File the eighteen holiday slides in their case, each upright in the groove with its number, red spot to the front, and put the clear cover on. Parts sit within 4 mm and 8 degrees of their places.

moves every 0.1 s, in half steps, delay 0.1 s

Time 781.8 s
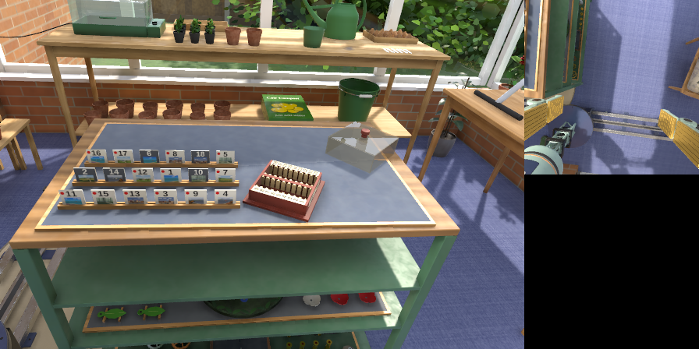C533 R419542294500600500511500401176e346375334

hold
R500504500
R500516500e500516500
R500534500e500534500
R500548500e502546500
R500552500e504548498
R500552500e504546498
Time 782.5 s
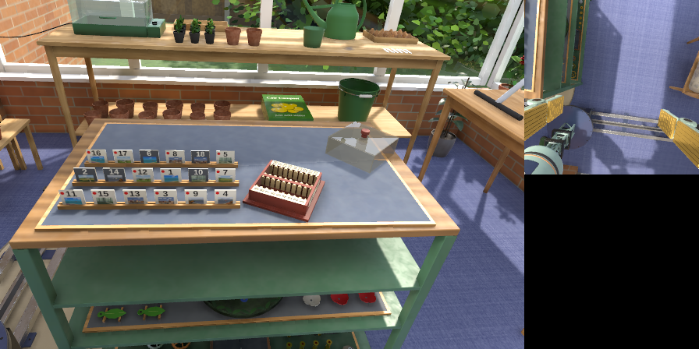C533 R419549294500600500510500401176e347380334

R500546500e500544500
R500542500e498542502
R500544500e500544500
R500544500e500544500
R500540500e498542502
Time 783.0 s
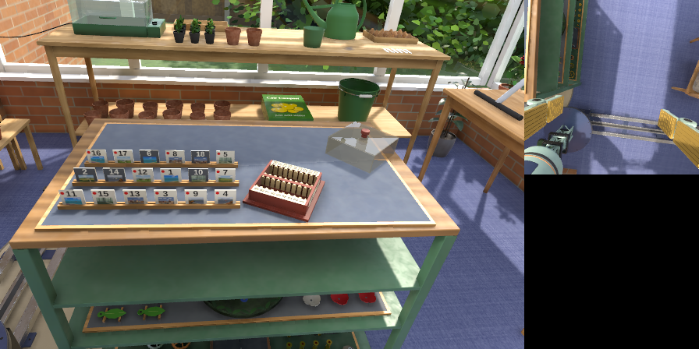C533 R419561294500600500510500401176e347392334

R500530500e492538504
R500518500e492524504
hold
R500498500
hold
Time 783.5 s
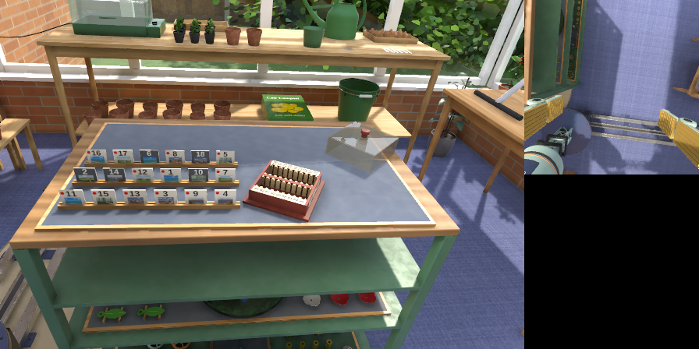C533 R419567294500600500510500401176e346400334

hold
R508504516500500500460
R516510536500500500460
R530520568500500500460
R538526588
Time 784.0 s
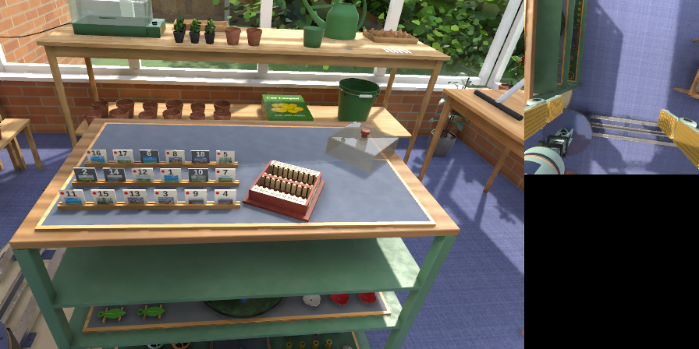C533 R421568297500600500510500401175e347400336

R546528602500500500460
R546528604502500500460
R546528604502500498460
R546528604502500498460
R546530606504500498460
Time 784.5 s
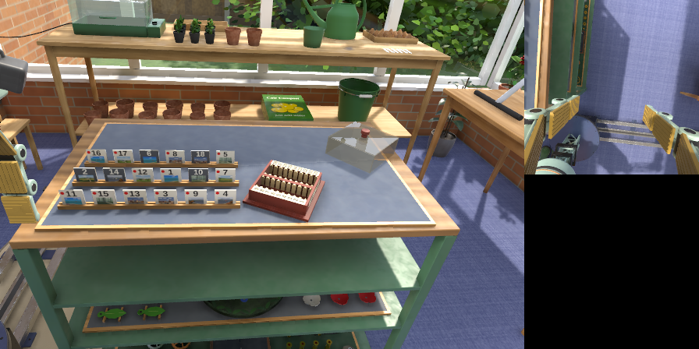C533 R432575322499600498510499401122e357403347

R548530606504500498460
R546528604504500498460
R546528606504500498460
R548530604504500498460
R548530606504500498466
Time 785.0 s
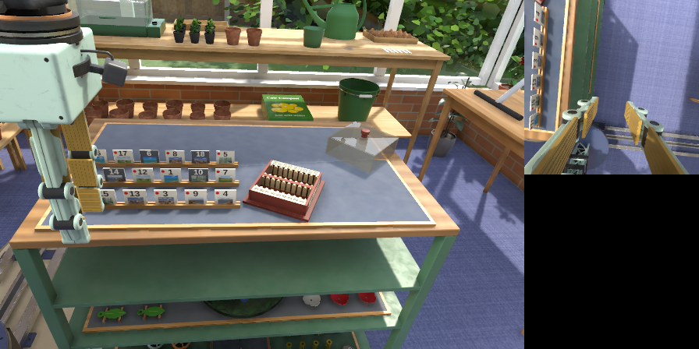C533 R444582349499600498510498400050e369408361

R546528604
R546528604
R546530604
R548528604
R548528604
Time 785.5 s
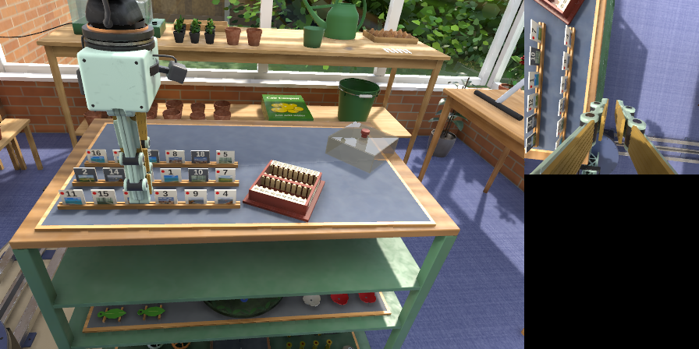C533 R456590376499600498510498400016e380416375

R548530604
R548538604
R544542598
R536550580504502498500
R528552558
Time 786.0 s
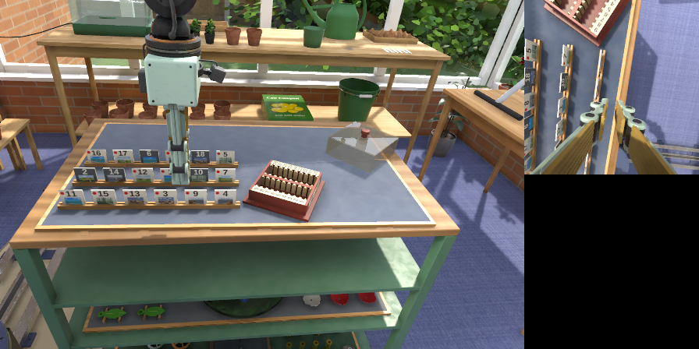C533 R468599402498600498510499400016e390427391

R518546532
R508530514
R500514502
hold
hold
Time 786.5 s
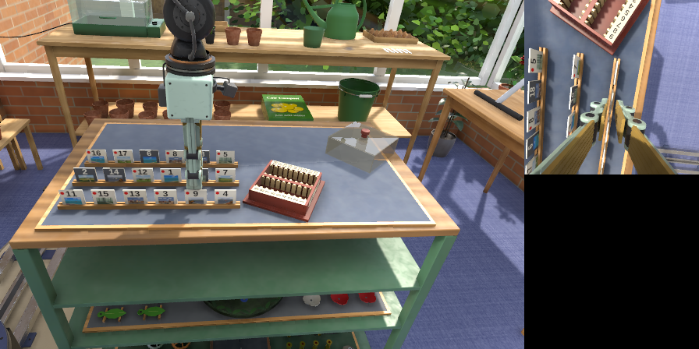C533 R471608411499600499509500400016e396435396

R502500500
R502504500
R502514500
R502524500500500498500
R502526500
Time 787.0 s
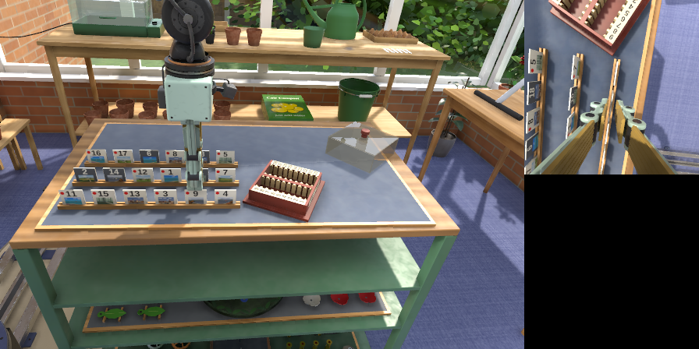C533 R472609411499600500509500400016e397435396

R500518500
R500508500
hold
hold
R500500500500500500484
hold
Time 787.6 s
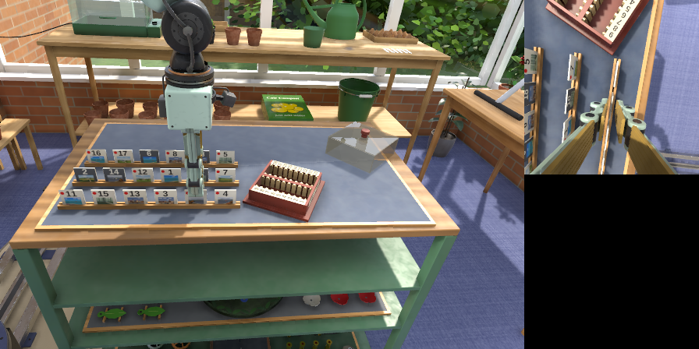C533 R472613411500600500509500400016e399437397

hold
hold
hold
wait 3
R500482500
R500462502500496500500
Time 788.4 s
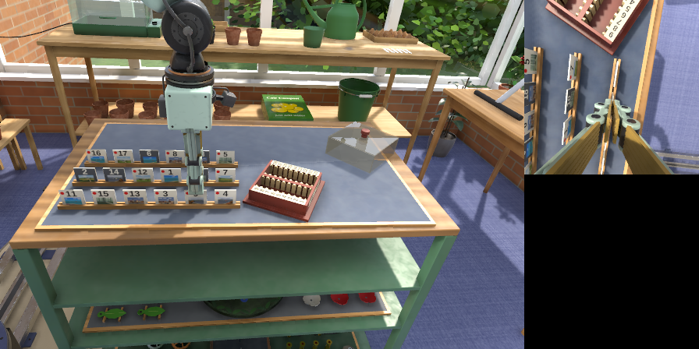C533 R472613411500600500509500400002e399437397

R502430502502476500500
R512412504504456498500
R536414512506442498500
R562436524506438496500
R586468534506434498500
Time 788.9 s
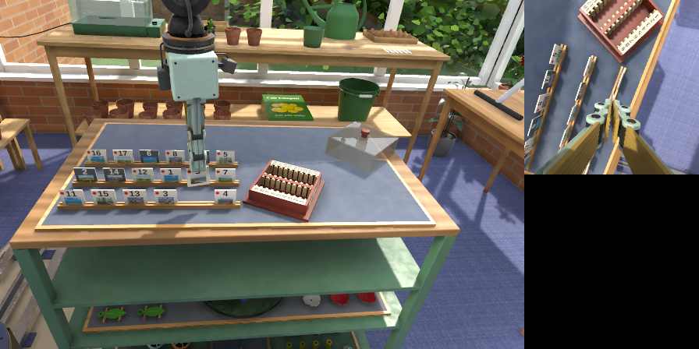C533 R475596412502600503535502406002e391428394

R598486538506432494500
R606500542508432490500
R602508542508434488500
R590512536508442488500
R574518530506452488500
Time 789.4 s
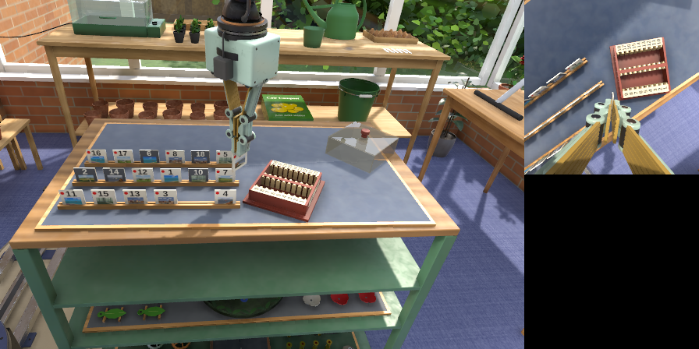C533 R498591421501600508582504442002e401440396

R546522518504470490500
R524522510
R508516502502498496500
hold
R500502500
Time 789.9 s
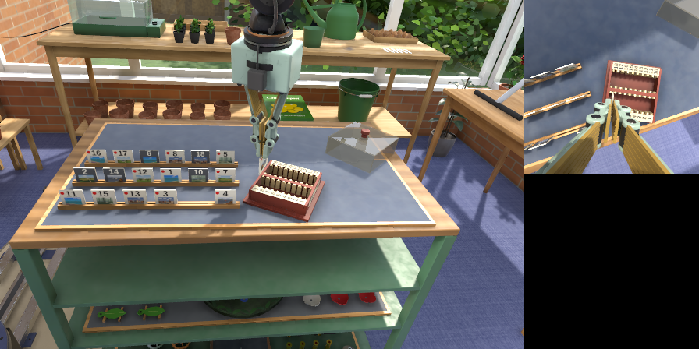C533 R509595426504599512593500463002e408449398

hold
hold
hold
R500516500500500498500
R500530500
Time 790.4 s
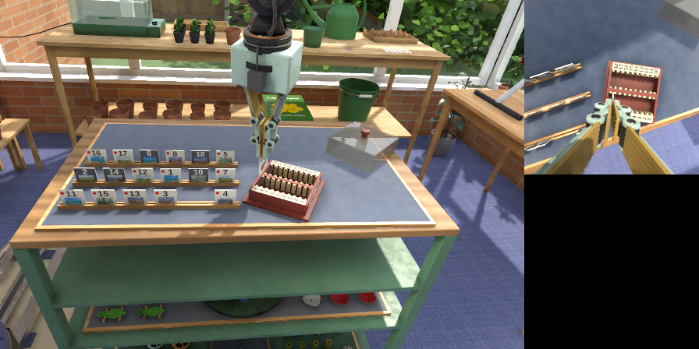C533 R509596426504599512593500463002e408449398

R500538500
R500530500
R500526498
R498526498498500500500
R500526502492500502500
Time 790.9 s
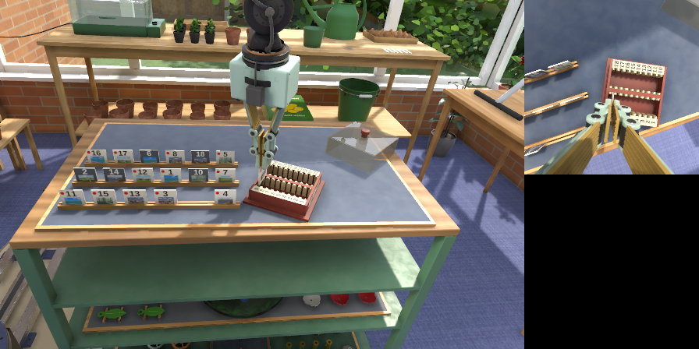C533 R509603426505599512593500463002e410452398

R504524508484500504500
R504524510482500506500
R504520508486500504500
R502516504
R500508502
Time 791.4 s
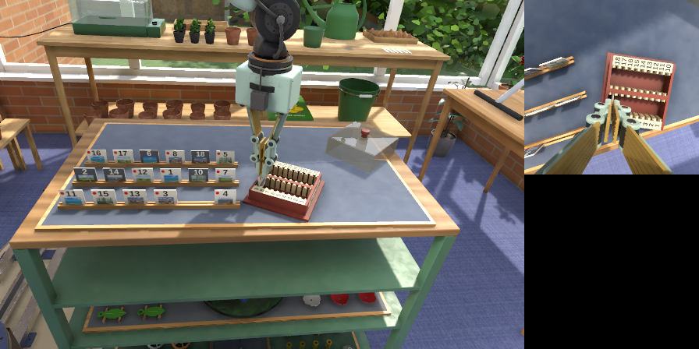C533 R510610427501600501593500463002e413460404

hold
hold
R500504500500500500510
hold
hold
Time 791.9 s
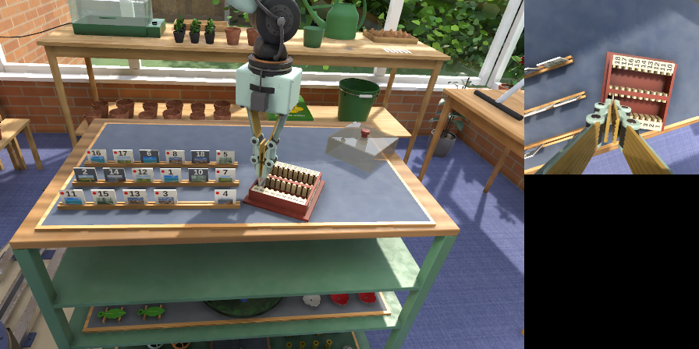C533 R510610427501600500593499463002e413460405

hold
hold
hold
hold
hold
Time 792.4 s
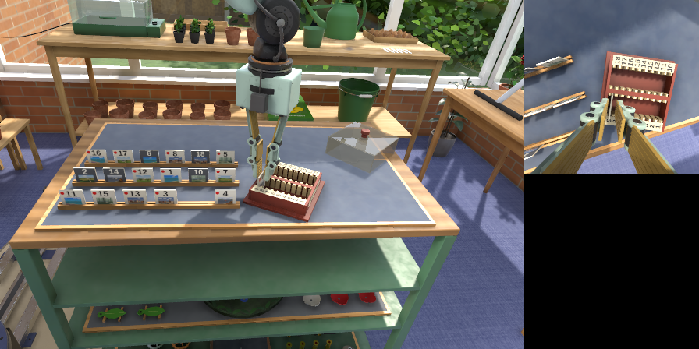C533 R510611427501600500593499463016e413460405

hold
R500486502500502500500
R496474502500508500500
R482466506500532500500
R464470512500556502500
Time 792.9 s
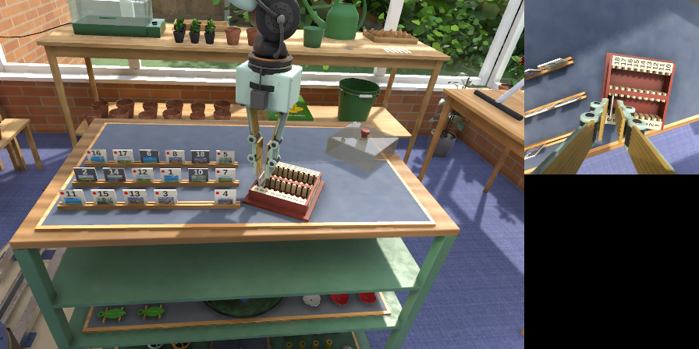C533 R510608427501600500592499461016e413459405

R448480516500572502500
R440490518500578502500
R438498518500580502500
R438502520500580502500
R442510518500574504500
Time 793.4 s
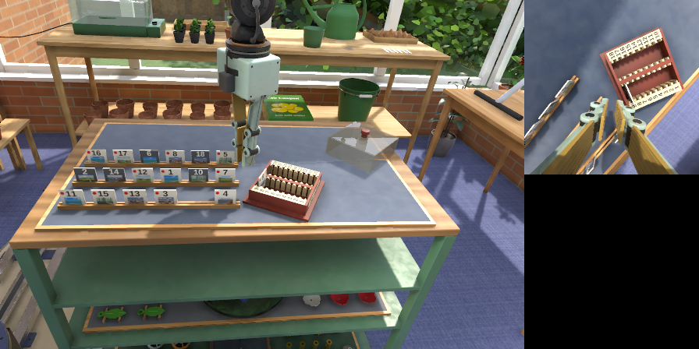C533 R497604431502600500553499415016e405448407

R450518514500566504500
R468522508500544504500
R486520504
R498512502
R500506500500500502500
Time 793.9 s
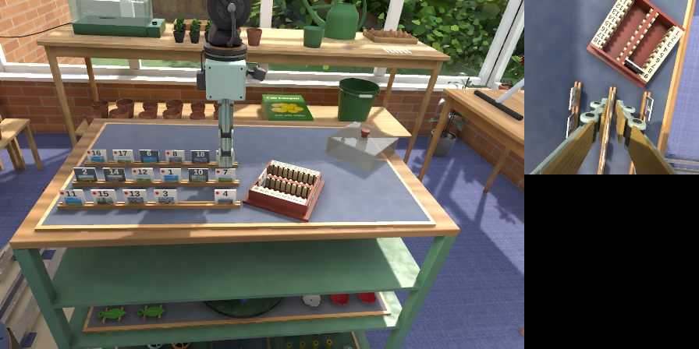C533 R487608434501600500509500400016e402445410

hold
hold
R500512500
R498524502
R500528502
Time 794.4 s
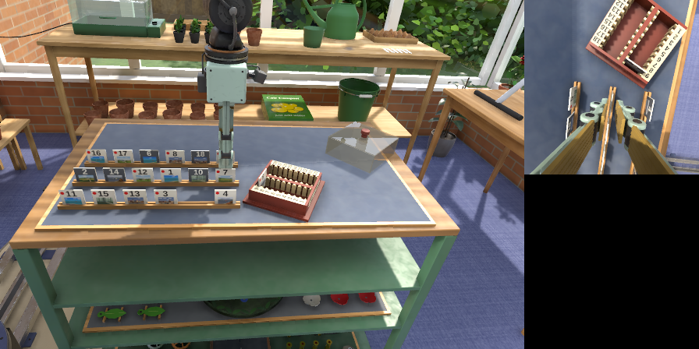C533 R487609434500600500509500400016e402446410

R500518500502500500500
hold
R500504500
hold
R500500500500500500484
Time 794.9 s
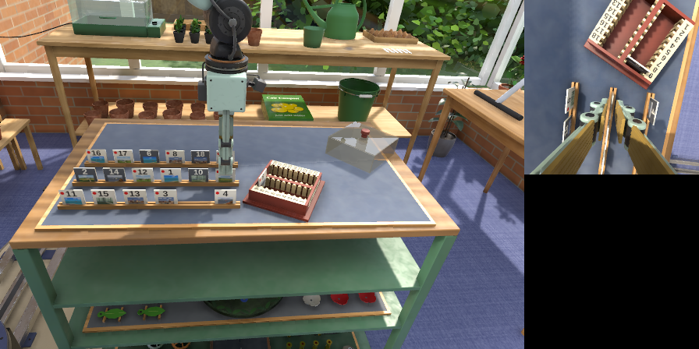C533 R487613435500600501509501400016e404448410

hold
hold
hold
hold
hold
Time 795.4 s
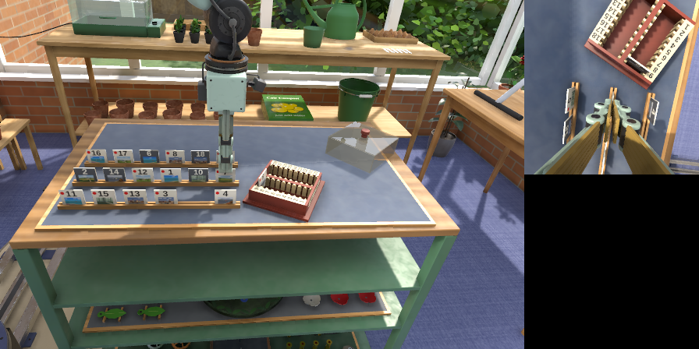C533 R487613435500600501509501400002e404448410

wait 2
R500482500
R500460500500496500500
R504428496502470498500
R514410492504442496500
R534418484506430498500
R558440476506430496500
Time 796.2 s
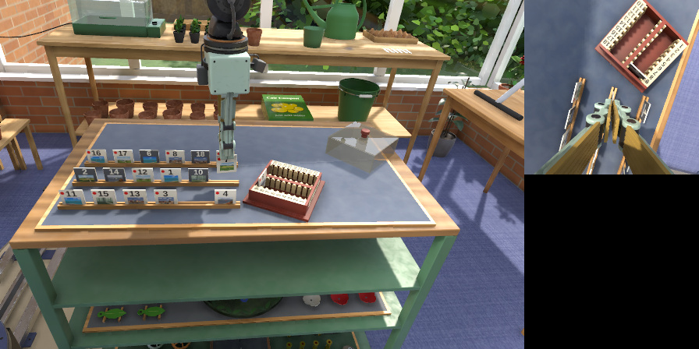C533 R488601434502600502529501404002e399441408

R578470470506430496500
R584486468508428494500
R588502468508430490500
R582514470506436490500
R568518474504448488500
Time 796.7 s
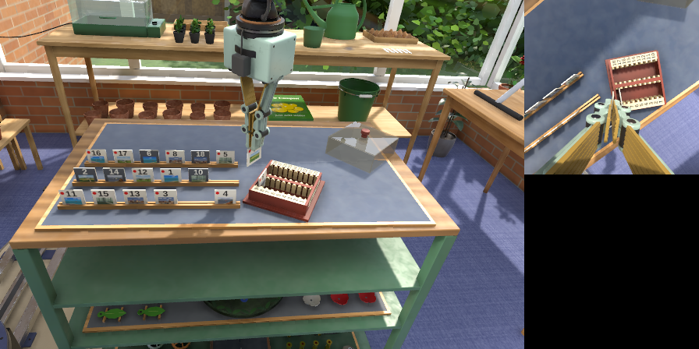C533 R506592427501600509581504441002e406447399

R542524484502468492500
R520520492
R506512498500498496500
hold
hold
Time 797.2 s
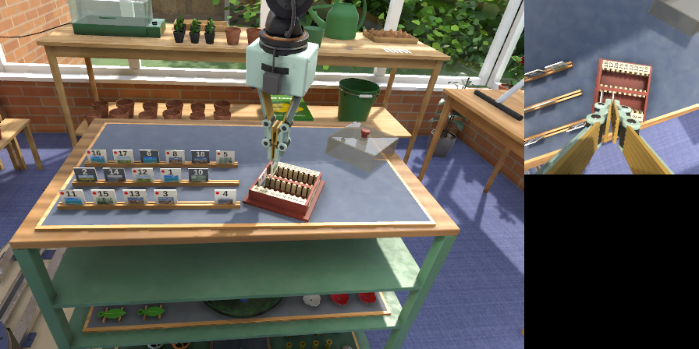C533 R516596423503599511593501464002e412454396

hold
R500516500
R500528500
R500536500
R500530500
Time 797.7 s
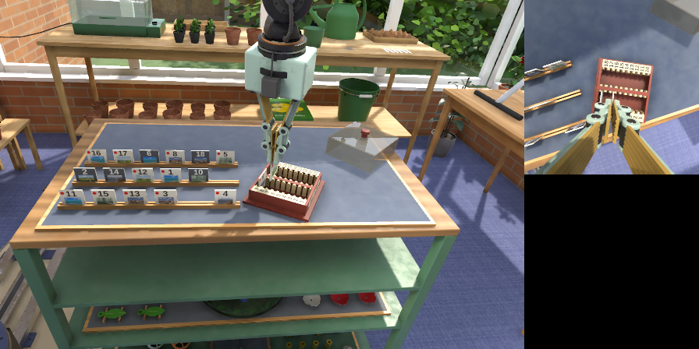C533 R516599423504599511593501464002e412455396

R500528498
R500528498
R500524502492500504500
R502522508484500506500
R504532512480500508500
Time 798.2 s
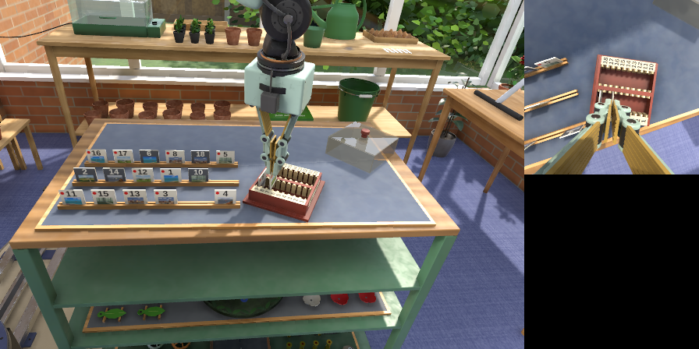C533 R516605423503599511593501464002e414459397

R504526508486500504500
R502514504492500500500
R500510502
R500504502502500498500
hold
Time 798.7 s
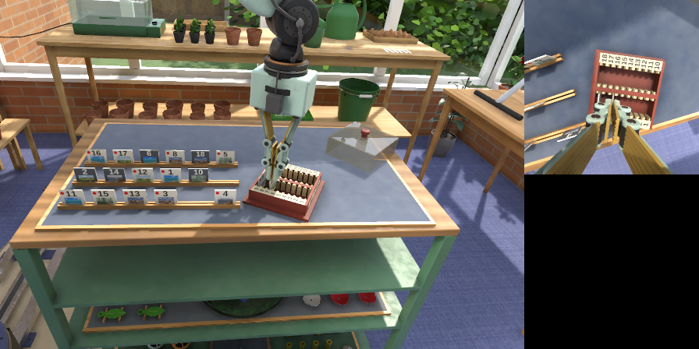C533 R517610425499600499593500463002e417467404

hold
R500502500
R500502500500500502510
hold
hold
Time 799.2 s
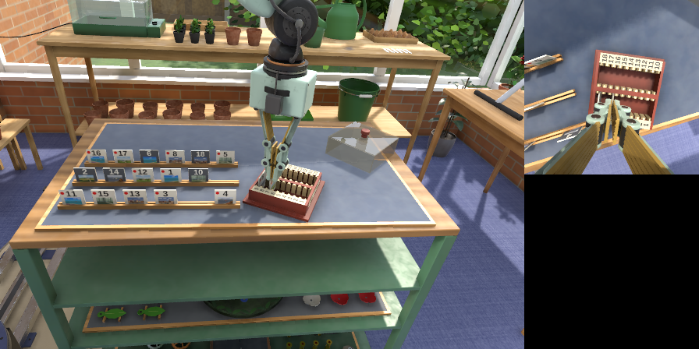C533 R516610425499600500593501463002e417467403

hold
hold
hold
hold
hold
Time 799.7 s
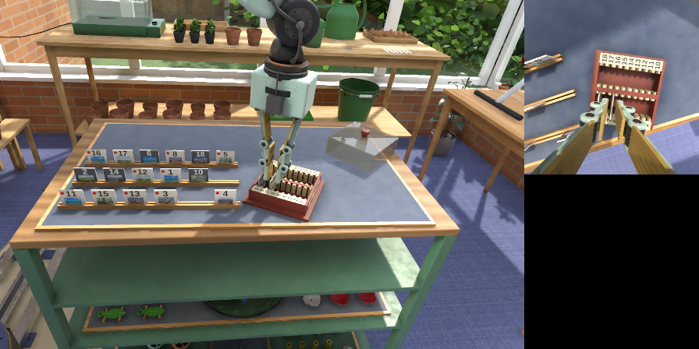C533 R517610425499600500593501463016e418467403

hold
R500486500
R496474504500506500500
R480466520500522500500
R462474540500542500500
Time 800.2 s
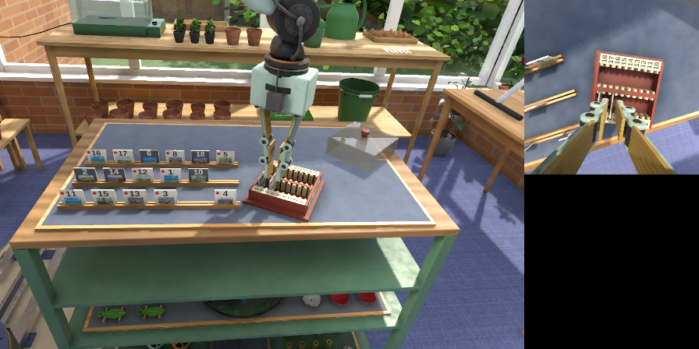C533 R516608425499600501593501462016e417465403

R444482558498558500500
R432488568498566500500
R426496574498570500500
R426498576500570502500
R430500574500568502500
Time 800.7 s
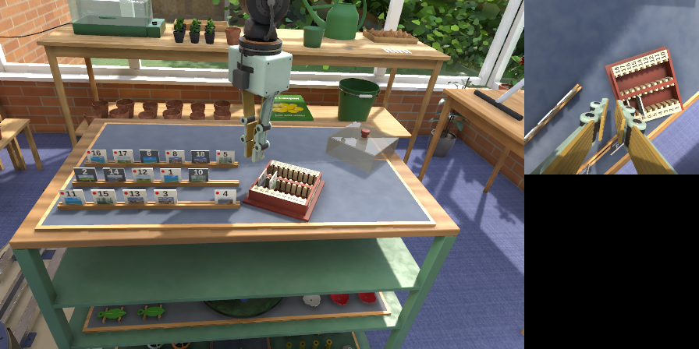C533 R502604439500600500563500422016e408454412

R432504568500566502500
R442510560500558502500
R456518546502546502500
R474524526502528504500
R486518510
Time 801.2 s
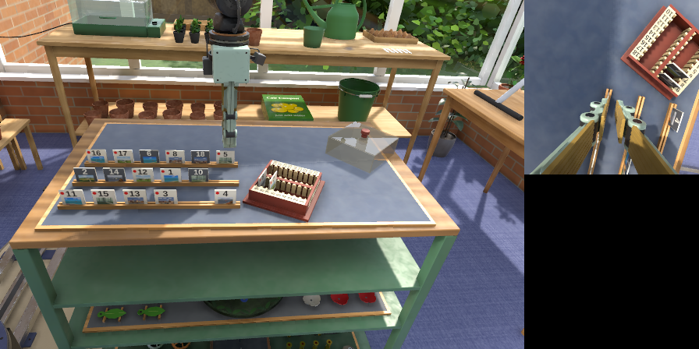C533 R486606456501600499514499401016e400448422

R496512504
hold
hold
hold
R502512500
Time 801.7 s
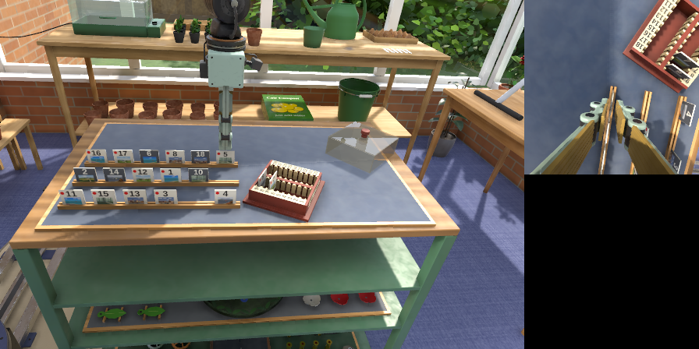C533 R485608457500600500509500400016e400449423

R502524500
R500528500
R498518500
hold
hold
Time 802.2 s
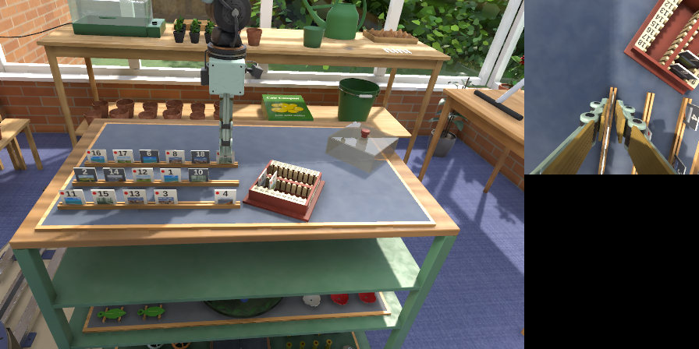C533 R485613457499600500509500400016e402452424

R500500500
R502500500500500500484
hold
R500500500
hold
hold
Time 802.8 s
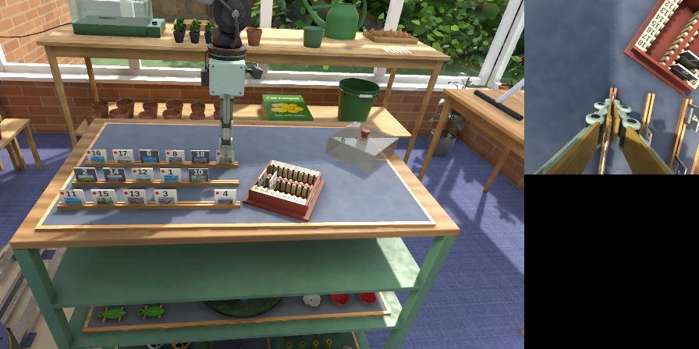C533 R485613457499600500509500400002e402452424

hold
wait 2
R500484500
R500464500500498498500
R502430496502482498500
R508412490504464498500
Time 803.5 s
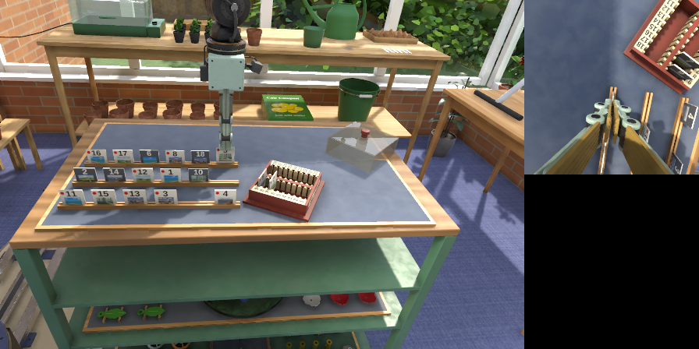C533 R485608457500600500511500401002e401450423

R528414472504452500500
R550434454504448498500
R568466434504446498500
R578484424506444496500
R584498420506444494500
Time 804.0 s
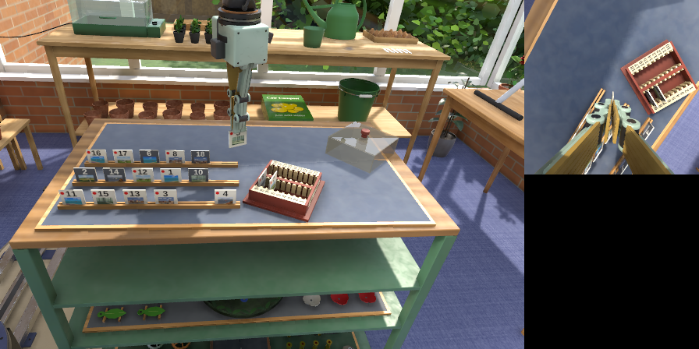C533 R495591446501600504553503415002e399443414

R582502422504446492500
R582502422504446490500
R580504424504446490500
R570512434502452492500
R556518446502462492500
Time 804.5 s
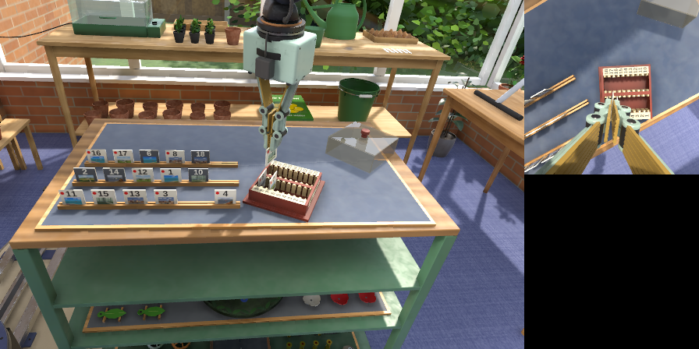C533 R516592427502599510587503451002e410453400

R536522468500478492500
R518520482500490494500
R506512496
hold
hold
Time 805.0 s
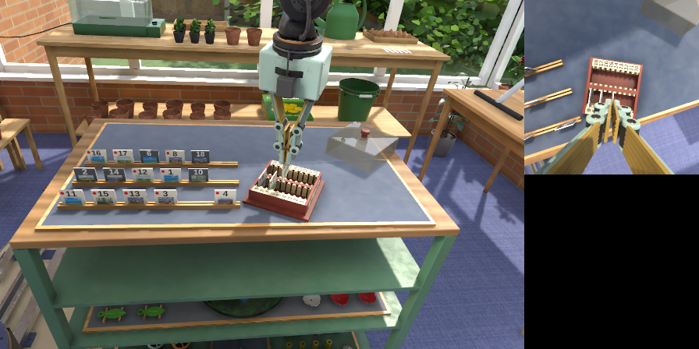C533 R523596420504599511593500464002e415459395

hold
R500516502
R500530502
R500536500
R498530500
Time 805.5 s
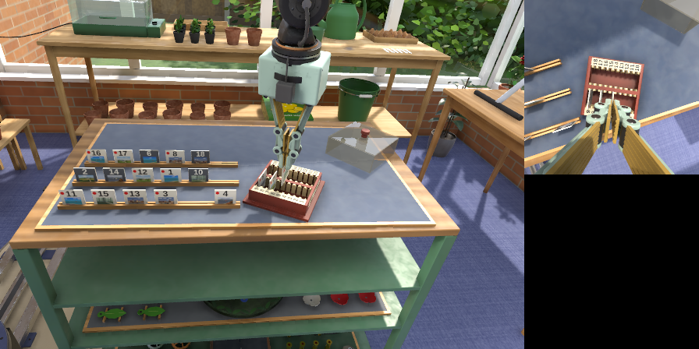C533 R523600421504599511593500464002e415461395

R498526498
R498528498
R502526502492500504500
R504524508484500506500
R504528510480500508500
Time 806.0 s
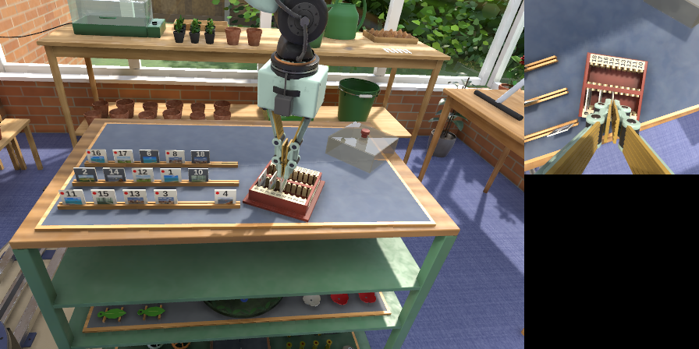C533 R523606421503600509593501464002e418464396

R502522508484500504500
R502514504
R500510502
hold
hold
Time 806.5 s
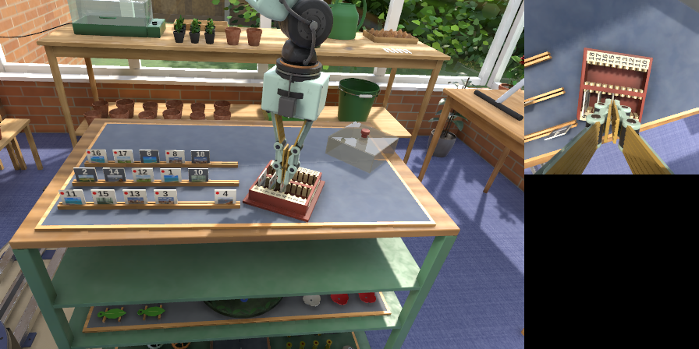C533 R523610422500600500593500464002e420472402

R500502500500500502510
hold
R502502502500500500500
hold
hold
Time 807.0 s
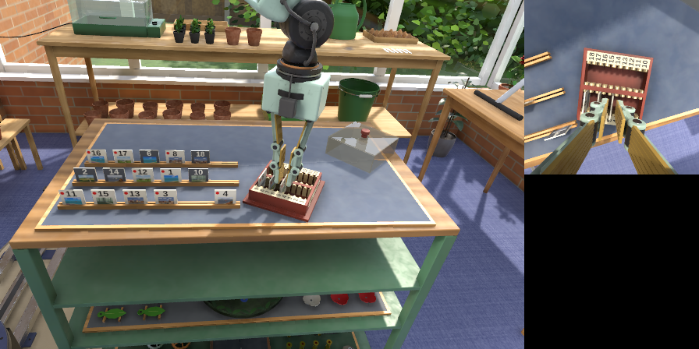C533 R523610422499600500593501464016e421472402

hold
R498486498500502500500
R492474498500506500500
R470466494500516500500
R444472490500528500500
R416480484500540500500
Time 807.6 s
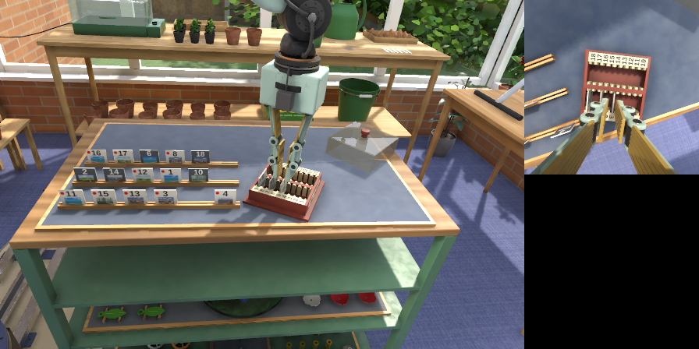C533 R521606422500600500591500459016e418467401

R402488482500546502500
R396496480500548502500
R396498480500546504500
R392496480500548504500
R396498480500548504500
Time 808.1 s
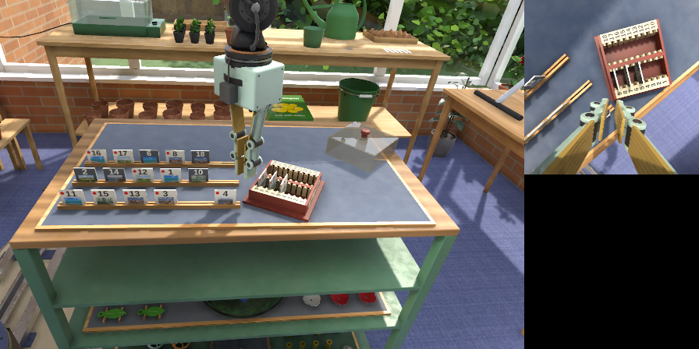C533 R497604417502600501569499427016e405446399

R394500480500548506500
R396500480500548506500
R396502480498548506500
R402502480498544504500
R418512484500538504500
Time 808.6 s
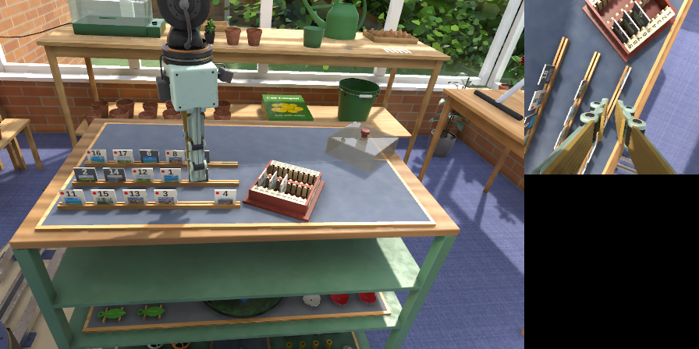C533 R469604412502600501531500405016e392430396

R434518486500532506500
R460522492500520506500
R482520496
R494512500
hold
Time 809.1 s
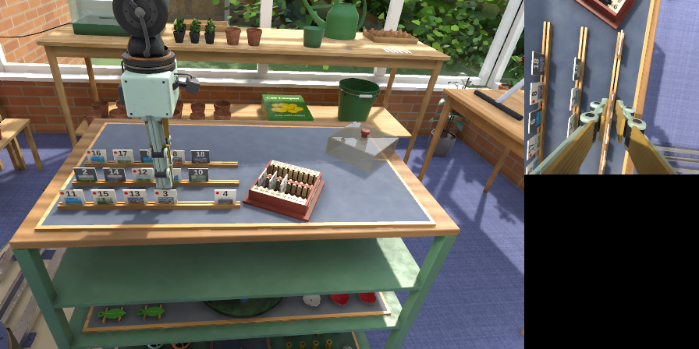C533 R455608409501600501508501400016e388426396

R500500500
hold
hold
hold
R500514500
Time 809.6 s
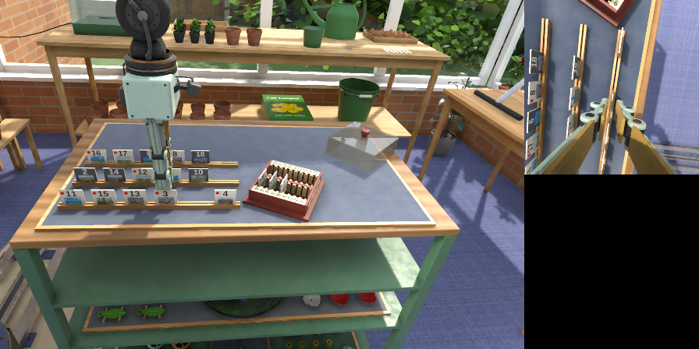C533 R455608409500600500509501400016e389427396

R500526500
R500528500
R500516500
R500506500
R500504500
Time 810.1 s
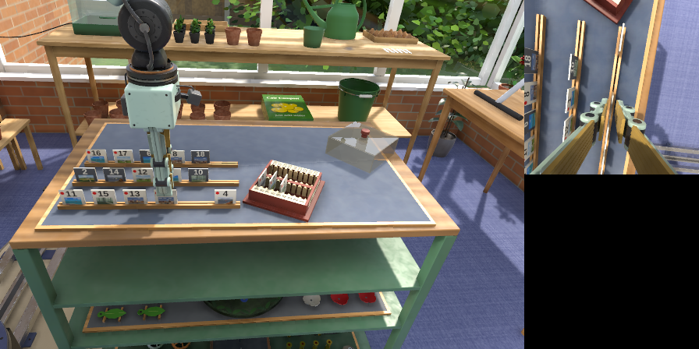C533 R455613409500600500509501400016e392429396

R498500500500500500484
R500500500
hold
hold
hold
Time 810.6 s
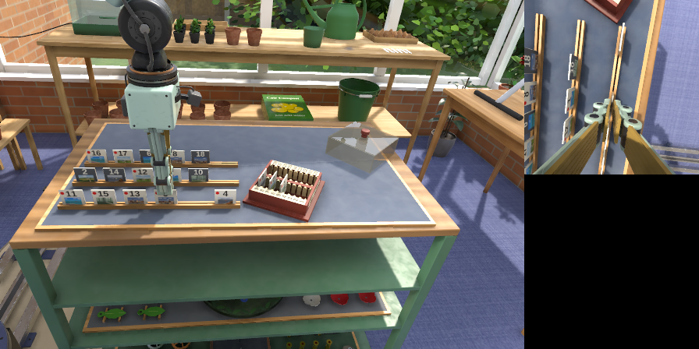C533 R455613409500600500509500400002e392430396

hold
hold
hold
R500498500
R500484500
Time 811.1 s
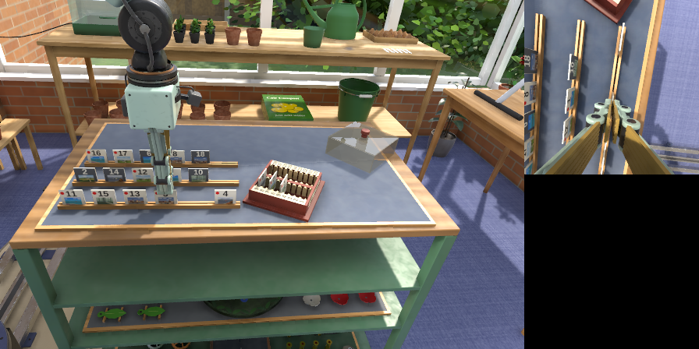C533 R455613409500600500509500400002e392430396

R500464500500498500500
R502432500500486500500
R512412500502474500500
R538414504504466500500
R568436508504462498500
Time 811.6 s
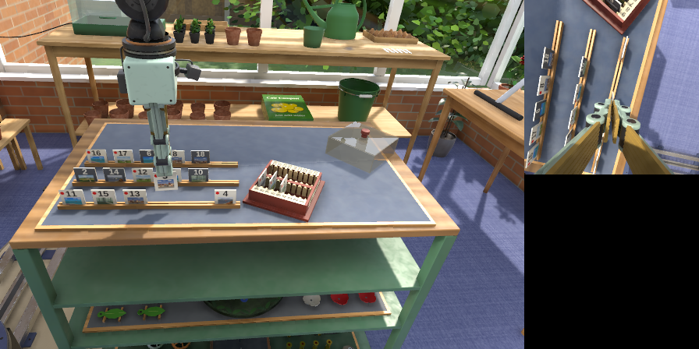C533 R456598409501600501521501402002e385423395

R592466512504460500500
R604484514504460498500
R612498514504460494500
R614502512504458492500
R614502512506458490500
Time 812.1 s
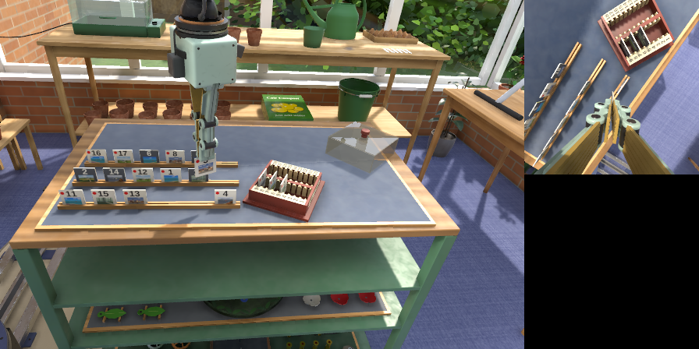C533 R480591412500600504554504416002e391428393

R614504514506460492500
R612504514506460490500
R612506514504460490500
R612506514504460490500
R610506514504460490500
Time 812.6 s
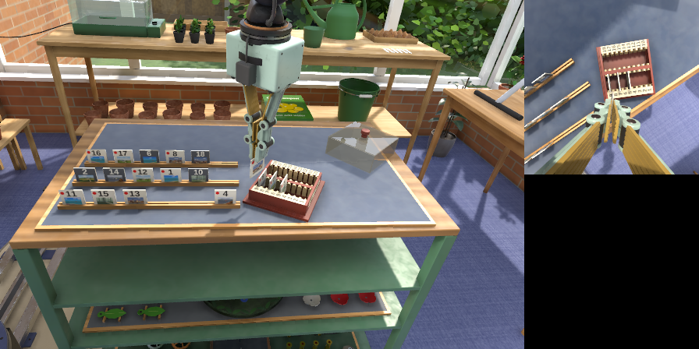C533 R509591416501600508581504442002e406445393

R596514512504464490500
R578518510504472490500
R550524506504484492500
R528522502
R512514500502498494500
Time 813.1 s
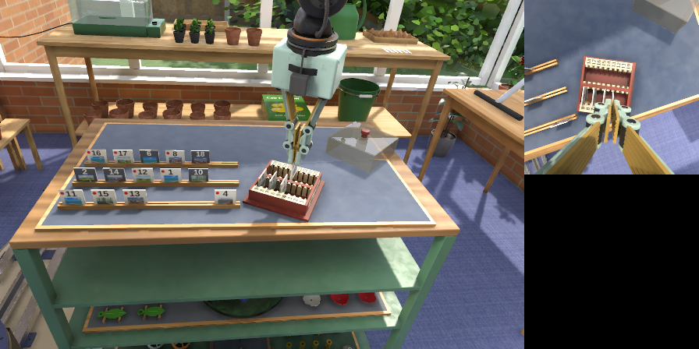C533 R528595418502599511593502463002e418465394

hold
hold
hold
R500516500
R500528500498500500500
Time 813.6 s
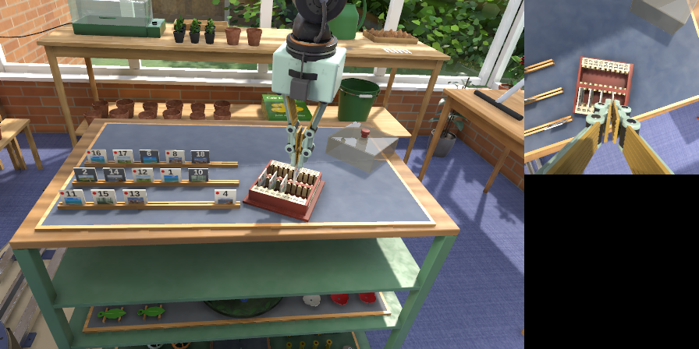C533 R529596418504599512593500464002e418465393

R500536500
R498532500
R498528498
R500526498
R502522502492500502500
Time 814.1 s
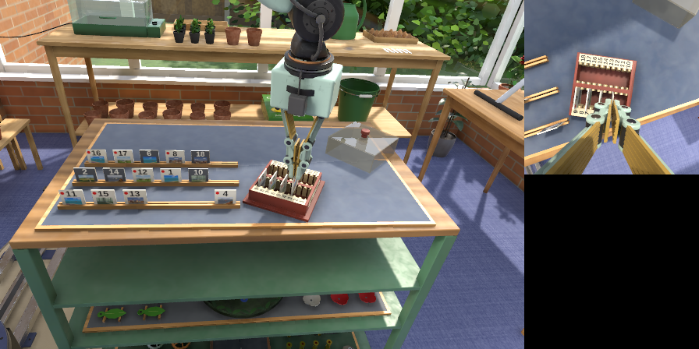C533 R529604418504599511593500464002e420468394

R504524508484500504500
R504532510480500506500
R502526508484500506500
R500514504
R500510502
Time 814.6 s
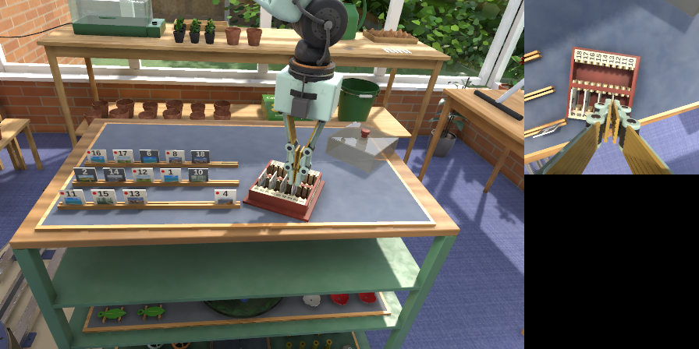C533 R529609420500600500593500464002e423477400

hold
hold
hold
R502502500500500500510
hold
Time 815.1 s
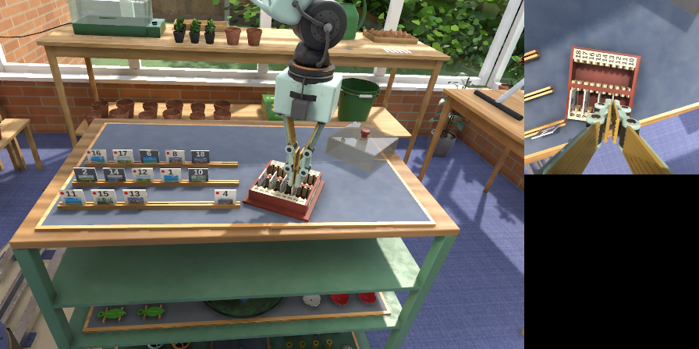C533 R529610420500600500593500464002e423478400

hold
hold
hold
hold
R498496500
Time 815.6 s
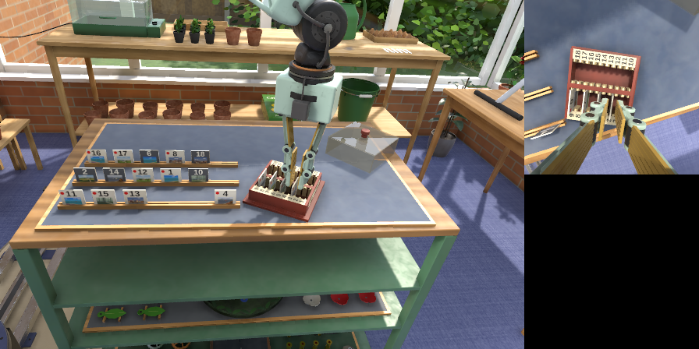C533 R530610420500600500593500464016e423478400

R498484500500502500500
R490472502500506500500
R462468506500518500500
R430472512500530500500
R404480516500540500500
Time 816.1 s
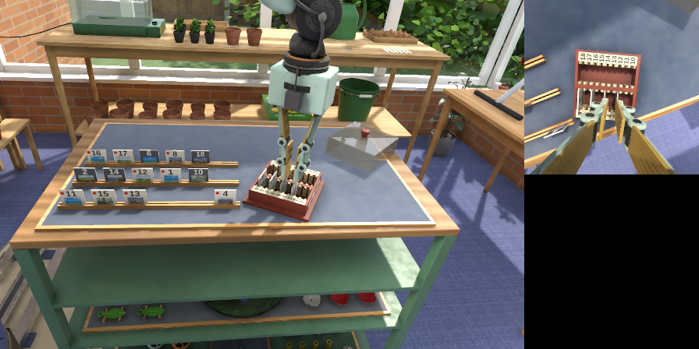C533 R525606420501600500590499456016e421472400

R392490518500544502500
R386498518500546502500
R384498518500548504500
R384496518500546504500
R386500518500546506500
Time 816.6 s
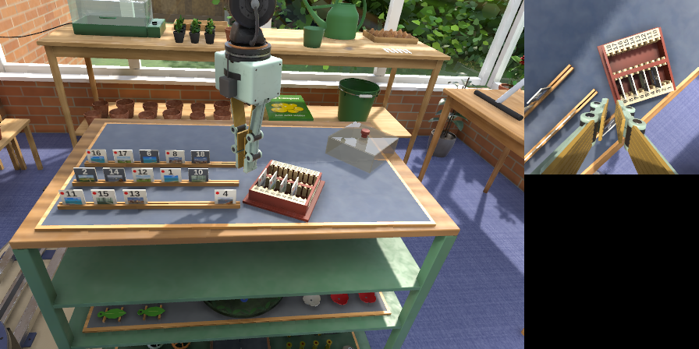C533 R497604425502600500565498424016e406448403

R386500516500546506500
R388500516500546506500
R388500518502546506500
R390502518502546506500
R404510516500540506500
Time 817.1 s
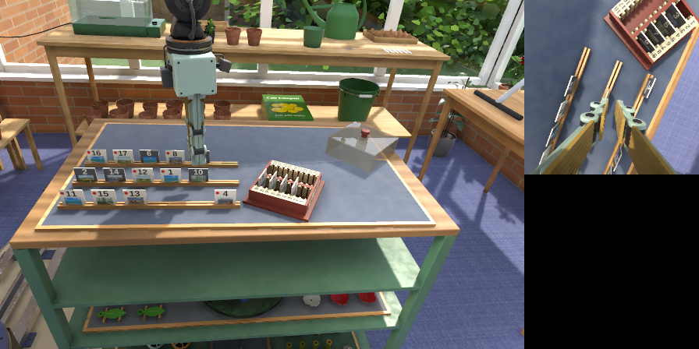C533 R467604429502600500529500404016e392432407

R422518514500532506500
R452524508500520506500
R476520502
R494514502500502504500
hold
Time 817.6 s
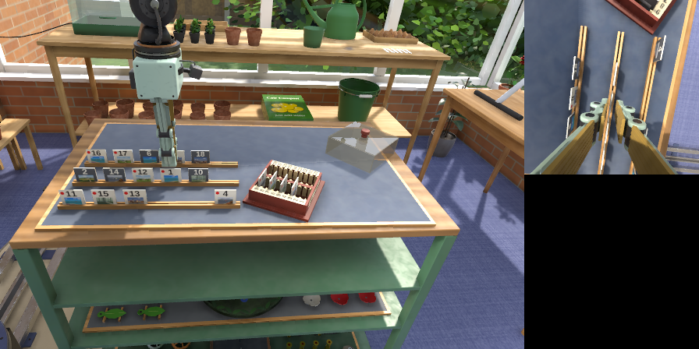C533 R453608431501600500509500400016e386427410

hold
hold
R500514500
R500524500
R500528500
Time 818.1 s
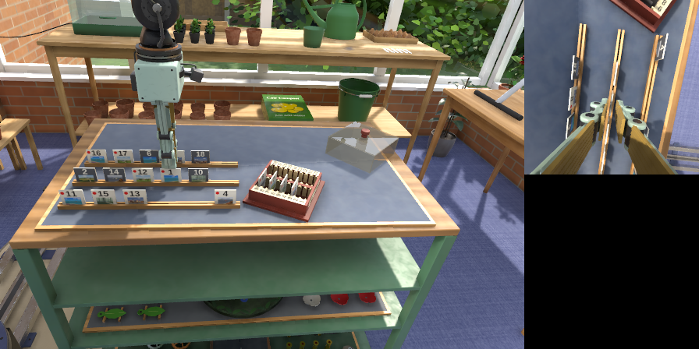C533 R453610432500600500509500400016e387429410

R500518500
hold
hold
R500500502500500500484
hold
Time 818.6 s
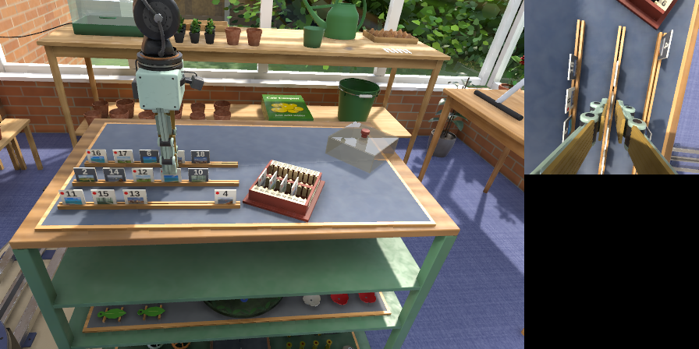C533 R453613432500600500509500400016e390431411

R500500500
hold
hold
hold
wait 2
R500484500
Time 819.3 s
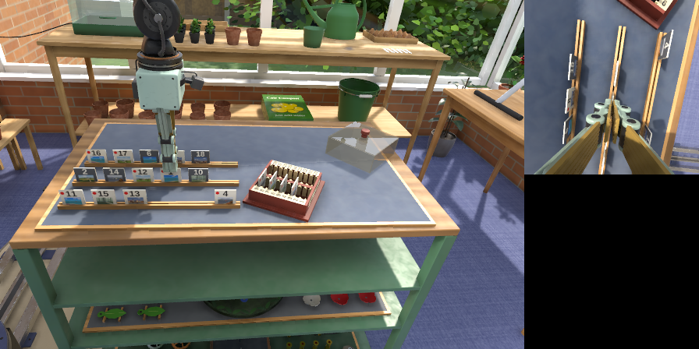C533 R453613432500600500509500400002e390431411

R500464500500498500500
R502434498502488500500
R510416496502476500500
R534416492502470500500
R560432488502468500500
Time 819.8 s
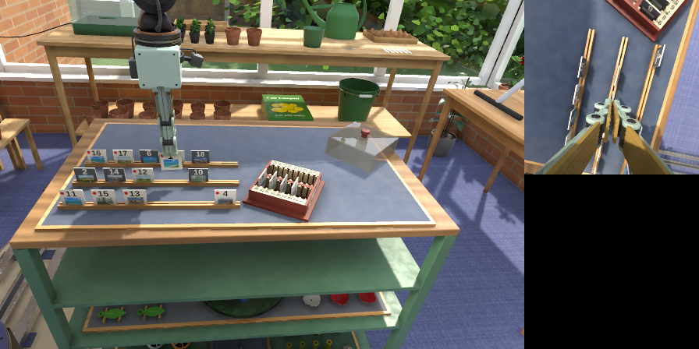C533 R454599431501600501520501402002e383424408

R588462482504466500500
R602484480504464498500
R610498480504464496500
R610502478504464494500
R608504478504464492500
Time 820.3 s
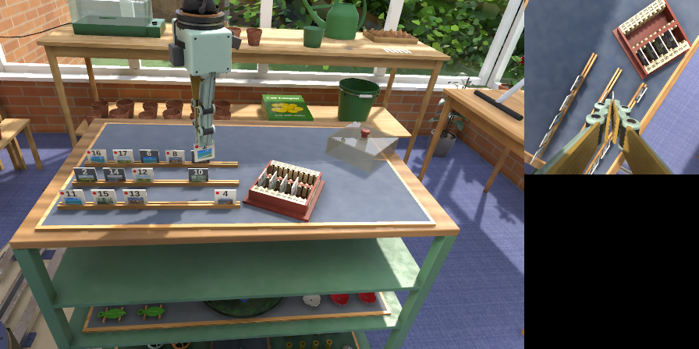C533 R477591427499600504549504413002e390429402

R610504478504464492500
R610504478504464492500
R610504478502464492500
R610504478504464490500
R610506480504464490500
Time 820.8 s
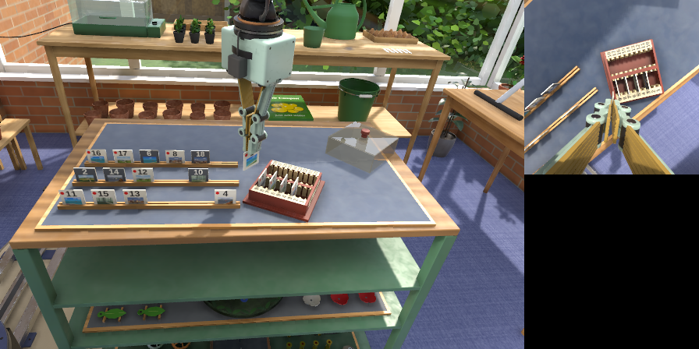C533 R505591421500600507575505434002e404444397

R608506478504464490500
R606508480504466490500
R592514482502470490500
R574520484502476492500
R548524490502486492500
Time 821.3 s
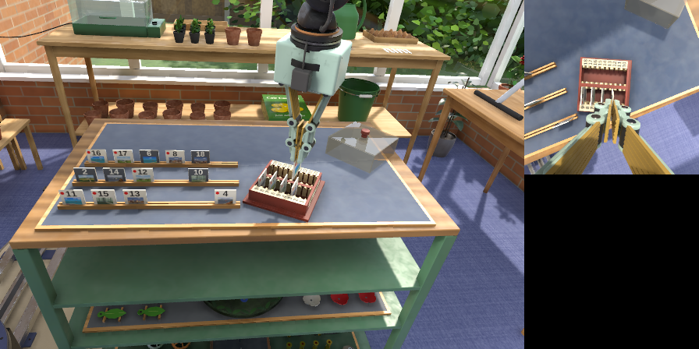C533 R530592416502599510591503459002e418465393

R526522496502494494500
R508514500
hold
hold
hold
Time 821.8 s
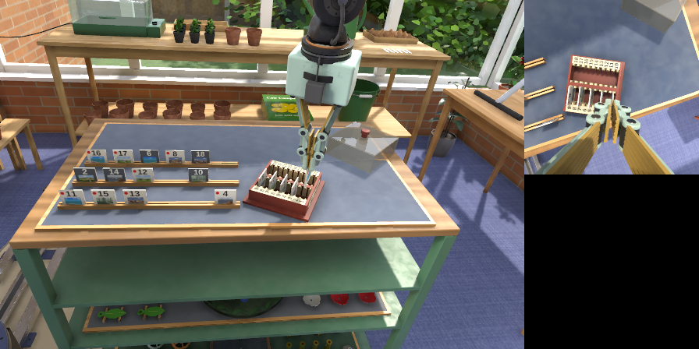C533 R535595415504599512593500463002e422471392

R500516500
R500530500
R502536500
R500530500
R500524498
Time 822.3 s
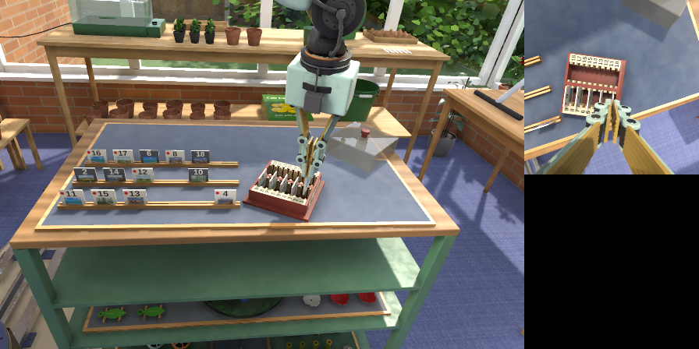C533 R535601415504599511593501463002e423474392

R498528498498500500500
R500526502490500504500
R502524508484500506500
R504524510482500506500
R504524508486500504500
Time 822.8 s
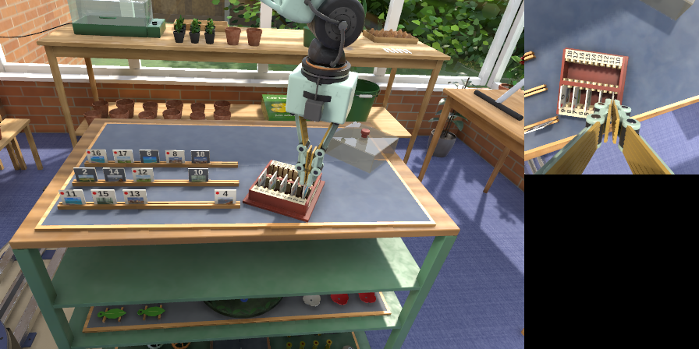C533 R535607416501600504593501463002e425480395

R502516504
R502510502
hold
hold
hold
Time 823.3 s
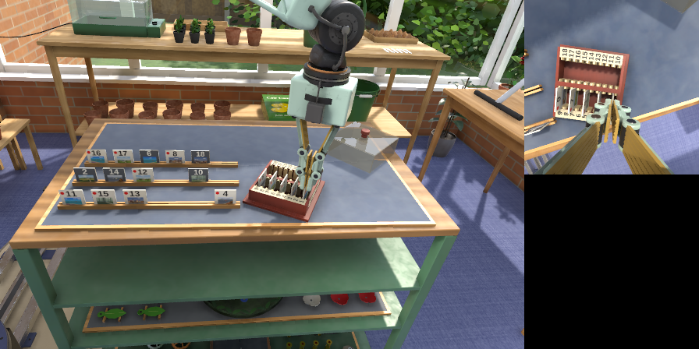C533 R536610417499600500593500463002e427486399

R500502500500500500510
hold
hold
hold
R500498500
hold
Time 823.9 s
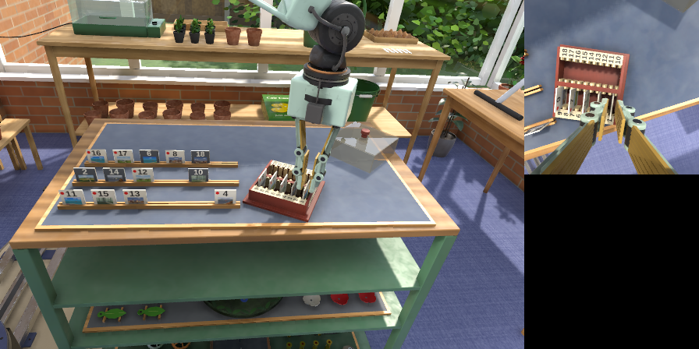C533 R536610417499600500593500463016e427486399

hold
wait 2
R498486502500502500500
R490472504500506500500
R466464520500518500500
R438472536500530500500
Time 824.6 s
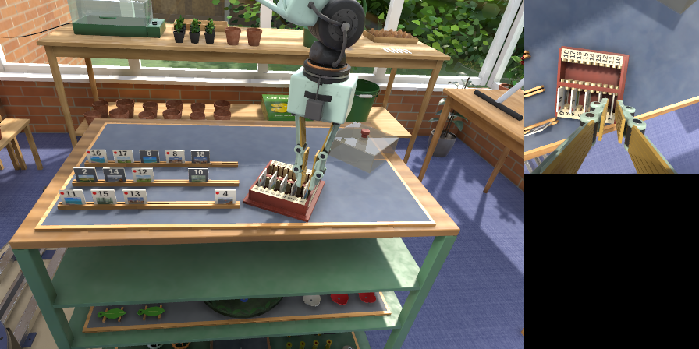C533 R535608417499600500592500462016e426484399

R414482550498540500500
R402490554498544500500
R400496556500546502500
R398498556500546504500
R400498556500546504500
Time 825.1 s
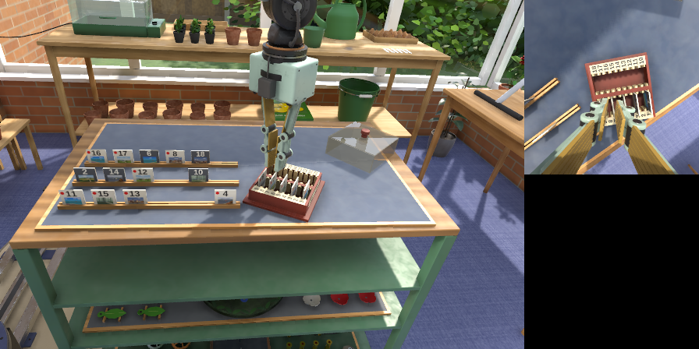C533 R514604429501600500574499433016e414461406

R398498558500546504500
R400498558502546504500
R400498558502546504500
R400500556500546504500
R402502556500544504500
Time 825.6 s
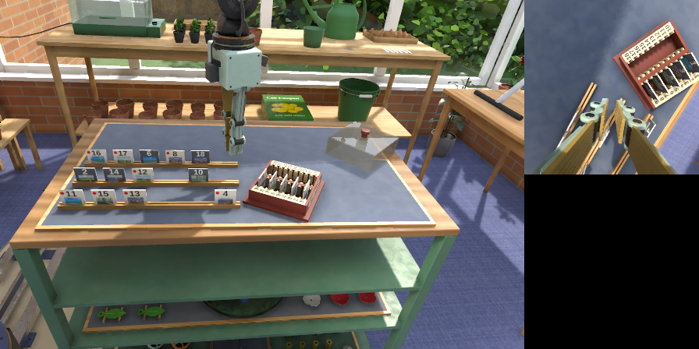C533 R488604444502600500540499408016e400445415

R414510548502538506500
R432518538502532506500
R458522524502520504500
R480520514500510504500
R494514504
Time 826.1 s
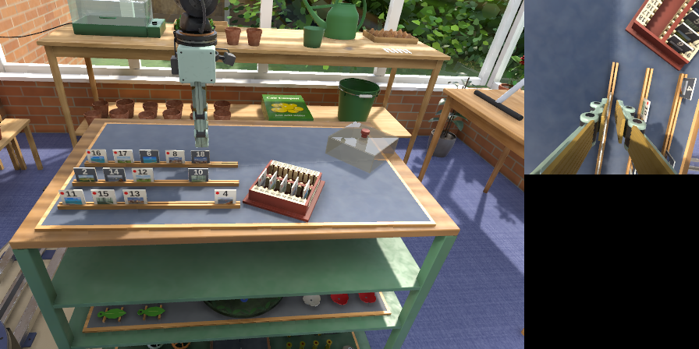C533 R468606455501600500510500400016e391438422

hold
hold
hold
R500514500
R500526500
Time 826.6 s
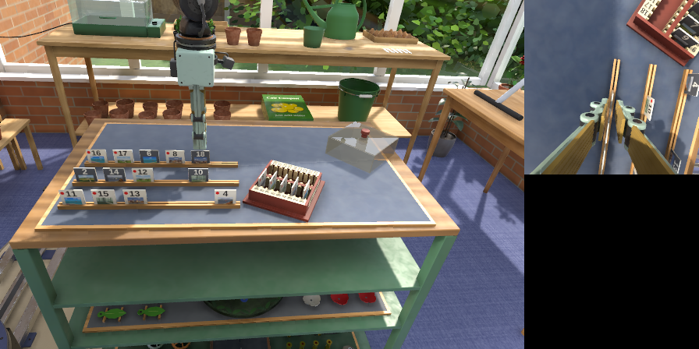C533 R468608456500600500508500400016e392439423

R502528500
R500518500
R500506500
hold
R500500500
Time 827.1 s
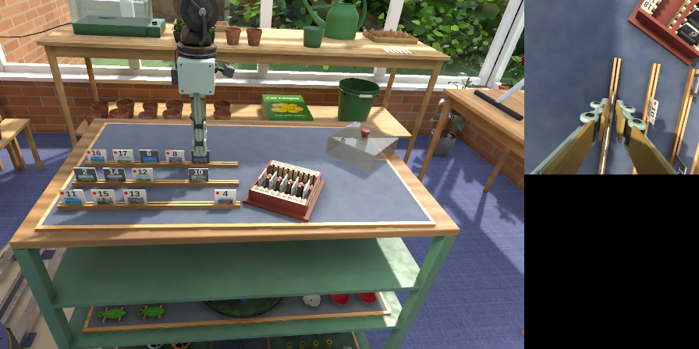C533 R468613456499600500508500400016e394442424

R500500500500500500484
hold
hold
hold
hold
hold
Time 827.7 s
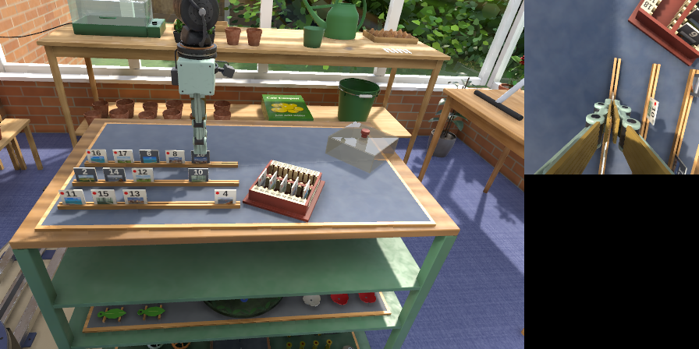C533 R468613456499600500508500400002e394442424

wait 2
R500498500
R500484500
R500466500500504500500
R500440498502528500500
R506426496504554500500
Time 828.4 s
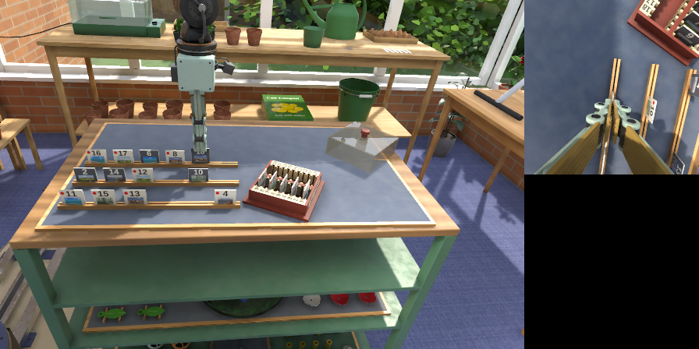C533 R468610456500600500508500400002e393440423

R522422490504574500500
R542432484506582502500
R564456478506584502500
R576474476506584502500
R584492474506584502500
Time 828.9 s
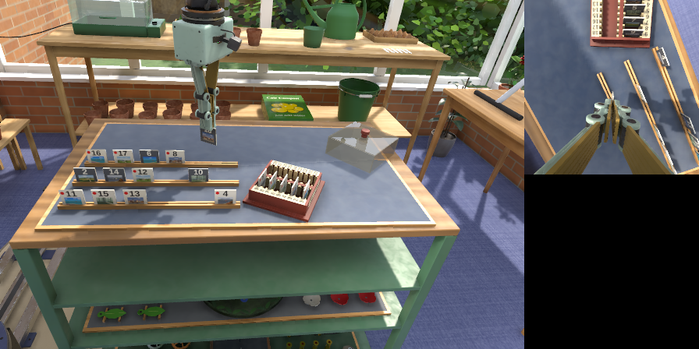C533 R475592452501600504448504415002e390433417

R586498472506586502500
R584502472506584500500
R584504472506584500500
R584504472506584500500
R584506474508584502500
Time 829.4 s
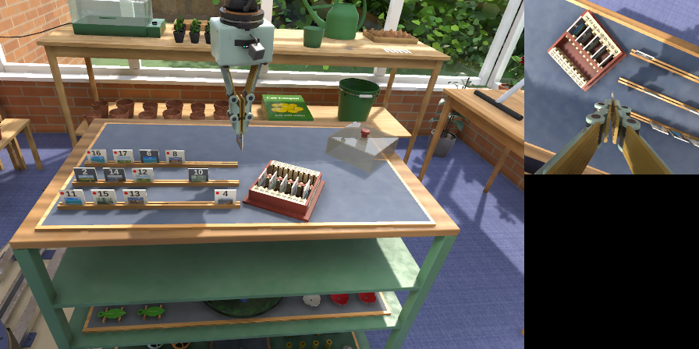C533 R496591446501600508403503474002e400443411

R576512476508578502500
R564518478506566502500
R542520486504540500500
R522520494502518498500
hold
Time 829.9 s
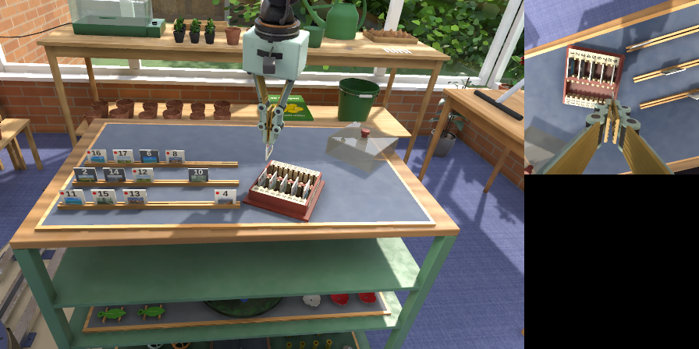C533 R514594440502599511406498535002e410455406

R500504500
hold
hold
R500514500
R500528500
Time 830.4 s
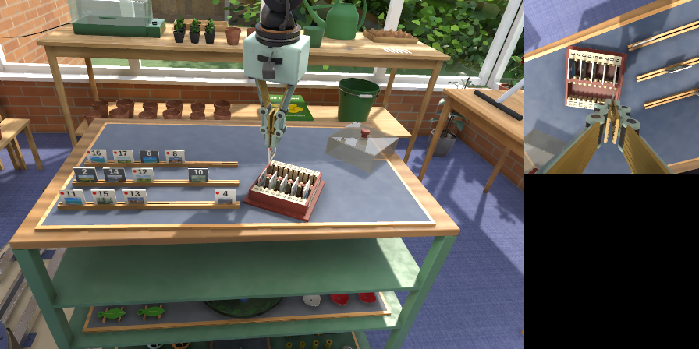C533 R515596440504599512407500537002e410456406

R502536500
R500532500
R500528498
R498526498
R500524502492500502500
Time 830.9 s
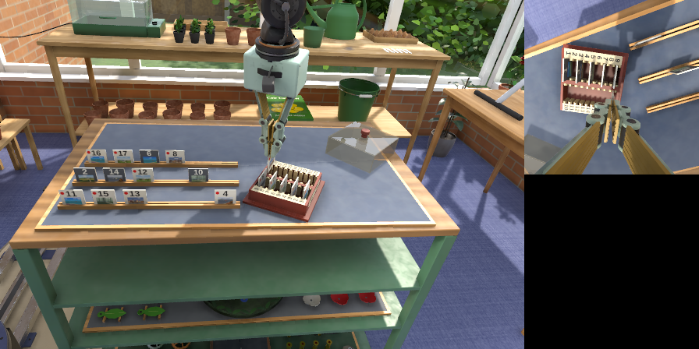C533 R515603440504599512407499536002e413460406

R502522508484500506500
R504526510482500506500
R504524506486500504500
R502514504
R500510502
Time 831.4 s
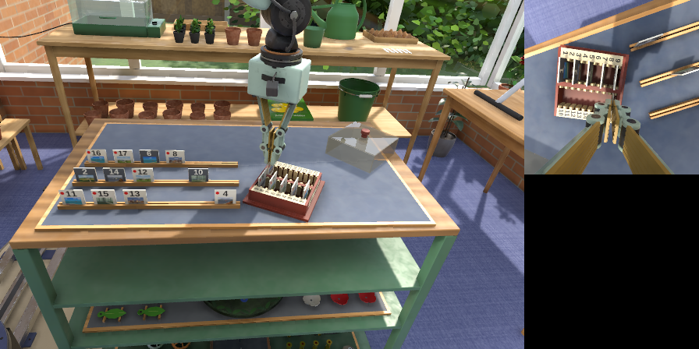C533 R515609441500600502407499537002e416468412

hold
hold
hold
hold
R500502500500500500510
hold
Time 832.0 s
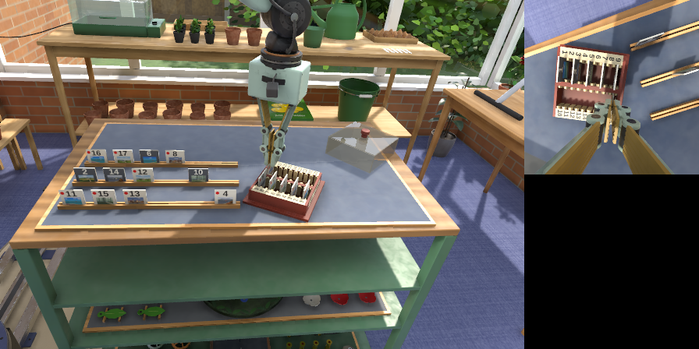C533 R515610441500600501407500536002e416469413

hold
hold
hold
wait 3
R498484500500498500500
R490470500500492500500
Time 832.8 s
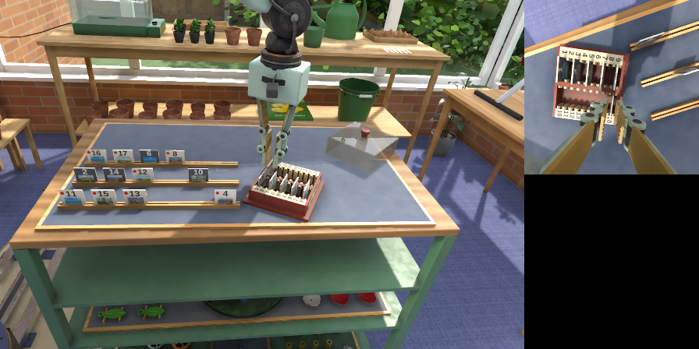C533 R515610441500600501407500536016e416469413

R460464502500478500500
R428472506500462500500
R400484508500450500500
R386490510500444502500
R384498510498442502500
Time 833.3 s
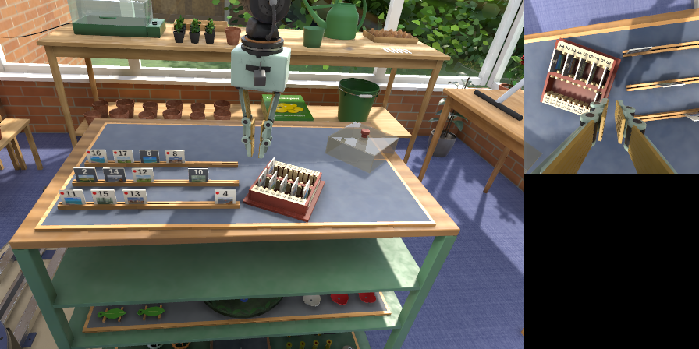C533 R503604442501600501401501513016e408454413

R382498508498440504500
R382496508500442504500
R382498508500442506500
R382500508498442506500
R384500510498442506500
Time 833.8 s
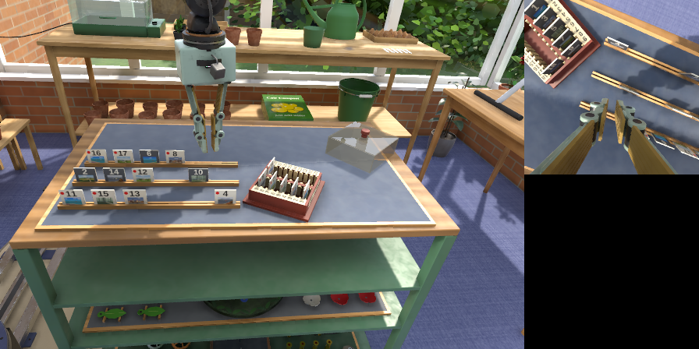C533 R472603444502600501408502461016e392436415

R384500510498442504500
R384498508500442504500
R382500510500442506500
R384500508498442506500
R384500510498440504500
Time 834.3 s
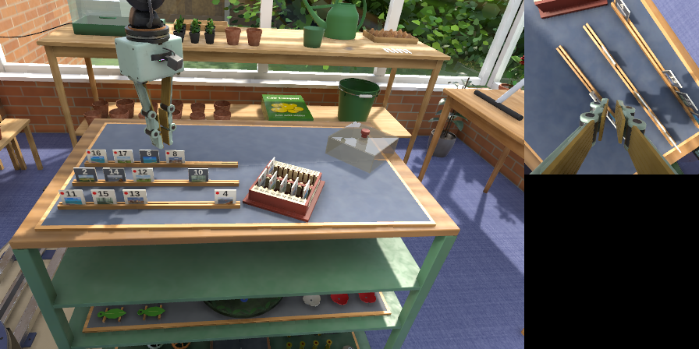C533 R442603446502600501440502420016e378423418

R384500510500442504500
R384500510500442504500
R388504508498444506500
R400510508498450506500
R418518506500458504500
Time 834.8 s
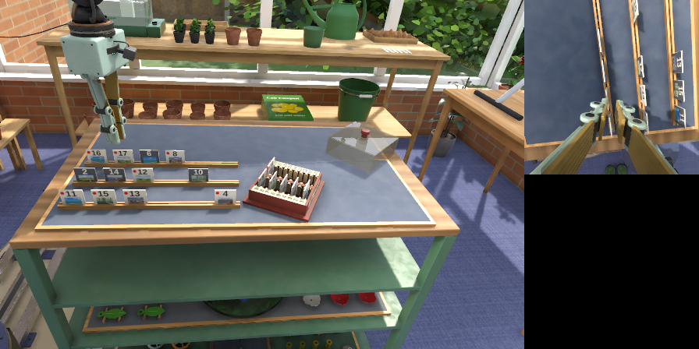C533 R412603449502600500488501401016e364414422

R450522504500474504500
R476522502500488504500
R494516502
hold
hold
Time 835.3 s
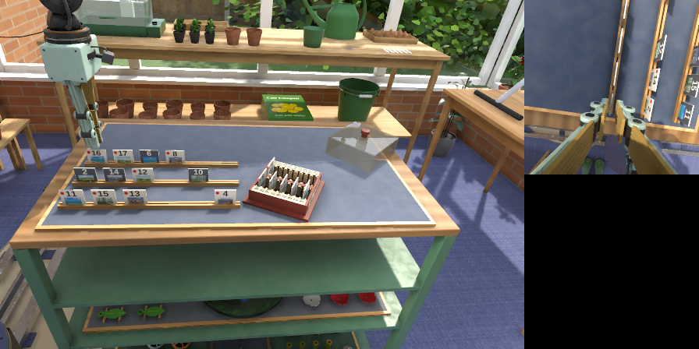C533 R400608450501600500509500400016e362414426

hold
R502514500
R502526502
R502528502500500502500
R500518500
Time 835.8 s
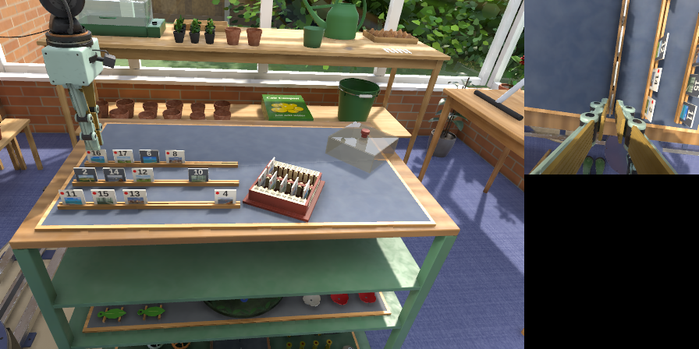C533 R400611450500600500509500400016e364416427

hold
hold
R498500500
R500500500500500500484
hold
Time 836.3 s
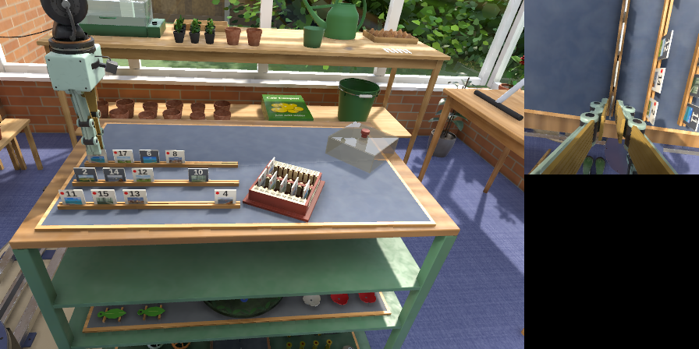C533 R400613450499600500509500400016e366418428

R500500500
hold
hold
hold
hold
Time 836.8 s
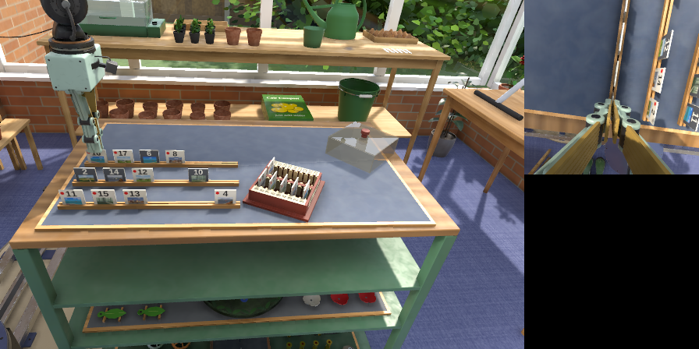C533 R400613450499600500509500400002e366418428

hold
hold
R500484500
R500462500
R504430500502492500500
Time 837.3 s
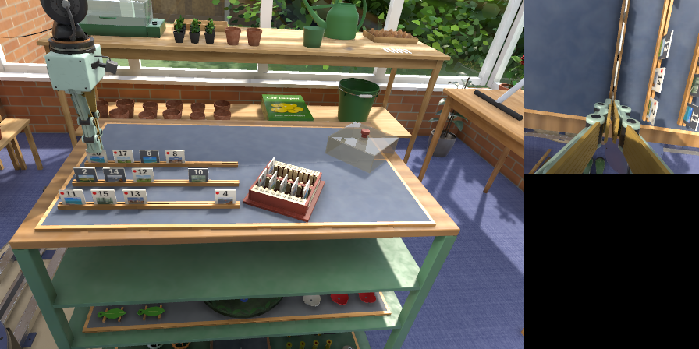C533 R400612450499600500509500400002e365417428

R512412498502482498500
R536416494502478500500
R566434492502476500500
R594464492502474500500
R606482490502474500500
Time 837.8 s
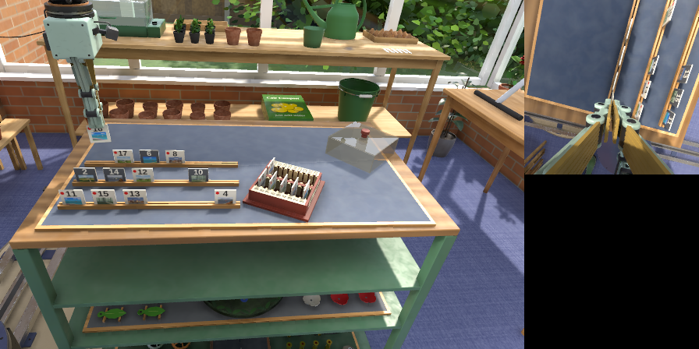C533 R407593449500600502523502403002e355407418

R614496490502474496500
R614502488502474496500
R614502488502474492500
R616504488502474492500
R614502490502472492500
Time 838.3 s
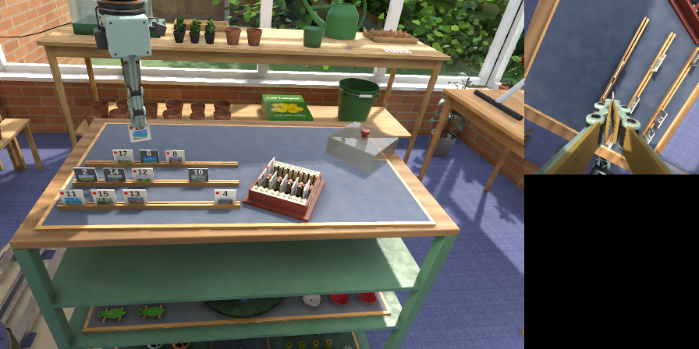C533 R435591446499600504545504411002e369414413

R614504488502472494500
R614502488502474494500
R616504488502474492500
R614504490504474492500
R612504488504474492500
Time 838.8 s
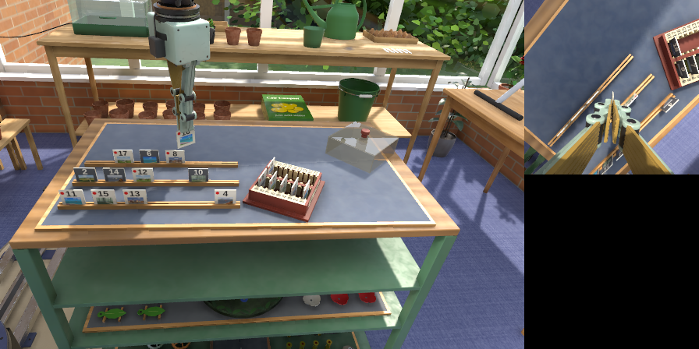C533 R464591443500600506566505425002e383425410

R614502488502474492500
R612502490502474492500
R614502490502472492500
R614504490504472492500
R614506488504474492500
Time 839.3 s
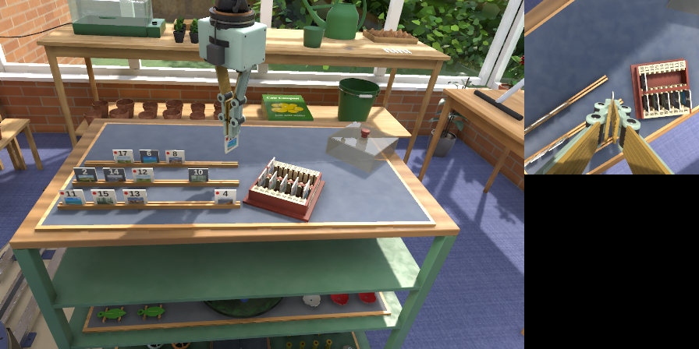C533 R493591440501600508582504443002e398440407

R610508488504476490500
R596512492502478490500
R578516494502482492500
R550522496502490494500
R526522498500496494500
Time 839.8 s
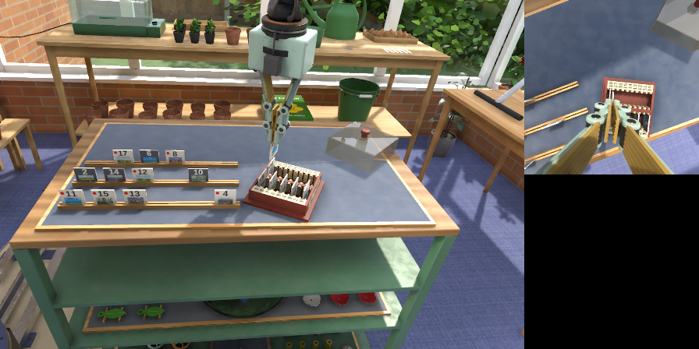C533 R518592438502599510592502461002e412458405

R508514500
hold
R500502500500500500500
hold
hold
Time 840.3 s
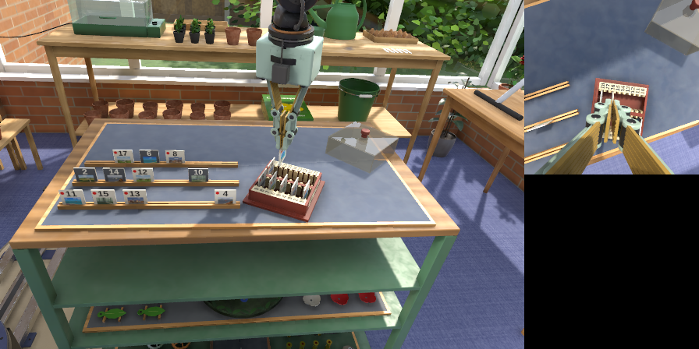C533 R521595437505599510593500463002e414461405

R500516500
R500528500
R500536500
R500530500
R500526498
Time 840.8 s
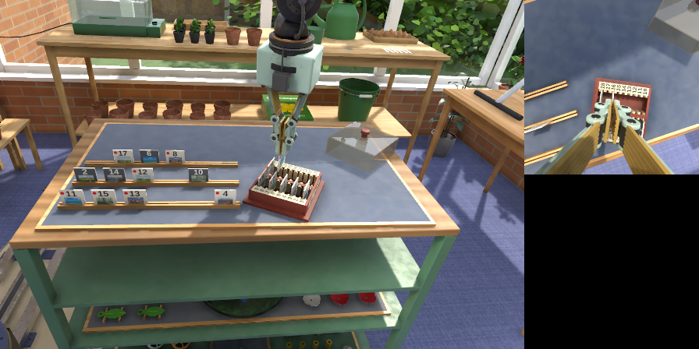C533 R521600437504599510593501463002e415464405

R500526498
R500524502492500502500
R502524508484500504500
R502526510482498506500
R504524506488500504500
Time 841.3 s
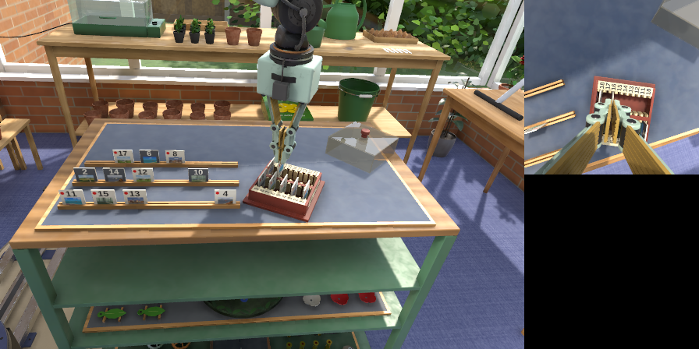C533 R521606438502600505593501463002e418469408

R502514504494500502500
R500510502
hold
R500502500
hold
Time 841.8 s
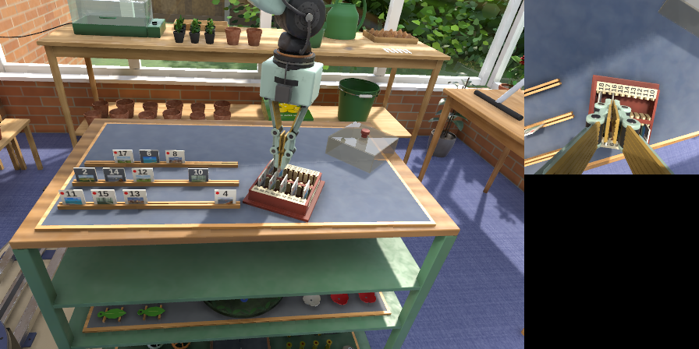C533 R522610439500600499593500464002e419475412

hold
R500502500500500500510
hold
hold
hold
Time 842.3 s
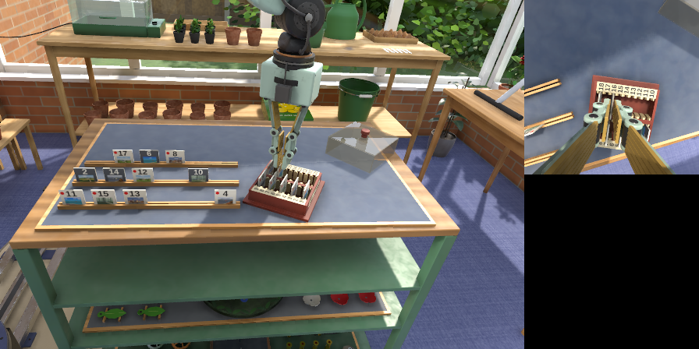C533 R522610439500600499593500464015e419475412

hold
hold
hold
R498484500500502500500
R490470500500506500500
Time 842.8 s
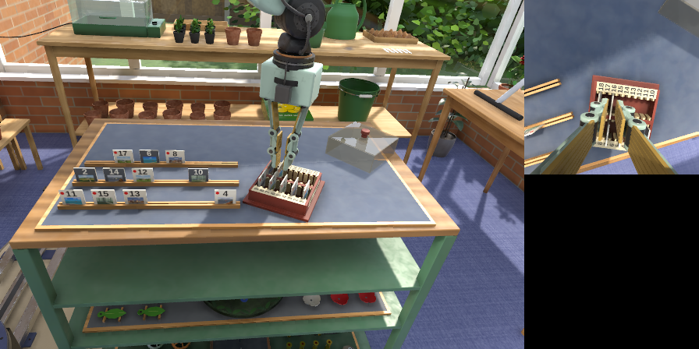C533 R522610439500600499593500464016e419475412

R458464496500514500500
R426474492500524500500
R398484490500530500500
R388490490500534500500
R384496488500536502500
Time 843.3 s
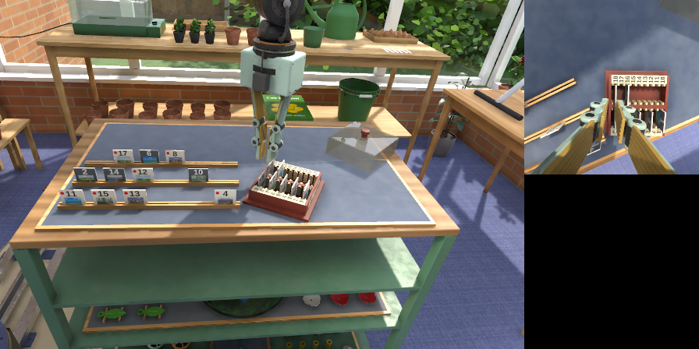C533 R509604438501600500586499450016e411459411

R384496488500536504500
R384498488500534506500
R382498490500534506500
R384498490500536506500
R384500490500536506500
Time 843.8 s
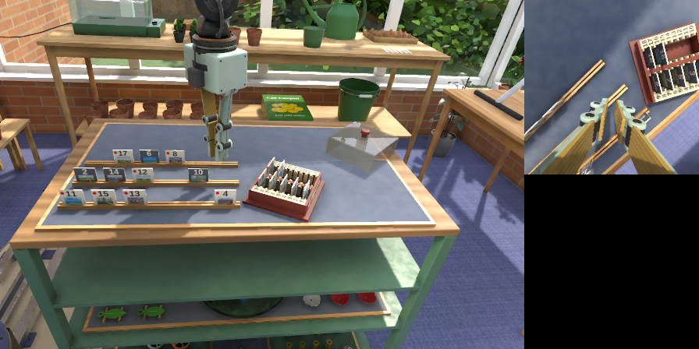C533 R479603435502600500567499425016e396437410

R384500488498536506500
R382500488498536506500
R382500488500536506500
R384500488500536504500
R384500488500534504500
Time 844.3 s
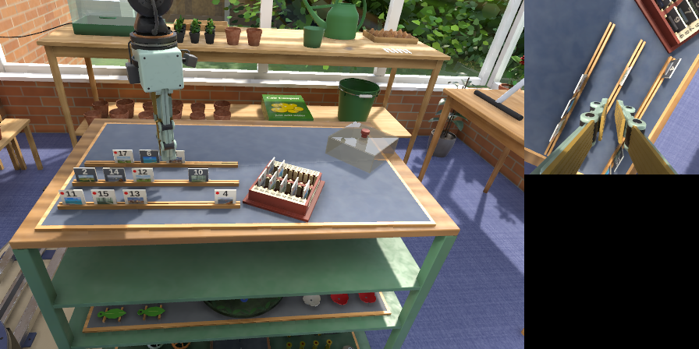C533 R449603432502600500539500408016e382423409

R386502490500534506500
R400510490500530506500
R422518494500526506500
R450522496498516506500
R476522498
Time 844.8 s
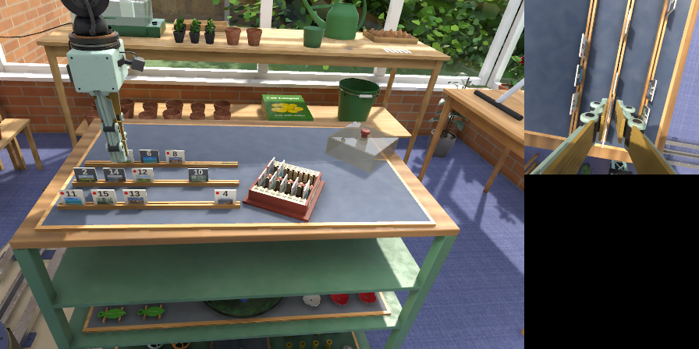C533 R422605429502600501512500401016e372415410

R492516500
hold
hold
hold
R502514500
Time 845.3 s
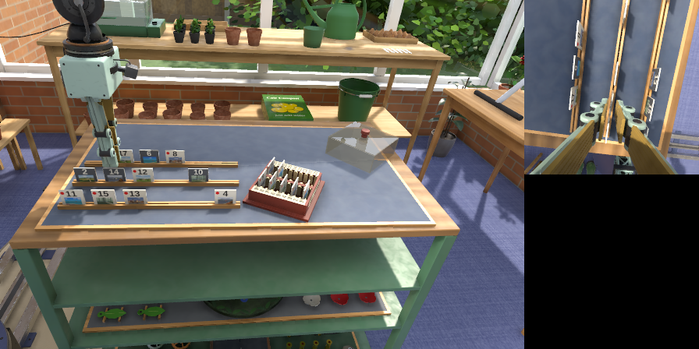C533 R419608429500600500509500400016e373417411

R500526500502502500500
R500528500
R500518498
R500508500
hold
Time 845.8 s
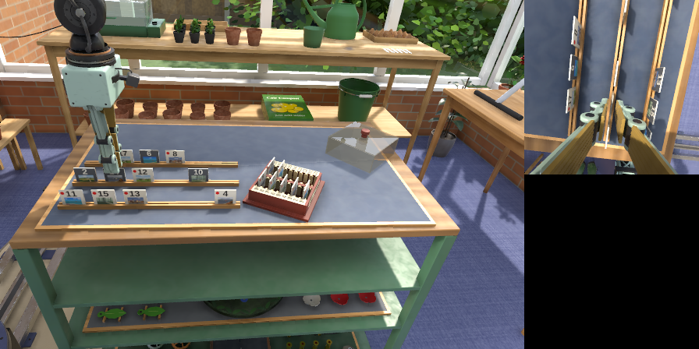C533 R419613429499600501508501400016e377420412

hold
R502498500500500500484
hold
R500500500
hold
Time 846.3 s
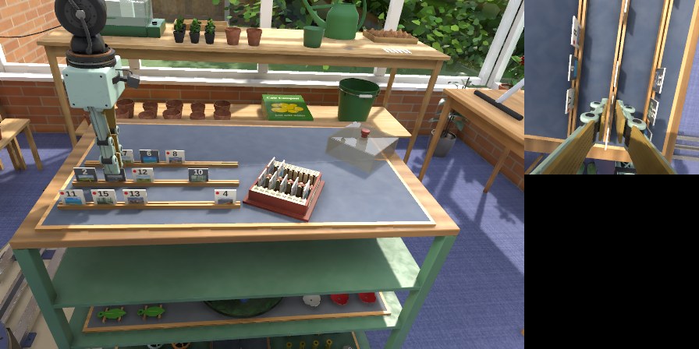C533 R419613429499600501508501400012e377420412

hold
hold
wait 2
R500484500
R500464500500502500500
R504432500500516500500
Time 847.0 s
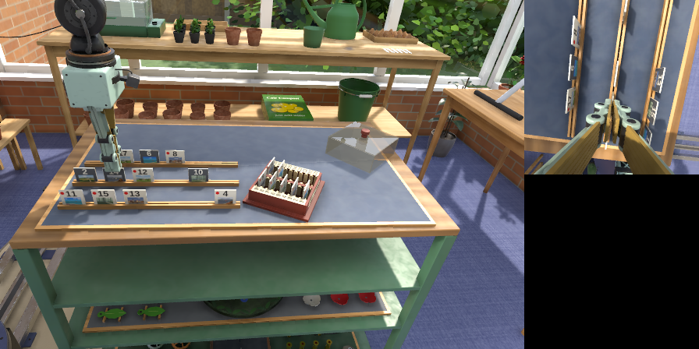C533 R419612429499600501508501400002e376419412

R512414500502534500500
R536414500502544500500
R564434502502548500500
R592462506502552502500
R606482506504554502500
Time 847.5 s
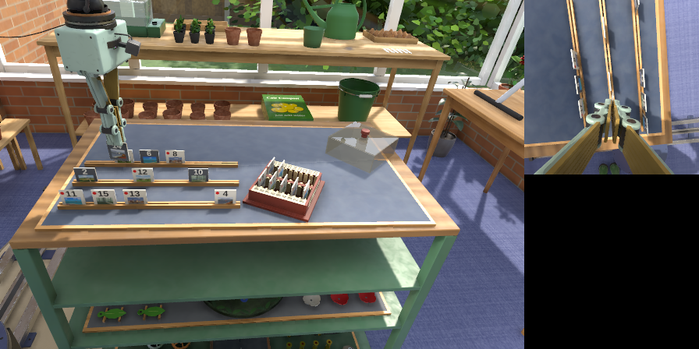C533 R426593429501600502480502402002e366409406

R614496506504554500500
R614502506504554498500
R614504508504554496500
R614504506504554496500
R614504504504556496500
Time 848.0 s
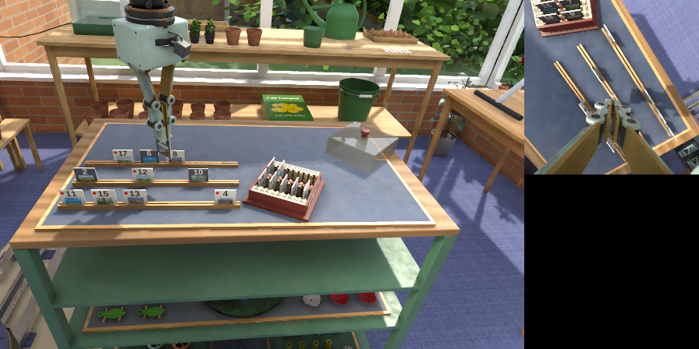C533 R453591431499600504437503423002e378419404

R614502506504556496500
R614502506504554496500
R614504506504554498500
R612504506506554498500
R614504508506554498500
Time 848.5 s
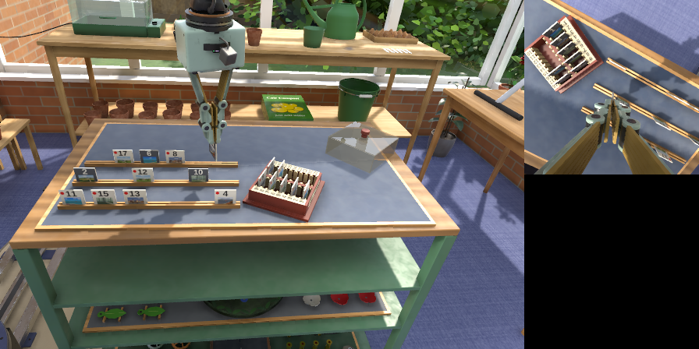C533 R482591432500600507408503462002e393432403

R614502508504554498500
R614504506504556498500
R612506506506554498500
R610506506506552498500
R598514506506546498500
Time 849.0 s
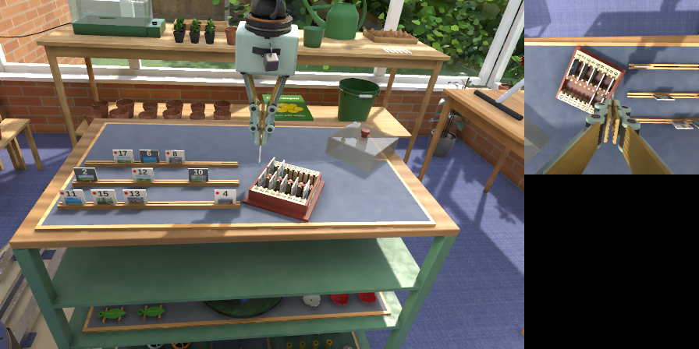C533 R510591433501600509400500509002e408451403

R578520506504538498500
R550522504504524496500
R528520502502512496500
R510514500
hold
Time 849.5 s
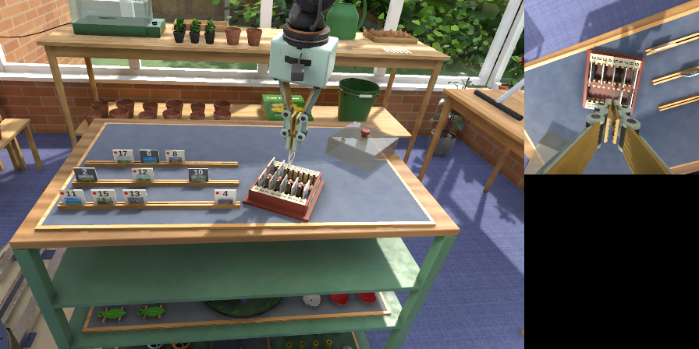C533 R527595434503599512407498536002e418467402

R500500500500500498500
hold
hold
hold
hold
R500516500
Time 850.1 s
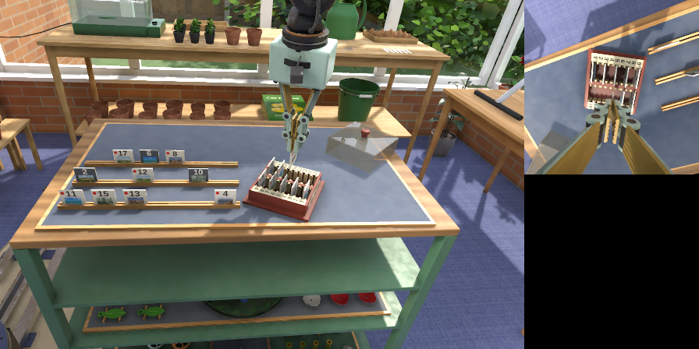C533 R528595434504599512407500537002e417466402

R498530500
R500538500
R500530500500500498500
R500524498
R498526498498500500500
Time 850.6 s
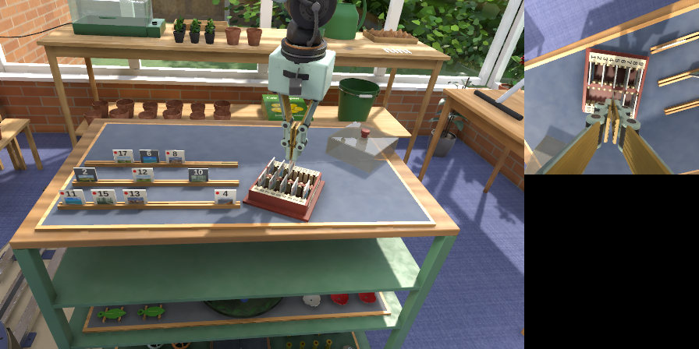C533 R528602434504599512407500537002e419469403

R500524502490500502500
R504524508484500506500
R504524510482500506500
R504526508486500504500
R500514504
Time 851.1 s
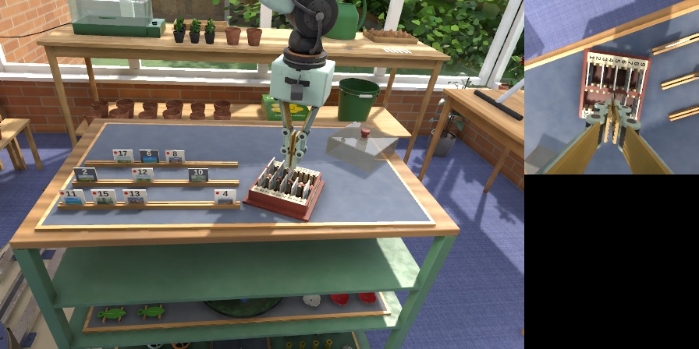C533 R528608435501600503407500537002e421477408

R502508502
R500504500
hold
hold
R500502500500500500510
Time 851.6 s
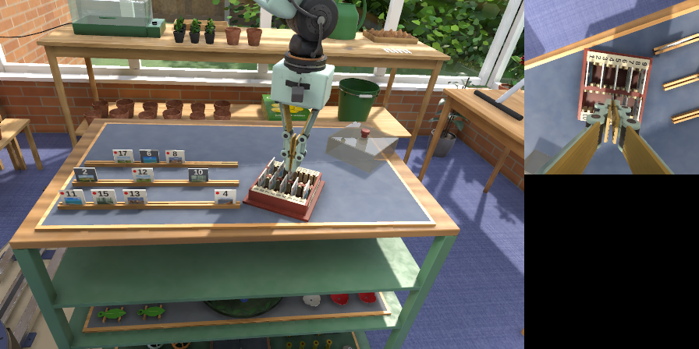C533 R528610436501600500407501537002e422480409

hold
hold
hold
hold
hold
hold
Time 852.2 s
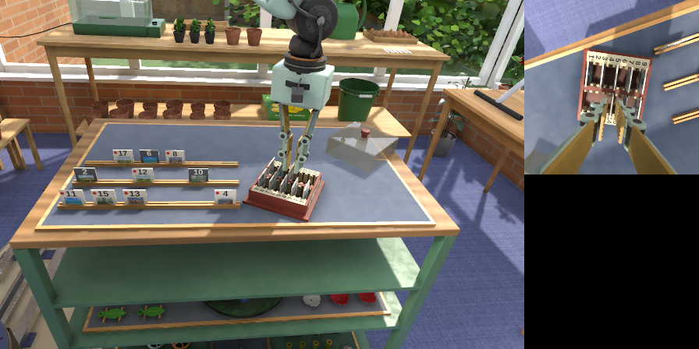C533 R528610436501600500407501537016e422480410

hold
R498498500
R496484500500496500500
R488472500500490500500
R460466498500472500500
R426472496500452500500
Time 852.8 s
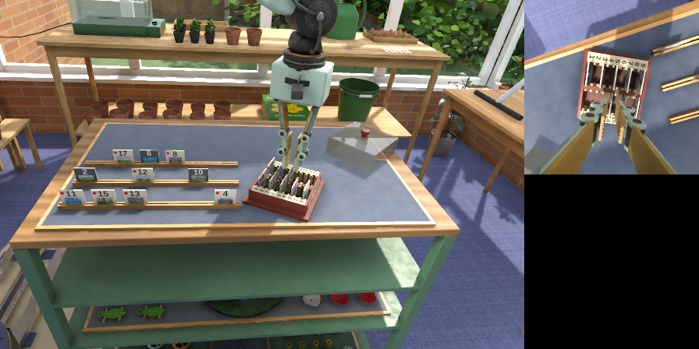C533 R527608436501600500406501534016e421477409

R398480494500436500500
R388490492500428502500
R382498492498426504500
R380498494498428504500
R380498494498426504500
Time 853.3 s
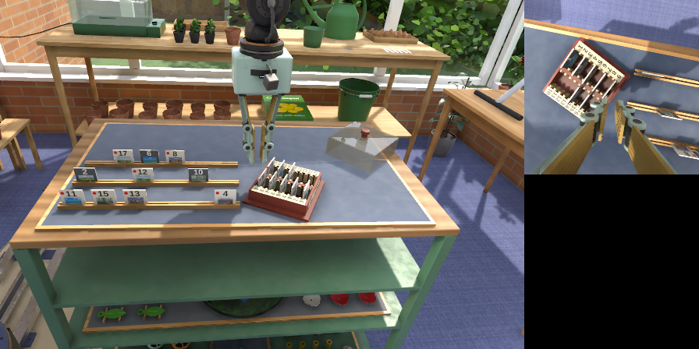C533 R503604434502600501402502480016e407452408

R382498492498426504500
R384498492498426506500
R382498494498426506500
R382498494498428506500
R380500494498428506500
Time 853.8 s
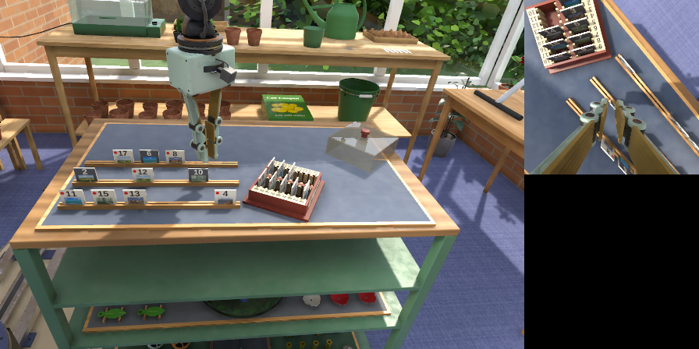C533 R473603432503600501435502424016e392433408

R382500492498426506500
R388504492498428506500
R400510494498436506500
R418518496498448506500
R448524498500468506500
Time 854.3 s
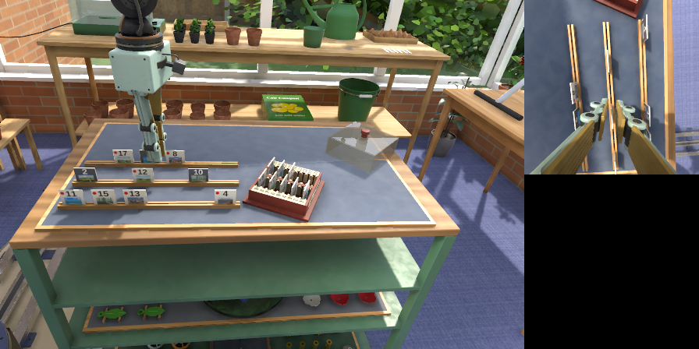C533 R443604431502600501493501400016e380421409

R476522500500486506500
R494514500500496504500
hold
hold
hold
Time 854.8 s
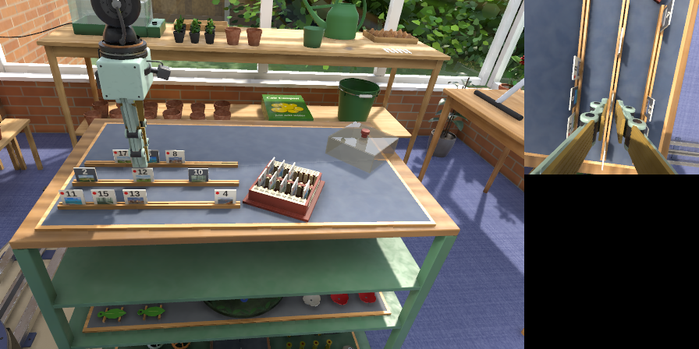C533 R436608430500600500509500400016e380422410

hold
hold
R500514500
R498526500
R500528500
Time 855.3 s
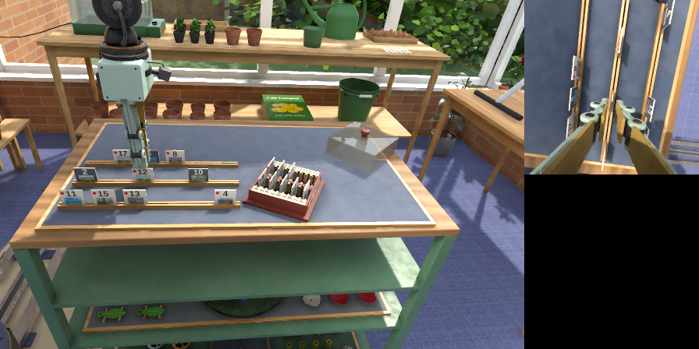C533 R436610430500600500508500400016e380422410

R500518500
hold
hold
hold
R500500500500500500484
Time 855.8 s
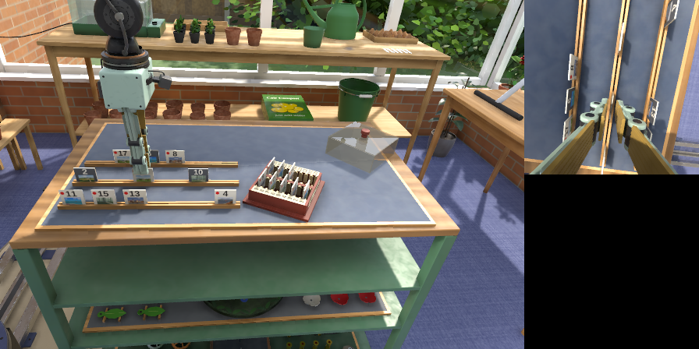C533 R436613430500600500508500400016e383425411

hold
hold
hold
hold
hold
R500484500
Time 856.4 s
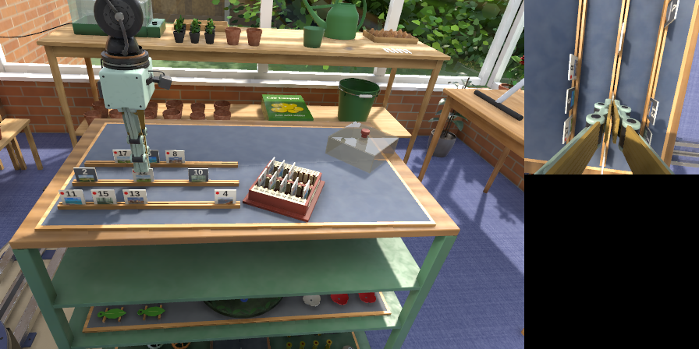C533 R436613430500600500508500400002e383425411

R500462500500498500500
R504430500500488500500
R514412500502478500500
R538416500502472500500
R566434500502472500500
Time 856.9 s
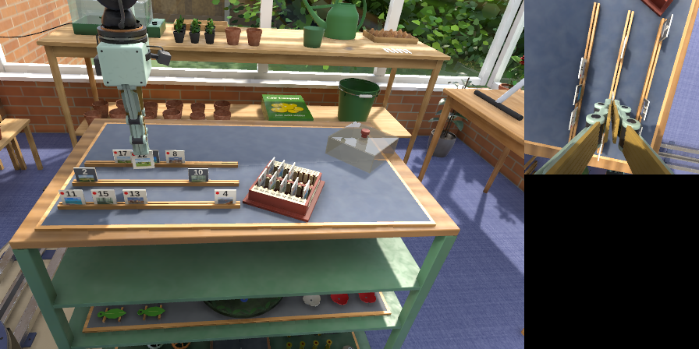C533 R438598430501600501519501402002e376418408

R594464502502470500500
R608484502504468498500
R614498504504468496500
R614502502504468494500
R614502502504468492500
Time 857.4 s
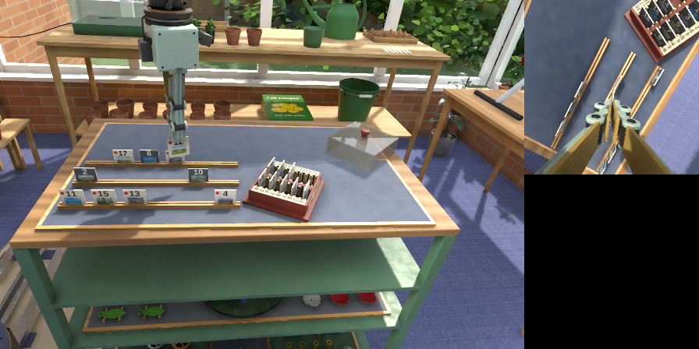C533 R462591431499600504545504411002e381422404

R614504502504466492500
R614504502504468492500
R616504502504468492500
R614504504504468492500
R614502504504468492500
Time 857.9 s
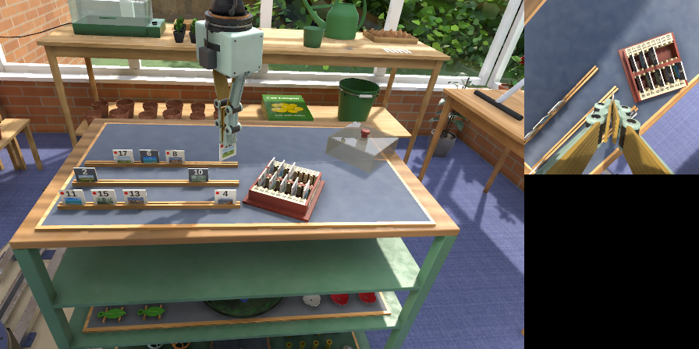C533 R491591431500600506569505428002e396436403

R614504502504468490500
R614506502504468490500
R614506504504468490500
R612508504504468490500
R596514502504472490500
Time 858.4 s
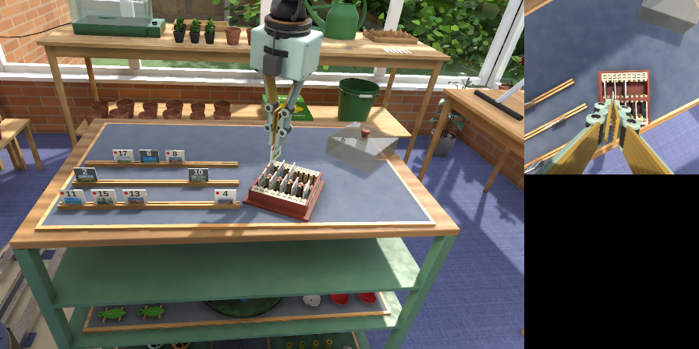C533 R520591432501600509587504451002e412456402

R580518502504478490500
R552522502502488492500
R528522502
R510514500
hold
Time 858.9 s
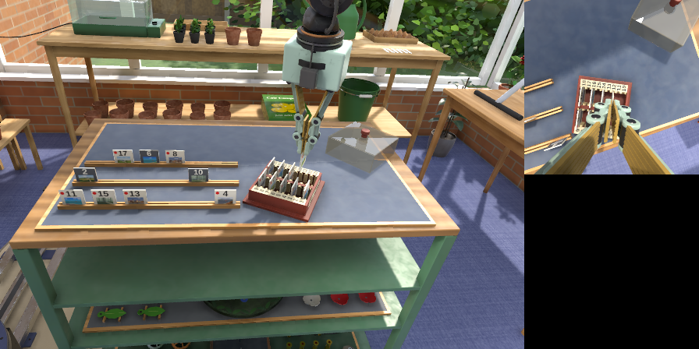C533 R534595432504599511593501463002e421474401

hold
R500500500500498500500
hold
hold
R500514500
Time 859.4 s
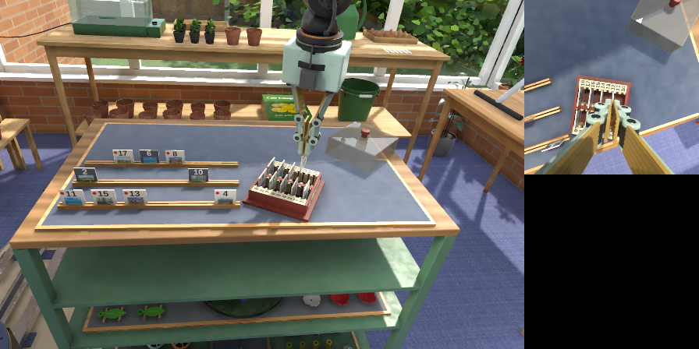C533 R534596432504599511593500464002e421474401

R500528500
R500538500
R500534500
R498528498
R498524498
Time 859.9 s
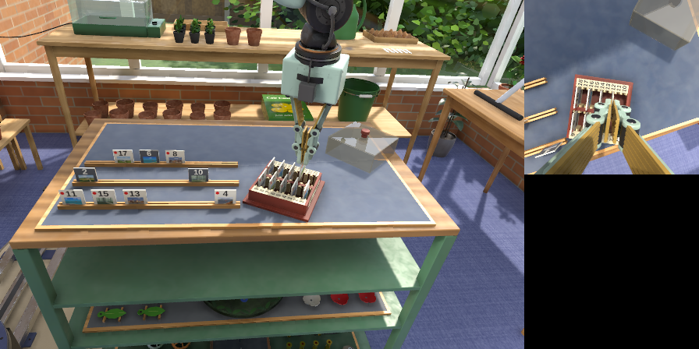C533 R534603432504599511593500464002e423477402

R502522502492500502500
R504522508484500504500
R504528510482500506500
R502524508488500504500
R502514504494500502500
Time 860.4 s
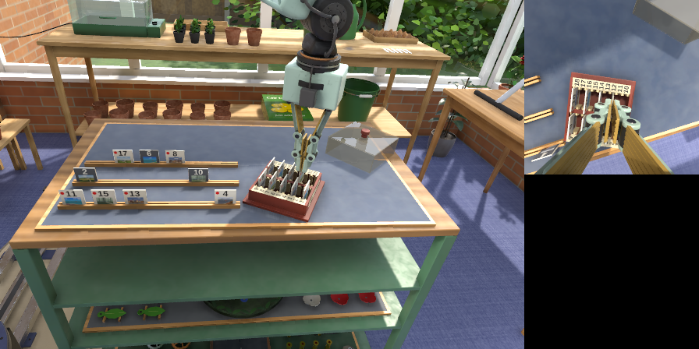C533 R535608433501600502593500464002e425485406

R500510502
hold
hold
R500502500500500500510
hold
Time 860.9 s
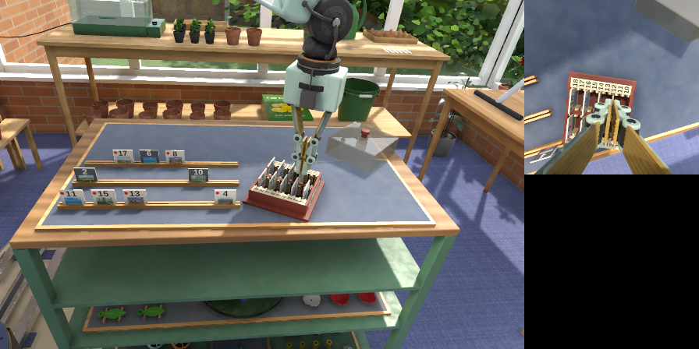C533 R535610433500600500593500464002e426488408

hold
hold
hold
hold
R500498500
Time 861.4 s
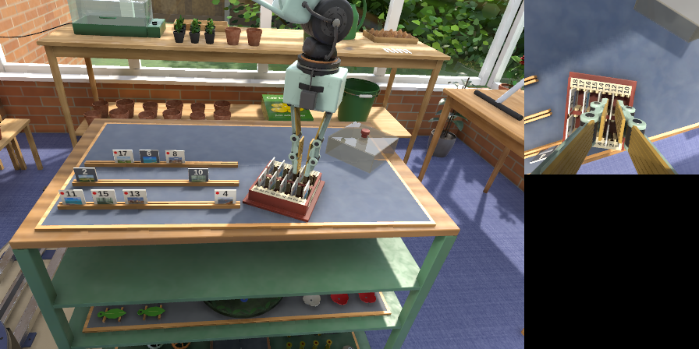C533 R535610433500600500593500464016e426488408

R498486500500502500500
R490472500500506500500
R462466500500520500500
R430470500500536500500
R404480500500548500500
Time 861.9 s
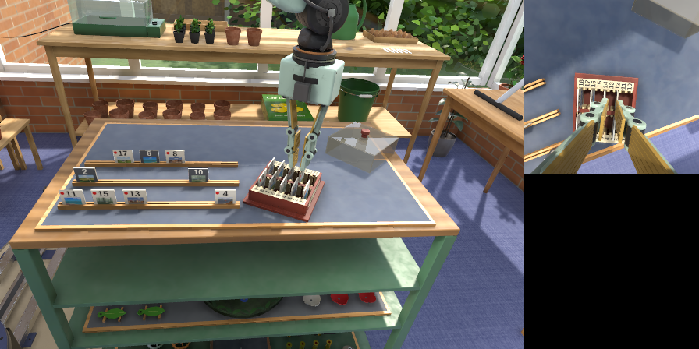C533 R530606433500600500589500455016e423482408

R392488500500552502500
R386496498500554504500
R384498498500556504500
R384498500500556504500
R386498500500554506500
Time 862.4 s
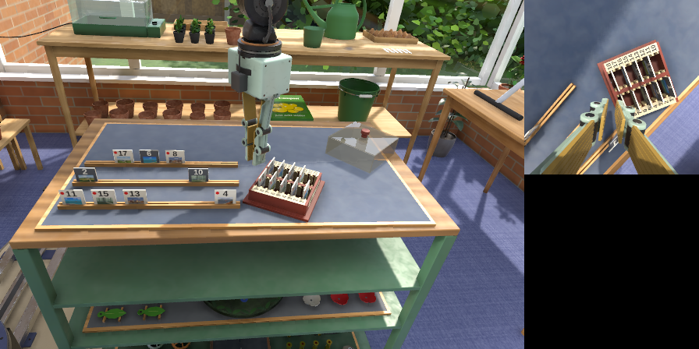C533 R502604433502600500558499419016e408453408

R386500500500554506500
R390502498500554506500
R402508500500548506500
R424518500500538506500
R452524500500524506500
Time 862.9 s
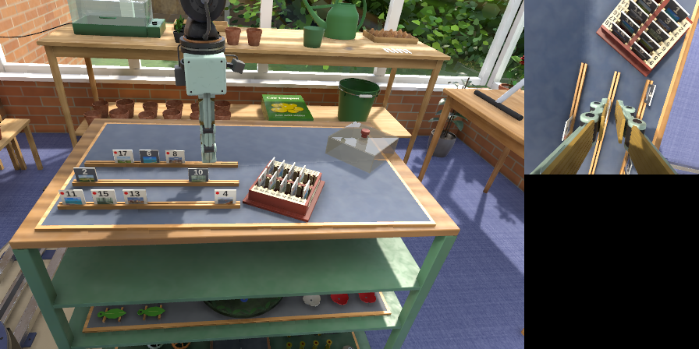C533 R474605433502600501516500401016e395436409

R478522500
R494514500
hold
hold
hold
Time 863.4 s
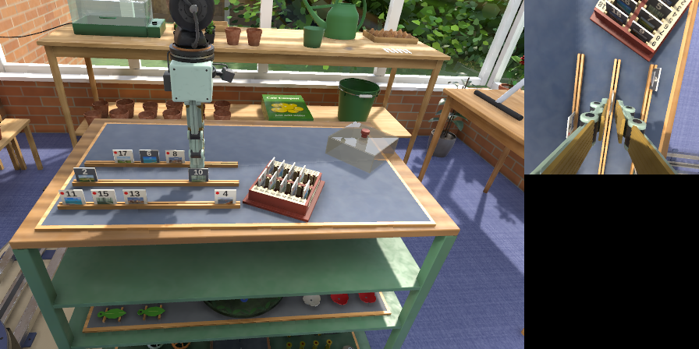C533 R469608433500600501509501400016e394436410

R502514500
R502526500
R500528500
R498516500
R500506500
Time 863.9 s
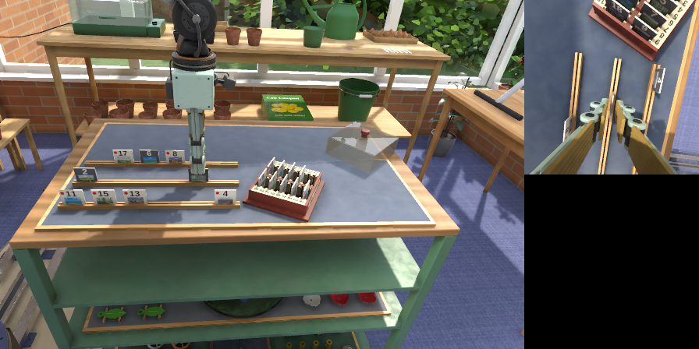C533 R470613433499600500509501400016e396439410

hold
hold
R500498500500502500484
hold
hold
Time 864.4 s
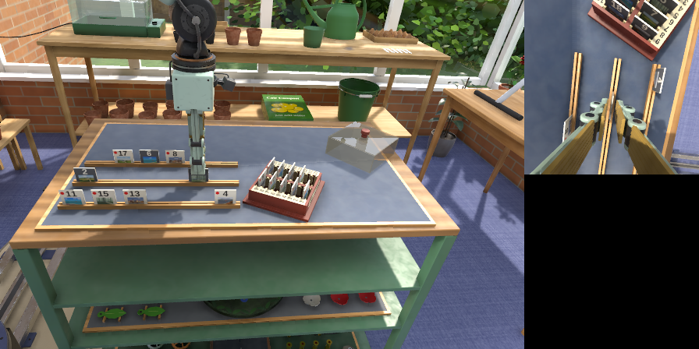C533 R470613433500600501508501400016e397439410

hold
hold
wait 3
R500484500
R500464500500504500500
R502434498500524500500
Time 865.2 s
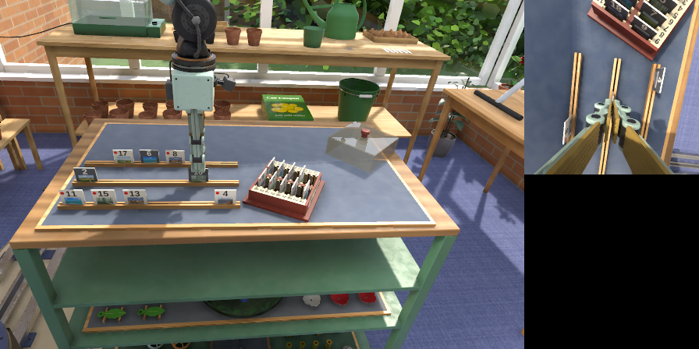C533 R470612433500600501508501400002e396438410

R510416498502546500500
R532418498504562500500
R558432496504568502500
R586462496504572502500
R602480496506574502500
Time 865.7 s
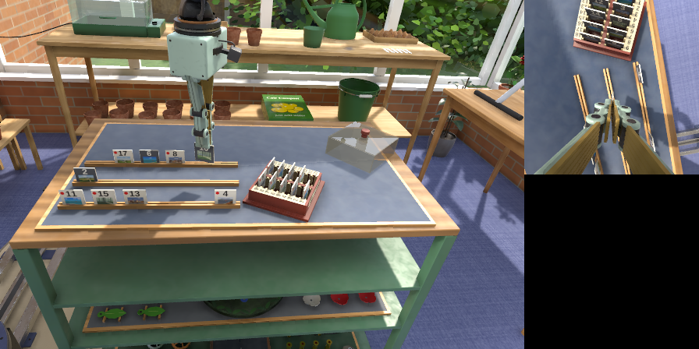C533 R476594432501600502468503405002e391431406

R608498496506576500500
R610504494506578500500
R610504494506578498500
R612504494506576498500
R610506496506576498500
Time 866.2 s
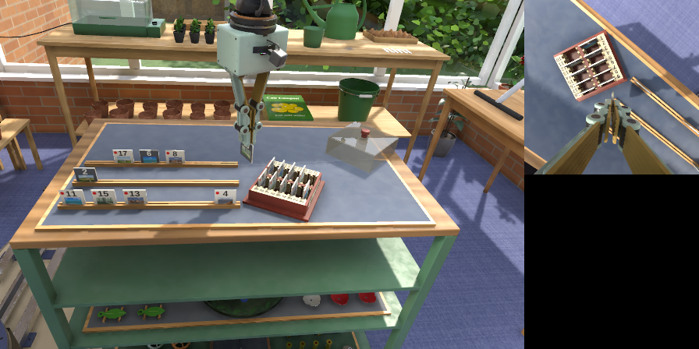C533 R502591431500600506415503447002e404446403

R610506496506576498500
R610508496506576500500
R606508494508574500500
R592516496508564500500
R574520498506552498500
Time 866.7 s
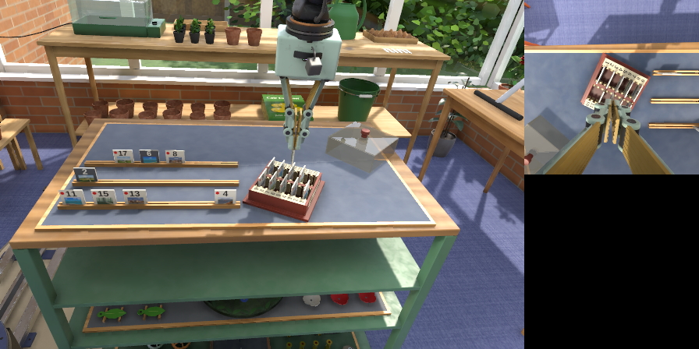C533 R530591430501600509401500512002e419469401

R548522500504532496500
R526524500502514496500
R510514500
hold
hold
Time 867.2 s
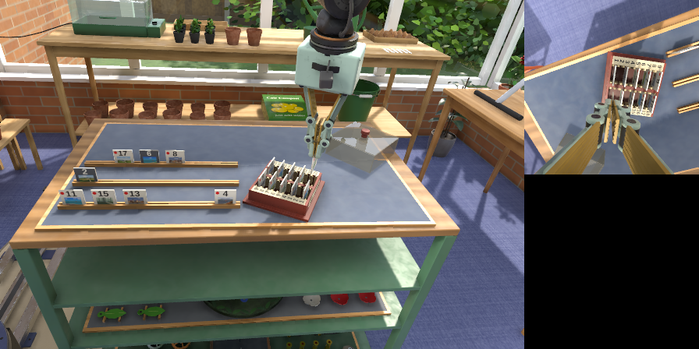C533 R541595429504599512407500537002e425481400

hold
R500516500
R500530500
R500538500
R500532498
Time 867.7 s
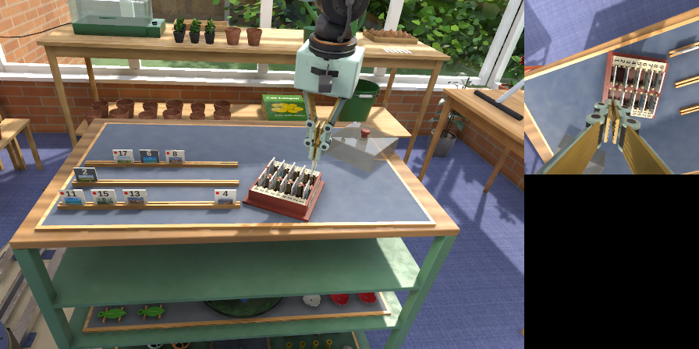C533 R541598429504599512407500536002e425482400

R498526498
R498526498498500500500
R500524502490500502500
R504524508484500506500
R504528510482500506500
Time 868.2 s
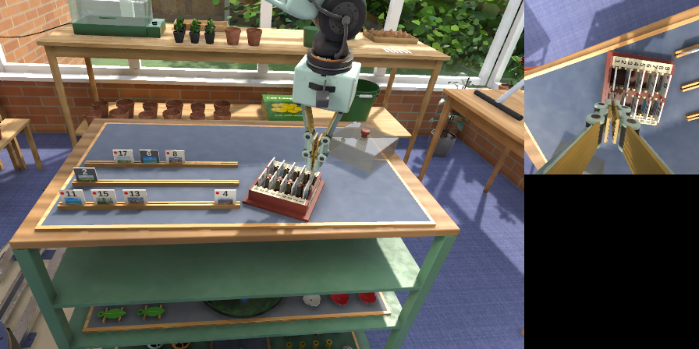C533 R541605429504599510407500536002e427486401

R504524508488500504500
R502514504
R500510502498500500500
R500502500
hold
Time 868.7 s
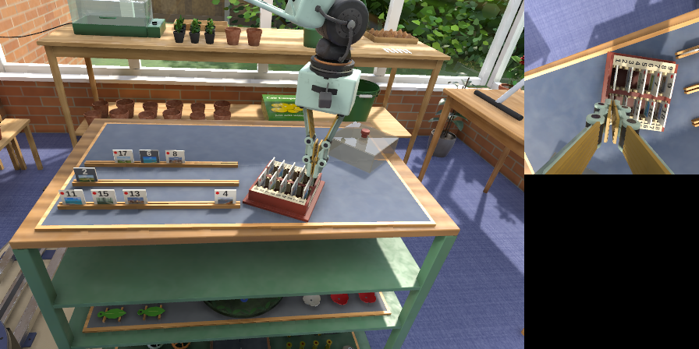C533 R541610431500600500407500536002e429497406

hold
R500502500500500500510
hold
hold
hold
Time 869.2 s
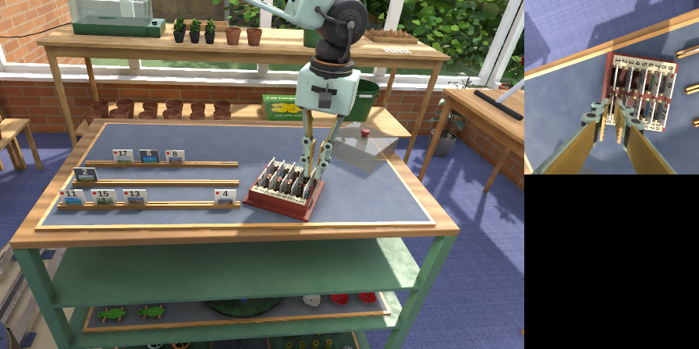C533 R541610431500600500407500536016e429498406

hold
hold
hold
hold
R498484502500498500500
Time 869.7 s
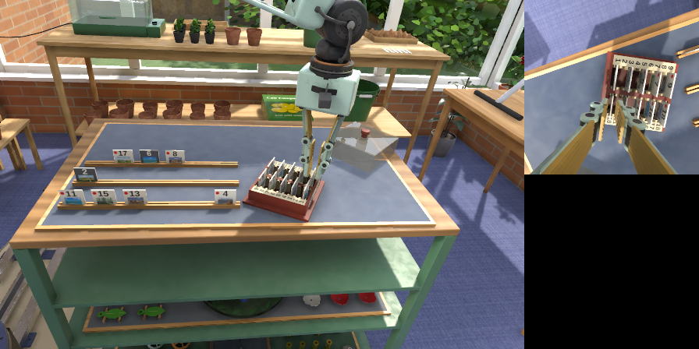C533 R541610431500600500407500536016e429498406

R490470502500494500500
R462464506500480500500
R432474510500466500500
R408482516500456500500
R396488518500452500500
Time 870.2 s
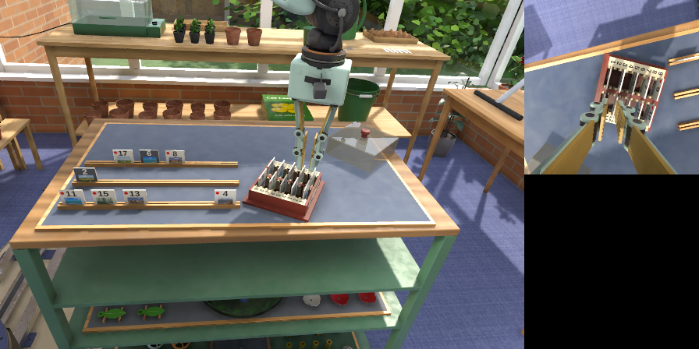C533 R534605432501600500403501524016e424484407

R388494518500450502500
R386496518498448504500
R386498518498448504500
R384500520498448506500
R384498518500448506500
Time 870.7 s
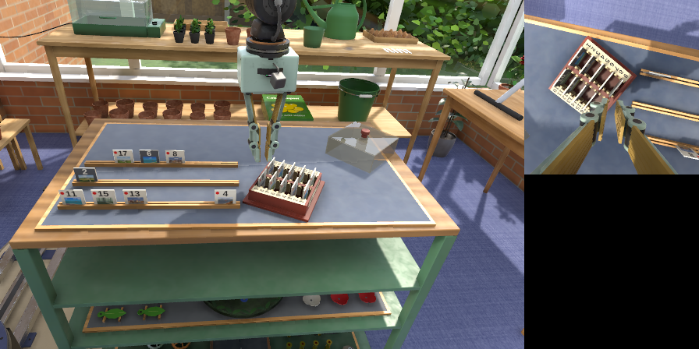C533 R506604437503600500402503479016e409455410

R386498518500446506500
R386498520500446506500
R388500520498448506500
R386500520498448506500
R386500520498448506500
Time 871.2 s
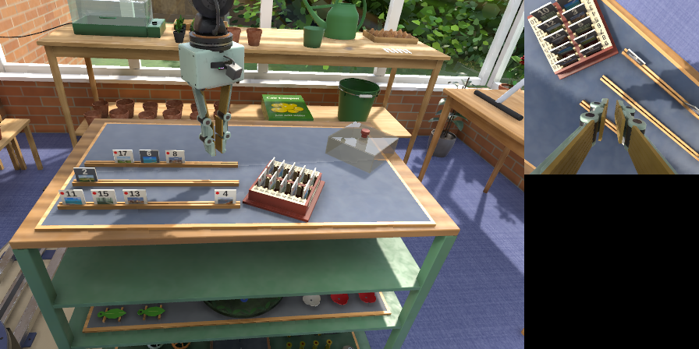C533 R477603441502600501423502436016e394437413

R388500518500446506500
R388500520500446506500
R388498520500446504500
R386500520498448504500
R388502518498448506500
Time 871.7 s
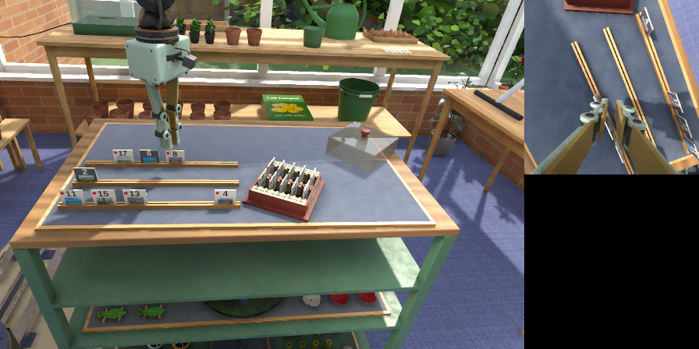C533 R447603446502600501461501408016e380425418

R390504520500448506500
R402510518500454506500
R418516514500460504500
R446522510500474504500
R474524504500488506500
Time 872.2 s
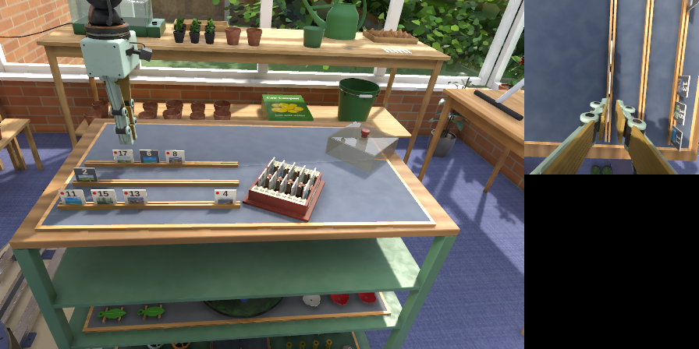C533 R421605451502600500503500400016e369417423

R492516502
R500510502500500504500
hold
hold
hold
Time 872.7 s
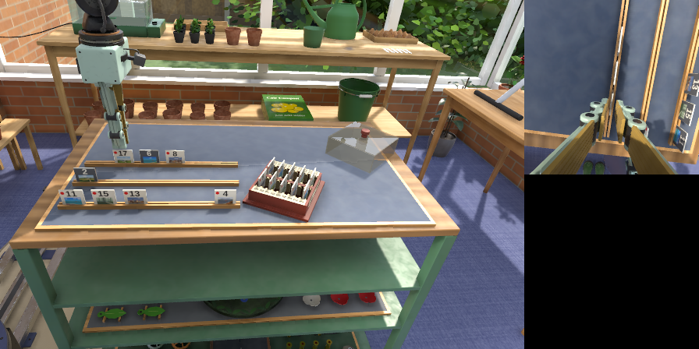C533 R417608451500600500508500400016e370419425

hold
R500512500
R500522500
R500524500
R500516500
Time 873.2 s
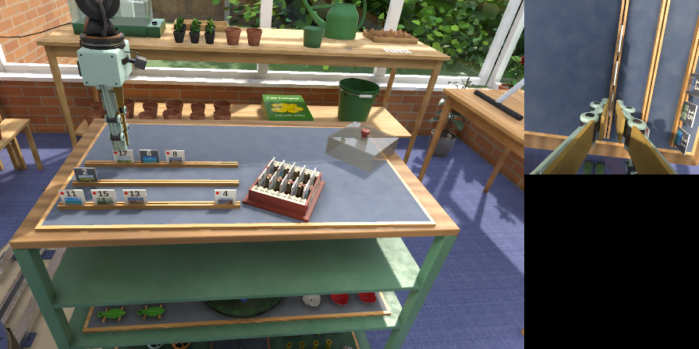C533 R417611451499600500508500400016e371421426

hold
R500504500
hold
R500500500500500500484
hold
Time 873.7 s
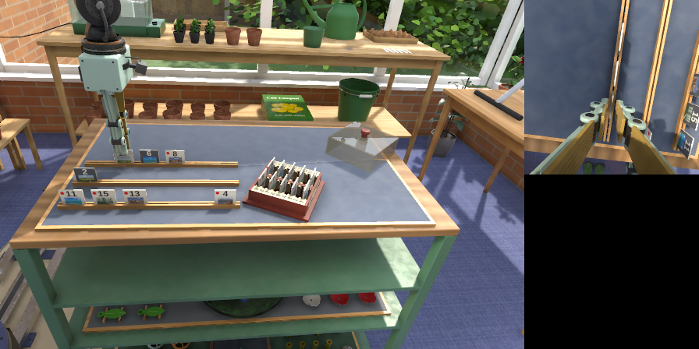C533 R417613451499600500508500400016e373422426

hold
hold
hold
hold
hold
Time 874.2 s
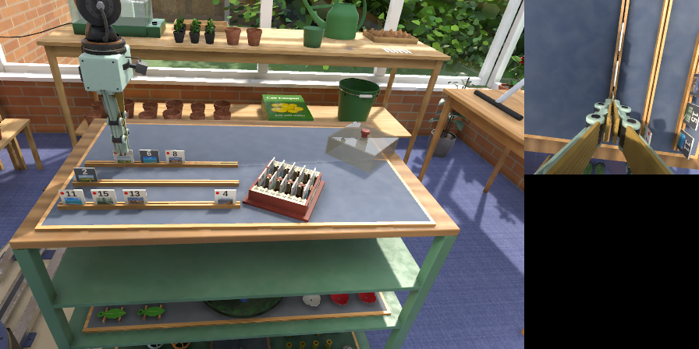C533 R417613451499600500508500400002e373422426

hold
hold
R500482500
R500460500500498500500
R504428500502488498500
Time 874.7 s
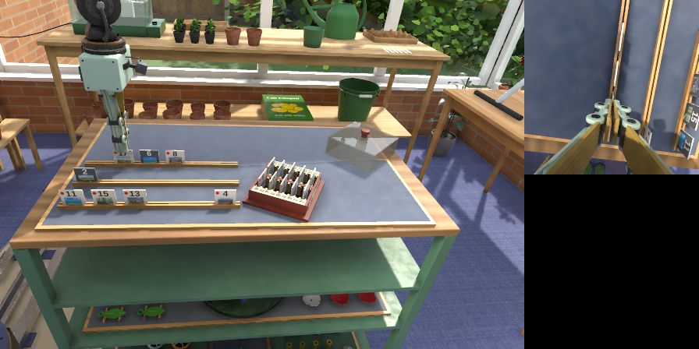C533 R417612451499600500508500400002e372421426

R514412498502478498500
R540416494502474500500
R572436490502472500500
R598466488502470500500
R610486486502468500500
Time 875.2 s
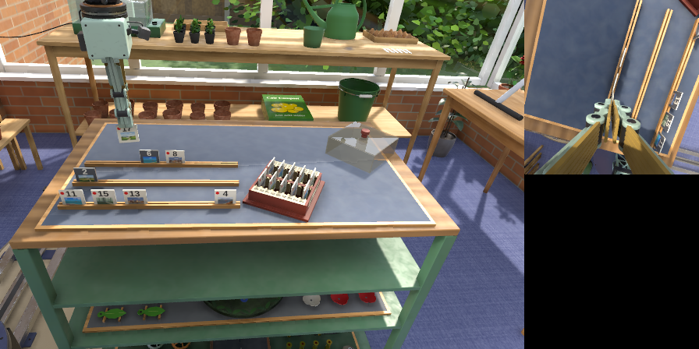C533 R425593450501600502526502403002e364412418

R616500486502468496500
R618502486504468494500
R616502486504468492500
R618504484504468492500
R616504486504468492500
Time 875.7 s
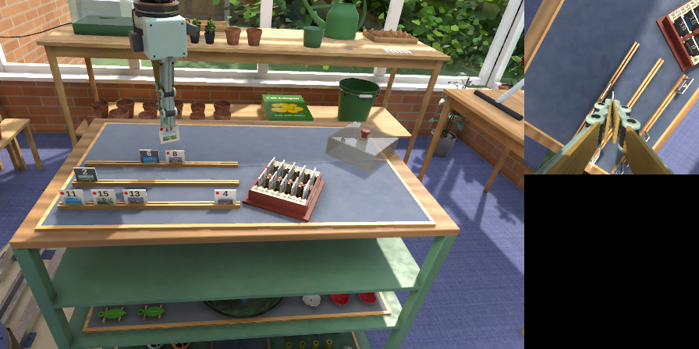C533 R453591447499600505553504415002e378421413

R616502486504468492500
R616502486502468492500
R616502484502468492500
R616504486504468490500
R616504486504468490500
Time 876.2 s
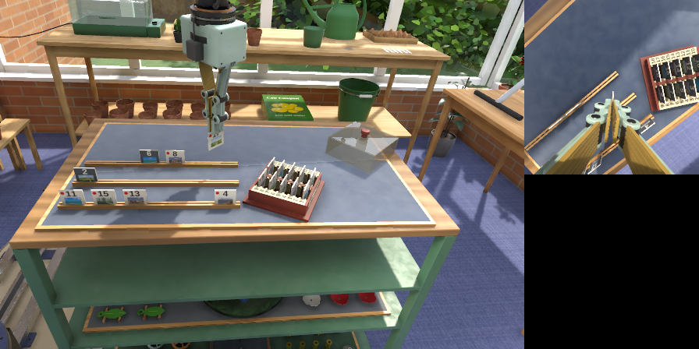C533 R483591443500600507575505434002e393434409

R616504486504468490500
R612506486502470490500
R600512488502474490500
R582518492502478492500
R554522494502486494500
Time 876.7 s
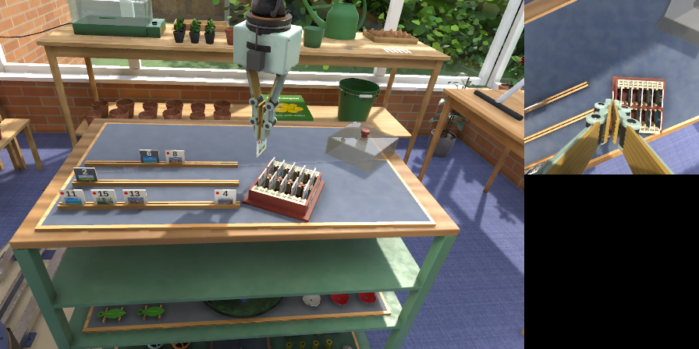C533 R511591439502600510590503458002e408452406

R528522496502494494500
R510514498
hold
hold
R500516502
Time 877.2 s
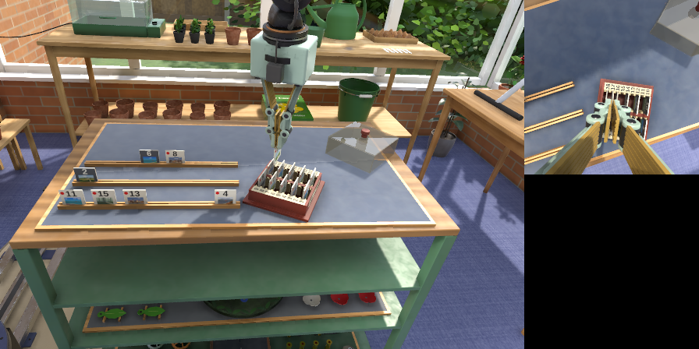C533 R518595438504599511593500464002e412458405

R500532500
R500538500
R500530500
R500526498
R500528498498500500500
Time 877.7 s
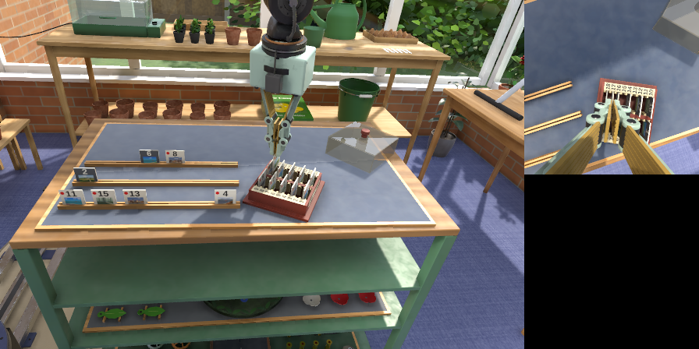C533 R518601438504599511593500464002e414461405

R500524502492500502500
R504520510484500504500
R504520510482500506500
R504514508486500504500
R502508504
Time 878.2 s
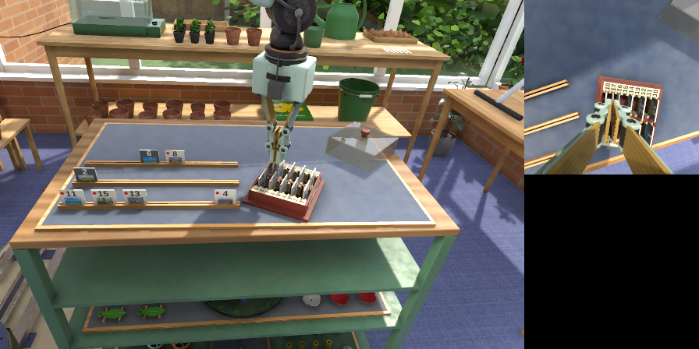C533 R519607439501600502593500464002e417469410

R500502500498500500500
hold
hold
R500500500500500500510
hold
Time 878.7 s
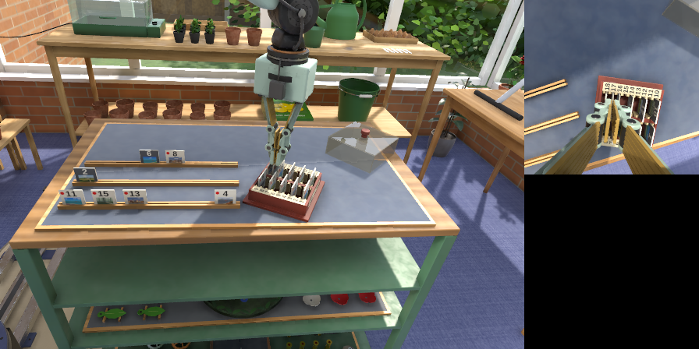C533 R519608440500600499593500464002e417471412

hold
hold
hold
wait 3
R492488498500504500500
R478478494500510500500
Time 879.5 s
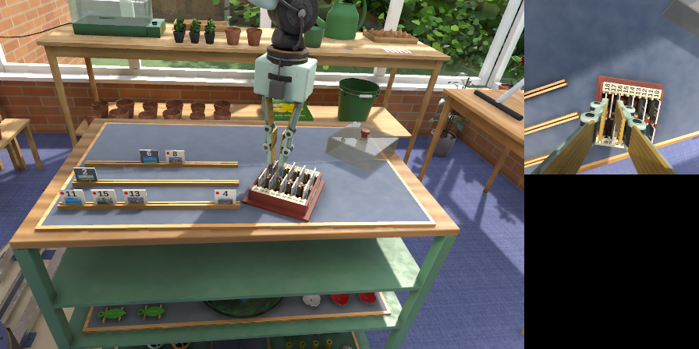C533 R519608440500600499593500464016e417471412

R446472482500520500500
R416480472500528500500
R398488464500532500500
R394492462500534502500
R392498462500534504500
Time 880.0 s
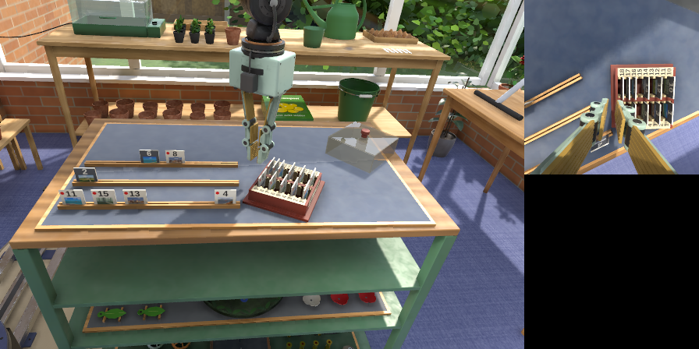C533 R503604435502600500585499447016e408453409

R392498464500534504500
R392498464500534504500
R392498464498534506500
R392500464498534506500
R392500464500534506500
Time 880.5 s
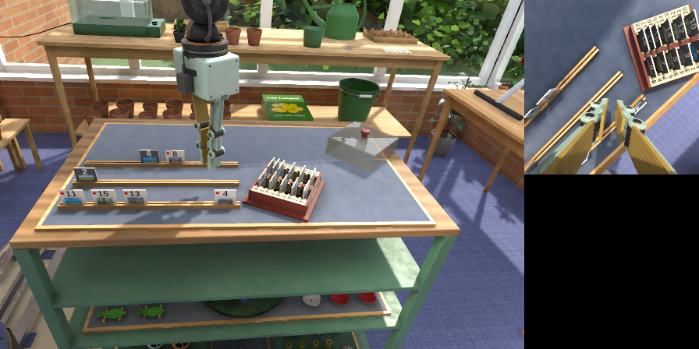C533 R476603425502600500565499424016e394434404

R392500462500534506500
R392498462500534506500
R394500464498534506500
R394500464498536506500
R394500464498536506500
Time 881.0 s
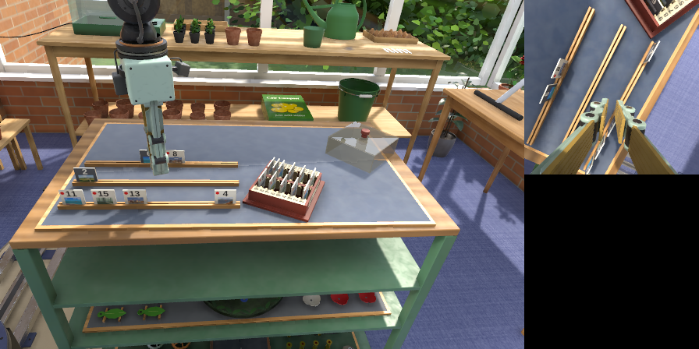C533 R448603416502600501538500408016e382421399

R396502464500534504500
R410510470500528504500
R428520476500524504500
R458524486498514506500
R480522492
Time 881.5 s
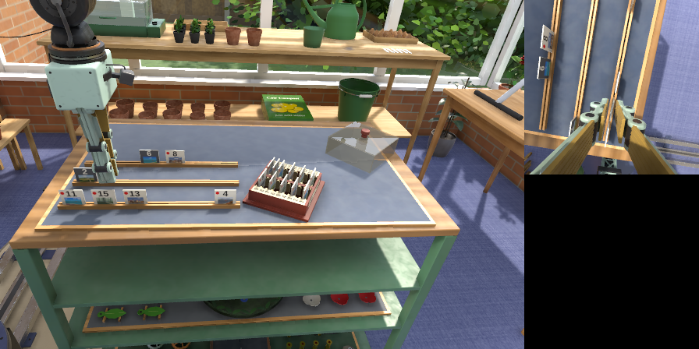C533 R424605407502600501511501401016e374414396

R494514498
hold
hold
hold
R502512500
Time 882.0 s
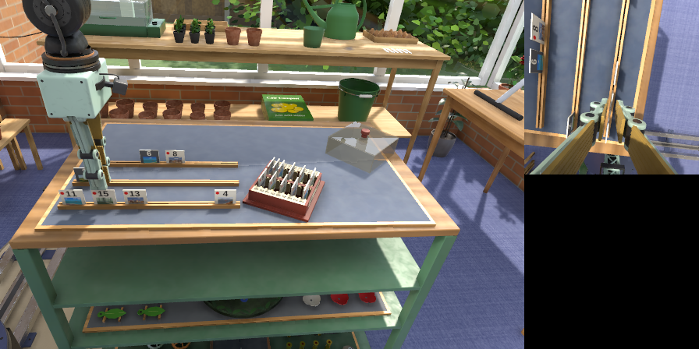C533 R421608406500600500509500400016e376415396

R502522500
R502526502
R500516502
hold
hold
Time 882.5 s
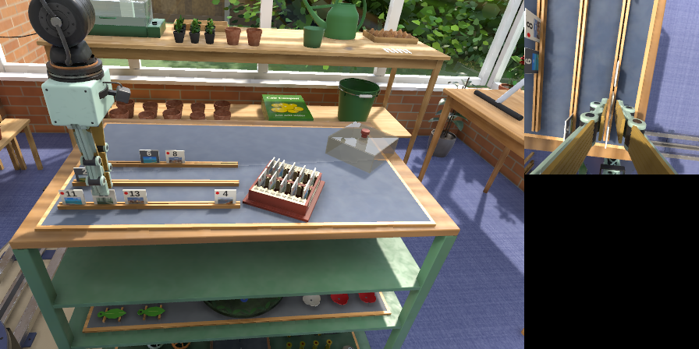C533 R421612407499600500509500400016e380418397

R498500500
R500502500500502500484
hold
hold
hold
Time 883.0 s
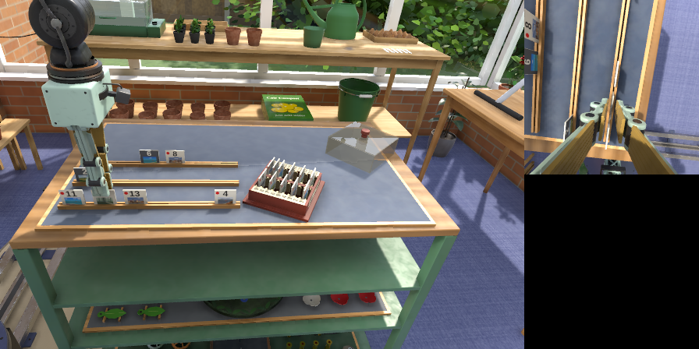C533 R421613407499600500508500400016e380418397

hold
hold
hold
hold
hold
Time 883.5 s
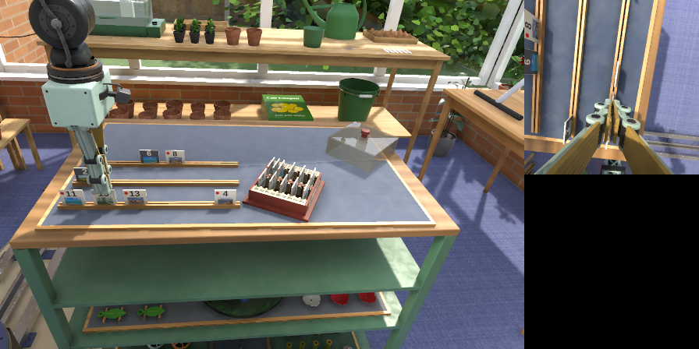C533 R421613407499600500508500400002e380418397

R500482498
R500462500500498500500
R502432500502490498500
R512414502502480498500
R534416508502476500500
R562436518502474502500
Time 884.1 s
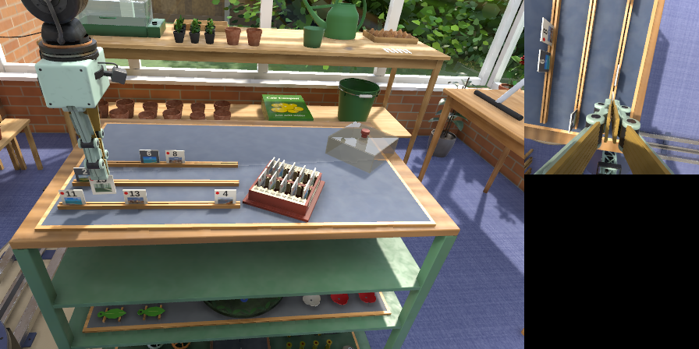C533 R422601407501600501515501401002e370410394

R588464526502472502500
R600482528502470498500
R608498530504470496500
R608502532504470494500
R608504532504470494500
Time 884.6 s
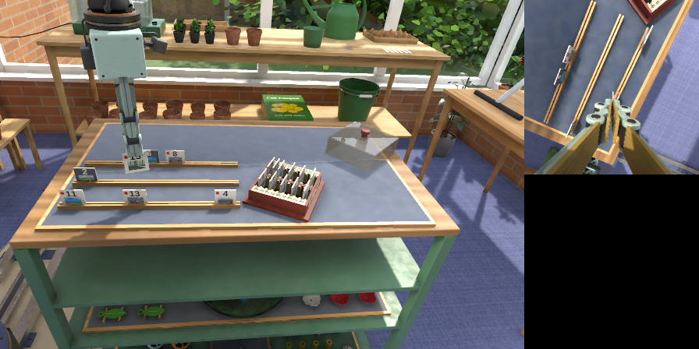C533 R443591413499600502539503408002e373413395

R608504532504470494500
R610504530504470492500
R608502530504472492500
R608502530504472492500
R608504532504470492500
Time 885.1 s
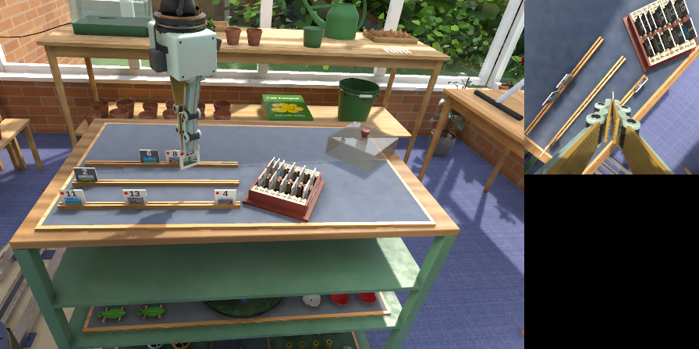C533 R470591420500600505562504422002e387425398

R608504532504470492500
R606504530504472492500
R608504530504472492500
R608506532504470492500
R608504532504470492500
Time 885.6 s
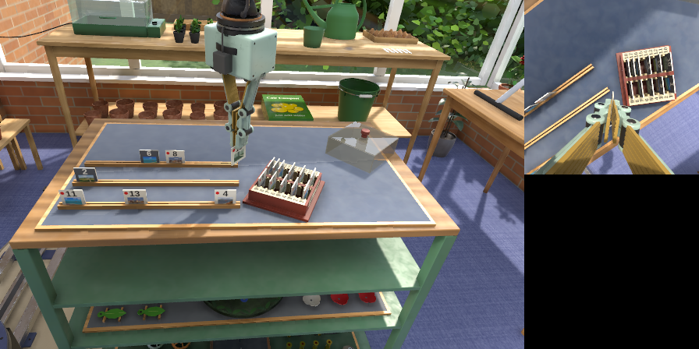C533 R497591428501600507581504441002e401441401

R604508530504472490500
R590514526504476490500
R574518520504482492500
R548520514504488494500
R526522506
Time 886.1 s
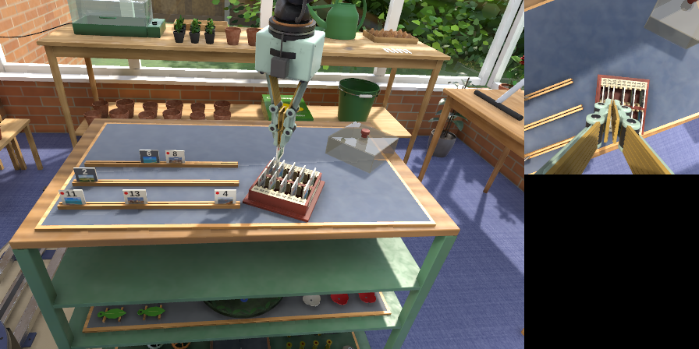C533 R521592435502600510592502461002e414461404

R508516502
hold
R500500500500500498500
hold
hold
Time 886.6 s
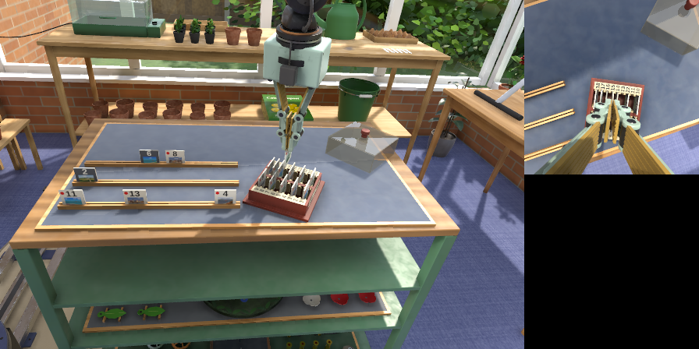C533 R525595436504599511593500463002e416464404

R500514500
R500528500
R500538500
R500532498
R500528498
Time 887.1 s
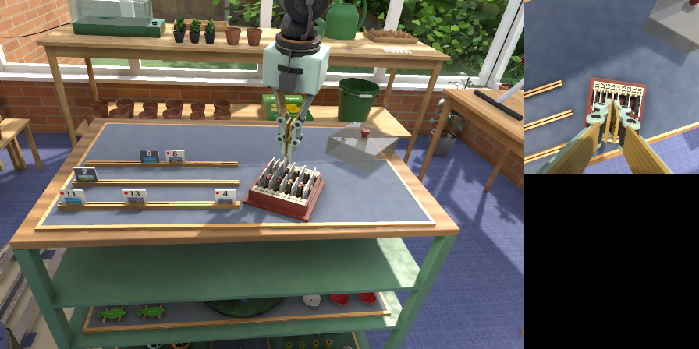C533 R525600436504599511593500464002e417466404

R498526498498500500500
R500524502492500502500
R504520508484500506500
R504520510482500506500
R502518508486500504500
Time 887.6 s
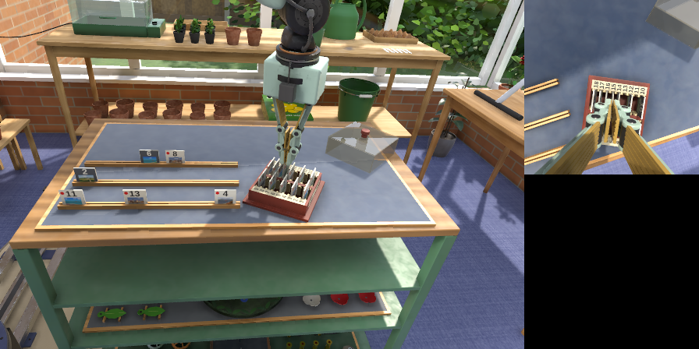C533 R525606436502600506593501464002e419472407

R500506502
hold
hold
hold
R500500502500500500510
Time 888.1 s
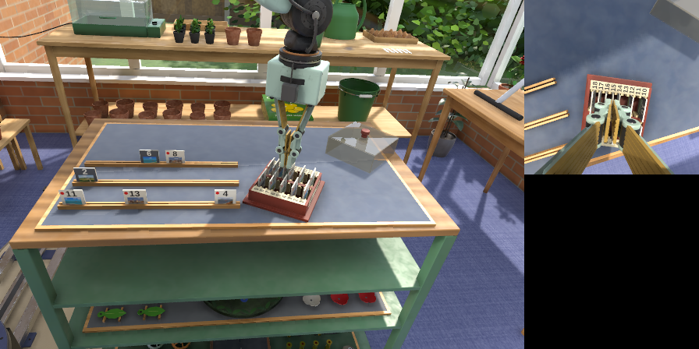C533 R525608437500600500593500463002e420477410

hold
R500500500500500500500
hold
hold
hold
R492488498500504500500
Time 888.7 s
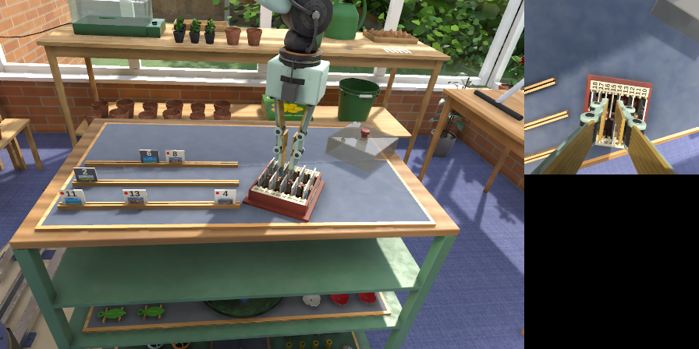C533 R525608437500600500593500463016e421477410

R478478494500510500500
R446472482500522500500
R416480472500532500500
R396488464500536502500
R392492464500538502500
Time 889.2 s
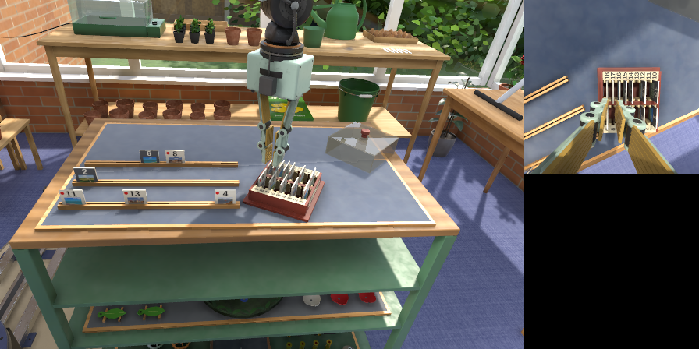C533 R513604433501600500585499448016e414463409

R392500462500540504500
R390498462500540504500
R392498462500538504500
R392498464498538506500
R392498464498538506500
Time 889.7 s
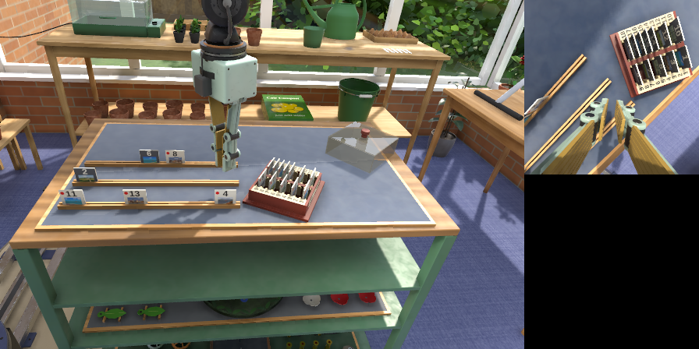C533 R485604424502600501562499422016e400441403

R392500462498540506500
R392500462500540506500
R394500462500538506500
R394502464500538506500
R396502464498538504500
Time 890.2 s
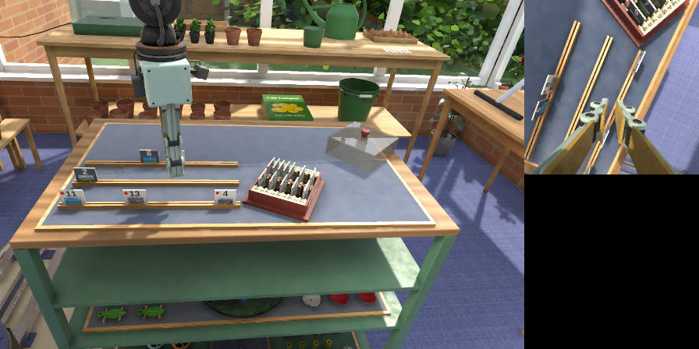C533 R457604414502600501532500405016e388426399

R408510470498534504500
R426518476498526506500
R456524484500516506500
R480522492
R494514498498502504500
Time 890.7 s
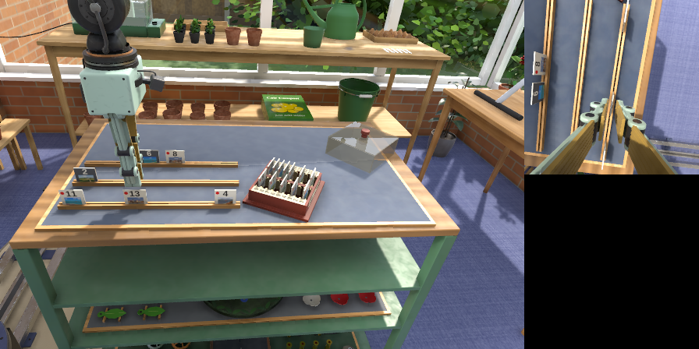C533 R438607408501600501509501400016e381419396

hold
R500500500
hold
hold
hold
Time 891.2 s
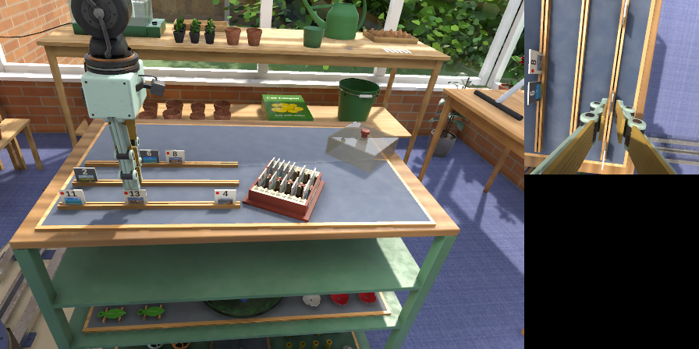C533 R438608408500600500509500400016e382420396

R500512500
R500524500
R500526500
R500516500
R500506500
hold
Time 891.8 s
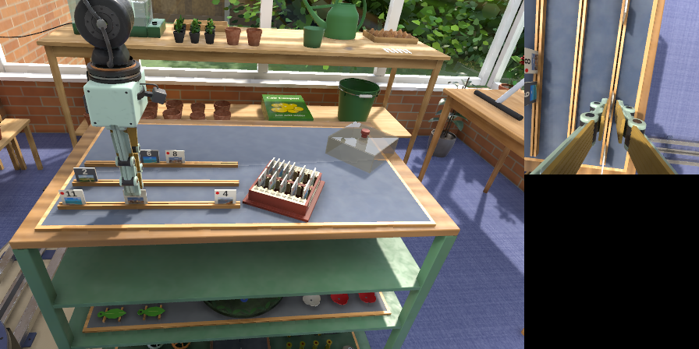C533 R438613408499600500509500400016e385423397

hold
R500500500502500500484
hold
hold
hold
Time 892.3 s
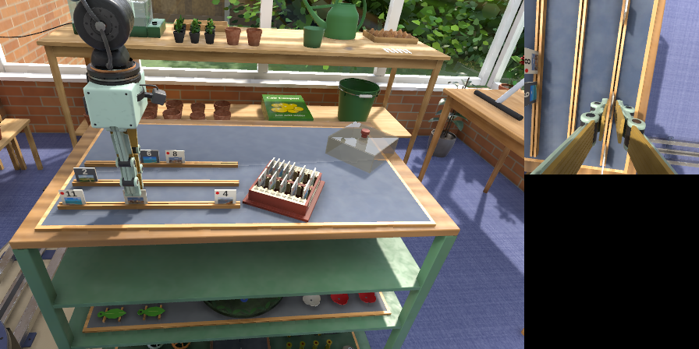C533 R438613408499600500509501400010e386423396

hold
hold
hold
hold
hold
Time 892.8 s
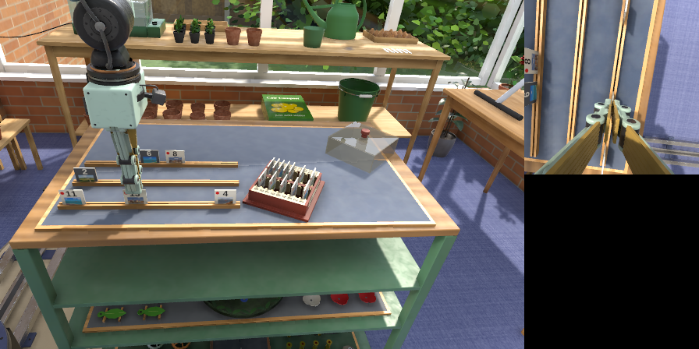C533 R438613408499600501509501400002e386423396

R500482500
R502462500500498500500
R504432500500490500500
R510416502502480500500
R534416508502472500500
R564434516502470498500
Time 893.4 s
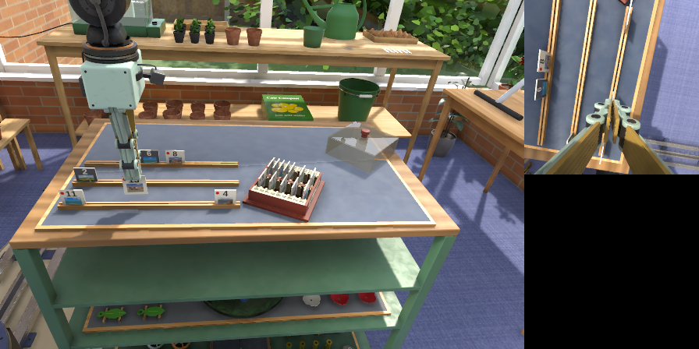C533 R439601408500600501516501401002e378416394

R590464524502470500500
R602482528504468498500
R608498530504468496500
R608504530504468494500
R608504530504468494500
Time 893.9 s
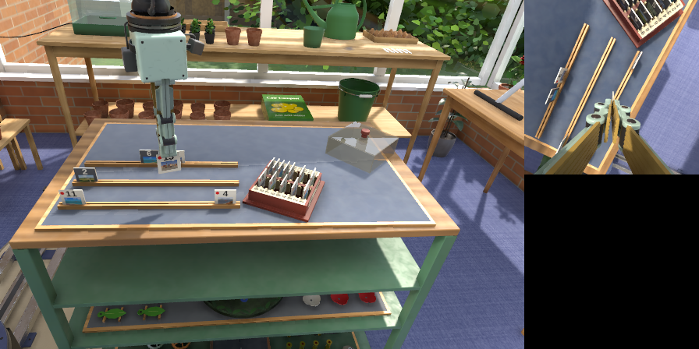C533 R460591414499600503542503409002e382420395

R608504530504466492500
R608504530506466492500
R608502532506468492500
R610504530504468492500
R610504530504468492500
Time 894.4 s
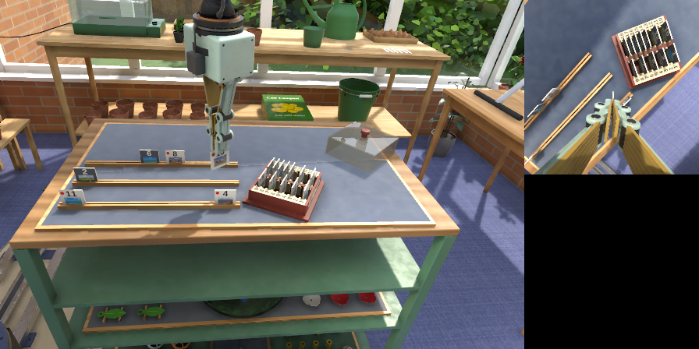C533 R487591421500600506567504426002e396434397

R608506530504468490500
R608506532504468490500
R608506532504468490500
R606508530504468490500
R592512526504472490500
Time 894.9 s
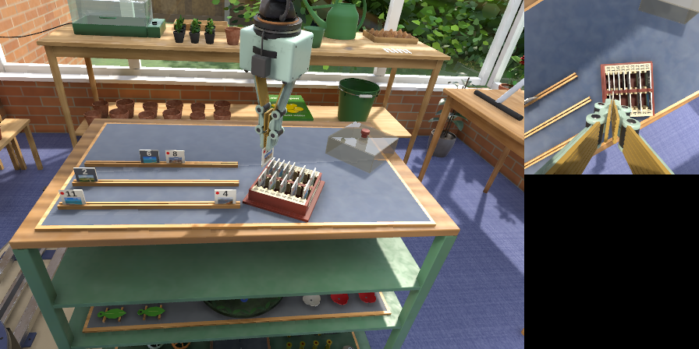C533 R515591429501600508586503448002e410454401

R574518522504478492500
R548522514504488492500
R526524508502494494500
hold
R502506502
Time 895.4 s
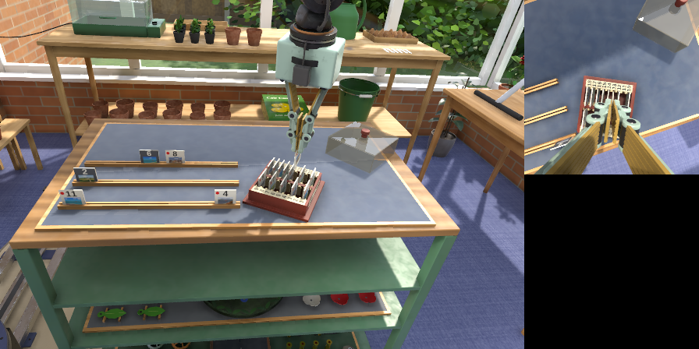C533 R531595433503599511593501464002e419470402

hold
hold
hold
hold
R500516500502500502500
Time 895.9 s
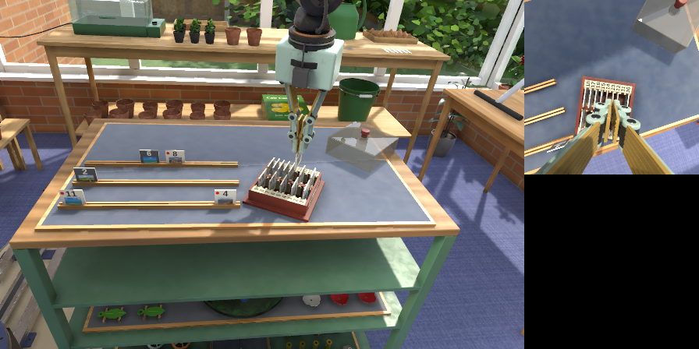C533 R531595433505599511593500464002e419470402

R500530500
R502538498
R500530500
R500524498
R498526498498500500500
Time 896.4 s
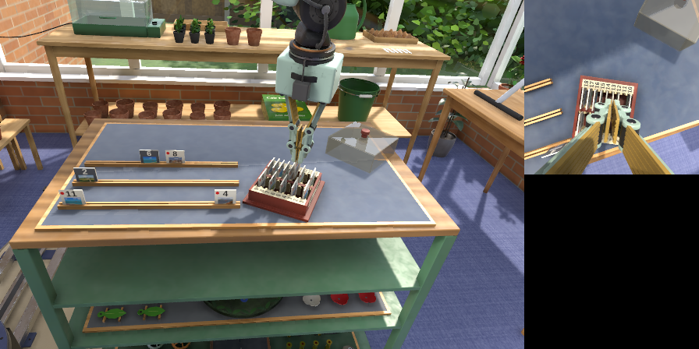C533 R531602433503599512593501464002e421474402

R500524502492500502500
R502522510484500506500
R504518510480500506500
R504516508484502504500
R502508504492500502500
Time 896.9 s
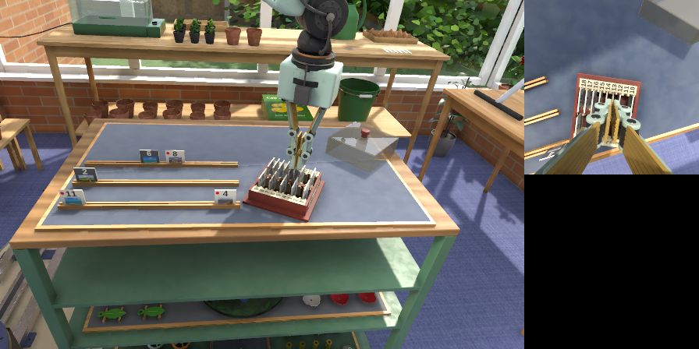C533 R532608434500600502593501464002e423482407

hold
R500500500500500500500
hold
R500500500502500500510
hold
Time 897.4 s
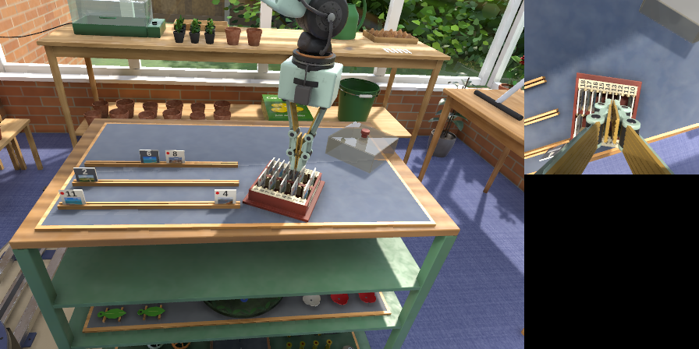C533 R532608435499600500593501463002e424484409

R500500498500500500500
hold
R500500500
hold
hold
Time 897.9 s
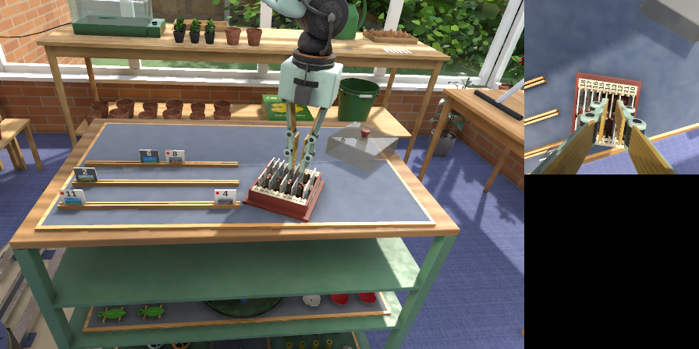C533 R532608435499600500593501463016e424484409

hold
R498498500
R490488498500504500500
R476478496500508500500
R446474488500516500500
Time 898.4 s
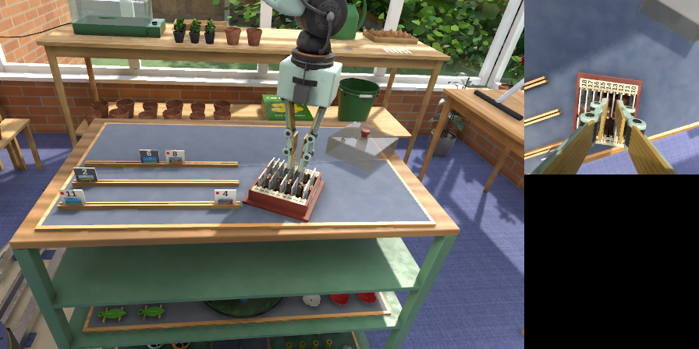C533 R530607434499600500592501462016e424483409

R416480480500522500500
R394486474500526500500
R388492474500526502500
R384498474500528504500
R386498474500528504500
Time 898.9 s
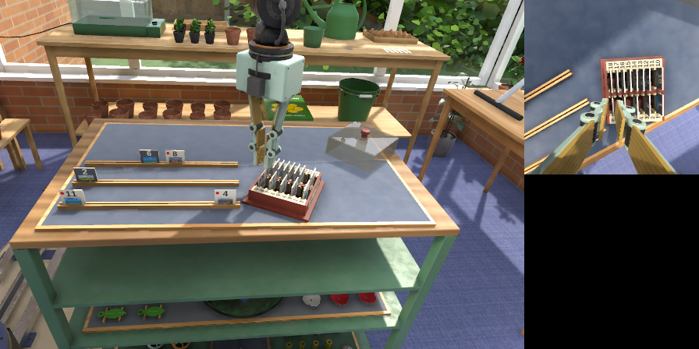C533 R507604429501600501583499444016e411457406

R386498472498528506500
R386498472498528506500
R386500474498528506500
R386498474500528506500
R386498474500528506500
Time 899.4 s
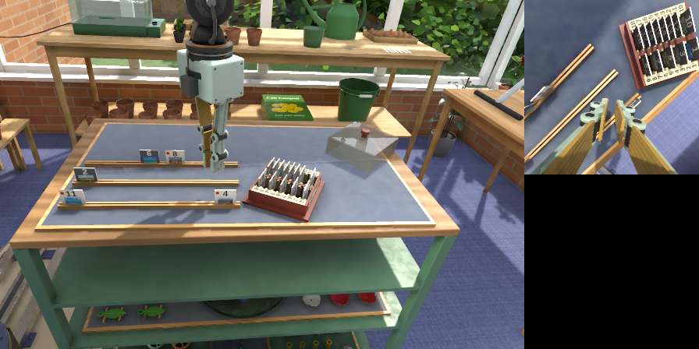C533 R477604422502600500566499425016e397437403

R388498472500528506500
R386500472498528506500
R386500472498528506500
R388500474498528506500
R388498474500528504500
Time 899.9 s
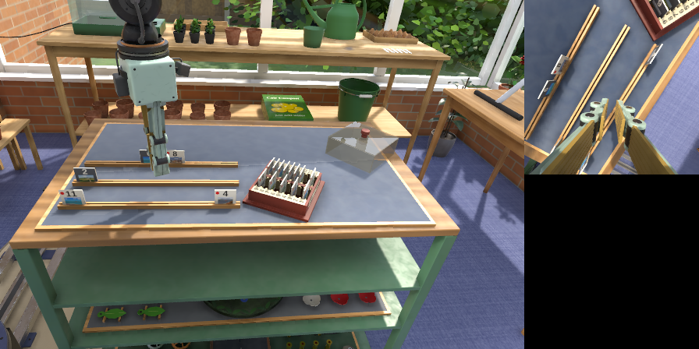C533 R448603415501600501545500411016e384422399

R388500474500528504500
R386500474498528506500
R388502474498528506500
R390504474498526506500
R402508476500524504500
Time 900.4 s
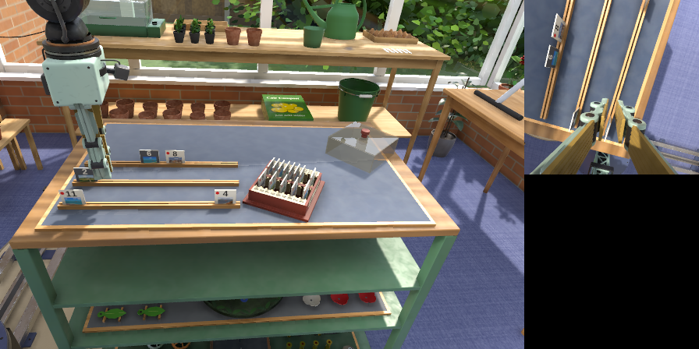C533 R419604409501600500521500402016e372412397

R422516482500520504500
R448524488498514506500
R474524494
R492516498
R500506500500500502500
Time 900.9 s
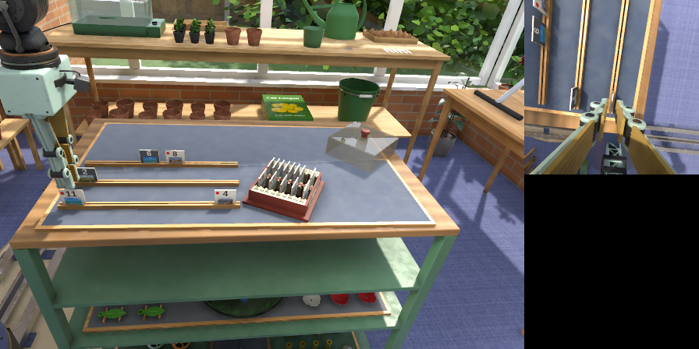C533 R404608405500600500508500400016e369410396

hold
hold
R500512500
R500524500
R500526500
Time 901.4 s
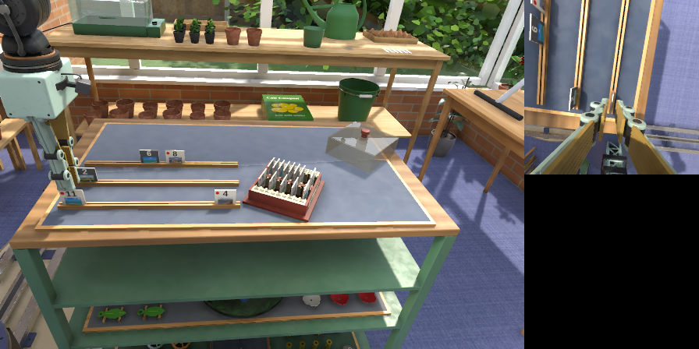C533 R404610405500600500508500400016e371411397

R500516500
hold
R500502500
hold
R500500500500500500484
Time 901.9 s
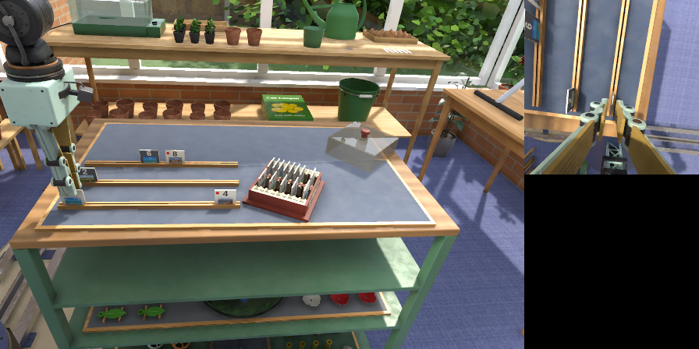C533 R404613405500600500508500400016e375414398

hold
R500500500
hold
hold
hold
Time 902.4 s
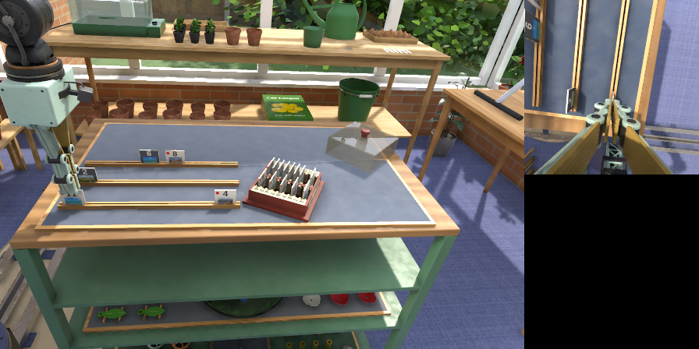C533 R404613405500600500508500400002e375414398

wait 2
R500482500
R500462500500498500500
R504430500500492500500
R514412502502484500500
R538414506502480500500
R568434512502478500500
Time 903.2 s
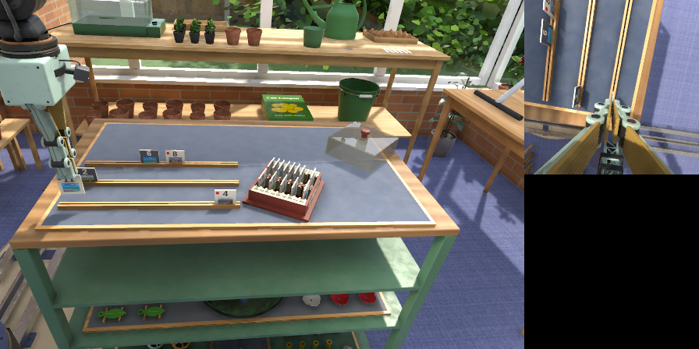C533 R405600405500600500514500401002e363406395

R596464518502476502500
R608484522502474500500
R616500524504474496500
R616502524504476494500
R614502522504476494500
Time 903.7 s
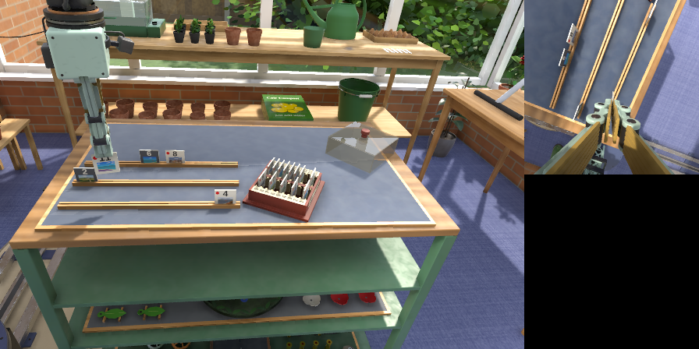C533 R428591410498600502535503406002e366407393

R614504522504476494500
R616504522504476492500
R614502522504476492500
R614502522504474492500
R614502522502474492500
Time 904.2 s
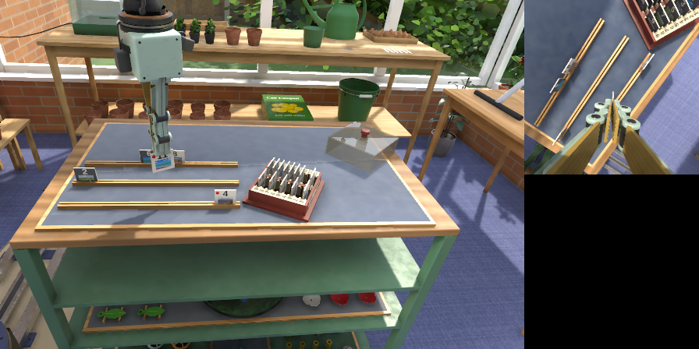C533 R456591415500600505554504416002e380418395

R614504522502476492500
R614504522504476492500
R614504522504476492500
R614504522504476494500
R614502524504476492500
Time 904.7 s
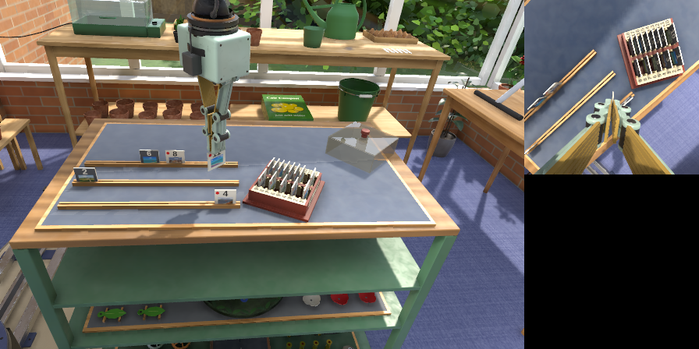C533 R485591420501600507572504430002e395433397

R614504524504476492500
R614504524504476490500
R616504522502476490500
R614506522502476492500
R610506522504476492500
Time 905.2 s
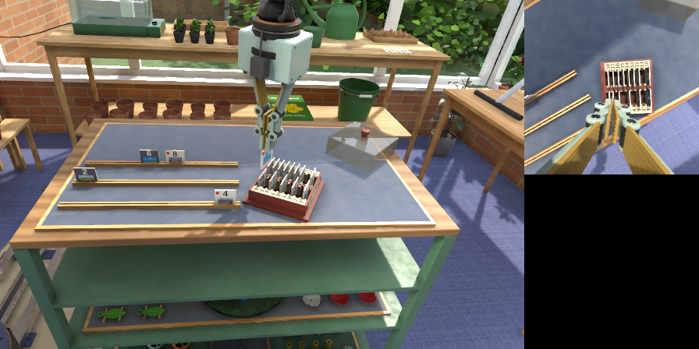C533 R514591426501600509585503448002e410453399

R598514520504478492500
R580518516504482492500
R554524512502490492500
R528524506502496494500
R510514504
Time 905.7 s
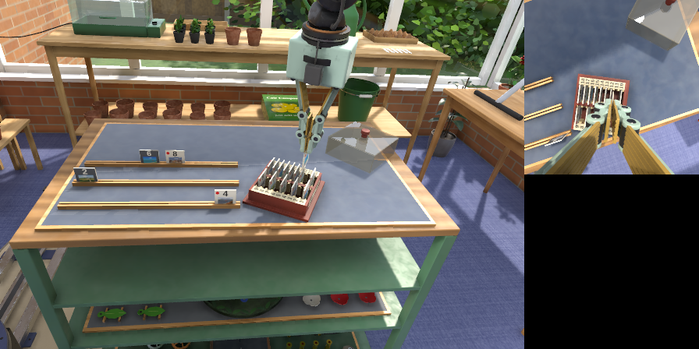C533 R536593430502599511593502463002e423477401

hold
R500500500
hold
R500504500
R500514500
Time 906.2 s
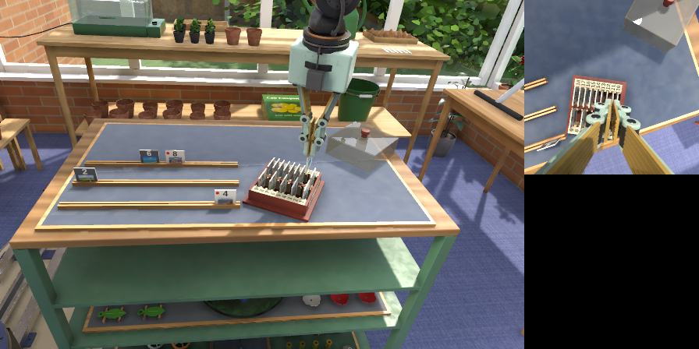C533 R538595431504599511593500463002e423477400

R500528500
R500534500
R500532500
R500528498
R500526498
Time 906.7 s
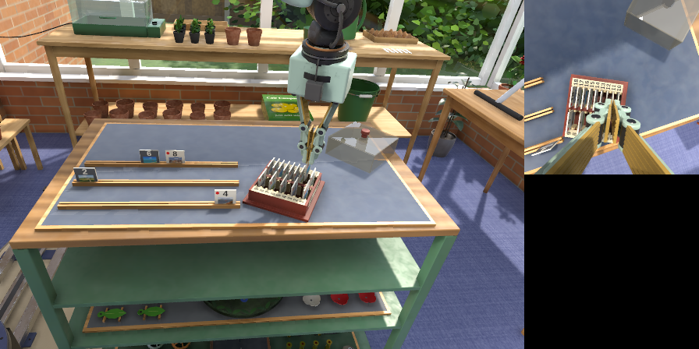C533 R538601431504599511593501463002e424480401

R502524502492500504500
R502520508484500506500
R504522510482500506500
R502518508488500504500
R502508504494500502500
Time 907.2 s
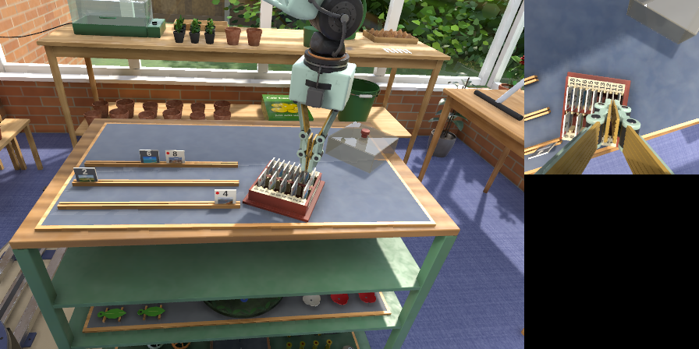C533 R538607432500600503593501463002e427490405

hold
hold
hold
hold
R500500502
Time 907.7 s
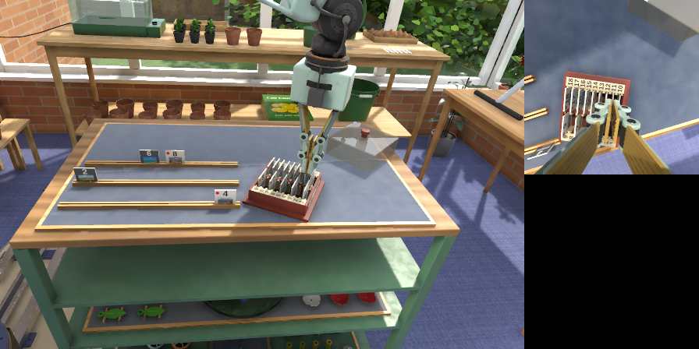C533 R538608432499600500593501463002e428493407

R500502502
hold
hold
hold
R500500502500500500510
hold
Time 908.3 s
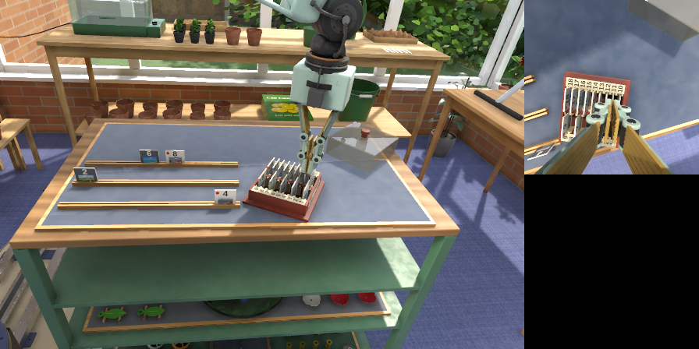C533 R538609432499600500593501463002e428493407

hold
hold
hold
hold
hold
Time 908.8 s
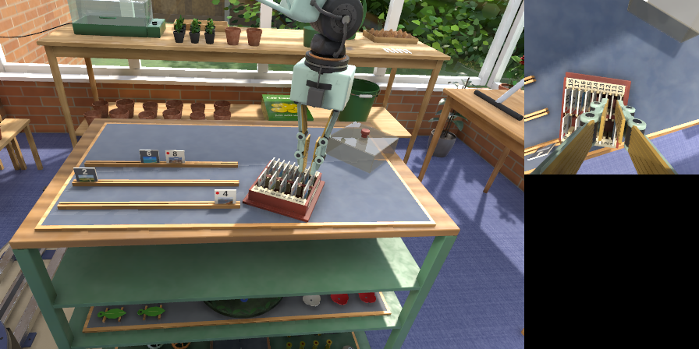C533 R538608433499600500593501463016e428493407

hold
R500500498
hold
R500502498
hold
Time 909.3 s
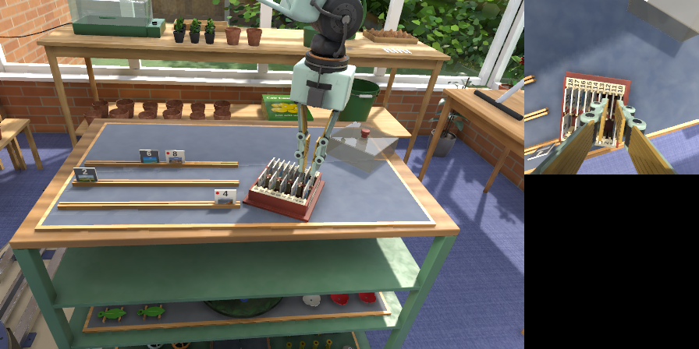C533 R538608432499600500593501463016e428493407

hold
R498498500
R492490502500504500500
R478478504500510500500
R450474512500520500500
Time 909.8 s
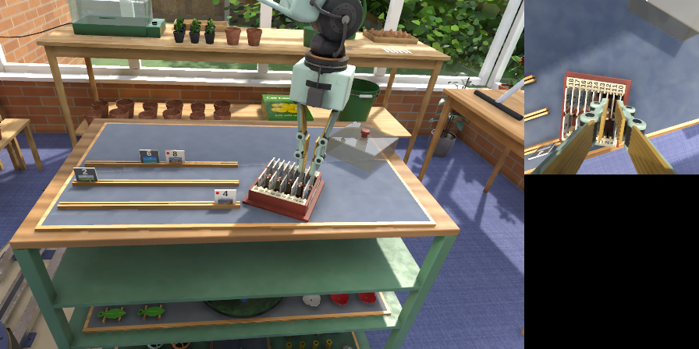C533 R537608432499600500593501462016e427492407

R422478520500530500500
R402488526500536500500
R394492526500538502500
R390496526500538502500
R392496528500538504500
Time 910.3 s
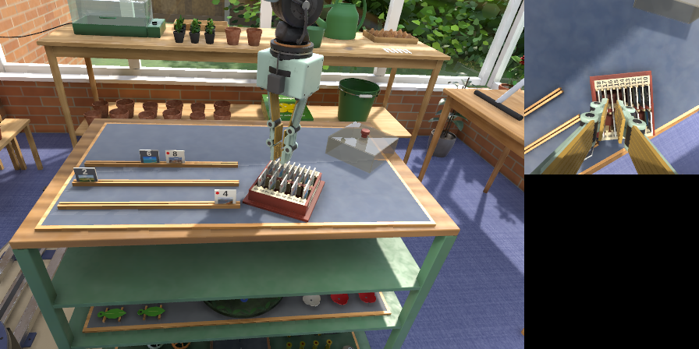C533 R518604437501600501580500440016e415466410

R390496528498540504500
R392498528498540506500
R392500528500538506500
R394500526500538504500
R392498528500538504500
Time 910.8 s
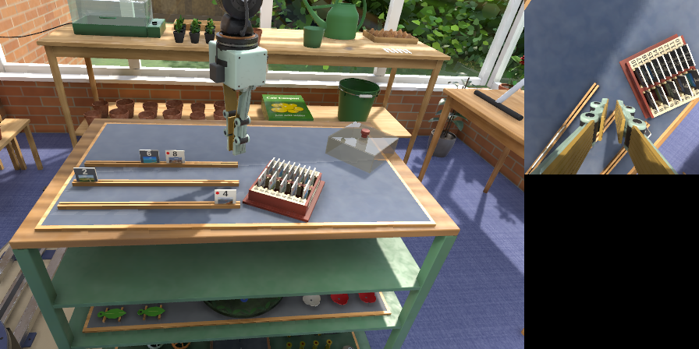C533 R490604444501600500554499416016e401446415

R392498528500538506500
R394500528500538506500
R396504526500538504500
R408510524500534504500
R426518518500528504500
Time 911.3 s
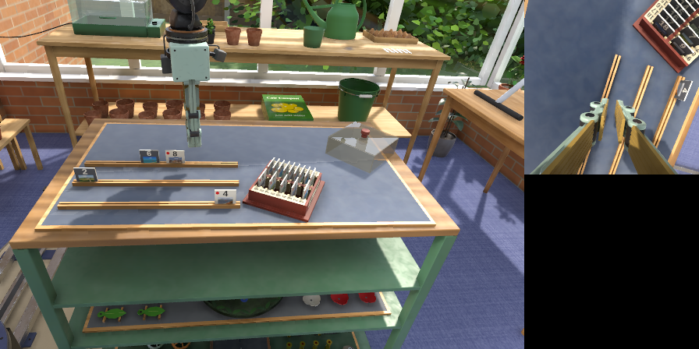C533 R462604451502600500522500403016e387432420

R456522512500516506500
R478520506500508506500
R496514502500502504500
hold
hold
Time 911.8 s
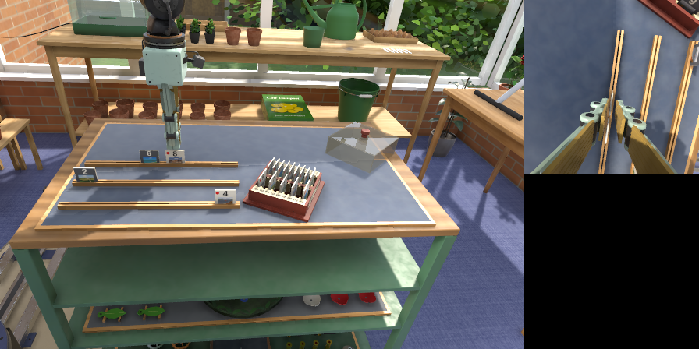C533 R451609454500600500508500400016e384431423

hold
hold
hold
R500512500
R500524500
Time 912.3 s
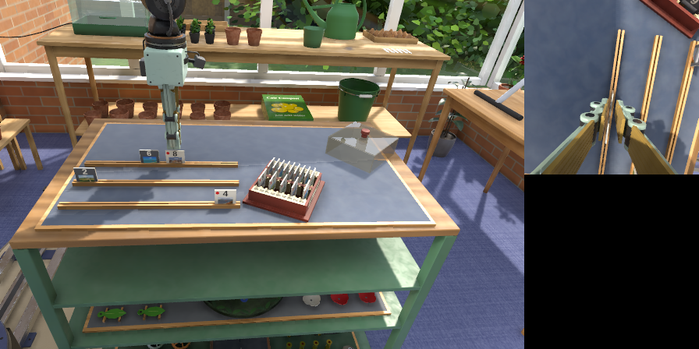C533 R451608454500600500509500400016e385431423

R500526500
R500518500
hold
hold
hold
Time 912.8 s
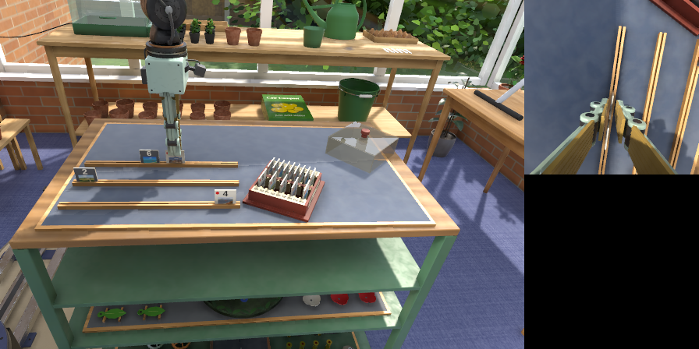C533 R451613454499600500509500400016e387434424

R500500500500500500484
hold
hold
hold
hold
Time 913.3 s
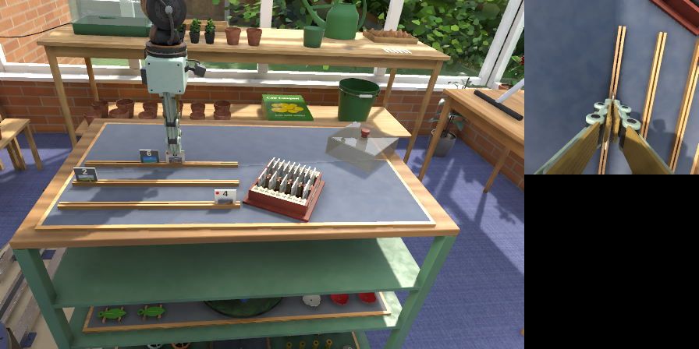C533 R451613454499600500509500400002e387434424

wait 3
R500482500
R500458500500498500500
R504426496502484500500
R514412492504468500500
R540416478504458500500
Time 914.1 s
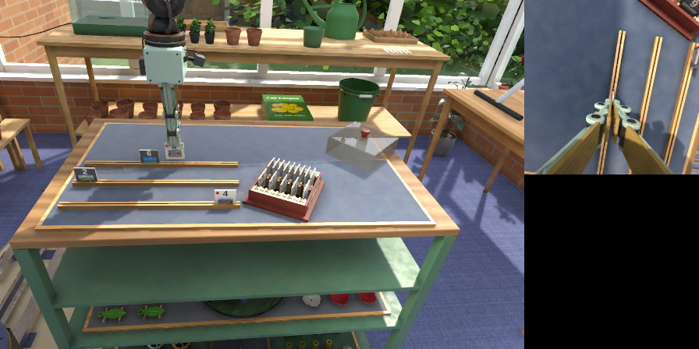C533 R451605454500600500513500401002e383429422

R568438466504456498500
R592470456504456498500
R602488452504454496500
R608500448504454494500
R608502448504454492500
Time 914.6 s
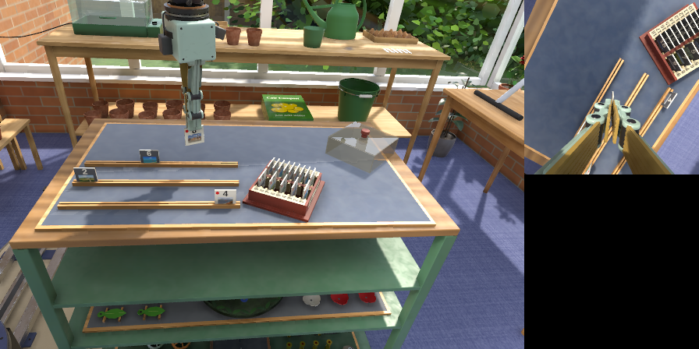C533 R469591445500600504550504413002e386428412

R608504448504454492500
R608506448504454490500
R606506448504454490500
R604506450504454490500
R592510454502460490500
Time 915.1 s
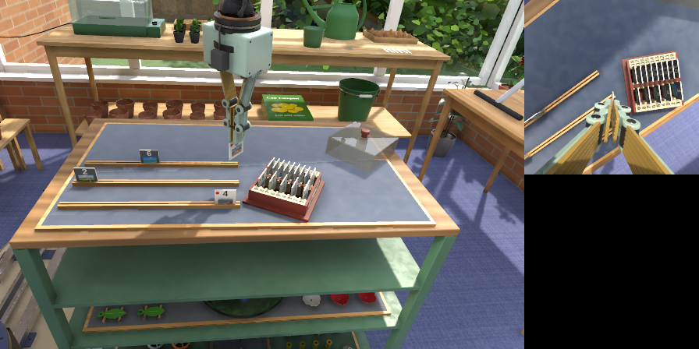C533 R496591432501600509581504441002e400440402

R578518462502466490500
R550522476502480492500
R526522490500492494500
R508516496
hold
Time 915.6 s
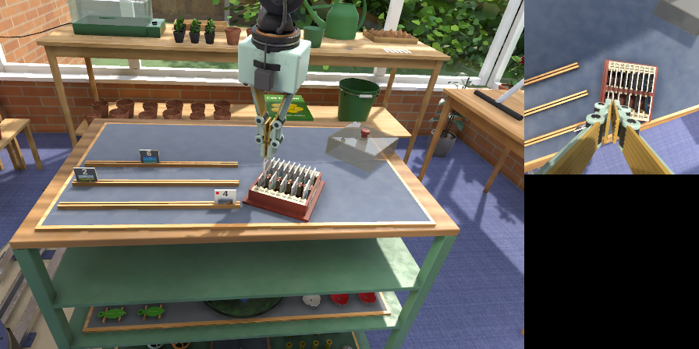C533 R512595424503599512593502463002e410451397

R500502500500500498500
hold
R500500500
hold
hold
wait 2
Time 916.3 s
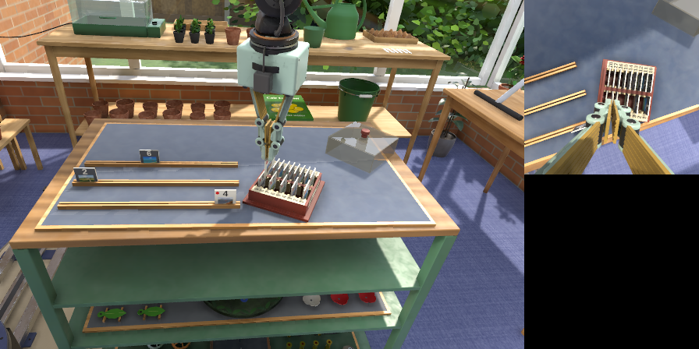C533 R513596424504599511593500463002e409451397

R500498500
hold
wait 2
R500516500
R500528500
R500536500
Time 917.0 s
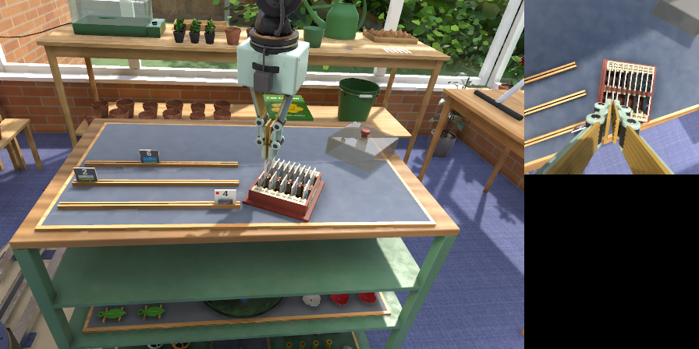C533 R512596424504599511593500463002e409451397

R498532500
R498528498500500498500
R500526498498500498500
R502520502492500502500
R504520508484500506500
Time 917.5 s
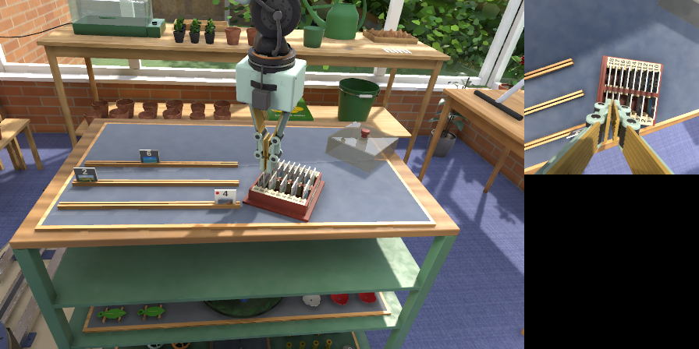C533 R512604424505599511593500463002e412455397

R504520510482500508500
R502518508486500504500
R502506504
hold
hold
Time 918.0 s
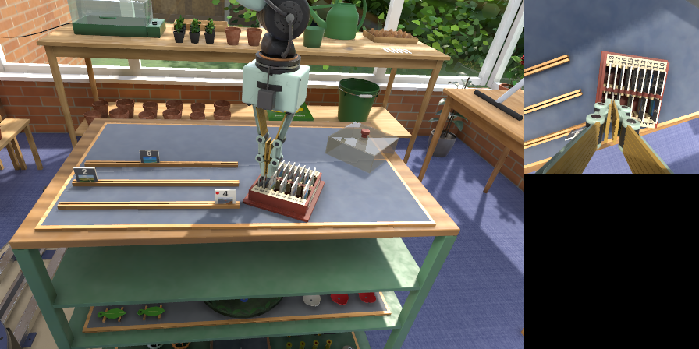C533 R513608425500600500593500463002e415462404

R500500500500500500510
hold
hold
hold
hold
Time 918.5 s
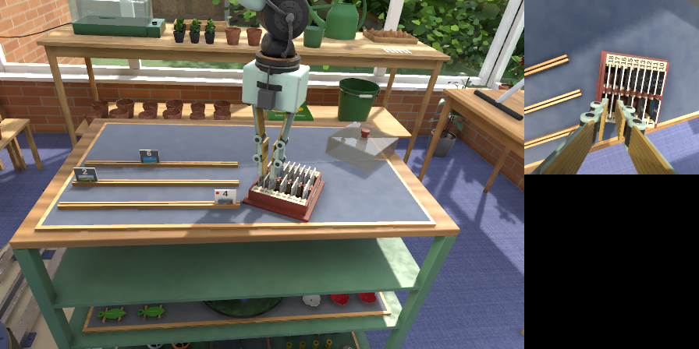C533 R513608425500600500593500463016e415462404

hold
hold
R490488504500504500500
R474478510500512500500
R442472520500524500500
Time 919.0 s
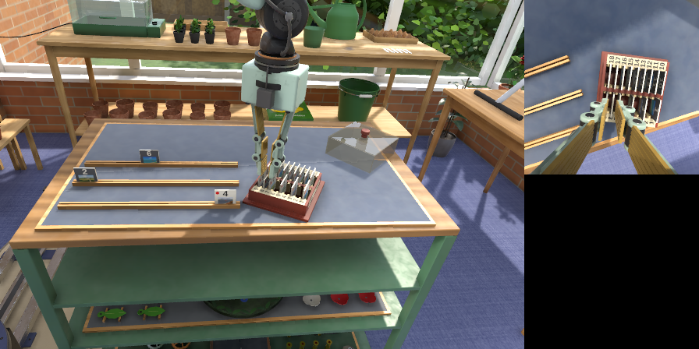C533 R512607426500600500592500461016e414461404

R414480530500536500500
R394488536500542502500
R390494538500544502500
R390500538500544504500
R388498538500544504500
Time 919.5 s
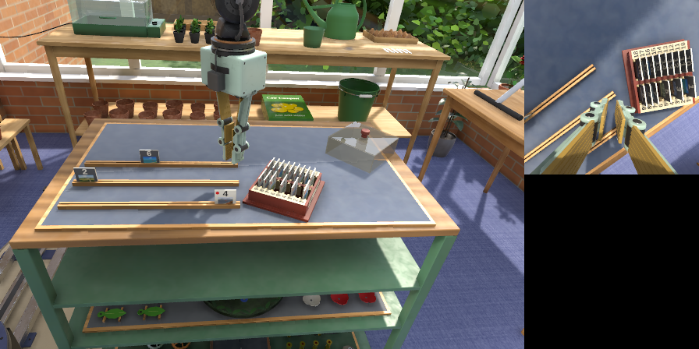C533 R488604434502600500574499433016e402444408

R388498538500544504500
R388498538500544506500
R390500538500542506500
R390500538500544506500
R388500538500544506500
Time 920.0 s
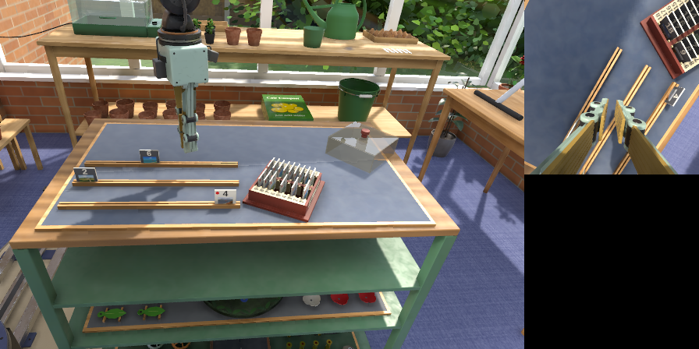C533 R460603444502600500543499410016e388431415

R392502536500542504500
R406510532502538504500
R422518528502532504500
R452522516500520506500
R478522508500508506500
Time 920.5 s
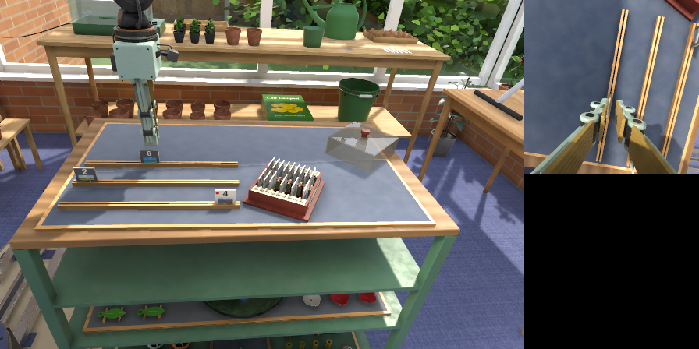C533 R435606452502600500510500401016e376423422

R496514502
hold
hold
hold
R500502500
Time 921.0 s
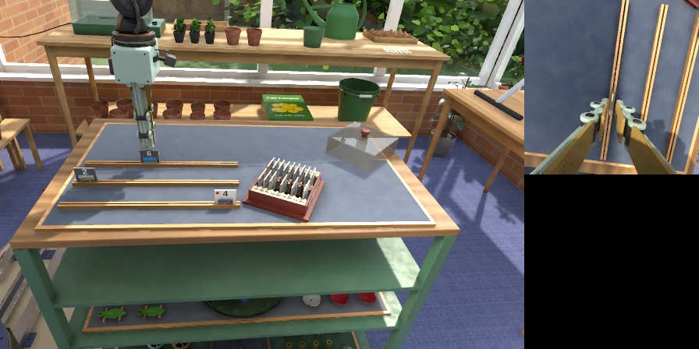C533 R434608453499600500508500400016e377424424

hold
R500502500
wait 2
R500514500
R500524500
R500526500
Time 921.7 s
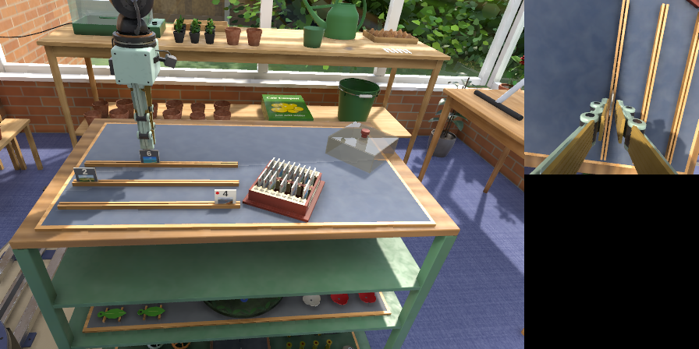C533 R434609453499600500509500400016e378425424

R498516500
hold
hold
hold
R502500500500500498484
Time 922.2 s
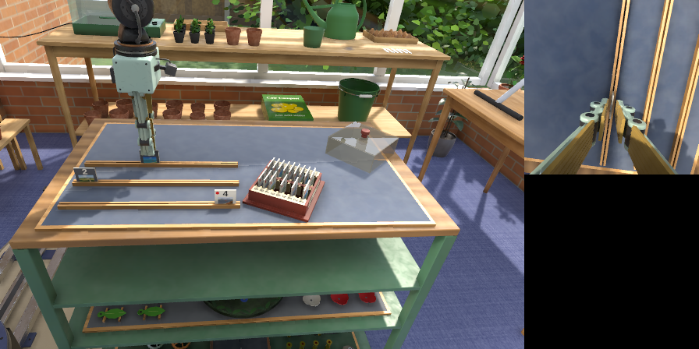C533 R434613453499600500509500400016e380428425

hold
R500500500500500500500
hold
hold
hold
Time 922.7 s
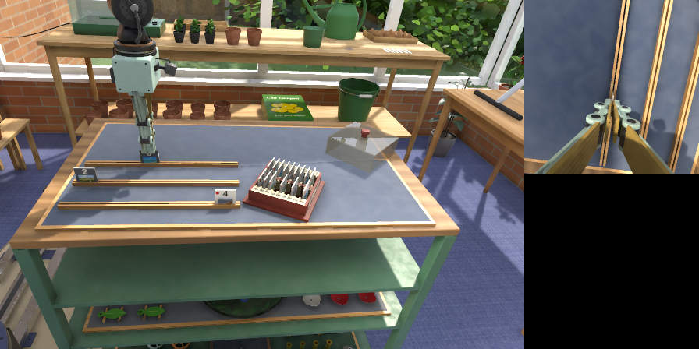C533 R434613453500600500509500400002e380427425

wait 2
R500482500
R502460500500504500500
R504428498502524500500
R512412494502544500500
R538416484504556500500
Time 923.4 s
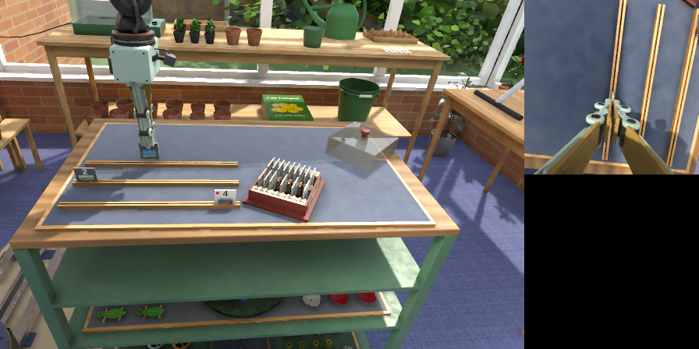C533 R434605453500600501502501400002e375423423

R568438474504560502500
R594468466504564502500
R604488462504566502500
R610500460504566500500
R610504460504566498500
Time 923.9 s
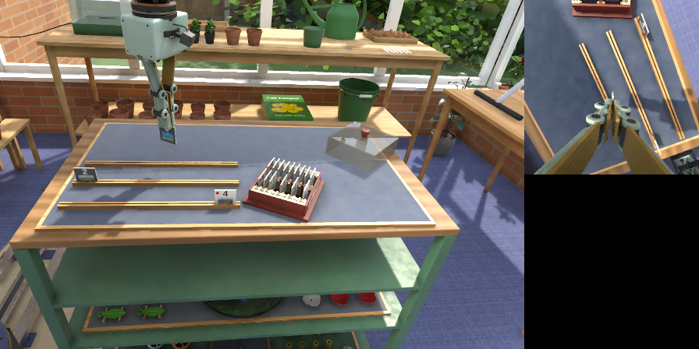C533 R452591446500600504450503414002e377420413

R610502460504566498500
R610502460504566496500
R610504460504566498500
R610504460504566498500
R610504460504566500500
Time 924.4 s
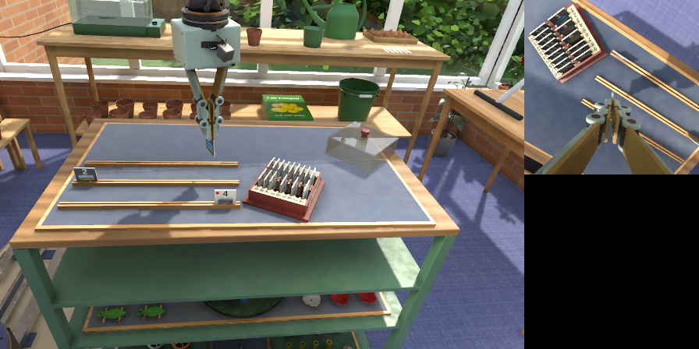C533 R480591436501600507410504456002e392431405

R608504460506566500500
R608504460506566500500
R606506462506564500500
R594512466504558500500
R578520472504548498500
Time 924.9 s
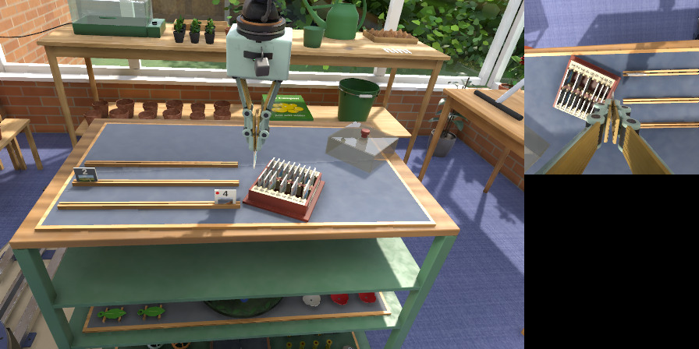C533 R507591426502599510401500514002e406447398

R550522482502530496500
R526520490502512496500
R510514498
hold
hold
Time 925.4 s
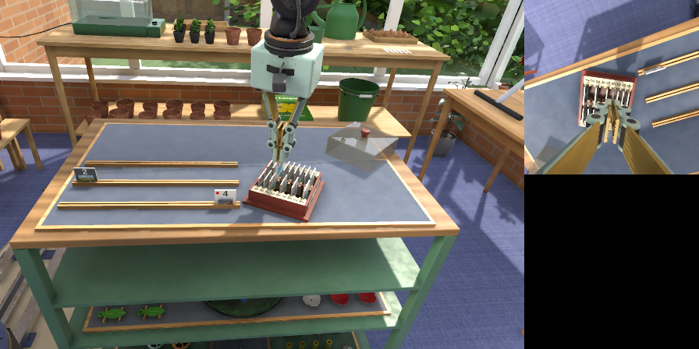C533 R519595421504599512407499536002e413456395

hold
R500514502
R500528500
R500538500
R500534500
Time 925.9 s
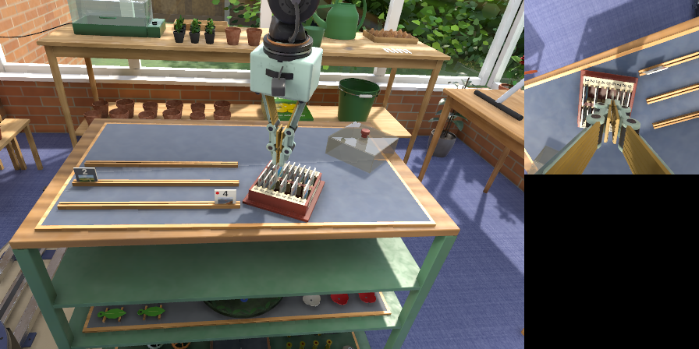C533 R519598421504599512407500536002e413457395

R500528498
R498524498498500500500
R500522502490500502500
R504522510484500506500
R504522510482502506500
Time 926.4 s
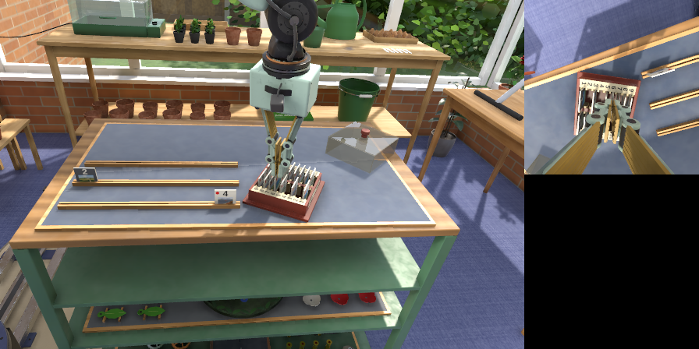C533 R519605421504599510407500536002e416461397

R504516506488502504500
R500504504494500500500
hold
hold
hold
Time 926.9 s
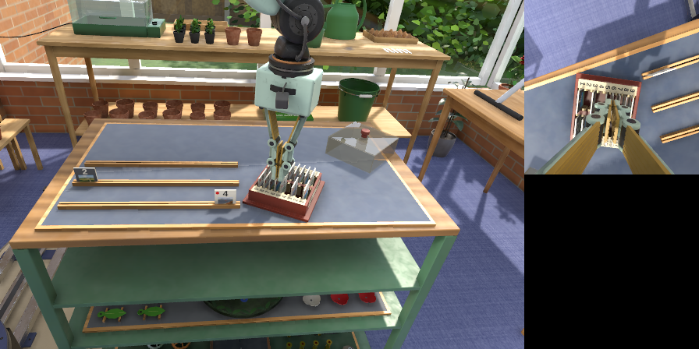C533 R519608423500600500407500537002e418467402

R500502500500500502510
hold
hold
hold
hold
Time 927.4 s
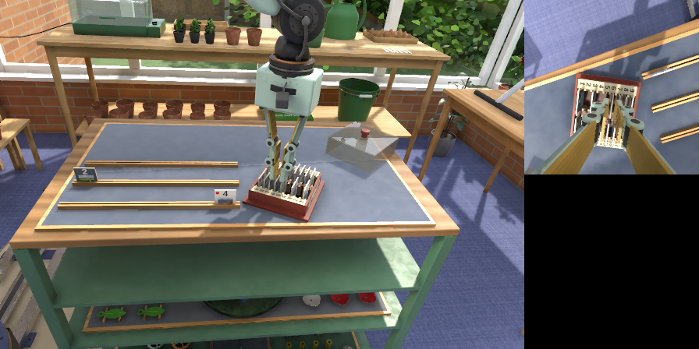C533 R519608423500600500407500537016e418468402

hold
hold
hold
R494490498500482500500
R486480496500462500500
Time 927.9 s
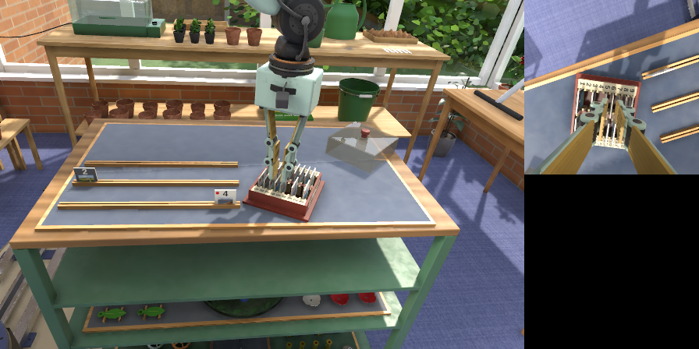C533 R519608423500600500407500537016e418468402

R472476490500440500500
R462484486500424500500
R454490484500416500500
R454492484500416500500
R454494484500414502500
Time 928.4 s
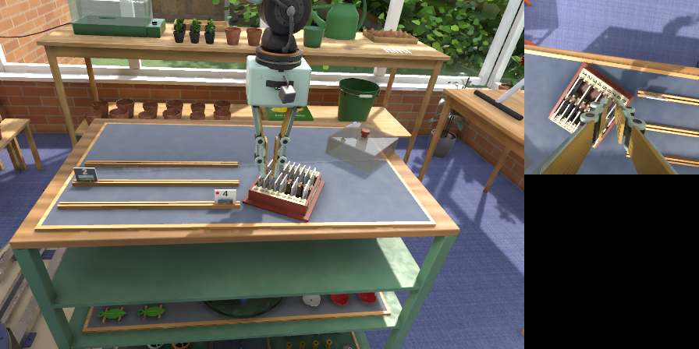C533 R512604420501600500402501483016e413458401

R454498484500414502500
R452498484500414502500
R452500484498416502500
R454502484498416502500
R452506484498414504500
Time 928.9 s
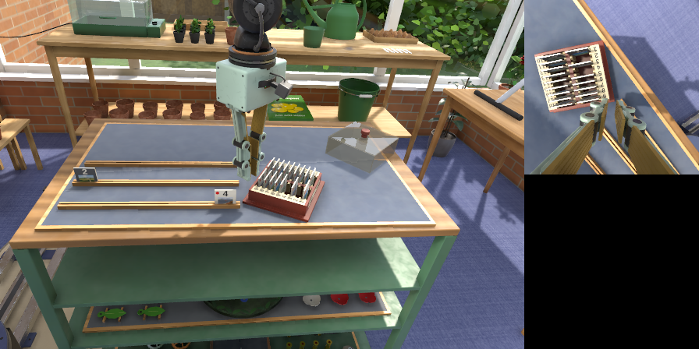C533 R500604416501600501441501419016e407448398

R454510484500414502500
R458516486500422502500
R472520488498448502500
R486518494498476502500
R494510498
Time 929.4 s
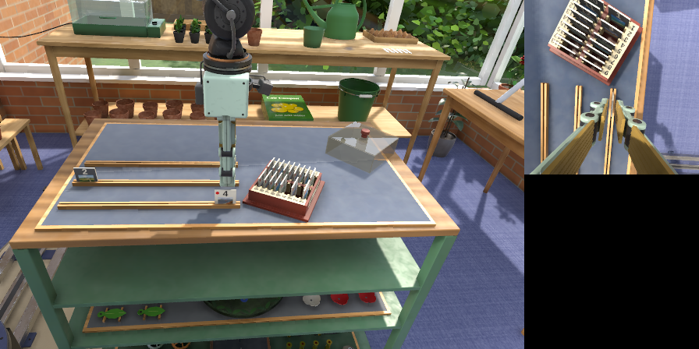C533 R489607412501600500505500400016e403443397

R498504500500498502500
hold
hold
R500512500
R500522500
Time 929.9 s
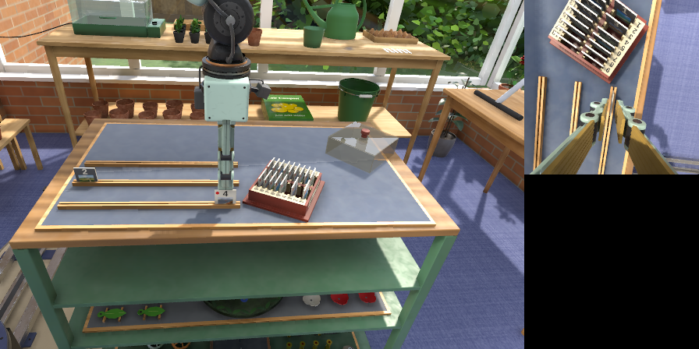C533 R488609412500600500509500400016e404443397

R500526500
R500516500
R500508500
hold
hold
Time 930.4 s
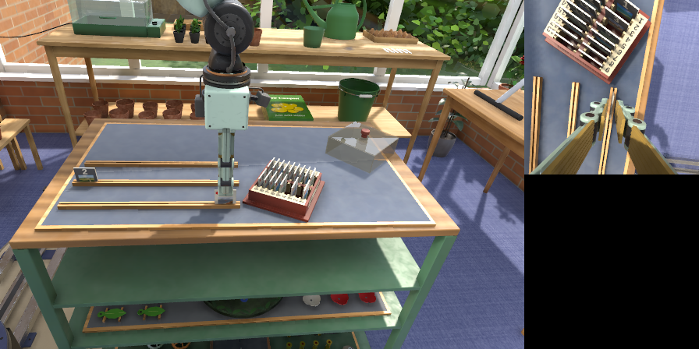C533 R488613412500600500509500400016e406446397

R500498500500500500484
hold
hold
hold
hold
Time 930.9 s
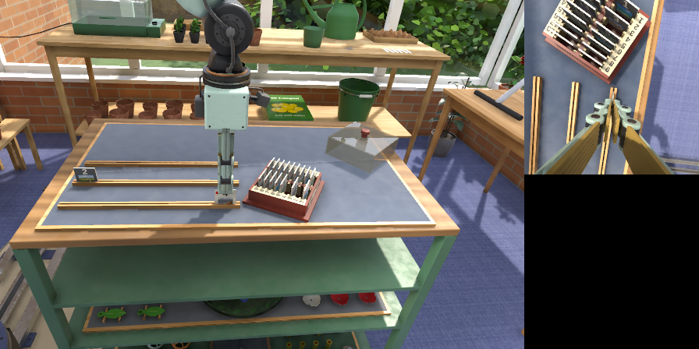C533 R488613412500600500509500400002e406446397

hold
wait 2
R500484500
R500464500500496500500
R502434498502478498500
R510418498504456498500
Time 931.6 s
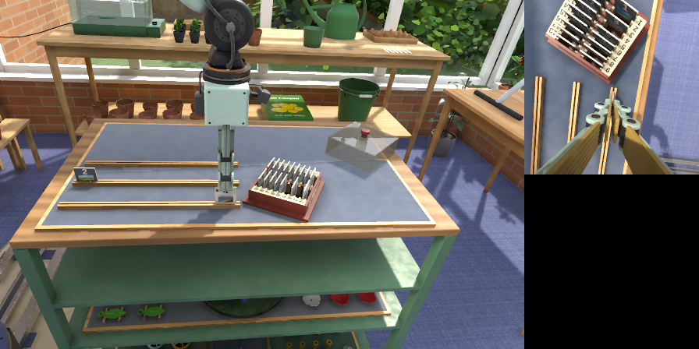C533 R488610412500600500510500400002e404444397

R532416504506442498500
R560434510506438498500
R584464516506434496500
R598484518506430494500
R604500520506430490500
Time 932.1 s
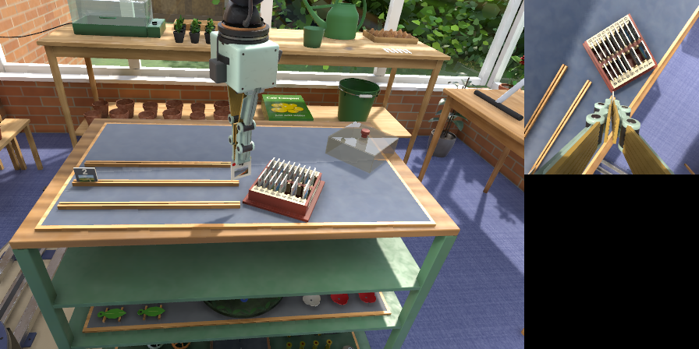C533 R499592414501600505556503417002e402441394

R602506520506434488500
R590512518506442488500
R572518514506454488500
R546524510504472492500
R524520504502488494500
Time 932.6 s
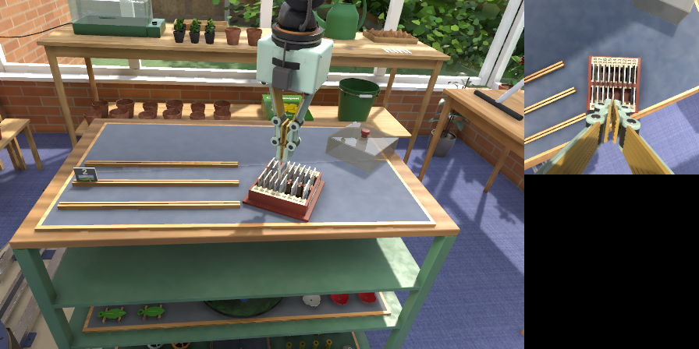C533 R522593418502599510591502458002e414459394

R510514502
hold
hold
hold
R500516500
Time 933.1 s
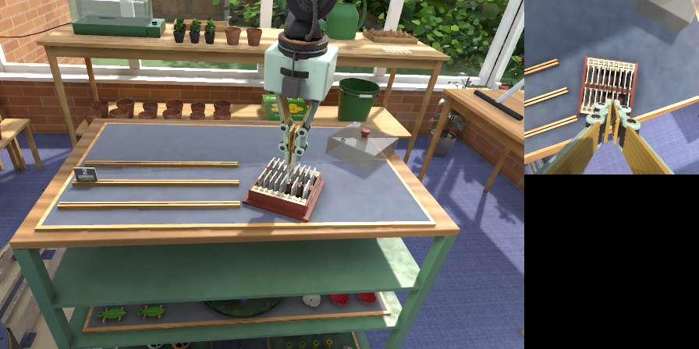C533 R525595419504599511593500463002e416461394

R500530500502500502500
R502538500
R500532500
R500526498
R498526498498500500500
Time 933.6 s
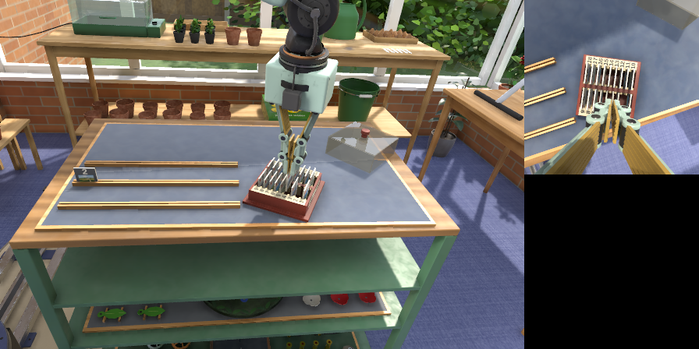C533 R525602419503599512593501463002e418465394

R502524502492500502500
R504520508484500506500
R504518510482500506500
R502516508484500504500
hold
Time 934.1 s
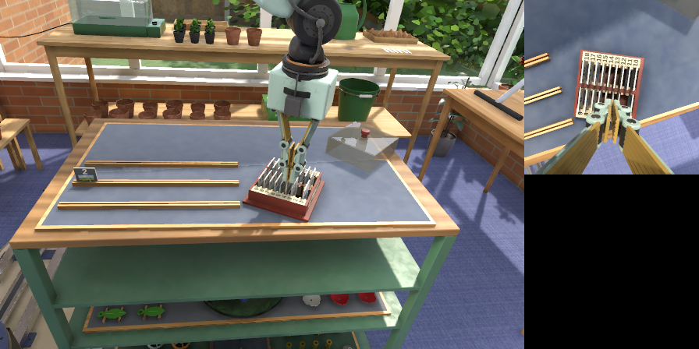C533 R526607420500600504593502463002e421472398

hold
hold
hold
R500500500500500500510
hold
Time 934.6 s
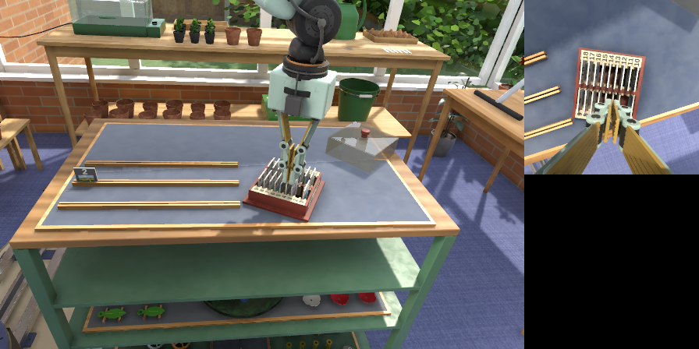C533 R526608420499600500593501463002e421474400

hold
hold
hold
hold
hold
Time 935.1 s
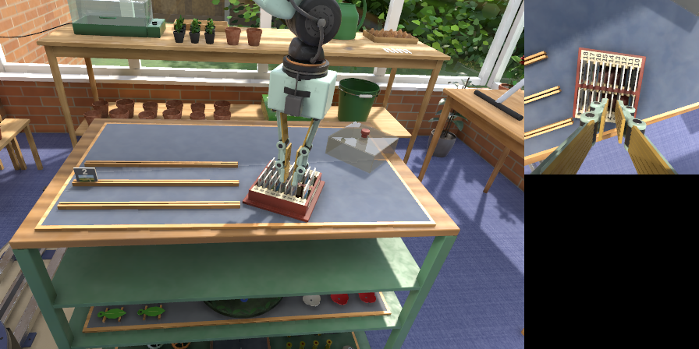C533 R526608420500600500593500463016e421474400

R492490502500502502500
R478478502500506502500
R446474504500514500500
R416478506500522500500
R394488506500526500500
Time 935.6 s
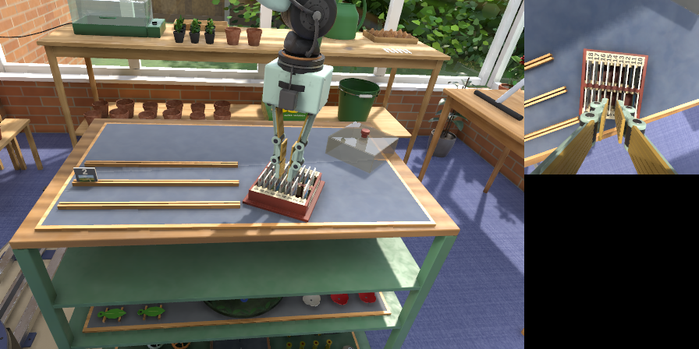C533 R521605421499600500591501458016e418467400

R388494506500528502500
R386498506500530502500
R388498506500530504500
R388498506498528506500
R388498506498528506500
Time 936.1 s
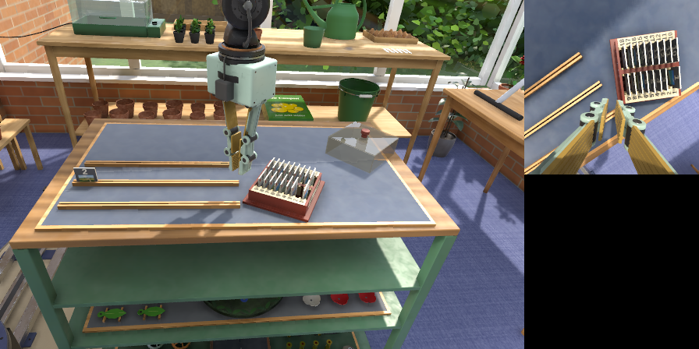C533 R493604422502600501578499437016e403444402

R390500508500528506500
R388498506500528504500
R388500506500528504500
R386500506500528506500
R390500506500528506500
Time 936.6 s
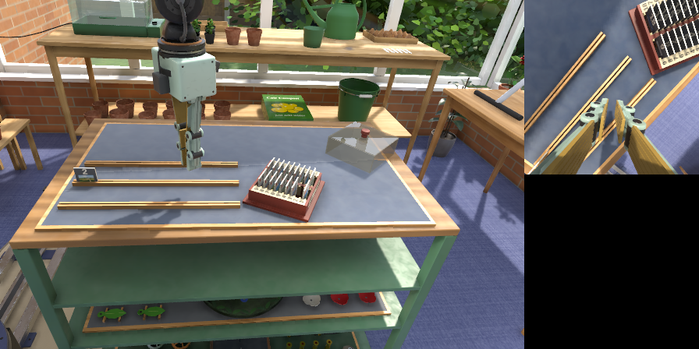C533 R464604424502600501560499420016e389429404

R390500506500528506500
R388498506500528506500
R388500506500528504500
R390500506498528504500
R388500506498528506500
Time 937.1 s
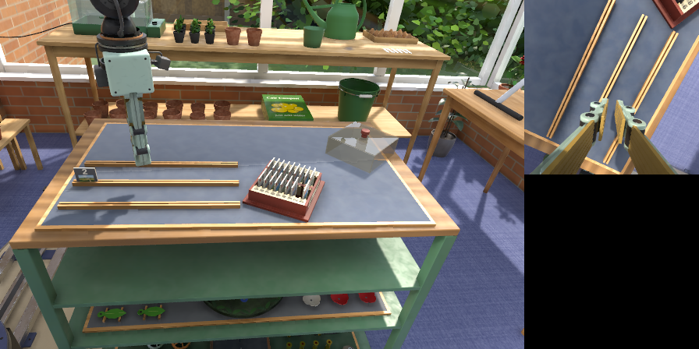C533 R436603425502600501537500407016e377418406

R390500508500528506500
R392504506500528504500
R406512506500524504500
R428520504500518506500
R456524502500512506500
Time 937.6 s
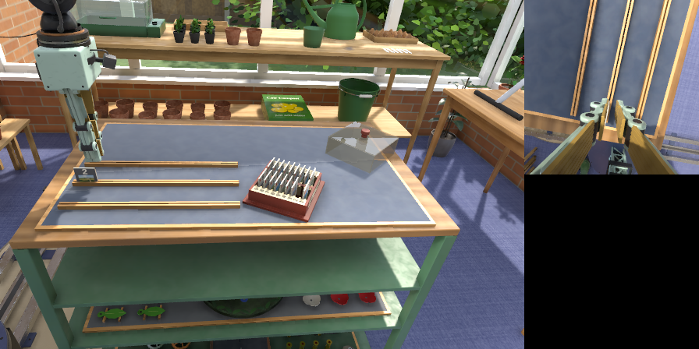C533 R408604427502600500514500401016e365411410

R480520500
R494514500
hold
hold
hold
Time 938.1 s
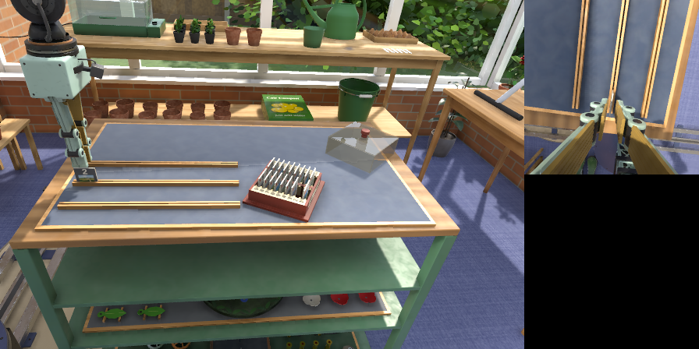C533 R402608427500600500508500400016e367412412

hold
hold
R500512500
R500524500
R502526500
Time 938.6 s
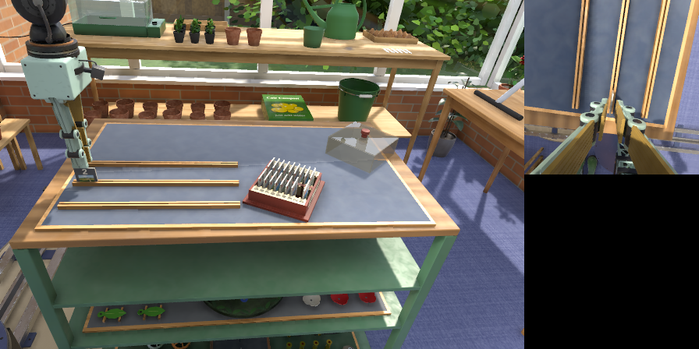C533 R402610427499600500509500400016e368413412

R500516500
R500506500
hold
hold
R500500500500500500484
hold
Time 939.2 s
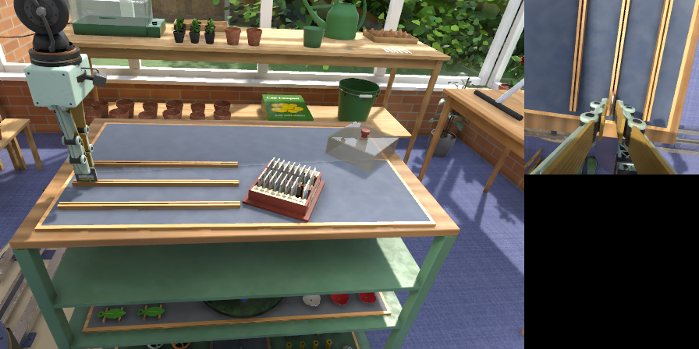C533 R402613427499600500509500400016e371416414

hold
hold
hold
hold
hold
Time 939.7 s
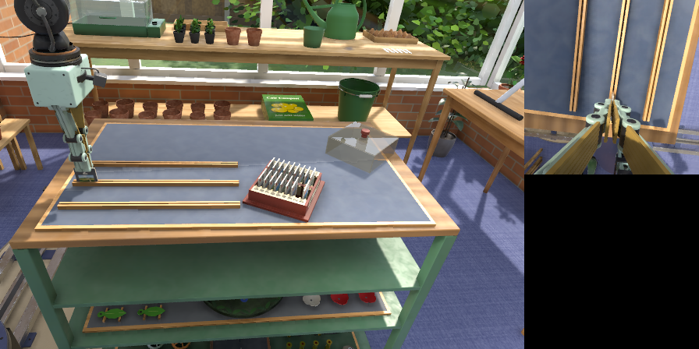C533 R402613427499600500509500400002e371416414

hold
R500498500
R500484500
R500464500500502500500
R502434500502514500500
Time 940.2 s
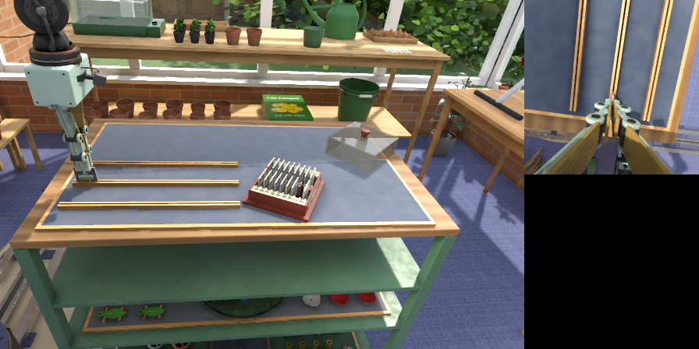C533 R402612427499600500509500400002e370415413

R512414498502528498500
R534416496502538500500
R564434494502542502500
R590464492502544502500
R604482490502544500500
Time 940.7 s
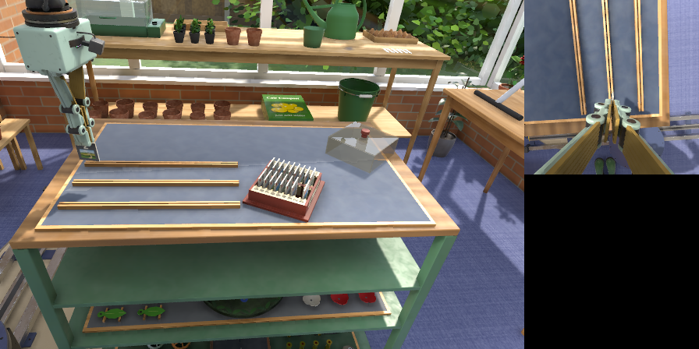C533 R409594427501600502484502401002e358404405

R612496490502546498500
R612502490502546498500
R612502492504546496500
R612502492504546496500
R612502490502546496500
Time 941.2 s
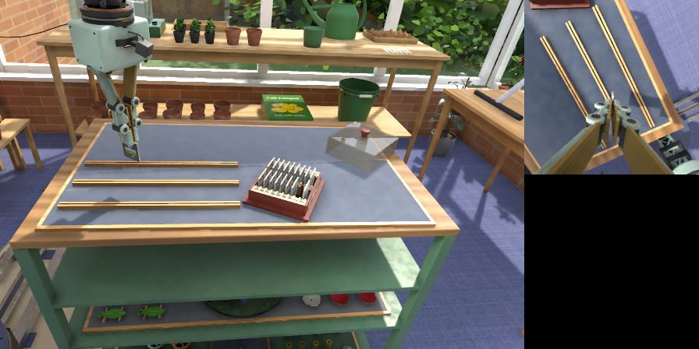C533 R436591424499600504446503416002e370411401

R612504490502546496500
R612504490502546496500
R612502490504546496500
R610502492504546498500
R610502490504546498500
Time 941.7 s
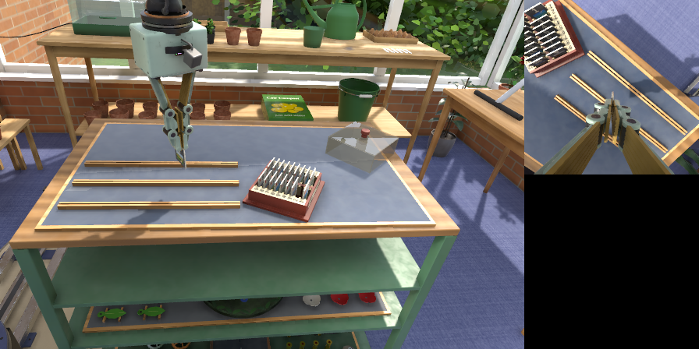C533 R464591422500600506417504444002e384422398

R612504492504546498500
R612504490504546498500
R612504490504546498500
R610504492504544498500
R610502492504544496500
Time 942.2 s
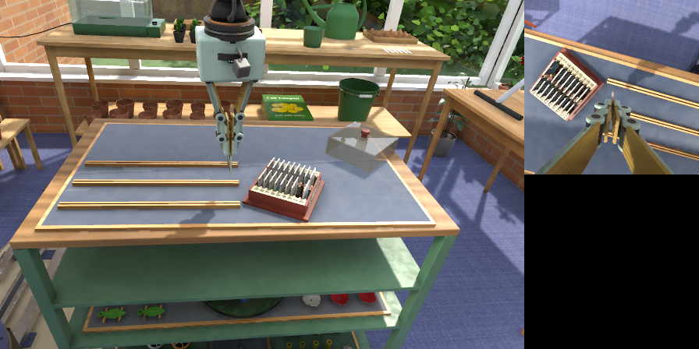C533 R493591419501600508402502482002e399437395

R610504490504546498500
R610504490504546498500
R608508492504544498500
R594514494504538498500
R576518494504532496500
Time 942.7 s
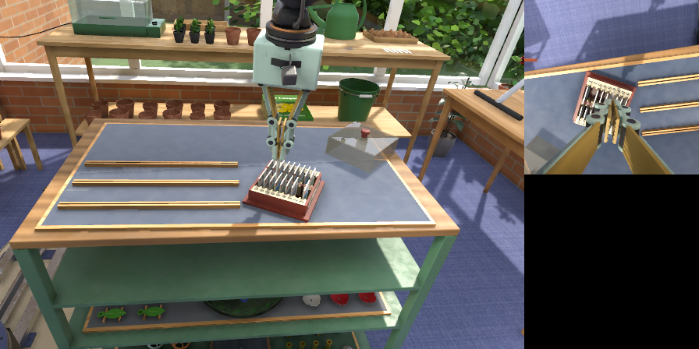C533 R520591417502599510402499522002e413457393

R550522496504520496500
R526520500
R510516502
hold
hold
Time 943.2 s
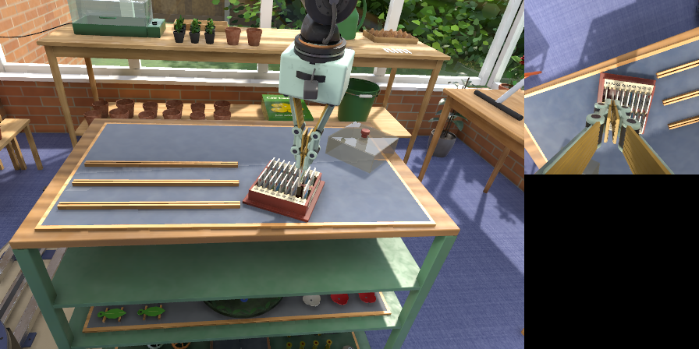C533 R532596416504599512407499537002e420468392

hold
R500514500
R500528500
R500536500
R500532500
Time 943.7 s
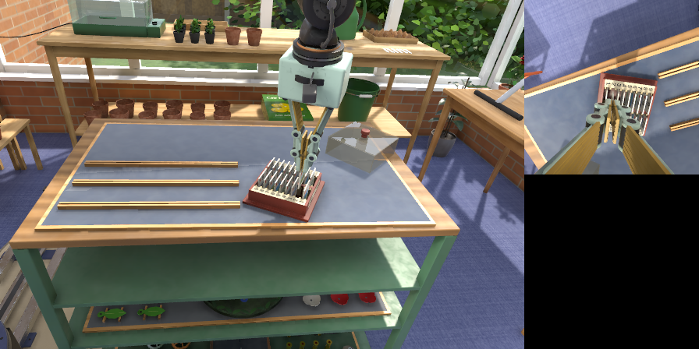C533 R532598416504599512407500536002e420469392

R498526498
R498528498498500500500
R500524502492500502500
R504522508484500506500
R504518510482500508500
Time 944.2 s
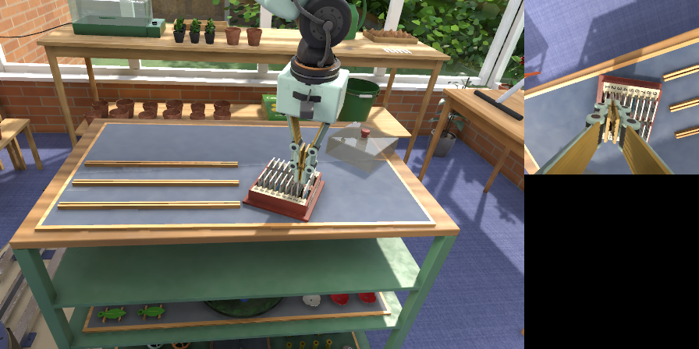C533 R532606416504599511407500536002e422472393

R504516508486500504500
R502508502492500500500
hold
hold
hold
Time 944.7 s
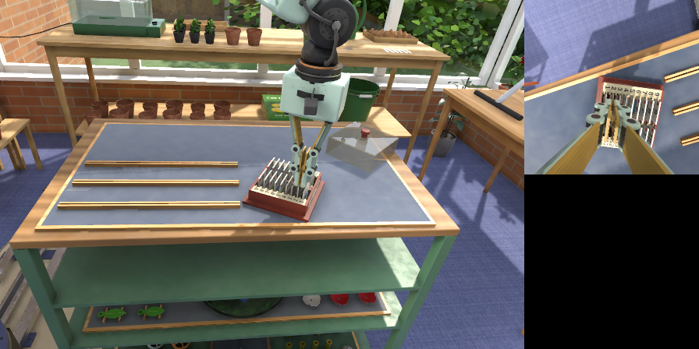C533 R532609418500600500407500537002e424480399

R500500500500500500510
hold
hold
hold
hold
hold
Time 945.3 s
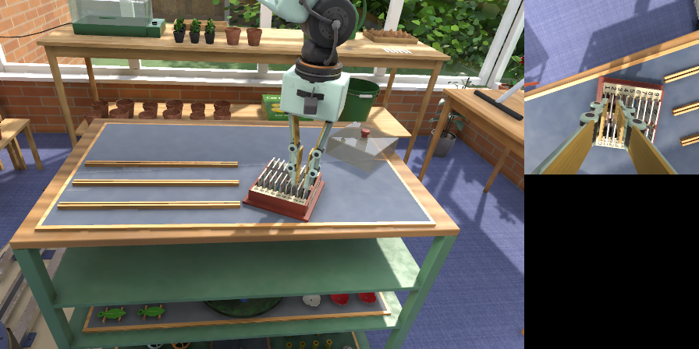C533 R532608418500600500407500537016e424480399

R500500500
hold
hold
hold
hold
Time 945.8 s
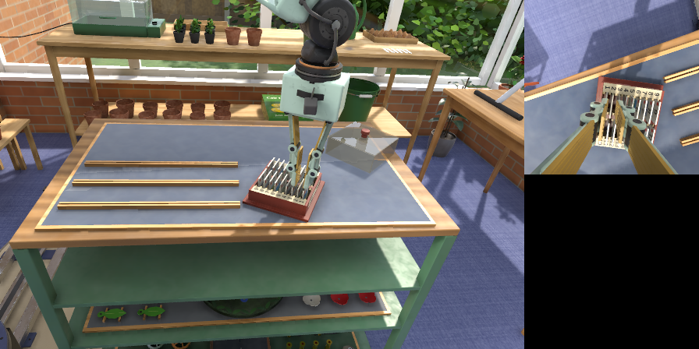C533 R532608418500600500407500537016e424480399

hold
hold
hold
hold
hold
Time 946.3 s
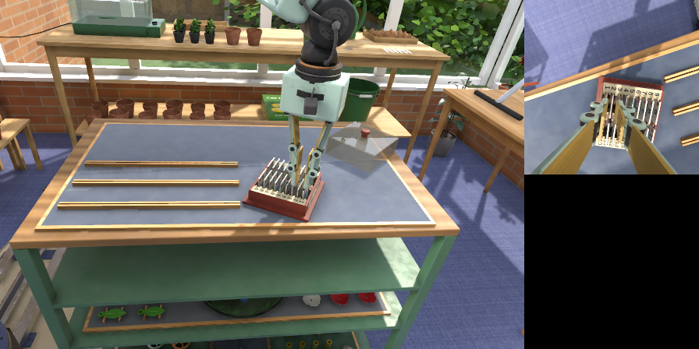C533 R532608418500600500407500537016e424480399

hold
hold
hold
hold
hold
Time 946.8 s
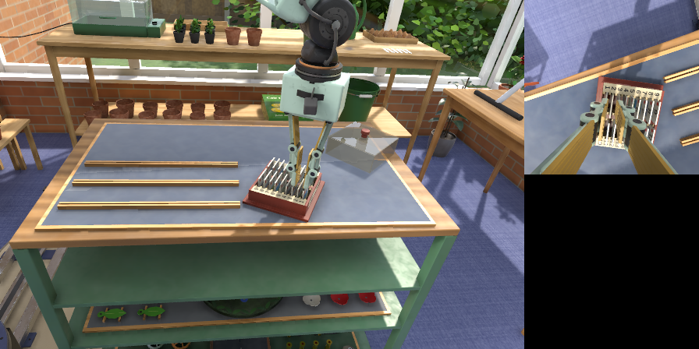C533 R532608418500600500407500537016e424480399

hold
hold
hold
hold
R500498500
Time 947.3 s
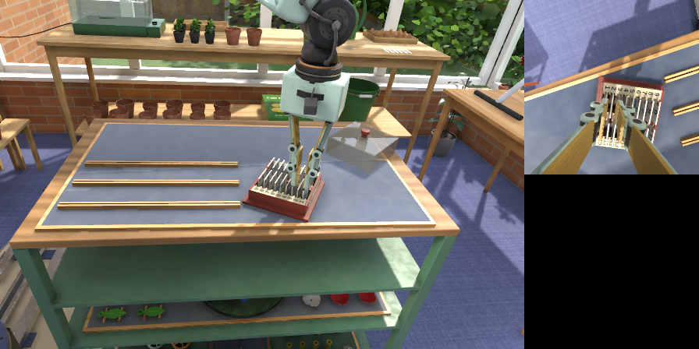C533 R532608418500600500407500537016e424480399

R500482500
R502466504502502500530
R516452520504510494500
R534454540508516488500
R550466564510522482500
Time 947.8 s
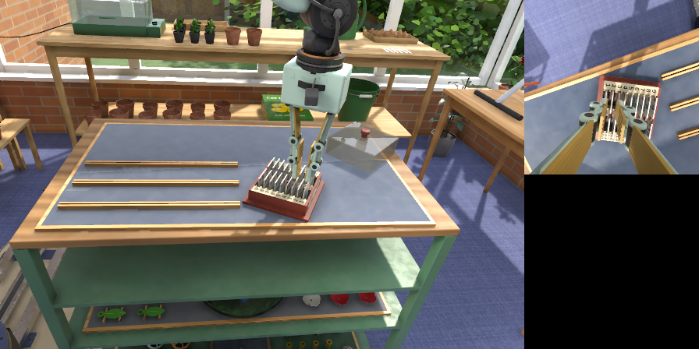C533 R534603419502600502408501539024e423477399

R564482578512526478500
R570496588516528478500
R572498590518526476500
R572498588518526476500
R570500590520526476500
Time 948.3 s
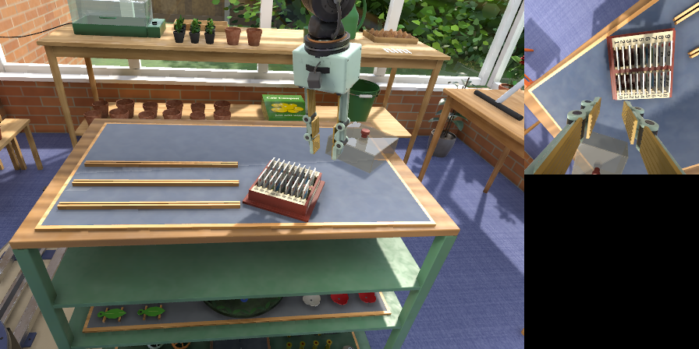C533 R549598438519598510420509559046e423480406

R570500590522526476500
R570500586522526476500
R572498588524526476500
R572502590524524478500
R570502588526524478500
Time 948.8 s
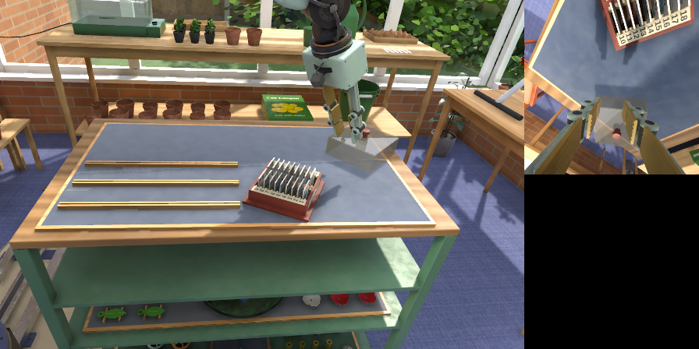C533 R567597461538591519438510578046e425490414

R570502586526522478500
R562506578524520480500
R552508566522516482500
R538514544516510486500
R522514526
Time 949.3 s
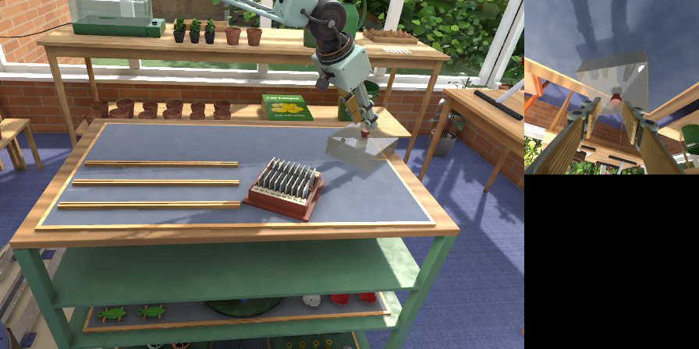C533 R583598481554580526455501589046e427507423

R510508512504500494500
R504506506
hold
hold
R500512500
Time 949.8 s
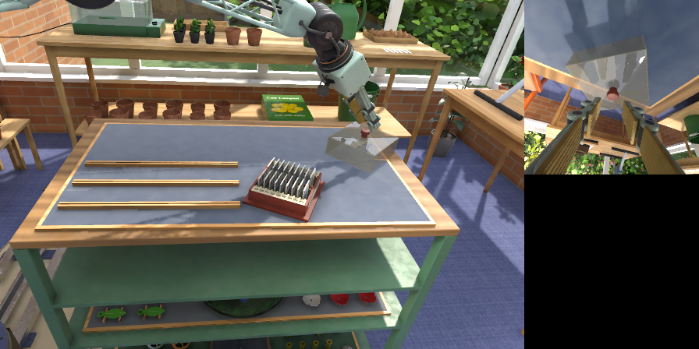C533 R586600484557577528456500590046e427511424

R502524500
R502532500
R502528500
R500516500
R500514500
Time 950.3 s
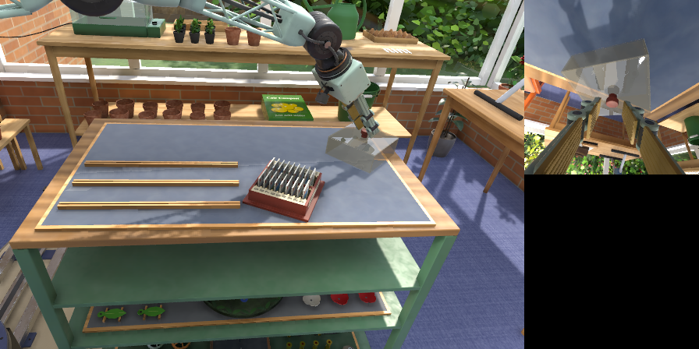C533 R586605484557577528456500590046e428514424

hold
hold
hold
R500500500500500500460
R500502500500500500460
R500500500500500500460
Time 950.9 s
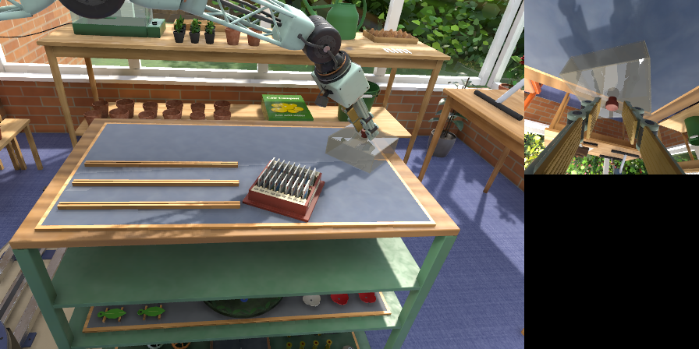C533 R586606484558577528456500590046e428514424

hold
R500500500500500500465
hold
hold
hold
R500484500
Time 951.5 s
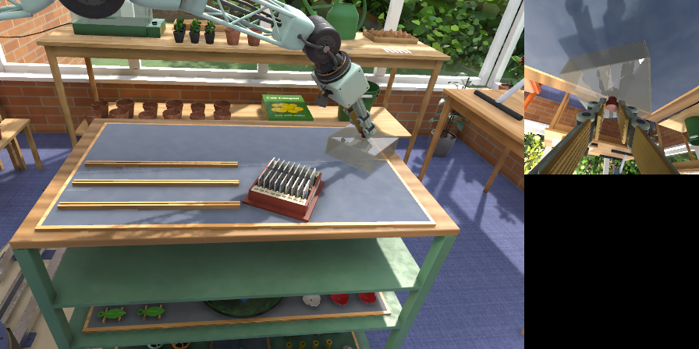C533 R586607484558577528456500590024e428514424

R500466500
R498434498
R494414494500498500500
R478418480500496500500
R462436464500492500500
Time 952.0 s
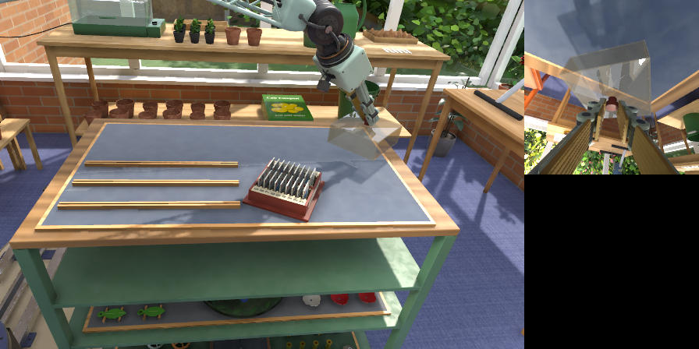C533 R585593483558576529456500590024e427507423

R444464448500488502500
R432478436500486504500
R424490430498486506500
R420496428498486506500
R418498426498486506500
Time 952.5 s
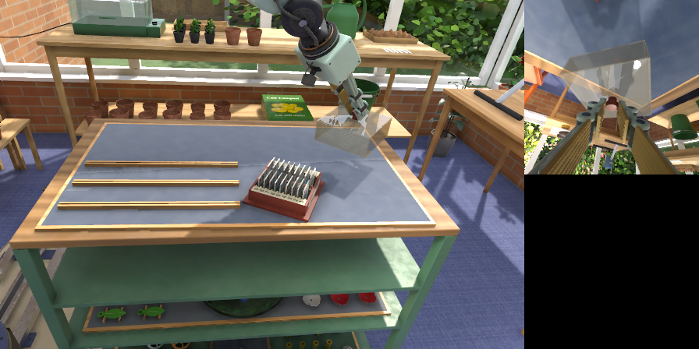C533 R569586469557575534447501585024e419475413

R418498426500486506500
R420498428500484506500
R420500428500484506500
R420500428498484506500
R420500428498484504500
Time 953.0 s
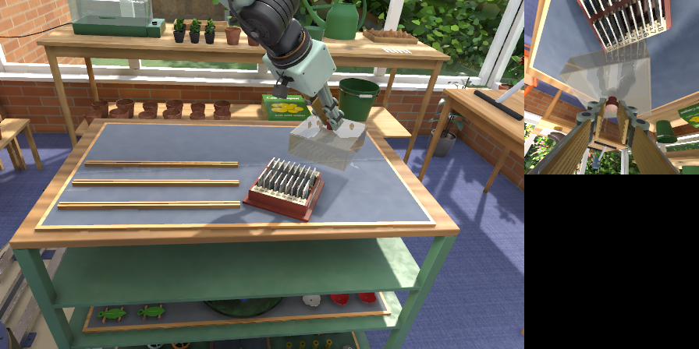C533 R549586449552575540438501578024e411455399

R420500428500484504500
R420502430500484504500
R428504434500486506500
R440508446500488506500
R460514464500492504500
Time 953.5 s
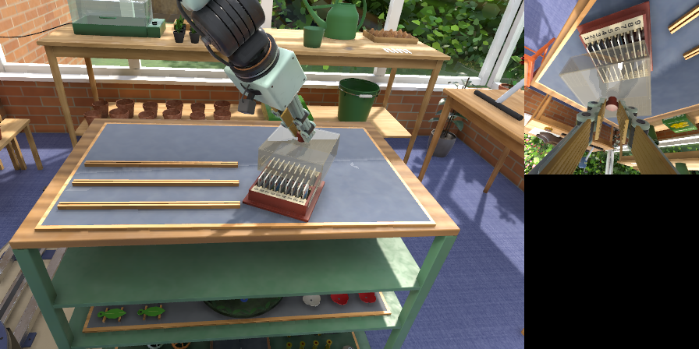C533 R529586431547576546429501571024e404442386

R476516480
R490512490
hold
hold
R500498502
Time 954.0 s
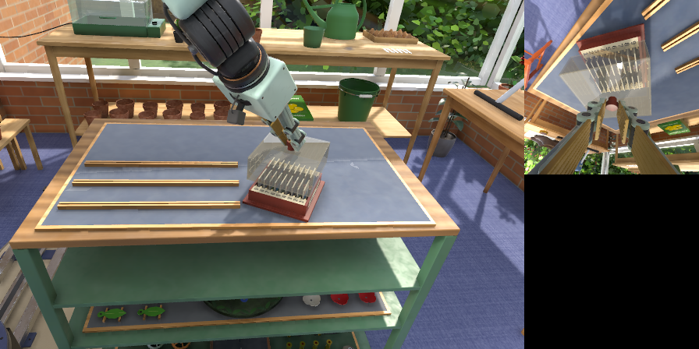C533 R524589427544577547428500569024e404441382

hold
hold
hold
R500498500500498500500
hold
hold
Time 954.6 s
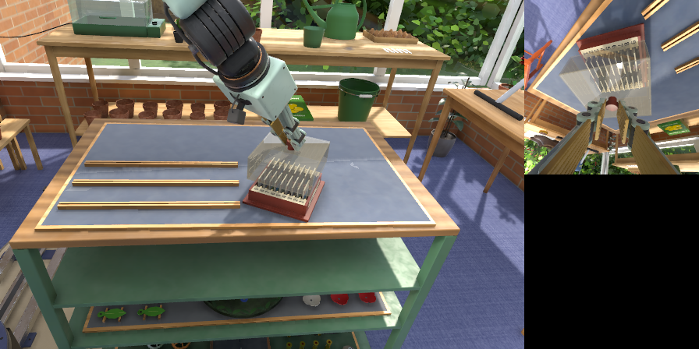C533 R524589428544577547427500569024e404441382

R500500500
R500510500
R500522502
R502530502500500500500
R500530500
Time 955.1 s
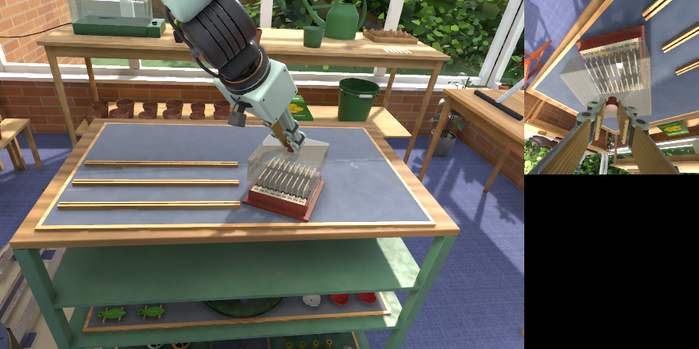C533 R525591428544577547427500568024e405443382

R500526498
R498526500
R500526500
R500528500
R500528500
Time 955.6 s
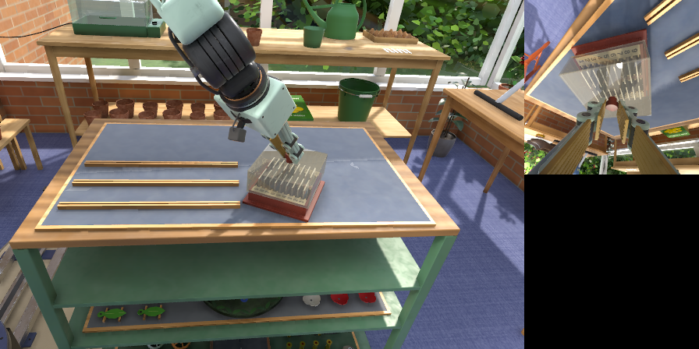C533 R525599428544577547427500568024e408447382

R498526500
R498520500
R500512500
hold
hold
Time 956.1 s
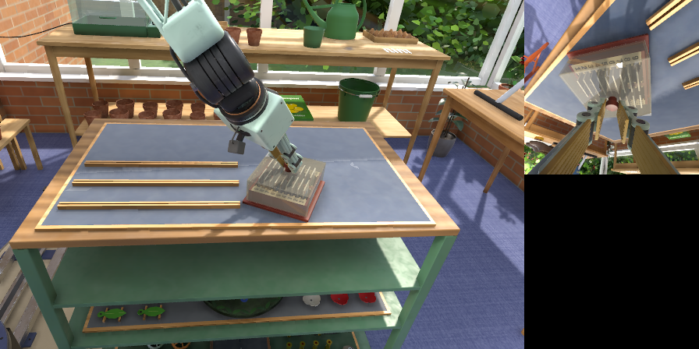C533 R525605428544577547427500568024e411451383

R500504500498500500521
hold
hold
R500502500500500500500
hold
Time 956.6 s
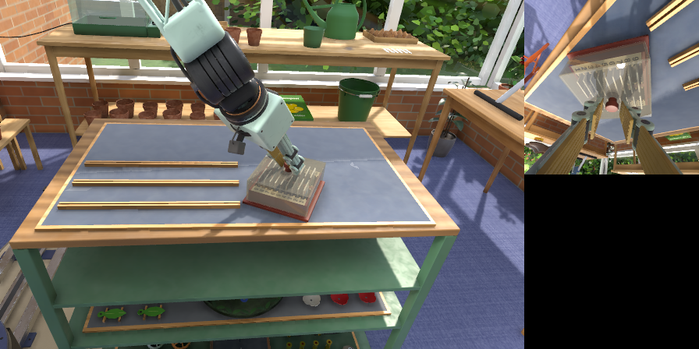C533 R525605428544577547427500568043e411451383

hold
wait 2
R500484500
R500462500
R494432498
R488414496
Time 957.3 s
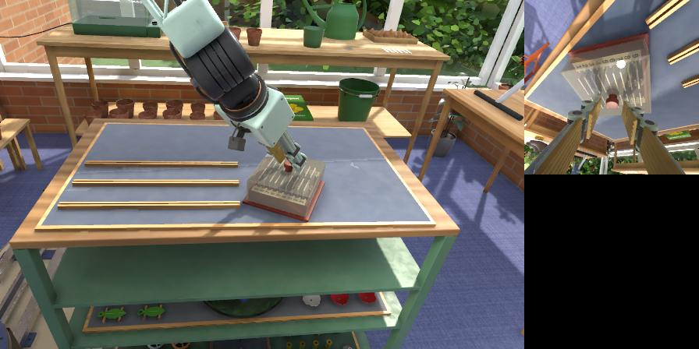C533 R525602428544577547427500568046e409449383

R474404494
R460404492
R452420490
R454436490
R464460494
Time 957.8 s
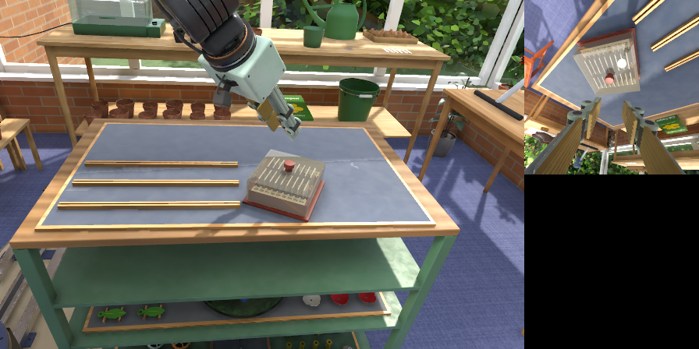C533 R517579426545577546427501569046e396431381

R474476496
R488490498
hold
hold
hold
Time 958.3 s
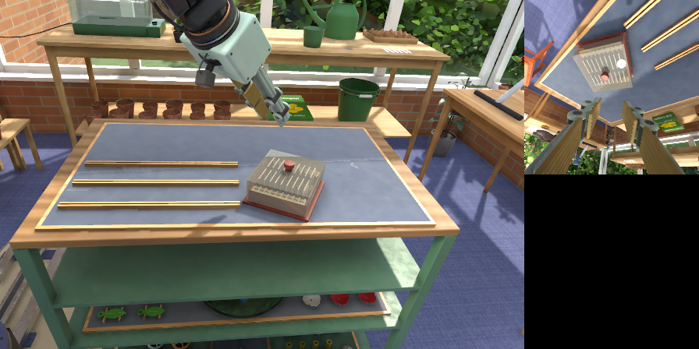C533 R512572425544577547427500569046e390425380

hold
hold
hold
hold
hold
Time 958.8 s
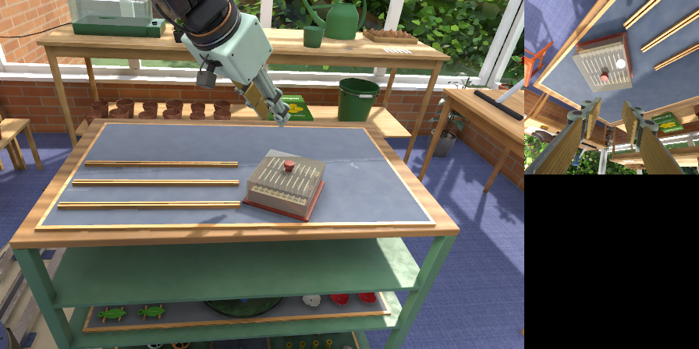C533 R512573425544577547427500568046e390426380

hold
hold
hold
hold
hold
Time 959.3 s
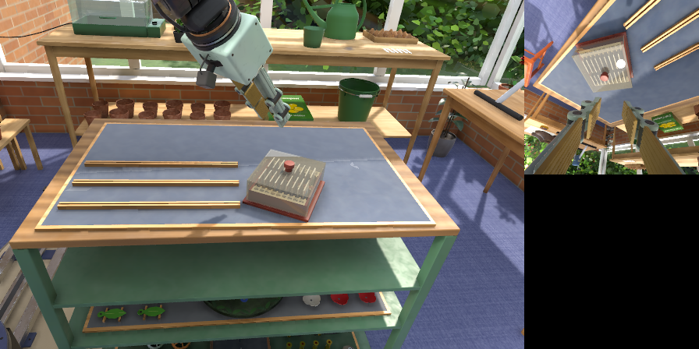C533 R512573425544577547427500568046e390426380

done
